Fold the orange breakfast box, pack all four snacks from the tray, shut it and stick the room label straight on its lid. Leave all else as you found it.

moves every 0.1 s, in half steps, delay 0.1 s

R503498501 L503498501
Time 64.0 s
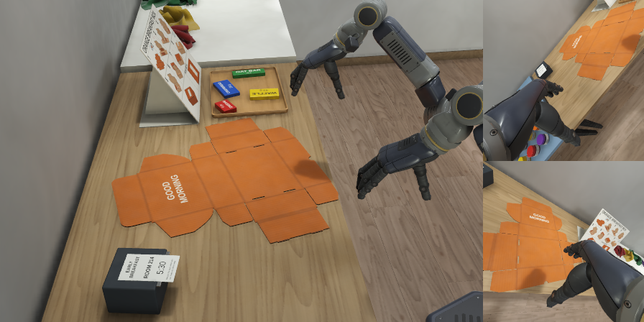C532 R542655573500600500404500529096t515488623i521606624m504606625r487607622l472604602e616657542 L567659473500600501596500472096t515512623i521394624m504394625r487393622l472396602e620651407

B501496503
B503487510
B507475519
B510464528
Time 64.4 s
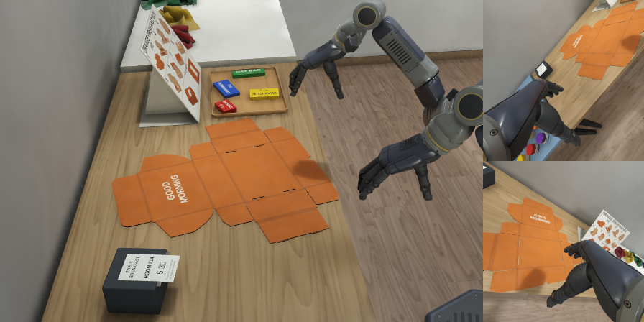C532 R541655573500600501404500526096t515488623i521606624m504606625r487607622l472604602e615657543 L568659474500600501596500474096t515512623i521394624m504394625r487393622l472396602e621651408

B513454536
B516446542
B518441546
B518440547
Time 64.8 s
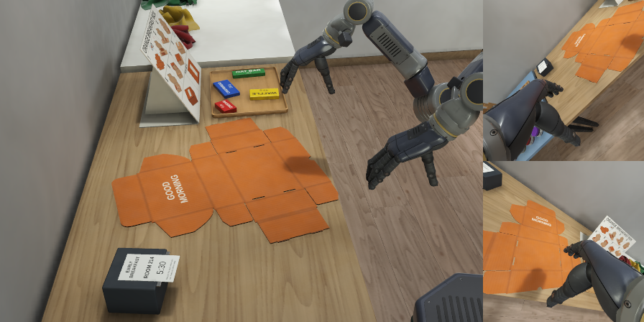C532 R534655580500600500401500514096t515488623i521606624m504606625r487607622l472604602e612657560 L575659485500600501599500487096t515512623i521394624m504394625r487393622l472396602e637651427

B517442546
B516445543
B515451539
B512459533
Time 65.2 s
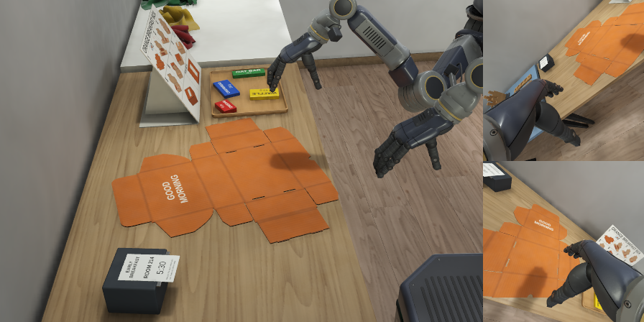C532 R528655585500600500400500502096t515488623i521606624m504606625r487607622l472604602e608657572 L579659495500600501600500499096t515512623i521394624m504394625r487393622l472396602e647651443

B508470524
B505481515
hold
hold
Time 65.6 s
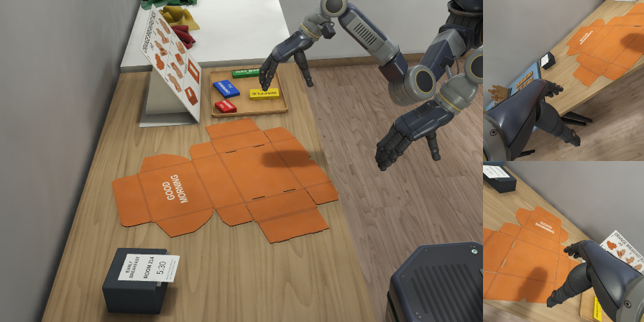C532 R524655587500600500400500495096t515488623i521606624m504606625r487607622l472604602e604657581 L581659501500600500600500505096t515512623i521394624m504394625r487393622l472396602e653651455

hold
hold
hold
R501500506
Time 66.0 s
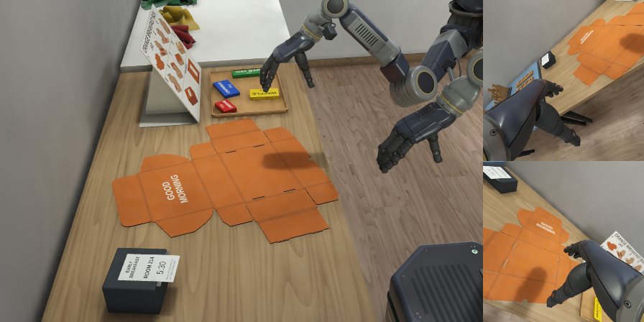C532 R524655585500600501400500495096t515488623i521606624m504606625r487607622l472604602e604657581 L581659500500600501600500505096t515512623i521394624m504394625r487393622l472396602e653651455

R499498503
R487492495501496506500
R466486490503492514500e486504516
R445480487506486522500e475510530
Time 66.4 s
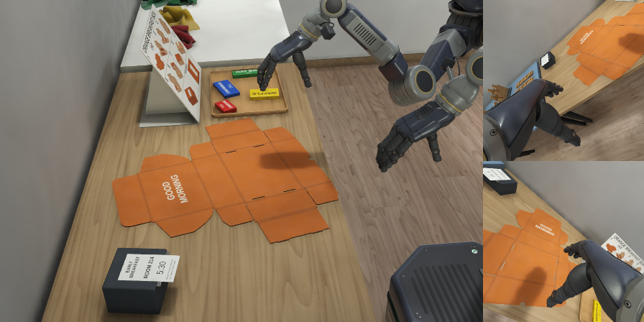C532 R520654585495600501400495492096t515488623i521606624m504606625r487607622l472604602e602657582 L581659500500600501600500505096t515512623i521394624m504394625r487393622l472396602e653651455

R424480481507482528500e467508538
R410482475507478532500e464512549
R404490471506476535500e460516559
R400506473502476532500e460516568 L503498501
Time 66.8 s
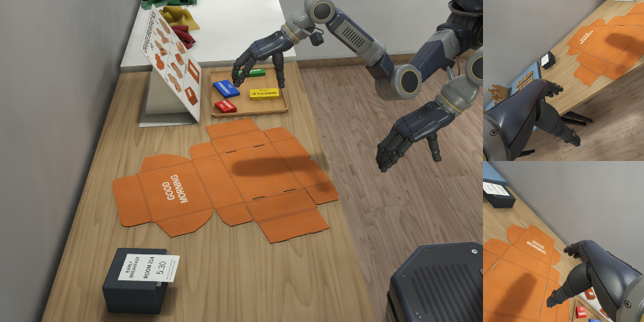C532 R503650580476597505405477478096t515488623i521606624m504606625r487607622l472604602e597659589 L581659500500600501600500505096t515512623i521394624m504394625r487393622l472396602e653651455

R400528482499476530500e458516578
R402550501494480525500e462516581
R408570525491488518500e470516588
R414586551486496513500e474514588
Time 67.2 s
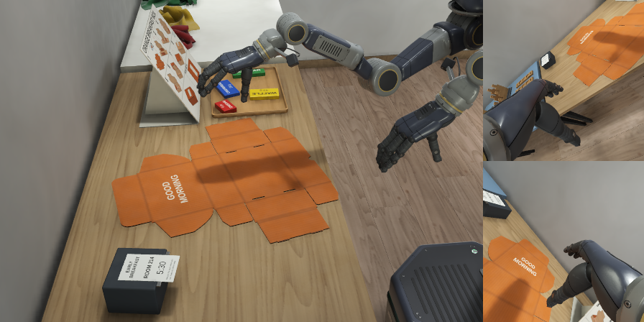C532 R480658577458591499416460464096t515488623i521606624m504606625r487607622l472604602e588661605 L581659500500600501600500505096t515512623i521394624m504394625r487393622l472396602e653651455

R423596580483504511500e482516587
R434596603485510510500e488514581
R447588619486516507500e495508572
R461578621486520507500e495508563
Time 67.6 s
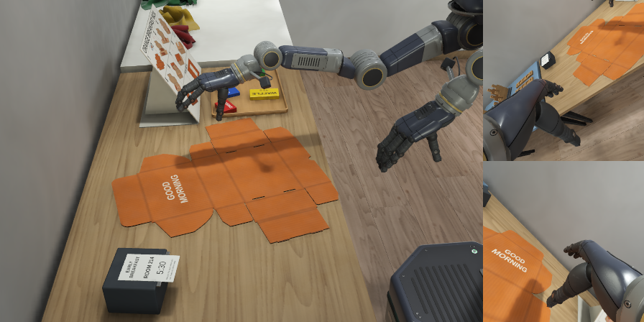C532 R462680598451587492417451475096t515488623i521606624m504606625r487607622l472604602e583664627 L581659500500600501600500505096t515512623i521394624m504394625r487393622l472396602e653651455

R475564612489520505500e499506552
R486546589493516503500e500502536
R495524558495512503500e497500521
R500510527
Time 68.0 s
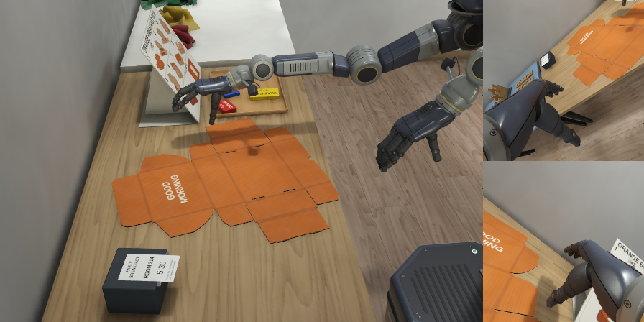C532 R458691617448585492416447487096t515488623i521606624m504606625r487607622l472604602e584666635 L581659500500600501600500505096t515512623i521394624m504394625r487393622l472396602e653651455

hold
hold
hold
hold
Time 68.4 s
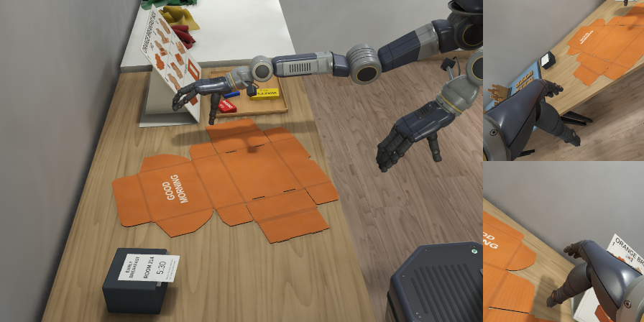C532 R458691619447585493416447489096t515488623i521606624m504606625r487607622l472604602e584666636 L581659500500600501600500505096t515512623i521394624m504394625r487393622l472396602e653651455

hold
hold
R507496501
R509496500
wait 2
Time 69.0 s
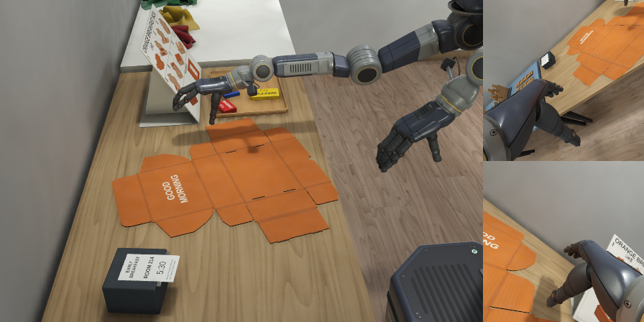C532 R458691618447585493416447489096t515488623i521606624m504606625r487607622l472604602e584667637 L581659500500600501600500505096t515512623i521394624m504394625r487393622l472396602e653651455

hold
B501501500
B508501500
R503498501 B519500499
B528499498
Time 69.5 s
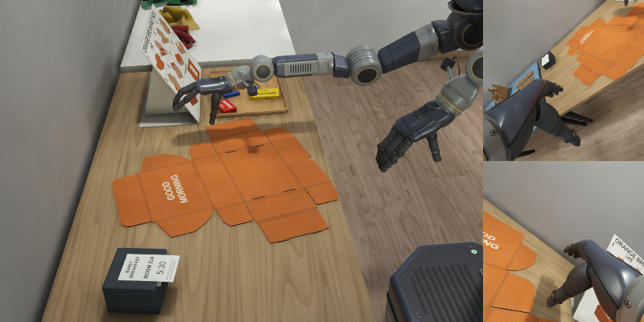C532 R457690618447584493416446489096t515488623i521606624m504606625r487607622l472604602e580667636 L580658500500600501600500505096t515512623i521394624m504394625r487393622l472396602e649651454

B528500498
B519500499
hold
hold
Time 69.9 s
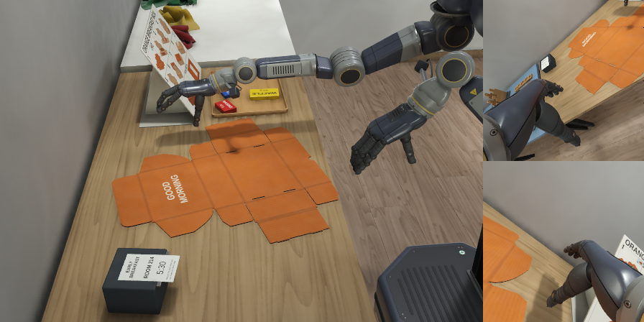C532 R445693619448585493415448489096t515488623i521606624m504606625r487607622l472604602e572667636 L567659500501600501600499504096t515512623i521394624m504394625r487393622l472396602e640651454

hold
hold
hold
hold
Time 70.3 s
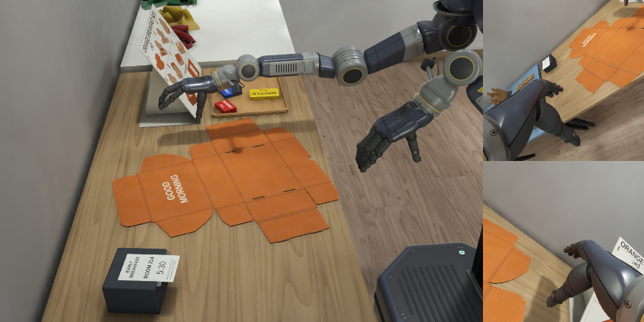C532 R447691619447585493416447489096t515488623i521606624m504606625r487607622l472604602e573667636 L570659500500600501600500505096t515512623i521394624m504394625r487393622l472396602e641651454

hold
hold
hold
hold
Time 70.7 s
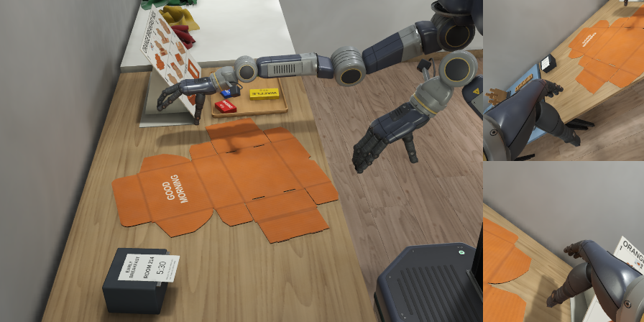C532 R447691619447585493416447489096t515488623i521606624m504606625r487607622l472604602e573667637 L569659500500600501600500505096t515512623i521394624m504394625r487393622l472396602e641651454

R512500501500494500500t500503501i500499500m500499500r500498500l500499501 L463518493500508513500
R521500503500488500500t500511503i500495502m500497501r500496500l500497502 L429536486500514527500t500499500r500501500l500501500
R520500504500488500500t500502501i500496501m500499500r500496500 L419544484500516531500t500495502i500503501m500502500e505578520
R512498503t500513502i500490502m500495500r500495500l500496502 L421544485500514531500t500497501m500503500r500503500l500502501
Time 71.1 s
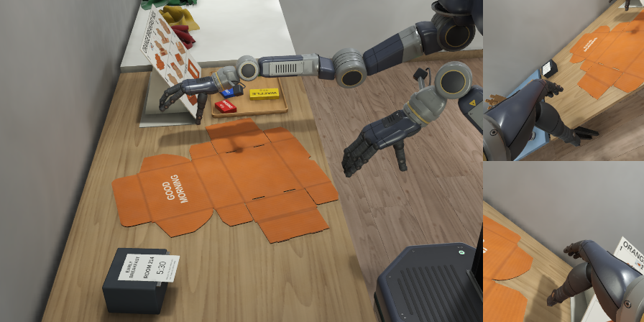C532 R449691619448585490417447485095t515494625i521603625m504605626r488604622l472602603e574671639 L559664498488599501599512498096t515511623i521394624m504394625r488394622l472397603e641663457

R509498500500496500500t500500499i500497500m500498499r500497500l500498501 L429542488501512530500t500491502i500503501m500502500r500503500
R510498502500496500500t500502500i500497500m500496500r500495500l500497501 L434542492501510529500t500498500i500503500m500504500r500504500
R510498502498496501500t500498499i500500499m500495500r500497500l500499500 L429542497501504530500t500496501i500503501m500501500r500503500l500502502
R508498503500496500500i500497500m500495500r500495500 L423544502502500532500t500489502i500507502m500504501r500504500l500503502e494568543
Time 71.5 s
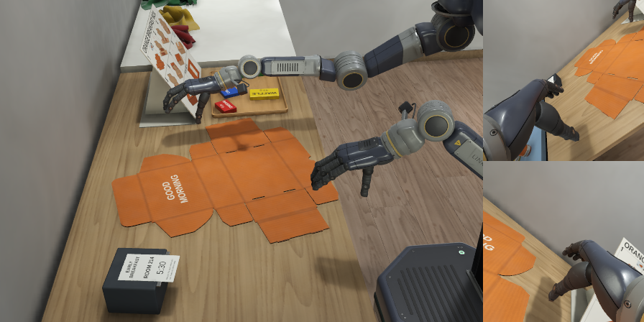C532 R451691619448585489417447482087t515496625i521597626m504601625r488598622l472598605e575673640 L542673495467594504594533490091t515505625i521399626m504398625r488398622l472398603e642679464

R508500503500496500500m500495500l500497502 L420546505503494534500t500499500i500501500m500501500l500502501e491568549
R510498502500496500500t500501499i500496500m500495500r500495500l500495503 L418546509501490535500t500490501i500506501m500504500r500504500l500503501
R510500502500496500500t500504500m500495500 L418542515501488529500t500506498i500496498m500502499
R510498502500494500500t500505500i500497500m500495500r500496500 L420536523500484522500t500502499i500495498m500505500r500503500l500501501
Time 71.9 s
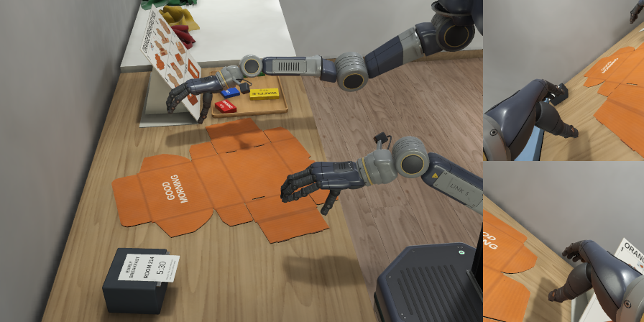C532 R452691619448585487418447479082t515497624i521594626m504595625r488594622l472596607e576673641 L525682496448585504585552494082t515499626i521405627m504400625r488401622l472402606e640690472

R514500502499492498500t500505500i500497500m500496500l501497501 L419528530500480513500
R516498501500490500500t500504500 L417522540501478506500t500500499i500500498m500503500r500502500l500499500
R512500503t500510500i500495500m500497500 L416516547500474500500t500493501i500496499m500502500
Rt500501500i500499500m500499500 L418512551499470494500t500479501i500505501m500506500e397486550
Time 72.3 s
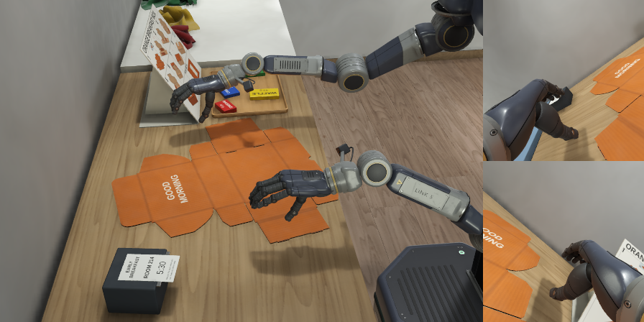C532 R454691619449585484419447474071t515504625i521589626m504589625r488590622l473591608e577675642 L505689503440580495580560507081t515501625i521405627m504405625r488405622l472404607e621698487

Ri500501500 L423506551502472490500t500501500i500500499m500501500
Rm500501500 L433502546502474490500i500500499m500499500
L456500533501482493500
L477498520501490497500t500503499m500499500
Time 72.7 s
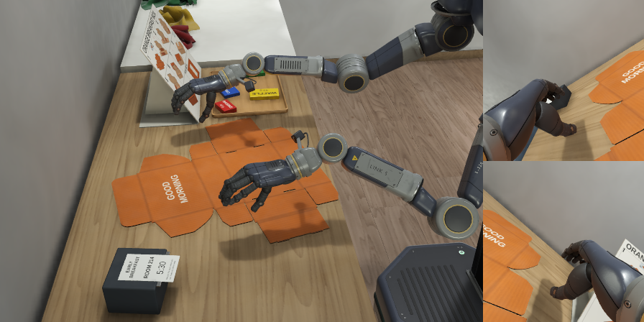C532 R454692619450585484419447474069t515505625i521589626m504589625r488590622l473591608e577675642 L489691513448584485581554523077t515498625i521404626m504406625r488405622l473406607e603691496

L492496506t500486500i500506501m500504500
R504496498 Lt500501500i500502500m500499500
Lm500499500
hold
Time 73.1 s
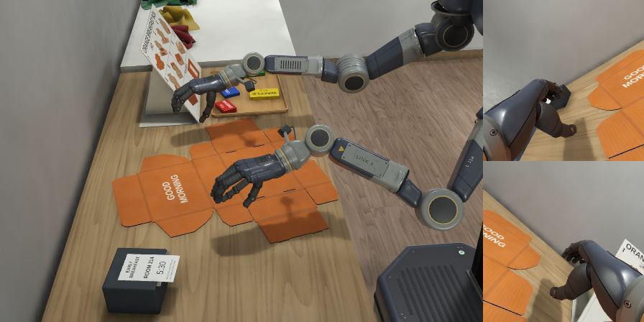C532 R454692619450585484419447474070t515504625i521589626m504589625r488590622l473591608e577675642 L487691514449585484581553526070t515492625i521407626m504408625r488405622l473406607e601690497

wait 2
L503498501
hold
L504498503
hold
L503498501
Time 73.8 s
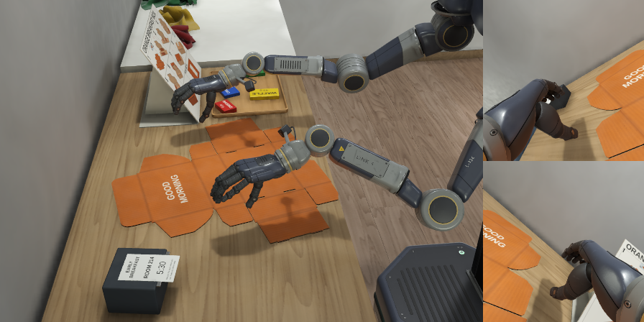C532 R454692619450585484419447474070t515504625i521589626m504589625r488590622l473591608e577675642 L487691515449585484581553526080t515500625i521405626m504406625r488405622l473406607e601690497

hold
R504520500 L502514499
R504560500 L502540499
R504580500 L504556500
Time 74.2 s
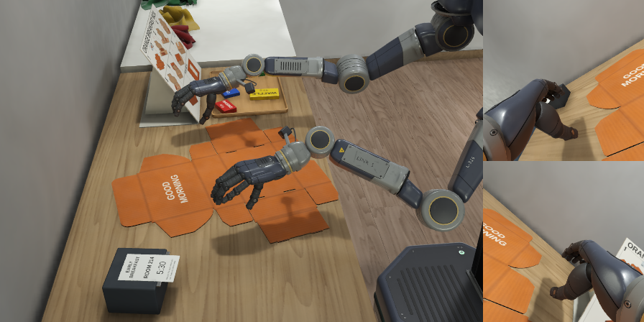C532 R454698619450585484419447474070t515504625i521589626m504589625r488590622l473591608e578677642 L487695514449585484581553526080t515500625i521405626m504406625r488405622l473406607e602692498

R504568500 L504556500
R507544501 L503546501e512512505
R509524500 L503538501e506508504
R514518497 L504528500e504506505
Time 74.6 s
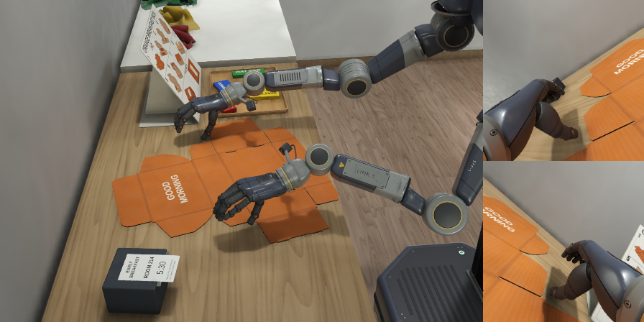C532 R455707619449585484419447474067t515507625i521589626m504589625r488590622l473591608e579679640 L488706515449585484581553525080t515500625i521405626m504406625r488405622l473406607e606696499

R523518493 L503520501
R535516494499500498500t501494500 L502514504t500501499
R549512501499504498500t502490500 L504516505t501502499
R561512506499508498500t502488500 L506516508500498500500t501504499
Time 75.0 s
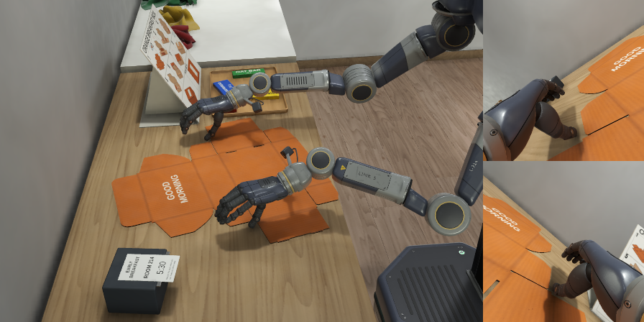C532 R461708619449585485419447475061t514513625i521589626m504589625r488590622l473591608e585687642 L489707515449585484581553526076t513496624i521405626m504406625r488405622l473406607e607696499

R571512508499508498500t502486499 L511512513t502506500
R575512512499510498500t502484499 L517512516500502500500t503509500
R576512514499512498500t502483499 L528510516500506500500t505512499
R576512514501512497500t501482499 L535508512500510500500t505515499
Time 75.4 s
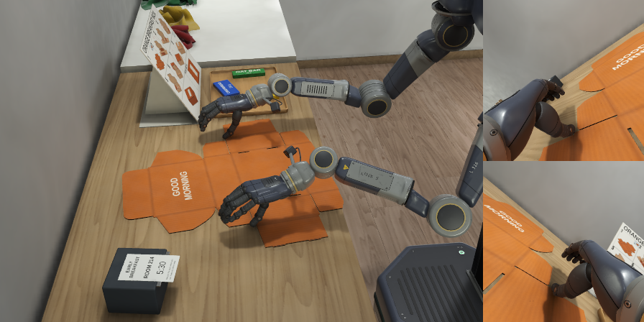C532 R476708621447584488418446482064t515511625i521589626m504589625r488590622l473591608e598700641 L492708518449585485581553524071t514491625i521405626m504406625r488405622l473406607e609699500

R576514514501510497500t501482498 L540508509500512500500t504517498
R576514514501510497500t501481498 L545510509500514500500t502519498
R576516514500510496500t501481498 L549512509500516500500t501519497
R573516513498510496500t500482498 L550512511499516498500t500520497e548518490
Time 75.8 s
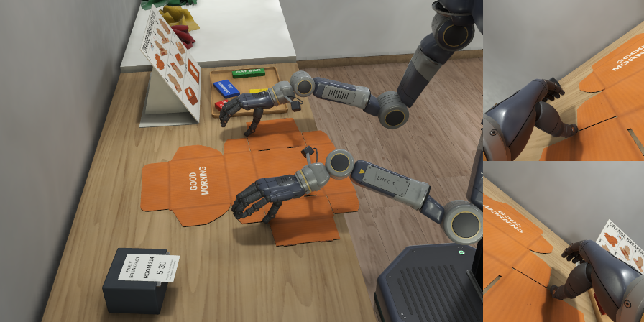C532 R490707624447584492417446487067t516507624i521589626m504589625r488590622l473591608e608707640 L500707519447584489582554517073t518494625i521405626m504406625r488405622l473406607e616702499

R569518513499510498500t499482497 L547512510501514497500t499521496
R563518511501510497500t499482497 L545514509501512497500t498521496
R555518509501508497500t498481497 L540514509499512498500t497521495
R548518508501506497500t498483497 L537514508499510498500t496521495
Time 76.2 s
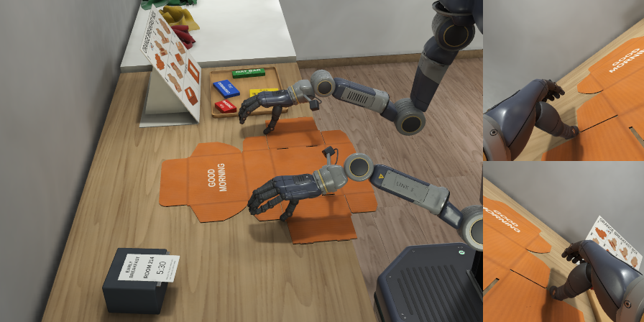C532 R503707627446584496416446494069t517506624i521589626m504589625r488590622l473591608e621712638 L509707521446584495584554509076t518496625i521405626m504406625r488405622l473406607e625705497

R546518507501506497500 L533516508499510498500t496522495
R537518507t498484497 L525516506
R520518504501502497500t498486497
Rt498487497 Lt498520494
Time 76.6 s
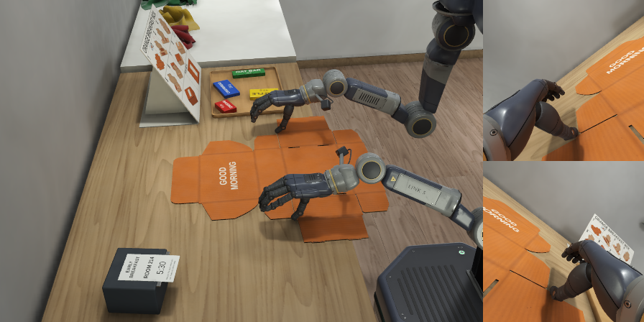C532 R511707628446584497416446496068t517506624i521589626m504589625r488590622l473591608e629714636 L515707523446584498584554504078t515499625i521405626m504406625r488405622l473406607e632707498

Rt498488497 Lt498519494
Rt497488498 Lt499516495
R500510504 L499512498t499513496
R495500507 L495502494t499512497
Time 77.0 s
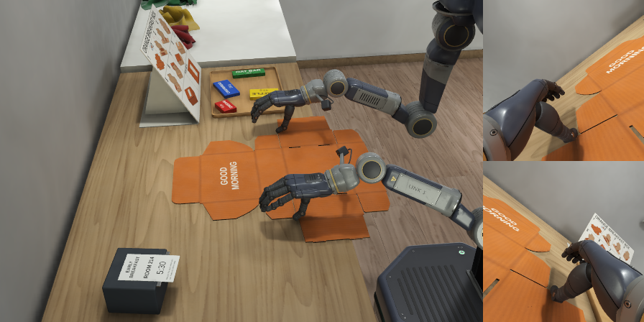C532 R511708628447585497415447496068t516506622i521589626m504589625r488590622l473591608e629714636 L515707523447585498585553504079t515500623i521405626m504406625r488405622l473406607e632707498

R495484509t497488498 L494486492t499511497
R501466506t496490498 L500466496
R505460502t498497499 L505460502t499500500
Rt500507503 L505476502t500492503
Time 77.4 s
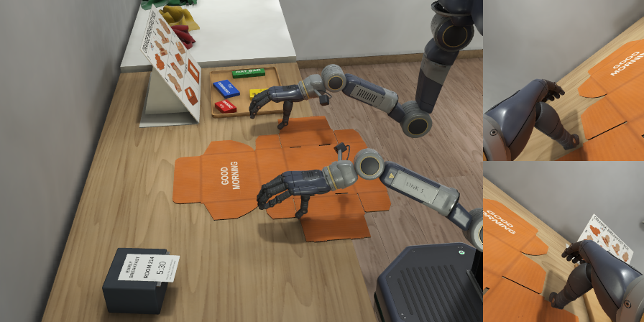C532 R511702629447585498415447496079t514495621i521589626m504589625r488590622l473591608e626714637 L514702522447585498585553504089t515510621i521405626m504406625r488405622l473406607e629706495

Rt501510503 Lt500490504
R500500500 Lt500494503
Rt501504501
Lt500499500
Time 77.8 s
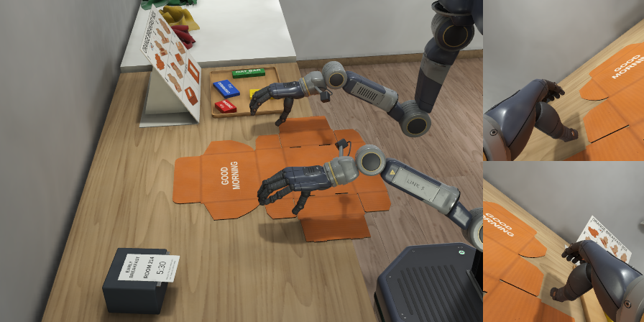C532 R510702629447585498415447496070t515504624i521589626m504589625r488590622l473591608e625714637 L514701522447585498585553504081t515502625i521405626m504406625r488405622l473406607e629705495

hold
R501500502
R499500503
hold
hold
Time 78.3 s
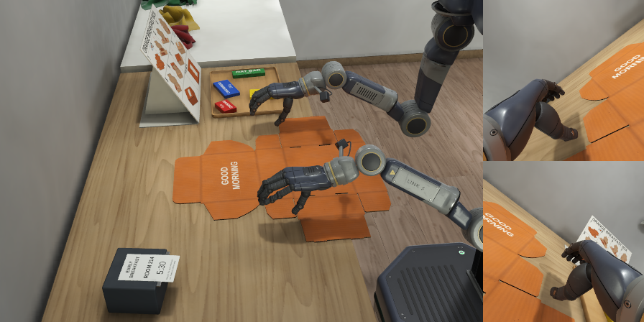C532 R510702629447585498415447496070t515504624i521589626m504589625r488590622l473591608e625713637 L514701522447585498585553504080t515501624i521405626m504406625r488405622l473406607e629705495

hold
B496500501
B484498502
B471497504
B465497504
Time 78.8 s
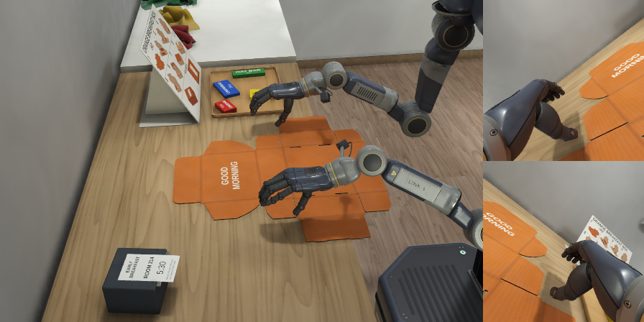C532 R512702629448585498415447496070t515504624i521589626m504589625r488590622l473591608e628713637 L516702521447585497585553504080t515501624i521405626m504406625r488405622l473406607e632705495

B472498503
hold
hold
hold
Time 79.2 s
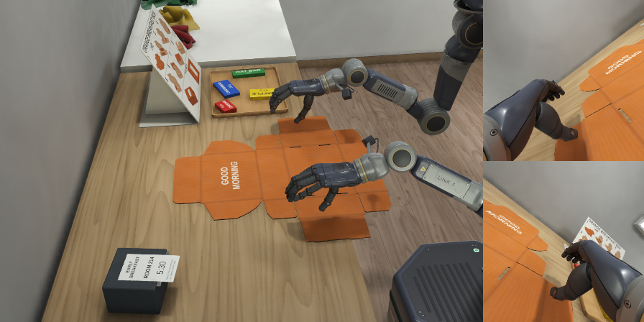C532 R526700629446584497416446495070t515504624i521589626m504589625r488590622l473591608e638713638 L531700522446584497584554505080t515501624i521405626m504406625r488405622l473406607e644705497

hold
hold
hold
hold
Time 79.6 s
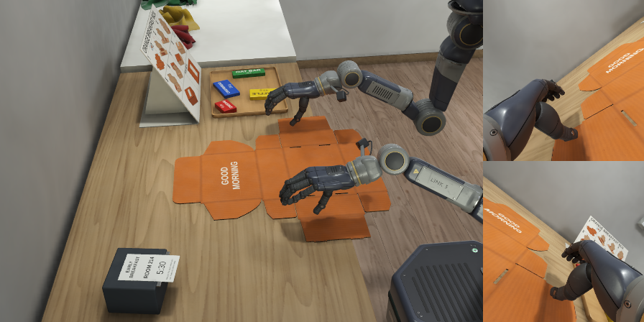C532 R523701629447585497415447495070t515504624i521589626m504589625r488590622l473591608e638713638 L528701522447585497584553505080t515501624i521405626m504406625r488405622l473406607e643705496

hold
hold
hold
R540496478498486505500 L500500531506510490500t500502500i500498500m500498500r500498500l499497499
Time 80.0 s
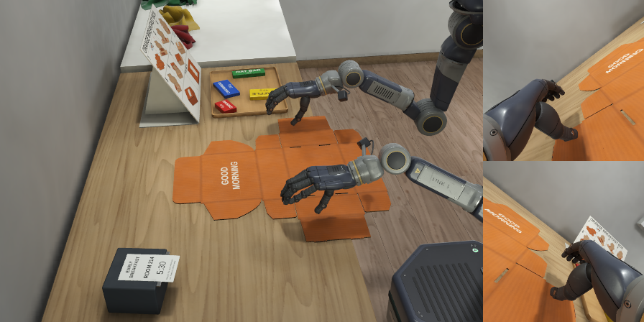C532 R523702629447585497415447495070t515504624i521589626m504589625r488590622l473591608e638713638 L528701522447585497585553505080t515501624i521405626m504406625r488405622l473406607e643705496

R578496455495472512500 L495502563511520481500t500504500i500496500m500495500r500496500l499495498
R592496446493468512500 L493502577514522478500m500496500
R591496445493468512500 L493504577514522478500t500504500i500497500m500496500r500496500l500496498
R591498445493466512500 L492504575514524478500i500498500m500497500r500497500e440460487
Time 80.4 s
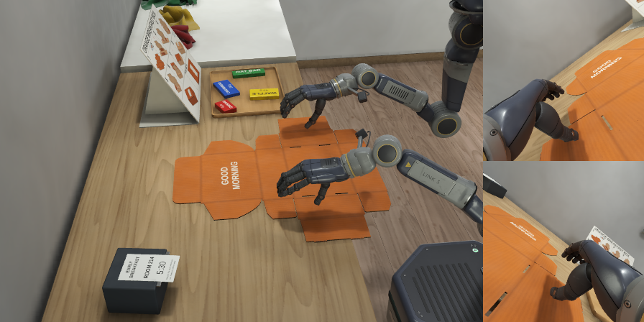C532 R536701621443581486420442484070t515504624i521589626m504589625r488590622l473591608e651716637 L527702533457590508590543498087t515504624i521402626m504402625r488402622l472402606e635701493

R591498445495466512500 L491504573515524477500t500504500i500497500m500496500r500496500l500497498
R590496447495466513500 L492504575515522477500l500498499
R590496447493466512500 L490504576514522478500t501503499i500497499m500496500r500496500l500497498
R590498447493466512500 L490504576514524478500
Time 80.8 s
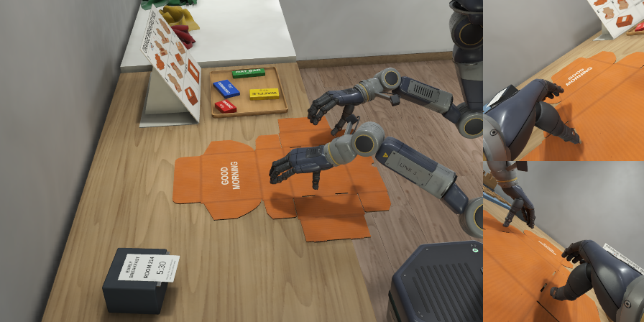C532 R555700608442575468433434467070t515504624i521589626m504589625r488590622l473591608e670714632 L526703550477594524595527486096t515509624i521398626m504398625r488398622l472400605e622693492

R589498446493466512500 L491506573515524480500t500503499i500496499m500497500r500497500l500496498
R588498444493466512500 L494508565513520480500i500496499m500498500r500498500l499496498
R585502445495468512500 L495510554510514484500e466478521
R568522452495478509500 L498520532507508492500
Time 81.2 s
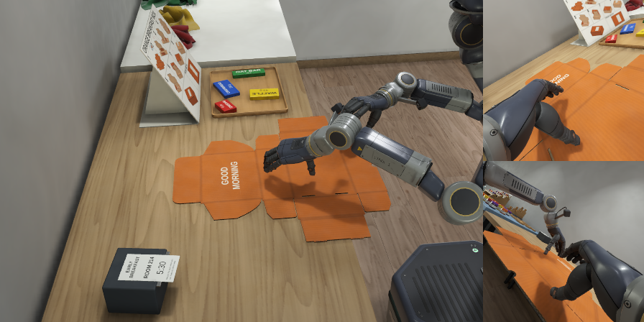C532 R577700593446566449451425455070t515504624i521589626m504589625r488590622l473591608e690707630 L524705568499593537595512470096t515512623i521395625m504394625r487393622l472396603e610685499

R546546458495486504500 L500532513504504498500
R528560462 L504542503
R515562466500498500500 L504544500
R496548478 L504530498
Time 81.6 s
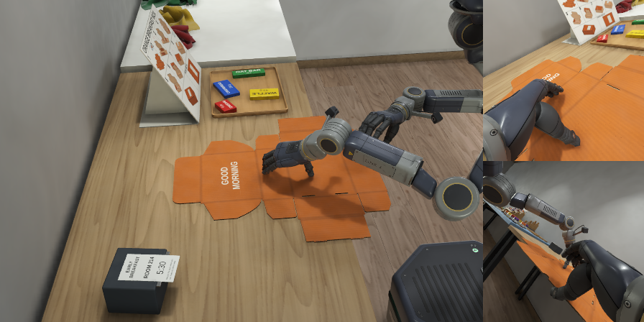C532 R585708585448564443457423453070t515504624i521589626m504589625r488590622l473591608e696703631 L524711571503592539594511468096t515513623i521396625m504394626r487393622l472396602e610687500

R475528490
R456516497 L506530504498500501500
R452510497 Lt496499500
R465498497 Lt495498501
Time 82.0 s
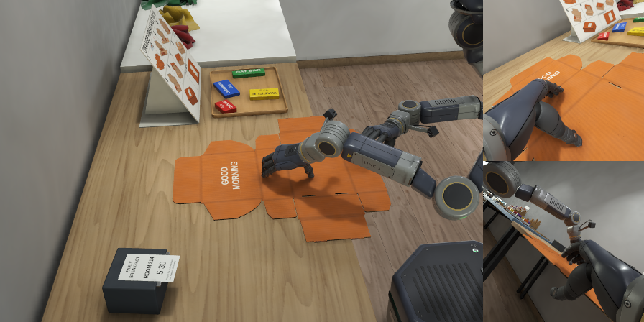C532 R581716582448564443457423453070t515504624i521589626m504589625r488590622l473591608e692706631 L524712570504592538594509468096t519513623i521396625m504394625r487393622l472396602e609686501

R482480500t500502500i500498500m500499500r500498500l500499500 Lt494497501
R494448501502500499500t500506500i500499500 Lt493497501
R498424501504500498500t500504500i500498500m500497500r500497500l500497501
R492428502505500496500t500507500i500498500m500498500r500495500l500496501 Lt492497500
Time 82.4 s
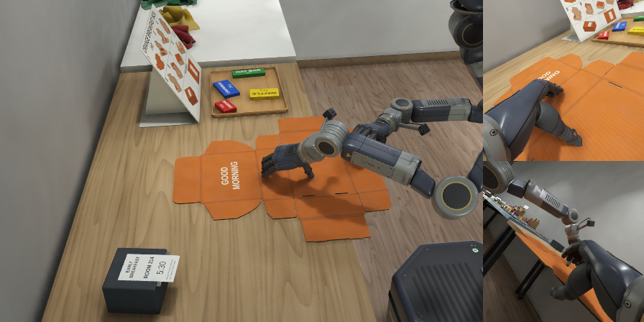C532 R575711581449564443457423452068t515506624i521588626m504589625r488589622l473590609e686709632 L524712570505592538594509468096t518513623i521396625m504394625r488393622l472396602e609686501

R483444502505500496500t500518500i500492500m500496500
R476458501505500496500t501530496i500487499m500494499 Lr500501500
R473468500506500495500t501531495i500486499m500493499 Lt492497501
R469474500506500495500t501528494i500490499m500494499 Lt491497501
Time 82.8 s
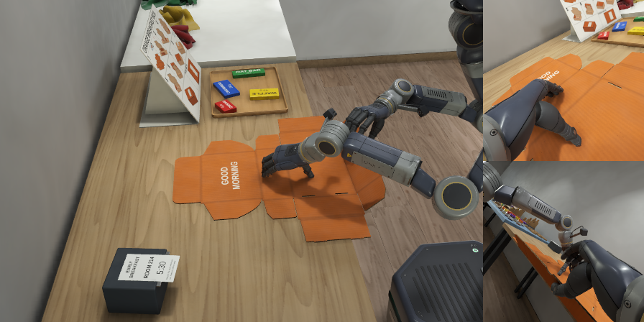C532 R572699582451568445455426450052t516515624i521580625m504584625r488584622l473586610e677712634 L524712571504592538594509468096t517513623i521396625m504394625r488392621l472396602e610687501

R466480499505500496500t498493501i500502501m500497501r500496500l500497500
R463490498505500496500t497485502i500505501m500497501r500494500l500494500 L507526501
R462496499505500496500t496484502i500503500m500497501r500493500l499495500
R449508500505500497500t494491501l499497500 Lt491497500
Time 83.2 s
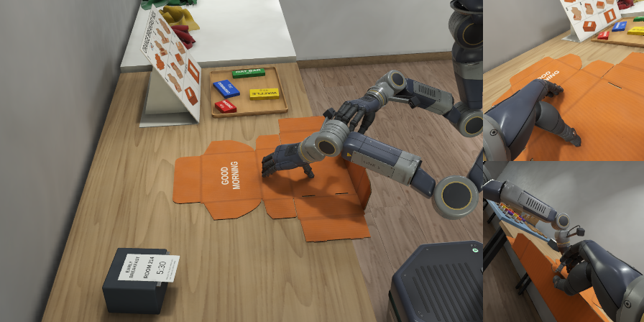C532 R566695581454572448452430447041t519521624i521576626m504578625r488581622l473583610e665715635 L524712571505592538594508468096t516513623i521396625m504394625r488393621l472396602e609686501

R437518499505500497500t493496500i500499500l500497500 Lt491496500
R437528499t492499500
R446534499t492501500 Lt491496500
R467526501t491502500
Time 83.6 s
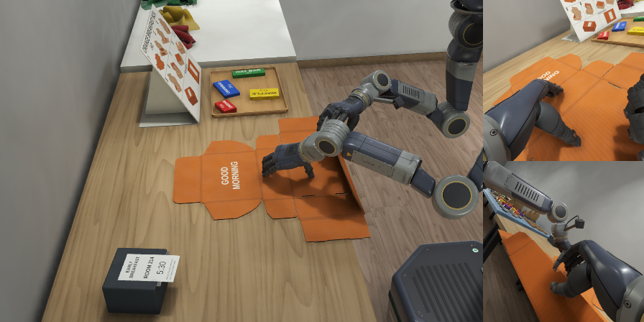C532 R554697581456574450450433445047t519513625i521576625m504576625r488576622l472578610e653716636 L524712571505592538594508468096t516513623i521396625m504394625r488393621l472396602e609686501

R487512506t491504499
R509500527t489506499 Lt491496501
R530486552t492503499l500501500
R547482564t497501500
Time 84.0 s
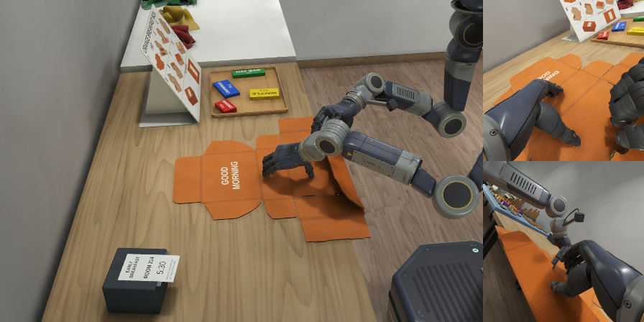C532 R553698585456574450450433445043t514517624i521575626m504576625r488576622l473578610e654716636 L524712571505592538594508468096t516513623i521396625m504394625r488393621l472396602e609686501

R552486566499500503500t501497500i500503500m500503500r500503500l500503500
R546494562497500504500 Lt489494501
R537496558497498504500t500497500
R525482561t500498500
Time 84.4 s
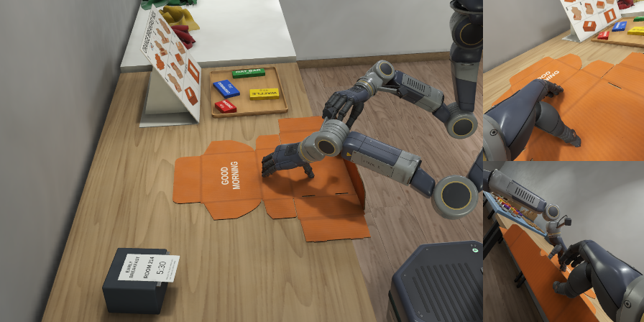C532 R563695598454573449451431446048t514515624i521578626m504578625r488579622l472580610e663715633 L524712571505592538594508468096t516513623i521396625m504394625r488393621l472396602e609686501

R515466568502500499500t500499500
R508454572503500496500t501501500
R501450571503500496500
R474466557503500496500 Lt490494501
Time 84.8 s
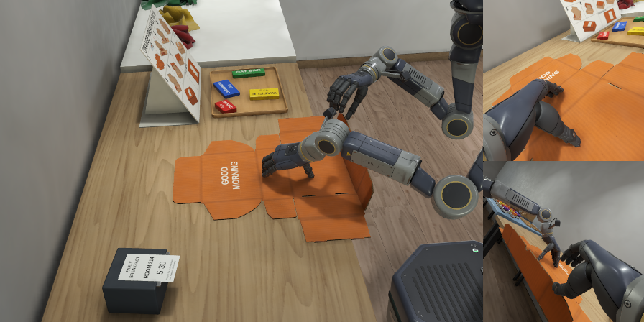C532 R566688611454573450451432446049t514514624i521578626m504579625r488579622l472581610e657716634 L524712571505592538594508468096t515513623i521396625m504394625r488393621l472396602e609686501

R446486544503498496500
R432494540503498496500
R432494538504500498500
R439496534 Lt490493501
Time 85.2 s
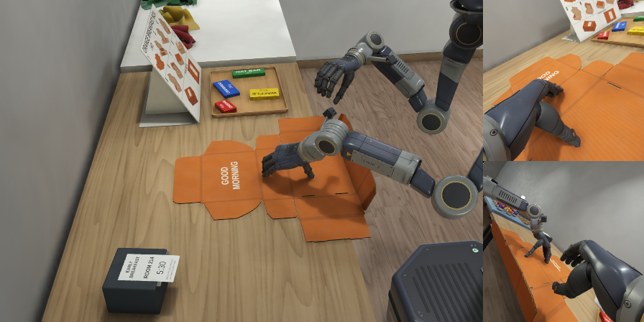C532 R555683623457576451450434444048t515515624i521578626m504579625r488579622l472581610e636713643 L524712571505592538594508468096t515513623i521396625m504394625r488393621l472396602e609686501

R447496528502502499500e457482530
R463496520
R480498510
R492500502 Lt490492501
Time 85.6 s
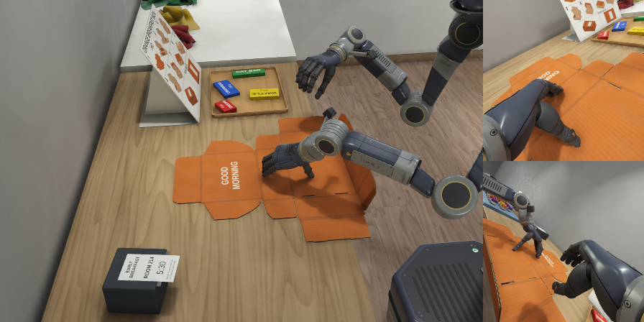C532 R545682629457576452449435443048t515515624i521578626m504579625r488579622l472581610e630710647 L524712571505592538594508468096t515513623i521396625m504394625r488393621l472396602e609686501

hold
hold
hold
Lt491492501
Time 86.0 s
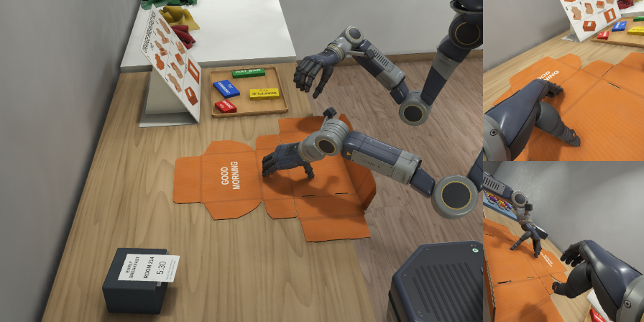C532 R544682629457576452449435443048t515515624i521578626m504579625r488579622l472581610e630710647 L524712571505592538594508468096t515513623i521396625m504394625r488393621l472396602e609686501

hold
hold
R499500498
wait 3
R469514495503488510500 L505498497
R437526493506476522500 L511474499499502507500t491491501
R426530494508472525500 L530472503489506510500e507496483
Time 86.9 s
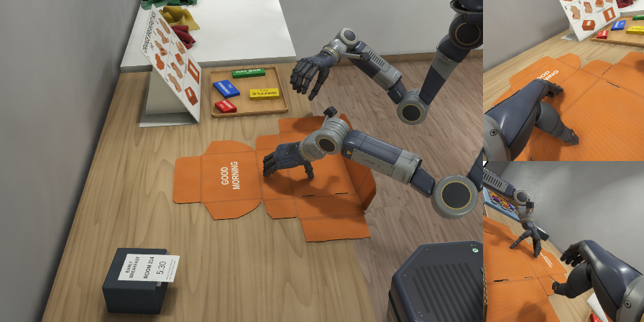C532 R539684629456575450456434439048t515515624i521578626m504579625r488579622l472581610e628709648 L525711571505593537594507468096t509507624i521396625m504394625r488393621l472396602e609686501

R429526497508472525500 L561486511476514510500t505504500
R431526496506472526500 L575496512469516509500t508507500
R430530494506472526500 L576502514466516508500t508507499
R431536496508474525500 L571504512468516507500
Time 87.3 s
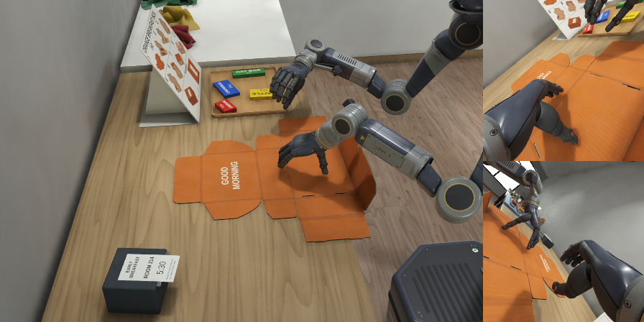C532 R523690627454569444484431429048t515515624i521578626m504579625r488579622l472581610e616702652 L537708572502598519590506458096t513509624i521396625m504394625r488393621l472396602e611686498

R437542495506478522500 L563506511471516505500e493488495
R462562494503486514500 L543510506479510503500
R484576494502494508500 L523514502490504503500
R498554496 L512514501496502506500
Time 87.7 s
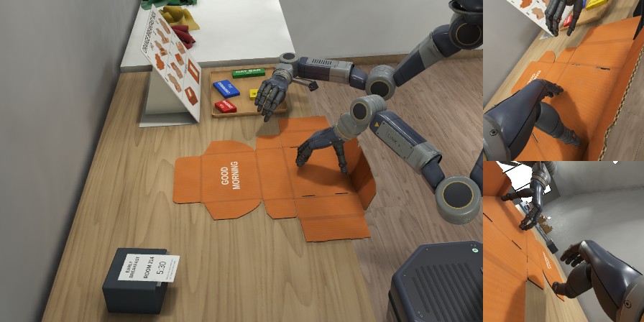C532 R511702626453564439503432426048t515515624i521578626m504579625r488579622l472581610e603691655 L548711573499600501586501449096t515512623i521396625m504394625r488393621l472396602e610684496

L506508499499500512500
L506504499500500513500
L506500499499500516500
L506500499499500525500
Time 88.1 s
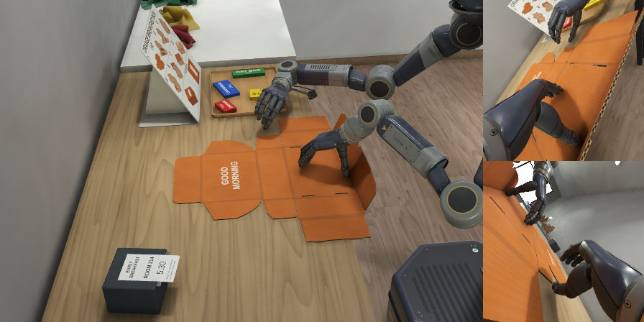C532 R511706626453564439504433426048t515515624i521578626m504579625r488579622l472581610e603690654 L549712574491600500585508449096t515512623i521396625m504394625r488393621l472396602e613687496

R501500497t500501500m500499500r500499500 L509502500498500532500
R502500481 L509502500500500522500
R504502462i500499500l500499500
R505502455t500501500m500499500r500499500
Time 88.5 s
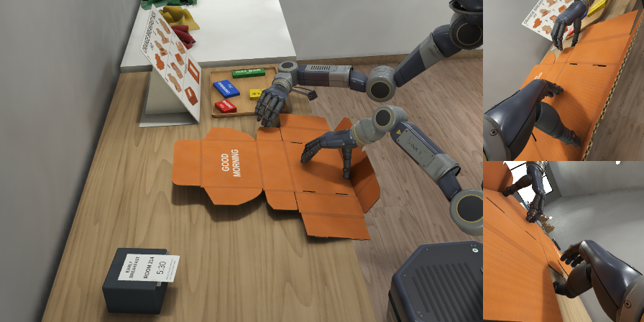C532 R511706623453564439504433426048t515515624i521578626m504578625r488578622l472581610e603691654 L550711574474597499583522448096t515513623i521396625m504394625r488393621l472396602e620692495

R504500458t500504500i500496500m500497500r500497500l500498500 L499504498499500498500
R504496471503498501500t501509499i500495499m500497499l500497500 L496506497500500487500
R504490485508496503500t500503500i500497500m500497500r500497500l500499500 L495506498501500475500t500499500
R503488492508494503500t500506499i500497499r500494500l500494500 L493506499501500470500t500499500
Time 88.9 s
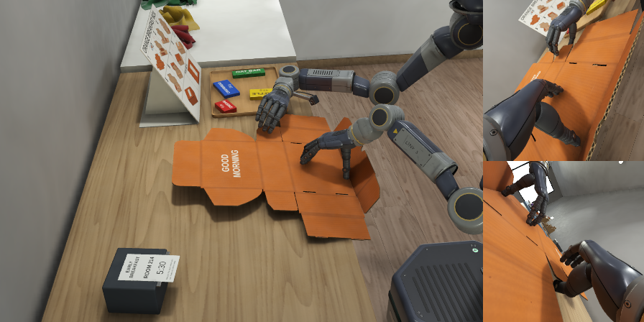C532 R512706616453565441505435424039t515521624i521574625m504575625r488576622l472578610e604693650 L549712574484599499585513449096t515513623i521396625m504394625r488393621l472396602e616690495

R504488494508494503500t501515497i500492499m500496499 L493510499502500472500e470474506
R504488494511496504500t502527493i500487497m500493498 L496526500504500480500e487488504
R505486491512494503500t502527491i500487497m500493498 L500540500501500488500
R504488489517492503500t502520492i500491497 L504544498t501496501
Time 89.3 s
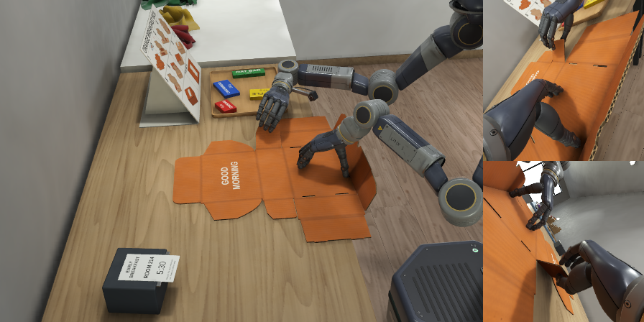C532 R513703614454569444510441420008t516542619i521561623m504568624r488570622l472573610e603692650 L548713574497600501586503449096t515514622i521396625m504395624r488393621l472396602e612686496

R498492487522492500500t501508496i500497499 Lt501495501m500498501
R496492487529490499500i500496499 Lt502494501
R496492487532488502500t501506497i499494498m500499499 Lm501498502
R497492486535486503500t502514494i499486496m500490498r500498500l500497500 Li500498499m501497502
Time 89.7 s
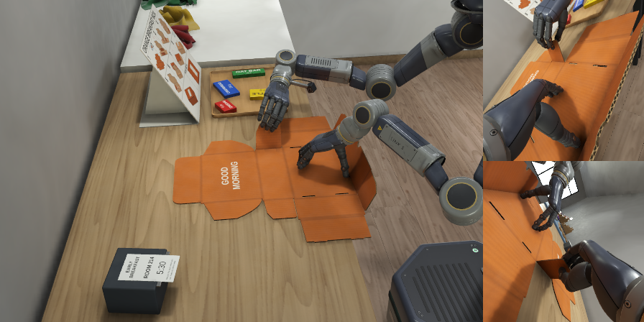C532 R513702612457579456517459410002t517546617i521560622m504566623r488570622l472573610e599687651 L548713574497600501586503449096t515514622i521396625m504395624r488393621l472396602e612686496

R497492484536486500500r500491500l500490500
R498494481535488499500t501514494i500485496m500492499r500491500 Lm500497503
R498496483531490500500t501516493i500483494m500495500r500491500l500492499 Lt501493502i500496499
R497498490520494499500t501517491i500482493m500495499r500494500l500495499 Lm500497503
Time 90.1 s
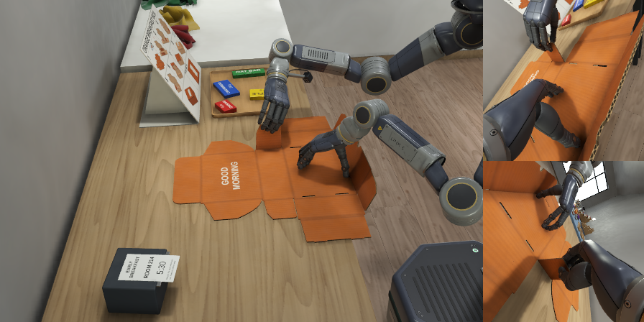C532 R513700609460587471525480405000t517547618i521560624m504558622r488562622l472564610e595682650 L548713574497600501586503449096t515514622i521397625m504394624r488393621l472396602e612686496

Rt501517491m500495499l500496500 Li500497499
Rt501514493i499484494m500496499r500497500l500497500
Rt501516492i498482493m500496499 Lt501494502i500501501m500496502
Rt501519490i498481492m500495498
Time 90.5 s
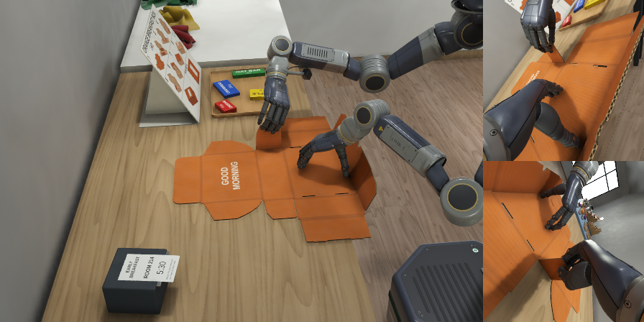C532 R513700609460589476527486405000t518546619i521559624m504557623r488557622l472559609e593680649 L548713574496600501586504449096t515514622i521393624m504395625r488393621l472396602e612686496

R500502500503498501500t501521489i499479492m500494498r500498500l500498500 Lm500495501
R516494492516496497500
R537488484528494493500t502522488i501478491m501493498 Lm500494501
R557492479531498491500t503523487r500498500l501498500
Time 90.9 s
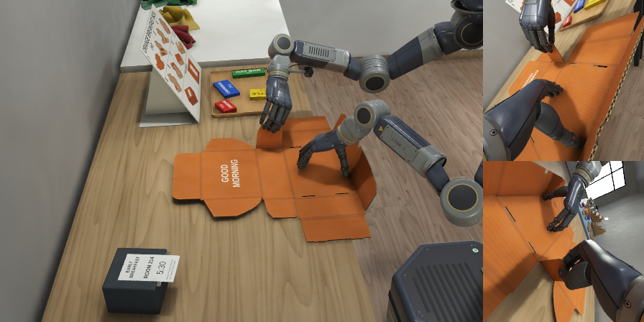C532 R515699608462591482528493404000t516546620i518558625m503556623r488555622l472557609e593680649 L548713574496600501586505449096t515515622i521395624m504396626r488393621l472396602e612686496

R570504479531506491500e521528506 Lt501493501m500493501
R574520482523518493500t503525486i500478490
R568532485513530496500 Lm500493500
R553534485503534496500 Lm500493500
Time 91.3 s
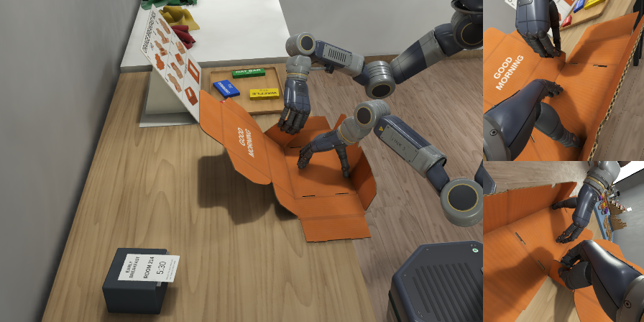C532 R531701604464593505516511402000t516546620i520558625m504556623r488553622l473555609e601689650 L549713573496600501586504449096t515513622i521394624m504394626r488393621l472396602e612686496

R535530485496534495500
R522522485491534495500
R514516484490534498500r500495498
R508512485492534497500
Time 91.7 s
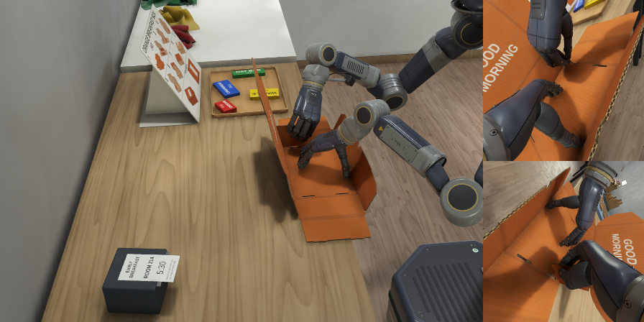C532 R535705602466593509493507400000t516545621i520557625m504556624r488554622l473555609e607696649 L548713574496600501586504449096t515514622i521394624m504394625r488393621l472396602e612686496

R502508486493534495500
R497504486493534495500
R497504486493536495500
R496504487495538494500t505528484i500481491l500498499
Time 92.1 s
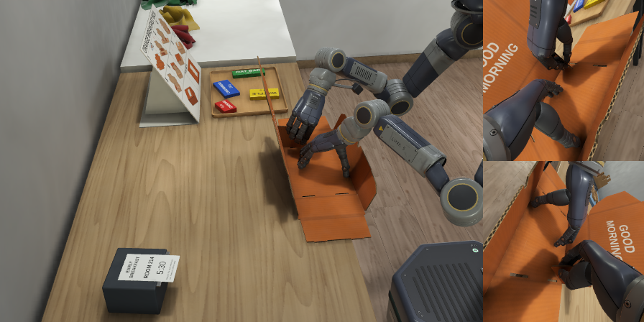C532 R535705600469594512468502405000t515544621i520556625m504556624r487555622l473556609e611700646 L549713573496600501586504449096t515513622i521394624m504394625r488393621l472396602e612686496

R494504487493536495500 Lm499493500
R494504487493534495500
R494504492493532495500
R496504495494524496500
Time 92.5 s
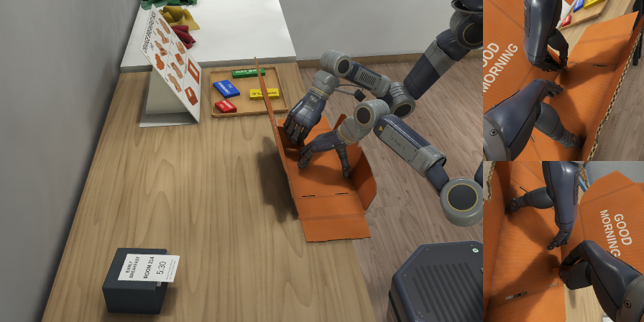C532 R534705596475596516444499417000t513544621i517555624m504556624r486557623l472559610e612701642 L549713573497600501586503449096t515513622i521394624m504394625r488393621l472396602e612686496

R500504500496516497500
R501504502t508529483
hold
hold
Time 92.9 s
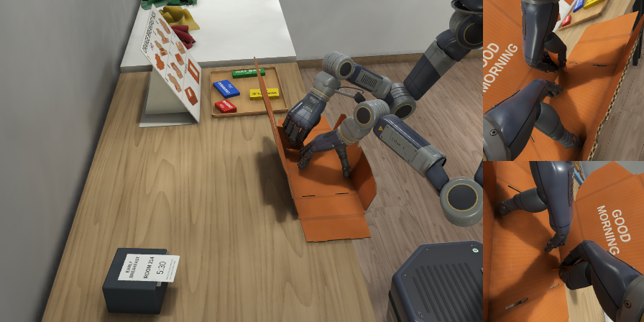C532 R534705596476596517440499420000t513543621i517555624m504556624r486557623l471560610e612701641 L549713573497600501586503449096t515513622i521394624m504394625r488393621l472396602e612686496

Rt509530483l500495499
hold
hold
hold
Rt509530482l499494499
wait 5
Rt510531481l499494499
hold
Lm500493501
hold
hold
hold
Rt511531481i503482491r502492497l498495499
Lm499493500
hold
Rt510532480i500484493m500493497
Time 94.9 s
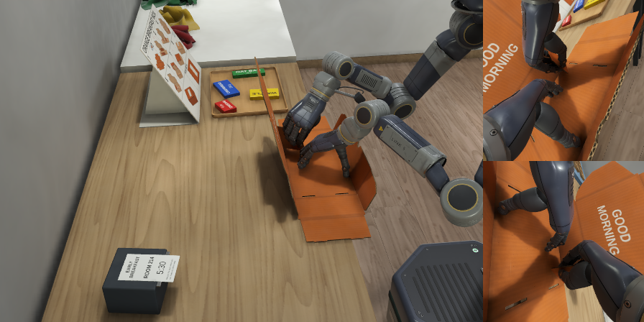C532 R534705596476596517440499420000t514543621i520555624m504556624r487557623l471559611e612701641 L549713573496600501586504449096t515513622i521394624m504394625r488393621l472396602e612686496

hold
hold
Lm499492500
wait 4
Rt511532479i500484492r501493497l499496499
hold
hold
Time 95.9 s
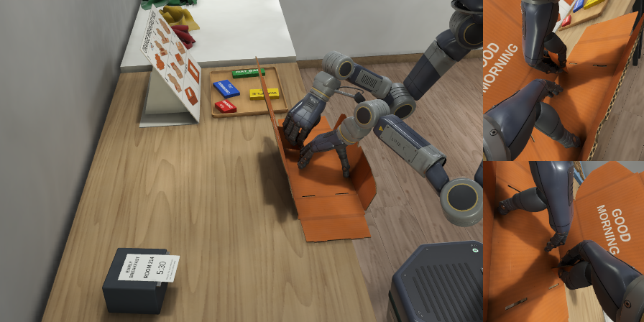C532 R534705596476596517440499420000t515544621i522555625m504557625r487558623l472560611e612701641 L549713574496600501586504449096t515513622i521394624m504394625r488393621l472396602e612686496

Ri497486493r501494498l498494499
hold
hold
Ri499484492l499495499
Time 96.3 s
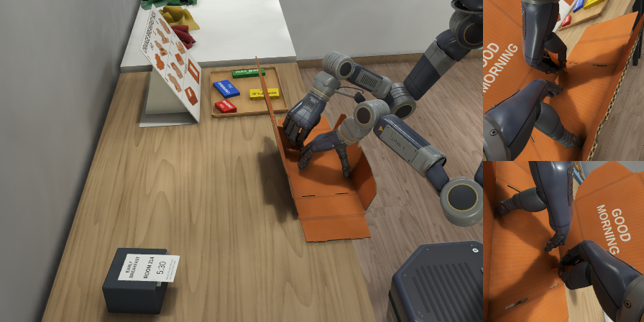C532 R534705596476596517440499420000t515544621i521555624m504557625r487558623l471560611e612701641 L549713574496600501586504448096t515513622i521394624m504394625r488393621l472396602e612686496

hold
hold
Ri496486494m500492496 Lt502495501
hold
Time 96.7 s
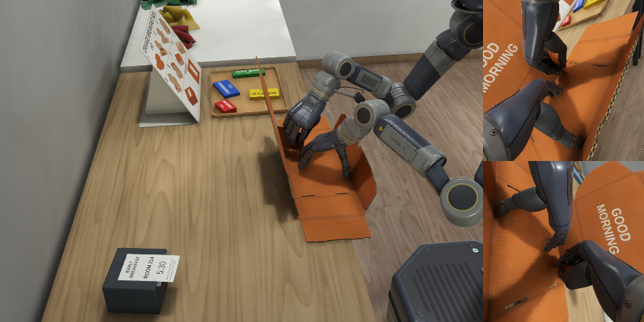C532 R534705596476596517440499420000t516544621i524554624m504557625r487558623l472560611e612701641 L549713574496600501586504449096t515513622i521394624m504394625r488393621l472396602e612686496

hold
Rt511532479i499484492
hold
hold
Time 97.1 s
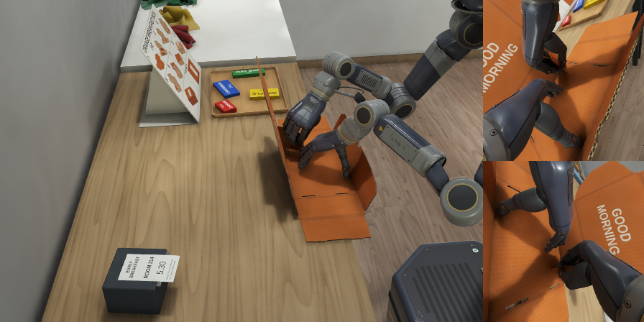C532 R534705596476596517440499420000t515544621i524555624m503557625r487558623l472560611e612701641 L549713573496600501586504448096t515513622i521394624m504394625r488393621l472396602e612686496

R501524502
R502544499t510527484i496489495m501495497r500496499l499496499
R500558500t507518491i496491497m500497499l499497499
R497562504t504512495i496491497m500498500r500499500l501499499 Lm500493500
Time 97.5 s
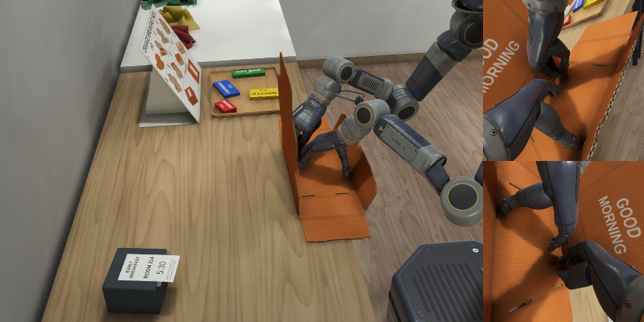C532 R534708596475595516439497420000t518545620i523557625m504557624r487556623l472556610e614702641 L549713573497600501586503448096t515512622i521394624m504393625r488393621l472396602e612686496

R495558504t498504499i498492497r501495498
Rt497501500i499493498m501497499
Rt497501500i500495499m501498499l500499500
Rt498501500i500497500m501500500r500497499 Lm501495500
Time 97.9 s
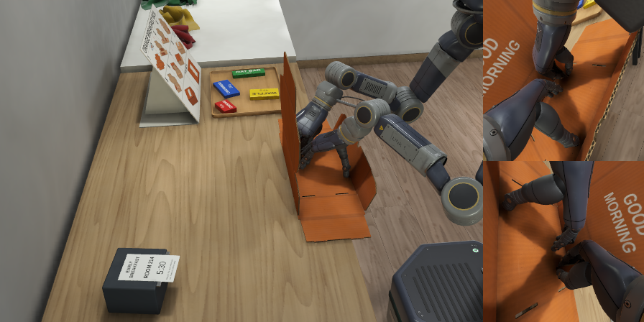C532 R534712595474595515439496421000t518542622i521555624m504556624r488554622l473555609e617705641 L549713573497600501586503449096t514512622i521394624m504392625r488393621l472396602e612686496

Ri500499500r500498499 Lt503496501
R495536509503500492500t499502499
Rt499502499 Lm500496500
Lm500496501
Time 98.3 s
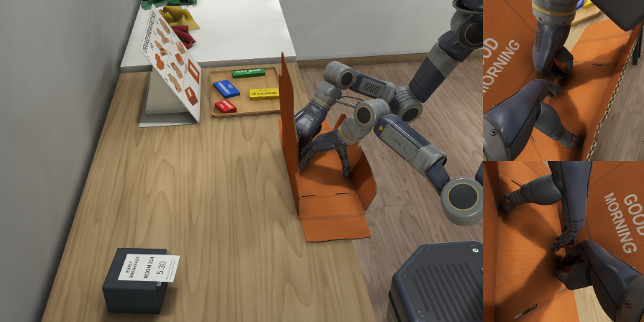C532 R534712595475596514439496421001t516539623i521554624m504556624r488553622l473554609e616704641 L549713573497600501586503449096t515512622i521394624m504392625r488393621l472396602e612686496

Rt499502500i500500501
Rt500502500r500499500 Lt503496501m500497501
Ri500501501
hold
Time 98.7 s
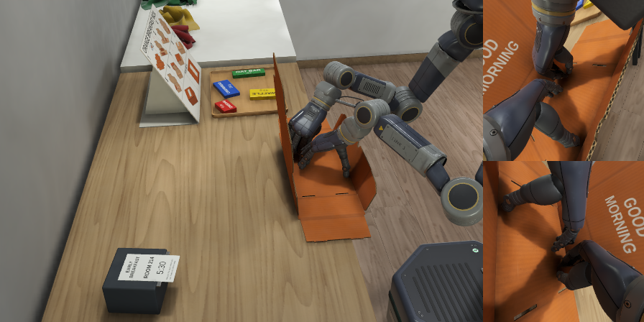C532 R534712595475596514439496421001t515539623i520554624m504556624r487554622l473554609e616704641 L549713573497600501586503449096t515512622i521394624m504392625r488393621l472396602e612686496

Lm500497501
hold
Lm500498501
hold
hold
hold
Lm500499501
hold
hold
hold
hold
Lm500500502
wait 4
Lm500500502
Lm500501502
hold
hold
hold
Lt503496501
hold
hold
Lm500501501
hold
Lm500502501
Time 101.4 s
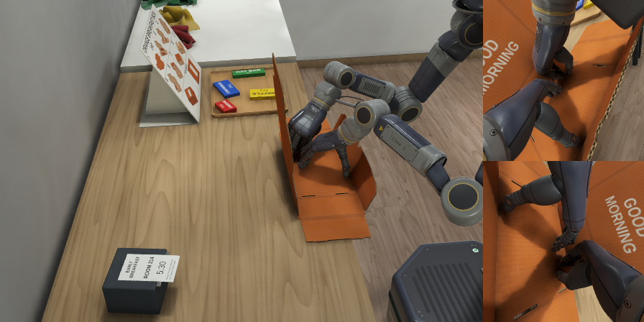C532 R534712595475596514440496420001t515539623i520554624m504556624r487554622l473554609e616704641 L549713573497600501586503448096t515513622i521394624m504393625r488393621l472396602e612686496

hold
hold
Lm500502502
hold
hold
hold
hold
hold
Lm500503503
Lt504496501
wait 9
Lm500503502
hold
hold
hold
hold
Le521536521
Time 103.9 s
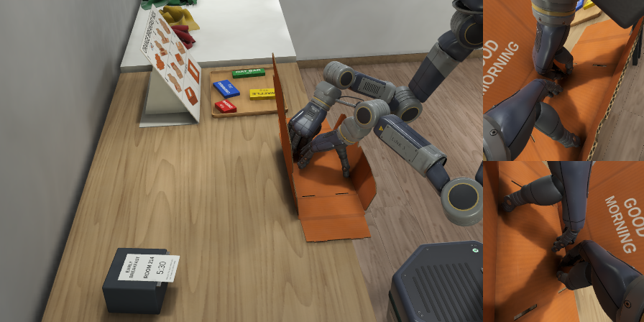C532 R534712595475596514440496420001t515539623i520554624m504556624r487554622l473554609e616704641 L549713573496600501585504448096t515513622i521394624m504394625r488393621l472396602e612686496

L499544503e531558541
Lm500503501e534560548
Lt503495501e535554550
Le535550550
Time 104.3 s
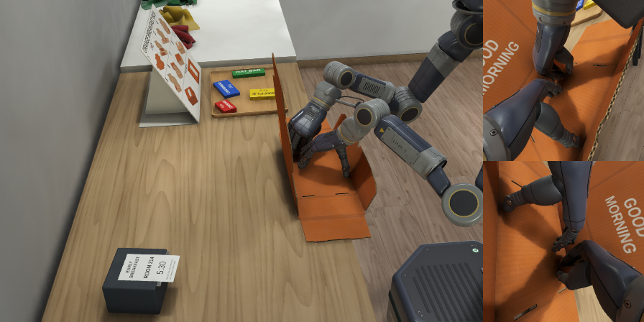C532 R534712595475596514439496420001t515539623i520554624m504556624r487554622l473554609e616704641 L549713573496600501585504448096t516513622i521394624m504394625r488393621l472396602e615693503

Le535546550
Le535540550
Lm500503502e536536547
L501544502
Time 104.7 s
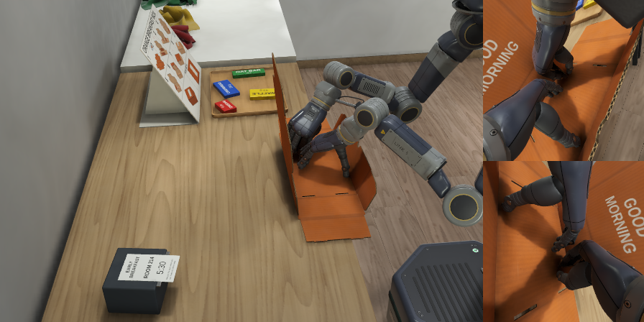C532 R534712595475596514440496420001t515539623i520554624m504556624r487554622l473554609e616704641 L549713573497600501586503448096t516513622i521394624m504394625r488393621l472396602e620701513

hold
hold
Lm500503503
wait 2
Lm499503502
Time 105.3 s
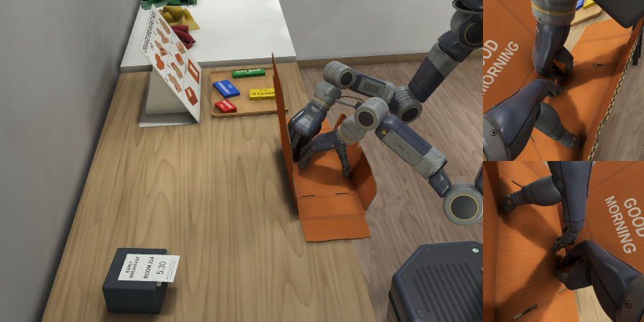C532 R534712595475596514440496420001t515539623i520554624m504556624r487554622l473554609e616704641 L549713573496600501586504448096t515513622i521394624m504394625r488393621l472396602e621703516

L500544500498500492500
hold
hold
L493516495498484492500t503494502i500501501m499505502r500502500l500501501
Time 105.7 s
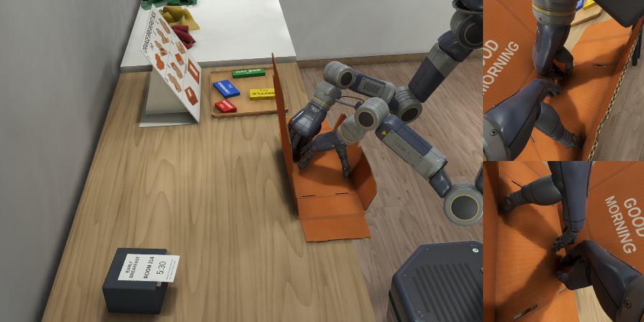C532 R534712595475596514440496420001t515539623i520554624m504556624r487554622l473554609e616704641 L549713573497600501585504448096t516513622i521394624m504394625r488393621l472396602e621703516

L487490486499468494500t503490503i500504502m500508502r500504500l500503502
L483470470499466498500t501494502m498510502r500504500
L492456457502474504500t498497502m500504500r500504500
L501462442501482506500t497500500i500503500m500500498r500503500l500502501
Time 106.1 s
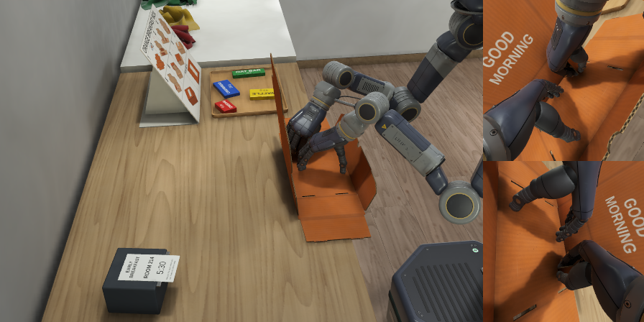C532 R534712595476596514440497420001t515538623i521553624m504556624r487553622l473554609e616704641 L547707567497600501594503467090t518505625i521399626m504402627r488398621l472399604e620702516

L505474433502488508500t497498500i500504500m500500498r500505500l500504502
L507480428503492510500i500504500m500502499
L507482428503494510500t499496501m500500499r500505500l501504502
L508482429503494510500t500483501i500508501m500504500r500504500
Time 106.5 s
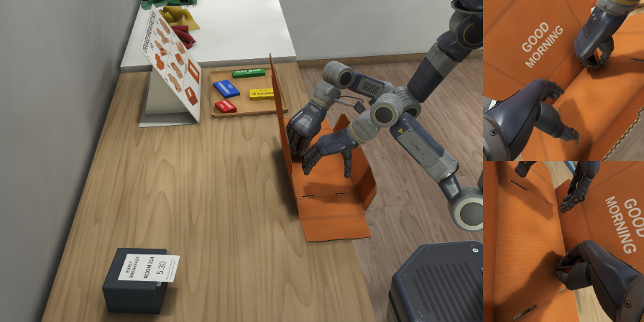C532 R534712595476596514440497420001t515538623i521553624m504556624r487553622l473554609e616704641 L548702554491600503596510474085t515503625i521403626m504402625r488403621l472402606e625704513

L506482430503494510500t500498500i500504500m500505500r500505500l500502501
L497482430501496511500m500505500l500503501
L489484432501500511500t500504498i500501499m500505500r500505500l500504502
L480484432502504508500t500500499i500502499m500505500
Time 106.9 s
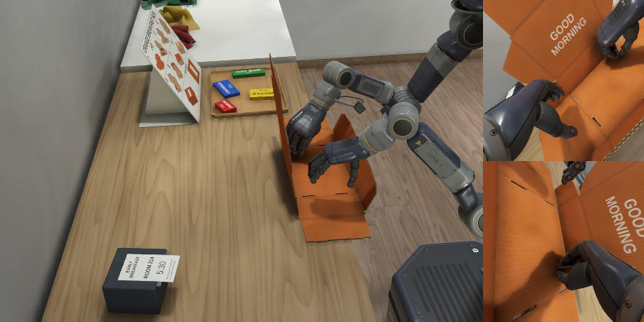C532 R534712595476596514440497420001t515538623i521553624m504556624r487553622l473554609e616704641 L548697538482598504596518477076t515498625i521408626m504407625r488408621l472406607e632706510

L474486433502506508500t500498499i500503499m500505500r500505500l500505502
L469486435502508508500t500495500i500505500m500505500l500504501
L460490441501508506500t500495500
L443494461502506504500t500490501i500506501m500503500l500501500
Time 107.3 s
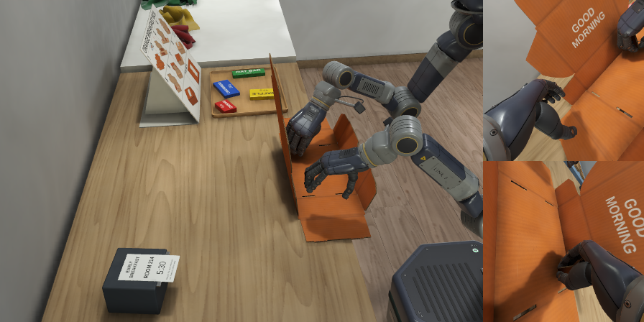C532 R534712595476596514439497420001t515538623i521553624m504556624r487553622l473554609e616704641 L541693521476597507593525472065t515494624i521413625m504414625r488413621l473414610e631704504

L432504484501506502500t501481499i500511500m500505500
L447514501498506501500t500500499i501500500m500499500l500500499
L471526510498504501500t500506500i500497500m500499500
L487544520500504500500i500494500l500500499
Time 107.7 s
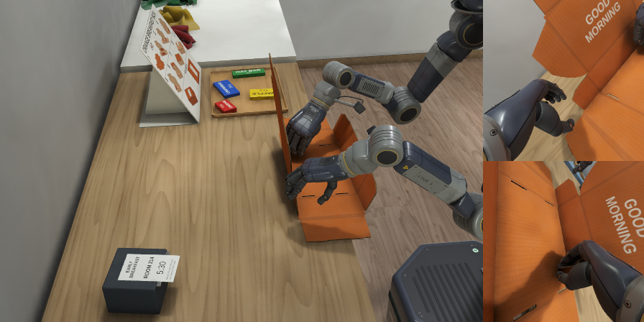C532 R534712595476596514439497420001t515538623i521553624m504556624r487553622l473554609e616704641 L531695519476597508591526468053t515485624i521419626m504416625r488414621l474417611e626700501

L495558527500506500500t500504500l499494498
L510544522500506500500
L528520517500508500500
L556502524500512500500e538520506
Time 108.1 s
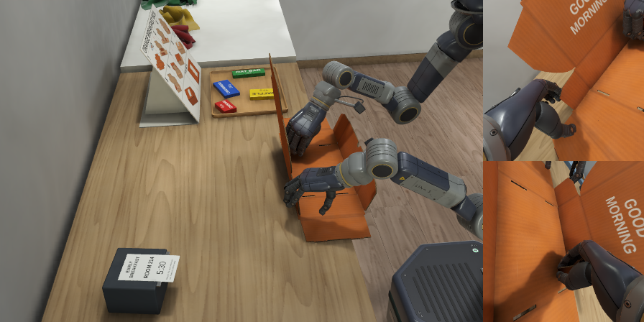C532 R534712595476596514439497420001t515538623i521553624m504556624r487553622l473554609e616704641 L532704523476597510590526465062t515492624i521414625m504415625r488414621l474416611e630704505

L575494539500516500500l499500500
L563494565499514498500i501501500
L538496588499510498500l500500499
L508500598500498500500l499494498
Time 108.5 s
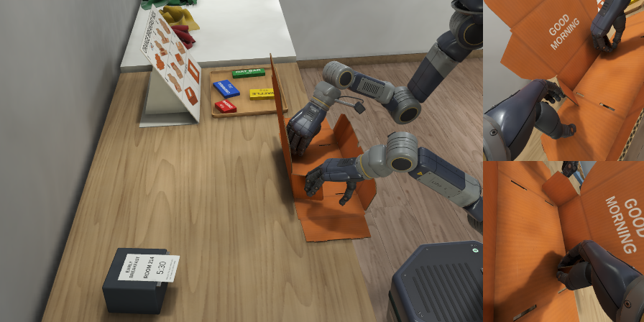C532 R534712595476596514439497420001t515538623i520553624m504556624r487553622l473554609e616704641 L547703536477597512586526456062t515492624i521415625m504415625r488414621l474419611e638709509

L482504596501486502500i501501500
L463510580504480509500
L461512557504482513500
L495504507500500504500i500499500m500499500l500500499
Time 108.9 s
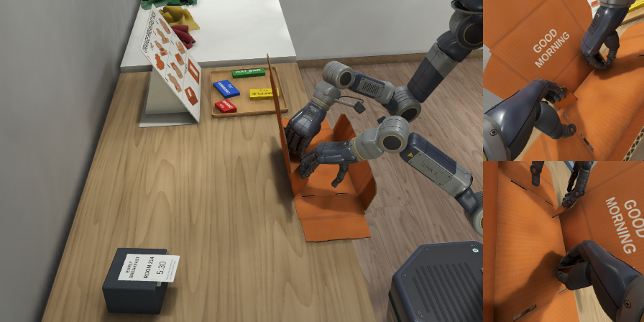C532 R534712595476596514440497420001t515538623i521553624m504556624r487553622l473555609e616704641 L541704553470595511589532467061t515492624i522416625m504416625r488414621l473416610e636710515

L530494457496520491500
L542490422496528487500l499496499
L543492410495530489500m500499500
L550498411494528492500
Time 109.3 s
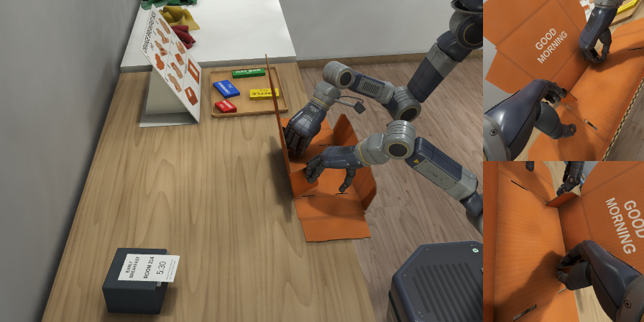C532 R534712595476596514440497420001t515538623i521553624m504556624r487553622l473555610e616704641 L548703542477597512585526454062t515492624i522415625m504415625r488414621l474417611e638709511

L553500421497522493500l500499499e522498472
L535500452497514495500l500499499
L512500483l500500499
Ll499495499
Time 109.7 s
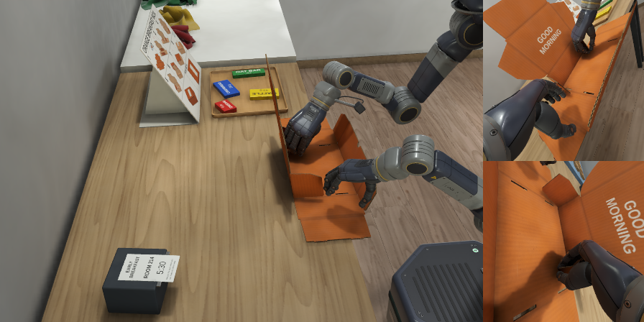C532 R534712595476596515439497420001t515538623i520553624m504556624r487553622l473555610e616704641 L557702528482598513578522442062t515492624i522415625m504414625r488414621l474417611e641709506

hold
hold
hold
L496502502
L493504503
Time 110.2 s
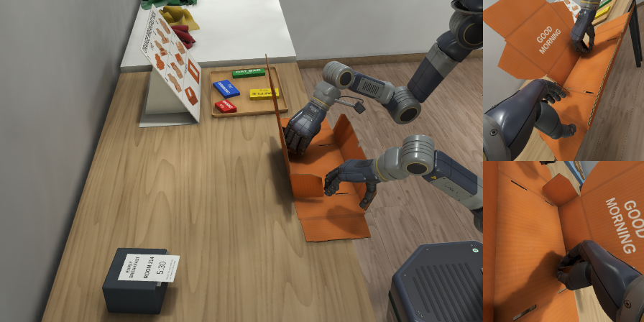C532 R534712595476596514440497420001t515538623i521553624m504556624r487553622l473555610e616704641 L557702528483598513578521442062t515492624i522415625m504414625r488414621l473412610e641709506

hold
hold
L503500496
L526500467500506500500
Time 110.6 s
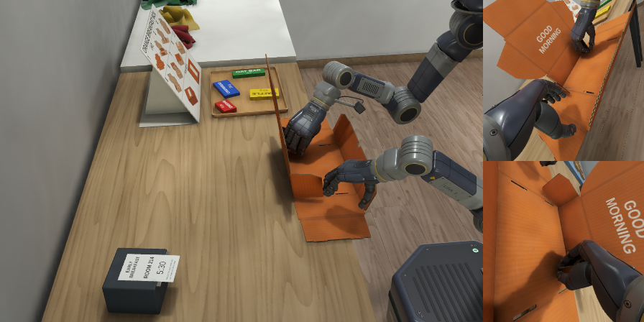C532 R534712595476596514440497420001t515538623i521553624m504556624r487553622l473555610e616704641 L556703528483598513578521442062t515492624i522415625m504414625r488414621l473412610e641709506

L553502439500510500500
L565502433499512498500
L571504445499510498500
L583506473499506498500
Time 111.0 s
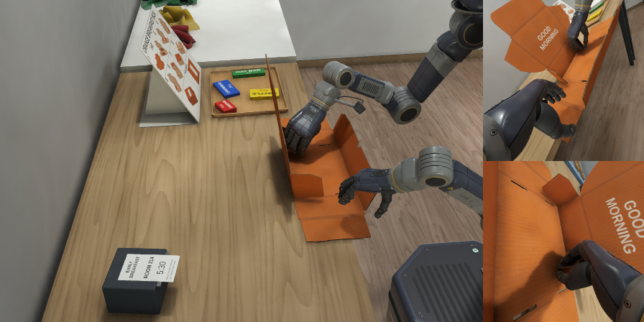C532 R534712595476596515440497420001t515538623i520553624m504556624r487553622l473555610e616704641 L568703515483598514574521436062t515492624i522415625m504414625r488414621l473412610e648710506

L591510500
L579516521
L560524536
L537534549
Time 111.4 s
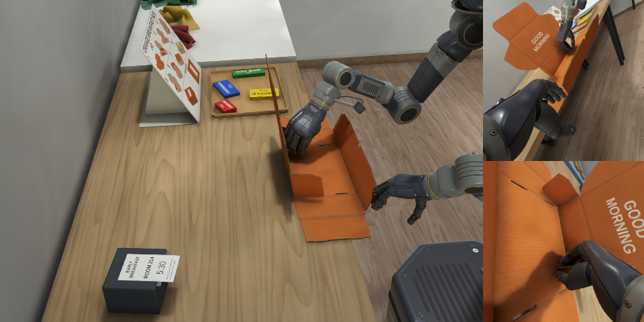C532 R534712595476596514440497420001t515538623i521553624m504556624r487553622l473555610e616704641 L585705515483598514573522435062t515492624i522415625m504414625r488414621l473412610e656714515

L518538556
L502526541
L487510520500500500500
L463492502500496500500
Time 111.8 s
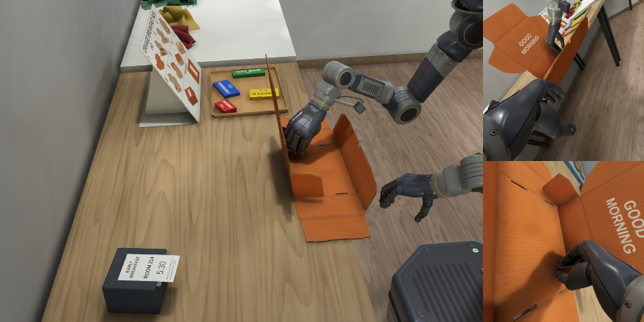C532 R534712595476596514440497420001t515538623i521553624m504556624r487553622l473555610e616704641 L590712525484598514573521435062t515492624i522415625m504414625r488414621l473412610e663716529

L442478495500492500500
L424468504500488500500
L416464519500482500500
L423466544500474500500
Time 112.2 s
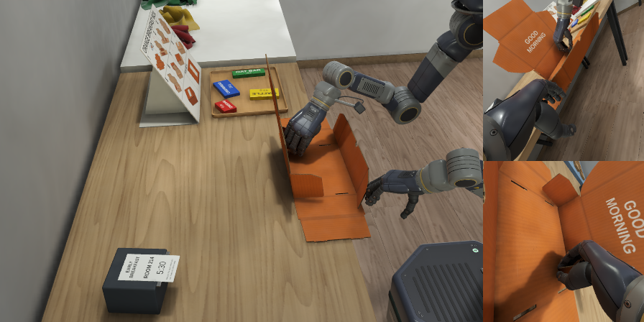C532 R534712595476596514440497420001t515538623i520553624m504556624r487553622l473555610e616704641 L579707524483598513577521439062t515492624i522415625m504415625r488414621l473412610e657715519

L438472568500468500500
L461482584500464500500
L483494588501462502500e496502515
L507504588501464502500i500499500e512506525
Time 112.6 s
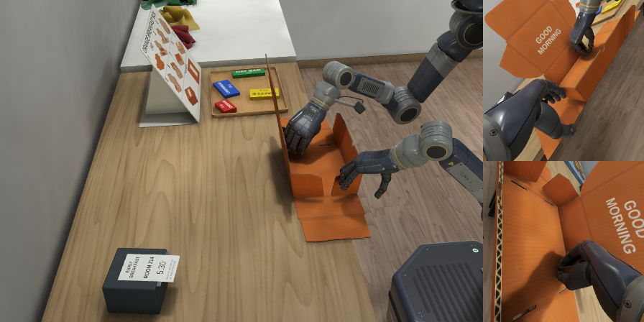C532 R534712595476596515440497420001t515538623i520553624m504556624r487553622l473555610e616704641 L566701537482598509589520458061t515492624i521416625m504415625r488414621l473412610e648713514

L525510583500468500500i500498500
L537518571500474500500
L537520553500480500500i500499500
L505514529500488500500
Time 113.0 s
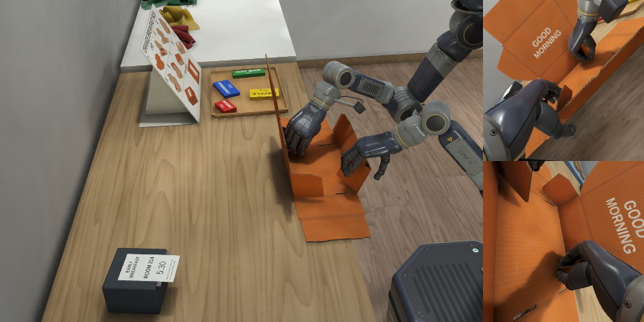C532 R534712595476596514440497420001t515538623i520553624m504556624r487553622l473555610e616704641 L571703554479598504596521480062t515492624i521414625m504414625r488414621l473412610e653715521

L469508509
L451504499i500501500
L447502501
L448502503
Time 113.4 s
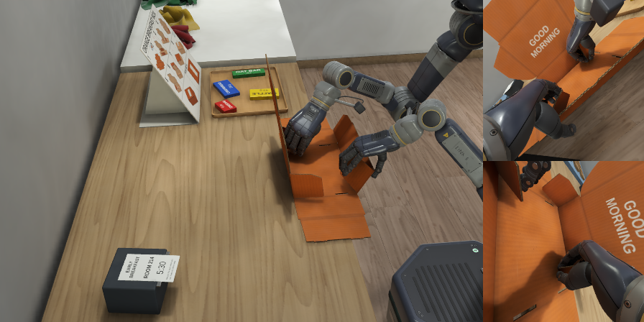C532 R534712595476596514440497420001t515538623i520553624m504556624r487553622l473555610e616704641 L566705557479598503597521486062t515492624i521414625m504414625r488414621l473412610e647713519

L454498502500502500500t500501500l500499499
L476470501500508504500
L498442501502514508500t500501500i500499500m500499500r500499500
L507434501502516508500t499498500l499496499
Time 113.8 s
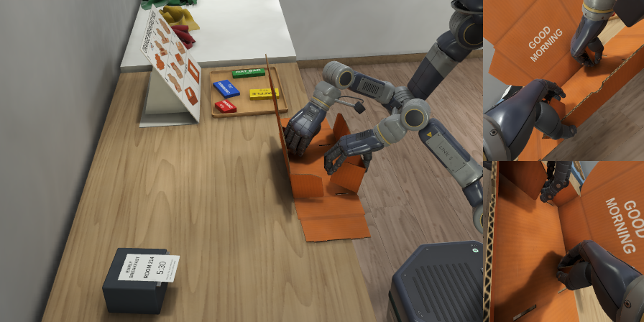C532 R534712595476596514440497420001t515538623i520553624m504556624r487553622l473555610e616704641 L560701558477597504596523482066t516495624i521414625m504414625r488414621l473414610e638711515

L507442501501516506500
L505460502500510504500l499497499
L501478502501506502500t499497501
L499492503t500499500
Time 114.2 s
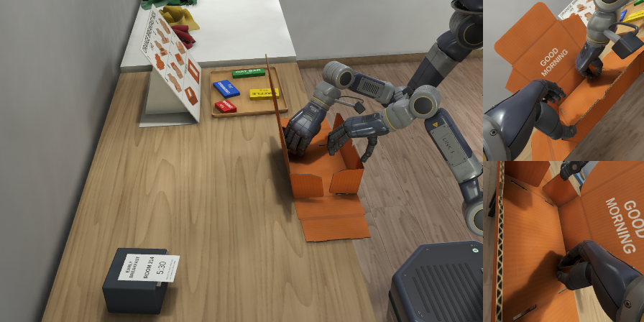C532 R534712595476596514440497420001t515538623i520553624m504556624r487553622l473555610e616704641 L561690558474596507592527473065t515494624i521414625m504413625r488413621l472410609e633708513

L496500502500500500500
hold
hold
L492498497494514501500t500499500r500502500l500502500
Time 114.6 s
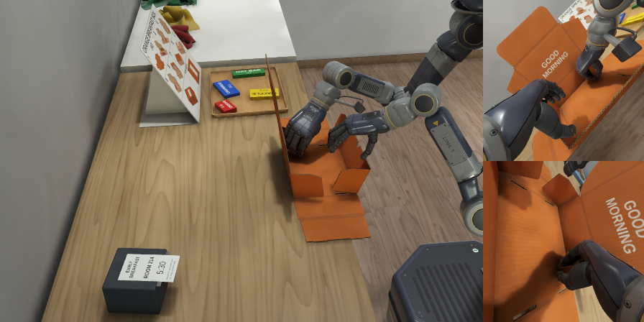C532 R534712595476596514440497420001t515538623i520553624m504556624r487553622l473555610e616704641 L561689558473596508592528472064t515493624i521414625m504413625r488413621l472411609e633708513

L485492492490528503500t501492500i500504500m500502500r500504500l500504500
L481492489488534503500t500497500i500503500m500503500e482482468
L482492491487534502500t501491500i500505500r500504500l500504500
L482492491486532503500t501480497i500511499m500507499
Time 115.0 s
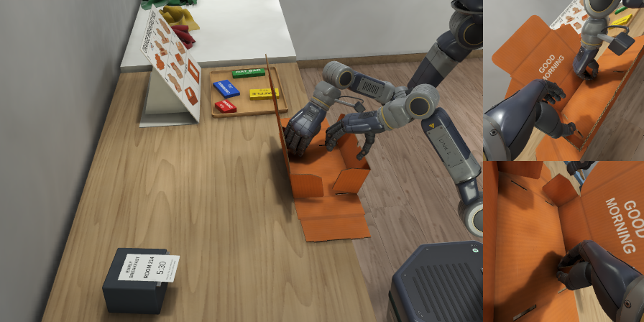C532 R534712595476596514440497420001t515538623i520553624m504556624r487553622l473555610e616704641 L559687556473596507585527456057t515488624i521416625m504415625r488416621l472414609e630706509

L482492491487532504500t500498500i500504500m500505500r500504500l500504500
L482494491488534503500t499501500i500501500m500501500
L482494491487534502500t499507501i500499500m500503500r500504500l500503500
L482496491487532502500i500501500m500503500
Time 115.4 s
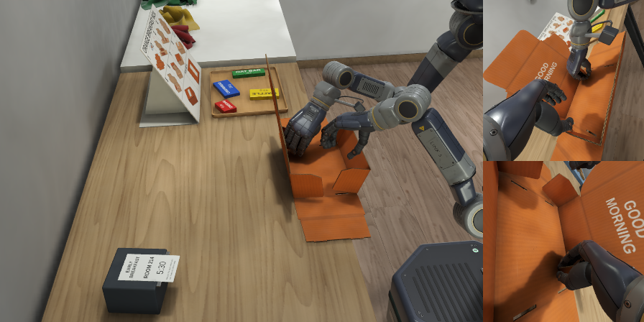C532 R534712595476596514440497420001t515538623i520553624m504556624r487553622l473555610e616704641 L555685553472596504568523431046t515482624i521422625m504420625r488421621l472419609e624700502

L482498491488532503500t500500501i500502500r500503500l500503500
L482500491488532503500t500496500i500502500m500499500l500502500
L482502491488532503500t501488499i500506500m500501500r500502500l500502500
L482504491487534502500t500496499i500502500
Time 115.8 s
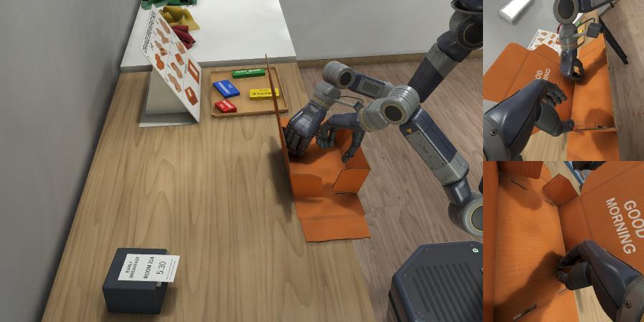C532 R534712595476596514440497420001t515538623i520553624m504556624r487553622l473555610e616704641 L552685551470595502551518416043t515482625i521424625m504423625r488424621l472422609e621696499

L484506490487534502500t501490498i500506499m500505499r500502500l500502500
L485506492488532503500t500503500i501500500m500499500
L482506491487532504500t500504501i500501500m500503500r500503500l500503500
L482506491486534503500t499502501m500500501
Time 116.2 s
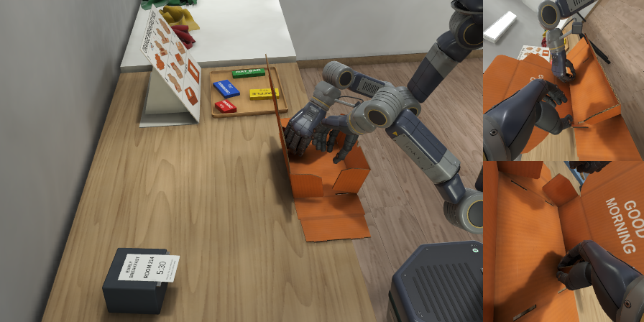C532 R534712595476596514440497420001t515538623i520553624m504556624r487553622l473555610e616704641 L549685548469595502528511405030t516473623i521429625m504425624r488426621l472424609e617692497

L482508491487534502500t500492499i500504500m500502500r500504500l500504500
L480514492487532502500t500499500i500502500m500504500
L479520493488528503500t501493499i500504500m500503500r500504500l500504500
L480526496492520502500t500502501i500502500
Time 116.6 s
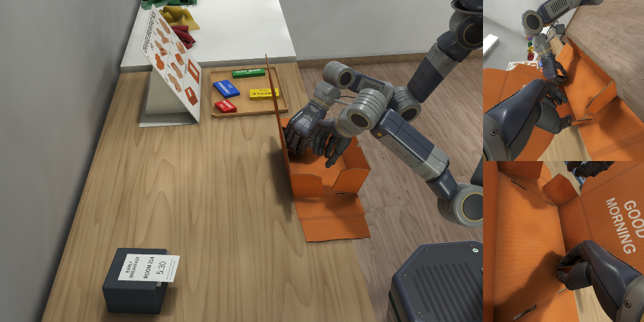C532 R534712595476596514440497420001t515538623i520553624m504556624r487553622l473555610e616704641 L545687545467594501503502400028t515472623i521431625m504427625r488430621l472427609e612686495

L481534498496512500500t500499501i500504500m500504500r500504500l500505500
L480538501t499500501m500505500
L481540502t500497500i500504500r499504500l500505500
L483540502498500501500t500496500i500504500m500505500r499504500e507508501
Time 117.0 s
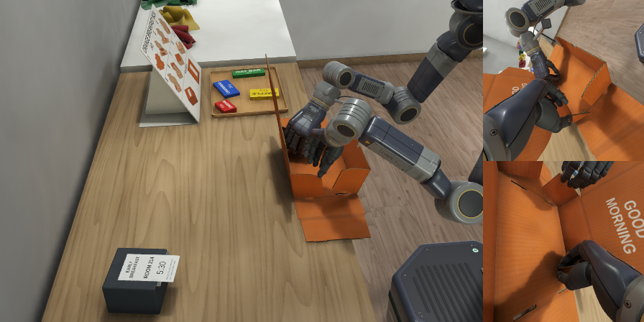C532 R534712595476596514440497420001t515538623i520553624m504556624r487553622l473555610e616704641 L541694544466594501492498400024t515472624i521434625m504432625r488434621l472432609e611685496

L484536503t500501500m500505500r500503500e506506499
L490522503t500498499i500501500m500501500
L495508503t501487496i500506498m500502499
Lt500495499i500501500m500501500
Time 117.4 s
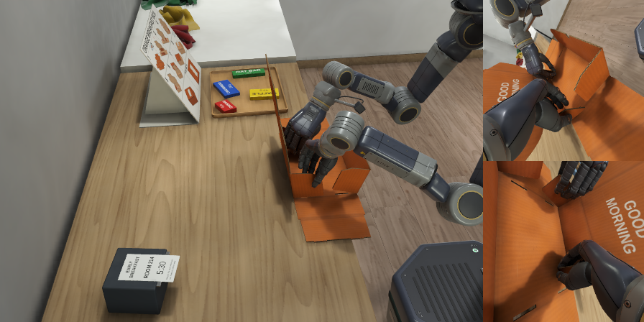C532 R534712595476596514439497420001t515538623i520553624m504556624r487553622l473555610e616704641 L538701544466594500492497400018t515470624i521438625m504437625r488438621l472435609e612687496

Lt501490497i500505499m500504499r500505500l500505500
L499500503t502483493i499509497m500506498
Lt504471485i499516493m500509496
Li499515493m500508497r500502500l501502500
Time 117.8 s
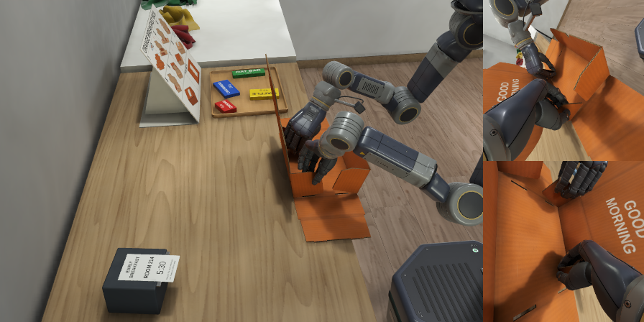C532 R534712595476596514440497420001t515538623i520553624m504556624r487553622l473555610e616704641 L538701544466594500492497400002t516458621i521443624m504440624r488441621l472439609e612687497

L500502504i499517492r500502500l501502500
L502510504t503477488i499519492m501506498r500502500l500502500
L506518504r500502500l500502500
L507526501i502520492m501506498r500502500l500502500
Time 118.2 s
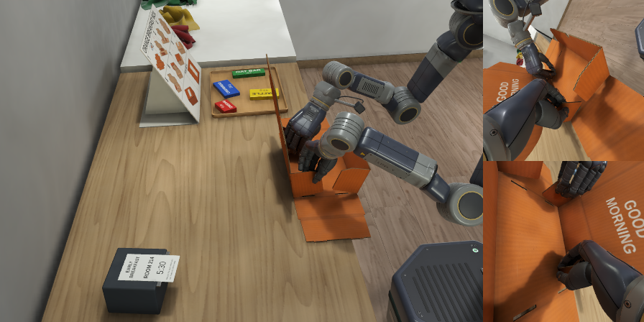C532 R534712595476596514439497420001t515538623i520553624m504556624r487553622l473555609e616704641 L538702545465594500492497400000t516455620i518443624m504444623r488444621l473442609e613687497

L504530500t504476488m500507498
L500524500
hold
hold
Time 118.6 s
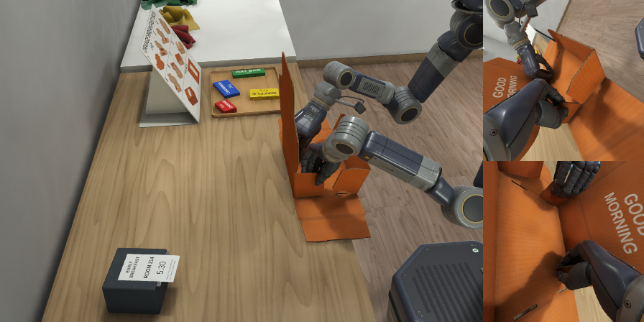C532 R534712595475596514439496420001t515539623i520554624m504556624r487553622l475553609e616704641 L540704545464593501492498400000t515455621i517442624m504444623r488445622l473444609e615690497

Lt504477487i502521491m501507497
Rt501505498i500499500m500499500r500498499
Rt502517494i500493498m500496499r500497499
Rt504529486i500486495m500493497r501496498l497500500 Lt501478489i495516493m500505498
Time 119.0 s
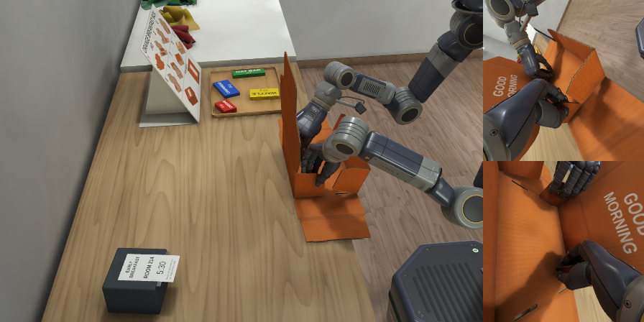C532 R534712595474596514440496420001t515539623i520554624m504556624r487553622l475553609e617705641 L540704545464593501492498400000t517456621i525443625m504445623r488446621l473444609e615690497

Rt505533482i500484493m500493496r501495498 L499516503t499483492i493512495m500503499
Rt505532482i499483493m500493497l497499500 L499512503t499488495i495509496m500502499
Rt503532482m500493497 L497510504496500497500t501496499i501504499m500501500
Ri494485493 L497506504t502502501i505500500m500500499r500499500l500499500
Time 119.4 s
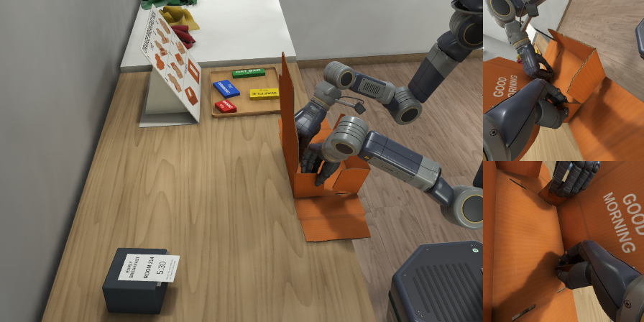C532 R533712595474595514439495421000t518540623i526552623m504552623r488552621l477552609e617705641 L540704545465594501492498400000t516456621i521443625m504444624r488446621l473444609e615689497

L497500504t502503500i504499500m500498500r500497500l500497500
L500496504499498498500t501500499i502500499m500500499r500499500l500499500
L504490503t500500499i501500499m500499500r500498500l500498500
L504484503t500505500i501496500m500495500r500493500l500493500
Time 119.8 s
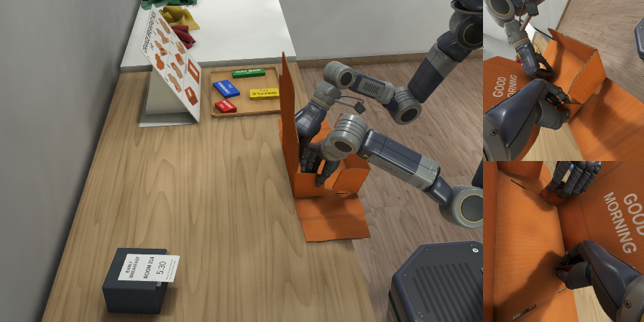C532 R534712595475596514440496420000t516540623i523552624m503552623r487552621l475552609e616704641 L540703545466594499493497400002t518460622i527442625m504443623r488444621l473442609e614689497

R500536509 L505480502t498512502i499491501m500491502r500491500l499489500
L506478504i496493501m500493502r500492500l500492500
L507476501t498511502i497493500m500493501r500492500l500492500
L507476501i497497500r500495500l501496500
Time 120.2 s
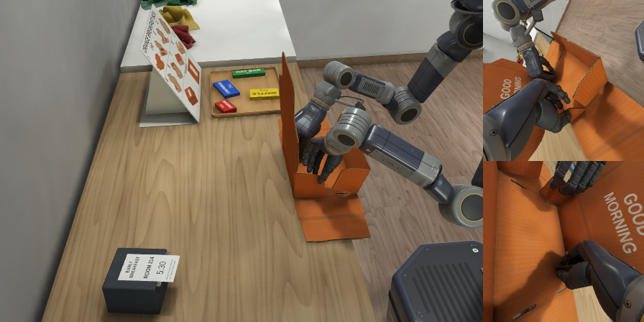C532 R534712595475596515440496420000t516540623i523552624m503552623r487552621l475552609e616704641 L542698545465594499493497400020t516470623i525434625m504436625r488435621l472432609e613688496

L508476503t499507501i497495500m500494500r500494500l500494500
L506476504
L506476504t500505500i499495500m500494500r500495500l500495500
L508478503
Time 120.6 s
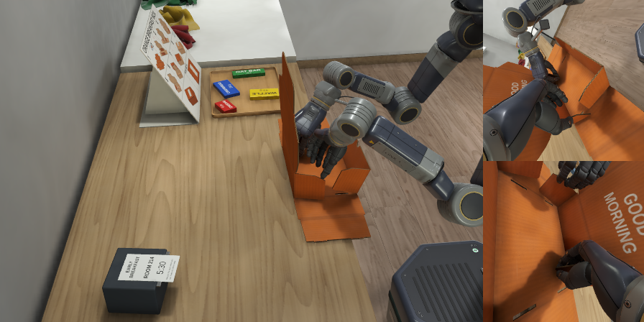C532 R534712595475596515440496420000t516540623i523552624m503552623r487552621l475552609e616704641 L544693545465594499493497400033t515477624i522429625m504430625r488429621l472426609e613686495

L508478503t500505500i500495500m500495500r500495500l500496500
L505478502l500497500
L503486501
hold
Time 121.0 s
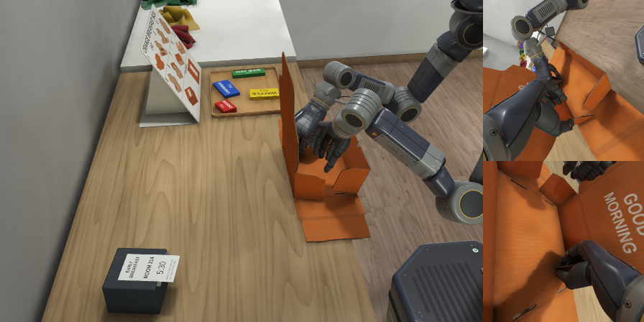C532 R534712595475596515440496420000t516540623i523552624m503552623r487552621l475552609e616704641 L546688545465594499494497400043t515482624i521424625m504424625r488423621l472422609e611685495

hold
L497502504
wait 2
L475536503500502496500
L456568506499502494500
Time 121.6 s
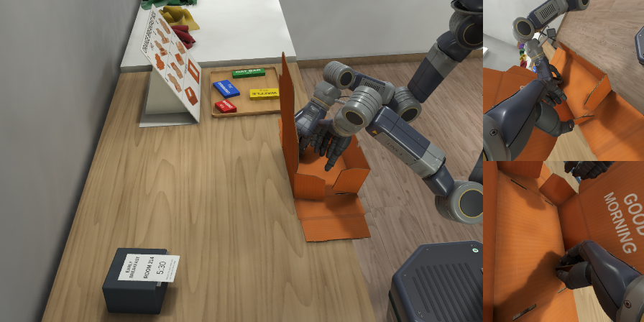C532 R534712595475596515439496420000t516540623i523552624m503552623r487552621l475552609e616704641 L545688545466594499493497400045t515483624i521423625m504423625r488423621l472421609e611684495

L462562509
L478538515499500498500
L490526538e495502512
L495520563
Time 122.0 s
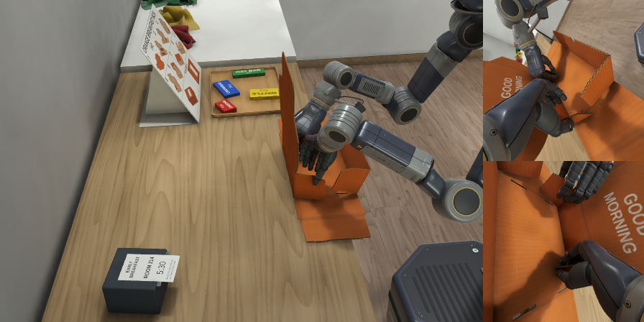C532 R534712595475596515439496420000t516540623i523552623m503552623r487552621l475552609e616704641 L539699548469595499492497400045t515483624i521423625m504423625r488423621l472421609e610686498

L495512563
L490504547
L491500527
hold
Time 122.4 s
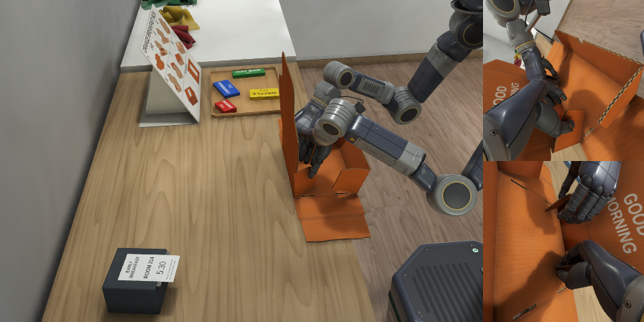C532 R534712595475596515440496420000t516540623i523552623m503552623r487552621l475552609e616704641 L537701559469595499492496400046t515484624i521423625m504423625r488423621l472421609e608685502

L501498497
L505492487i500499500m500499500r500499500l500499500
L514474469500492500500
L524458457501482502500t500502500i500498500m500497500r500498500l500497500
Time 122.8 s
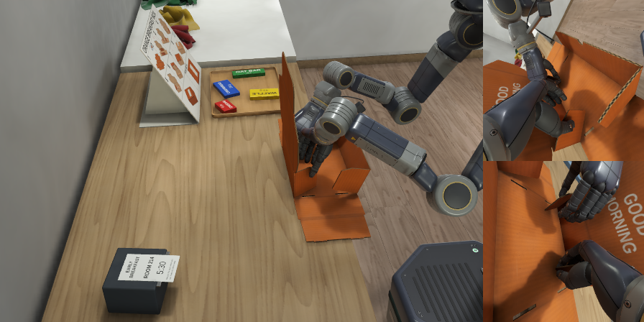C532 R534712595475596514440496420000t516540623i523552623m503552623r487552621l475552609e616704641 L538700557469595499493497400046t515484624i521423625m504423625r488422621l472420609e608685502

L527452460504474503500l500498500
L526456472506468504500t500503500i500497500m500497500r500497500l500497500
L525466483512468501500
L526478490519470498500t500503500i500497500m500498500r500497500l500497500
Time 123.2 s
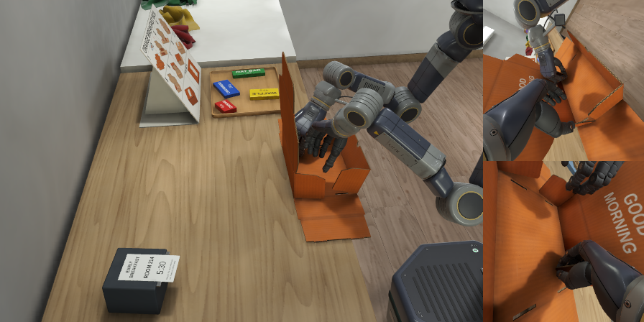C532 R534712595475596515439496420000t516540623i523552624m503552623r487552621l475552609e616704641 L544690549467594496514501401051t515486624i521420625m504420625r488420621l472417609e612688497

L525486492525472497500
L525492492525474497500t500503500i500498500m500497500r500497500l500498500
L525492492525474497500r500498500
L525492492527474496500t500503500i500497500m500497500r500498500l500498500
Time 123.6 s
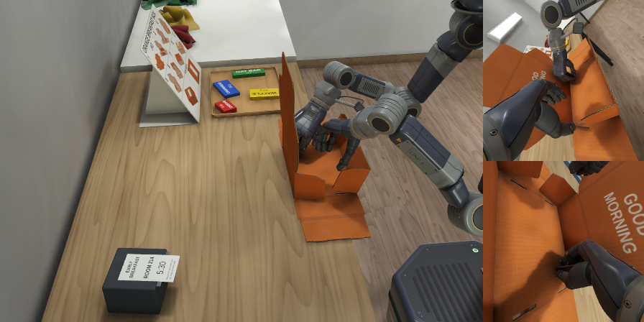C532 R534712595475596515440496420000t516540623i523552624m503552623r487552621l475552609e616704641 L551686547468595507535518408056t515489624i521418625m504417625r487417621l472414609e620695498

L523494493527474496500
L523492493526474498500t500503500i500497500m500498500r500498500l501498500
L526492494526476498500r500498500l500499500
L525494492525476497500t500502500i500498500m500498500r500497500l500498500
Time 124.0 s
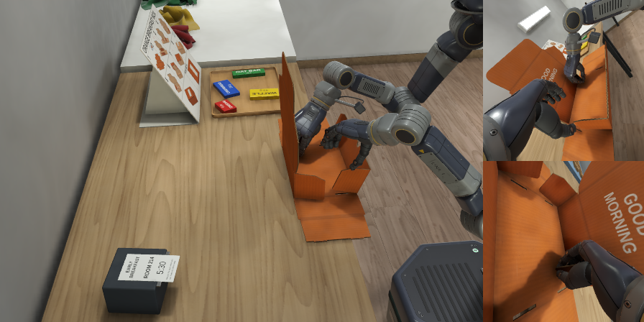C532 R534712595475596515440496420000t516540623i523552624m503552623r487552621l475552609e616704641 L557684546467592522554537424063t515492624i521414625m504415625r487414621l473412609e633705503

L523494493523476498500r500498500
L520494495521480497500t500501500
L513496498514486497500
L504500500508492498500
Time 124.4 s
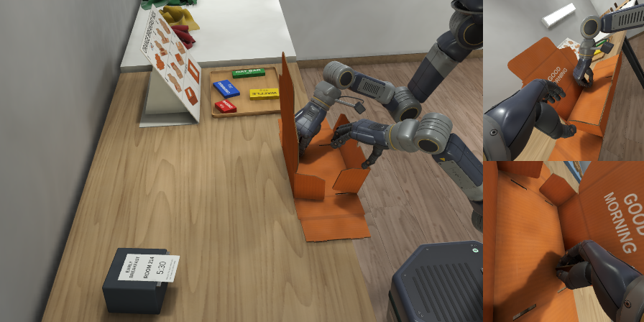C532 R534712595475596515440496420000t516540623i523552624m503552623r487552621l475552609e616704641 L562682544465588530565547440065t515493624i521413625m504413625r487412621l472410609e641710508

L501502502
hold
hold
L485506492496502495500t500499500i499501500r500502500l500502500
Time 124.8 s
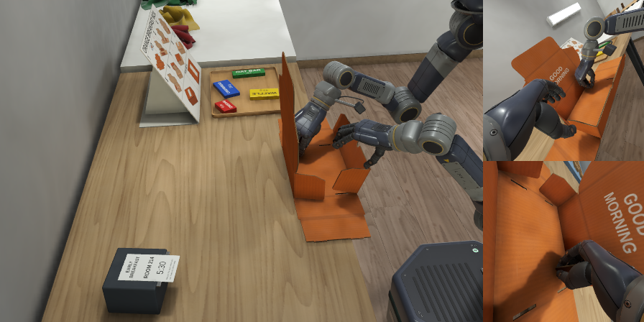C532 R534712595475596515440496420000t516540623i523552624m503552623r487552621l475552609e616704641 L562682544464588531566547442065t515493624i521413625m504413625r487412621l472410609e642710508

L474510479494502492500t500493500i499504500m500502500r500505500l500505500e477484471
L470512475491500491500t500497500i500504500m500503500r500503500l500502500e476480469
L470512475491500491500t500493500i500504500r500505500l500504500
L470512475491500491500t501481498i500510500m500506500r500504500l500504500
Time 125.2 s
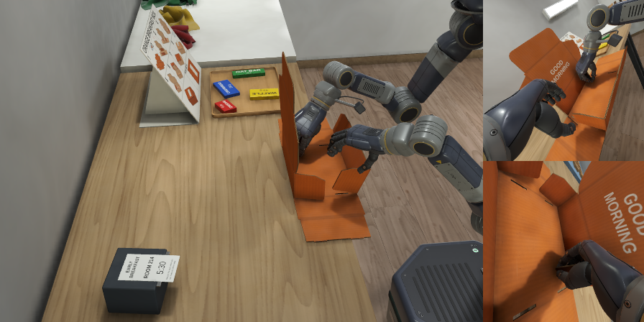C532 R534712595475596515439496420000t516540623i523552624m503552623r487552621l475552609e616704641 L557685539470592527568540438057t515489624i521417625m504416625r487417621l472414609e637706503

L470512475491500491500t500496500i500505500r500505500
L470514475491502491500t499500500i500504500m500505500r500504500l500504500
L469514477491502491500t499503500i500503500m500505500r500505500l500504500
L470514479491500491500t500499500r500504500l500504500
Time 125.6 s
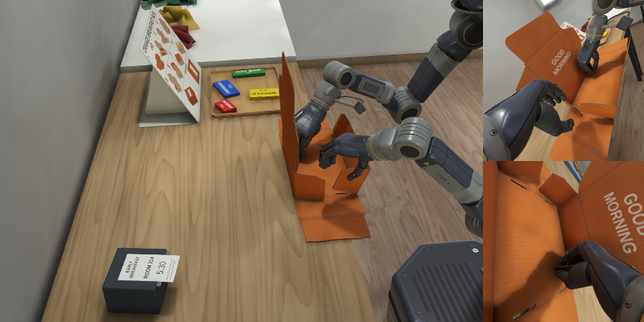C532 R534712595475596515439496420000t516540623i523552624m503552623r487552621l475552609e616704641 L552687533476595522570532436045t515482624i521423625m504421625r487422621l472420609e633703499

L471518481492500493500t500497500i500505500m500505500r500505500l500504500
L470526488494502492500t500497500m500504500r500504500l500504500
L467534496495502494500t500495500i500503500m500501500r500505500l500506500
L465542506493502495500t501483496i500509498m500504499
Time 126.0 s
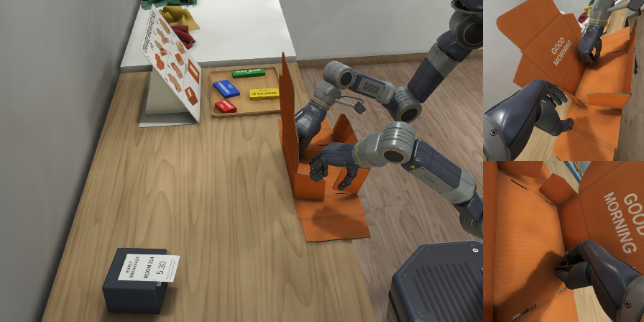C532 R534712595475596515439496420000t516540623i523552623m503552623r487552621l475552609e616704641 L545693529483597516571524433036t515478624i521429625m504427625r488428622l472426609e628699497

L467548514494504496500t500497500i500504500m500504500r500504500l500504500
L474540515496504497500t500500501
L482530518498500496500t500503502i500500501m500503501r500503500l500503500
L492516533497494499500m500504501
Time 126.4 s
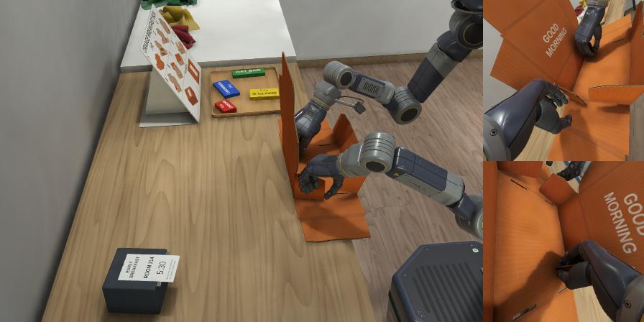C532 R534712595475596515439496420000t516540623i523552623m503552623r487552621l475552609e616704641 L540701531486598514570520431027t515473624i521433625m504431625r488432621l472430609e626699498

L501506548497488499500t501491498i500505499m500502500
L507502555500478500500t500499500i500501500m500502500r500501500
L507502555503470505500t500497499i500501499m500501499
L506504548504466509500t500501500i500499500
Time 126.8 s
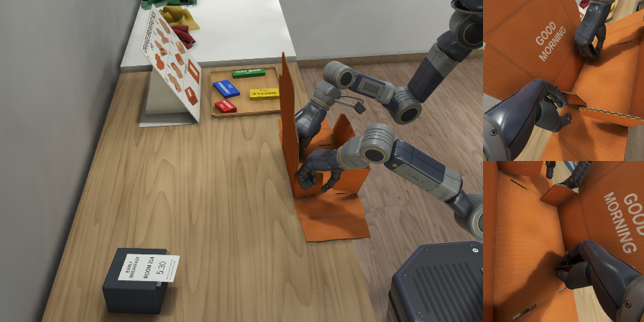C532 R534712595475596515439496420000t516540623i523552623m503552623r487552621l475552609e616704641 L540702541484598512578519441019t515469624i521436625m504434625r488434621l472432609e627701502

L504506540505466511500t500504500i500496500m500498500r500497500l500497500
L501506535505466511500t500507501i500495501m500496501r500496500l500496500
L499506534506468513500t500508501i500494501m500494501r500495500l500495500
L495508531504470513500t500508501i500495501m500493501r500496500l500496500
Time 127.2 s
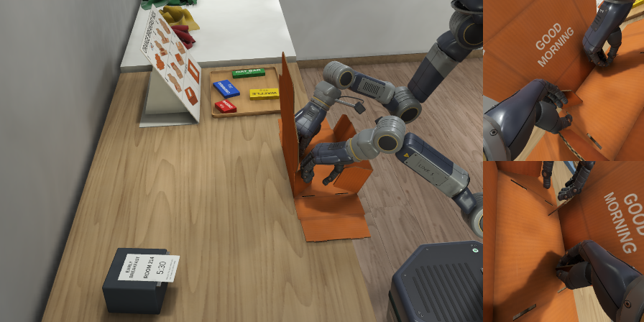C532 R534712595475596515439496420000t516540623i523552623m503552623r487552621l475552609e616704641 L541703550472595510589530466028t515475624i521431625m504432625r488430621l472428609e635708512

L493508528504474513500m500493500r500497500
L491506522504478513500t500505500i500496500m500492500r500496500l500496500
L489508519502482513500t500502500
L486508518501484511500t500504500i500495500m501491500r500495500l500495500
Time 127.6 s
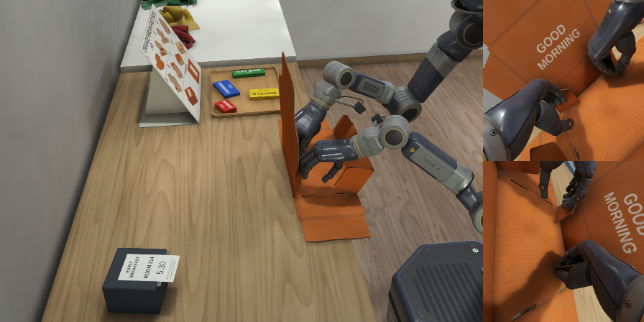C532 R534712595475596515440496420000t516540623i523552624m503552623r487552621l475552609e616704641 L540704554462592508590539482040t515481625i521427626m504425625r487426622l472424609e639711516

L486508518501484511500
L486510516502484513500t500505500i500495500m501491500r500495500l500495500
L487510515502484513500
L490506512m500492500
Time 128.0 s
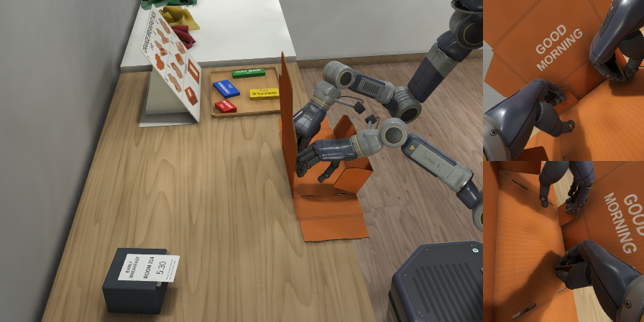C532 R533712595475596515439496421000t516541623i523552624m503552623r487552621l475552609e616704641 L537705557453588503588547494049t515485625i521422626m504420625r487421622l472419610e642712520

L494502505
hold
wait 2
L499500498499502498500m501496501
L517498485498510492500
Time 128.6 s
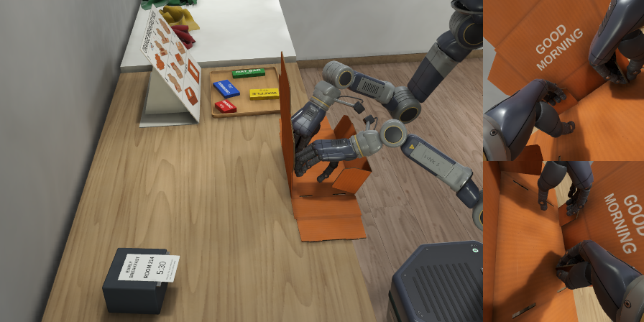C532 R533712595475596514439496421000t516541623i523553624m503552623r487552621l475552609e616704641 L537706558451587503587549496052t515486625i521420626m504418625r487420622l472418610e643713521

L533492473498518487500m501498501
L532480475497520490500e505500482
L522466485498518492500t500501500i500499500r500499500l501499500e484492477
L514442491498520492500m499500500
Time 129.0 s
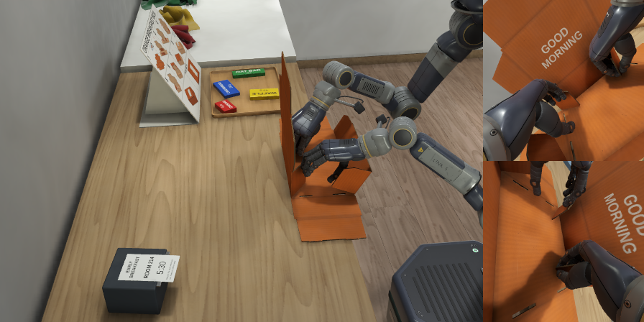C532 R533712595475596514439496421000t516541623i523552624m503552623r487552621l475552609e616704641 L543701554458590508589543484053t515486625i521420626m505416626r487419622l472417609e644713518

L514424491499524494500t500503500i500497500r500497500l500498500
L523430489499524498500t500502500m499501500r500498500
L535448485501522502500t500504500i500496500m500499500r500496500l500496500
L544466481502522504500
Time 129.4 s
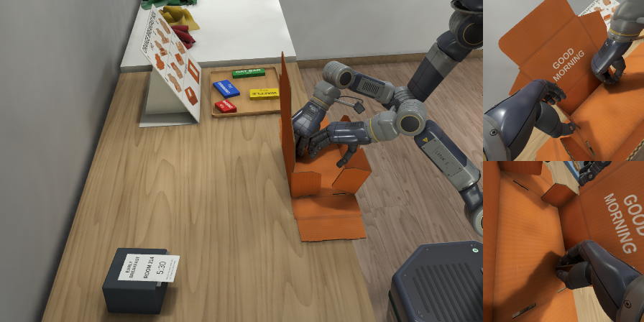C532 R533712595475596514439496421000t516541623i523552624m503552623r487552621l475551609e616704641 L548688552461591513586541470057t515489625i521418626m504416626r487417622l472415609e636709512

L551480477503522505500t500504500i500496500m500497500r500496500l500496500
L551488477503520507500
L547492482504516505500t500503500r500498500
L530494488504512503500
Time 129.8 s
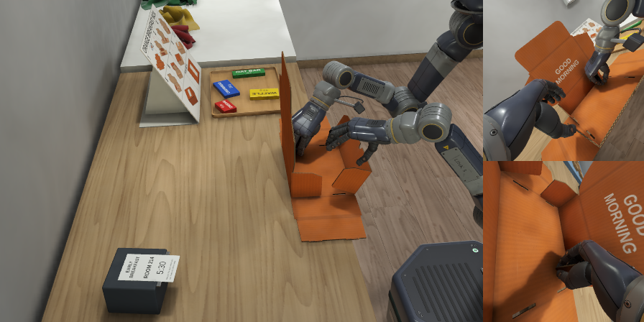C532 R533712595475596514439496421000t516541623i523552624m503552623r487552621l475551609e616704641 L559683547459589521578546458064t515493625i521413626m504414626r487413622l472411609e642711511

L515498495t500501500
L504500500500502500500
L498500501
hold
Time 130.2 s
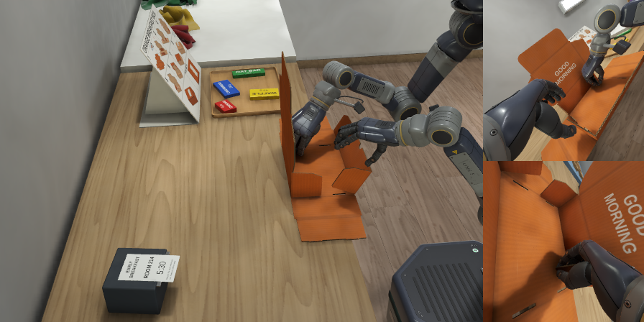C532 R533712595475596514439496421000t516541623i523552624m503552623r487552621l475551609e616704641 L563682546459588524576548455066t515494625i521413626m504413626r487412622l472412610e646712512

hold
L508518476506508508500t500502500i500498500m500497500r500498500l500497499
L518534449511514519500
L519546433516514523500l500497499
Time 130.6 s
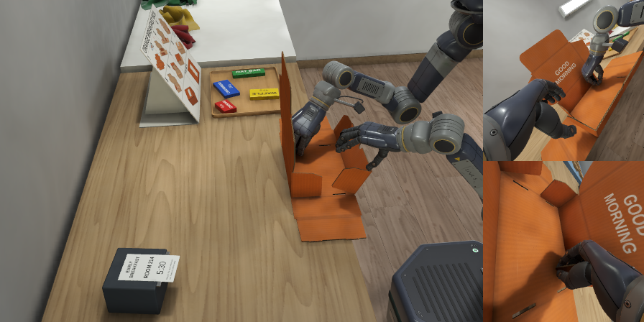C532 R533712595475596514439496421000t516541623i523552624m503552623r487552621l475551609e616704641 L564685542456585529572552454068t515495625i521412626m504412626r487411622l473411609e649713514

L514556429515512522500
L512564425513510518500
L511564426512510516500
L510564429512510516500
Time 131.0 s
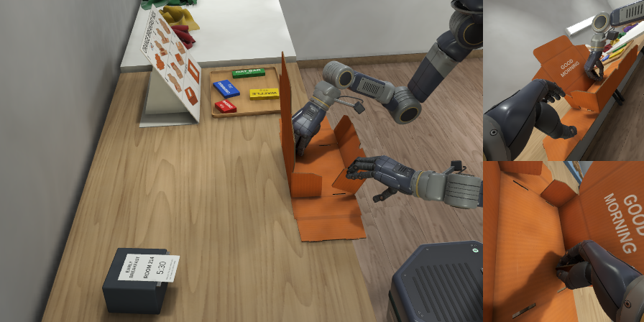C532 R533712595475596514439496421000t516541623i523552624m503552623r487552621l475551609e616704641 L567698524446572543557569456070t515495625i521411626m504411626r487411622l473409609e662715527

L505564433510510515500
L492560453507506510500
L477554476503504505500
L453542490501502502500
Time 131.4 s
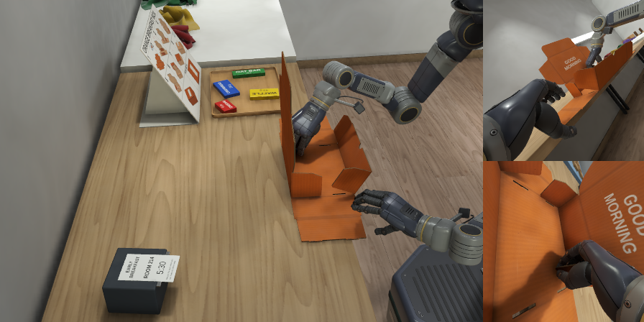C532 R533712595475596514439496421000t516541623i523552624m503552623r487552621l475551609e616704641 L566711513442564551548577458070t515495625i521411626m504411626r487411622l473409609e660715524

L437522493
L454472496505498497500
L479424499511496495500
L492404506516494492500e495498480
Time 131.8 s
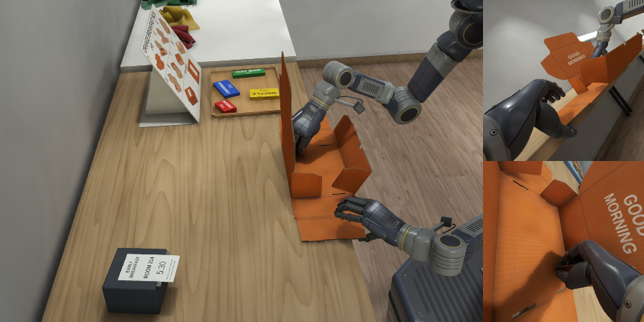C532 R533712595475596514439496421000t516541623i523552624m503552623r487552621l475551609e616704641 L557708512443563553549578461070t515496625i521411626m504411626r487411622l473409609e656714518

L492404515522494491500
L489414523529492490500
L484424532531492490500
L484436537532492489500t500498500
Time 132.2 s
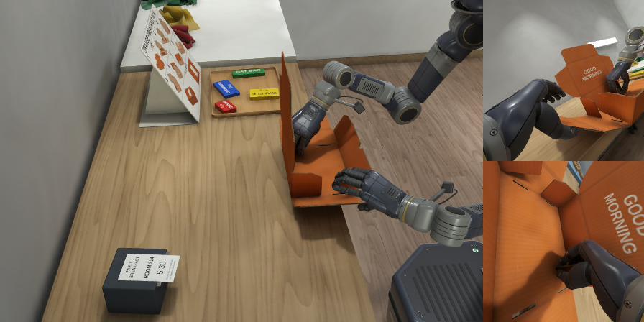C532 R533712595475596514439496421000t516541623i523552624m503552623r487552621l475551609e616704641 L555686517444555562557580480072t515497624i521411626m504411626r487411622l473409609e654714515

L483446539532492489500t500497500
L482456545532492489500
L481464552532492489500t501497500
L481472556532492489500
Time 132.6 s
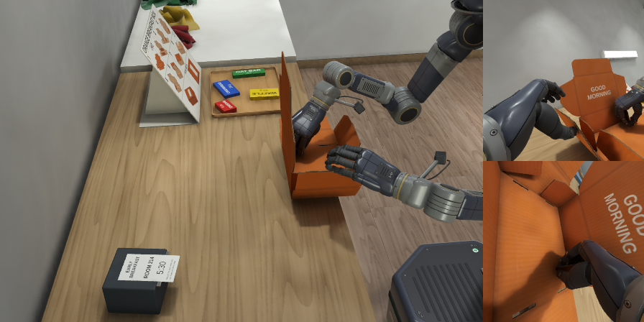C532 R533712595475596514439496421000t516541623i523552624m503552623r487552621l475551609e616704641 L552676525445546570564577500070t514496624i521411626m504411626r487411622l473409609e654714516

L481480558529492490500
L485494547521494492500
L490510534513496496500t502498500
L493536521508498498500
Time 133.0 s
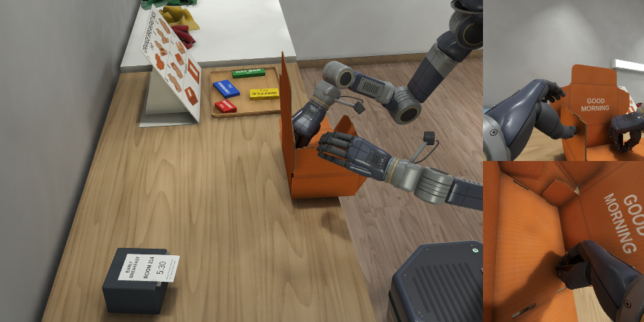C532 R533712595475596514439496421000t516541623i523552624m503552623r487552621l475551609e616704641 L549673535444536575568571517069t515495624i521411626m504411626r487411622l473409609e656715521

L494562516503500496500t501500500
L498570514496504491500
L503566514490508485500t501502500
L505554515487512477500
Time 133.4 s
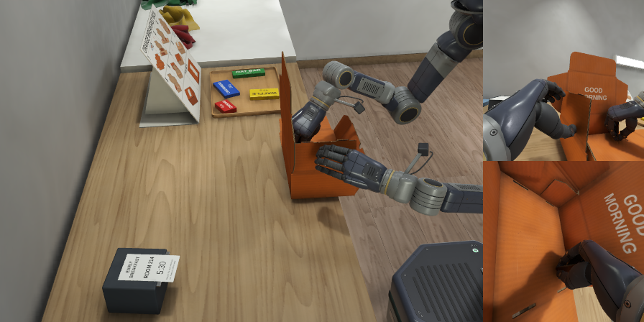C532 R533712595475596514439496421000t516541623i523552624m503552623r487552621l475551609e616704641 L549687539448540576573566515065t517491624i521411626m504411626r487411622l473409609e660716526

L511542514483512475500t499508500i500497500m500497500r500497500l500497499
L530522512486508485500t499507500
L548508508487504495500t500507500i500497500r500497500
L556504506487502502500t500507500i500496500m500497500r500496500l500497499
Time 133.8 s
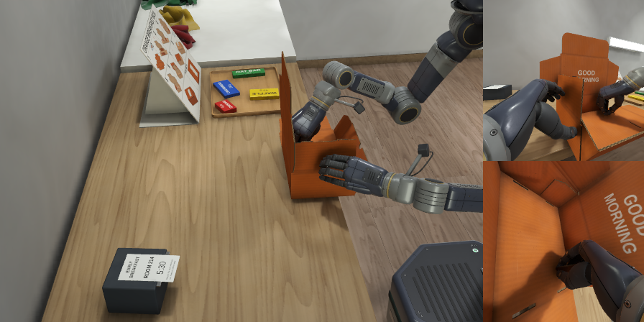C532 R533712595475596514439496421000t516541623i523552624m503552623r487552621l475551609e616704641 L556693541458553574581558504076t515499624i521408626m504408626r487408622l472406608e662716528

L554502507488502503500i501495500m500496500r500495500l500496498
L548502508490502503500t500502500i501495499
L537502507492500502500
L520502510
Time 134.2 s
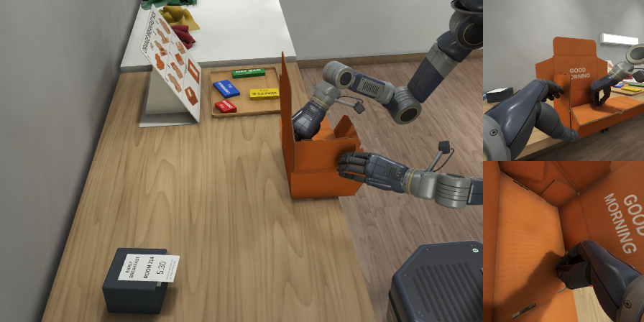C532 R533712595475596514439496421000t516541623i523552624m503552623r487552621l475551609e616704641 L566693542457557570580560500086t515504624i521402625m504404626r487403622l473405607e668715535

L506502517502498499500t500498500i500502500l499498499
L494502525504494500500t500499500i500503501
L488502530504494500500t500497500i501506501m500502499r500503500l499499500
L477504522501498502500t500493501i501506501
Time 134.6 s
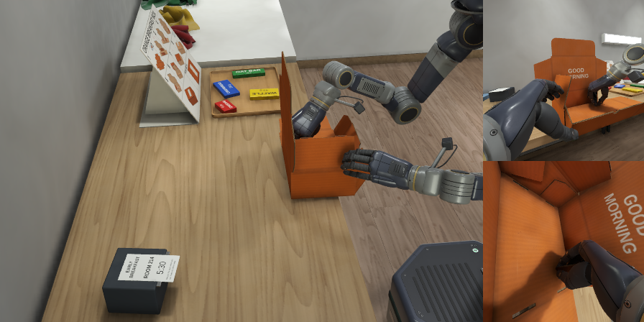C532 R533712595475596514439496421000t516541623i523552624m503552623r487552621l475551609e616704641 L568693545454556569579561503084t515502624i520403625m504404626r487403622l473406607e672714540

L467504514495504504500t500484501i500510501m500504500r500505500l500501500
L462504509494508505500t501471499i500516501m500507500r500506500l500504502
L461504508494508505500t502462495i500521500m500510500
L465504506494508505500t502471495
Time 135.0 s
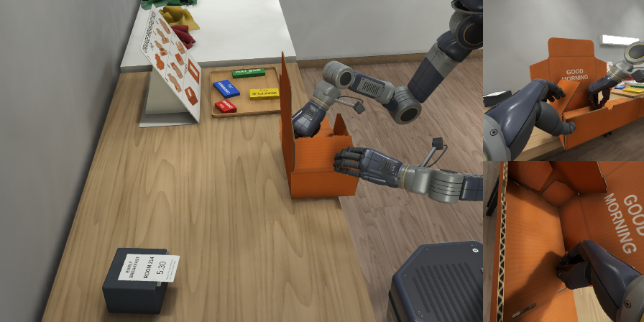C532 R533712595475596514439496421000t516541623i523552624m503552623r487552621l475552609e616704641 L562693548454556569577564500055t516483625i521415626m504411625r487410622l472408608e670715536

L471506505492506502500t501478493i499519497m500515499r500506500l500506501
L478504509492508493500t500487496i500514497m500513499r500514500l500514501
L483506511491512486500t500496498i500507498m500508499r500516500l500516500
L485508514489516481500t499502500i500498500m500502500
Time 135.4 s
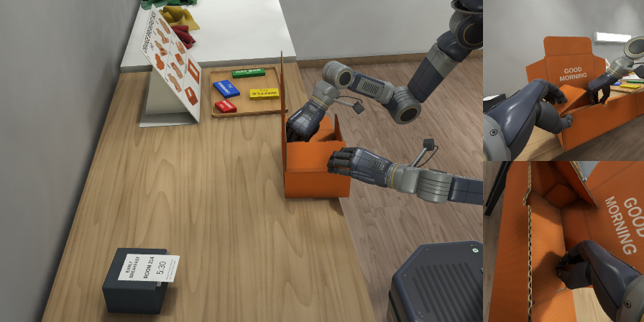C532 R533712596475596515439496421000t516541623i523553624m503552623r488551621l474551609e616704641 L558694548461561569579561490031t516474623i521432624m504424624r487423622l472422610e662716527

L486510516486516480500t499502500e453494445
L487514515490512485500t499501500i500496501m500498501
Lt499501500m500498501
Lt499501500i500498500
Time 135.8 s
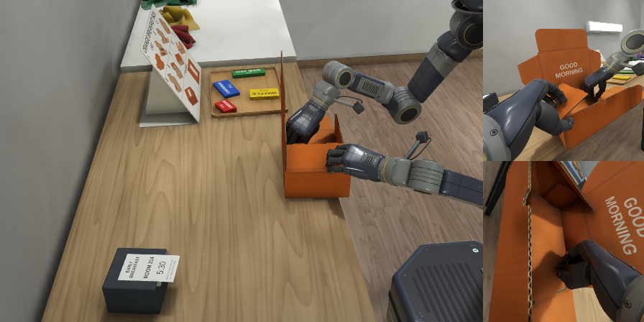C532 R533712596474596515438496421000t516541623i523553624m503552623r488551621l474551609e616704641 L557693548470568567582554481038t516479624i521427625m504425624r488427620l472426609e656715520

Lt499501500
L495518513t499502500i500498500
hold
Lt499500501i500500501m500500501r500503501l500502500
Lt499513501i500486501m500487501r500483501l500489501
L497518512498508492500r500487502l501484500
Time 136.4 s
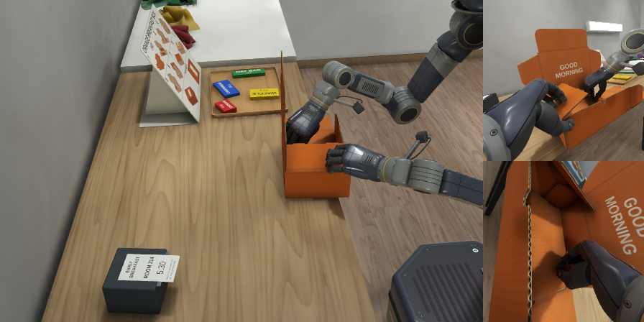C532 R533712596475596515439496421000t516541623i523553624m503552623r488551621l474551609e616704641 L556693548469568566582554482042t516482624i521425625m504424625r488428620l472427609e655715520

L503516510490518494500t500512499m500489500r500489501l501486499
L506510504480526496500t500503499i500499499m500499500r500495501
L506508504478528500500t500505500i500497500m500497500r500492501l500497499
L504506505478526504500i500497500r501493501
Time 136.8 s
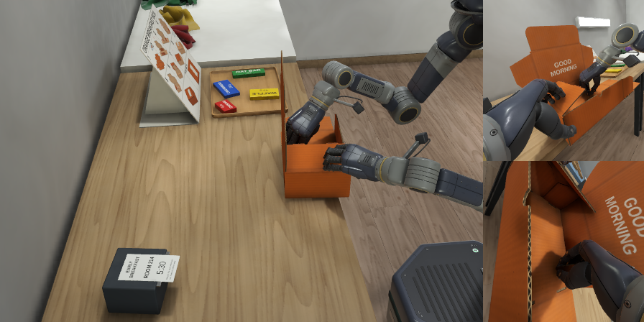C532 R533712596475596514439496421000t516541623i523553624m503552623r488551621l474551609e616704641 L558695548478576561578551464069t515495624i521412626m504409625r487412621l473410609e650713514

L503504501481520507500t500503500m500499500r500495500
L500502500484516508500r500498500l500499500
L491502500487510504500
L479500503489502496500r500501500l500498500
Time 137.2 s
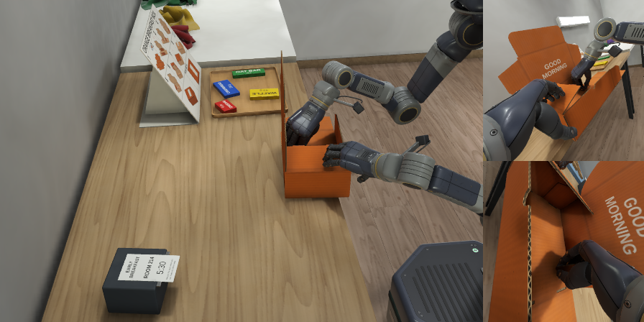C532 R533712596475596514439496421000t516541623i523553624m503552623r488551621l474551609e616704641 L558695547480582554570550450074t515498624i521409626m504408625r487407622l473408608e646712510

L453502505489492486500
L430502507484486481500t500499500i500499500
L445502511481498494500i500500499m500502501
L475502512481514511500t501498501i500498500m499501501r500501500
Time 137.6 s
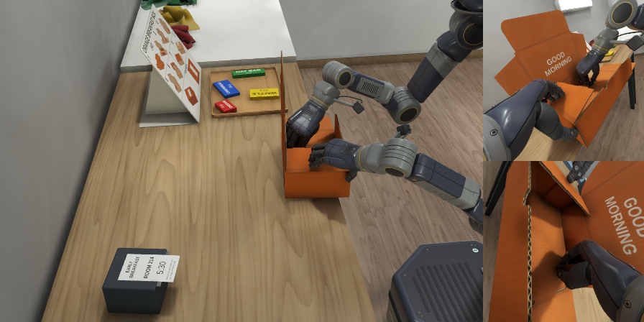C532 R533712596475596514439496421000t516541623i523553624m503552623r488551621l474551609e616704641 L549694548484588545577540449076t514500624i521409626m505408625r487408621l473409608e637707505

L490502512480520519500t501491501i500502500m499502501r500506500l499500500
L493502512481522520500t501490500i500503500l500503501
L494504514481524520500t501492500r500504500
L492502515479524521500t501493500i500503500m501502500r500502500l500502500
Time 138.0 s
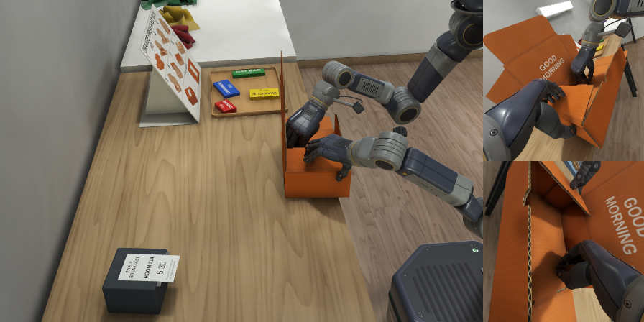C532 R533712596475596514439496421000t516541623i523553624m503552623r488551621l474551609e616704641 L546694549477591536562542433068t514494624i521411625m503411625r488413621l473412609e633704502

L492500515479524521500t501492500i500503500m501503500r500503500l499502500
L494502514479524521500l499501499
L494504514479524517500t501491500i501503500m500503500r500503500l499500499
L494506514478524509500t501493500l499498498e473476482
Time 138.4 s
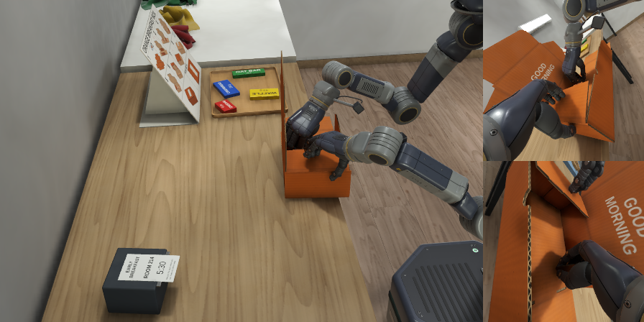C532 R533712596475596515439496421000t516541623i523553624m503552623r488551621l474551609e616704641 L545694550468591526542538418065t514493624i520413625m504413625r488416621l473418611e629702501

L494508514472522502500t501495500i501501500m500501500l499498498
L492512515469520500500t500495500
L492514515468520498500t500497500i500499500m500499500r500499500l500497499
L492514511468522498500t500498500r500497500l500496500
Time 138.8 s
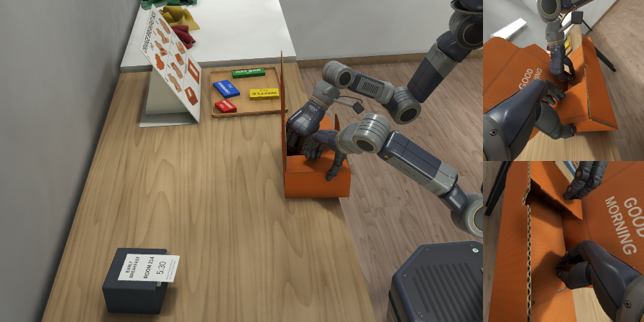C532 R533712596475596515439496421000t516541623i523553624m503552623r488551621l474551609e616704641 L544696552470595512528521406064t515494624i521414625m504415625r488418621l472416609e622696497

L492516506469522500500t500499500m500499500r500496500l500496500
L492518502470520501500i501501500r500500501l500501500
L495518498477516502500t500487500i501507500m500503500r500505500l500505500
L496518495484512503500t501475498i500513500m500507500r500504500l500504500
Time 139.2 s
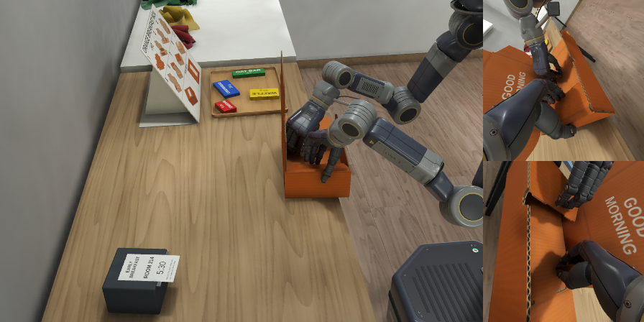C532 R533712596475596514439496421000t516541623i523553624m503552623r488551621l474551609e616704641 L542699552470595495512499401065t515493624i521414625m504414625r488415622l472414609e614689496

L494518492490510503500t503463492i500520498m500511498r500503500l500503500
L493516495497508504500t503463490i500520497m500509498
L493516499500508504500t502465489i500519496m500511498r500504500l500503500
L493520503502508504500t500476494i500511498r500510500l500509500
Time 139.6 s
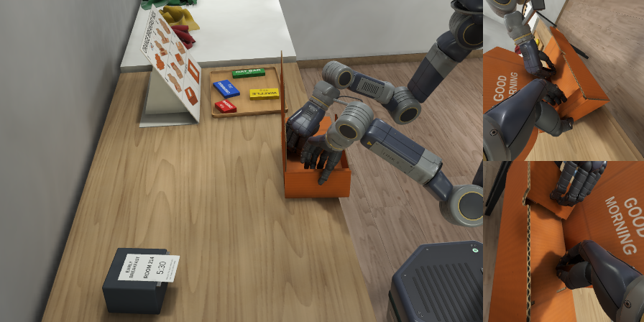C532 R533712596475596515439496421000t516541623i523553624m503552623r488551621l474551609e616704641 L541702549467594491506493400033t516476623i521430624m504425623r488419622l472418609e614688496

L488532508507506501500t499486498i500503500m500503501l500509500
L486542507511502499500t500494499i500498501m500499501r500504500l500504500
L487538506511500499500t501498499i500498500m500498500r500496500l500496500
L491524504509500500500i500502499m500502499r500496500l500496500
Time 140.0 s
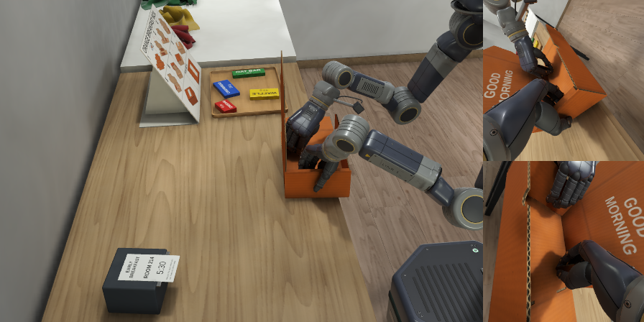C532 R533712596475596515439496421000t516541623i523553624m503552623r488551621l474551609e616704641 L539708548466594496503497400028t515474623i521433624m504430624r488428622l472426609e616690496

L495512503i500503499r500499500l500499500
L497506499t500498501i500496502m500498502r500507500l500507500
L499502498t501485498i500502501m500499501
L498500496t503472492i500510498m500504499
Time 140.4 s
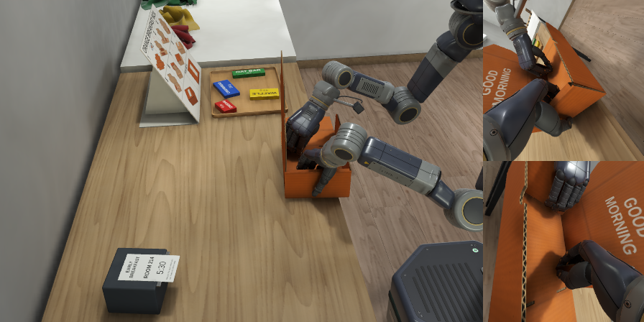C532 R533712596475596514439496421000t516541623i523553624m503552623r488551621l474551609e616704641 L538710548466594499503500400030t515476623i521432624m504430624r488429622l472427609e617692497

L498498496t504466487i499518495m500508498
L500496500t503470488m500506498l500501500
L502494504t503472488i499514496m500507499r500505500l500505500
L501492506t502473488i500512496m500506499r500507500l500507500
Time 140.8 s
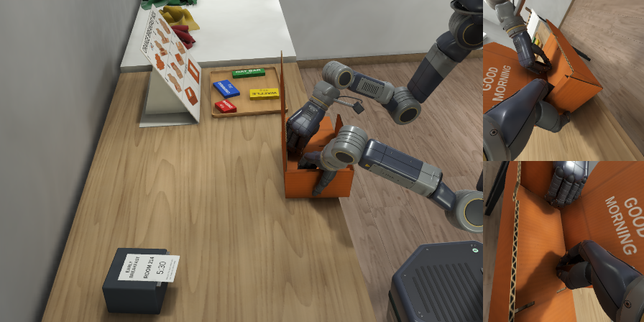C532 R533712596475596515439496421000t516541623i523553624m503552623r488551621l474551609e616704641 L538710545466594498504499400008t516462621i520443622m504437622r488433622l472431609e618692496

L501490506i500513495m500506499r500507500l500507500
L500490504t502473487i500514494m500505499r500505500l500505500
L498490505t502473487i499516494m500506499r500504500l500504500
L496488506t502472486i499517493r500503499
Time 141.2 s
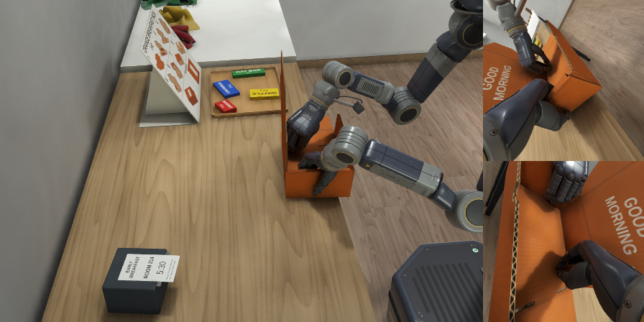C532 R533712596475596515439496421000t516541623i523553624m503552623r488551621l474551609e616704641 L538710545466594499503500400004t516461622i521443623m504441623r488439622l472438609e618692496

Li499518493m501507498r501507497l501503500
Lt502470485i500518492m501507497
Li501518492r500505498
Li503518492r500504499l500503499
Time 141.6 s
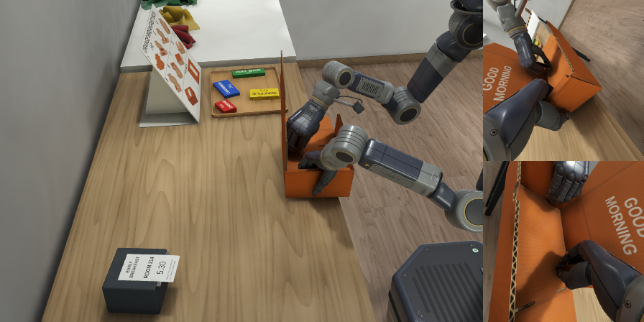C532 R533712596475596514439496421000t516541623i523553624m503552623r488551621l474551609e616704641 L538710545467594498503499400004t515462623i517444623m505442623r487442622l472442609e617691496

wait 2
L493492503502502517500t502474488i503514495m500505498l500501500
L491492504502506532500t501478491i503511496m500504499r500503499e531520496
L489492505502506537500t499481492m500503499l499501500
L489494505501506535500t497482493i499509496r500502499l499500500
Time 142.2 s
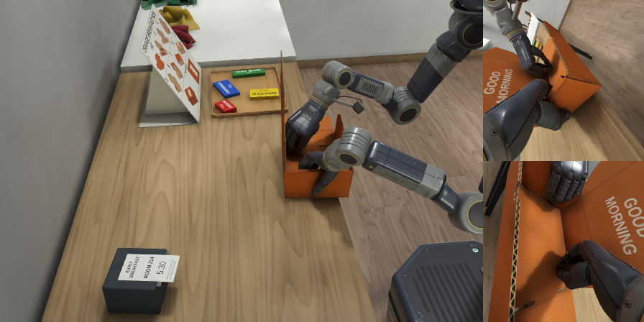C532 R533712596475596514439496421000t517541623i523553624m503552623r488551621l474551609e616704641 L537710545457590500500500400004t517463623i521444624m505443623r487442622l472442609e621693495

L491494504502504526500t496484494i499508497m500502499
L494494505501502515500t496484494i499507497r500501500l501501500
L494504505500500509500t496485494m500501499
L495516504i499506498
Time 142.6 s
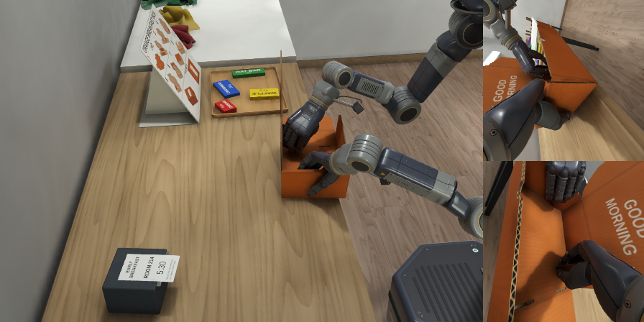C532 R532712596474596514438495421000t517541623i523554624m503552623r488550621l474551609e616704641 L535710545441581502497500400005t517464623i521444624m505443623r487442622l472442609e627698497

L495530504t496486495
L495542504i500505498
L495542504t502485495m500500501r501503499
L495538503t504485495i500504499
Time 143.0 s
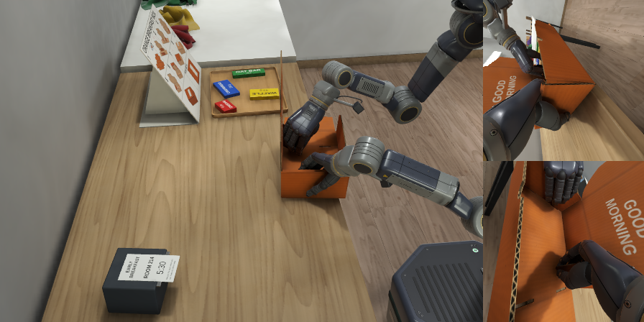C532 R533712596474596514438495421000t517542623i523554624m503552624r488551621l473551609e616704641 L536711546441580501498500400005t512464623i521445624m505443623r487443622l472443609e627699497

L495530503501502502500
L493522503502502499500t504486496i499503499
L493514503502502499500t504489497i499502499m500499500r500502499
L493506503502502499500t503492498i500501499r500501500
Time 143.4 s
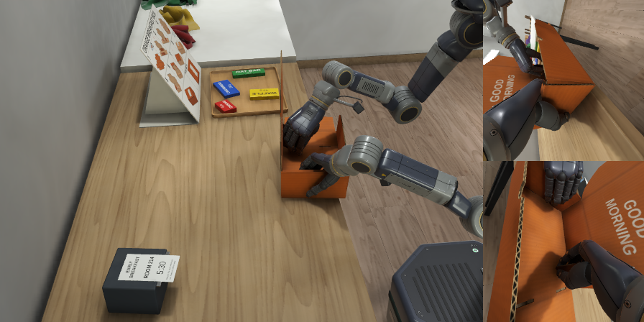C532 R533712596474596514438495421000t517541623i523554624m503552624r488551621l473551609e616704641 L536711546443582501498499400006t512464623i521445624m505442624r488443622l472443609e626698497

L493498503501502497500t501497499i500501500m500499500
L495492503501502497500t499501500i501499500r500499500l500499500
L495484504502500495500t499502500i500498500m500498500r500497500l500497500
L497478504503500492500t499500500i500499500m500499500r500499500l500499500
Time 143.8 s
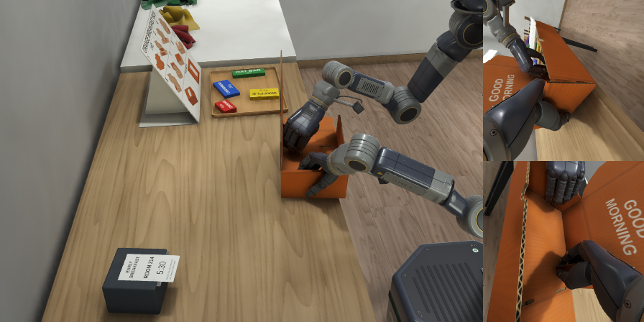C532 R532712596474596514438495421000t517541623i523554624m503552623r488550621l474551609e616704641 L535710546445583501497499400008t514466624i521444624m505442624r488443622l472443609e625697496

L503472501500500487500t499500499i500499500m500498500r500498500l500498500
L507466501501500479500t499502499i500496500m500496500r500496500l500496500
L510462502499498471500t501508500i500491501m500492501r500491500l499489500
L512460501499498467500t502506501i500493501m500495501r500493500l500492500
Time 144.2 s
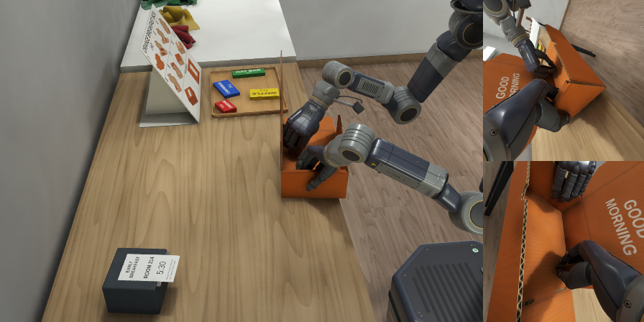C532 R533712596474596514438495421000t517541623i523554624m503552623r488550621l474551609e616704641 L536705546454589502497500400013t513468623i521442624m505439624r488440622l472440609e619692495

L511454499504494467500t502506501i500493501m500495501r500493500l500492500
L511452499507488470500
L512452501508484471500i500497500e472464493
L509456505507480472500
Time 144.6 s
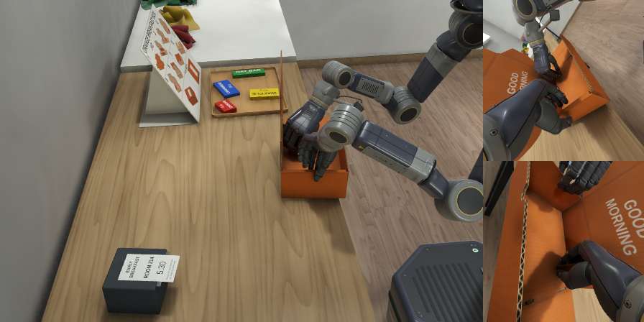C532 R533712596474596514439495421000t517541623i523554624m503552623r488550621l474551609e616704641 L540694546479598503504504400029t514476624i521432625m504432625r488431622l472429610e609681494

L505472533502474477500i500499500
L501488566498470483500
L499496580498468487500
L500500573497470488500m500499500
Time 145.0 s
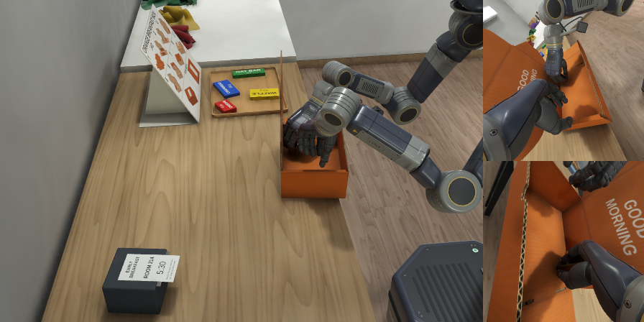C532 R533712596474596514438495421000t517541623i523554624m503552623r488550621l474551609e616704641 L542688553493600502521504402030t514476624i521431625m504431625r488430622l472428609e605678497

L500510551498478492500
L499526530500488496500
L499558512
L499584503500498500500i500499500l500499500
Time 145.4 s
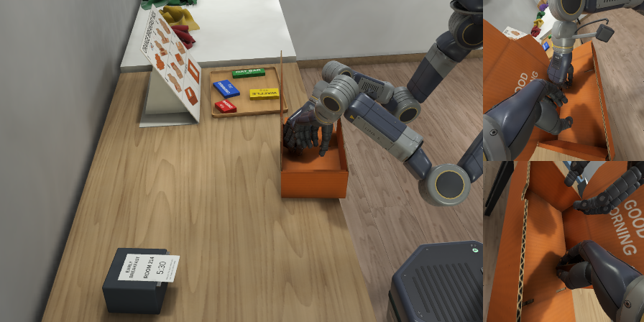C532 R533712596474596514439495421000t517541623i523554624m503552623r488550621l474551609e616704641 L542691565500600500537500407030t514476624i521431625m504431625r488430622l472428609e603679502

L500592500e533540499
L499584498t501503500i500497500m500497500r500497500l500497500
L500566496
L499548494
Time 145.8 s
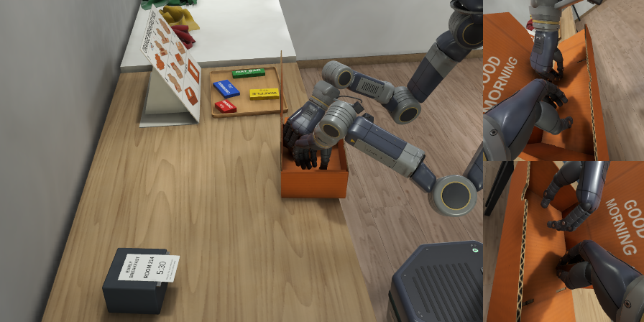C532 R533712596474596514439495421000t517541623i523554624m503552623r488550621l474551609e616704641 L542709565500600500538500408032t515477624i521430625m504430625r488430622l472427610e609687503

L500528496
hold
L501528497t499501501
Lt499502501
Rt502525488i498487494m501495497 Lt498502501
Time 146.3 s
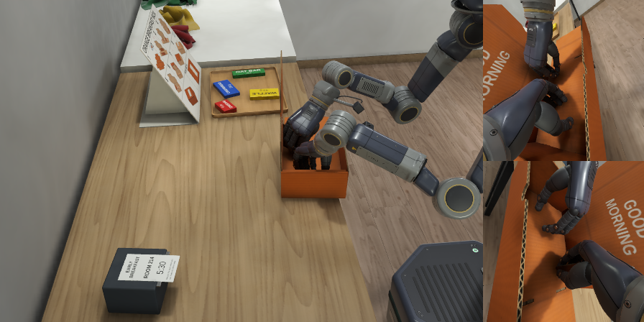C532 R533712596474596514439495421000t517541623i523554624m504552624r488550621l473551609e616704641 L542712564499600500538501408035t516478624i521427625m504428625r488427622l472425609e610689503

R507532501t501509497i499495498m500498499r500499500
R507528501t500499500i500501500m500501500r500501500l500501500
R507524501t500498500i500502500m500502500r500502500l500502500 Li500501501
R506520499t500500499i501500500m500501500r500501500l500501500 Lt498503501
R506512499501496493500t500499500i501501501m500502500r500502500l500502500
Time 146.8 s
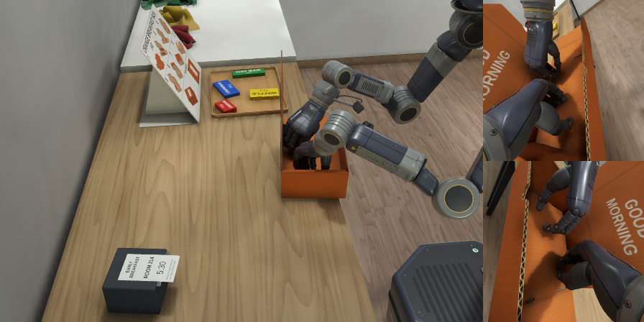C532 R533712596475596515439497421001t516539623i522556624m504554624r488552621l474553609e616704641 L542712565499600500538501408035t516478624i521428625m504428625r488427622l472425609e610689503

R506502499498494492500t500495500i501506501m500506500r500507500l500506500
R507488501496492491500t499491501i500511501m500509501r500508499l500509500 Lt497502501
R505472502492490493500t499492501i500511501m500506501r500509500l499509500 Li499499500
R503456501487486491500t499490501i499507501m500507501r500509501l499511500
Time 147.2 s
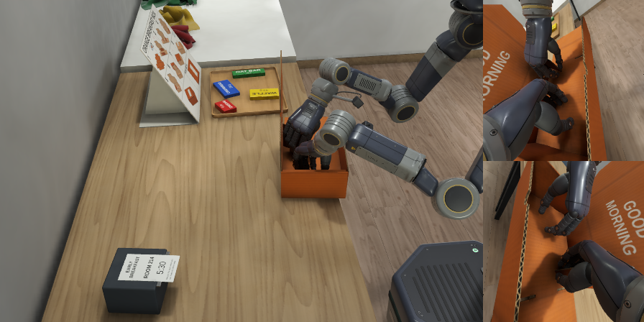C532 R535709596480597510443497418018t516530624i522565625m503562624r488560621l474561609e613702642 L542712565499600501538501408035t516478624i521429626m504428625r488427622l472425609e610689503

R505450502485482487500t499491501m500506501r500508501l499509500 Li499498500
R506448504483480488500t499491500i499502500m500506501r500507500l500508500
R505446502483480488500t500498500i499502500m500504500 Lt497503501
R505446502483480488500t500499500i499504500m501504500r500505500l500505500
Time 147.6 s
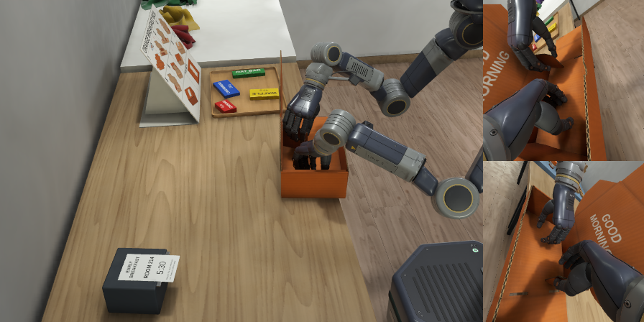C532 R536699596487599497454491412032t514521625i521568625m503568625r488569621l473571609e608698643 L542712565499600500538500408035t515478624i521428625m504428625r488427622l472425609e610689503

R508450507483484488500i500504500m501505500r500504500l500504500
R512468543487504495500t500499500i500504500r500504500l500504500 Li500498501
R517486581489524501500t500498500i500503500m500504500r500503500l500503500
R522496600491534504500t500497500i500503500m500503500r500503500l499503500 Lt496504501
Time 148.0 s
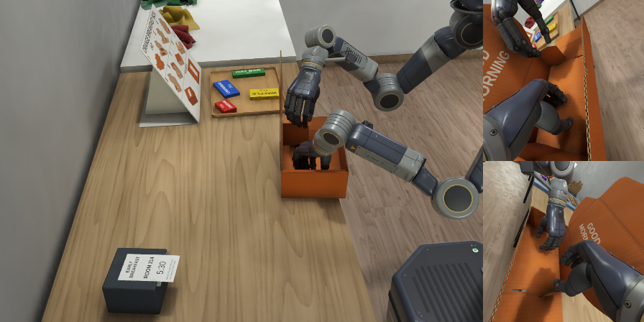C532 R539690602492599486456484412037t515521625i521573625m504573625r487574621l473576609e604694645 L542712565500600500538500408035t516478625i521428625m504428625r488427622l472425609e610688503

R521498599492536506500t501497500i500503500m500503500r500503500l499503500
R513500581493536503500t501496500i500504500m500504500r500504500l500504500
R505504560495534503500 Lt496504500i501497500
R498508537496530502500t500495500i500505500m500504500r500504500l500504500
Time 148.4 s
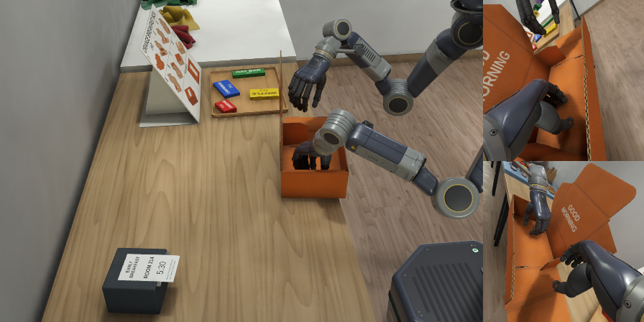C532 R542689622484597482435476428045t515517625i521577625m504578625r487578621l473580609e615702650 L542712565499600500539500408035t516478625i521429626m504428625r488427622l472425609e610689503

R494512521498528501500i500503500
R490518512501526502500t500495500i500505500m500505500r500505500l500503500
R490528507501526502500i500503500m500503500r500503500l500503500
R495550498500524500500t500496500i500504500m500504500r500504500 Lt495504500
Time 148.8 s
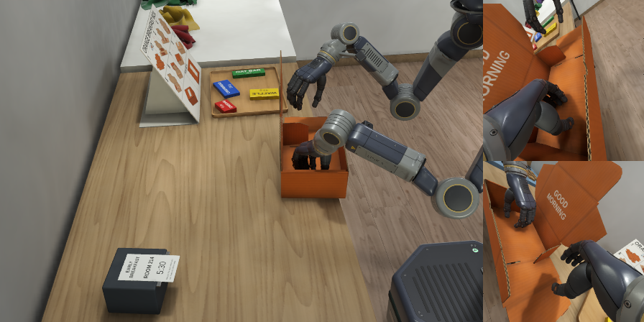C532 R541692627479597485421474444055t515512625i521582625m504582625r487582621l473584609e621705649 L542712565499600500539500408036t516478624i521428625m504428625r488427622l472425609e610689503

R501568488500520500500l500501501
R510554475500514500500l500501501
R517530461l500502500 L502528495t496503500i500498500
R519512433502504499500 Lt499495500i500502500m500501500
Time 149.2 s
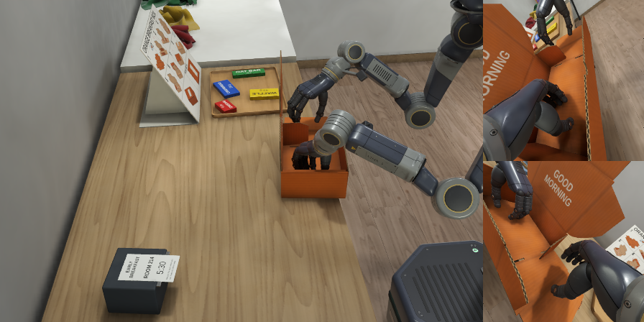C532 R542704624477597488415474455061t515509625i521585625m504585625r487585621l472587610e631711644 L542712565499600500539501408036t516479624i521428625m504428625r488427622l472425609e610689503

R519504411502508499500 Lt500489498i500505499m500503499
R503502405500516504500 Lt500484497i500508499m500504499
R481504416496526511500t500501500i500499500l500499500 Lt500484497
R471506436495530513500 Lt500488498
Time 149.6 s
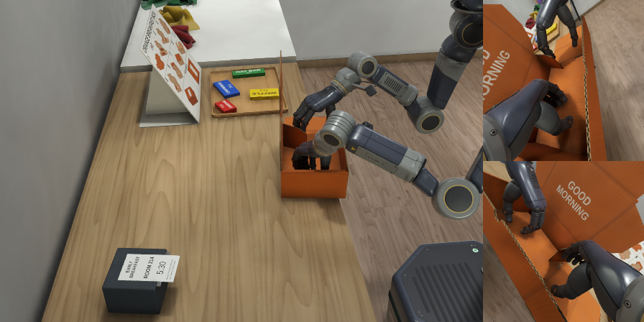C532 R543705605474596490411472463061t515509625i521585625m504585625r487585621l472588609e635712639 L541712565499600501538501408026t516470622i521429624m504431624r488427622l472425609e610689503

R468506453495532518500r500499500l500498500 Lt500500501i499504500
R468504462494532521500t500505500i500497500m500499500l500499500 Lt499515503i499496501m499496501
R469504468496528520500t501511499i500494500m500497500 Lt499516503i499495502
R480502481497518512500t500500499i501500500m500499500 Lt499519503i500495502m500496501
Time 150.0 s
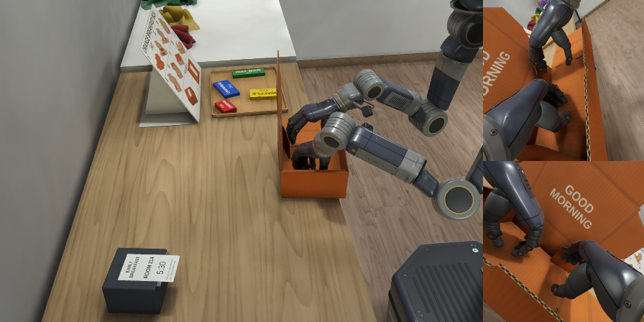C532 R536706596460591494410460486056t515512625i521582625m504583625r487585621l473586609e636713636 L541713565499600503538503408020t516465621i521431624m504431624r488427622l472425609e611689503

Rt500496500i500502500m500501500 Lt499520503i500495502m500496501
Lt499519503i500495502m500497501
R500502504502498499500i500502500m500504500l500501500 Lt499519503m500498501
R510500515503486492500i500501500m500504500 Lt498519503i500494502m500499501
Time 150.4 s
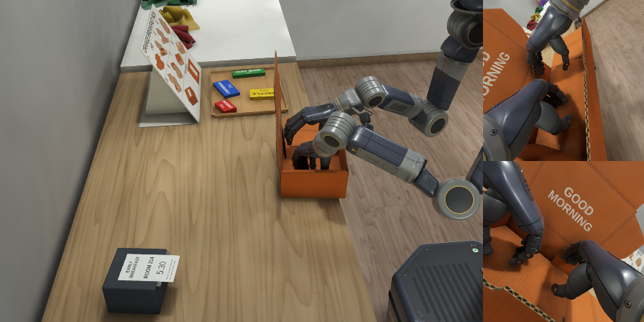C532 R534706594456590496411456491057t515510624i521583625m504582625r487584621l473586609e636713635 L541712565499600502538502408031t516474623i521430625m504427625r488427622l472425609e611689503

R520498523503476488500t500499500m500504500 Lt498518502
R516496519502482490500 Lt498517502i500494501m500501500
Lt498516501
hold
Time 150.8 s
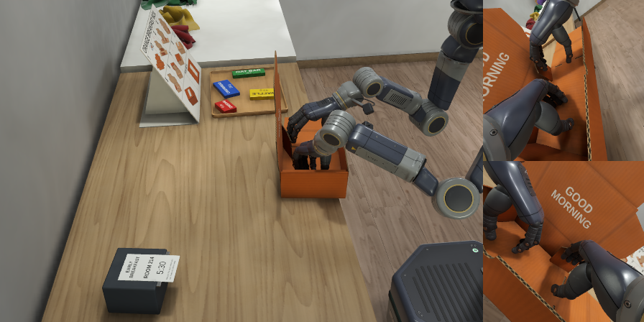C532 R537705598463592492410462479060t515510624i521584625m504585625r487584621l473587609e636713636 L541712565499600501538501408038t515480625i521429626m504426626r488427622l472425609e610689503

Li500494500
Lt499509500i500493500
R499502498
Lt499504501m500501500
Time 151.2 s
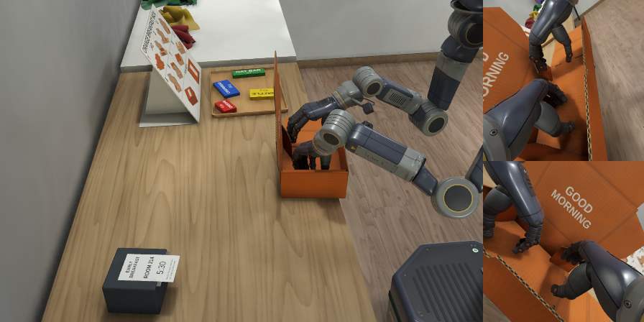C532 R537705598463593492410462479060t515510624i521584625m504585625r487584621l473587609e636713636 L541712565499600500538500408045t514487625i521428625m504427625r488427622l472425609e610688503

R499504498m500500501 Lt499502501
Lt499499501
Lt499498501
Lt500497501i499497501
Lt500496500
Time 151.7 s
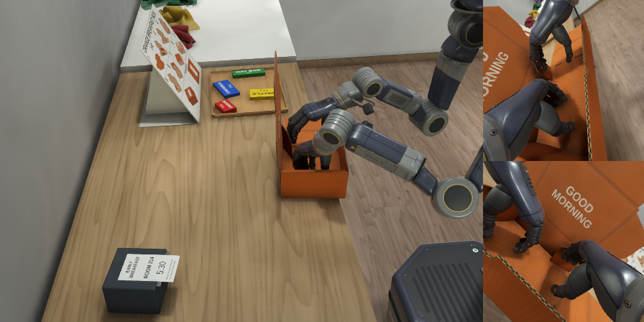C532 R537705598463593492410462479060t515509624i521584625m504585626r487584621l473587609e636713636 L541712564499600499538500408044t514486625i521426625m504428625r488427622l472425609e610688503

R505500506502492495500t500499500i500501500m499501499r500501500l500501500 Lt500495500
R516498519503480488500 Lt500494499i500498500
R523496538504472485500i500501500 Lt500493499i500499500
R527496551504468485500i500501500m500501500r500501500 Lt500492499
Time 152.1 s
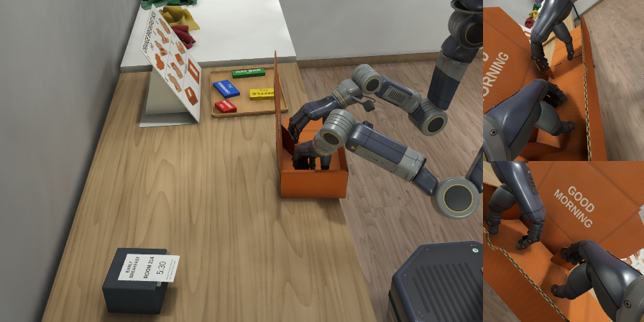C532 R539705599468594491410466473060t515509624i521584625m503585625r487585621l473588609e636713637 L541712564499600500538500408044t514485625i521425626m504428626r488427622l472425609e610688503

R532496567505468487500 Lt500491499i500501500
R539492581505470491500m501500500 Lt501489499
R545492587505474493500 Lt501488499i500502501
R550494589504478494500 Lt501487498i500503500
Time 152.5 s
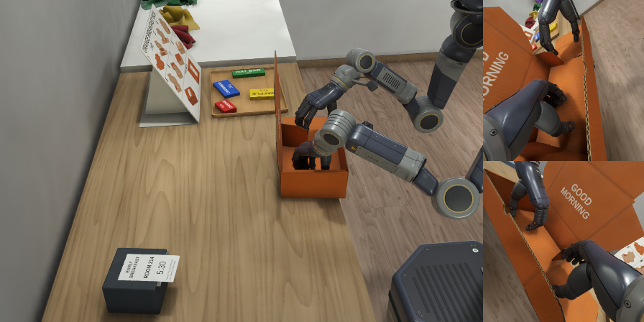C532 R547704613478597488416475451062t515509624i521585625m504586625r487586621l473588609e635712641 L541712564499600500538500408044t515485625i521424625m504428625r488427622l472425609e610688503

R550496589502482495500 Lt501486498i500504500
R550500589501484497500 Lt501486498i500504500
R555502571501488497500 Li500504500
R565506542501492497500 Lt501490499i500504500m500499500
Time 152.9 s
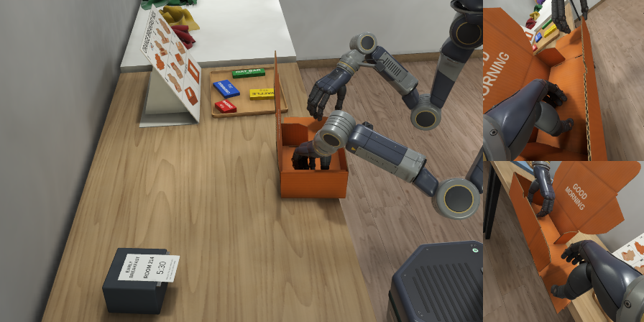C532 R560703635483598487425478438062t515509624i521585625m504586625r487586621l473588609e638713645 L541712564499600501538501408036t515478624i521426626m504428625r488427622l472425609e611689503

R575508512 Li500504500
R583508493 Lt501494500i500504500
R573510471 Lt501497500i500505500
R546510449 Lt501499501
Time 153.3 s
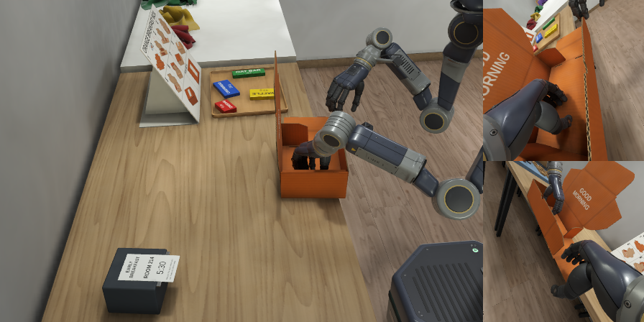C532 R575704637483598486426479436062t515509624i521585625m504586625r487586621l473588609e647715641 L541712564499600502538502408030t515472623i521427626m504428625r488427622l472425609e611689503

R521508443 Lt500502501
R501506457 Lt500503501
R478504477500502500500 Lt500505501i499505499
R453502494500506500500 Lt500506501
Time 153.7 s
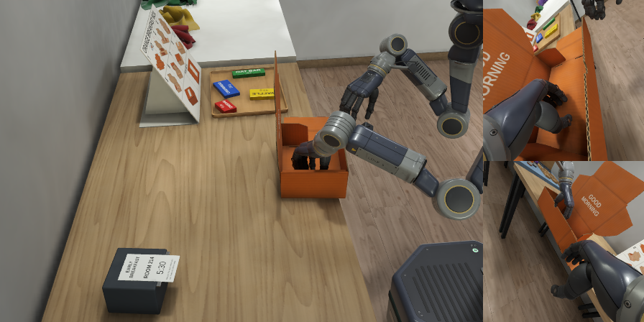C532 R581706627484598487426479436062t515509624i521585625m504586625r487586621l473588609e656716635 L541712564498600502538502408029t515471623i521427626m504427625r488427622l472425609e611689503

R429500497500512500500 Lt500507501
R413500485500518500500 Lt501508502
R416500465500524500500 Lt501509502
R434500443500532500500 Lt501510502i500504500
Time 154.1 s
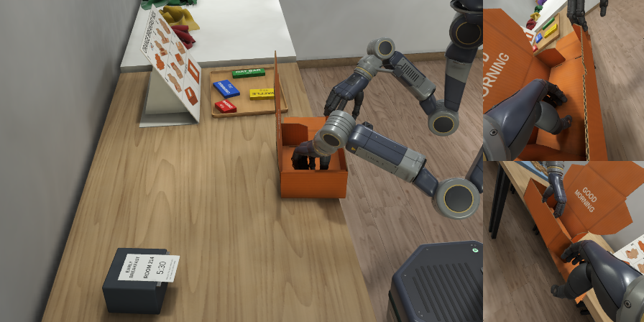C532 R565706625483598489419480445061t515509624i521585625m504585625r487586621l473588609e645715640 L541712565499600501538502408030t515473623i521428625m504428625r488427622l472425609e611689503

R460500426500536500500 Lt501511502
R482500418501538502500e496500495 Lt501512502
R505498415501536502500 Lt501512502
R527498414499532503500 Lt501513502
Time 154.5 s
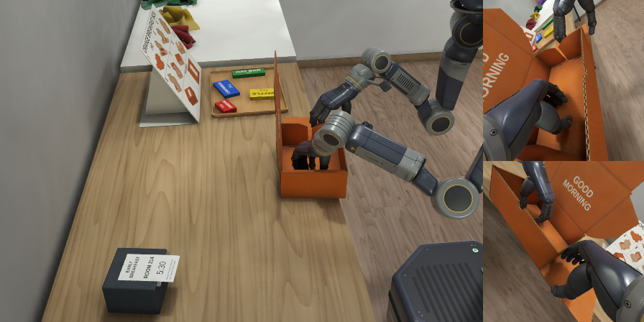C532 R557706611481598493409480465061t515509624i521584625m504585625r487586621l473588609e643714639 L541712565499600501538502408031t515474624i521429625m504428625r488427622l472425609e610689503

R543500424499528503500i500501500 Lt502514502i500502500
R554500442500522500500i500501500 Lt502515502
R545500465500512500500 Lt502516502
R522500485500504500500 Lt502517502
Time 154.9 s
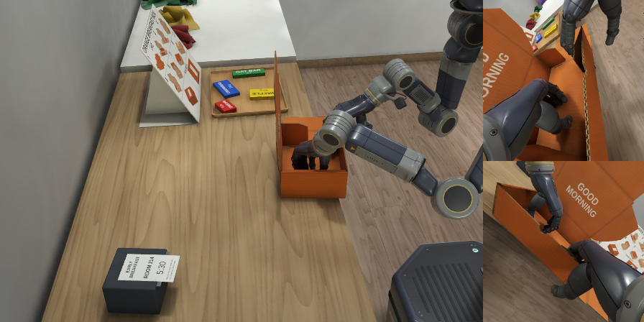C532 R565706595479598497403479485062t515509624i521586625m504585625r487586621l473588609e645715637 L541712565499600501538502408031t515474624i521429625m504427625r488427622l472425609e610689503

Lt502518502i500501500
Ri501498500 Lt502518502
R490484498500496500500t500499500m500501500r500501500l500501500 Lt502519502
R470454499500488504500 Lt502520502i500499500
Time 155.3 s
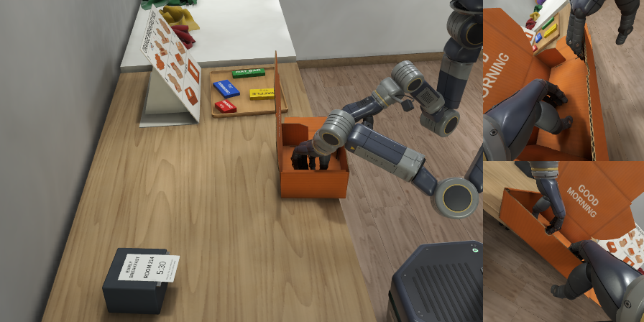C532 R568706594479598497403479487063t515509624i520588625m504585625r487586621l473588609e646715637 L541712565499600501538501408031t515475624i521430625m504427625r488427622l472425609e610689503

R456434501499484507500t500498500r500501500l500501500 Lt502521501
R458434500499484507500t500499500 Lt502522501
R469446500499486507500 Lt502523501i500499500
R480468501500492504500i500501500 Li500498500
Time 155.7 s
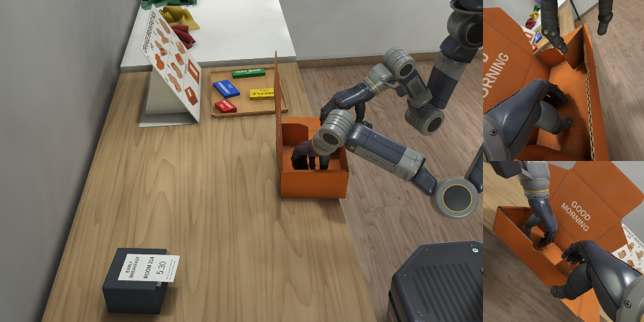C532 R560694594475597494406475478064t515507624i521586625m504586625r487587621l473589609e632712636 L541712565499600500538501408031t515475624i521430625m504428625r488427622l472425609e610689503

R491486500499496503500 Lt501524501
Li500497500
R499498498500500500500
Lt502525501
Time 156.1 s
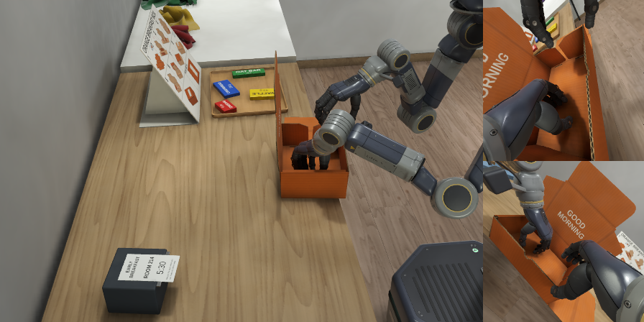C532 R558689594473596492408472474064t515507624i521587625m504586625r487587621l473589609e627710637 L541712565499600500538501408032t515475624i521429625m504428625r488427622l472425609e610689503

hold
Lt502526501i499498501
R501500497
Lt501525500
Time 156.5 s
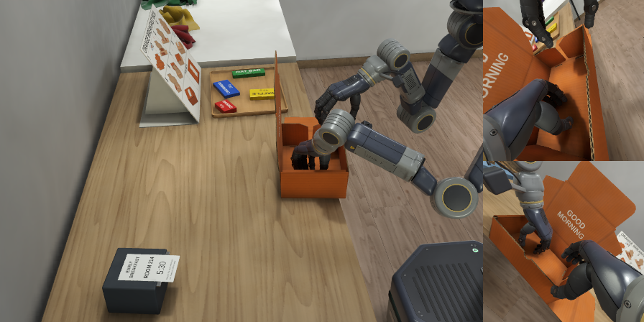C532 R558689594473596492408472474064t515507624i521587625m504586625r487587621l473589609e627710636 L541712565499600500538501408036t516479624i521427625m504428625r488427622l472425609e610689503

R501500497
Lt501517500
Lt500511500
Lt500506500
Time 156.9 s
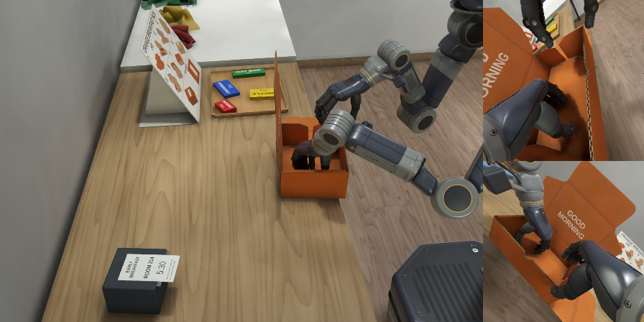C532 R558689594473596492408472474064t515507624i521587625m504586625r487587621l473589609e627710636 L541712565499600500538501408051t516493625i520426625m504427625r488427622l472425609e610689503

R501500502501498502500t500499500i500501500m500502500r500501500l500501500 Lt499501500i501500500
R507496519495490509500 Lt499496501
R517492539491482518500t500498500i500502500r500502500l500501500 Lt498493501i501502501m500501500
R519492549489478523500 Lt498491501
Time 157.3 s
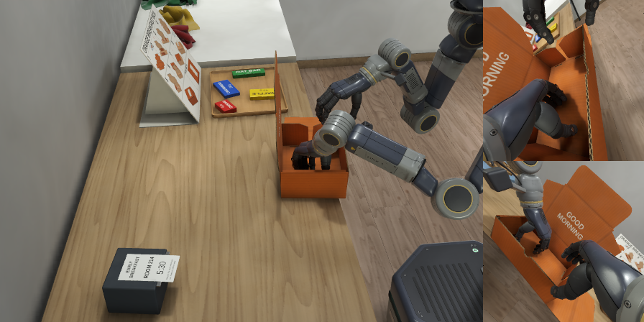C532 R559688598468594487412465468066t515506624i521588625m504588625r487588621l473590609e635713638 L541712565499600500539501408052t517493625i521425626m504427625r488427622l472425609e610689503

R520492550490476525500t500498500m500501500r500502500l500501499 Lt497488500i500503500
R518494551489476523500 Lt497486499i500504500
R517502554489478523500l500501500 Lt497484499i500505499
R517524563487482524500 Lt497482498i500506499
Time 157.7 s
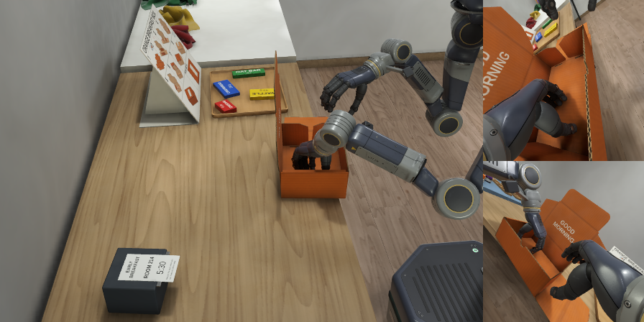C532 R563687609455585473426447457069t515505624i521589625m504589625r487590621l473591608e654716637 L541712564499600501539501408049t516490625i521424626m504428625r488427622l472425609e610689503

R517544572486484522500 Lt498481498i500507499
R517558576487488520500 Lt498482498i500507499
R515562577487490520500 Lt499483498
R514566575487488520500 Lt500485498i500508499
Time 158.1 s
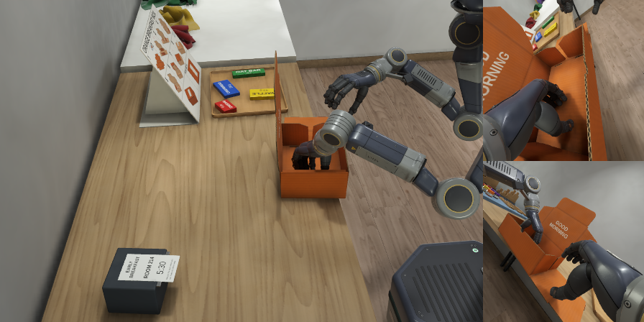C532 R567696623446575462438434457069t515505624i521589625m504589625r487590621l473591609e666715629 L541712564499600500539501408039t514481624i521425626m504428625r488427622l472425609e610689503

R510566571488490517500 Lt501487498
R499560552491494513500 Li500509499
R481554529495496507500 Lt502493499m500499500
R453544514 Lt502496499
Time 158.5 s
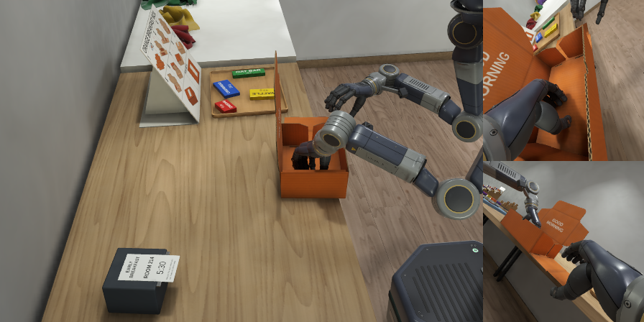C532 R567710637440564452450423460069t515505624i521589625m504589625r487590621l473591609e665715627 L541712565498600501538502408029t513471623i521427625m504428625r488427622l472425609e611689503

R435524509 Lt502498500i500508499
R454472507496500497500 Lt502500500
R483424502489502496500 Lt503502501i499508499
R495404494482506495500 Lt503503501
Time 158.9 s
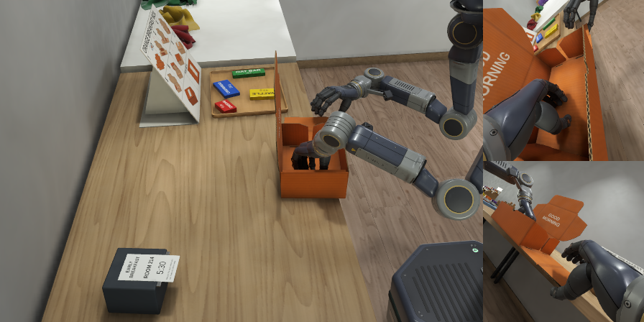C532 R558706638441563449449422463069t515504624i521589625m504589625r487590621l473591609e658716633 L541712565498600502538502408029t514472623i522427625m504428625r488427622l472425609e611689503

R493404486476508492500 Lt503504502i499508500
R489412477471506492500 Lt503505502
R486422471469508491500 Lt504506502
R483436466468508489500t500502500 Lt504507502
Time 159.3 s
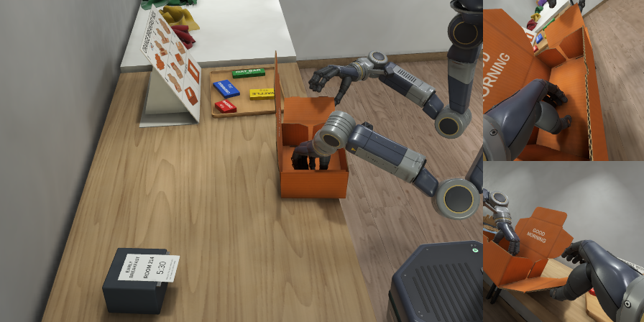C532 R556688635442557442443420480071t515503624i521589625m504589625r487590621l473591609e655716635 L541712565498600502538502408030t513473623i521429626m504427625r488427622l472425609e611689503

R483444461466508490500 Lt505508502
R483454457467508492500t501503500 Lt505509502
R483464451469508491500 Lt505510502i499505499
R482472444469508491500 Lt506511502
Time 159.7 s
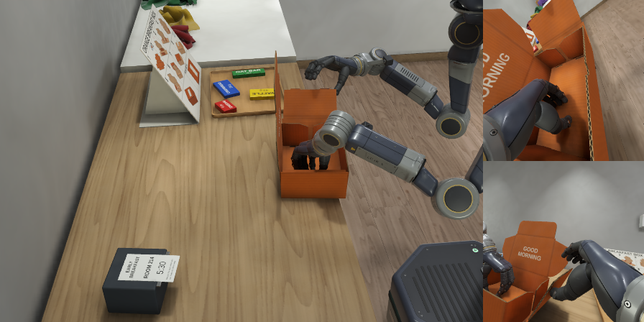C532 R552676626442546433436423503070t514504624i521589625m504589625r487590621l473591609e656716635 L541712565498600502538502408030t514473624i521429626m504427625r488427622l472425609e610689503

R481478443471508490500t501502500 Lt506512502
R486492453479506493500 Lt506513502i500503499
R491508467487504495500 Lt506514502i500502499
R494538478492502497500 Lt506516502i500501499
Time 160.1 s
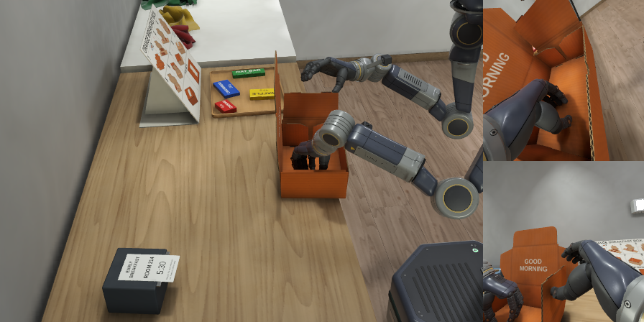C532 R548673615441536428432429520068t515506624i521589625m504589625r487590621l473591609e658716634 L541712565498600501538501408028t515473623i520432625m504427625r488427622l472425609e610689503

R492564484 Lt506517502i500499500
R487582486 Lt506518502i501496501
R480584487503500501500t501499501 Lt506519502i501496501
R484552486512492501500 Lt506520502i501495501m500501500
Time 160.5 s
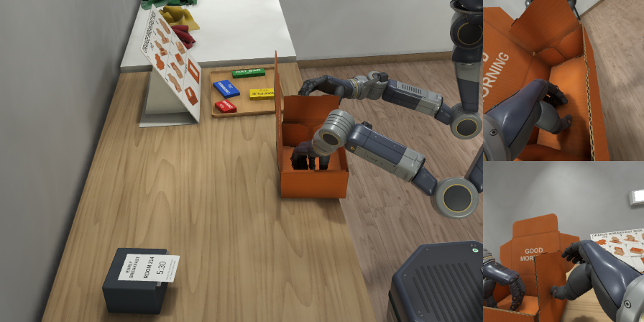C532 R546687612441535427432430522067t515507624i521589625m504589625r487590621l473591609e664715633 L541712565498600500538501408028t515473623i521432625m504427625r488427622l472425609e610689503

R490514485523484502500t501498500 Lt506521502i500494501
R494496483529482504500t502497500 Lt506522502i500493501
R495496480530482503500t502497500 Lt505520501
R495496480530482501500t502497500 Lt504518501i500494501m500499500
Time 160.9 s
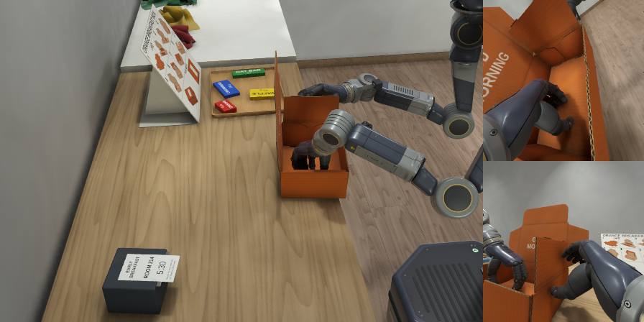C532 R544691609449548428432427499068t514505625i521589625m504589625r487590621l473591609e656716635 L541712565499600500538501408037t517480624i521429625m504428625r488427622l472425609e610688503

R496496482530482501500
R498496481529484506500t502498500 Lt502512501
R498496483532486511500 Lt501508501
R500496482531490514500 Lt500505501
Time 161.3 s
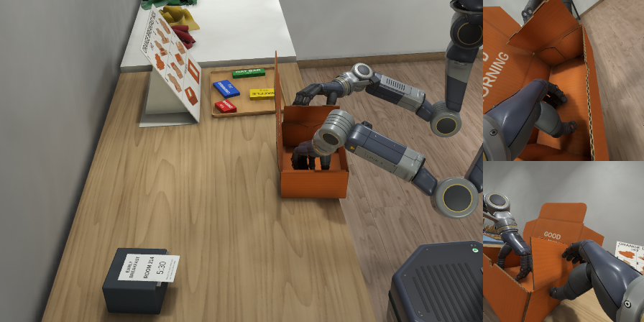C532 R543691607455560434435427478071t516503625i520589625m504589625r487590621l473591609e650715638 L541712565499600500538500408045t518488625i521429625m504427625r488427622l472425609e610688503

R501498484529492515500 Lt500502501i501495501
R501500488519494511500t499501500 Lt499500501
R501500493t499502500 Lt498498501i501495501
R500500496502500499500 Lt498496500
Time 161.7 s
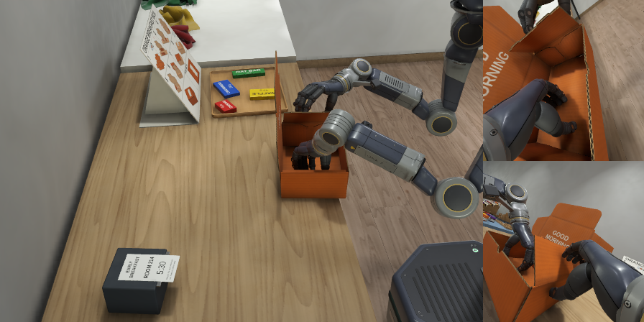C532 R543691605452566442443426463071t516503625i520589625m504589625r487590621l473591609e647715639 L541712564499600500539500408046t518488625i521427625m504427625r488427622l472425609e610688503

Ri501499501 Lt497495500
Rt500502500 Lt496493500
R501500497 Lt496492500
Ri501500500 Lt495491499
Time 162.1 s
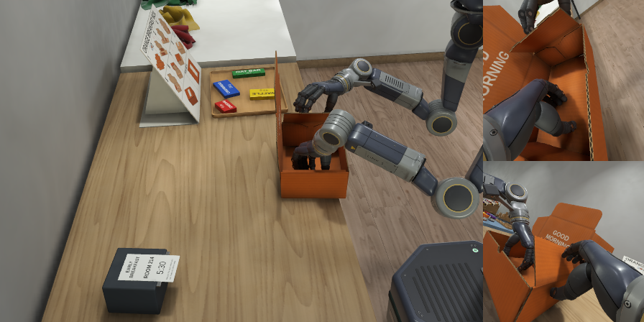C532 R543691605452566442443427463070t514504624i520589626m504589625r487590621l473591609e647715639 L541712564499600499539500408045t518486625i521426625m504427625r488427622l472425609e610688503

R500500496503498501500t501507500i501497500m500498500 Lt495489499i501497501
R500500491512496507500t501512500i500494500m500497500 Lt495488499i501498501
R501500488524494513500t501513500i500493500e492498511 Lt494487498
R500500487530494516500t501508500i500495500m500499500 Lt494486498i501499501
R499500485530492516500t502504500i501498500m500501500 Lt494485498
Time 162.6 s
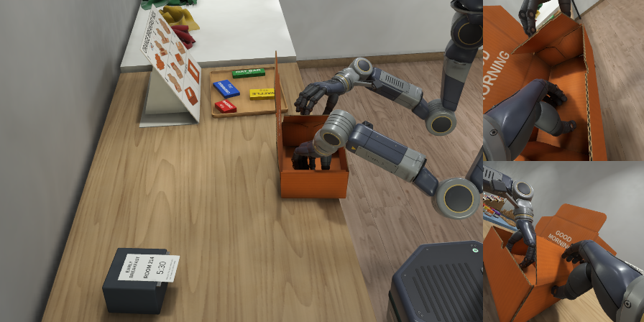C532 R544691604450569448448428455063t514509624i520587626m504586625r487590621l473591609e646715640 L541712564499600500539500408044t517485625i521426626m504427625r488427622l472425609e610689503

R498504481529488506500i501498500m500497500r500490500l500492501 Lt496486498
R496506482530486492500t501502500i501499500l500491501 Lt497488498i501499500
R497508484530484488500t501501500i501500500m500498500
R497510484529484486500r500498500 Lt500494499
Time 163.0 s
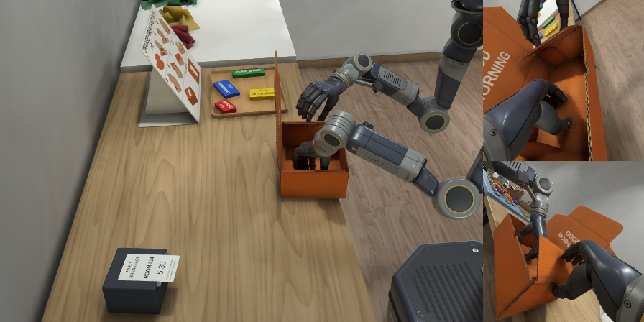C532 R543691602450577460455438436061t514509624i520585626m504584625r487582621l473584610e639713642 L541712564499600501539501408033t512475624i521427626m504427625r488427622l472425609e611689503

R495512485531484485500t502501500
R495510485531484487500t502501500 Lt502499500i501499501
R496510487531484490500i501501500 Lt502501501
R496510487530482492500t502502500 Lt503503501
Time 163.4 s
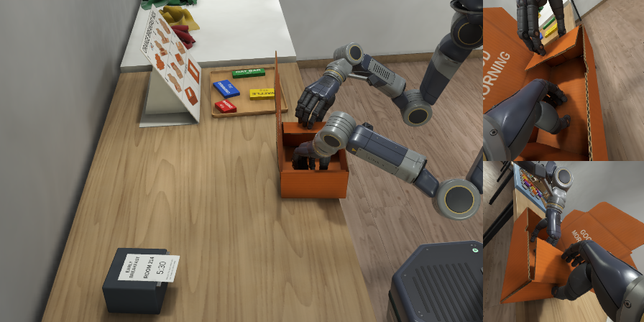C532 R543694600462589474459458419063t513507624i521585626m504584625r487580621l473582610e627709646 L541712564498600502539502408029t512471623i521427625m504427625r488427622l472425609e611689503

R495512489530482492500 Lt503504501i500499501
R495512489530482494500 Lt504506502
R494512492530480497500t500502500m500501500r500502500l500502500 Lt504507502
R494512496530480499500m500502500r500505500l500504500 Lt505508502
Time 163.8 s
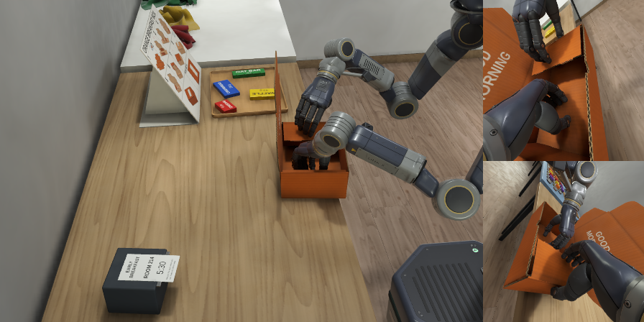C532 R542696599470595492471483406065t515505624i521586625m504584625r487580621l473582610e614701649 L541712564498600502539502408029t512472623i521429625m504427625r488427622l472425609e611689503

R493514499531482500500r500506500 Lt505509502
R494516501528482502500i500497500m500499500r500502500 Lt506510502
R495516504521486501500t501512500i500495500m500497500 Lt507512502i500497500
R495516507512490503500t501524498i500489499m500493499r500496500l500497500 Lt507513502
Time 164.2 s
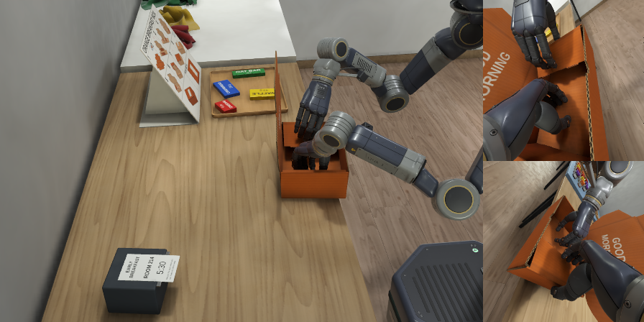C532 R541699599470595508484503401063t515507624i521585625m504585625r487585621l473586610e608697649 L541712564498600502538502408029t512472623i521429625m504427625r488427622l472425609e611689503

R495514507506492504500t503536493i500481498m500490498r500495500l500495500 Lt508514502
R495516507502492504500t503538490i499480497m500490498 Lt508515502i499497501
R495516503501492502500t502535490i499481497m500489499r500496500l500496500 Lt509516502i499496501
R494520496499492503500t501525493i500489498r500491500l500492500 Lt509515502
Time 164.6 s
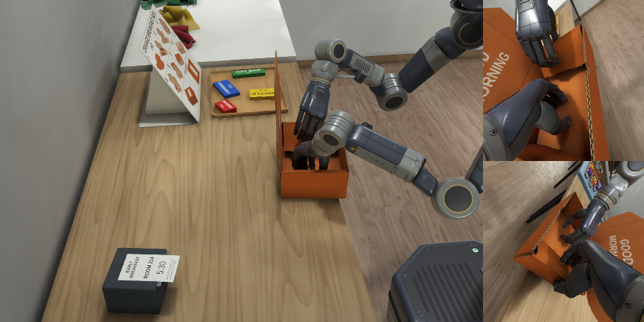C532 R540701602467594510489507401036t517523623i521573624m504575623r487580621l473582610e609697650 L541712565498600501538501408031t513475623i521430625m504427625r488427622l472425609e610689503

R491532495494494501500t500512498i500495500m500497501r500491500l500492500 Lt509512502i500493501
R488542497489498501500t500503500i500500501m500501501r500496500l500496500
R488538499491500500500t500499500i500502500m500502500r500504500l500503500 Lt506506501i500494501
R492526502494500501500t501501499i500498499m500499499r500505500 Lt504504501
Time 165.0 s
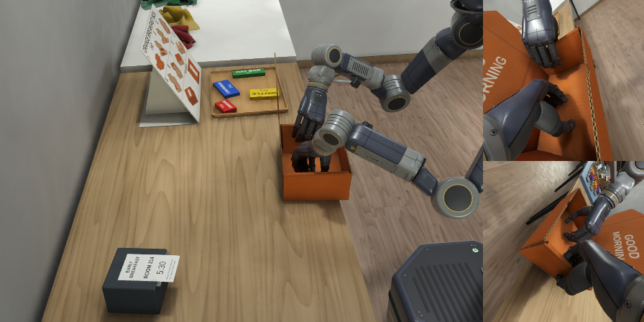C532 R538707602466594506493503400023t515531622i520569624m504569624r487572621l473574610e611699651 L541712564499600500538500408041t518483625i521428625m504427625r488427622l472425609e610688503

R495516504496502500500r500501500l500501500 Lt502502501
R498508505t500499502i500501501m500502502r500495500l500497500 Lt501501501
R497504508t501514498i500493500m500499501r500492500l500493500 Lt500500501
R498504510t503527491i500485497m500494499 Lt499499501i501498501
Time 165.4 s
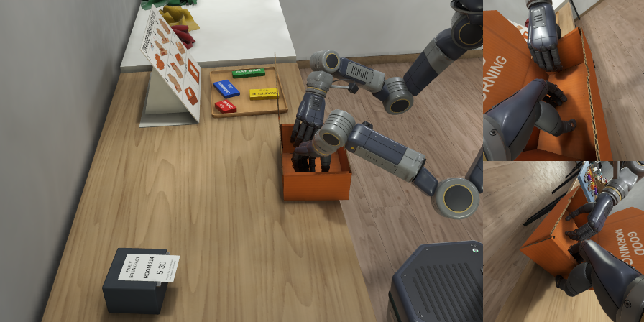C532 R537709602465594502493500400027t515529622i520571624m504570624r487574622l473576610e613701650 L541712564499600500538500408042t519484625i521426626m504427625r488427622l472425609e610688503

R498502510t504531487i500480495m500490497 Li501499501
R498500510t504530486i500478493m500488496r501494499l500497500 Lt497498500
R498500510m500487497l499497500 Lt497496500
R498498510i499477493r500494498l499497500 Lt496495499i501499500
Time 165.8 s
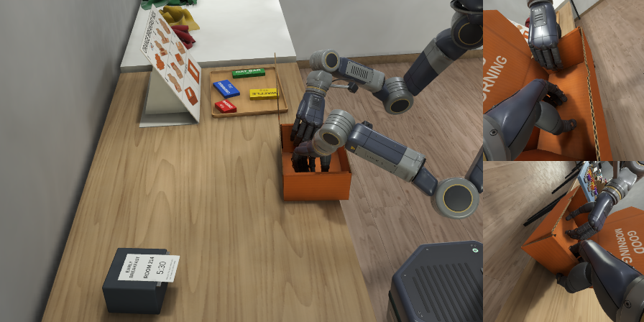C532 R537709603466594502493500400020t516535622i521571625m504570624r487569622l473570610e613701651 L541712564499600500539500408042t519484626i521426626m504427625r488427622l472425609e610688503

R500496509t503526487m500489497r500495499l500497500 Lt495494499
R500494504t502524489r500495499l500496500 Lt494493499i501500500
R499490503i500485495m501493498r500498500 Lt494492499
Rt502523489i500484495m501492498r500497500l500497500 Lt493491499
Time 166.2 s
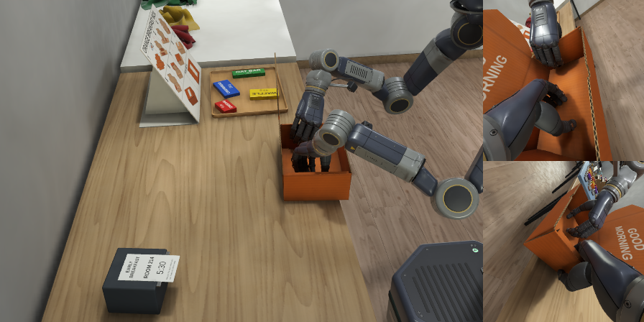C532 R537710605466594503493500400004t516543620i520561623m504563623r488564621l472565610e614701651 L541712564499600500539500408042t519484625i521426626m504427625r488427622l472425609e610689503

Rt502524488i499483494m501490497l500497500 Lt492490499
Ri499482493r500496499l500496499 Lt492489498i501501500
Rt502525487i499481493m500489496r500495498 Lt491488498i501502500
Lt491488498
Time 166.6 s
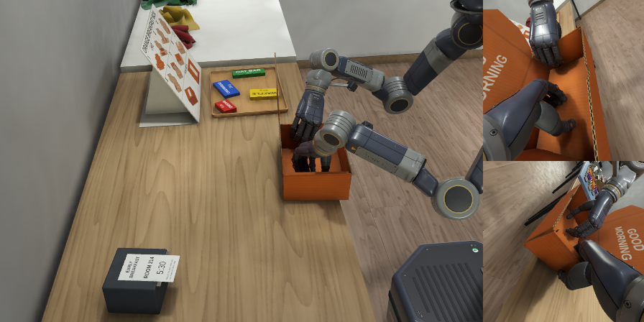C532 R537709605466594503493500400004t516542621i521561624m505562624r487563621l472563610e613700651 L541712564499600500539501408040t516481624i521426626m504427625r488427622l472425609e610689503

Rt502527486m500489496l501498499 Lt495491499
Lt498494499i500503500
R496494502499500503500t502525487i499484494m500490496r501497499 Lt499496500
R497494499499498516500t501520490i500486495m500491496r501498500l501500500 Lt500497500
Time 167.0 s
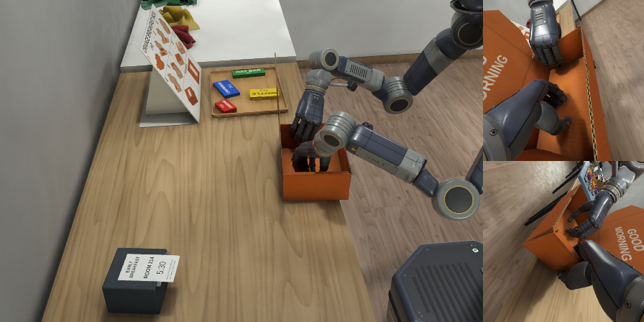C532 R537709605466594503493501400004t516542622i521560624m504561625r487562621l473562609e613700651 L541712564499600501539502408034t511475623i521426625m504427625r488427622l472425609e611689503

R497494495500498531500t500517493i500488496m500492497 Li500504500
R500496491502498537500t500515494i500489496 Lt501498500
R502496490501496535500t499513495i499491497m500494497l499500500 Lt502499501i500504500
R500496491501498524500t498513495i499493498 Lt503499501i500504500
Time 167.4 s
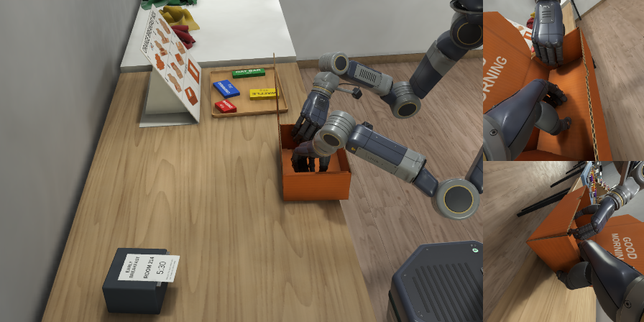C532 R536709605447585503495501400004t517540623i521559624m504560625r488561621l474562609e620705651 L541712564498600501539501408034t511476624i521427625m504427625r488427622l472425609e611689503

R498498492499498512500t498514494i500494498m500496498 Lt503499501i500504500
R499508494499498507500i500495499m501497499 Lt504500501
R499520494t498514494i500496499 Lt505500501i501504500
R501534493t498513495
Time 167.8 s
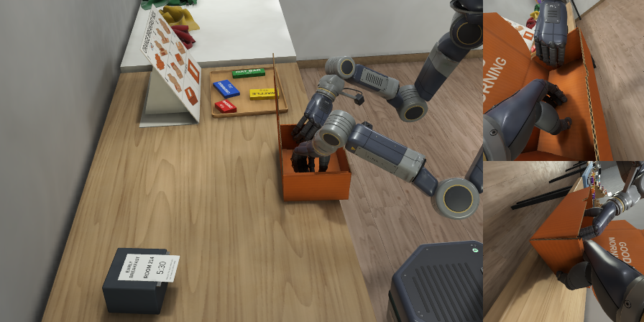C532 R536709604439580502496500400005t516539623i521558624m504559624r488561621l472563609e625707650 L541712564498600500539501408034t511476624i520427626m504427625r488427622l472425609e610689503

R499544494t499512496 Lt506501501
R500546496t502514495i499495498m500498499 Lt507502500
R500540496 Lt508503500
R498534496502498499500t504514495 Lt509503501
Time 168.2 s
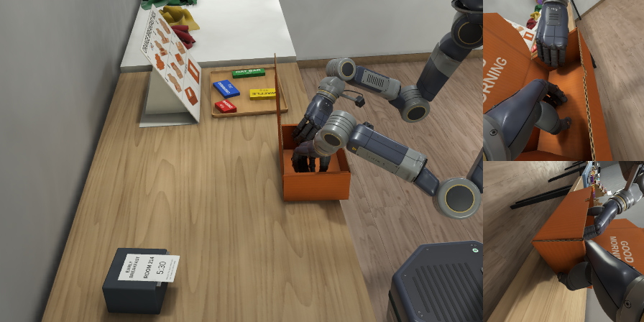C532 R536710604440580502495499400005t513538623i520557624m505559624r488561621l472563609e626708649 L541712564498600501539502408034t512476624i521428626m504427625r488427622l472425609e611689503

R497524495501498497500t504513496i500496499m500499500 Lt508503501
R497516495501496497500t504512496i500497499 Lt508503501i500504499
R497510495501496497500t503508497i500498499m500499500 Lt507503501
R497502495500498496500t501503499i500499500
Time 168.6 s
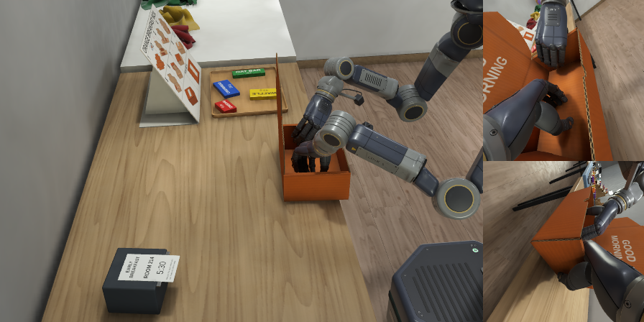C532 R536710604442582502496500400005t513538623i520558624m505559624r488561621l472563609e624707650 L541712564498600501539501408035t516478624i521428625m504427625r488427622l472425609e610689503

R497494495499500494500t499500500i500501500m500501500r500501500l500501500 Lt504503501
R500488496499500494500t499499500i500502500m500502500r500502500l500502500 Li500501500
R503482496500498491500t499501500i500500499m500501500r500501500l500501500 Lt501502501
R507474497499498485500t499500500i500501500m500502500r500502500l500502500e467478514 Li500500501
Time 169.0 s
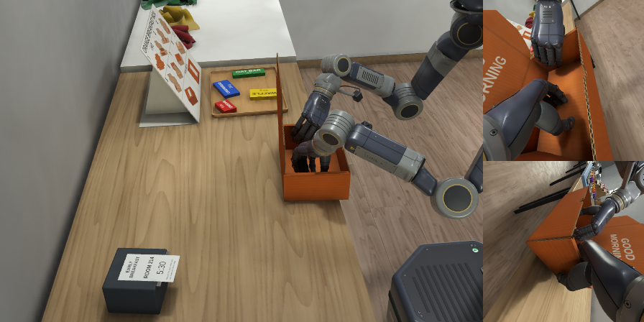C532 R536708604446584502496500400009t513535624i520559624m505560624r488562621l473564609e621706650 L541712564499600500538500408035t519479624i521430625m504427625r488427622l472425609e610688503

R510468497498500479500t500498499i500503500m500504500r500504500l500504500 Lt500502501i500499500
R510464497499500471500t501491499i500508501m500507500r500506500l500507500 Lt499502501
R510460497498502468500t502492500i500504501m500503501r500502501l500503500 Li500498500
R511456499495508467500t502491501i501506501m500504501r499504501l500504500 Lt498503501
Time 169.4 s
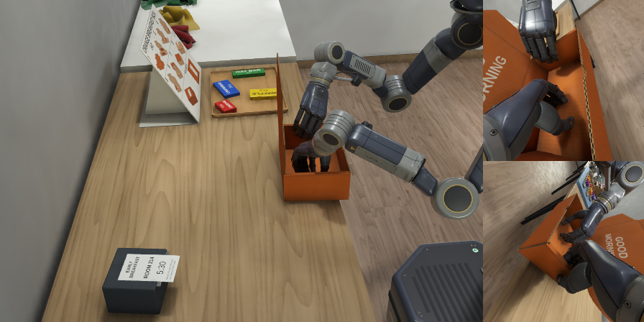C532 R539700603465594501496500400022t514528623i520565625m504566624r488567621l473570609e610697653 L541712564499600500539500408034t518478624i521430625m504427625r488427622l472425609e610688503

R512454501493512468500t501496501m500503501 Li500498501
R511456499491514473500 Lt497503502
R508462498491514478500
R504474500495510485500i500501500 Lt496503501i501497501
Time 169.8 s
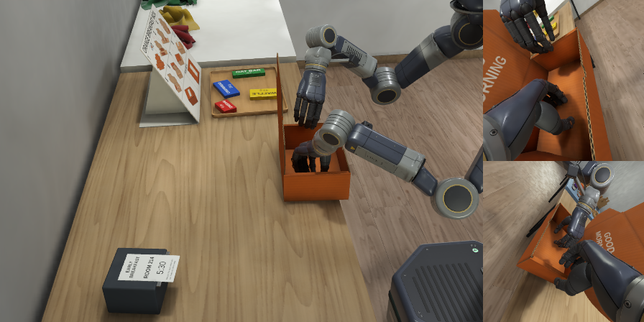C532 R542691603485599497486495401029t515524624i521568625m504569625r487569622l473572609e603691652 L541712564499600500539500408034t517477625i521429625m504427625r488427622l472425609e610688503

R501488502498506492500
R500496500 Lt496504500i501497500
Lt495504500
R499500498500500500500
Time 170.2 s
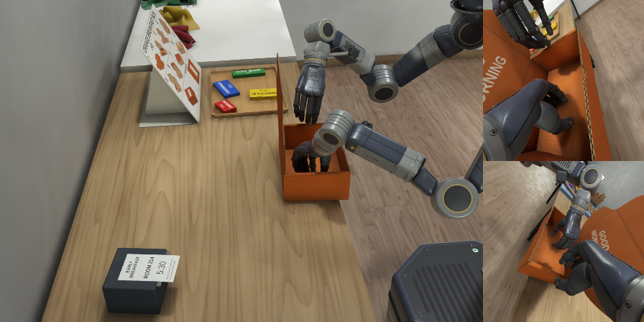C532 R543689603488599497483495402030t515524624i521569625m504569625r487570622l473572609e602690652 L541712564499600500539500408035t517478624i521429625m504427625r488427622l472425609e610689503

Lt494504501i500496501
Lt494504501
hold
R498502501
Lt494505500
R498502501
Lt493505500
hold
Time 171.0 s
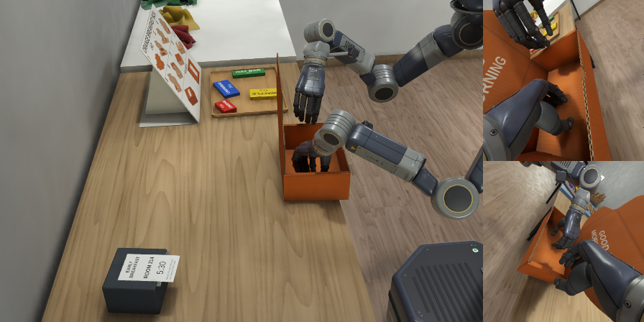C532 R542689603488599497483495402030t515524624i521569625m504569625r487570622l473572609e601690652 L541712565499600500539501408036t516478624i521429625m504427625r488427622l472425609e610689503

hold
R495496522491514500500
R491490545485528501500 Li501496501
R489488554481532502500 Lt492504501
R490488552481532502500 Li501495501
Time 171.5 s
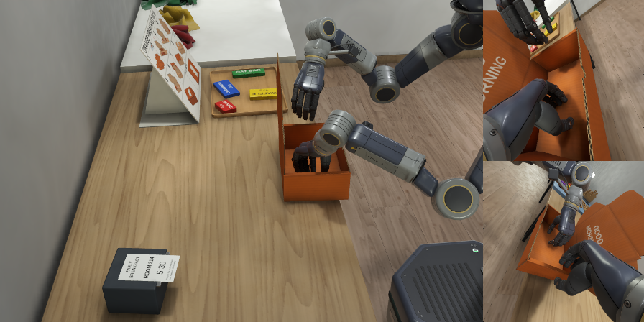C532 R542688608487599492473489404030t515524624i521569625m504569625r487570622l473572609e604692654 L541712565499600500539501408036t516478624i521428625m504427625r488427622l472425609e610689503

R491488551481532502500
R490488552483530502500
R488490553483530502500 Lt492505500
R484490550481530502500
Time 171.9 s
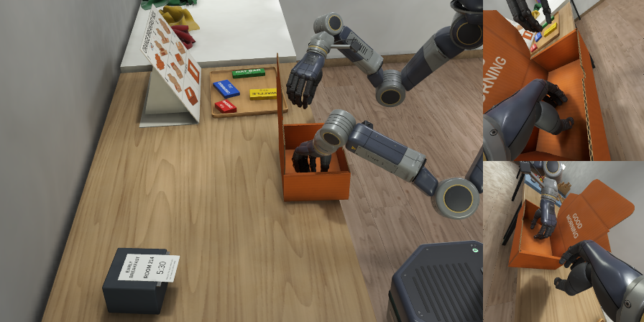C532 R539685619482597482452475416030t515524624i521569625m504569625r487570622l473572609e610697656 L542712565499600500539500408036t516478625i521427626m504427625r488427622l472425609e610689503

R467492538484526503500 Li500496500
R447496528487520504500
R422502513488514508500 Lt492505500
R408504503489510510500 Li500497501
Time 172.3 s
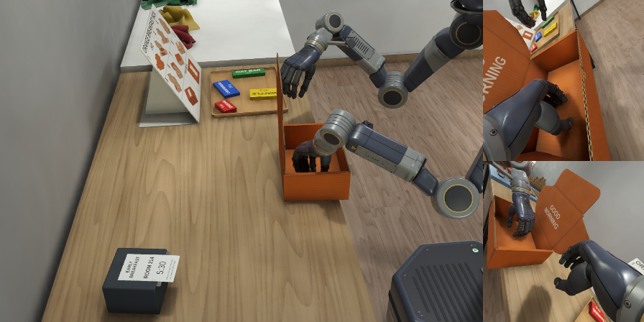C532 R532683628476593473437464431030t515524624i521569625m504569625r487570622l473572609e612698656 L542712565499600500539500408036t515478624i521427625m504427625r488427622l472425609e610689503

R425500492493506508500 Lt492505500
R454496482496504506500
R474490470
R487488464
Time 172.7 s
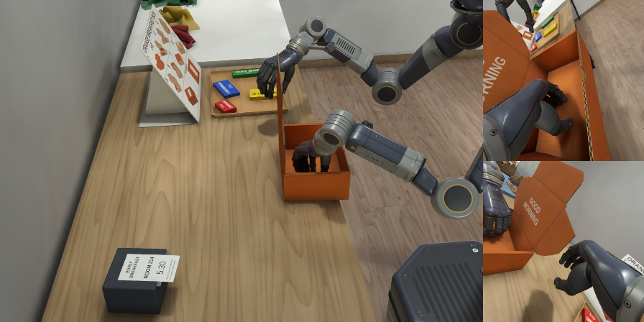C532 R517683628469590469436456437030t515524624i521569625m504569625r487570622l473572609e607694655 L542712565500600500539500408037t515479624i521428625m504427625r488427622l472425609e610689503

R506490471 Lt492504500
R529496482499500503500
R561500484495500504500
R584502477494502505500 Li501496501
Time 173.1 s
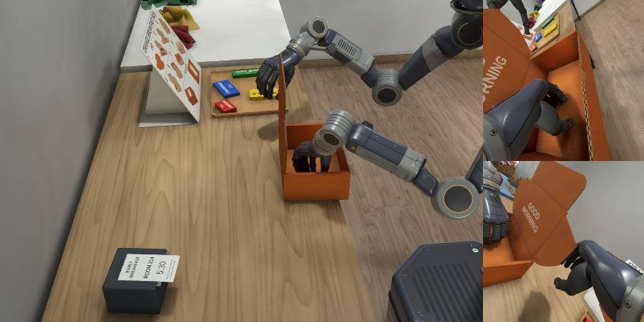C532 R519680621467589469436455438030t515524624i521569625m504569625r487570622l473572609e610698652 L542712565499600501539501408036t515479624i521428625m504427625r488427622l472425609e610689503

R584502453494508505500 Lt492503500
R570502428497516504500
R545502418499524503500
R519500420498532501500
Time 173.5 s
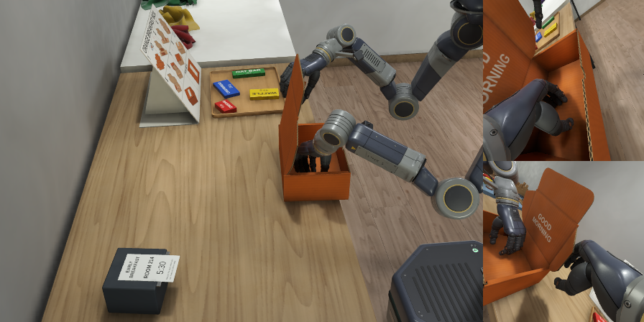C532 R534681613462587468434450444030t515524624i521569625m504569625r487570622l473572609e621706647 L542712565499600501539501408037t515479624i521428625m504427625r488427622l472425609e610689503

R500500427497534504500
R485500438497534508500
R476502447496534511500 Lt492502500
R470504452497534512500i501502501
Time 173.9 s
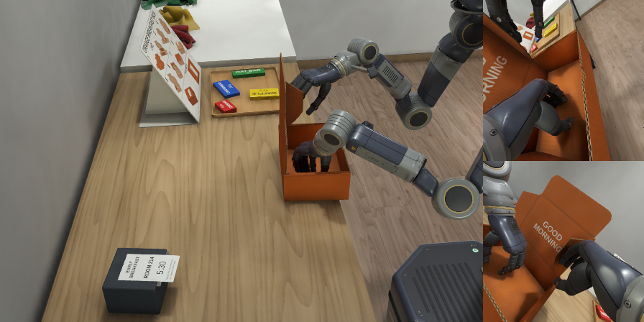C532 R536680599452585477423447463029t515524624i521568625m504569625r487570622l473572609e626709640 L542712565499600501539501408036t515479624i521428626m504427625r488427622l472425609e610689503

R466506458497534512500
R462506463497534512500
R456506468499536512500i500501500m499501500
R456506473500534509500m499502500
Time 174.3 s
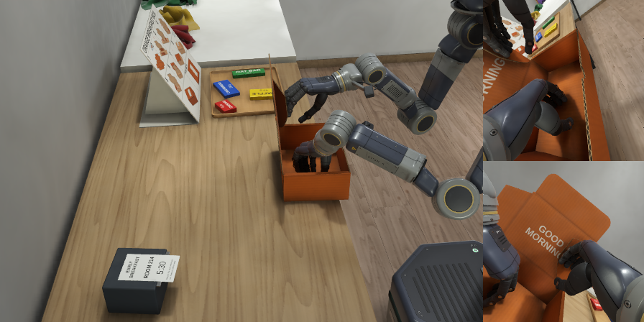C532 R529681591441580489422439485030t515524624i522570626m504568625r487570622l473572609e626710633 L542712565499600501539501408036t515478624i521427626m504427625r488427622l472425609e610689503

R472504483501520506500
R496502495 Li500497500
R533498508502492495500
R566494517503484488500m501502501
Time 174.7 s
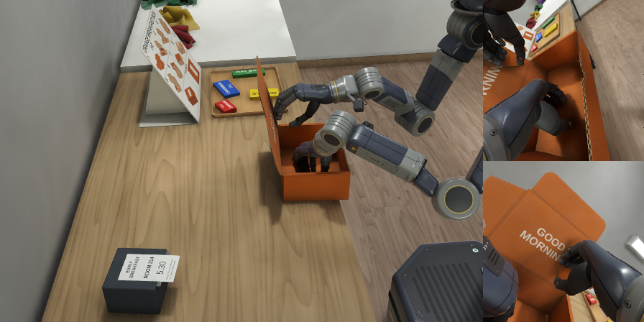C532 R523681588436577499423436498030t515524624i521569625m503569625r487570622l473572609e623708629 L542712564499600501539501408036t515478624i521427626m504427625r488427622l472425609e610689503

R583492520501480484500m501501500
R585492519501478484500m500499500 Li501498500
R579492517504480485500i499500500
R569494513504484485500m500499500 Lt492504500
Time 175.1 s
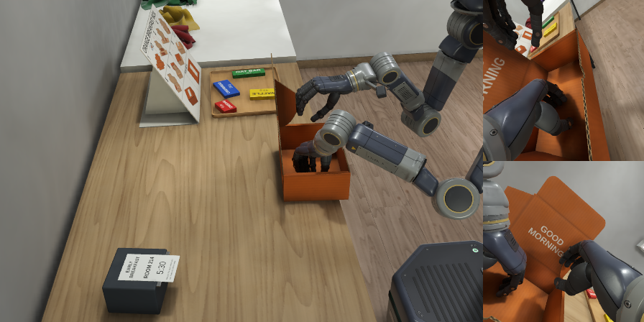C532 R543679592445583490418444485031t515524624i521570626m504570625r487570622l473572609e631712633 L542712564499600500539500408036t515478624i521426625m504427625r488427622l472425609e610689503

R547496510502488490500i500499500 Li500499501
R525498506502492495500 Lt493504500i500500501
hold
R500502500
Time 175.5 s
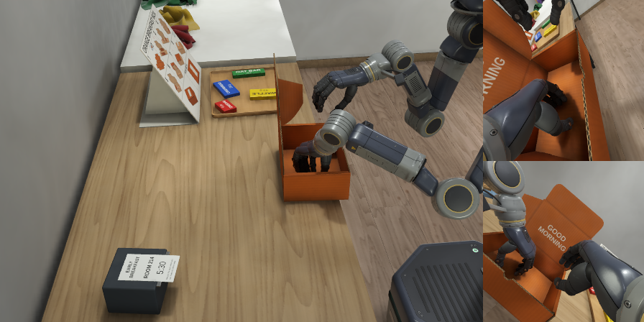C532 R552678593451586488417449478030t515524624i521569626m504569625r487570622l473572609e632712633 L542712565499600500539501408037t515479624i521427625m504427625r488427622l472425609e610689503

R499502498499500498500
Lt494502501
L499526494t494505501i500497501m500498500r500497500l500497500
L496512487499500498500t494506501i500496501
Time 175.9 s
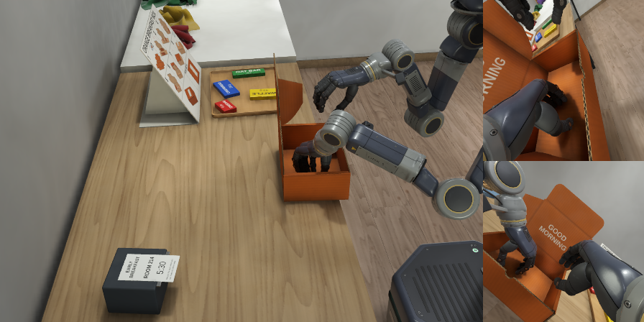C532 R552679593451586487416450478030t515524624i521569626m504569625r487570622l473572609e632712633 L542712565499600501539501408037t515479624i521427625m504427625r488427622l472425609e610689503

L495490480499498498500m500498500
L498452479t496507500i499497500
R502500499502498499500 L510412484t503500500i500500499
R500510491505490493500 L518398482501498502500t505497500i500501499e481460478
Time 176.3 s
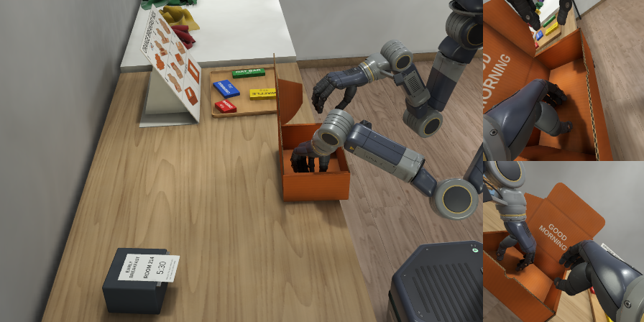C532 R551679593452587488416450478030t515524624i521569626m504569625r487570622l473572609e631712633 L541706561501600500540500408046t509485625i521423626m504425625r488424622l472423610e608685501

R493522481508480485500e473488509 L519406475502496504500r500502500l500501500
R489530477508474480500e467486509 L513432449507494505500t503493499i500504500m500501500
R486532476508474480500 L508458425514490506500t501496499i500503500m500503500r500503500l500502500
R487532473509474482500 L506476406517488507500t501496499i500501500m500501500l500503500
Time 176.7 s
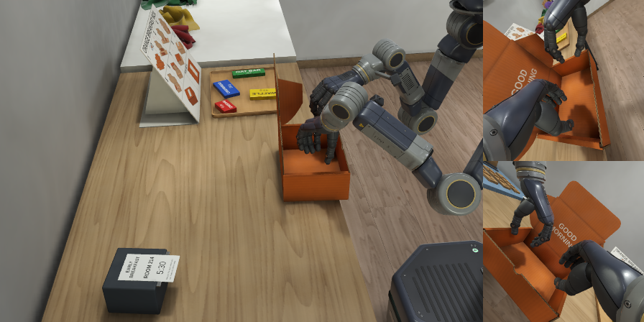C532 R550683590462592486416460465030t515524624i521569626m504569625r487570622l473572609e627710634 L544689555498600503542504409041t514481625i521425625m504425625r488426622l472423609e608681496

R488530475509474482500 L506484397518486509500t501492499i500503500m500502500r500504500l500505500
R484536477509474482500 L507486396519484511500t500501500i500501500m500499500
R476544478509474482500 L502486399519484511500t500496500i500504500m500502500l500502500
R463560484506482486500 L479490415517480512500t500501501m500503500
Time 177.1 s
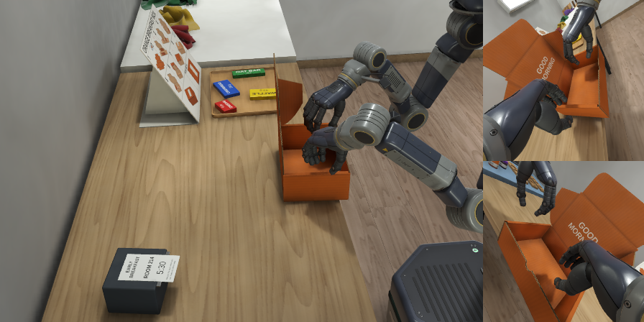C532 R547691584478597487420475446030t515524624i521569626m504569625r487570622l473572609e620706634 L544684533489598516551519416032t515474624i521428625m504427625r488430622l472428609e619687489

R454570491503490492500 L452496434517476512500t500497500m500501500
R458570496501496497500 L428500457515478513500t501491498i500505499m500503499e491494500
R469560500 L412500478512482512500t500501500i499500500m500501500e473482504
R483550502 L407500492510488511500i500499501
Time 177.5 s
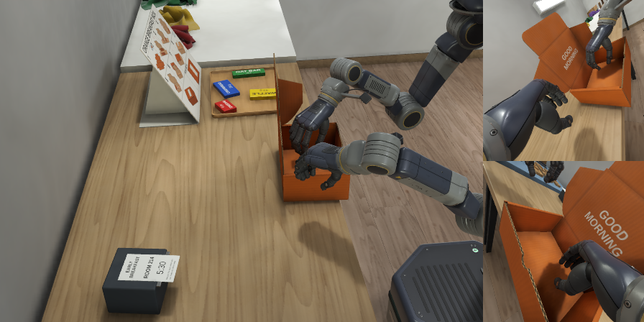C532 R538705581487599489424483437030t515524624i521569626m504569625r487570622l473572609e617705634 L534683518477594527561535429027t515472624i521432625m504429625r488430622l472428609e622688487

R495540503 L414500502509492509500i500498501m500500501
R502524504 L438494519506496508500
L461490530
Rt500499501 L478490533
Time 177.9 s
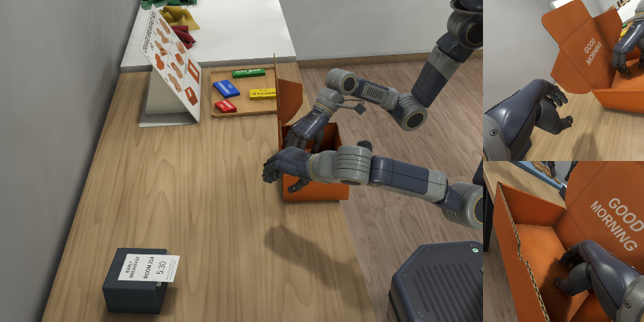C532 R536711581486598489424482438029t515525624i521569626m504569625r487570622l473572609e619706635 L516682518470590531563544436029t515475624i521431626m504430625r488430622l472428609e613683490

L494492529
L519494522501500502500
Rt499498501 L544498512504498503500
L570500515506498504500i500500499
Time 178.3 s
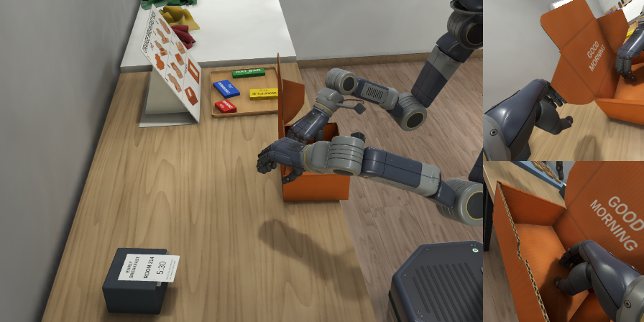C532 R536711582487598489424483438029t516525624i521569626m504569625r487570622l473572609e619706635 L515681524469590532562544436030t515475624i521431626m504430625r488430622l472428609e612683492

Rt498498501 L585502528505498506500e565560506
L579502553504490505500e562560519
Rt498498501 L561500575504482503500e549554532
L538498582501474502500
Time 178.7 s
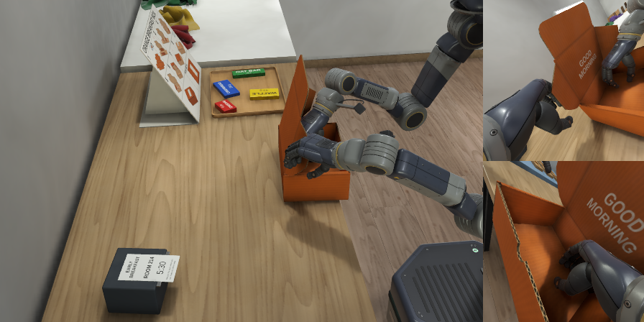C532 R536711581487599489424483437029t515525624i521569626m504569625r487570622l473572609e619706635 L533681532463587533565550442029t515475624i520432625m504430625r488430622l472428609e628699496

L515498577501468502500i501499501
Rt498497502 L497500568502466504500i501498501
L483502557503466507500
R502524499 L473502551503466512500i501498500
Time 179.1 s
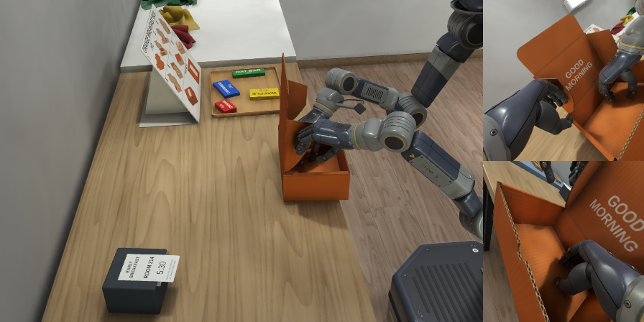C532 R536711581487599489424483437029t515525624i521569626m504569625r487570622l473572609e619706635 L536681545455586525575551458029t515475624i521432625m504430625r488430622l472428609e630703503

L469502546504466513500
L466504541504468513500
Rt499496500 L466506535502468513500
L459506529501466511500
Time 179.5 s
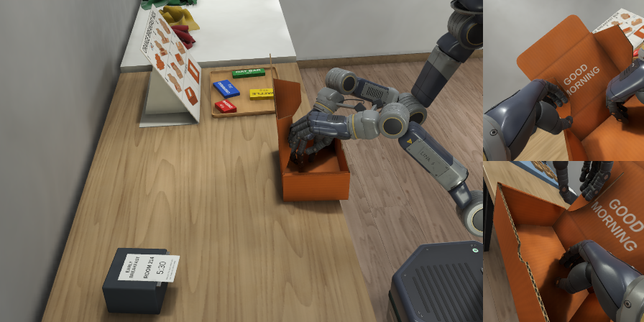C532 R536711581487598489424483438028t515526625i521569626m504569625r487570622l473572609e619706634 L530681554443580516578559479029t515475624i521431625m504431625r488430622l472428609e630707512

Rt499495500 L458506527500468509500
L471504518500480504500
L494502505i499500500
L531496491497506495500
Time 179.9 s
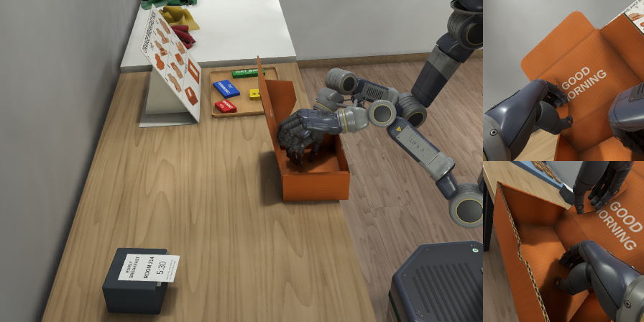C532 R536711581487598489424483438029t515525624i521569626m504569625r487570622l473572609e619706634 L523681559436577503577564496029t515475624i522431625m504432625r488430622l472428609e627706519

Rt498495501 L567492483497516488500
L584492481497520486500
Rt498495501 L586492480497520484500
L581492483497520484500e522504481
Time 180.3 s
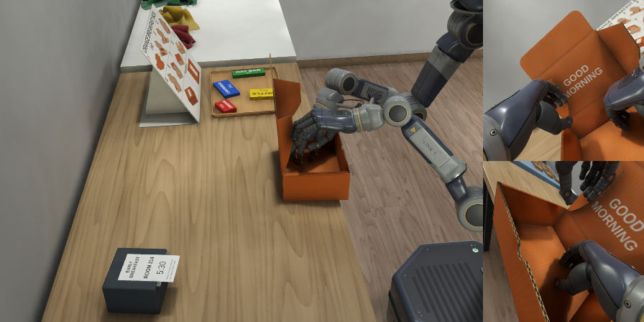C532 R536711581487598489424483438029t515525624i521569626m504569625r487570622l473572609e619706634 L537680555443582508581558487030t515475624i521431625m504431625r488430622l472428609e634709517

L569492486497518486500
Rt498494501 L547496491497512490500
L526498494499508494500
hold
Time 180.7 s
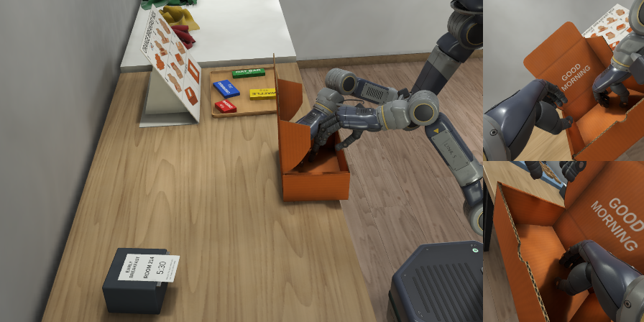C532 R536711581486598489424483438029t515525624i521569626m504569625r487570622l473572609e619706634 L550679553450586512583551478030t515475624i521430625m504431625r488430622l472428609e636710515

L503500501
Rt499494502
hold
hold
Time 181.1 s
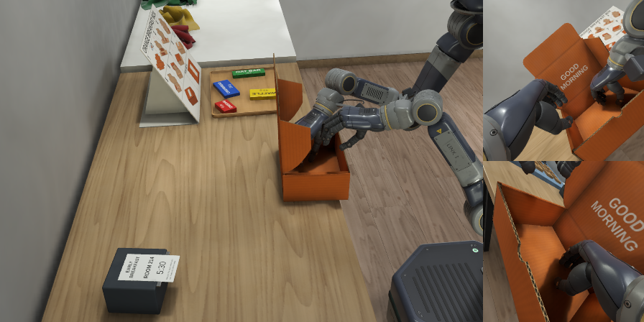C532 R536711581486598489424483438029t515525624i521569626m504569625r487570622l473572609e619706634 L551679552452586513583550477030t515475624i521430625m504431625r488430622l472428609e637710514

hold
L499500498
L501500497
hold
hold
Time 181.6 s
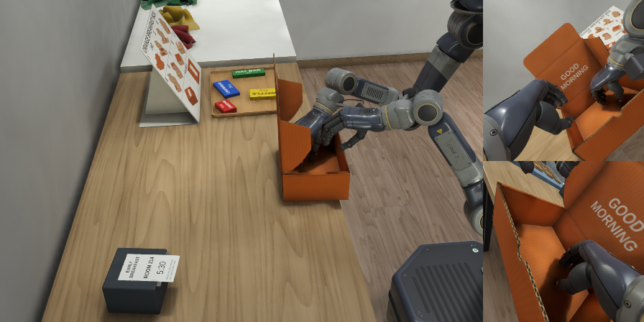C532 R536711581486598489424483438029t515525625i521569626m504569625r487570622l473572609e619706634 L551679552452586513583550477030t515475624i521430625m504431625r488430622l472428609e637710514

Rt498493501
hold
R502514499500502500500 L514496484498498496500
R502496495500508500500 L541486456498494492500
R502486490499516503500t499493500 L554480432497492490500
R503486483498526505500 L554478418498496492500
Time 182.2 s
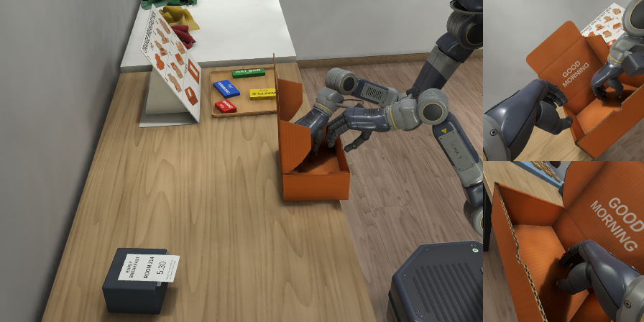C532 R536711581487599490422484439031t514523625i521569626m504569625r487570622l473572609e618706634 L555678548454588512585548478030t515475624i521430625m504431625r488430622l472428609e637710513

R503488479498534505500t501503499 L546478411498500492500
R500492478499536503500t501506500 L535482407497502495500
R498496479499536503500t501505500 L525484405498504496500
R498496477499538503500t501503500 L523484405498504496500
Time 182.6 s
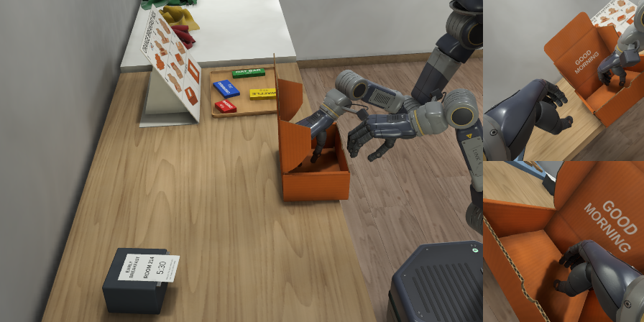C532 R535708576482598493409481462032t514522625i521569626m504569625r487570622l473572609e619706629 L566673526458590510588543478030t515475624i521430625m504431625r488430622l472428609e638708506

R498496479499534503500 L520486426498504496500
R499496485499526503500 L511492468
R493498490498518501500 L505498496
R479498497500510500500
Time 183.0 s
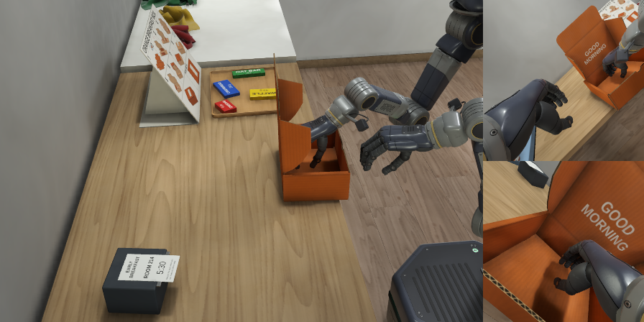C532 R534708572479598497404479484030t515524625i521569626m504569625r487570622l473572609e617704624 L568671513460591511588541476030t515475624i521430625m504431625r488430622l472428609e638706501

R460498500501504502500
R439498498498500505500
R437498498499498507500
R451498499499498507500 L501498502
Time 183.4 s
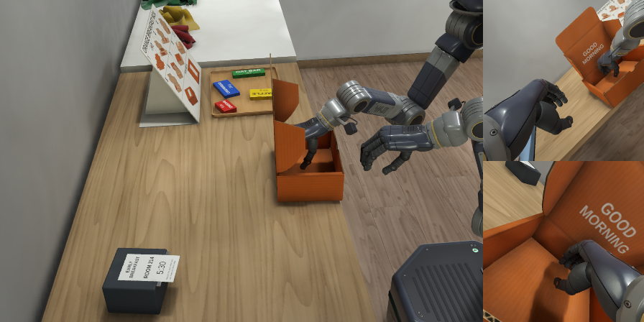C532 R526708571478598497403478487030t515524625i521569626m504569625r487570622l473572609e613701623 L569671513460591511588541476030t515475624i521430625m504431625r488430622l472428609e638706501

R471498501499500507500
R489496501
R505490502
R520482504
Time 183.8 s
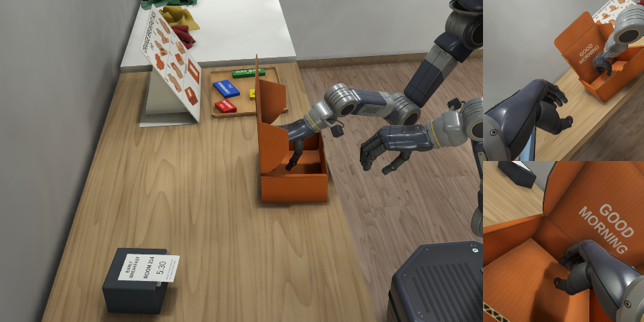C532 R518707571474597497404474486030t515524625i521569626m504569625r487570622l473572609e610699622 L568671513461591511588541476030t515475624i521430625m504431625r488430622l472428609e638706501

R534464515
R546440531
R549430541
R546430540
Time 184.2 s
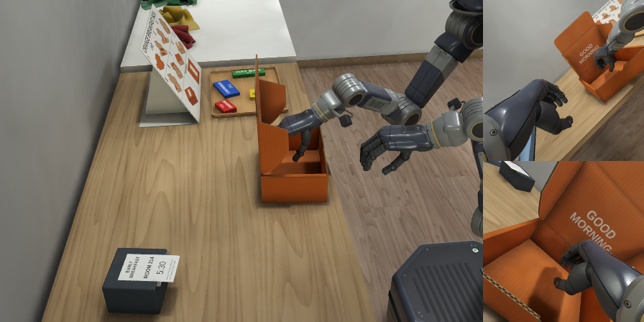C532 R526697575473596497405473486030t515524625i521569626m504569625r487570622l473572609e612701624 L568671513460591511588541476030t515475624i521430625m504431625r488430622l472428609e638706501

R536444533
R523466520
R512484510
hold
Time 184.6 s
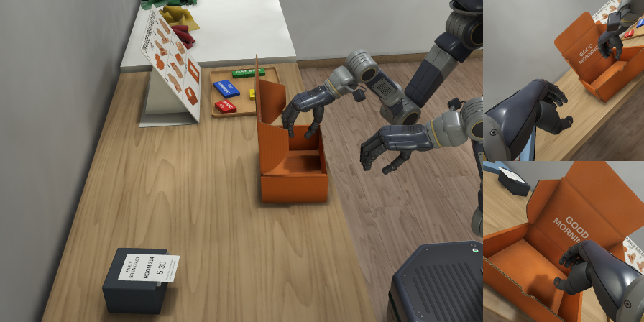C532 R532688580474596497405473486030t515524625i521569626m504569625r487570622l473572609e611700624 L568671513460591511588541476030t515475624i521430625m504431625r488430622l472428609e638706501

hold
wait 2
R504498503
R504496505 L504498503
hold
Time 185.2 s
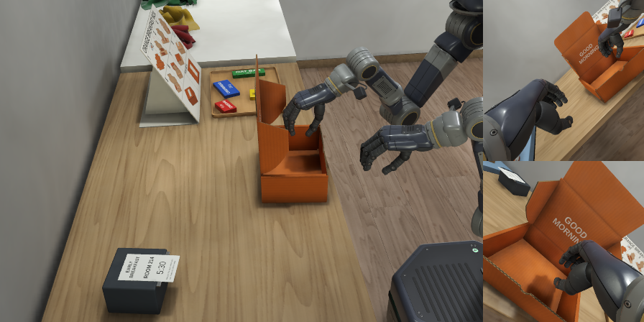C532 R532687581474597497404474486030t515524625i521569626m504569625r487570622l473572609e611700624 L568671513460591511588541476030t515475624i521430625m504431625r488430622l472428609e638706501

L504498503
hold
hold
R528498531500486496500 L523504473502498504500
R555498562502474490500 L544510445502496508500
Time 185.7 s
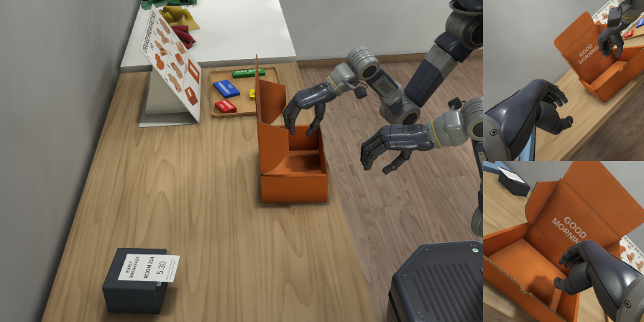C532 R532687581474597497404474486030t515524625i521569626m504569625r487570622l473572609e611700624 L569671514460591511588541476030t515475624i521430625m504431625r488430622l472428609e638706501

R564500580503470488500 L553510436503496510500
R563506583505468487500 L553510436502496508500
R559510585505466487500 L551512435502496508500
R552510579505468487500 L549514436502496508500
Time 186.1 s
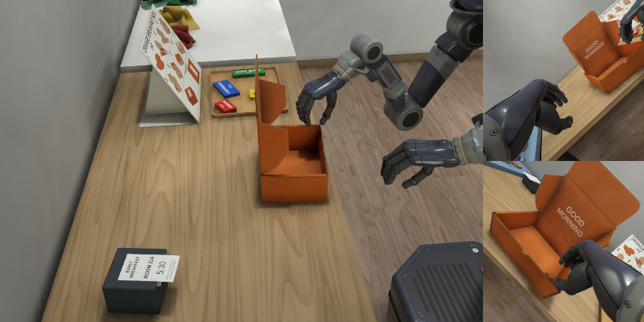C532 R545687596483598494408482466030t515524625i521569626m504569625r487570622l473572609e616704632 L579673500454588511586547480030t515475624i521430625m504431625r488430622l472428609e647710505

R533506550505480491500 L544512441502496508500
L539510448501496506500
R504500503 L529506464500498504500
L517502481
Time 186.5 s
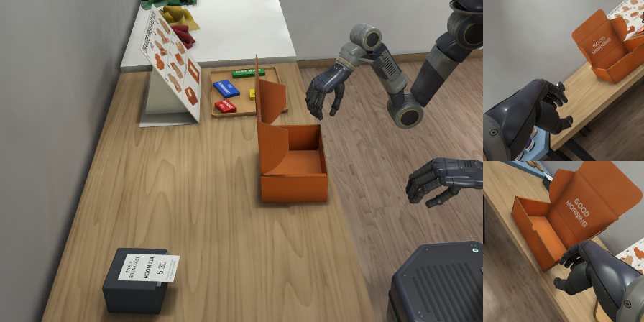C532 R553689607490599495413488452030t515524625i521569626m504569625r487570622l473572609e618706637 L588675487448585511583553483030t515475624i521430625m504431625r488430622l472428609e652712507

L506500495
L502500499500498500500
hold
hold
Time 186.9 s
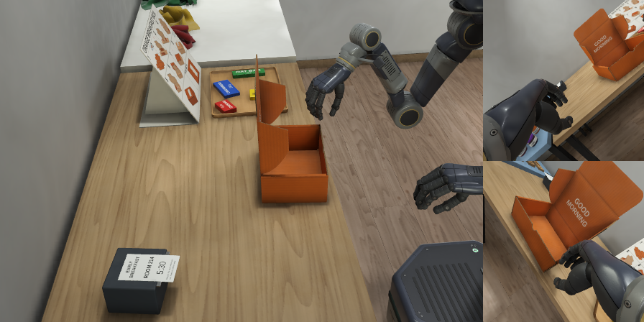C532 R552689607490599495413489452030t515524625i521569626m504569625r487570622l473572609e618705637 L590676484448585510583553483030t515475624i521430625m504431625r488430622l472428609e653712507

hold
B506495499
B517485496
B528475494
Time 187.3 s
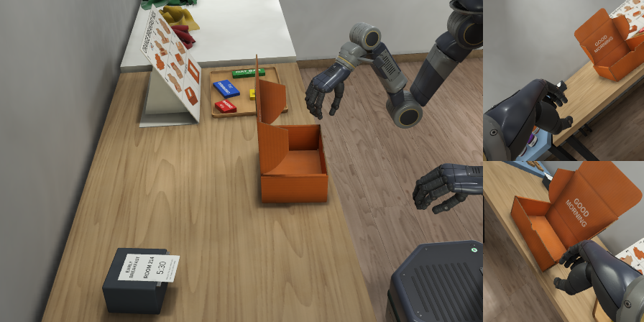C532 R551688609489599496413489452030t515524625i521569626m504569625r487570622l473572609e615705639 L587676486447584511583554484030t515475624i521430625m504431625r488430622l472428609e649712510

B537468492
B542464491
B543464491
B539467492
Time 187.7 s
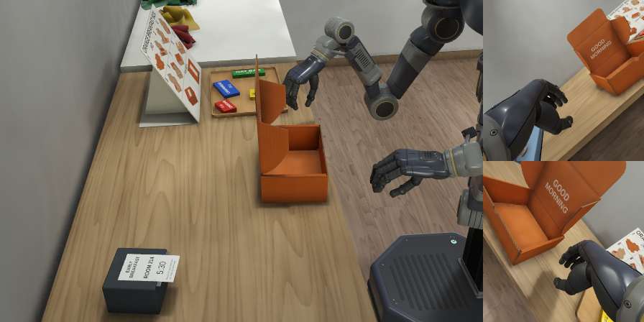C532 R531689628490599495412489455030t515524625i521569626m504569625r487570622l473572609e598705655 L565676504448585512582553481030t515475624i521430625m504431625r488430622l472428609e629712525

B532472493
B523480495
B512490497
hold
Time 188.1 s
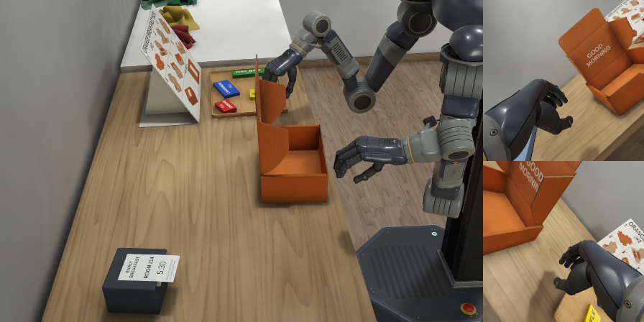C532 R521689639490599495411489456030t515524625i521569626m504569625r487570622l473572609e588705665 L552676515448585512582553479030t515475624i521430625m504431625r488430622l472428609e617712534

hold
hold
hold
hold
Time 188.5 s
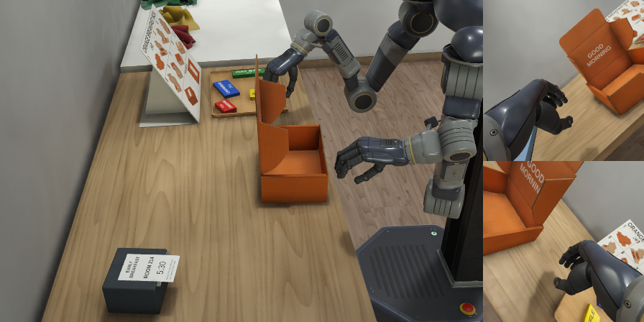C532 R522689638490599496411489456030t515524625i521569626m504569625r487570622l473572609e588705665 L554676513448584513582554480030t515475624i521430625m504431625r488430622l472428609e617712534

hold
hold
hold
hold
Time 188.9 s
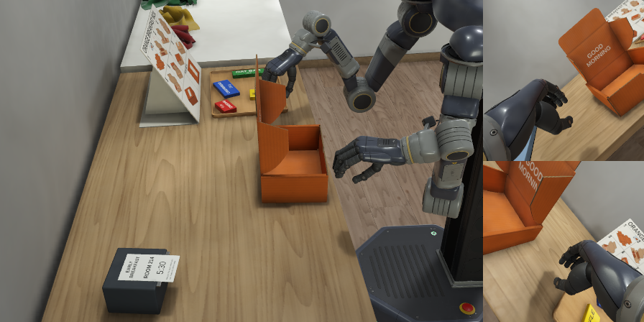C532 R522689638490599496411489456030t515524625i521569626m504569625r487570622l473572609e588705665 L553676514448585513582553480030t515475624i521430625m504431625r488430622l472428609e617712534

hold
Re499500485
Re501502462
Re503500447
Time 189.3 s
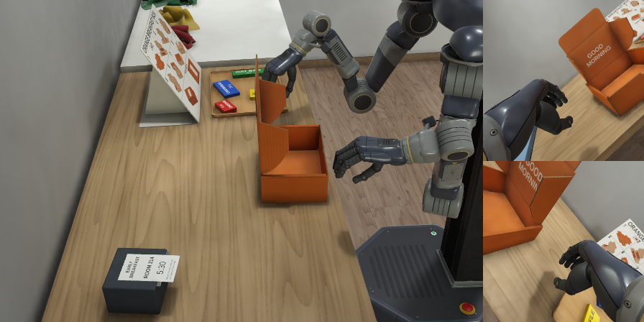C532 R522689638490599495411489456030t515524625i521569626m504569625r487570622l473572609e588705664 L553676514448585513582553480030t515475624i521430625m504431625r488430622l472428609e617712534

Re503498443
Re503496443
R501498502e503492443
Re502488441
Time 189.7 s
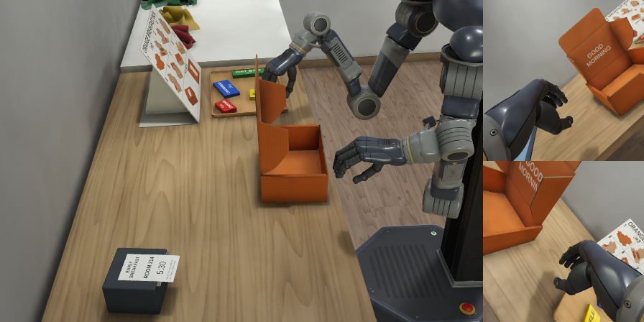C532 R522689638490599495411489456030t515524625i521569626m504569625r487570622l473572609e589705649 L553676514448585513582553480030t515475624i521430625m504431625r488430622l472428609e617712534

Re504486440
Re504484440
Re503480438
Re502474437
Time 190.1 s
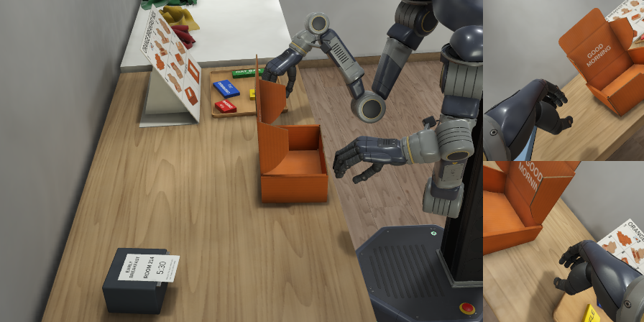C532 R522689638490599495411489456030t515524625i521569626m504569625r487570622l473572609e590701635 L553676514448585513582553480030t515475624i521430625m504431625r488430622l472428609e617712534

Re504470436
Re504464436
Re503458434
Re503452434
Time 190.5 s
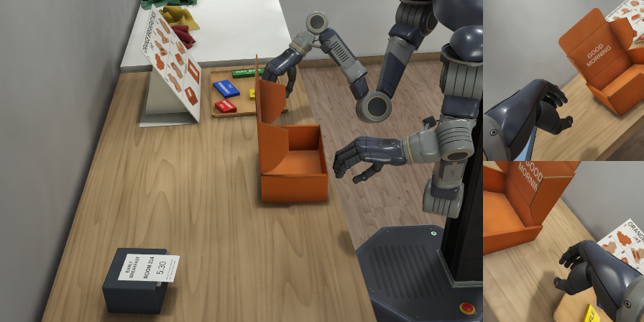C532 R522689638490599495411489456030t515524625i521569626m504569625r487570622l473572609e591696625 L553676514448585513582553480030t515475624i521430625m504431625r488430622l472428609e617712534

Re504446436
Re503438438
Re504432440
Re504426445
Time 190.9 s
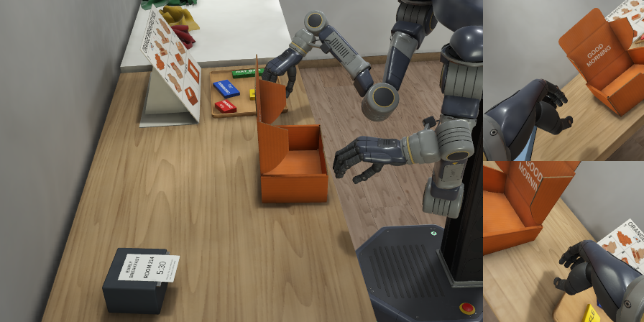C532 R522689638490599495411489456030t515524625i521569626m504569625r487570622l473572609e591684611 L553676514448585513582553480030t515475624i521430625m504431625r488430622l472428609e617712534

Re502420450
Re502414454
Re503408461
Re501402470
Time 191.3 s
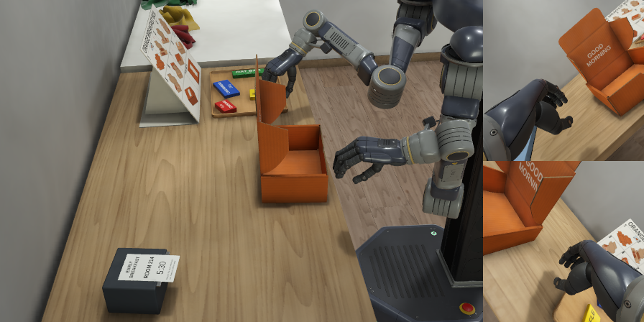C532 R522689638490599495411489456030t515524625i521569626m504569625r487570622l473572609e592666599 L553676514448585513582553480030t515475624i521430625m504431625r488430622l472428609e617712534

Re500420482
hold
hold
hold
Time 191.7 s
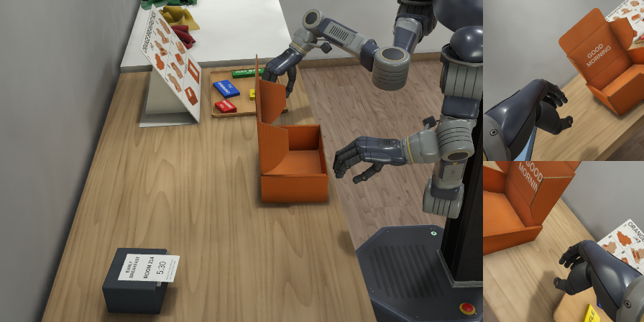C532 R522689638490599495411489456030t515524625i521569626m504569625r487570622l473572609e592651595 L553676514448585513582553480030t515475624i521430625m504431625r488430622l472428609e617712534

R467506527
R430512552t500498500i500503500m500503500r500503500l500502500e423498547
R418514560e418496555
R422510555t500497500i500503500m500503500r500503500l500503500e428496557
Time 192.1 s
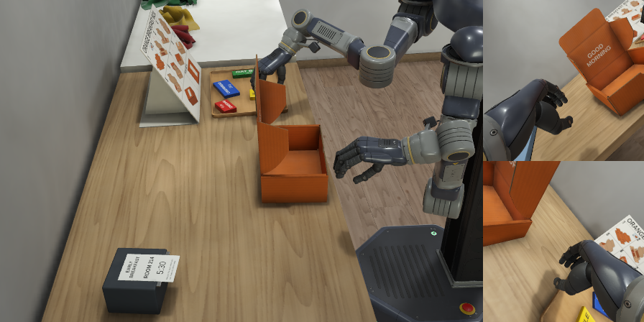C532 R509691646490599495411489456033t515523625i521571626m504571625r487572622l473573609e580651603 L553676514448585513582553480030t515475624i521430625m504431625r488430622l472428609e617712534

R430508552t500497500i500503500m500503500r500503500l500504500e437498557
R434504548t500497500e445498556
R440502542500498500500t500495500i500504500m500504500r500504500l500504500e454496551
R449502536t500497500l500502500
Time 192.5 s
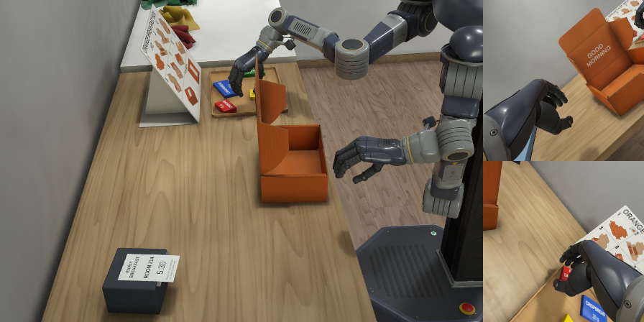C532 R496692656491599495411490455039t515520625i521574626m504574625r487575622l473577609e570650612 L553676514448585513582553480030t515475624i521430625m504431625r488430622l472428609e617712534

R460502528502498499500t500495500i500505500m500505500r500505500l500505500
R468500522503498496500t500498500i500502500m500502500r500503500l500503500
R474500519502498495500t500494500i500505500m500505500r500505500l500506500
R474500519502500495500t500497500i500503500m500503500r500502500l500502500
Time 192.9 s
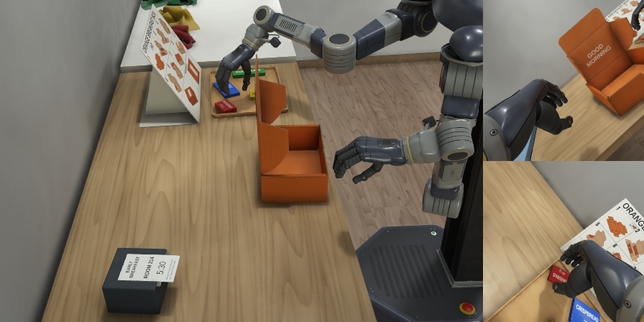C532 R487693661494600496412493454048t515515625i521578626m504578625r487579622l473582609e563650621 L553676514448585513582553480030t515475624i521430625m504431625r488430622l472428609e617712534

R468500522504502494500t500495500i500505500m500505500r500505500l500503500
R462500523505502493500m500503500r500503500l500502500
R471500518504502494500i500503500m500503500r500503500l500503500
R486500511
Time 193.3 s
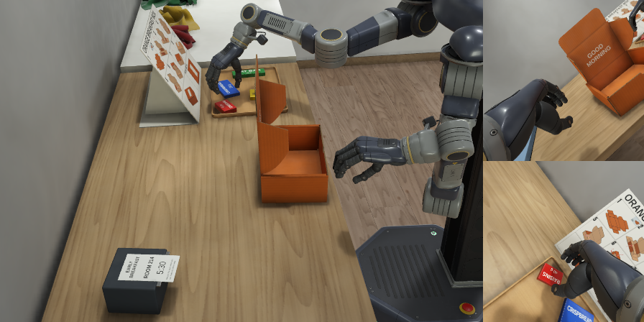C532 R480693666499600499411499454058t514510625i521583626m504583625r487584622l473586609e558649630 L553676514448585513582553480030t515475624i521430625m504431625r488430622l472428609e617712534

hold
R501498502
hold
hold
R500542500500498500500t500501500i500498500m500498500r500498500l500498500e500516504
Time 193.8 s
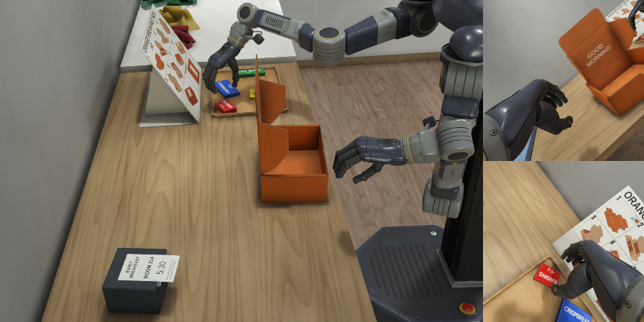C532 R478693667500600500411500454059t515510625i521584626m504585625r487585622l473587609e557649632 L553676514448585513582553480030t515475624i521430625m504431625r488430622l472428609e617712534

R497580499500496500500t501504500i500499500m500499500e502532508
R497574499t500501500i500498500m500498500
R500546500500498500500t500503500
R503522501t500499500
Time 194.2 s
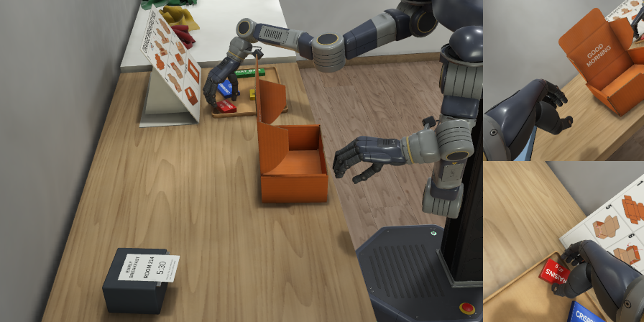C532 R478707667500600500412500453056t515512625i521583626m504583625r487583622l473585609e557654633 L553676514448585513582553480030t515475624i521430625m504431625r488430622l472428609e617712534

R505506502
R512500505
R520500508
R526498512
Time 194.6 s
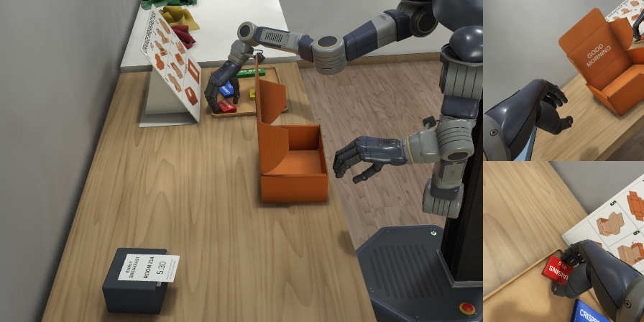C532 R480709667500600500412500452056t515512625i521582626m504583625r487583622l473585609e558656633 L553676514448585513582553480030t515475624i521430625m504431625r488430622l472428609e617712534

R524498513
R516498510
R507502505
R501512502
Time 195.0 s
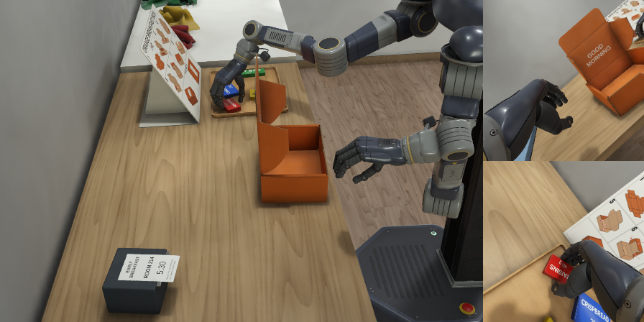C532 R483709669500600500412500452056t515511625i521582626m504583625r487583622l473585609e559656632 L553676514448585513582553480030t515475624i521430625m504431625r488430622l472428609e617712534

R500518500
R503514501
R503504501
hold
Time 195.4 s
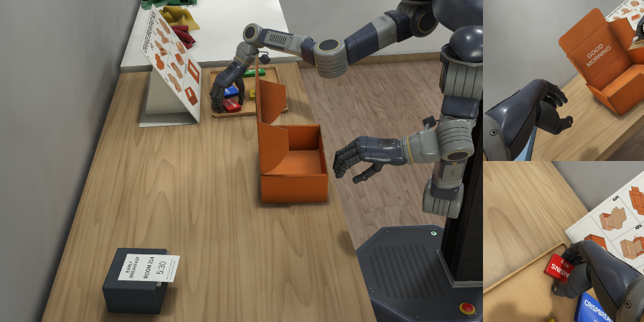C532 R483711669500600500412500452056t515512625i521582626m504582625r487583622l473585609e559658632 L553676514448585513582553480030t515475624i521430625m504431625r488430622l472428609e617712534

Rt500503500i500496500m500496500r500496500l500496500
Rt500504500m500495500r500495500l500495500
Ri500496500m500495500r500495500l499495500
Rt500504500i500495500m500495500r500495500l499495500
Rt500504500i500495500m500495500r500494500l500495500
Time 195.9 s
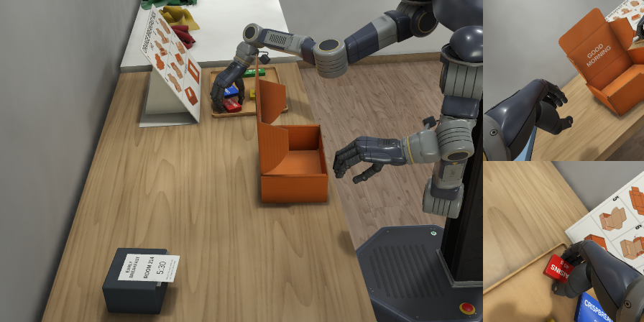C532 R483711669500600500412500452051t515513625i521580626m504578625r487578622l473580609e559658632 L553676514448585513582553480030t515475624i521430625m504431625r488430622l472428609e617712534

Rt500504500i500495500m500495500r500494500l500495500
Rt500500499i500494500m500499500r500494500l500495500
Ri500493500m500501500r500499500l500495500
Rl500495500
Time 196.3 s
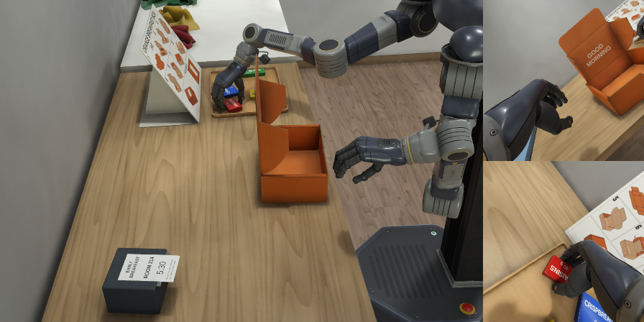C532 R483711669500600499412500452047t515513624i521576626m504574626r487572622l472573609e559658632 L553676514448585513582553480030t515475624i521430625m504431625r488430622l472428609e617712534

Rt500501500i500493499l500495500
Rt500503500i500496499m500499500r501498499l500499500
Rt500508500i500495499m500498500
Rt501513499i499494499m500497499
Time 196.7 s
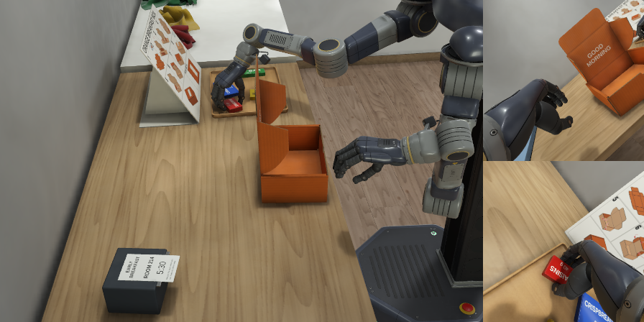C532 R483711669500600499412499452047t515513624i521573626m504575626r487572622l473569609e559658632 L553676514448585513582553480030t515475624i521430625m504431625r488430622l472428609e617712534

Rt501514499i499493499m500496499
R504500503m500498499
R504480503i500491498m500497499l500499500e498482496
R502456504
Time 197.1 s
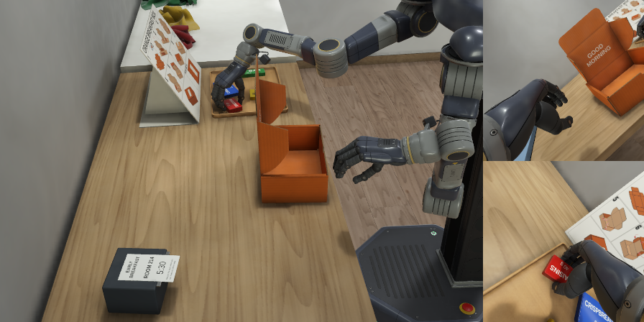C532 R483711669500600500412500452044t515515624i521574626m504574625r488572622l473570609e559656632 L553676514448585513582553480030t515475624i521430625m504431625r488430622l472428609e617712534

R500438500
R503436501
R503452501
R503474501
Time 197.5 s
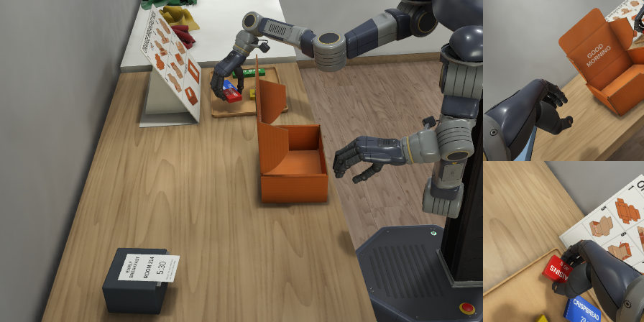C532 R483699669500600500412500452044t515515625i521573625m504573625r488572621l473569609e558651631 L553676514448585513582553480030t515475624i521430625m504431625r488430622l472428609e617712534

hold
hold
hold
R522508485497514508500
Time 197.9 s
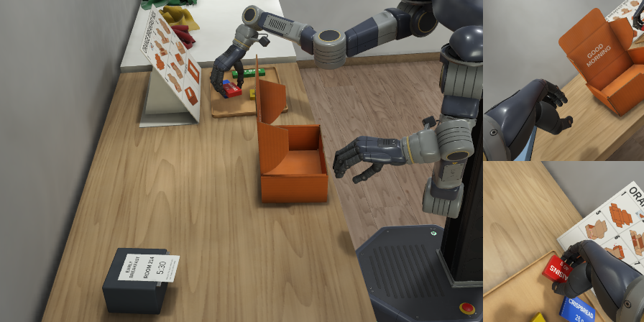C532 R483697669500600500412500452044t515515625i521573625m504573625r488572621l473569609e558651631 L553676514448585513582553480030t515475624i521430625m504431625r488430622l472428609e617712534

R541516469494528516500e543516424
R551518464494532519500
R552516466494530519500
R554516469494528519500
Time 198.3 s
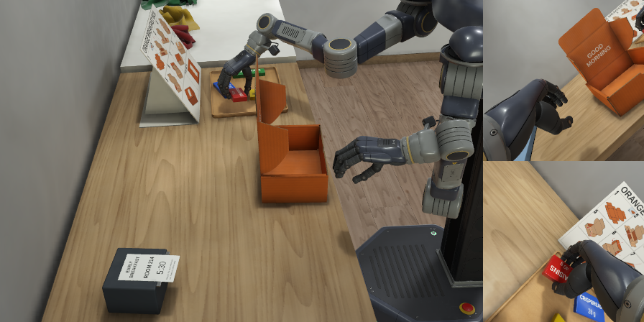C532 R489700664490599497406490467044t515515625i521573625m504573625r488572621l473569609e566653618 L553676514448585513582553480030t515475624i521430625m504431625r488430622l472428609e617712534

R555516471494528521500
R559514471495526522500e585524437
R565512473497522521500e592522442
R574510479499518525500e603532450
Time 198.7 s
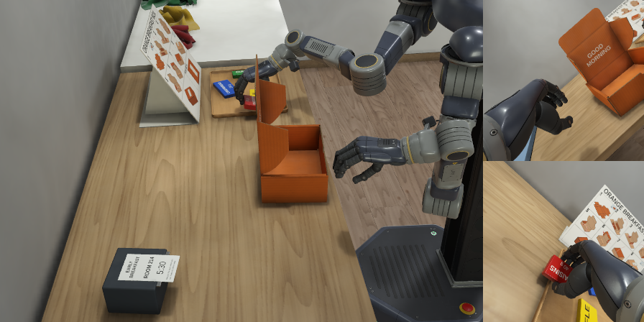C532 R502703656471596497405471490044t515514625i521573625m504573625r488572621l473569609e588660600 L553676514448585513582553480030t515475624i521430625m504431625r488430622l472428609e617712534

R584504486498514528500e612544461
R591496496497506530500t500513498i500492499m500498500e612556479
R594488506498498532500e606564499
R590480516498488528500e579566515
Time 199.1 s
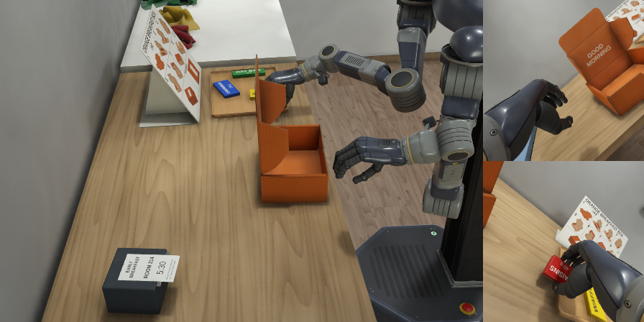C532 R518704653454589499411454499044t515515625i521573625m504573625r488572621l473569609e607669594 L553676514448585513582553480030t515475624i521430625m504431625r488430622l472428609e617712534

R581476521498482523500
R560476518497480517500
R536478514497480508500
R514482511500484500500
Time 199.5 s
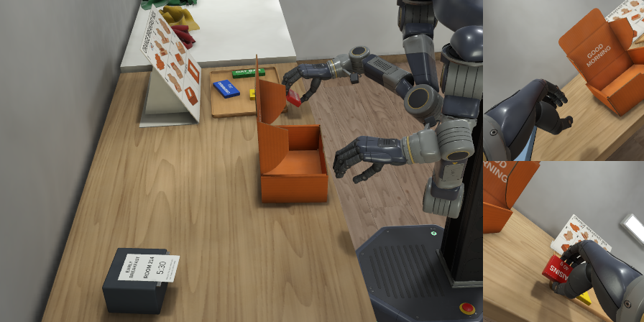C532 R535698657438578492423438489044t515515624i522573626m504573625r488572621l473569609e618684601 L553676514448585513582553480030t515475624i521430625m504431625r488430622l472428609e617712534

R499484507499486494500
R486484507501488488500
R476484505504488485500
R462484500506488479500
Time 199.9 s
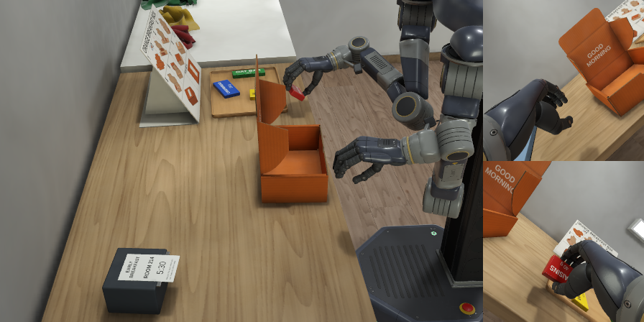C532 R534694658444582487421442480044t515515624i522573626m504573625r488572621l473569609e610693610 L553676514448585513582553480030t515475624i521430625m504431625r488430622l472428609e617712534

R456482497506488475500
R465484492506492475500
R479484488506494479500
R490484480507496483500
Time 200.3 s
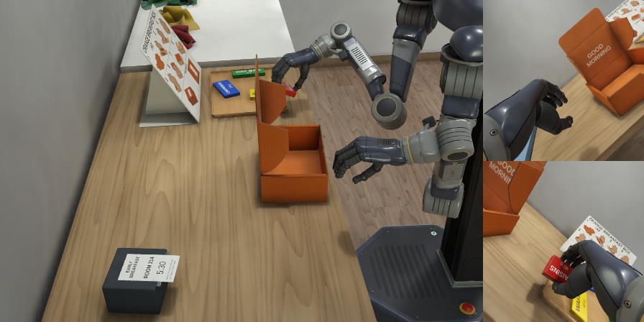C532 R526691657461591487413459472044t515515624i522573626m504573625r488572621l473569609e597694617 L553676514448585513582553480030t515475624i521430625m504431625r488430622l472428609e617712534

R498484472507500483500
R511484459506504481500
R527486447507506479500
R545486433507510477500e545490465
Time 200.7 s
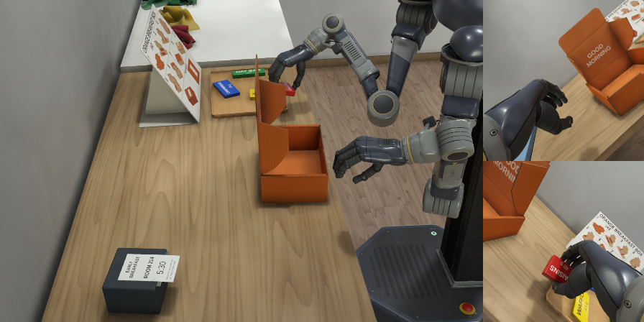C532 R527689651473596491409472471044t515515624i522573626m504573625r488572621l473569609e596692615 L553676514448585513582553480030t515475624i521430625m504431625r488430622l472428609e617712534

R556488424507514477500e563492460
R561490419505516478500
R559492420504516480500
R551492422503514483500
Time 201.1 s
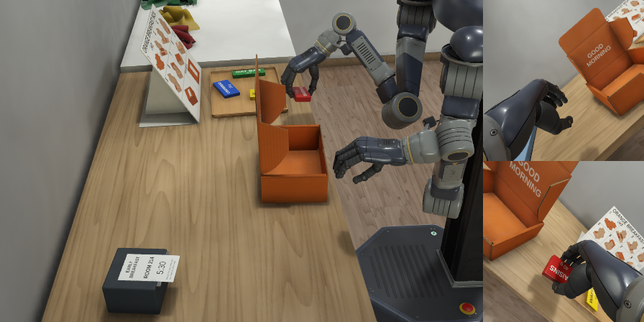C532 R538687634490599498403489479044t515515624i522573626m504573625r488572622l473569609e609691608 L553676514448585513582553480030t515475624i521430625m504431625r488430622l472428609e617712534

R540494423502510486500
R523496415e548492488
R508498407501502497500
R501500402
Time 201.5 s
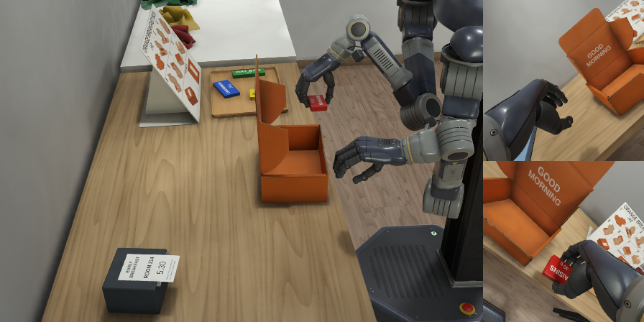C532 R547685616499600500401499486044t515515624i522573626m504573625r488572622l473569609e622690605 L553676514448585513582553480030t515475624i521430625m504431625r488430622l472428609e617712534

R497500397499500498500
R493500394e516480483
R490500396e509476482
R476500400e492474479
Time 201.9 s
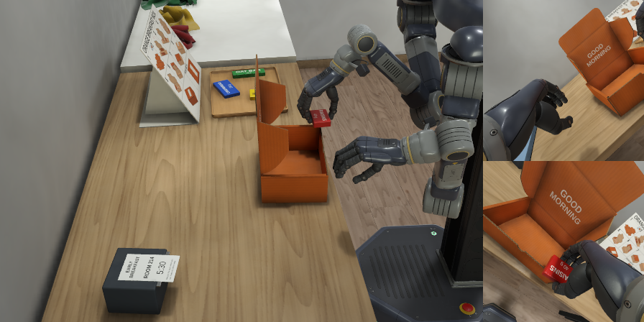C532 R546686594500600500401500487044t515515624i522573626m504573625r488572622l473569609e627687602 L553676514448585513582553480030t515475624i521430625m504431625r488430622l472428609e617712534

R459502407e475468476
R447504410e466464476
R446504411e461460479
R448506416
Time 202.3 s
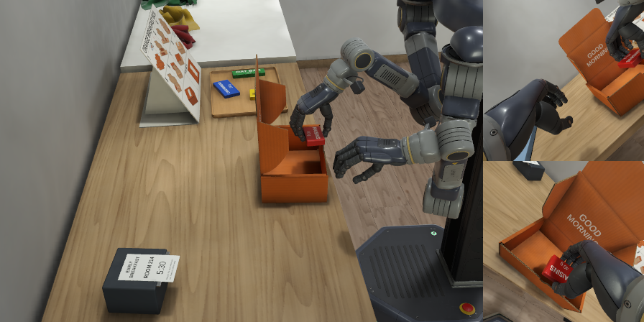C532 R538686572501600501401501487044t515515624i522573626m504573625r488572622l473569609e622680597 L553676514448585513582553480030t515475624i521430625m504431625r488430622l472428609e617712534

R453510427
R467526451
R484546477
R495574494
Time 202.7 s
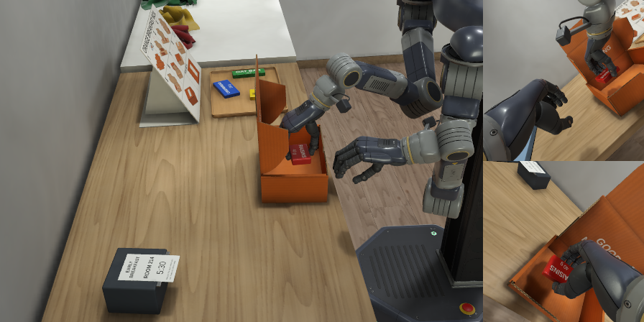C532 R528691555501600501401501487044t515515624i522573626m504573625r488572622l473569609e614675596 L553676514448585513582553480030t515475624i521430625m504431625r488430622l472428609e617712534

R498590501e510542522
R502586504e512536521
R502564504t500510499i499494499m501498500r499499500
R501534502t500503500i500498500m500499500r500499500
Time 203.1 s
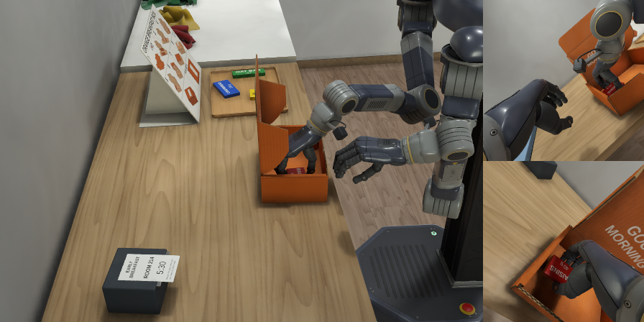C532 R527708554500600500401500487044t515515624i522573626m504573625r488572622l473569609e615681599 L553676514448585513582553480030t515475624i521430625m504431625r488430622l472428609e617712534

Rt500499500i500501500m500501500r500501500l500501500
Rt500498500i500502500m500502500r501502500l500503500
Rt500497500i500504500m500504500r500504500l500504500
Rt500496500i500505500m500505500r500505500l500505500
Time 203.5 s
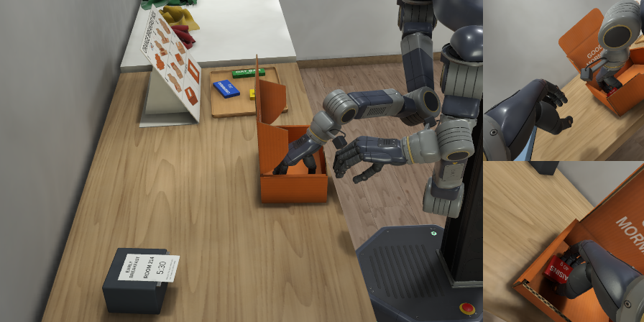C532 R527712554500600500401500487047t515513624i521575626m504574625r488573622l473570609e616683600 L553676514448585513582553480030t515475624i521430625m504431625r488430622l472428609e617712535

Rt500496500i500510500m500508500r500509500l500511500
Rt500499500i500510500m500507500
Rt500501500i500508500m500506500
Ri500504499m500504500l500505500
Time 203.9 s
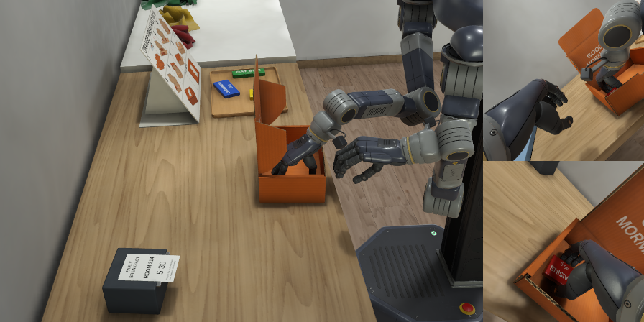C532 R527712554500600500401500487059t515509625i521584626m504582625r488583622l473582609e616683600 L553676514448585513582553480030t515475624i521430625m504431625r488430622l472428609e617712535

hold
Ri500498500
Ri500497500
Ri500497500
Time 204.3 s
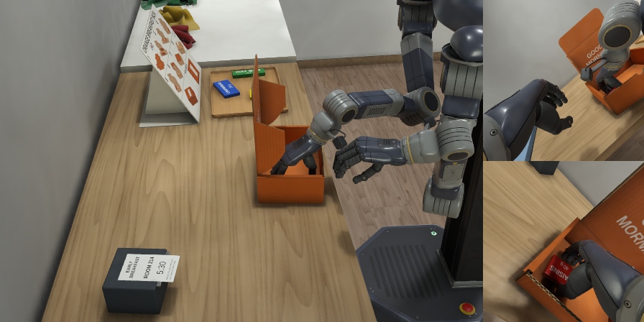C532 R527712554500600500401500487060t515510624i521586625m504585625r488583622l473586609e616683600 L553676514448585513582553480030t515475624i521430625m504431625r488430622l472428609e617712535

Ri500498500
R504492503m500499500
R503454501
R501414502
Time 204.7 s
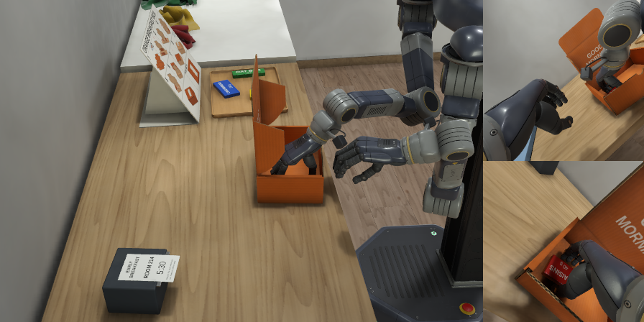C532 R527708554500600500401500486058t515510624i521583625m504584625r488583622l473586609e616682599 L553676514448585513582553480030t515475624i521430625m504431625r488430622l472428609e617712535

R503400505m500499500
R507408510m500499500e495458476
R515436526
R529464546
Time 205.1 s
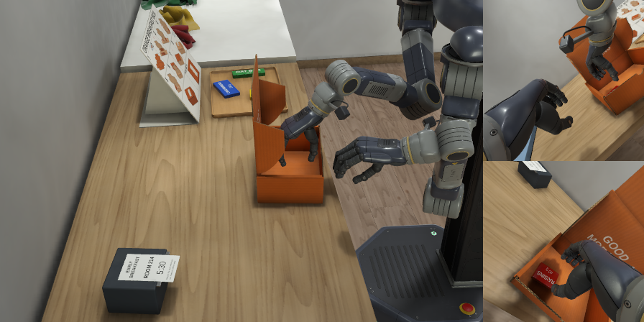C532 R528691556500600500401500487058t515510624i521583625m504584625r488583622l473586609e614675596 L553676514448585513582553480030t515475624i521430625m504431625r488430622l472428609e617712534

R542482568
R553488586
R556490593e543536519
R554492594e538530519
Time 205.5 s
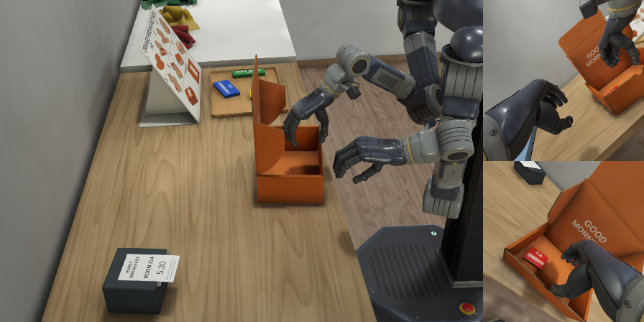C532 R537687571500600499401500487058t515510624i521583625m504583625r488583622l473586609e621680598 L553676514448585513582553480030t515475624i521430625m504431625r488430622l472428609e617712534

R546494595e526530521
R536496601e512526521
R520498606e499520516
R510498608e486516511
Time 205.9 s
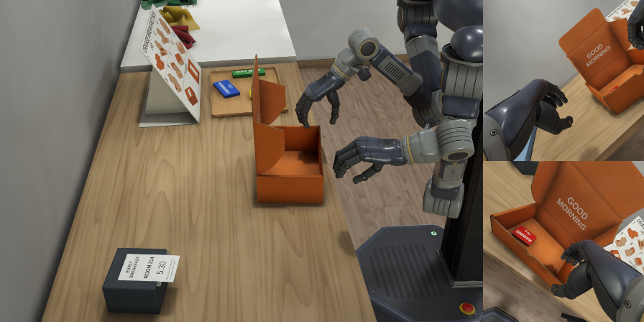C532 R546685592500600499401500486058t515510624i521583625m504583625r488583622l473586609e627687602 L553676514448585513582553480030t515475624i521430625m504431625r488430622l472428609e617712534

R506500608e478512509
R504500605e472508507
R499504594501500502500e471510510
R493510581499500507500e476514514
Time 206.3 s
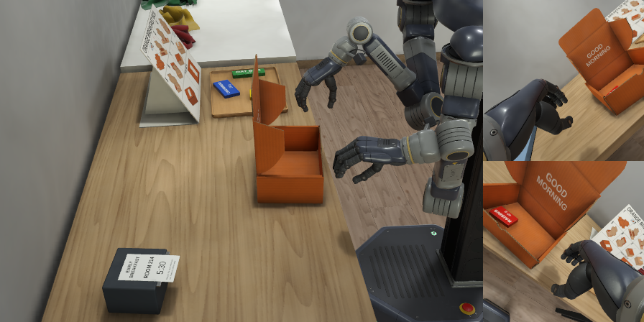C532 R547686618499600500401499486058t515510624i521583625m504583625r488583622l473586609e621690605 L553676514448585513582553480030t515475624i521430625m504431625r488430622l472428609e617712534

R479520570498502514500
R464530564497502521500t500499500i500501500m500501500r500502500l500501500
R452536561498500528500
R447536564497498530500t500498500i500502500m500502500r500502500l500502500
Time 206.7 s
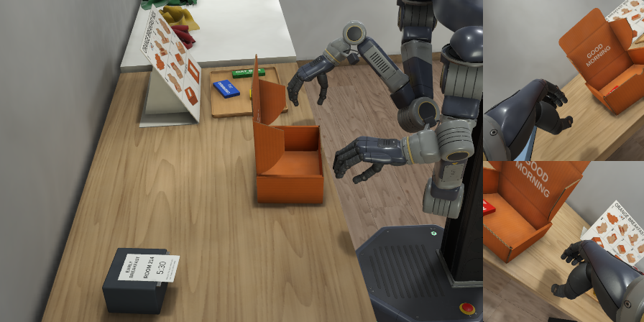C532 R541691630487599498402487487058t515510624i521583625m504584625r488584622l473586609e620696610 L553676514448585513582553480030t515475624i521430625m504431625r488430622l472428609e617712534

R446528566494494529500
R446520571494490529500t500498500i500502500m500502500r500502500l500502500
R446514577495486527500e467524547
R447508583494482525500t500498500i500502500m500502500r500502500l500501500e442508532
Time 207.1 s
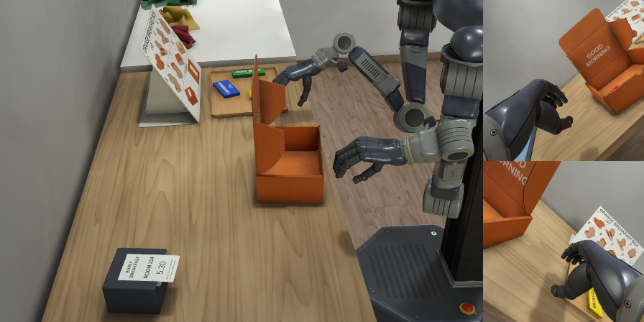C532 R526697647465593493409464481063t515508624i521586625m504586625r488587622l473589609e617706626 L553676514448585513582553480030t515475624i521430625m504431625r488430622l472428609e617712534

R445502584493480521500e414490520
R446496582494480516500t500498500i500502500m500502500r500502500l500501500e392476519
R444490581497480508500t500498500e371460527
R443486583502480499500t500497500i500502500m500502500r500502500l500502499e365450548
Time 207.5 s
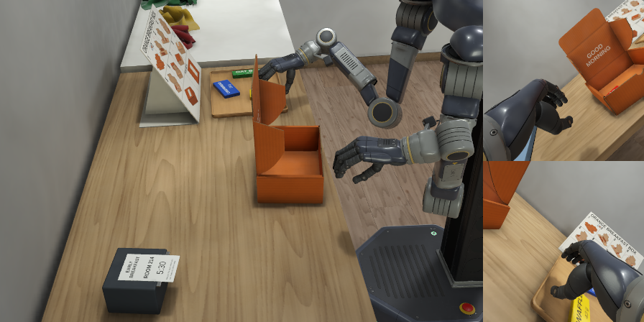C532 R515697663457589484416454470066t515507625i521587625m504588625r488588622l473590609e601704630 L553676514448585513582553480030t515475624i521430625m504431625r488430622l472428609e617712534

R442480582506480490500e373442568
R441476580509482482500i500502500m500502500r500502500l500503499e387436579
R439478576513488476500l499504499e408434580
R435486572516496472500t500499500e428436577
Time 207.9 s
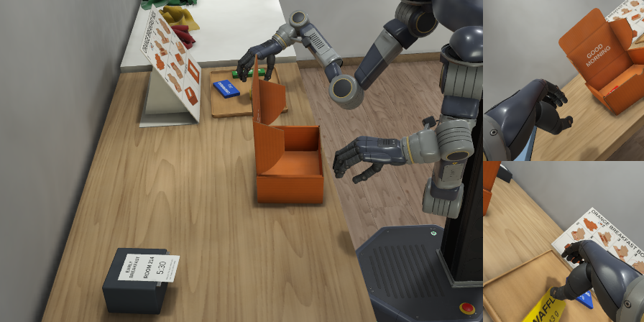C532 R502693680468593482418464456070t515504625i521589625m504590625r488590622l473590609e574692643 L553676514448585513582553480030t515475624i521430625m504431625r488430622l472428609e617712534

R429494570516504472500e445436569
R424500568516510472500
R427504560514512473500
R435508549514514478500
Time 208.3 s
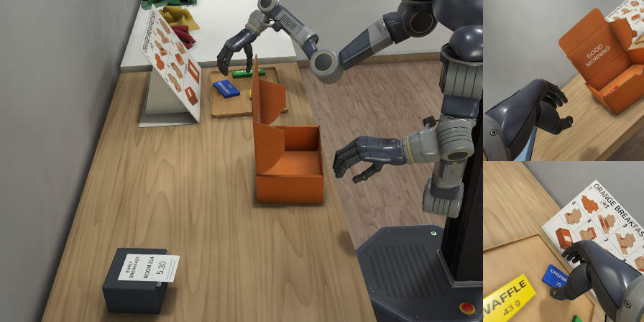C532 R487692695490599494412488455071t515504625i521590625m504590625r488591622l472592608e560677660 L553676514448585513582553480030t515475624i521430625m504431625r488430622l472428609e617712534

R456506533509512487500
R477504518505508493500
R490502507
hold
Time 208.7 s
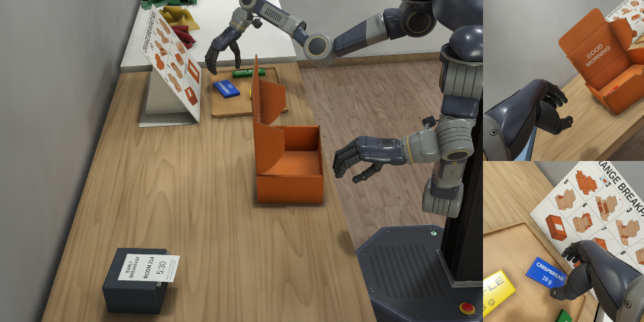C532 R479694702500600500408500460071t515504625i521590625m504590625r488591622l472592608e556667669 L553676514448585513582553480030t515475624i521430625m504431625r488430622l472428609e617712534

hold
hold
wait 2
R501498497
hold
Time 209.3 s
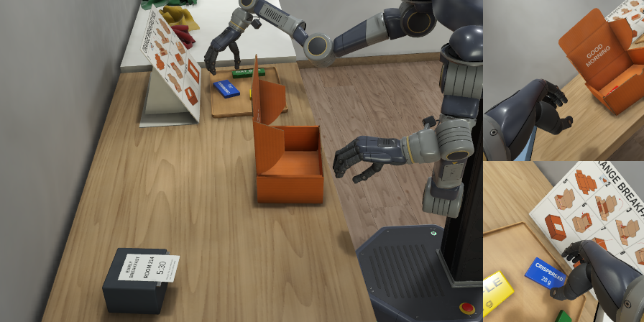C532 R478694702500600500408500461071t515504625i521590625m504590625r488591622l472592608e556667669 L553676514448585513582553480030t515475624i521430625m504431625r488430622l472428609e617712534

hold
hold
R501520497500502500500t500501500i500498500m500499500r500498500l500498501
R499540498t501506500i500496500m500498500r500495500l500495501
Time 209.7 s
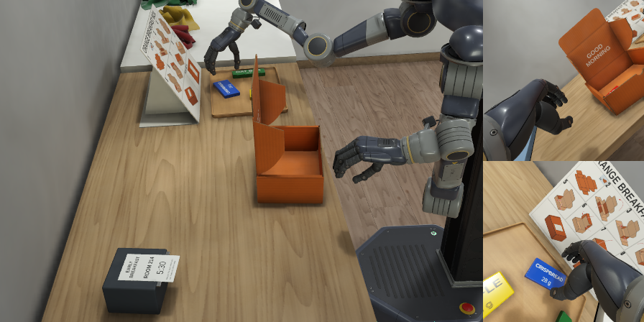C532 R478694702500600500408500461071t515504625i521590625m504590625r488591622l472592608e556667669 L553676514448585513582553480030t515475624i521430625m504431625r488430622l472428609e617712534

R498550496500502500500t500504500i500496500m500495500
R499548498t500504500i500497500
R499544498500502500500t500503500i500497500m500498500
R502536499t500501500i500499500m500499500r500499500
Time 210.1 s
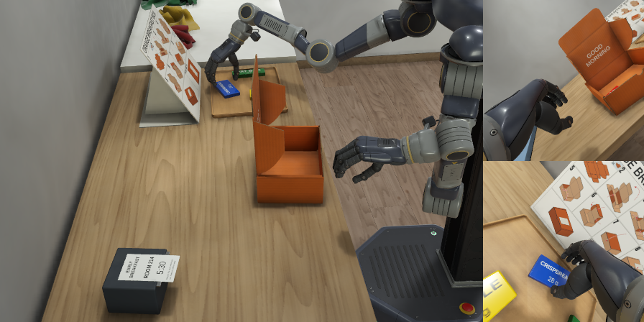C532 R478705701500600500407500462062t515508625i521585625m504586625r488586622l472587609e558672668 L553676514448585513582553480030t515475624i521430625m504431625r488430622l472428609e617712534

R503520501t500503500i500497500m500498500
R505508502t500499500i499500500m500499500
R513500505i500501500
R521498506t500499500
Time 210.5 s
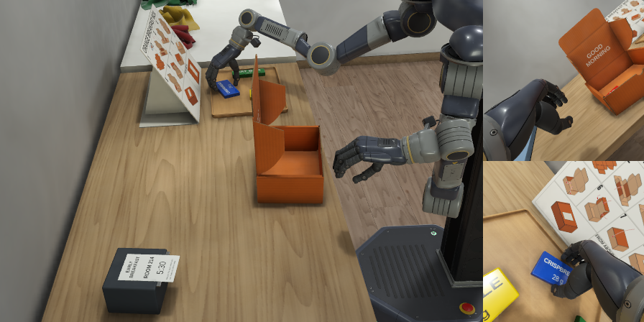C532 R478709701500600500407500463059t515509625i521584625m504584625r488585622l472587609e559674668 L553676514448585513582553480030t515475624i521430625m504431625r488430622l472428609e617712534

R516498506
R509502505
R504510503
R502518499
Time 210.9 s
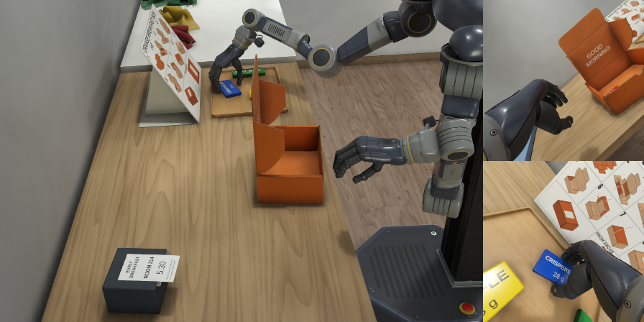C532 R481709702500600500407500463061t515509625i521585625m504585625r488585622l472587609e560676667 L553676514448585513582553480030t515475624i521430625m504431625r488430622l472428609e617712534

R502514499
hold
Rt500504500i500495500m500496500r500496500l500495500
Rt500505500m500495500r500495500
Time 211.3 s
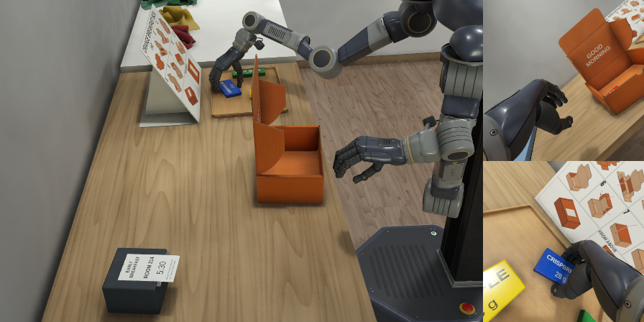C532 R481711702500600500407500463061t515509625i521585625m504584625r488585622l472587609e561677667 L553676514448585513582553480030t515475624i521430625m504431625r488430622l472428609e617712534

Ri500495500r500495500l500495500
Rt500505500i500495500m500495500r500495500l500495500
Rt500499500i500495500m500501500r500495500l500495500
Ri500499500r499500500l500495500
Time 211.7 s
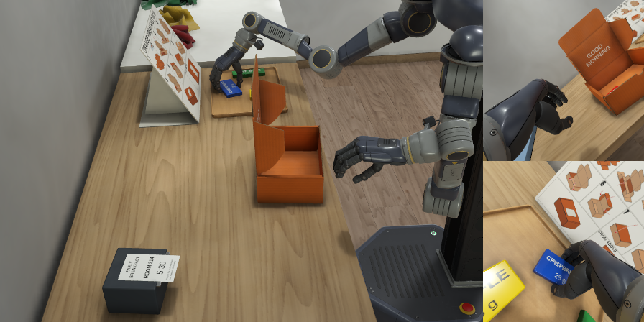C532 R480711702500600500407500463055t515510625i521580625m504580625r488580622l473580609e561677668 L553676514448585513582553480030t515475624i521430625m504431625r488430622l472428609e617712534

Rt500505500i500499500m500499500r500499500l500499500
Rt500511499i500497500m500497500
R503500501t500514499i500495500
R502480499m500497500r500498499
R502454499t500512499i500492499m500495499l500498500e488478497
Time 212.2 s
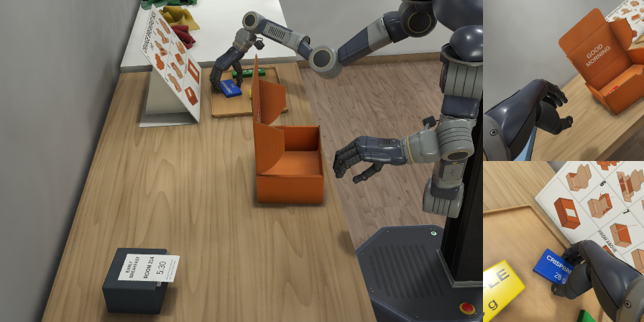C532 R481710702500600500407500463053t515512624i521580626m504580625r488580622l473577609e560677667 L553676514448585513582553480030t515475624i521430625m504431625r488430622l472428609e617712534

R500436500e484470499
R503436501e486470503
R503454501
R503474501
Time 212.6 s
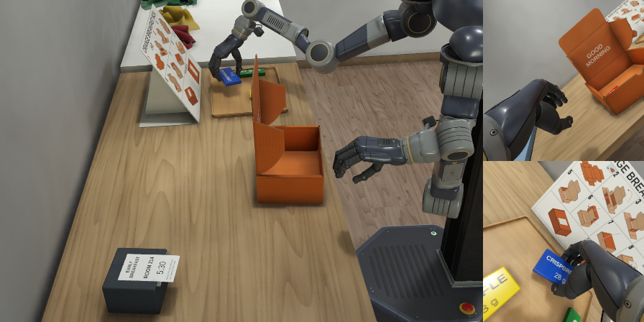C532 R480699702500600500407500463053t515511624i521579625m504579625r487579621l473576609e558672667 L553676514448585513582553480030t515475624i521430625m504431625r488430622l472428609e617712534

R503490501
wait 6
R503498501
hold
hold
hold
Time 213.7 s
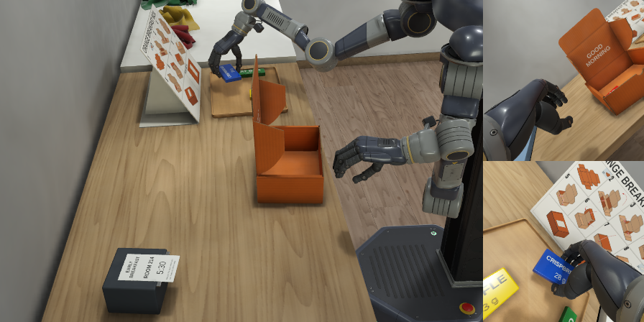C532 R481697702500600500407500463053t515511624i521579625m504579625r487579621l473576609e557670668 L553676514448585513582553480030t515475624i521430625m504431625r488430622l472428609e617712534

R528492466495494509500
R556488433491490518500
R569488418491492522500
R568490420491496522500
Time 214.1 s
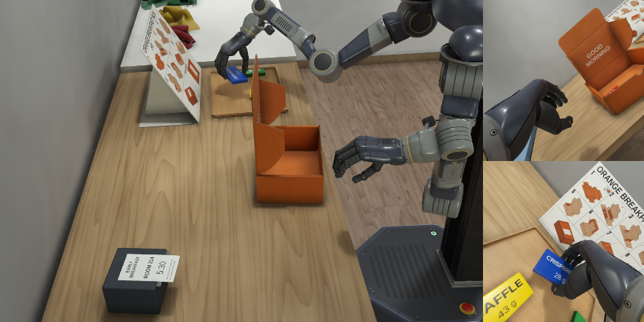C532 R488695693491600496409490459053t515511624i521579625m504579625r487579621l473576609e560677661 L553676514448585513582553480030t515475624i521430625m504431625r488430622l472428609e617712534

R567494423489502523500e555558425
R567498423487506524500e567558423
R564504422488512521500e582560427
R562510421491516518500e599560434
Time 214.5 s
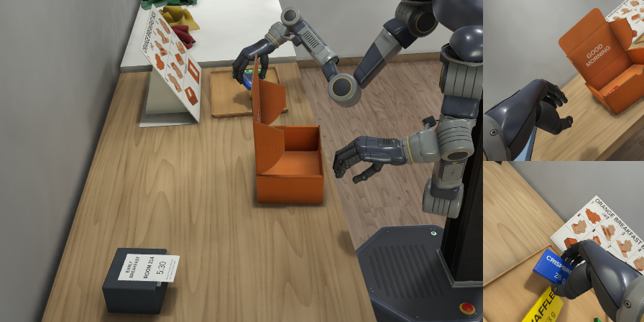C532 R501694676473596489412471463053t515511624i521579625m504579625r487579621l473576609e572690644 L553676514448585513582553480030t515475624i521430625m504431625r488430622l472428609e617712534

R556516419495520512500e615558444
R549520418496522506500t499512499i500494500r500498500e625552459
R543522419500524500500e623542474
R540522418500524496500e612532488
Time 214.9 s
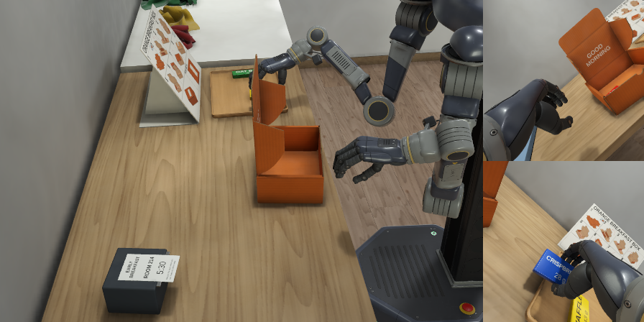C532 R512698658464593491410463479053t515511624i521579625m504579625r487579621l473576609e597703631 L553676514448585513582553480030t515475624i521430625m504431625r488430622l472428609e617712534

R540516423500522491500e589518490
R545506427501518488500e563506487
R554492434501512484500e539494474
R561480439501508479500
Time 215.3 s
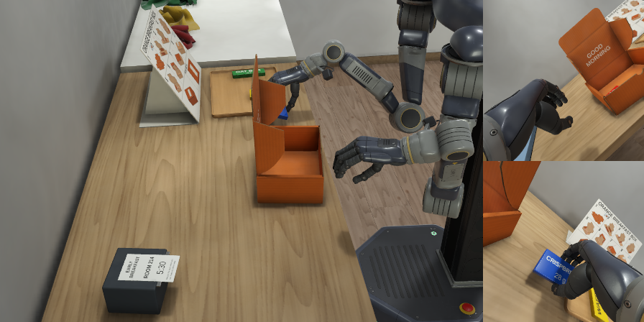C532 R523700640471596498405471494053t515511624i521579626m504579625r487579621l473576609e619707627 L553676514448585513582553480030t515475624i521430625m504431625r488430622l472428609e617712534

R565468446502502477500
R568460452501498475500
R568456453501496475500
R566454452502494477500
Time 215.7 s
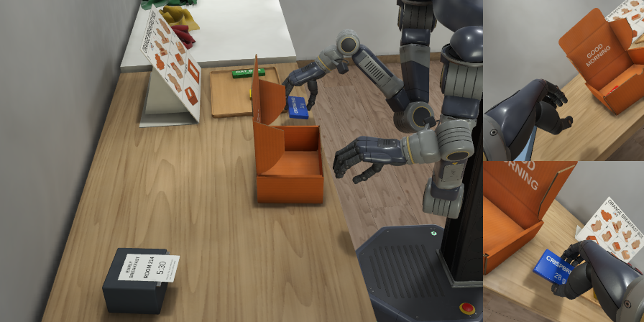C532 R536694630485599499401485494053t515511624i521579626m504579625r487579621l473576609e620703620 L553676514448585513582553480030t515475624i521430625m504431625r488430622l472428609e617712534

R557460448501494479500e499454447
R543468441500496482500e513452445
R524480435501496488500e526456454
R508492429e529474473
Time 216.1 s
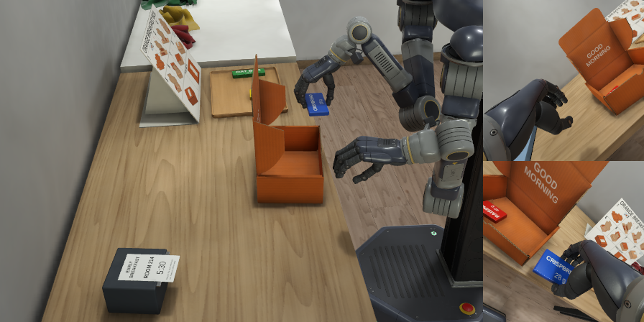C532 R547686617499600500400499492053t515511624i521579626m504579625r487579621l473576609e620694608 L553676514448585513582553480030t515475624i521430625m504431625r488430622l472428609e617712534

R497498417e524486486
R494498405e516488488
R491498400e511482486
R487500404e504480485
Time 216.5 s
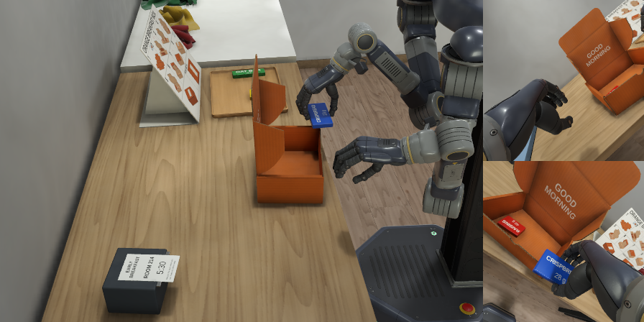C532 R546686598500600501400500491053t515511624i521579626m504579625r487579621l473576609e626689604 L553676514448585513582553480030t515475624i521430625m504431625r488430622l472428609e617712534

R467502423e487476482
R445504447
R429508468
R426516480e445490498
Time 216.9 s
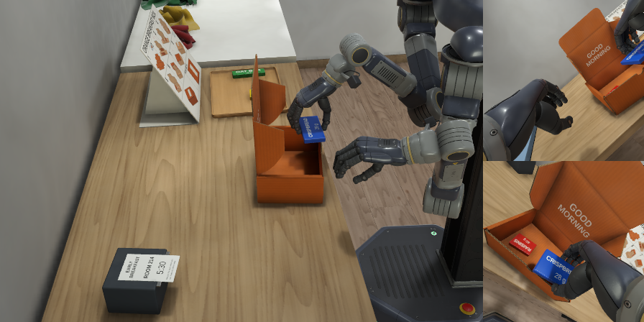C532 R537686582500600501400500491053t515511624i521579626m504579625r487579621l473576609e623684600 L553676514448585513582553480030t515475624i521430625m504431625r488430622l472428609e617712534

R446534490
R473554500
R492574502498500501500
R499588503
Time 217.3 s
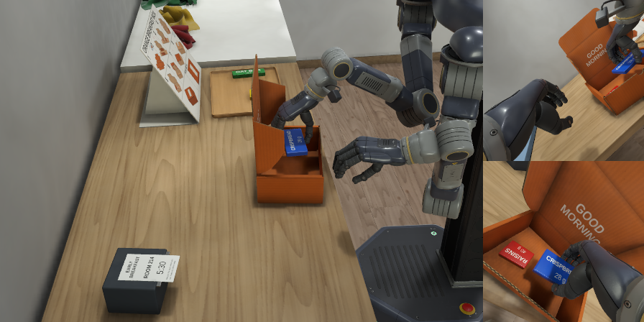C532 R527698580500600500400500491053t515511624i521579626m504579625r487579621l473576609e616687603 L553676514448585513582553480030t515475624i521430625m504431625r488430622l472428609e617712534

R502580504
R502562504t500509499i499495499m500497500r500499500
R502534504t500503500i500498500m500499500
Rt500499500i500501500m500501500r500501500l500501500
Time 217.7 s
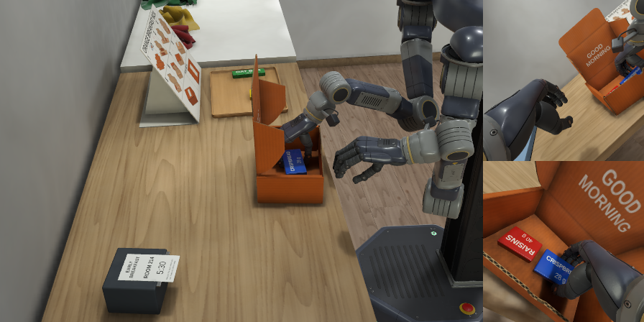C532 R527712580500600500400500491053t515511624i521579625m504579625r487579621l473576609e619693608 L553676514448585513582553480030t515475624i521430625m504431625r488430622l472428609e617712534

Rt500498500i500503500m500502500r500502500l500503500
Rt500497500i500504500m500504500r500504500l500504500
Rt500496500i500505500m500505500r500505500l500505500
Rt500496500i500508500m500507500r500507500l500511500
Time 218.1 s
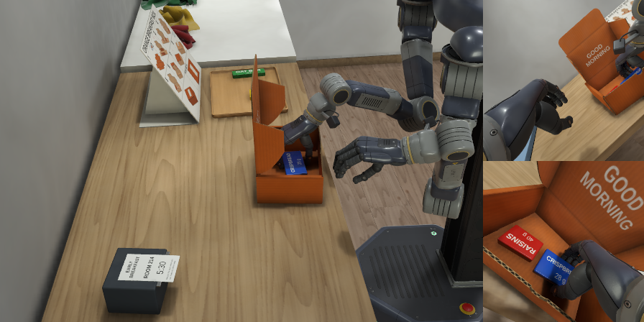C532 R527712580500600500400500491059t515508624i521582625m504582625r487582621l473579609e619694609 L553676514448585513582553480030t515475624i521430625m504431625r488430622l472428609e617712534

Rt500498500i500508500m500506500r500505500
Ri500506500m500505500
Rt500501500l500501500
Ri500499500
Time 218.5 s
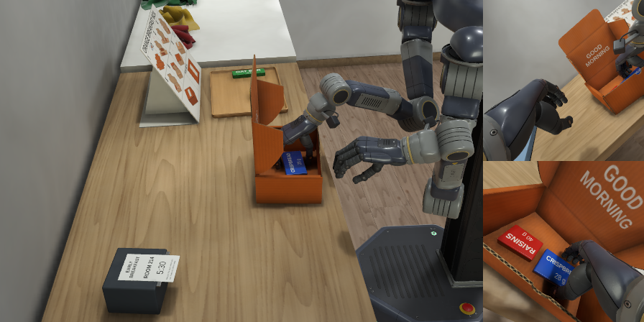C532 R527712580500600500400500491069t515505624i521590626m504588625r487588621l473589609e619694609 L553676514448585513582553480030t515475624i521430625m504431625r488430622l472428609e617712534

Ri500497500
hold
Rm501501501
Rm501500501
R501492502
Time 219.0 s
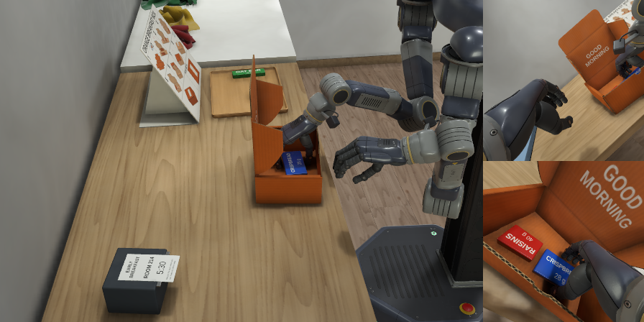C532 R527712580500600500400500491067t515506624i521587625m504589625r487588621l473589609e619694609 L553676514448585513582553480030t515475624i521430625m504431625r488430622l472428609e617712534

R503454501e494474478
R503412501m500499500e486456462
R505398502m499498500e481450460
R512408505e484456468
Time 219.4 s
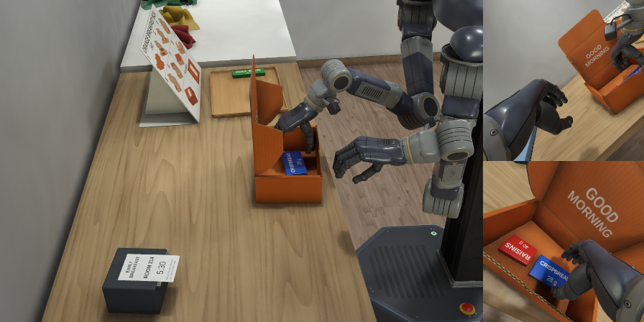C532 R527699580500600500400500491067t515506624i521587625m505589626r487588621l473589609e618689605 L553676514448585513582553480030t515475624i521430625m504431625r488430622l472428609e617712534

R536434509
R560462518
R576478528
R577486540
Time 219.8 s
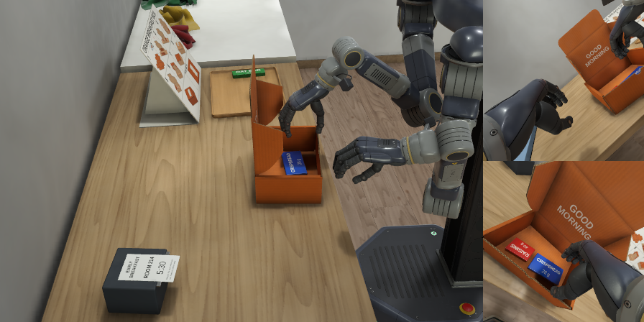C532 R536687583500600500400500491066t515506624i521587625m504588626r487588621l473589609e619684601 L553676514448585513582553480030t515475624i521430625m504431625r488430622l472428609e617712534

R555492567e530522516
R529496592e510518515
R516500606e492518515
R510500607e482516513
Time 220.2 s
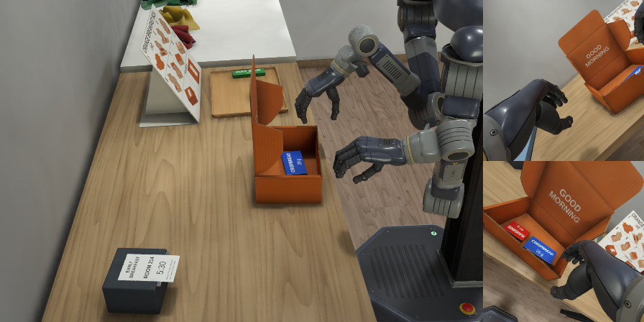C532 R547685598500600500400500491066t515506624i521587626m504588626r487588621l473589609e625689604 L553676514448585513582553480030t515475624i521430625m504431625r488430622l472428609e617712534

R506502599500502500500e478510510
R504506585500506500500
R495518567501514502500
R482530551502524504500
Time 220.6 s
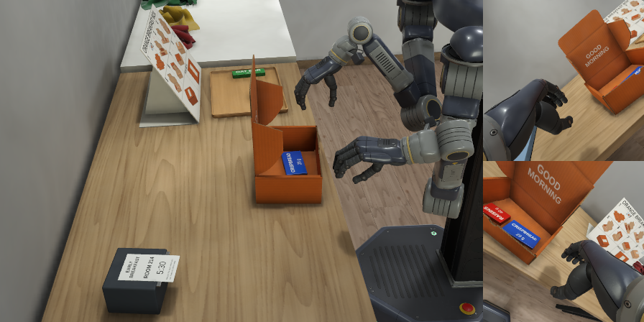C532 R547687618500600499400500494066t515506624i521587626m504588626r487588621l473589609e621692607 L553676514448585513582553480030t515475624i521430625m504431625r488430622l472428609e617712534

R473540540502530504500
R469544533501534506500
R468546526501536506500
R468548522501536506500l500501500
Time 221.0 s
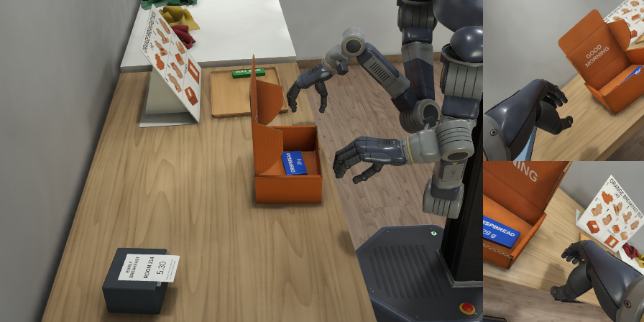C532 R541696627496600501402496517066t515506624i521587626m504588626r487588621l473589609e622699614 L553676514448585513582553480030t515475624i521430625m504431625r488430622l472428609e617712534

R468544522501536506500e511512517
R472540525503534505500e506506508
R476534527502532504500
R478526528501530502500t500499500i500501500m500501500r500501500
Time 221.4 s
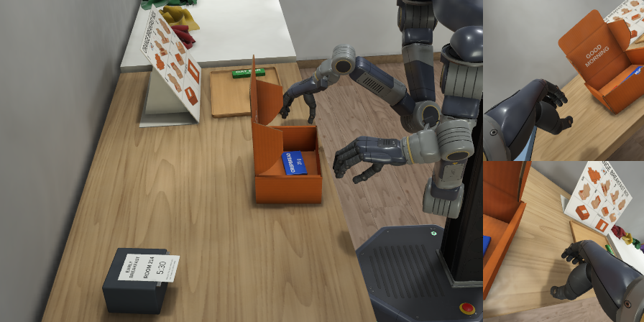C532 R534705632493600503410493542066t515506624i521587626m504588626r487588621l473590609e625702617 L553676514448585513582553480030t515475624i521430625m504431625r488430622l472428609e617712534

R481518534501530502500
R484514541501532502500l500501500
R490504552500532500500
R494494561500532500500t500499500i500501500r500501500
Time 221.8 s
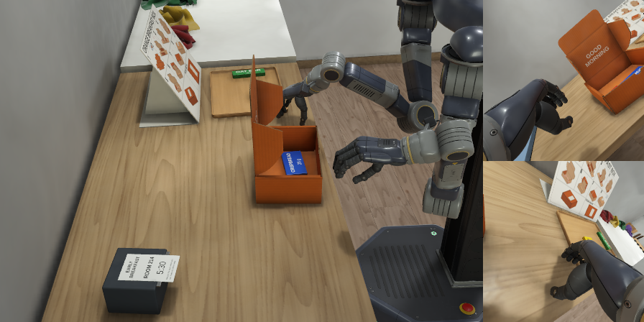C532 R530709641494600505424492565068t515505624i521588626m504588626r487589621l473591609e620701616 L553676514448585513582553480030t515475624i521430625m504431625r488430622l472428609e617712534

R497482572497532499500
R500470582496532497500m500501500
R497464581496532497500e437462475
R490466576496532497500t500499500i500501500r500501500l500502499
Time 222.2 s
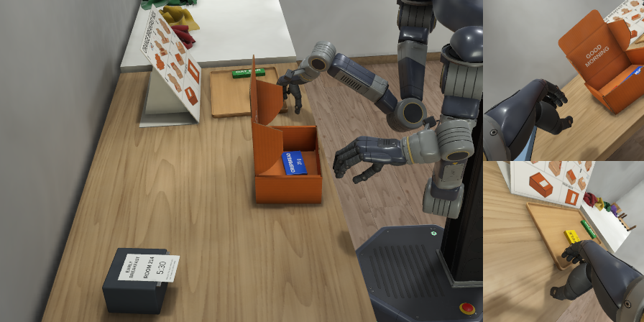C532 R529705656496600505440494580069t515505624i521589626m504589626r487589621l473590609e612697614 L553676514448585513582553480030t515475624i521430625m504431625r488430622l472428609e617712534

R482470569496532497500
R476474561497532499500t500499500i500501500m500501500
R466476554500534500500l499503499
R460478551500534500500t500499500i500501500r500501500l499504499
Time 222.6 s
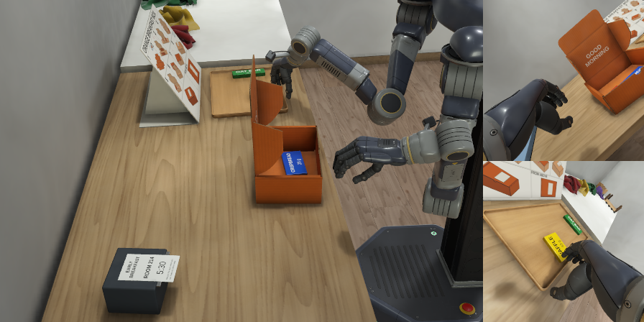C532 R523698671499600503465497593071t515504624i521590626m504590626r487590621l473589609e592686612 L553676514448585513582553480030t515475624i521430625m504431625r488430622l472428609e617712534

R458480551498534501500
R459484553498534501500
R465488555498532501500
R472490552498528501500
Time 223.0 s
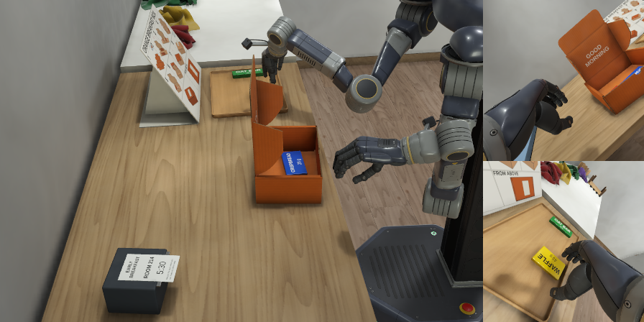C532 R515695681500600502487498599071t515504624i521590626m504590626r487591621l473593608e580679616 L553676514448585513582553480030t515475624i521430625m504431625r488430622l472428609e617712534

R483494537498520501500
R492496520498510501500
hold
R501498502
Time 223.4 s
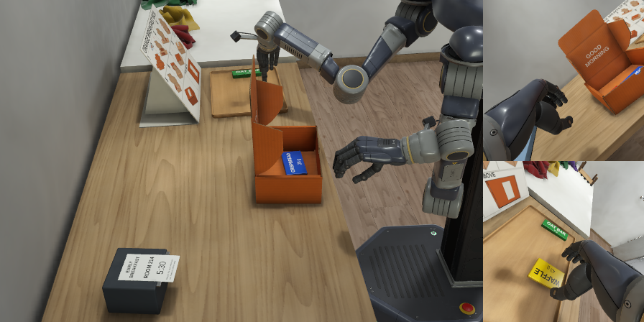C532 R511694688500600500499500600071t515504624i521590626m504590626r487591621l473593608e572674621 L553676514448585513582553480030t515475624i521430625m504431625r488430622l472428609e617712534

hold
hold
R504544503t500503500i500499500m500499499r500499500l500499500e513516498
R504584503500498500500t501507500i500497500m500498499e525536501
R504586503t501500500i500499500m501500500e527540505
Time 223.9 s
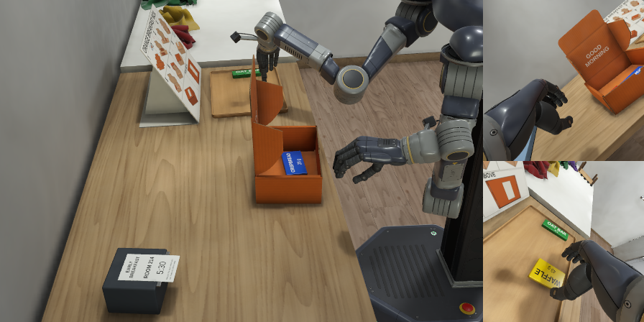C532 R511697688500600500499500600071t515504624i521590626m504590626r487591621l473592608e573676621 L553676514448585513582553480030t515475624i521430625m504431625r488430622l472428609e617712534

R503566501t500498500m500501500l500499501
R503538501l500498501
R503512501l500499501
Rl500501500
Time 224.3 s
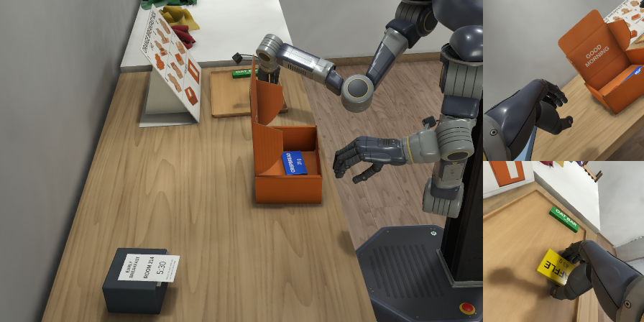C532 R511711688500600501498499600069t515505624i521589626m504589625r487590621l473591609e577682622 L553676514448585513582553480030t515475624i521430625m504431625r488430622l472428609e617712534

Rt500504500i500497500m500496500r500495500l500495500
Ri500496500m500495500
Rt500505500i500496500r500495500l500495500
Rt500505500i500496500m500495500r500495500l500495500
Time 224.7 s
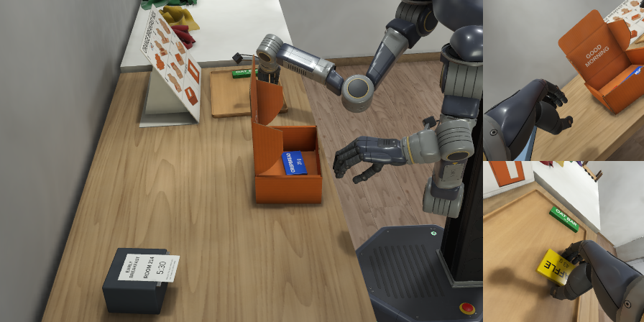C532 R511712688500600500498500600066t515506624i521587626m504587625r487586621l473586609e577682622 L553676514448585513582553480030t515475624i521430625m504431625r488430622l472428609e617712535

Rt500505500i500496500m500495500r500495500l500494500
Rt500505500i500495500m500495500r500495500l500494500
Rt500505500i500495500m500495500r500495500l500495500
Rt500505500i500495500m500495500r500495500l500494500
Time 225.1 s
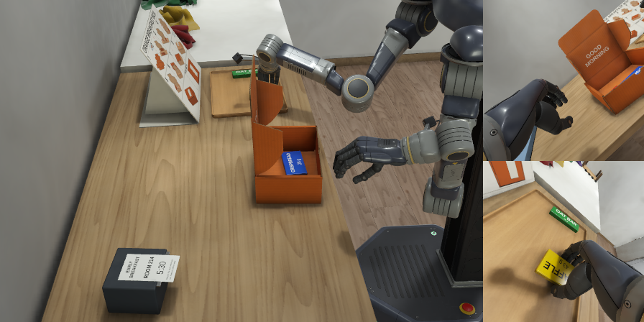C532 R511711688500600500498500600059t515509624i521583626m504581625r487581621l473579609e577682622 L553676514448585513582553480030t515475624i521430625m504431625r488430622l472428609e617712534

Rt500501500i500495500m500500501r500495500l500494500
Ri500495500m500501500r501500500l500495500
Rt500501500i500495500l500495500
Rt500506500i500499500m500499500r500499500l499503500
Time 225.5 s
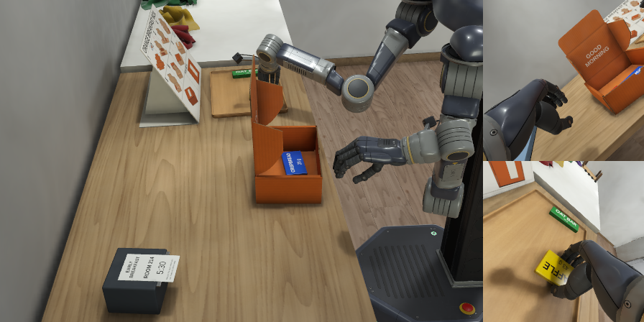C532 R511711688500600501498499600056t515508624i521579626m504579625r487577622l473572609e578682622 L553676514448585513582553480030t515475624i521430625m504431625r488430622l472428609e617712534

Rt500511500i500497500m500497500r500499500
Rt500515499i500495499m500496499
R503498501t500513499i500494499r500498500l500502500
R501478502t500513499i500493499m500495499l501500500
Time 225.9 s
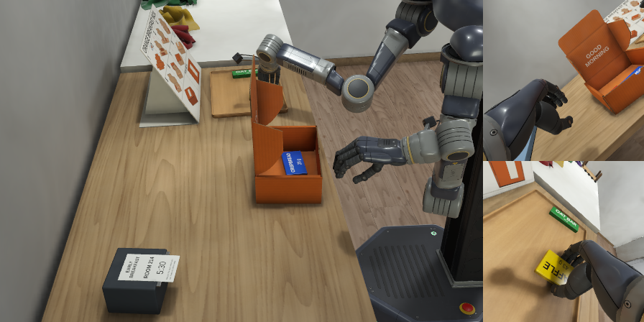C532 R511711688500600501498499600054t515510625i521579626m504579625r488578622l472575609e578682622 L553676514448585513582553480030t515475624i521430625m504431625r488430622l472428609e617712534

R501454502l500499500
R503438501
R504438503
R501454502
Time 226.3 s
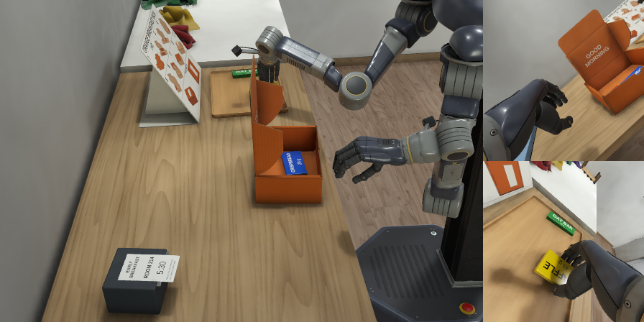C532 R511703688500600501498499600053t515511624i521579625m504578625r487578622l472575609e575679622 L553676514448585513582553480030t515475624i521430625m504431625r488430622l472428609e617712534

R501474502
hold
hold
R503498501
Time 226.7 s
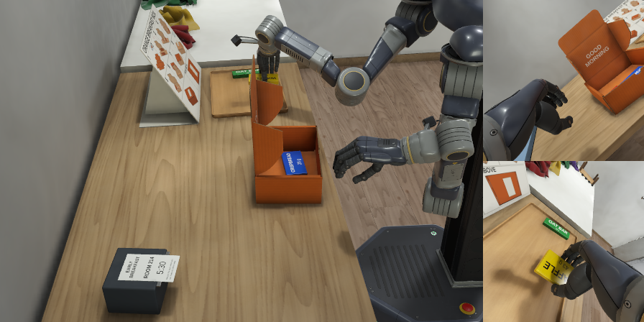C532 R511697688500600501498499600053t515511624i521579625m504578625r487578622l472575609e573676622 L553676514448585513582553480030t515475624i521430625m504431625r488430622l472428609e617712534

hold
R505498496500496500500e503496492
R525498468500484500500e531512472
R545498438501472502500e563530456
R552498424503466501500e578538455
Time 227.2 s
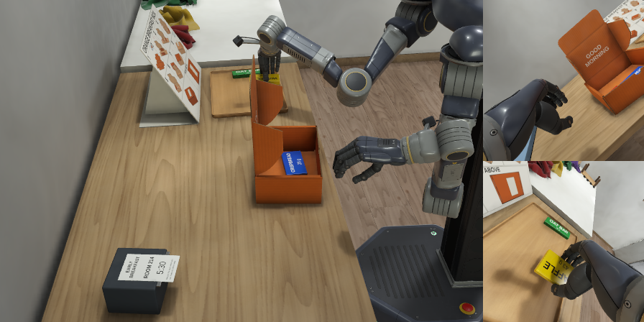C532 R513697685500600500493500600053t515511624i521579625m504578625r487578622l472575609e576677619 L553676514448585513582553480030t515475624i521430625m504431625r488430622l472428609e617712534

R549500423502464499500e578536464
R545502427502464499500e575532472
R539502430500466500500
R536502432500466500500
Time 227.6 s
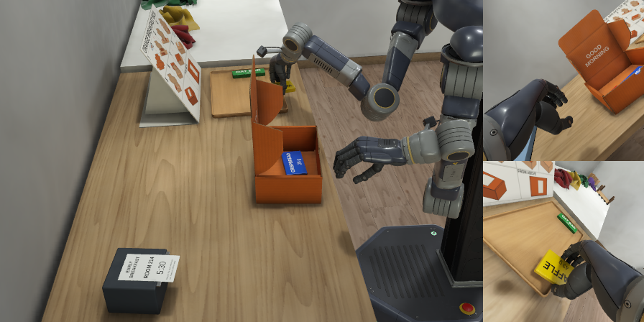C532 R524697668499600502467497594053t515510624i521579625m504578625r487578622l472575609e594685610 L553676514448585513582553480030t515475624i521430625m504431625r488430622l472428609e617712534

R533502435500464500500
R533504440500464500500
R529504441500464500500
R527502445499464498500
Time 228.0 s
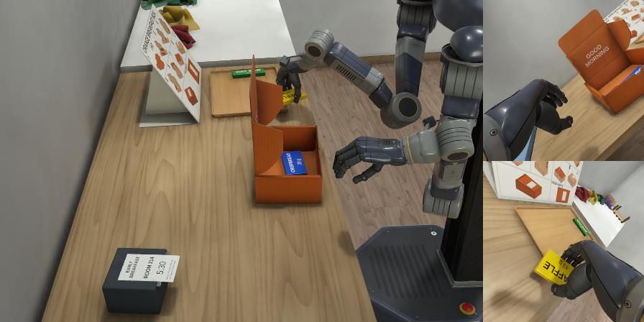C532 R531697653498600503443497582053t515510624i521579625m504578625r487578622l472575609e608691609 L553676514448585513582553480030t515475624i521430625m504431625r488430622l472428609e617712534

R524500448499466498500e542510500
R524498453500466500500
R524494457498466501500
R521492461497466499500
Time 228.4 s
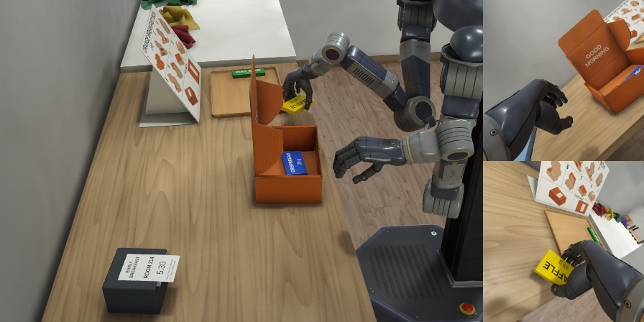C532 R536698641498600502423497564053t515510624i521579625m504578625r487578622l472575609e618695610 L553676514448585513582553480030t515475624i521430625m504431625r488430622l472428609e617712534

R518490464499466498500
R516486470499468498500
R516484474499468498500
R515482477499468498500
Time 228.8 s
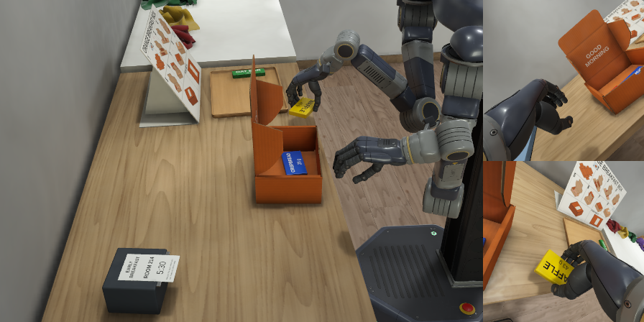C532 R540695632498600501408498539053t515510624i521579625m504578625r487578622l472575609e622696611 L553676514448585513582553480030t515475624i521430625m504431625r488430622l472428609e617712534

R515478480497468499500
R515476480497466499500
R513476480500466500500t499513499r501497499e492484484
R513476476500468500500
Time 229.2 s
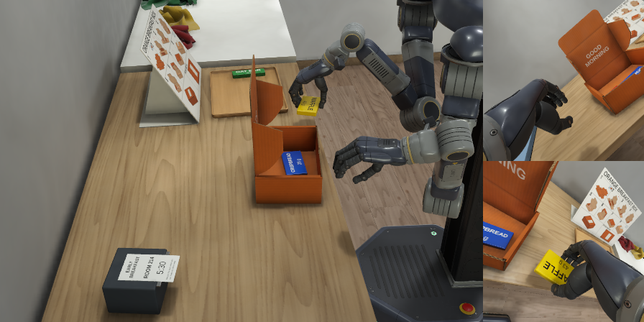C532 R543691627499600500402499518053t515510624i521579625m504578625r487578622l472575609e621695609 L553676514448585513582553480030t515475624i521430625m504431625r488430622l472428609e617712534

R513478472499470498500
R509480460499474498500
R506484444499478498500
R503490423500486500500
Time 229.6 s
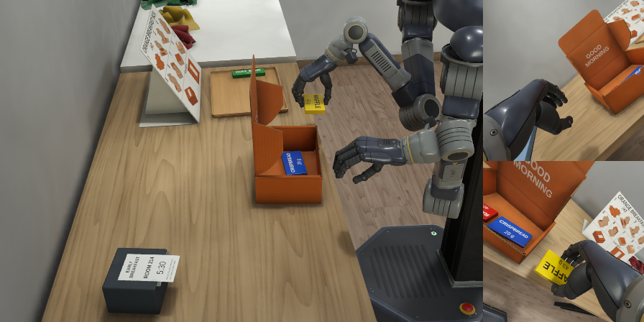C532 R545686619500600500400500493053t515510624i521579625m504578625r488577621l472575609e620690605 L553676514448585513582553480030t515475624i521430625m504431625r488430622l472428609e617712534

R499496407e526488490
R498498399e526484485
R493500399e517482485
R484500408
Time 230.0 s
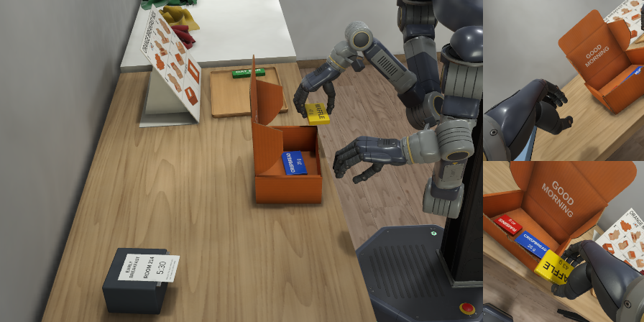C532 R545685601500600500401500489053t515510624i521579625m504578625r488577621l472575609e624688603 L553676514448585513582553480030t515475624i521430625m504431625r488430622l472428609e617712534

R473502422
R446504444
R424510463
R432520480
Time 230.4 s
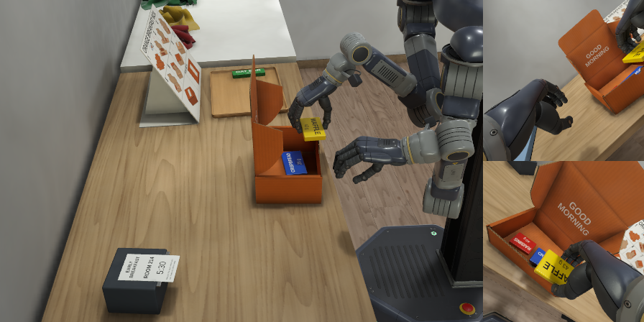C532 R535686582500600500401500489053t515510624i521579625m504578625r488577621l472575609e618682599 L553676514448585513582553480030t515475624i521430625m504431625r488430622l472428609e617712534

R457532490
R481560498498500501500e503522514
R495582503e517538525
R502578504e518540529
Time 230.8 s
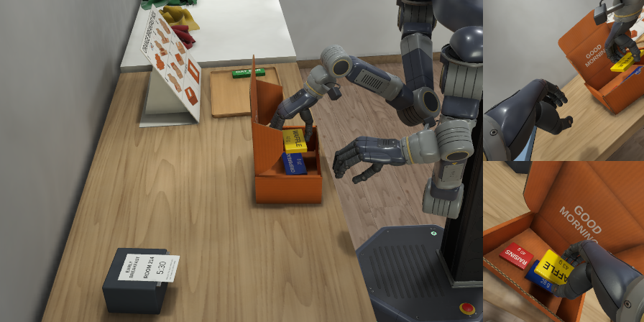C532 R527695580500600500401500489053t515510624i521579625m504578625r488577621l472575609e616684601 L553676514448585513582553480030t515475624i521430625m504431625r488430622l472428609e617712534

R502560504t499510500i499495500m500497500r500499500
R502534504t500503500i500498500m500499500
Rt500499500i500501500m500501500r500501500l500501500
Rt500498500i500502500m500502500r500502500l500503500
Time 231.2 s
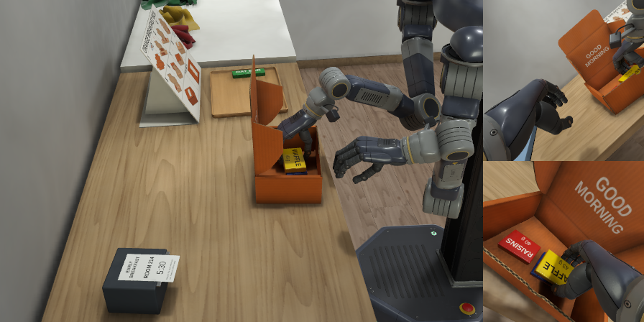C532 R527708580500600500401500489054t515510625i521579626m504578625r488578621l472575609e619691606 L553676514448585513582553480030t515475624i521430625m504431625r488430622l472428609e617712534

Rt500497500i500504500m500504500r500504500l500504500
Rt500496500i500505500m500505500r500505500l500505500
Ri500507500m500507500r500509500l500513500
Rt500499500
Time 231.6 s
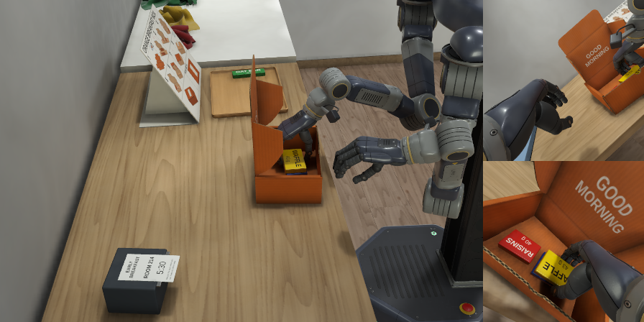C532 R527708580500600500401500489061t515506625i521583626m504582625r488581621l472579609e619691606 L553676514448585513582553480030t515475624i521430625m504431625r488430622l472428609e617712534

hold
hold
Rm500501500
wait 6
R501454502
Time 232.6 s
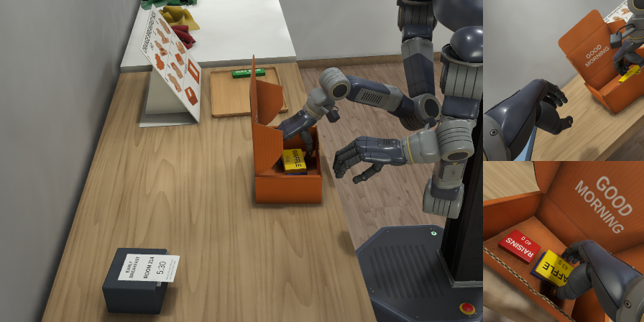C532 R527708580500600500401500489068t515505625i521588626m504588625r488588621l472590609e619691606 L553676514448585513582553480030t515475624i521430625m504431625r488430622l472428609e617712534

R504412503
R509406505
R520426508e497464475
R547450515e523486487
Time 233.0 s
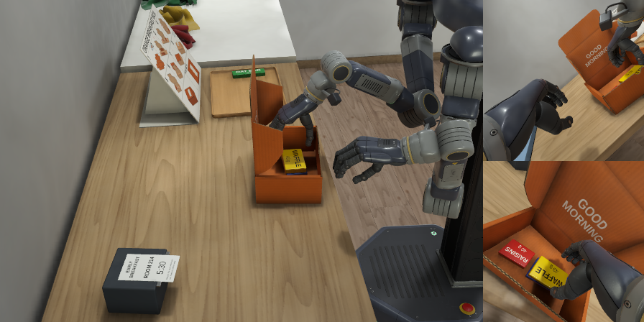C532 R527694580500600500401500489068t515505625i521588626m504588625r488588621l472590609e616685601 L553676514448585513582553480030t515475624i521430625m504431625r488430622l472428609e617712534

R574470524e541508502
R574482542e541520511
R557488559e529522515
R534496584e510520515
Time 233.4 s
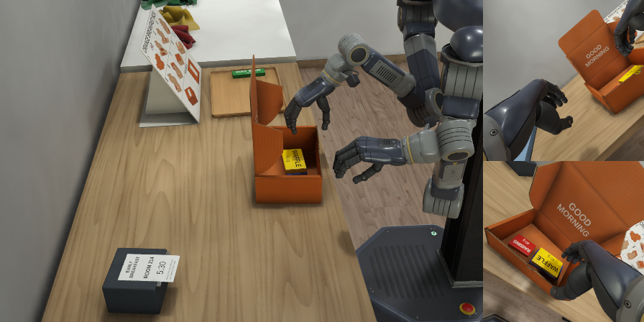C532 R540686585499600499401499489068t515505625i521588626m504588625r488588621l472590609e624685601 L553676514448585513582553480030t515475624i521430625m504431625r488430622l472428609e617712534

R516500601e494518514
R508500607e481514511
R507500606e476510510
R502500601502504499500e468504507
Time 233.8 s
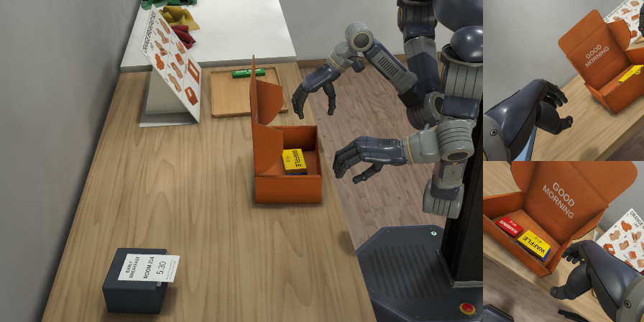C532 R545685605500600499401500489068t515505625i521588626m504588625r488588621l472590609e623689604 L553676514448585513582553480030t515475624i521430625m504431625r488430622l472428609e617712534

R496502597502510499500e462500505
R485502596500518500500t500505500i500498500m500498500e457498503
R475504595500526500500t500502500r500498500l500499500e452494506
R467506592500532500500t500503500e450494507
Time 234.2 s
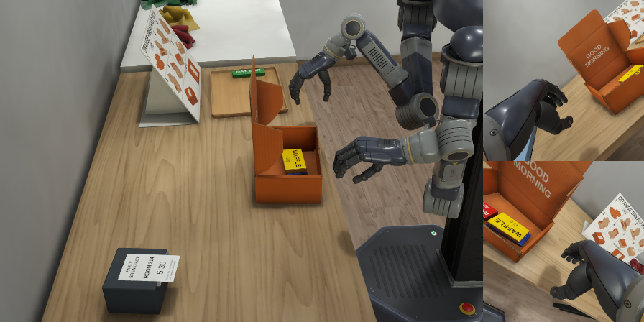C532 R544686627500600500400500496067t515506625i521588626m504588625r488588621l472590609e615689605 L553676514448585513582553480030t515475624i521430625m504431625r488430622l472428609e617712534

R464506591500536500500i500498500m500498500r500497500l500498500e448492507
R463506589502538499500t500503500m500499500e447490510
R463504589503538501500t500502500i500497500m500498500r499498500l500497500e446490513
R463504589501538502500t500503500i500498500l500498500e445490515
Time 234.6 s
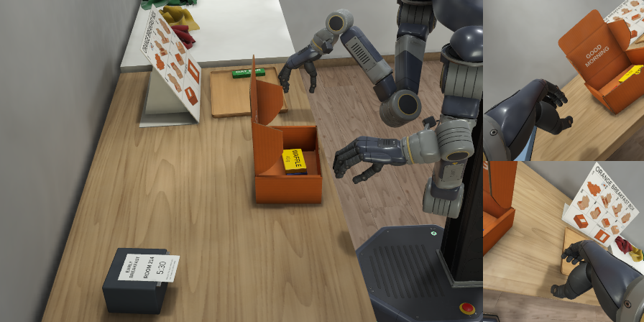C532 R536687647501600500403501523061t515509625i521585626m504585625r488586621l472588609e604687607 L553676514448585513582553480030t515475624i521430625m504431625r488430622l472428609e617712534

R463506589501536502500i500497500m500497500r500497500l500498500e445488520
R461506588501536502500t500503500i500499500m500499500e446486522
R461506590500538500500t500502500i500497500m500497500r500497500l500498500
R463506589500538500500t500503500i500498500m500499500l500498500
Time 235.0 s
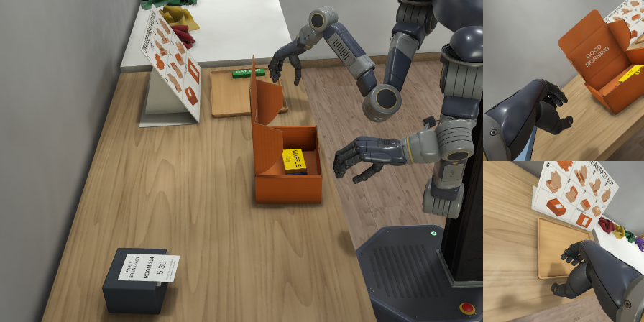C532 R527689666500600500413500549056t515512625i521582626m504583625r488583621l473585609e591684611 L553676514448585513582553480030t515475624i521430625m504431625r488430622l472428609e617712534

R463506589501536502500t500502500i500497500m500497500r500497500l500497500
R463506589501536502500t500503500m500499500r500498500
R463506589501538502500t500507499i500496499m500497499r500497500l500498500
R462506587501538502500t500501500i500499500m500499500e449476542
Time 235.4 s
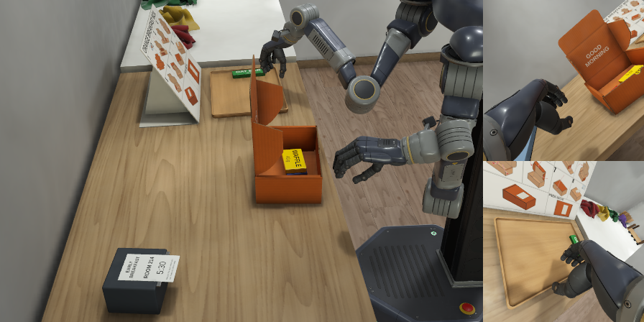C532 R518690685500600499430501571050t515515625i521580626m504581625r487580621l473582609e579681619 L553676514448585513582553480030t515475624i521430625m504431625r488430622l472428609e617712534

R462506587501536502500t500505499i500497500m500497500r500498500l500498500e450472544
R463506589502536499500t499500500i500499500m500500501
R463506589502536499500t500498500m500498500
R463504589501536502500
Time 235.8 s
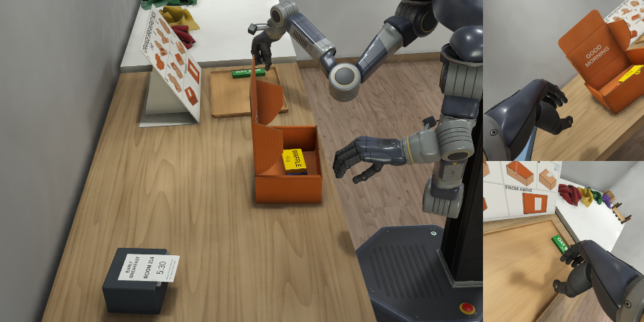C532 R509692707501600500456501590043t515519624i521576625m504579626r487578621l473580609e565673633 L553676514448585513582553480030t515475624i521430625m504431625r488430622l472428609e617712534

R462504587501536502500
R466506581501534502500
R472506569501530502500
R481502547501520502500
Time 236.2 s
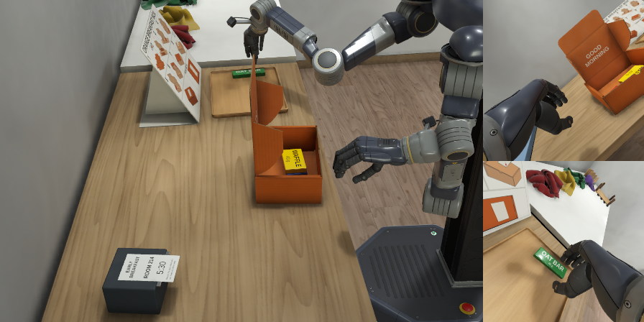C532 R501693724501600500478500598045t515516624i521577625m504577625r487578622l473580609e558669645 L553676514448585513582553480030t515475624i521430625m504431625r488430622l472428609e617712534

R490500525501512502500
R498498510
hold
hold
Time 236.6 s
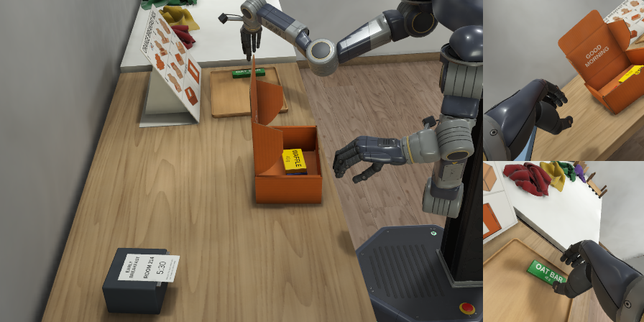C532 R498694731500600500489500599046t515516624i521577625m504577625r487578622l473580609e556666652 L553676514448585513582553480030t515475624i521430625m504431625r488430622l472428609e617712534

hold
R502500499
hold
R502500499
R501500497
hold
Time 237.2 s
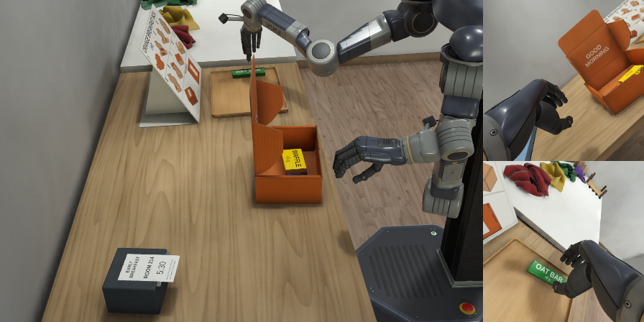C532 R498694731500600500489500599046t515516624i521577625m504577625r487578621l473580609e556666652 L553676514448585513582553480030t515475624i521430625m504431625r488430622l472428609e617712534

hold
hold
R504542505t500502500r500497500l500497500e505514497
R505580506t500506500i500497500m500498500
R504576505t500501500i500500501m500499500
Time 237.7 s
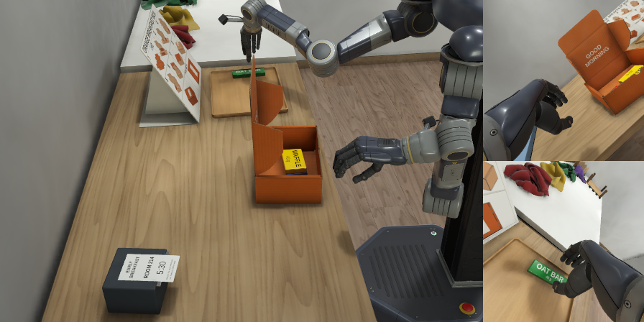C532 R498697731500600500489500599045t515517624i521577625m504577625r487577622l473579609e556667652 L553676514448585513582553480030t515475624i521430625m504431625r488430622l472428609e617712534

R504546503t500505500i500497500m500498500
R503520501t500501500i500499500m500499500
R503506496t500506499i500497499m500498500
R505500487t500498500i501500500m500499500
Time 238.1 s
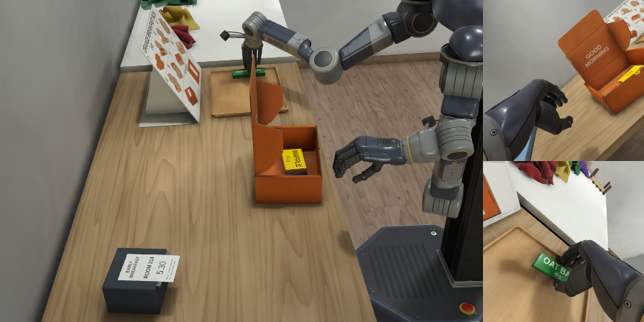C532 R499709731500600500489500599038t515521624i521574625m504575625r487575622l473577609e559673652 L553676514448585513582553480030t515475624i521430625m504431625r488430622l472428609e617712534

R505500478i500501500
R503498483
R502500490
R502510499
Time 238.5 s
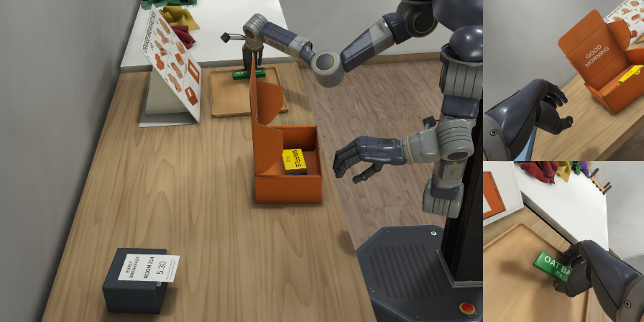C532 R499709728500600500488500599039t515520624i521575625m504574625r487575622l473577609e560674649 L553676514448585513582553480030t515475624i521430625m504431625r488430622l472428609e617712534

R503520501
R504514503
R501504502
Rt500505500i500496500m500495500r500495500l500495500
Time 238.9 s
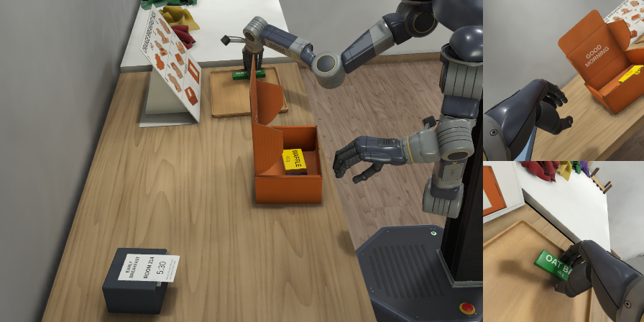C532 R499711728500600500489500599040t515519624i521575625m504574625r487575622l473577609e560675650 L553676514448585513582553480030t515475624i521430625m504431625r488430622l472428609e617712534

hold
Ri500496500m500495500r500495500l500495500
Rt500505500i500496500m500495500r500495500l500495500
Rt501500500i500496500m501500500r500495500l500495500
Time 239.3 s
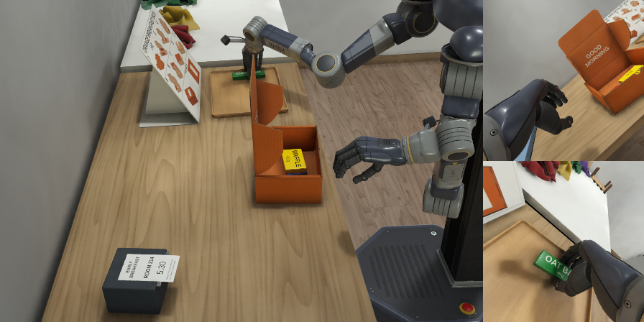C532 R499711727499600500489500599034t515521624i521571625m504570625r487570622l473572609e560675650 L553676514448585513582553480030t515475624i521430625m504431625r488430622l472428609e617712534

Ri500498500m500501500r500495500l500495500
Rt500506499m500499500r500499500l500498500
R503504501t500511498i500498499m500497499r500499500
Rt501515497i500496499m500496499
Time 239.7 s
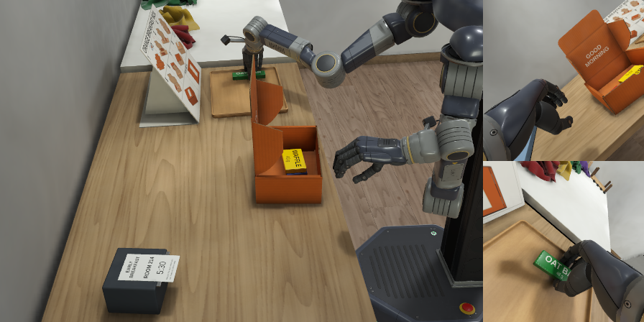C532 R499711728499600500489500599033t515521624i521569625m504569625r487567622l473567609e560675650 L553676514448585513582553480030t515475624i521430625m504431625r488430622l472428609e617712534

Rr500498499
R503490501t500513498i500495499l500499500
R503468501t500512498
R501446502i500494499
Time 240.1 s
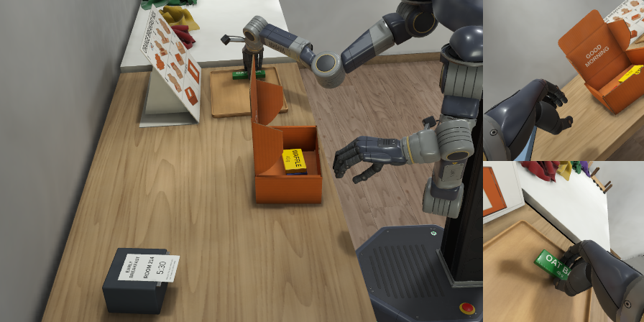C532 R499710728500600500488500599031t516523624i521569625m504569625r487567622l473566609e560675649 L553676514448585513582553480030t515475624i521430625m504431625r488430622l472428609e617712534

R503434501e482464500
R503442501
R502464499
R501484502
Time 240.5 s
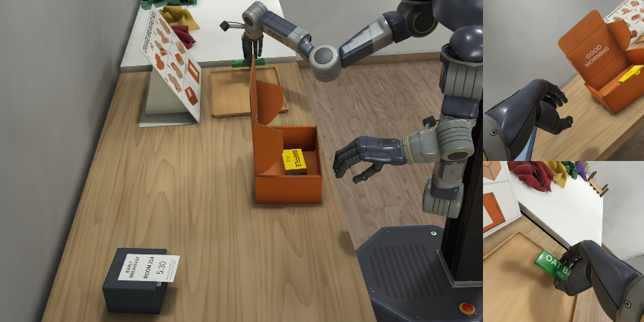C532 R499698728500600500488500599031t516523624i521569625m504569625r487567622l473566609e557668649 L553676514448585513582553480030t515475624i521430625m504431625r488430622l472428609e617712534

R501494502
R503498501
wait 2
R510506457503486501500t499511497
R521514414504470500500
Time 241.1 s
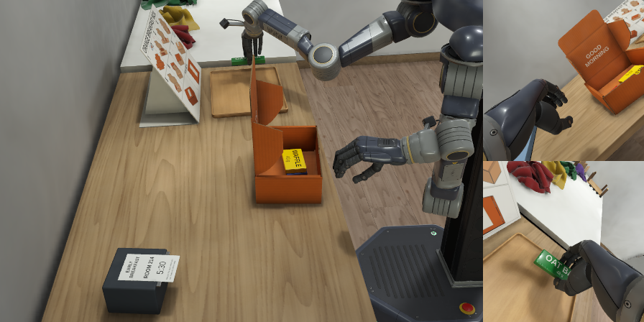C532 R499697728500600500489500599031t516523624i521569625m504569625r487567622l473566609e557668649 L553676514448585513582553480030t515475624i521430625m504431625r488430622l472428609e617712534

R525514397507464501500e556550413
R526510398505464502500e560544422
R528510402504464503500e562542432
R530508406503466501500
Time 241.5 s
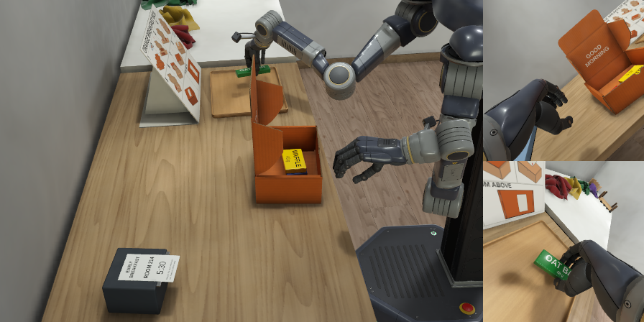C532 R504700707498600504465495593031t515523624i521569625m504569625r487567622l473566609e568678632 L553676514448585513582553480030t515475624i521430625m504431625r488430622l472428609e617712534

R531504405503466501500
R533500404503466501500
R537498406503466501500
R537498406500464500500t498511498r501498499e567524469
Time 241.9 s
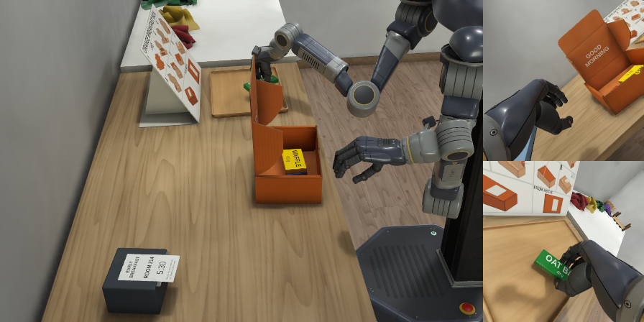C532 R510701686495600506441492581031t515523624i521569625m504569625r487567622l473566609e584688620 L553676514448585513582553480030t515475624i521430625m504431625r488430622l472428609e617712534

R539498407497464499500e565520473
R540496409497464499500e564520480
R543494410498466496500
R544492412498466496500
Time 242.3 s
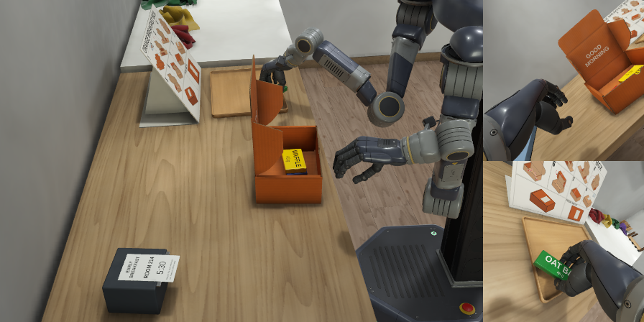C532 R519700663493600505420492559031t514523624i521569625m504569625r488568621l473566609e603694614 L553676514448585513582553480030t515475624i521430625m504431625r488430622l472428609e617712534

R545490418498464496500
R545486423498464496500
R544480430496466495500
R544476439497466495500e524494486
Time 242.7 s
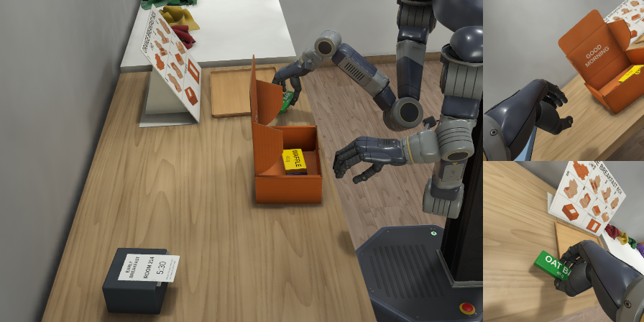C532 R529698644495600503407494536031t514523624i521569625m504569625r488568621l473566609e612697614 L553676514448585513582553480030t515475624i521430625m504431625r488430622l472428609e617712534

R544474443498466496500e521490483
R544470445498466496500
R544468448498466496500t501511498r500499500
R544466448500468496500
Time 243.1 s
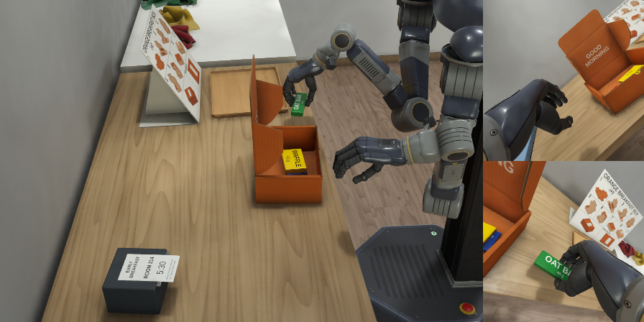C532 R538692631497600501401497511031t514523624i521569625m504569625r488568621l473566609e616695610 L553676514448585513582553480030t515475624i521430625m504431625r488430622l472428609e617712534

R538470441500472496500
R529476432498476496500
R513484422498486496500
R503492414499494498500e523484484
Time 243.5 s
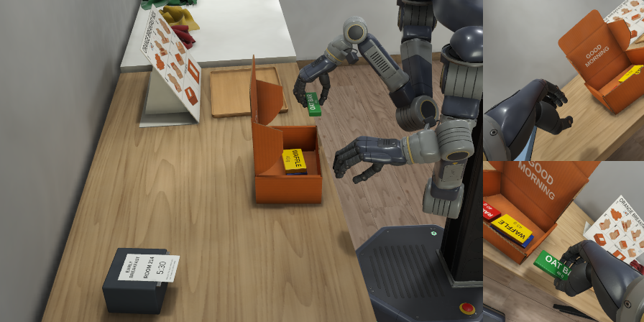C532 R545686617499600500400499491031t515523624i521569625m504569625r488568622l473566609e619692607 L553676514448585513582553480030t515475624i521430625m504431625r488430622l472428609e617712534

R497498406e526484485
R495500402e520484486
R490500402e510482484
R484500408e500478482
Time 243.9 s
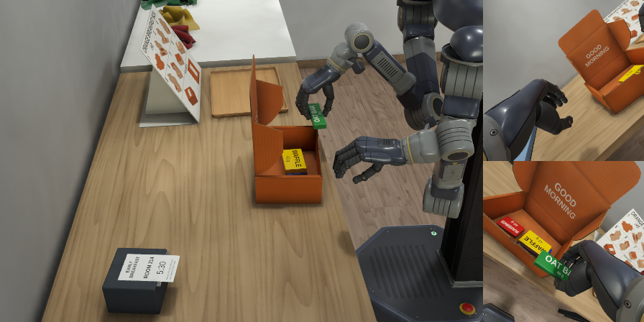C532 R545686599500600500401500489031t515523624i521569625m504569625r488568622l473566609e623689604 L553676514448585513582553480030t515475624i521430625m504431625r488430622l472428609e617712534

R460502431
R435506454
R429512472
R437522484
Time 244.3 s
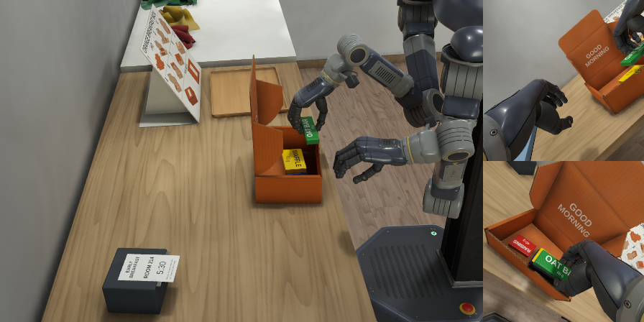C532 R536687582500600501401500489031t515523624i521569625m504569625r488568622l473566609e619684600 L553676514448585513582553480030t515475624i521430625m504431625r488430622l472428609e617712534

R460544495
R483564502
R497568504e517532521
R501558502t500508499i500496499
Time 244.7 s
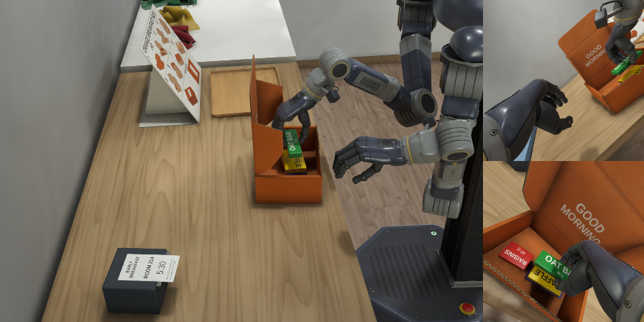C532 R526696579500600500401500489031t515523624i521569625m504569625r488568622l473566609e615686602 L553676514448585513582553480030t515475624i521430625m504431625r488430622l472428609e617712534

R501534502t500503500i500499500m500499500r500499500
Rt500499500i500501500m500501500r500501500l500501500
Rt500498500i500502500m500502500r500503500l500503500
Rt500497500i500503500m500504500r500504500l500504500
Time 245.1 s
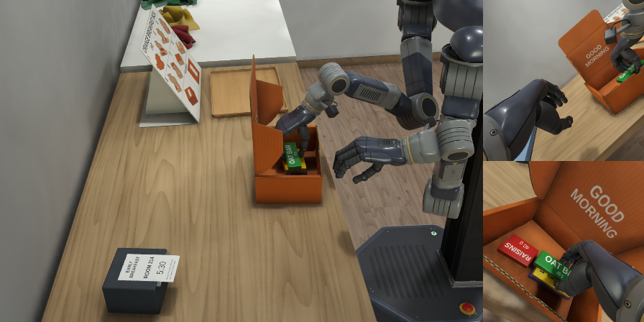C532 R526704579500600500401500489034t515521625i521570625m504570625r488569622l473566609e617689605 L553676514448585513582553480030t515475624i521430625m504431625r488430622l472428609e617712534

Rt500496500i500504500m500505500r500505500l500505500
Rt500496500i500506500m500506500r500507500l500511500
hold
hold
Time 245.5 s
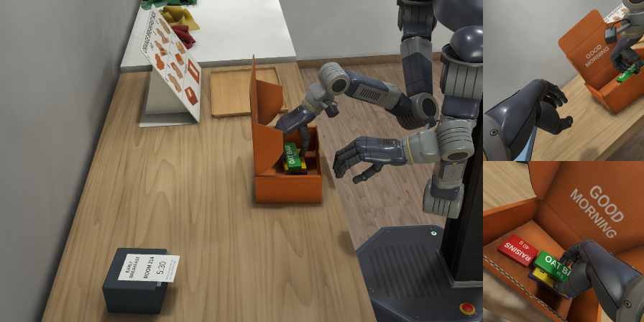C532 R526704579500600500401500489042t514517625i521574625m504575625r488574622l473573609e617689605 L553676514448585513582553480030t515475624i521430625m504431625r488430622l472428609e617712534

Rt501500500m500501500
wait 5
R502498504
hold
hold
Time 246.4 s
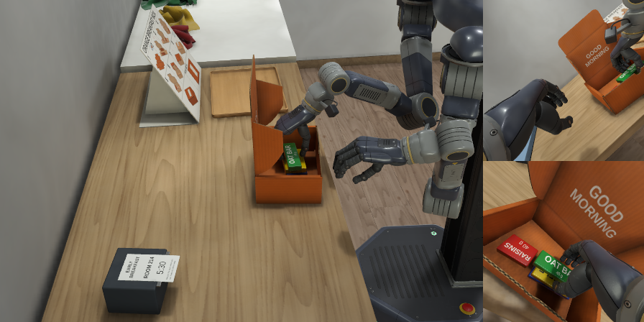C532 R526704580500600500401500489046t515516624i521577625m504577625r488578622l473579609e617689605 L553676514448585513582553480030t515475624i521430625m504431625r488430622l472428609e617712534

hold
R502462504
R504428503
R508428503
R518444505
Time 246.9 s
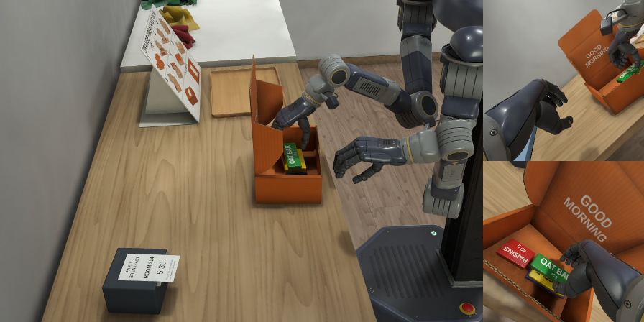C532 R526696580500600500401500489046t515516624i521577625m504577625r488578622l473579609e615686603 L553676514448585513582553480030t515475624i521430625m504431625r488430622l472428609e617712534

R538460510
R557474517e534504497
R565484520e541510502
R562488519
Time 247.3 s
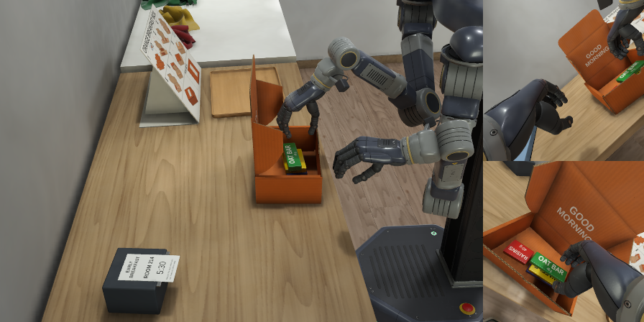C532 R533687582500600500401500489046t515516624i521577625m504577625r488578622l473579609e618684600 L553676514448585513582553480030t515475624i521430625m504431625r488430622l472428609e617712534

R545492514
R526496507
R511498504
hold
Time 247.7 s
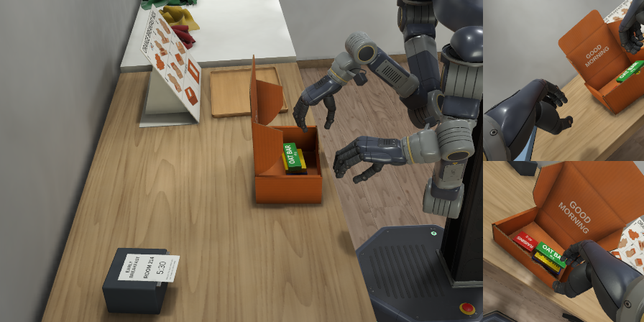C532 R543686584500600500401500489046t515516624i521577625m504577625r488578622l473579609e624687602 L553676514448585513582553480030t515475624i521430625m504431625r488430622l472428609e617712534

hold
B497503499
B490513494
R504498500 B481525489
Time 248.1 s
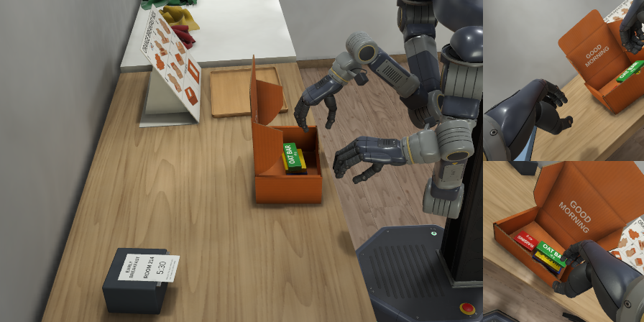C532 R544686584500600500401500489046t515516624i521577625m504577625r488578622l473579609e625687602 L553676514448585513582553480030t515475624i521430625m504431625r488430622l472428609e618712534

B473535485
B469540483
B469540482
B474534485
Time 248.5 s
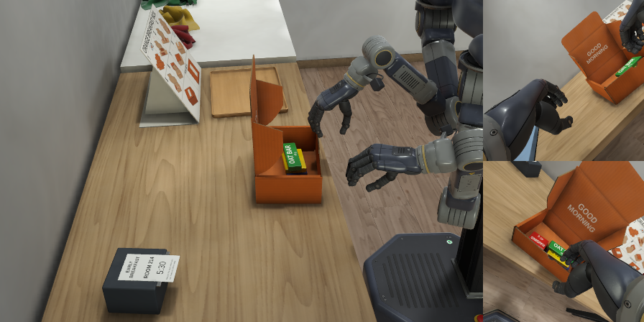C532 R556685573500600500400500494046t515516624i521577625m504577625r488578622l473579609e638687585 L562676502449584515581554476030t515475624i521430625m504431625r488430622l472428609e627712517

B483523490
B493510495
hold
hold
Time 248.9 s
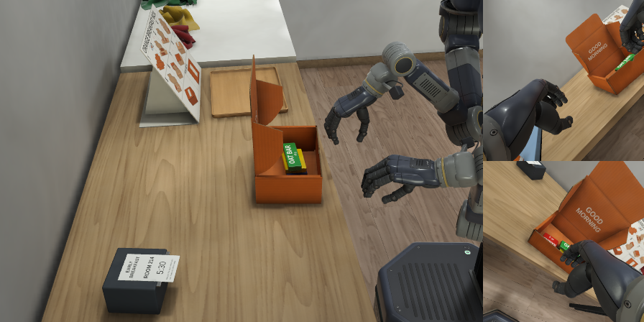C532 R561685566500600500400500497046t515516624i521577625m504577625r488578622l473579609e642687578 L566676495449584517580554474030t515475624i521430625m504431625r488430622l472428609e630712511

hold
hold
hold
hold
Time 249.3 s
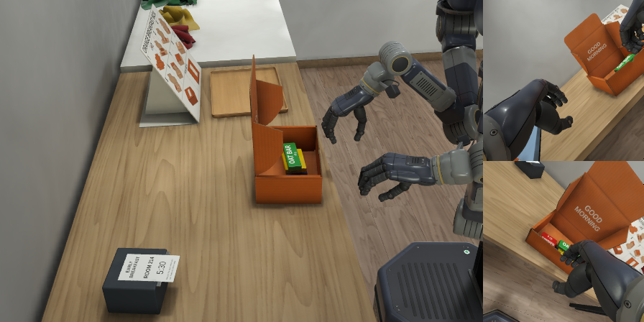C532 R560686568500600500400500497046t515516624i521577625m504577625r488578622l473579609e642687579 L564676497449585517580553473030t515475624i521430625m504431625r488430622l472428609e630712512

hold
hold
R473468495500502513500 L485520534502514504500
R446438489500504527500t500501500i500499500r500498500l499499500 L468538562503528507500
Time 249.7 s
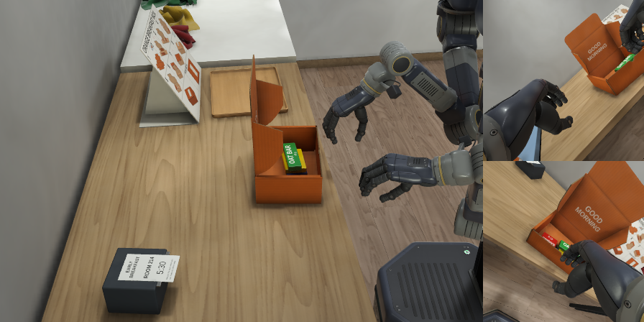C532 R560685567499600500400499497046t515516624i521577625m504577625r488578622l473579609e641686578 L564677497449584517580554473030t515475624i521430625m504431625r488430622l472428609e631713514

R435428489500504531500t500506500i500497500m500498500 L457540572503532507500
R436430491500504531500t500504500m500496500r500497500l500497500 L453532567503532507500
R440434491499504530500t500503500m500498500r500497500l500497500 L446524566503532507500
R446436490499502525500t500507498i500496499m500497499r500495500l500495500e473476491 L440518565503532507500
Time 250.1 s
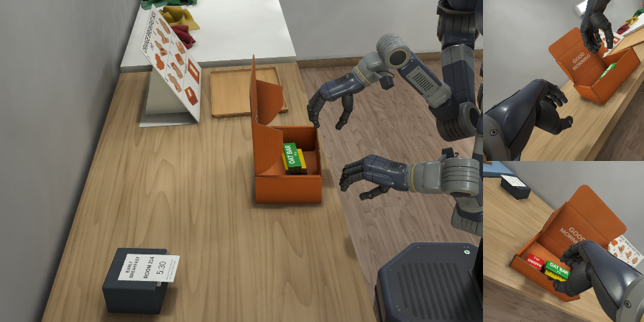C532 R546671565479598500402479500040t515520625i521575625m504575625r488576622l472578609e635682577 L556684511450581530570558458030t515475624i521430625m504431625r488430622l472428609e632714519

R449438491500502522500t500501500i500499500m500499500 L443512557505532506500
R448440490499504521500t500504500i500498500m500498500r500497500l500497500 L447508546505532506500
R443436488500504518500t500500501i500498501m500498501 L451504533504532505500
R437428490500504518500t500502500i500499500m500499500r500499500l500499500 L455502522502532504500
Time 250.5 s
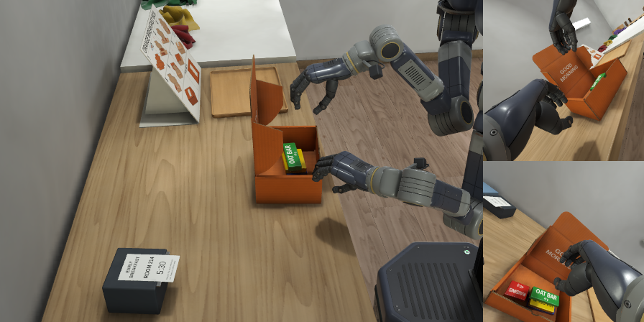C532 R533658562463593501407463502034t515523624i521573625m504573625r488571622l472573609e628676575 L543688524456578545555563445030t515475624i521430625m504430625r488430622l472428609e626712516

R435426489499504521500t500507498i500496499m500497499 L459502511502530504500
R437428489499502521500t499500500i500498500m500498500 L461502508504530503500
R442432490501502520500t500498500m500498500e461458501 L466500503503530501500
R449440491502502517500t500496501e465458501 L471498501501526502500
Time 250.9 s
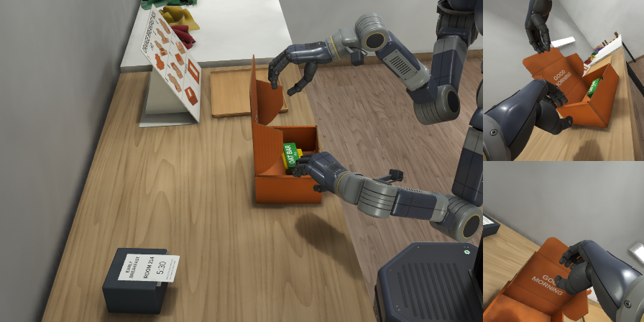C532 R518642559450587502413450504026t515528623i521569625m504570625r488570622l472572609e618667574 L534689527467576556539565435030t515475624i521430625m504431625r488430622l472428609e615707509

R466460494501502511500 L482496500501518502500
R484476499499502507500 L491496500501510502500
R496488500
hold
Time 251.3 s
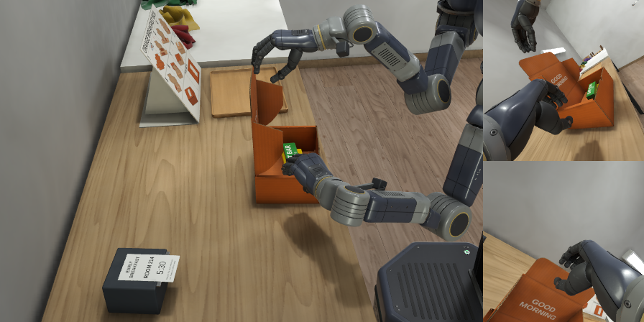C532 R509632558443582504418443506030t515524624i521569626m504569625r488570622l472572609e612660575 L529688527475575561528566430030t515475624i521430625m504431625r488430622l472428609e607701504

hold
hold
R478502504 L502522521
R453506505t500501500i500499500r500499500l500499500 L500540542
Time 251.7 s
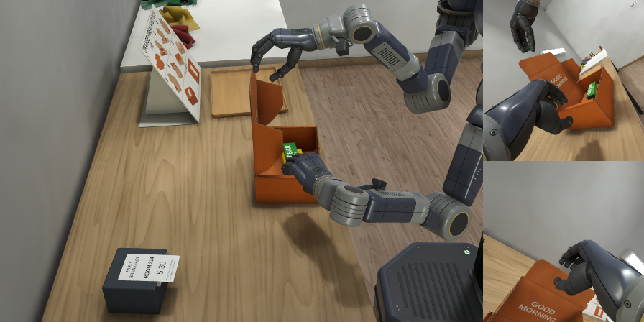C532 R509632558443582504418443505030t515524624i521569626m504569625r488570622l472572609e611659575 L529689527475575561528566430030t515475624i521430625m504431625r488430622l472428609e608702505

R461512506m500499500 L500538536
R482520504t500503500i500497500m500497500r500497500l500497500 L502528517
R498532501t500508499i500495499m500498500 L504526505
R504542503t500502500i500498500m500498500 L504524503i500501500
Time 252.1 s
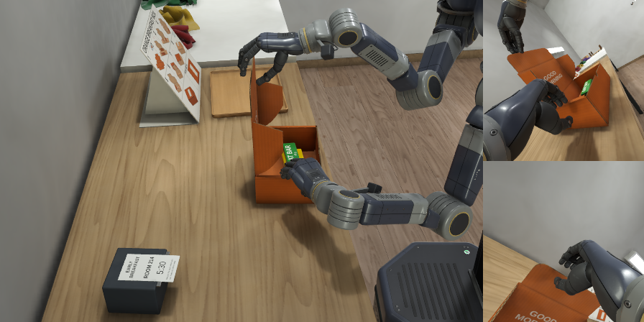C532 R501636558443582504418443506026t515526624i521567626m504568625r488568622l472570609e608661578 L529697533475575561528566430031t515475624i521428625m504431625r488430622l472428609e611705509

R504530503t501508498i500495499m500498499 L502522504
Rt500498500i500501500m500499500 Li501508500
Li501511499
R499500503t499500501i500497500m500497500r500496500l500496500 Li501513499
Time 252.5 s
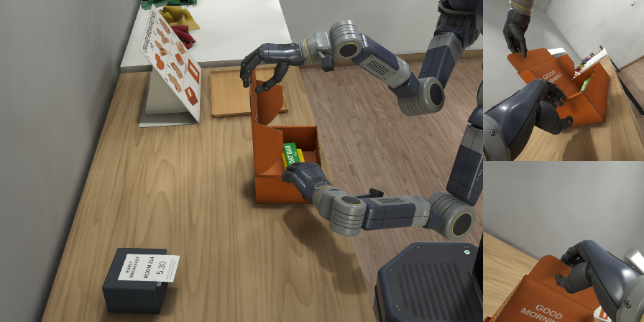C532 R502641558443582504418442506019t515531623i521564625m504566625r488567622l472569609e609664578 L529698533474574562527568432034t515475624i521423626m504431625r488430622l472428609e611705509

Rt500502501i500496500m500496500r500495500l500495500 Li500514498
Rm500496500r500495500l500495500 Li500516498
Rt500504500i500496500m500496500r500495500l500495500 Li500517497
Rt500505500i500496500m500496500r500495500l500495500 Li500518497
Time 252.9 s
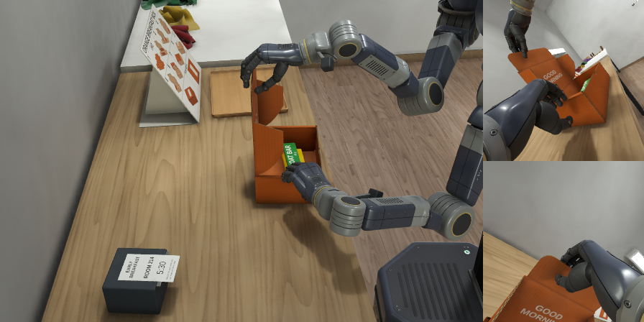C532 R501641558443582504418443506015t515531624i521561625m504562625r488562622l472565609e609664578 L529698533474573562527568432033t515475624i521424626m504431625r488430622l472428609e611705509

Ri500496500m500496500r500495500l500495500 Li499519497
Rt500499500i500496500m500496500r500495500l501500500 Li499520496
Ri500496500m500495500r500495500l500501500 Li499521496
Ri500496500m500495500r500495500
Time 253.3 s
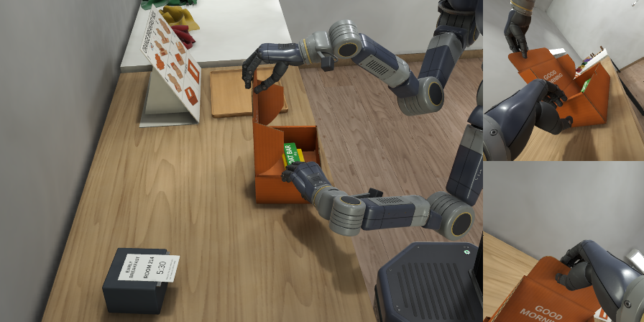C532 R502641558443582504418443505009t515533625i521556625m504557625r488555622l473562610e609664578 L529697533474573563527568432033t515475624i521425626m504431625r488430622l472428609e611705509

Ri500495500m500495500 Li500522495
Rt500507498i500498499m500499499r500496499l500499500 Li500523494
Rt502521493i499492496m500497498l500498499
Rt504533486i499486493m500495496r501496498l501497499 Li499524494
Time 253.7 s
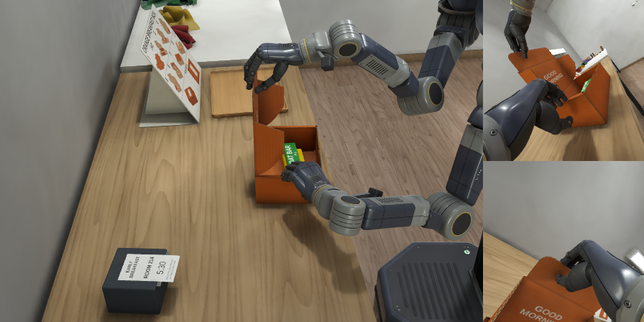C532 R502641559443582504418443506005t515533624i521553625m504552625r487552622l472562610e609664578 L529697533473573563527568432032t515475624i522426626m504431625r488430622l472428609e611705509

Rt504534484i499485493m501494497r501494497 Li499525493
R503500501499500503500m501493496
R513504500501500515500l500499500 Li499526492
R524510499501502530500 Li499526492
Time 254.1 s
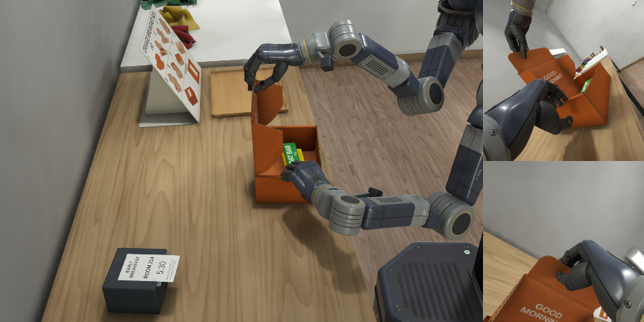C532 R502641559442581503419442506000t516537624i525550624m505551624r487552622l473560609e610667579 L529697533473573563527568432032t515475624i522427626m504431625r488430622l472428609e611705509

R530514499502502537500i494486493e541582520 Li498527492
R530518499503500538500r501493497l500499500e540580527
R530522497505500538500 Li499527492
R527528496505500538500 Li500528491
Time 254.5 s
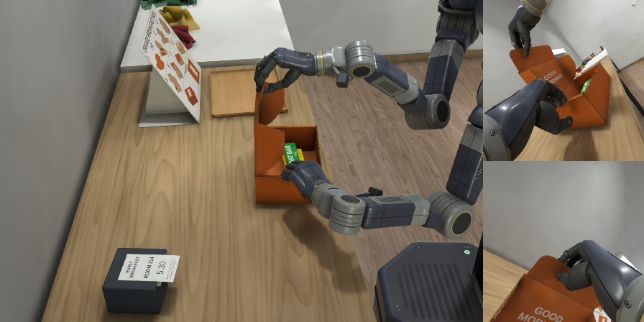C532 R507642559425565505435424505000t517537623i527550624m505551623r487552622l473560609e617679582 L529697533473573563527568432031t515475624i520428626m504431625r488430622l472428609e611705509

R523538498502500537500i492485493m500493497l501499500
R521550497502500537500
R515560499504502536500t502529486i494483491m500492496r502492496l500499500 Li500529490
R509564500503502534500t503526488m500490495r502490495
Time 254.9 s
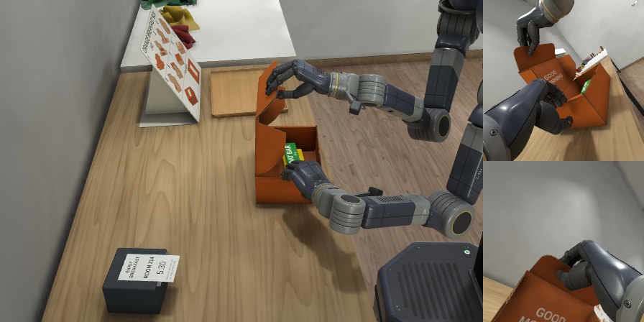C532 R513646558409542506459409503000t516540622i523552625m504553625r487553622l473559609e622695593 L529697534473573563527568432031t515475624i520428626m504431625r488430622l472428609e611705509

R498566501501500535500
R493562503501500533500t504527487i500484492r501493496l500499500 Li500530490
R496550502501500524500
R505538502500500513500
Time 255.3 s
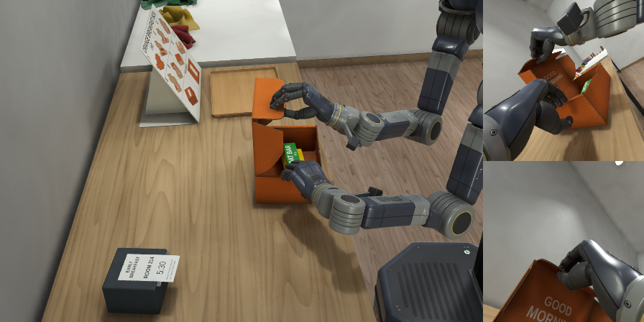C532 R514657558401513507487401501000t515538623i521551624m503552624r487551621l473558609e620703608 L528697533473573563527568432031t515475624i522429626m504431625r488430622l472428609e611705509

R530530499t504529486r501495498l500499500
R556526497
R573530495500500491500e554528516 Li496529489
R582538496499500489500m502489494l500499500e558528519
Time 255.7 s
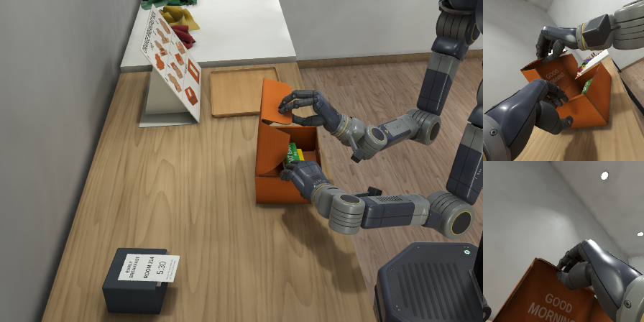C532 R522659557401507507493400501000t515538623i522552624m502553624r487551621l473557609e624706611 L528697533473573563528568432031t515475624i524429626m504431625r488430622l472428609e611705509

R582546496498500487500
R575552495499500485500
R569560495498500483500
R563562496498500481500t502522491i498488495m502491496r501496498l500499500 Lm500498501
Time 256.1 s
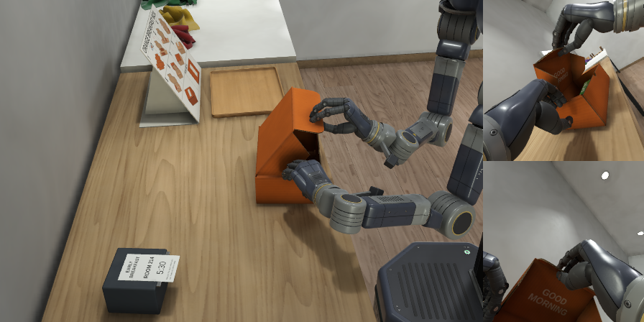C532 R541667556401513507487401500000t515538623i522551624m502552624r487551621l473556609e635711616 L529697534474573563527568432030t515475624i518429625m504432625r488430622l472428609e611705509

R537540498498500481500t501508498i499496499m501497499r500499500l500499500
R510514497498500481500t500499500i500501500m500501500r500501500l500501500 Lm500497501
R497500499499500480500t500499500i500503500m499503500r500502500l500503500
R496498500499500480500t500502499i500500499m500501500r500500499l500501500
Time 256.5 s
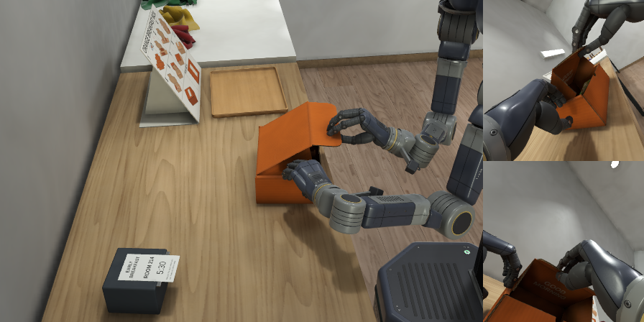C532 R550675555404526507474404502002t515536624i522552625m502553624r487552621l473556609e639713618 L529697534474573563526568432029t515475624i518430625m504432625r488430622l472428609e611705509

R497494499498500483500t500501499i500500499m500501500r500501500l500502500 Lm500496501
R497492499498500483500t500497499i501504500m500505500r500505500l500506500 Li503529490m500496502
R494486501498500477500t500492500i500511501m500511500r500511500l500508500 Lm500495502
R491480500498500472500m501509501r500511500l500506500
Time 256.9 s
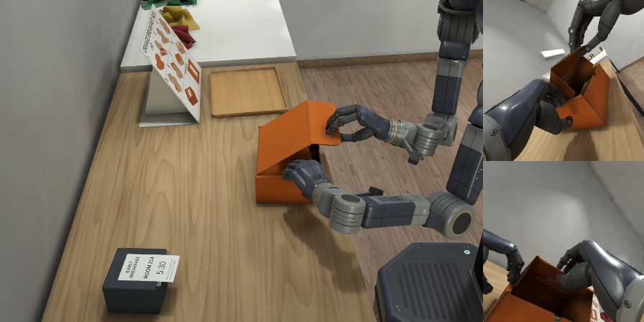C532 R549674555408539506461408503008t515534623i523557624m502557624r487555621l473561609e639712614 L529697533473573563527568432030t515475624i521430625m504430626r488430622l472428609e611705509

R489474501499500470500t500494501i499512500m502508501r500510500l500507500
R487468502499500465500t500496501i498510500m502505501r500507500l500506500e492472442 Li496529489m500501500
R485466501498500463500t500497500i499506500m501505500r500505500l500506500e489464432 Lm500503499
R485468501499500465500t500496500m501505500r500504500l500505500
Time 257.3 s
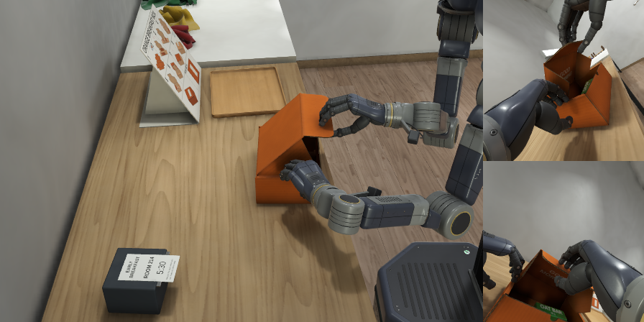C532 R547669556419558506442419504027t515526624i522570625m504567625r487567621l472569609e637708606 L528697533473573563528568432031t515475624i525430626m504428626r488430622l472428609e611705509

R485466501499500465500m501504500r500503500
R486462503498500463500t500496500i500501500m500503500r500504500l500504500
R486460503496500464500
R487458502497500466500t500496500i500502500m499502500r500504500l500503500
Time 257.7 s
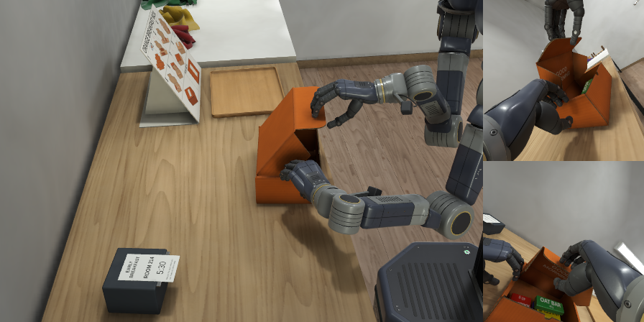C532 R544663556438578504422438505035t515523624i521572625m505573625r487572621l472574609e632697591 L528697533473573563528568432030t515475624i524430625m504430626r488430622l472428609e611705509

R487458502499500465500i500502500m500501500
R487460502499500465500t500497500i500503500m500502500r500503500l500503500
R487462502498500468500l500502500
R489466501498500472500m500502500
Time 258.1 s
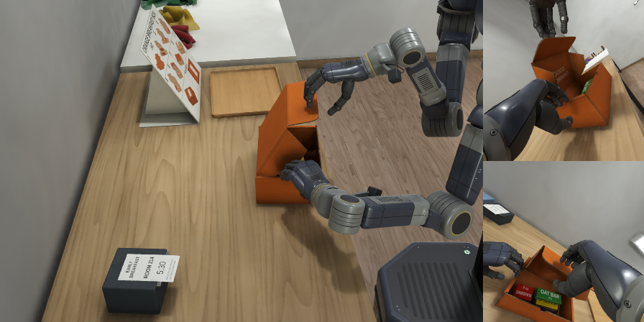C532 R542654556461592503408461506041t515519624i521575625m504575625r487576621l472577609e625680578 L528697533473573563528568432030t515475624i524430626m504430625r488430622l472428609e611705509

R495476503499500480500t500499500
R498488501499500489500
R500496500
hold
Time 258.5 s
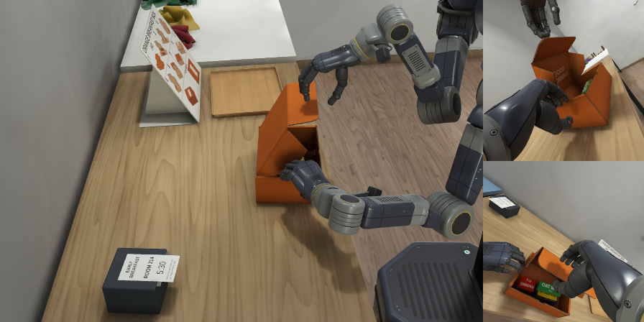C532 R541649556476597501403476506044t515518624i521576625m504577625r487577621l472578609e620668574 L528697533473573563528568432030t515475624i524430626m504430625r488430622l472428609e611705509

hold
hold
Li495528489
R500500500
L504522500494502496500
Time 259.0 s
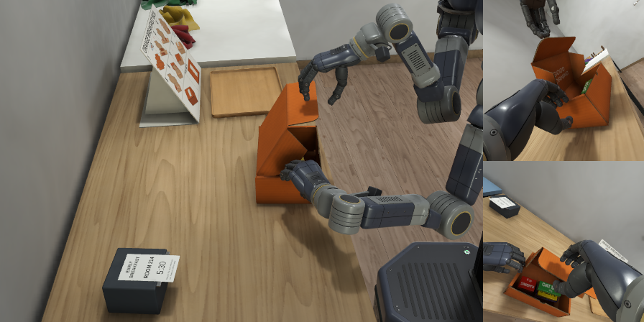C532 R541649556476597501403476507044t515518624i521576625m504577625r487577621l472578609e620668574 L529697534474573563527568432030t515475624i520430625m504431625r488430622l472428609e611705509

hold
Li503528490
hold
R492500502t500497500i500503500m500502500r500503500l500503500 Lm501498501
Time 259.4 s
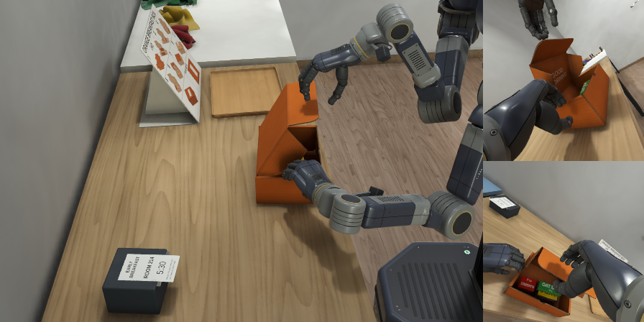C532 R541649556476597501403476507044t515518624i521576625m504577625r487577621l472578609e620668574 L529697534474573563527568432029t515475624i517431625m504432625r488430622l472428609e611705509

R457498503499500494500 Li502527491
R425496505498500487500t500496500i500504500m500503500r500504500l500504500
R429506505499500489500e461458506 Lm500498501
R455518504t500498500i500502500m500503500l500502500 Li503527491m500497501
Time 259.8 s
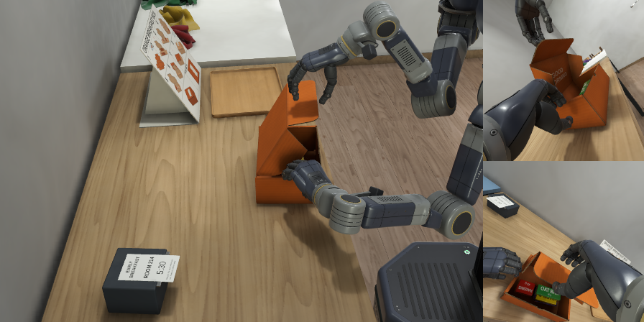C532 R531649557481598501402481507050t515514624i521580625m504579625r487580621l472582609e612661575 L529697534474573563527568432029t515475624i517431625m504432625r488430622l472428609e611705509

R485534501
R507550501500500500500t500498500i500501500r500501500l500502500
R526566498499500498500i500501500l500501500
R535576499t501500500i500499500m500499500r500500501l500499500
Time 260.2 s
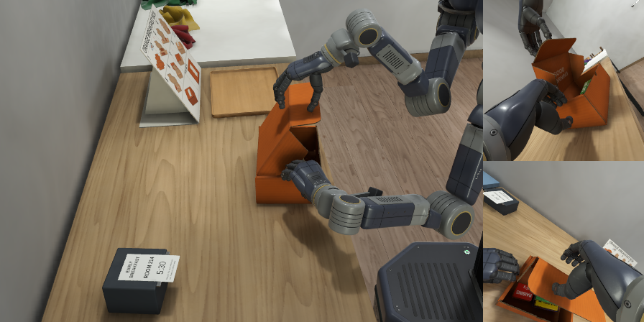C532 R528658557483598501402483507054t515512624i521581625m504581625r487581621l472584609e615668576 L529697533474573563527568432031t515475624i520430625m504430626r488430622l472428609e611705509

R530572499502500508500i500499500
R520558499502500519500t501504500i500497500m500497500r500497500l500497500
R513540498502500528500t501509500i500496500
R507528501501500533500t501519498i500492499m500496499r500496500l500496500e541568534 Lm500500499
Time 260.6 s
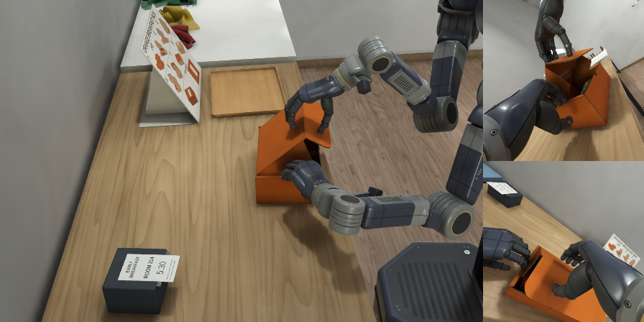C532 R534670556477597501403477506054t515511624i521580625m504580625r487581622l472582609e622680580 L529697533474573563527568432031t515475624i520430625m504430626r488430622l472428609e611705509

R503520501501500535500t502529494i499487498m500493498 Li500528490
R498516501504502536500t503530492i499485497m500491498r500495500l500496500 Lm500501500
R500520500504500536500t502516496i500489498m500495499r500495500l500495500
R505526502501500535500t501506500i500489499m500494500r500492500l500492500 Li501528490
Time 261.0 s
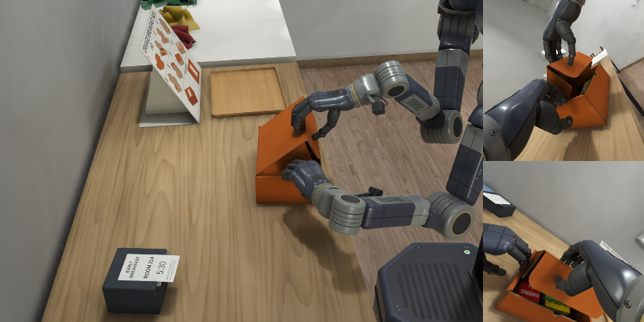C532 R534674556453588503412453506028t515530622i521572624m504574624r487576622l472578609e629694588 L529697533474573563527568432030t515475624i519430625m504430625r488430622l472428609e611705509

R513538500501500529500t500498501i500493499m500496500r500493500l500493500
R521550498502500517500t499495502i500498500m500499501
R522550500500500496500i500501500m500501501
R516542501499500476500
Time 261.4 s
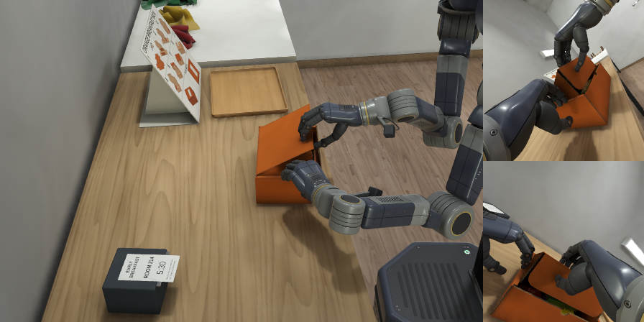C532 R538683556436577504423436505027t515527623i521568624m504569624r487568622l472570609e636705600 L529697533474573563528568432030t515475624i521431625m504430626r488430622l472428609e611705509

R512530501499502470500t500502500i500499500m500500499r500501500
R511522499499500471500t500502499i500499500l500502500
R511520499498500474500t500500499i500501500m500501499r500503500l500503500
R511522499498500477500t500501500i500499500m500499500r500501500l500501500
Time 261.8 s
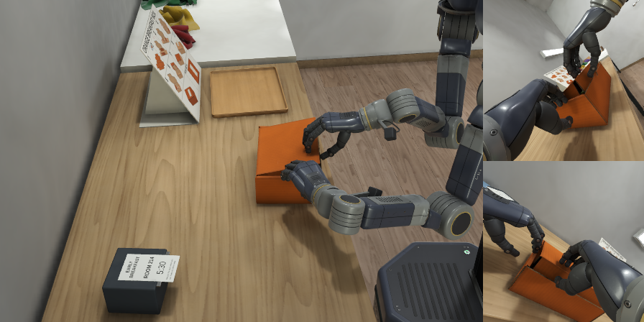C532 R541689556451587503413451505028t515527623i521570625m504571624r487568622l472570609e636703597 L528697533474573563528568432030t515475624i521430625m504430626r488430622l472428609e611705509

R508530498498500483500t500499500i500500499m501500500r500502500l500502500
R506538499t500494500i500504500m500504500r500507500l500507500
R503528501t500491501i500507501m500506501r500508500l500508500 Li499528489
Rt500492501i500508501m500507501
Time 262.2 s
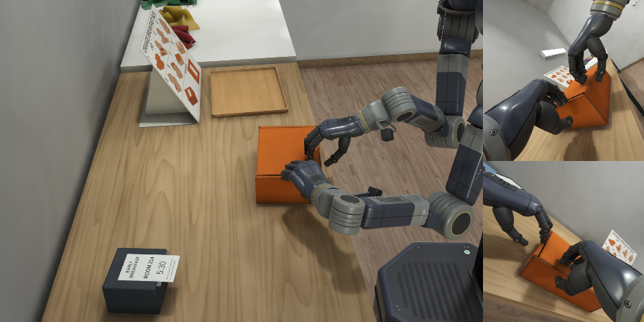C532 R543695556462593502408462506031t515526623i521571624m504573624r487572622l472574609e636702596 L528697533474573563528568432030t515475624i521430625m504430626r488430622l472428609e611705509

Rt500494501i500508501m500505501
Ri500503500m500505501
R496500502i500499500m500504502 L503518501
R498484501m500504502l501500500e499488485 L505500497
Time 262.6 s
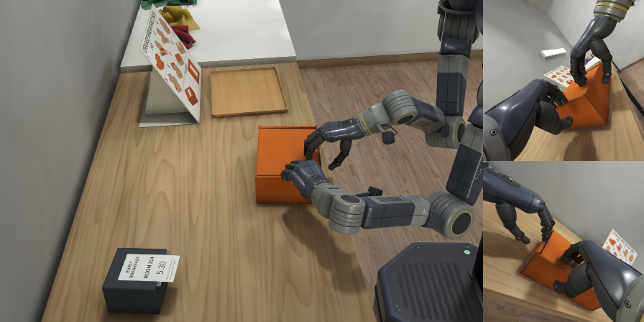C532 R543696555462592502408462506047t515517624i521580625m504578624r487578622l472580609e636702597 L529697533474573563528568432030t515475624i521431625m504430626r488430622l472428609e611705509

R498464501i500498500 L506480490
R503450501m500498500 L504470476
R503452501m500496499 L503464470i501493504
R504470503 L503472479i501481508
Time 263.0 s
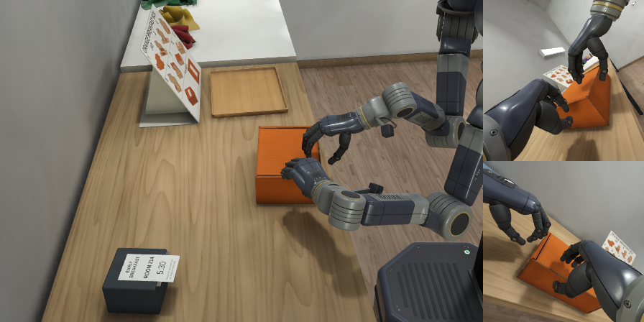C532 R543690555462593502408462506047t515517624i521578625m504581626r487578622l473580609e635700593 L529693531475575561528566431017t515475624i520457615m504430626r488430622l472428609e609704507

L502484490i501480508
L500492496i500485504
R501500502 Li500491502
hold
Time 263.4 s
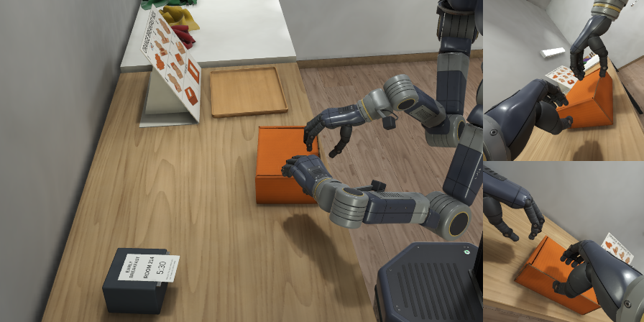C532 R543686555462593502408462506046t515517624i521577625m504578625r487578622l473580609e634698592 L529689527475575561528566430028t515475624i521434625m504430626r488430622l472428609e607701505

hold
hold
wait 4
R492494502502502513500 L527480478500486500500e526510494
R481490502502504526500 L551460453503474501500
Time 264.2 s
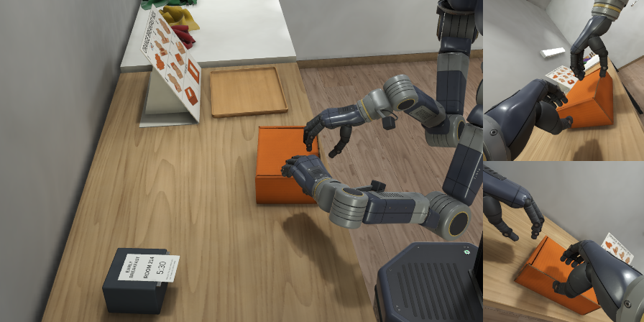C532 R543686555462593502408462506046t515517624i521577625m504578625r487578622l473580609e634698592 L529689527475575561528566430030t515475624i521431625m504430626r488430622l472428609e607701505

R479490502502506532500 L561450443504470503500
R476490501502504532500 L561452446503470501500
R474492502502504532500 L559454447503470501500
R474492502502504532500 L558454445501472502500
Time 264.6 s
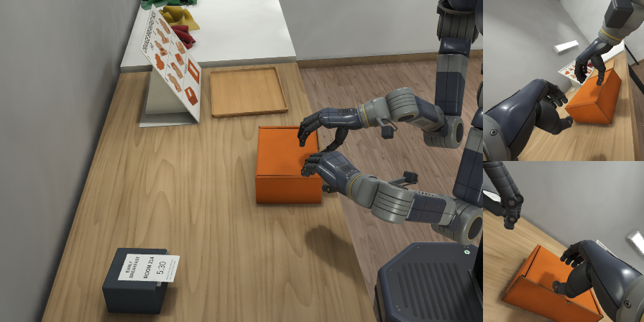C532 R537684555443582506418443508046t515517624i521577625m504577625r487578622l473580609e634702596 L540680515462574556542567439030t515475624i521431625m504430626r488430622l472428609e616705504

R475492499504504531500 L558452445501472502500
R478492500503504530500 L557454448503472501500
R487494502502502519500 L554458451504474503500
R498498501501500506500 L546462458501476502500
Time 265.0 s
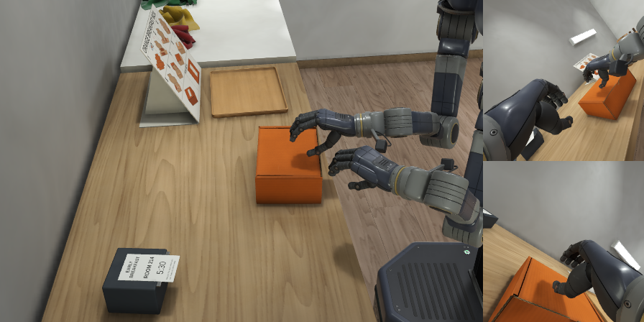C532 R531682555426567510434426509046t515517624i521577625m504577625r487578622l473580609e633704601 L552670502449573547553569451030t515475624i521431625m504430626r488430622l472428609e621707503

L531474472501484502500
L518486487500492500500
L509494496500496500500
hold
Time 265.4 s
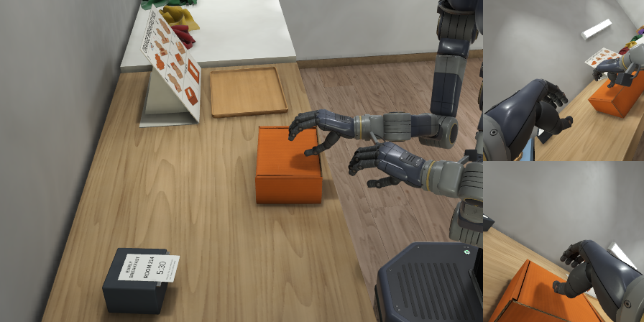C532 R530681555424565510436424508046t515517624i521577625m504577625r487578622l473580609e633704601 L559664495443571540558570459030t515475624i521431625m504430626r488430622l472428609e623706501

L501498502
hold
hold
B502505500
B504514501
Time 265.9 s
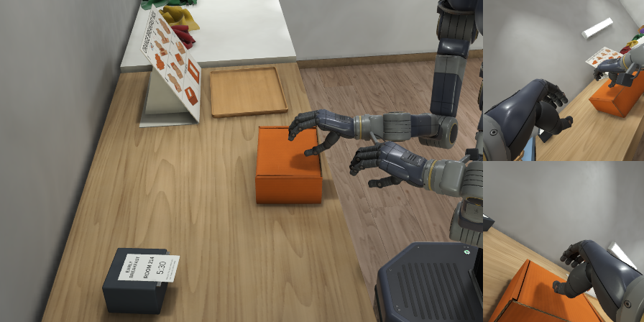C532 R530681555424565510436424508046t515517624i521577625m504577625r487578622l473580609e633704601 L559664495442571540559570459030t515475624i521431625m504430626r488430622l472428609e623706501

B507524502
B510532502
B513541502
B515548503
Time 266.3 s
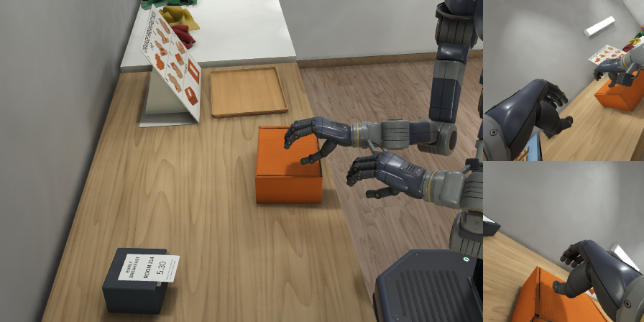C532 R526681544424565510436424508046t515517624i521577625m504577625r487578622l473580609e629704592 L555664483442571540559570459030t515475624i521431625m504430626r488430622l472428609e620706492

B516553503
B517557504
B518560504
B519561504
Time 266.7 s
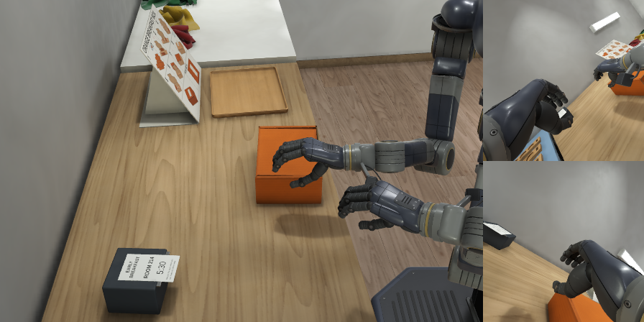C532 R516681515424565509436424507046t515517624i521577625m504577625r487578622l473580609e618704563 L546664455442571539559570460030t515475624i521431625m504430626r488430622l472428609e610706462

B519561503
B518559503
B516555503
B515549503
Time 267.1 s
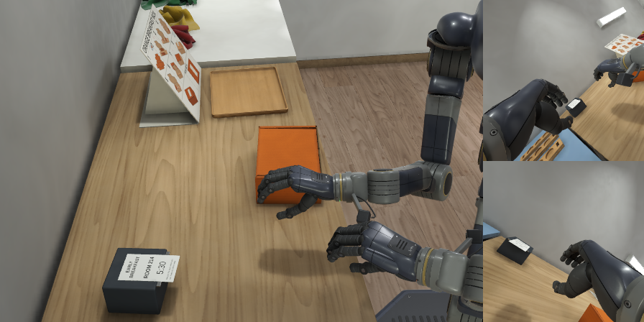C532 R507682488424565508435424506046t515517624i521577625m504577625r487578622l473580609e609704537 L537664428442571539560570461030t515475624i521431625m504430626r488430622l472428609e602706436

B513543503
B511536503
B508528502
B506518501
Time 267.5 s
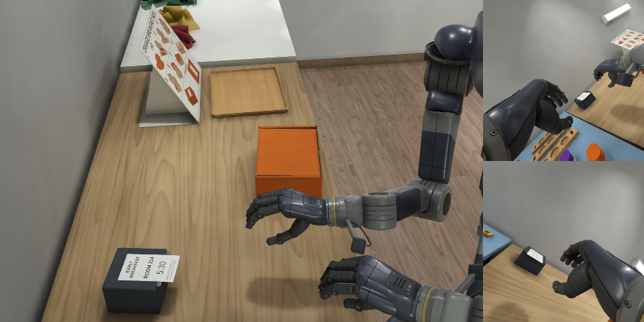C532 R502682472424565508435424506046t515517624i521577625m504577625r487578622l473580609e604704523 L533664413441571538560570461030t515475624i521431625m504430626r488430622l472428609e598706423

B503509500
hold
hold
hold
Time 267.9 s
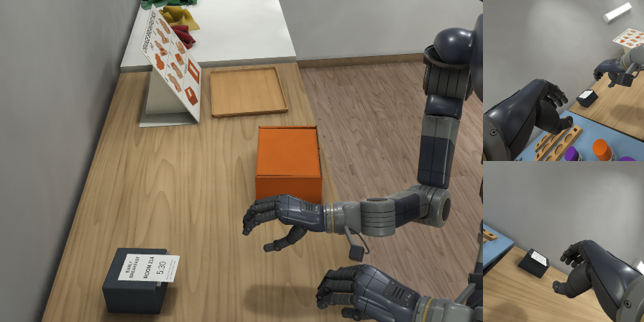C532 R501681469424565507435424506046t515517624i521577625m504577625r487578622l473580609e602705518 L532664410441571538560570461030t515475624i521431625m504430626r488430622l472428609e596706418

hold
R466514490496498506500
R436526482493498512500t500502500i500498500m500498500r500498500l500498500
R435528485492496515500t500507500i500496500
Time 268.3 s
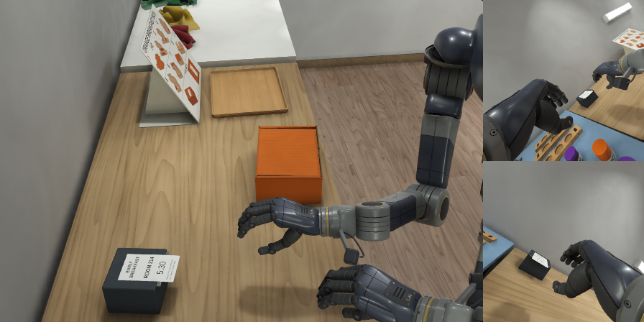C532 R496683467422563506438422507046t515517624i521577625m504577625r487578622l473580609e601704518 L532664409441571538560570461030t515475624i521431625m504430626r488430622l472428609e596706418

R450520489494494516500t500503500i500497500m500497500r500496500l500497500 L502498504
R462518494495492513500t500506500i500497500l500497500
R469516495496492511500t501515497i500492499m500495499r500495500l500496500
R470516497497492508500t500501500i500499500m500499500
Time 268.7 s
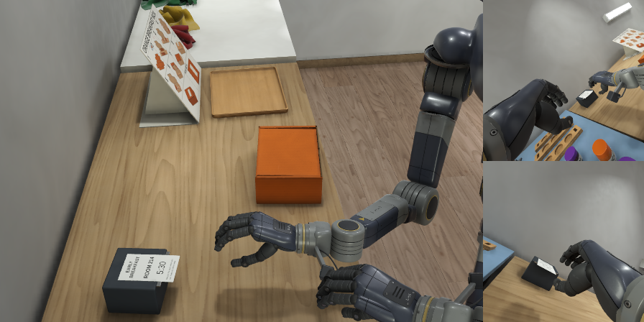C532 R485688464416554500446416508036t515523624i521573625m504574625r487574622l473576609e595703519 L532664409441571538560570461030t515475624i521431625m504430626r488430622l472428609e596706418

R470514499497490508500t501508498i500494499m500496500r500496500l500496500
R470516501495490509500t499496502i500499501m500498501
R470518501495490507500t500499501i500497500m500496500r500497500l500496500
R463520502495486504500t500499500m500499500l500498500
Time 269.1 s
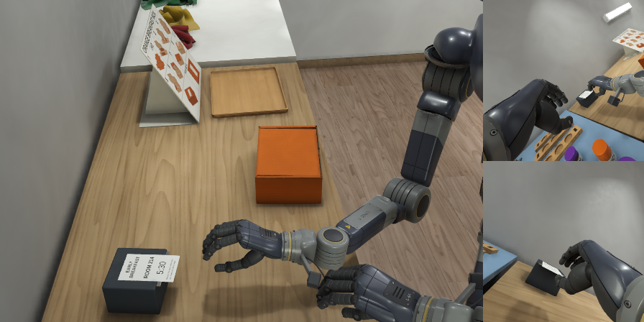C532 R477693463413549492451413506027t515527624i521568625m504570625r487569622l473571609e589702522 L532664409441571538560570461030t515475624i521431625m504430626r488430622l472428609e596706418

R460520504495484503500t501510497i500494498m500497499
R470516506495488503500t500501500i500499500m499500500
R485510505496494502500t500505499i500497500m500498500
Rt500510497i500495499m500497499
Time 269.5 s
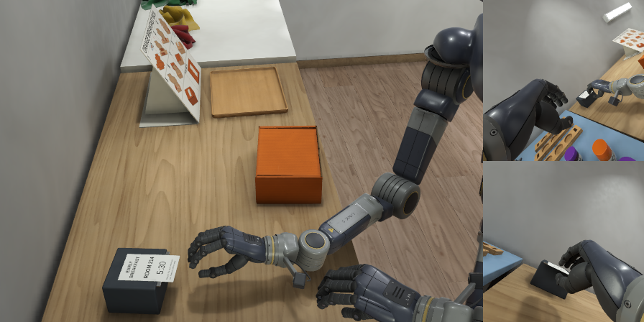C532 R470696464413547483452413505020t516532623i521565625m504568625r487568622l473570609e585701525 L532664409441571538560570461030t515475624i521431625m504430626r488430622l472428609e596706418

R501498502500498500500t499495501i500502500m500499500
Ri500504501
hold
Rt500496501
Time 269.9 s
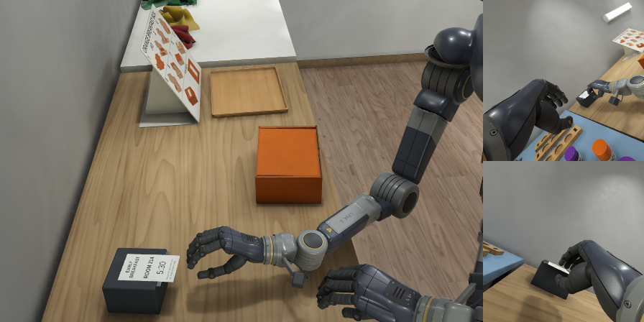C532 R470696464414547482452413504023t515529624i521566625m504567625r487568622l473570609e584701526 L532664409441571538560570461030t515475624i521431625m504430626r488430622l472428609e596706418

hold
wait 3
R473500509r500499500l500499500
R446502513t500501500r500498500l500498500
R443500510t501506499i500497499m500499500
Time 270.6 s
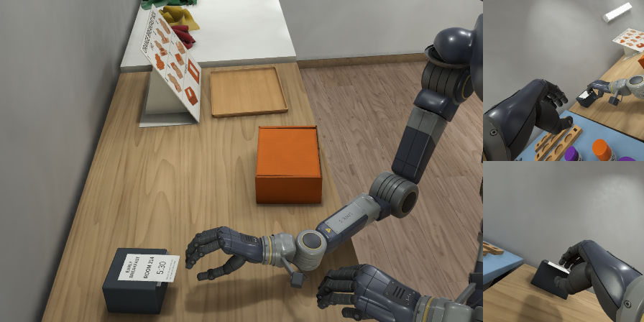C532 R465697465414547482452413504025t515527624i521567625m504567625r487567622l472569609e579699525 L532664409441571538560570461030t515475624i521431625m504430626r488430622l472428609e596706418

R458498505t500502500i500498500
R479496503t501506499i500496500
Rt500498500i500500501m500499500
Ri500501500
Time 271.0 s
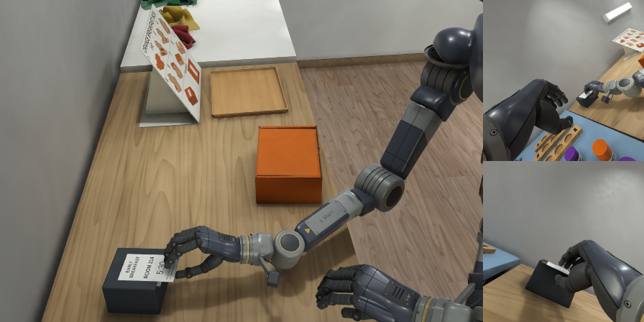C532 R457697465414547482452413504020t515530624i521564625m504566625r487566622l472568609e574695525 L532664409441571538560570461030t515475624i521431625m504430626r488430622l472428609e596706418

Rt499501501i500496500m500497501r500495500l500496500
Ri500494500m500496501l500495500
R501498502t500504500m500495500r500494500l500495500
Rt500505500i500494500m500494500r500494500l500495500
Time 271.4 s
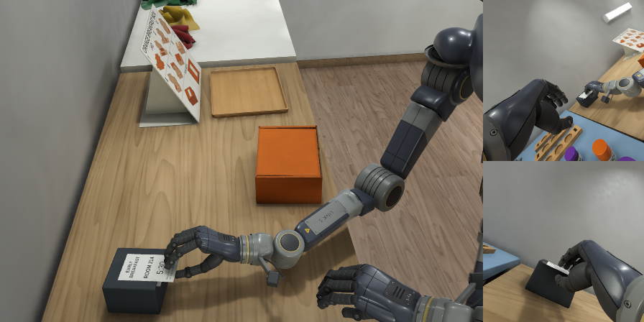C532 R458697466414547482452413504015t515532625i521560626m504563626r487562622l472564609e574695525 L532664409441571538560570461030t515475624i521431625m504430626r488430622l472428609e596706418

Rt500505500i500494500m500494500r500494500l500495500
Rt500505500i500494500m500495500r500494500l500495500
Rt500505500i500494500m500494500r500499499l500495500
Rt500505500m500494500l500495500
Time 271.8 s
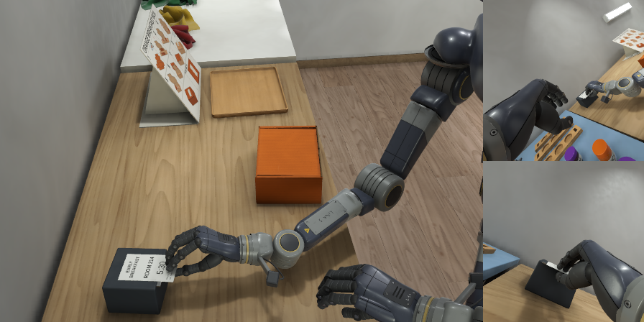C532 R457697466414547482452413504004t515536625i521554626m504557626r487556622l472559609e574695525 L532664409441571538560570461030t515475624i521431625m504430626r488430622l472428609e596706418

Rt500502499m500498499r501498499l500493500
Rt501512495i499493497m501496497r501499500l500494500
Rt503523490i499488494m501493495r501498499
Rt504528487i499484493m501491495r500497499
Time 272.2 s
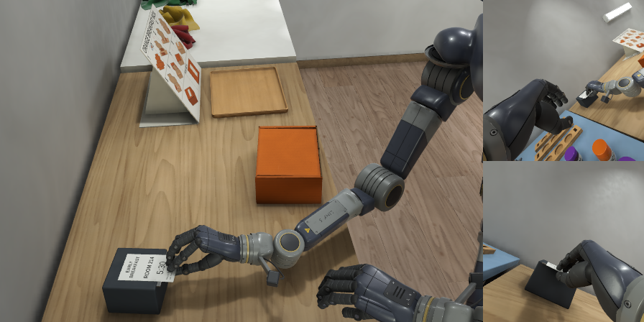C532 R457697466413547482452412504000t515539624i521552626m504556626r488555621l472551609e574695525 L532664409441571538560570461030t515475624i521431625m504430626r488430622l472428609e596706418

R504500503t503525488i499484493
R501490502t503524489m500490495r500497499
R496478502i492485493m500492496r501497499e501494488
R492466502r501497499e497490486
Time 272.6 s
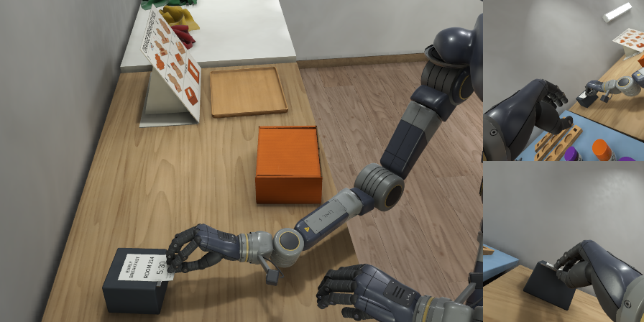C532 R457695466413547482452412504000t516541624i528550625m504553624r488554621l472550609e575694524 L532664409441571538560570461030t515475624i521431625m504430626r488430622l472428609e596706418

R487460502i494484492e492486488
R485456505
R485452505
R482450504
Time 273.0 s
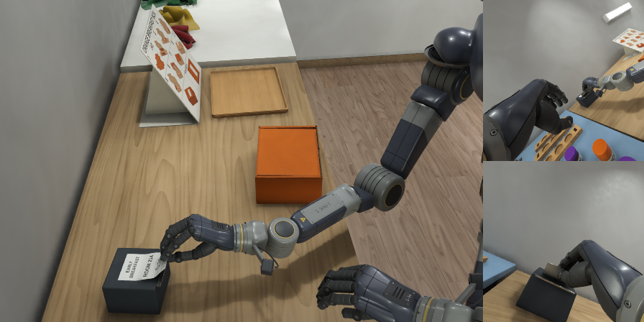C532 R454686466414547482452413504000t515543623i521552626m504553624r488551620l472550609e573691522 L532664409441571538560570461030t515475624i521431625m504430626r488430622l472428609e596706418

R484446503
R488444503
R496444502
R501458502
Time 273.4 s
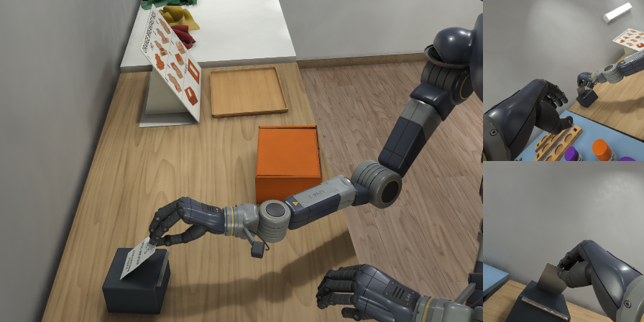C532 R450675466414547482452413504000t515543623i521552626m504553625r488551620l472550609e571687519 L532664409441571538560570461030t515475624i521431625m504430626r488430622l472428609e596706418

R501476502
R501490502
R502496504
Rt503521490i498482491
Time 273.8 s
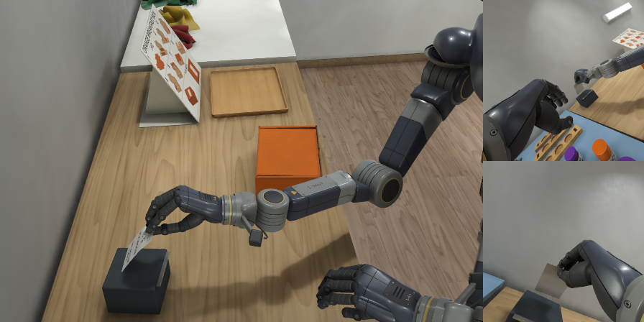C532 R450671466414547482452413504000t515543623i521552626m504553625r488551620l472550609e571687518 L532664409441571538560570461030t515475624i521431625m504430626r488430622l472428609e596706418

hold
R506500508 L500500509
R525502537e532532502 L489506545501492502500
R546504571 L478514587502482504500
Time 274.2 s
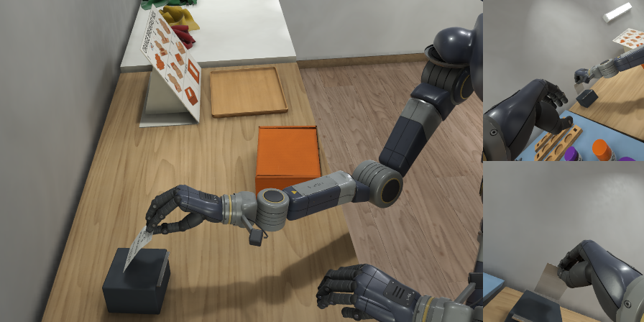C532 R450671467414547482452413504000t515543623i520552626m504553624r488551620l472550609e571687518 L532664410441571538560570461030t515475624i521431625m504430626r488430622l472428609e596706418

R557502590 L476518605502480504500
R558500592 L477518604502480504500
R555502591 L480520601502482504500
R554504589 L481522598502484504500
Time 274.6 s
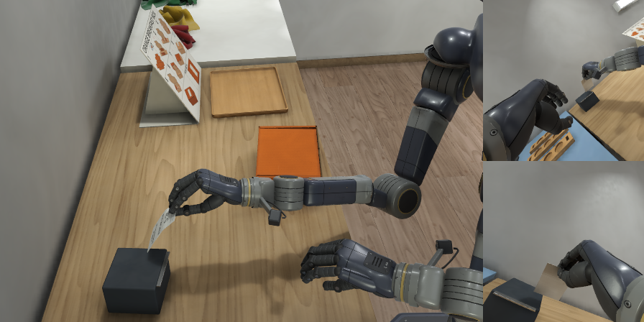C532 R463672486414547482452413504000t515543623i520552626m504553624r488551620l472550609e587702524 L525669433434569529564572472030t515475624i521431625m504430626r488430622l472428609e606715441

R555504586 L484522599500486504500
R555504586 L488524599500488504500
R557504586499500498500 L494526597502490504500
R557504586 L501528593502494504500
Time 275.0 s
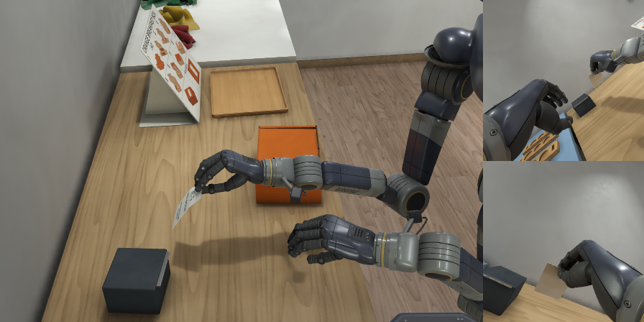C532 R475673505414547482452413504000t515543623i520552626m504553624r488551620l472550609e597711539 L522674454430568523564574479030t515475624i521431625m504430626r488430622l472428609e623715456

R556502584 L510532589
R558502583 L520536582499504503500m500501500l500501500
R558500578 L530536566500512500500e572470529
R558496574500498500500 L540538550500518500500r500501500e562468523
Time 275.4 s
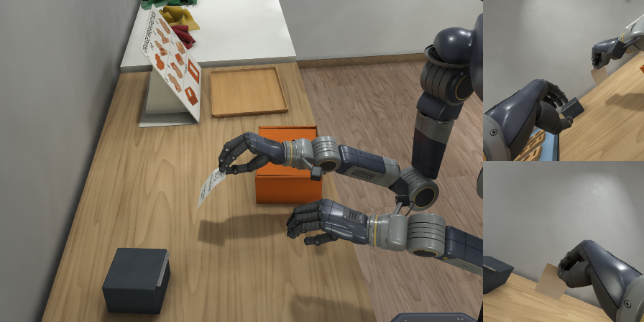C532 R487674524414547482451413505000t515543623i520552626m504553624r488551620l472550609e609715551 L524681473429567524563575479030t515475624i521431625m504431626r488430622l472429609e641709463

R560492573t503520491i499481491m501494497 L549536532499524498500t500495499i500502499m500501499
R563488574 L557536517499530498500t500499500i500501500m500501500r500501500l500501500
R563484574 L563536510499534498500t500495499i500502499m500502499
R561484575 L566538508498536496500t500500501i500501501m500501501r500501500l500501500
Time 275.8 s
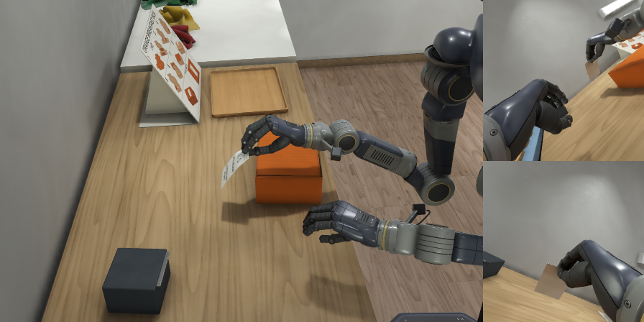C532 R499672538414547481451413504000t515543623i521552626m504553625r488551620l472550609e618716555 L534689479435568534560574468026t515473624i521432625m504432625r488431622l472429610e651704465

R560484578 L563538507496538495500t500496500i500501500m500501500l500501500
R561486579500498500500 L557536503495534494500t501489497i500505499m500503499r500502500l500501500
R560488578 L540526500497524493500t500501500i500501500m500501500r500501500
R558488578 L521516498497514495500i500498501r500501500l500501500
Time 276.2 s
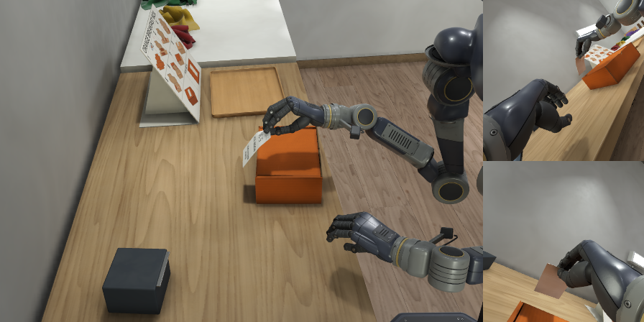C532 R514669558414547481451413504000t515543623i521552626m504553625r488551620l472550609e630714553 L549698481449571549551571451016t516466623i521436624m504435625r488433622l472430610e655701465

R557490577501498502500 L508508498496508497500i500498501
R552494570 L501504497496504497500t500502501
R536504547 L497500499496502497500i500501500
R520516523 L493498503496502495500m500501500r500501500l500501500
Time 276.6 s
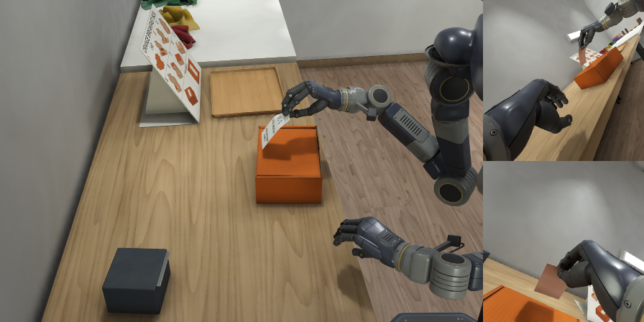C532 R525667572414547481452413503000t515543623i521552626m504553625r488551620l472550609e631714551 L551699481453573550550569447024t515472624i521434625m504434625r488433622l472431610e654702464

R512536510 L486492516494504492500
R512552501 L475484530488508490500t500499500i500501500
R517552498 L465476551485512487500
R524542499 L456468570481514485500r500501500l500501500
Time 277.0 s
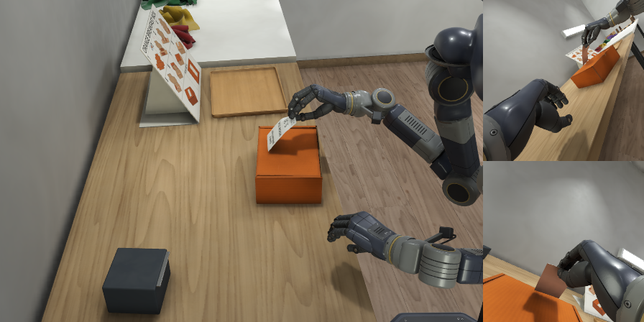C532 R528674576414547480452413503000t515543623i521552626m504553625r488551620l472550609e638712549 L547698485459578547551563441022t515472624i521434625m504435625r488434622l472432610e646708459

R517526498 L454464578479516484500m500501500
L454462580477516485500
L453462583477516485500
L453460587477518485500
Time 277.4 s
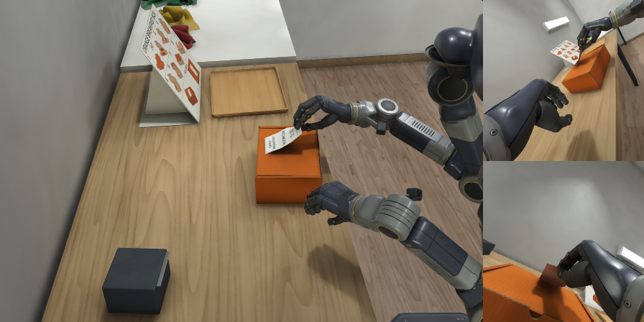C532 R531680575414547481452413503000t515543623i521552626m504553625r488551620l472550609e645710547 L538691501474589538549546426021t515471624i521435625m504435625r488435622l472433610e610716449

L452458590476518487500
L453458592474518488500
R504498500 L454458593474518488500
L454458593477520489500
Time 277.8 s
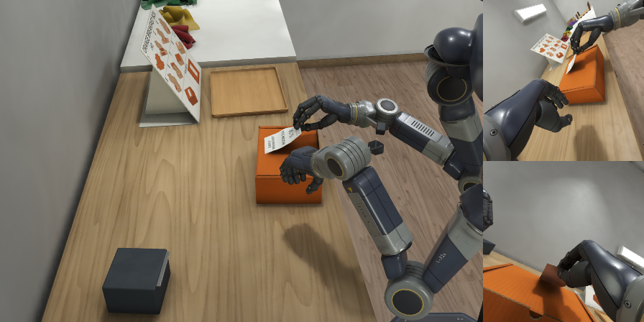C532 R531680575414547480452413503000t515543623i521552626m504553625r488551620l472550609e645710547 L528683520489597522543525413021t515471624i521435625m504436625r488435622l472433610e572704455

L458460587478518491500
L462464578479516494500
L473472560485514496500
Rt502519491i498480490 L484482535492508497500
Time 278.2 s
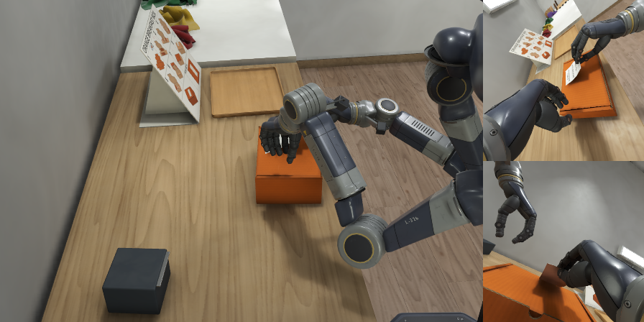C532 R531680576414547480451413503000t515543623i521552626m504553625r488551620l472550609e645709547 L519675538499600504532504405021t515471624i521435625m504436625r488435622l472433610e553682469

L492492515497504499500
hold
hold
hold
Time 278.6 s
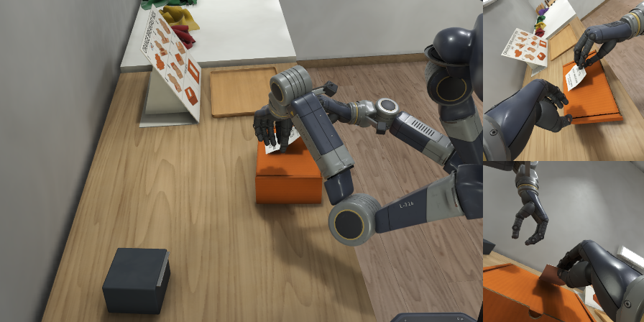C532 R531680576414547480451413503000t515543623i522551625m504554625r488551620l472550609e645710547 L516673543500600499528499404021t515471624i521435625m504436625r488435622l472433610e551676473

hold
R501500497
R500500496 L501498497
R502500495
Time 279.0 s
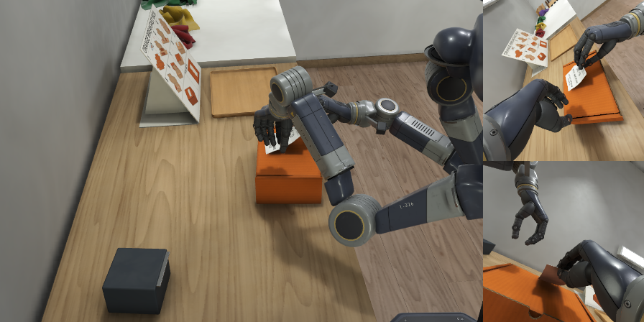C532 R531681575414547480452413503000t515543623i522551625m504554625r488551620l472550609e646709547 L516673543500600500528500404021t515471624i521435625m504436625r488435622l472433610e551676473

hold
L503500496
R501498497
hold
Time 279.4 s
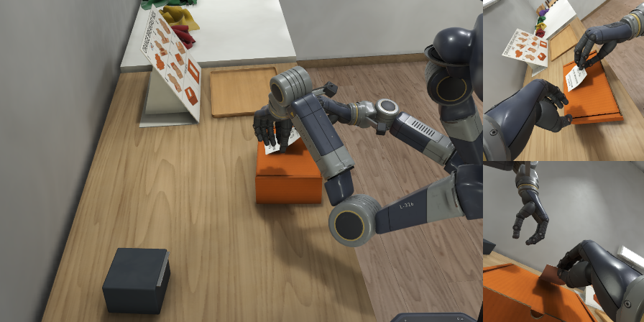C532 R531681575414547480451413503000t515543623i522551625m504554625r488551620l472550609e646709547 L516673543500600500528500404021t515471624i521435625m504436625r488435622l472433610e551676473

R504498494500510500500
R507498492500522500500t503519492i497481491
R506500495500518500500
hold
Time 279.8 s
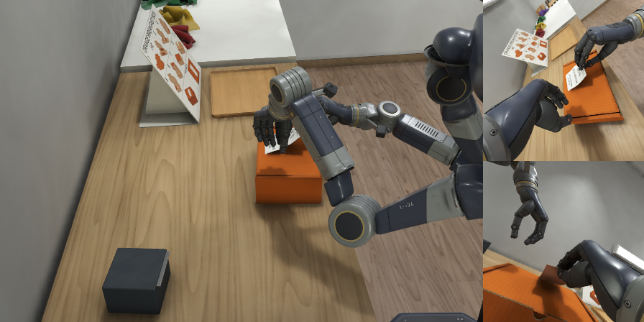C532 R532681575413547487452413507000t515543623i522551625m504554625r488551620l472550609e651707546 L516673543500600500528500404021t515471624i521435625m504436625r488435622l472433610e551676473

R502498499
hold
R504500498 L501500506
R505510497 L502510541500506500500
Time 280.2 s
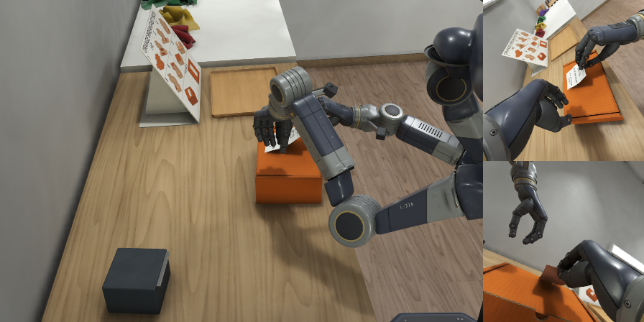C532 R532681575412547490452413509000t515542623i521551625m504554625r488551620l472550609e652706545 L516673543500600500528500404021t515471624i521435625m504436625r488435622l472433610e551676473

R510520497 L504520581500512500500
R513526500e521486492 L504524600500516500500
R515526499e518486491 L503526603501516502500
R510516497e510492493 L502526601503514501500
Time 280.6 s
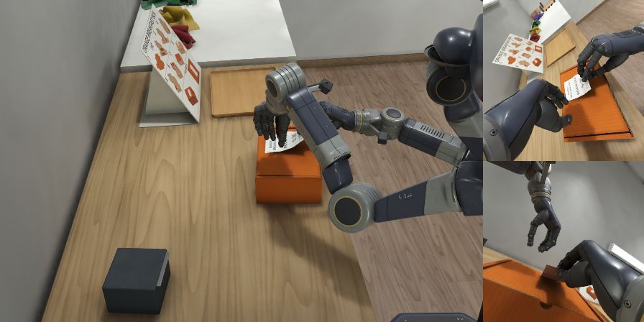C532 R533685574412547490452413509000t515542623i521551625m504554625r488551620l472550609e655704544 L516677558501600499520499402021t515471624i521435625m504436625r488435622l472433610e552672481

L503528592503514501500
L503544556
L502560517
L499558498
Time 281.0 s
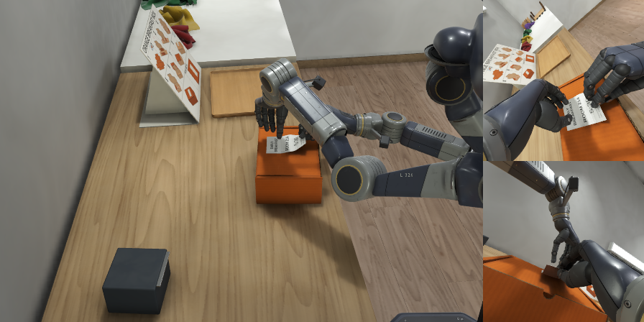C532 R534687574412547490452413509000t515542623i521551625m504554625r488551620l472550609e657703543 L517685577500600499511499401021t515471624i521435625m504436625r488435622l472433610e555664491

L501540497
L502520499
Lm500498501
L501518497
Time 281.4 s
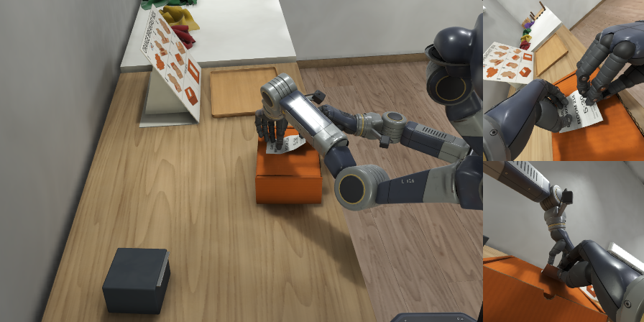C532 R535687574412547490452413509000t515542623i521551626m504553625r488551620l472550609e657703543 L517692577500600501511501401020t515471624i521436625m504437625r488435622l472433610e556669490

hold
Lm500497501
Rt503515494i499485493m500496498
Rt501505498i500495498m500499499 Lt500499500
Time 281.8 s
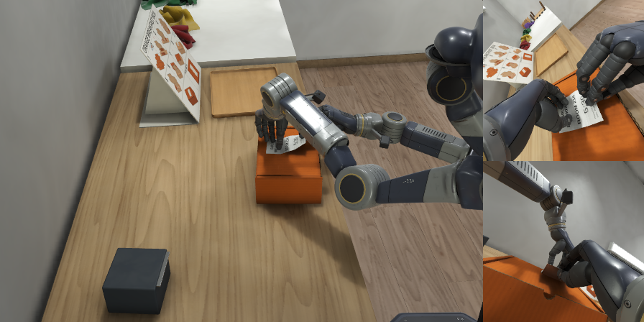C532 R535687574412547490452413509000t515542623i521551626m504553625r488551620l472550609e656703543 L517692577500600501511501401020t515471624i521436625m504437625r488435622l472433610e556669490

Rt500499500i499501500m500501500r500501500l500501500 Lm499497501
Rt499498500i498502500m500502500r500503500l500503500 Lm499496501
Rt500497500i499503500m500503500r500504500l500504500
Rt500496500i500504500m500505500r500505500l500505500 Lm500497502
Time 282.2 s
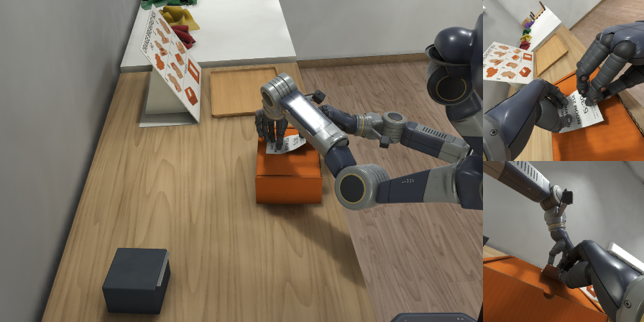C532 R535687574412547490452413509000t515540623i521553626m504554625r488552620l472551609e657703543 L517692577500600501511501401021t515471624i521436625m504436625r488435622l472433610e556669490

Rt501490501i500510500m500508501r500508501l500514500 Lt500499500
Rt501489501r499508501l500511500 Lt500499500
Rt501489501r499506501
Rt501492500l501503500
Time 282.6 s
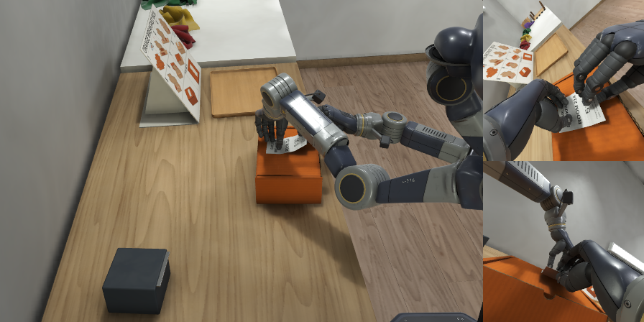C532 R535687574412547490452413508015t514532624i521561625m504562625r488561621l472563609e657703543 L517692577500600501511501401021t515471624i521435625m504435625r488435622l472433610e556668491

R502500499
R508500498 Lt500498500
R513500498t502500500
R519498498t502502500 Lm500498501
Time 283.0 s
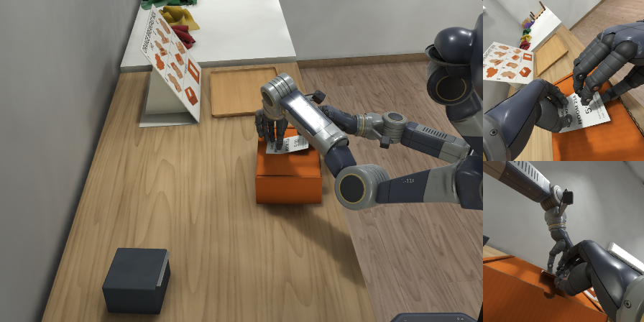C532 R535687574412547490452413508024t514524624i521563626m504563626r488563621l473566609e657702542 L517692577500600501511501401021t515472624i521435625m504435625r488435622l472433610e556669491

R523496498t502503500
R523496498t502504500 Lt498498500m500498501
R524498499t502504500 Lt496498500
R534496497e530476488 Lt495498500
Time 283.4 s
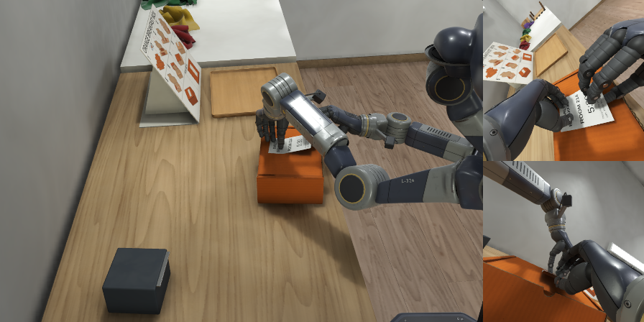C532 R538687574412547490452413508021t515527625i521563626m504563626r487563621l473566609e660700539 L517692577500600501511501401020t518470624i521435625m504435625r488435622l472433610e556669491

R543496497500500500500t502503500e539466490 Lt494499500
R528498498t500502500e526476494 Lt494500500
Rt499501500e507492501 Lt494501500
Lt494501500
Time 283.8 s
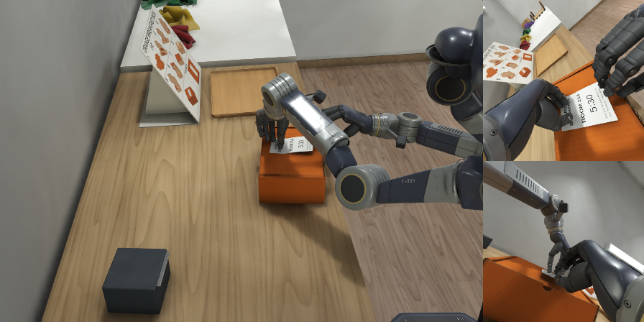C532 R545686573412547490452412508018t516530625i521563626m504563626r487563621l473566609e665695538 L517692577500600501511501401019t517469624i521435625m504435625r488435622l472433610e556669491

Lt493502500
R500500500
Lt493502500m500499501
R500502500 Lt493503500
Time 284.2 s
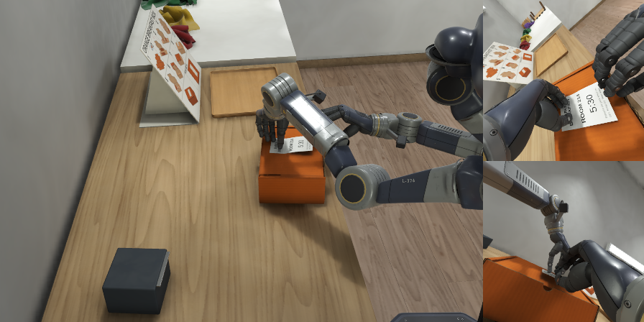C532 R545687573412547490452413509018t515530625i521563626m504563626r487563621l473566609e665695538 L517692577500600501511501401019t515469624i521435625m504435625r488435622l472433610e556669491

R498502501
Lt495503500
Lt496503500
R500500500 Lt498503500
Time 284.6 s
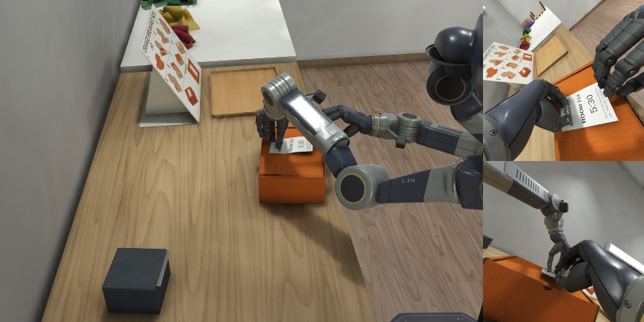C532 R544687574412547490452413509018t515530625i521563626m504563626r487563621l473566609e665695538 L517692577500600501511501401020t512470624i521435625m504436625r488435622l472433610e556669491

Lt499503501
hold
Lt500503501
R514490511504498498500t500499500i500501500m500502500r500502500l500501500 Lt501503501m500498501
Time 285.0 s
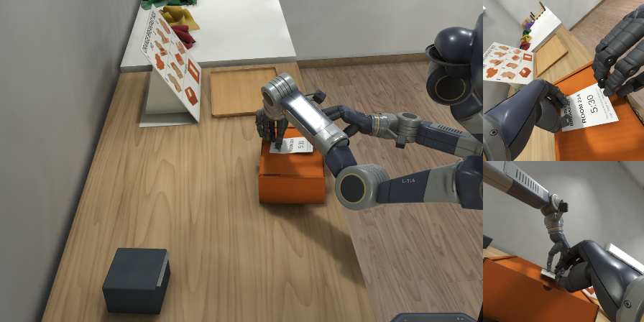C532 R544687574412547490452413509018t515530625i521563626m504563626r487563621l473566609e665695538 L517692577500600501511501401020t512470624i521435625m504436625r488435622l472433610e556669491

R539474530507494497500
R555462544510490493500t500498500i500502500m500502500r500502500l500502500 L506518495497502499500t502504501
R559458549512488492500e499510530 L519518493t502504501
R559458549512490492500t500498500i500503500m500502500r500502500l500503500e496512538 L532518493499502498500t503504501
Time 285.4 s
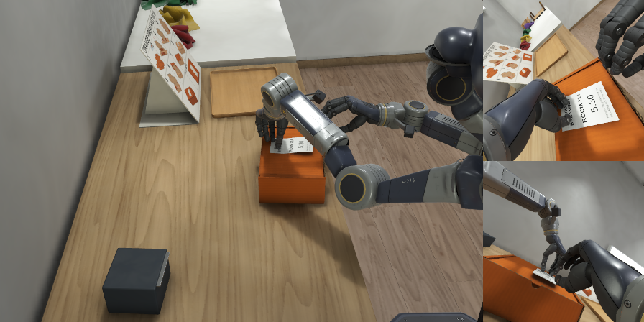C532 R552682580414550488449414502020t515529625i521564626m504565626r487565621l473567609e665695540 L517692577499600501511501401020t512470624i521435625m504435625r488435622l472433610e556669491

R561458548512490492500e498512546 L539516492
R549466536509492496500 L539516494496504497500t506504501
R524482517 L538516495t507504502
L531516496
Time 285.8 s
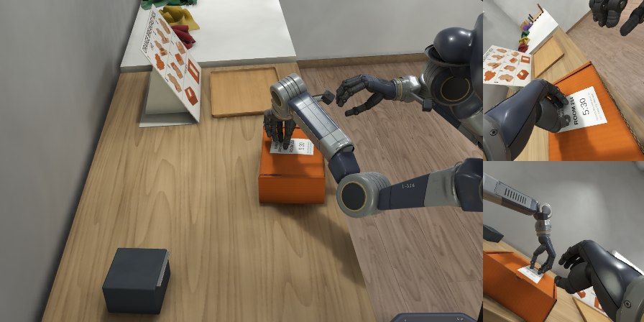C532 R564674589418556486445417491024t515527625i521567626m504567626r487567621l473569609e665697548 L523692577499600501509501400021t511471624i521435625m504435626r488435622l472433610e558673489

R499498498500500500500 L518516496499502498500t507503501
hold
L507516497t507503501
Lt506502501
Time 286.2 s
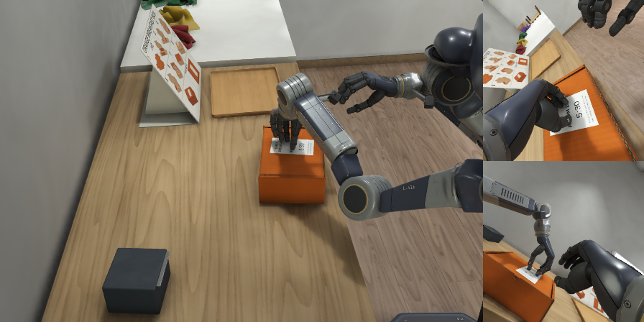C532 R564673590418556486445417491025t515527625i521567626m504567626r487567621l473570609e665698549 L526692576499600501507501400022t514472625i521435625m504435626r488435622l472433610e558674489

hold
Lt505501500m500500501
R504500498 Lt504500500m500500501
Lm500501500
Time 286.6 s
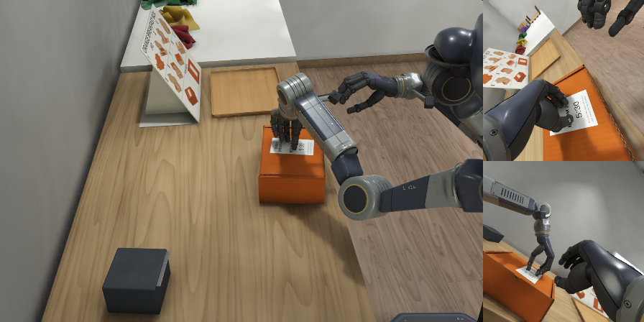C532 R564673590418556487445417491025t515527625i521567626m504567626r487567621l473570609e665698549 L527692576499600500507501400023t517473625i521435625m504435626r488435622l472433610e558674489

hold
Lt502498500
Lt501498500
L507516497
L526516494499498498500t500498500
L547514492m500499500
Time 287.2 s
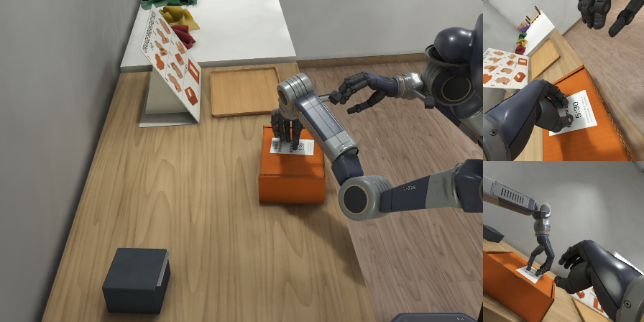C532 R565673590418556487445417491025t515527625i521567626m504567626r487567621l473570609e665697549 L527692576499600500508501400022t516472625i521435625m504436625r488435622l472433610e558675489

L558514492t503499500m500499500e513532485
L556514493e511528486
L541512493
L524504495t503502500
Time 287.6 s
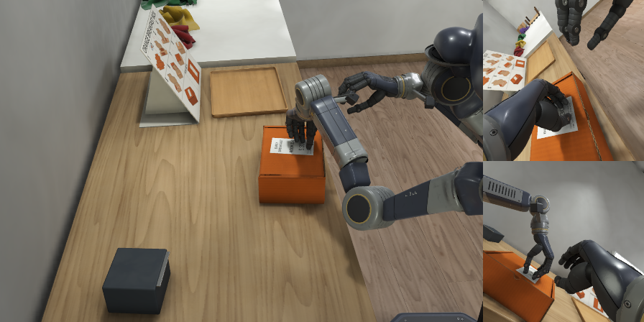C532 R565673590418556486445417491025t515527625i521567626m504567626r487567621l473570609e665697549 L538693575499600501508501400018t514468624i521435625m504436625r488435622l472433610e561680486

L513480496t503503500
L506452495
L497440479502496499500t499501500
L488446461503494501500t498500500
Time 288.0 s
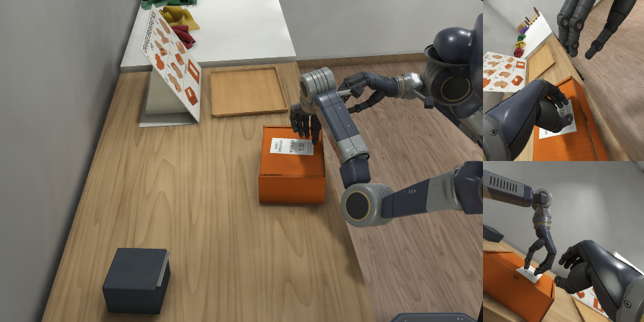C532 R565673590418556486445417491025t515527625i521567626m504567626r487567621l473570609e665697549 L540686575500600500508500400021t517471624i521435625m504435625r488435622l472433610e560679487

L479446439505492502500
L474442424507490501500
L473446422506490499500
L477452434504492500500
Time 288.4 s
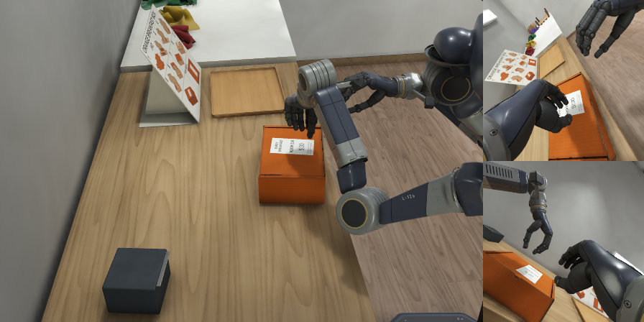C532 R565673590418556486445417491025t515527625i521567626m504567626r487567621l473570609e665697549 L534674561499600505515505401021t515471624i521435625m504435625r488435622l472433610e556678482

L484466454503494501500
L492480475
L499492489
L502498495500500500500
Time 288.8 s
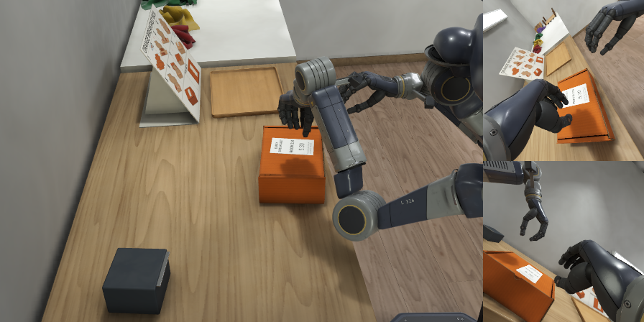C532 R565673590418556486445417491025t515527625i521567626m504567626r487567621l473570609e665697549 L531668553499600507519507402021t515471624i521435625m504435625r488435622l472433610e554677478

hold
hold
R504494498t500497500i500502500m500502500r500502500l500502500 L506492499t500502500i500498500m500498500r500498500l500498500
R505488497i500503500m500503500r500503500l500503500 L511486499t500505500i500495500m500496500r500495500l500495500
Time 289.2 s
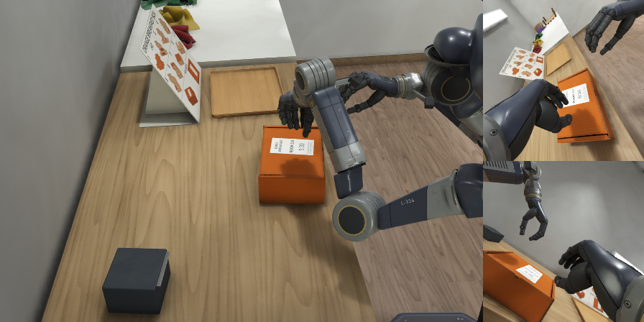C532 R565673590418556487445417491025t515527625i521568626m504567626r487568621l473570609e665697549 L531668552499600507519507402022t515471624i521435625m504435625r488435622l472432610e553677478

R505486497t500496500i500504500m500504500r500504500l500504500 L513482498i500496500m500496500
R505486497 L512482497t500504500i500496500m500496500r500496500l500496500
R505486497t500496500i500503500m500504500r500504500l500503500 L512482497t500503500i500497500m500496500r500497500l500497500
R505486497 L512482497t500504500i500496500m500496500r500496500l500496500
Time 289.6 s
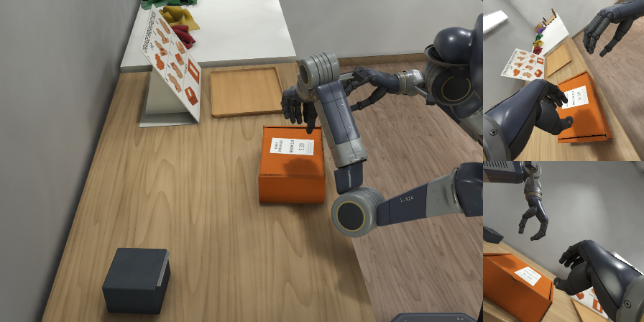C532 R565671590418556486445417491033t515523625i521571626m504571626r487571621l473574609e666697550 L533665552499600507519507402031t515476624i521430625m504430625r488430622l472427610e553676479

R505486497t500496500i500504500m500504500r500504500l500504500 L510482497t500504500i500496500m500496500r500496500l500496500
R504486498i500502500l500503500 L510482497t500504500i500496500m500497500r500496500l500496500
R504486498t500495500i500504500m500504500r500504500l500504500 L512484497t500504500i500496500m500496500r500496500l500496500
R505484497t500497500m500502500r500502500 L513484498t500504501i500497500r500496500
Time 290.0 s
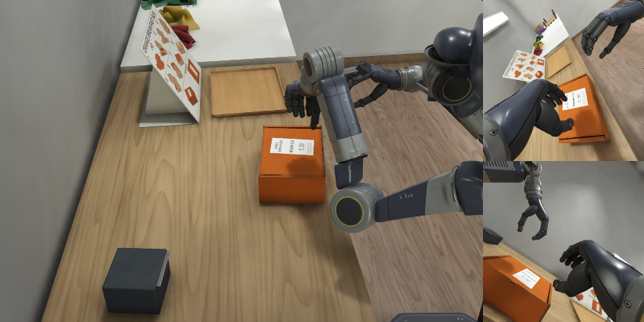C532 R566667590418556487445417491042t515519625i521575626m504576626r487576621l473578609e666697551 L536661552499600507519507402041t515481624i521425625m504425625r488424622l472422610e552673480

R505484497t500495500i500504500m500504500r500504500l500504500 L513482498t500505501i500496500m500496500r500496500l500496500
R505486497t500497500 L512482497t500504500m500497500r500497500
R505488497t500496500i499504500m500504500r500505500l500504500 L512484497t500504500i500496500m500495500r500496500l500496500
R505488497t500497500r500503500 L512484497m500497500
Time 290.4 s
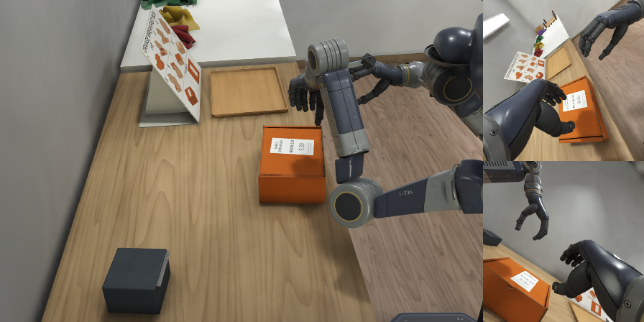C532 R567665590418556486445417491050t515514625i521579626m504579626r487580621l473582609e667696553 L537657552499600507519507402050t515486625i521421625m504421626r488420622l472418610e552671481

R504492498
Ri500501500 L504496498
hold
R501498497
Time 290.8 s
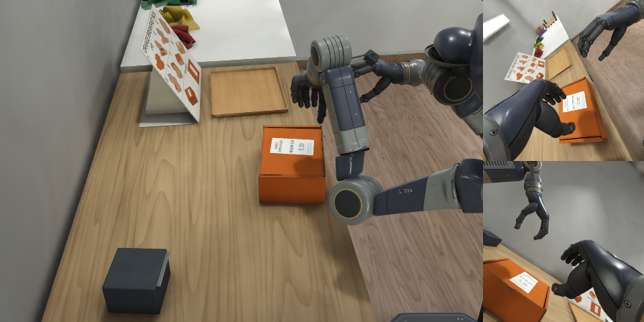C532 R567664590418556486445417491054t515512625i521581626m504581626r487582621l472584609e667696553 L538656552499600507519507402054t515488625i521419625m504419625r488418622l472416610e552670482

hold
hold
hold
hold
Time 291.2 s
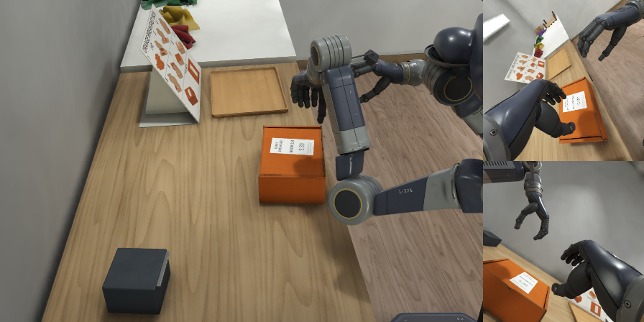C532 R567663590418556486445417491054t515512625i521582626m504581626r487582621l473584609e667696553 L538656552499600507519507402054t515488625i521419625m504419625r488418622l472416610e552670482

hold
hold
hold
hold
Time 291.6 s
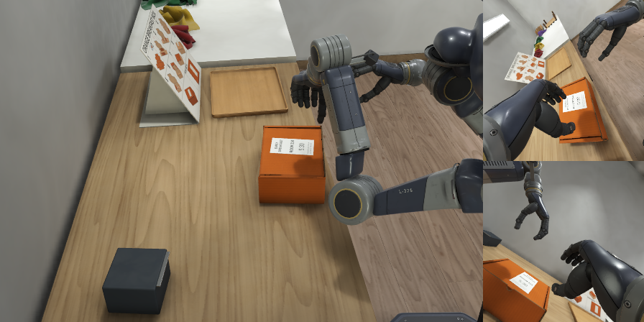C532 R567663590418556486445417491054t515512625i521582626m504581626r487582621l473584609e667696553 L538656552499600507519507402054t515488625i521419625m504419625r488418622l472416610e552670482

done
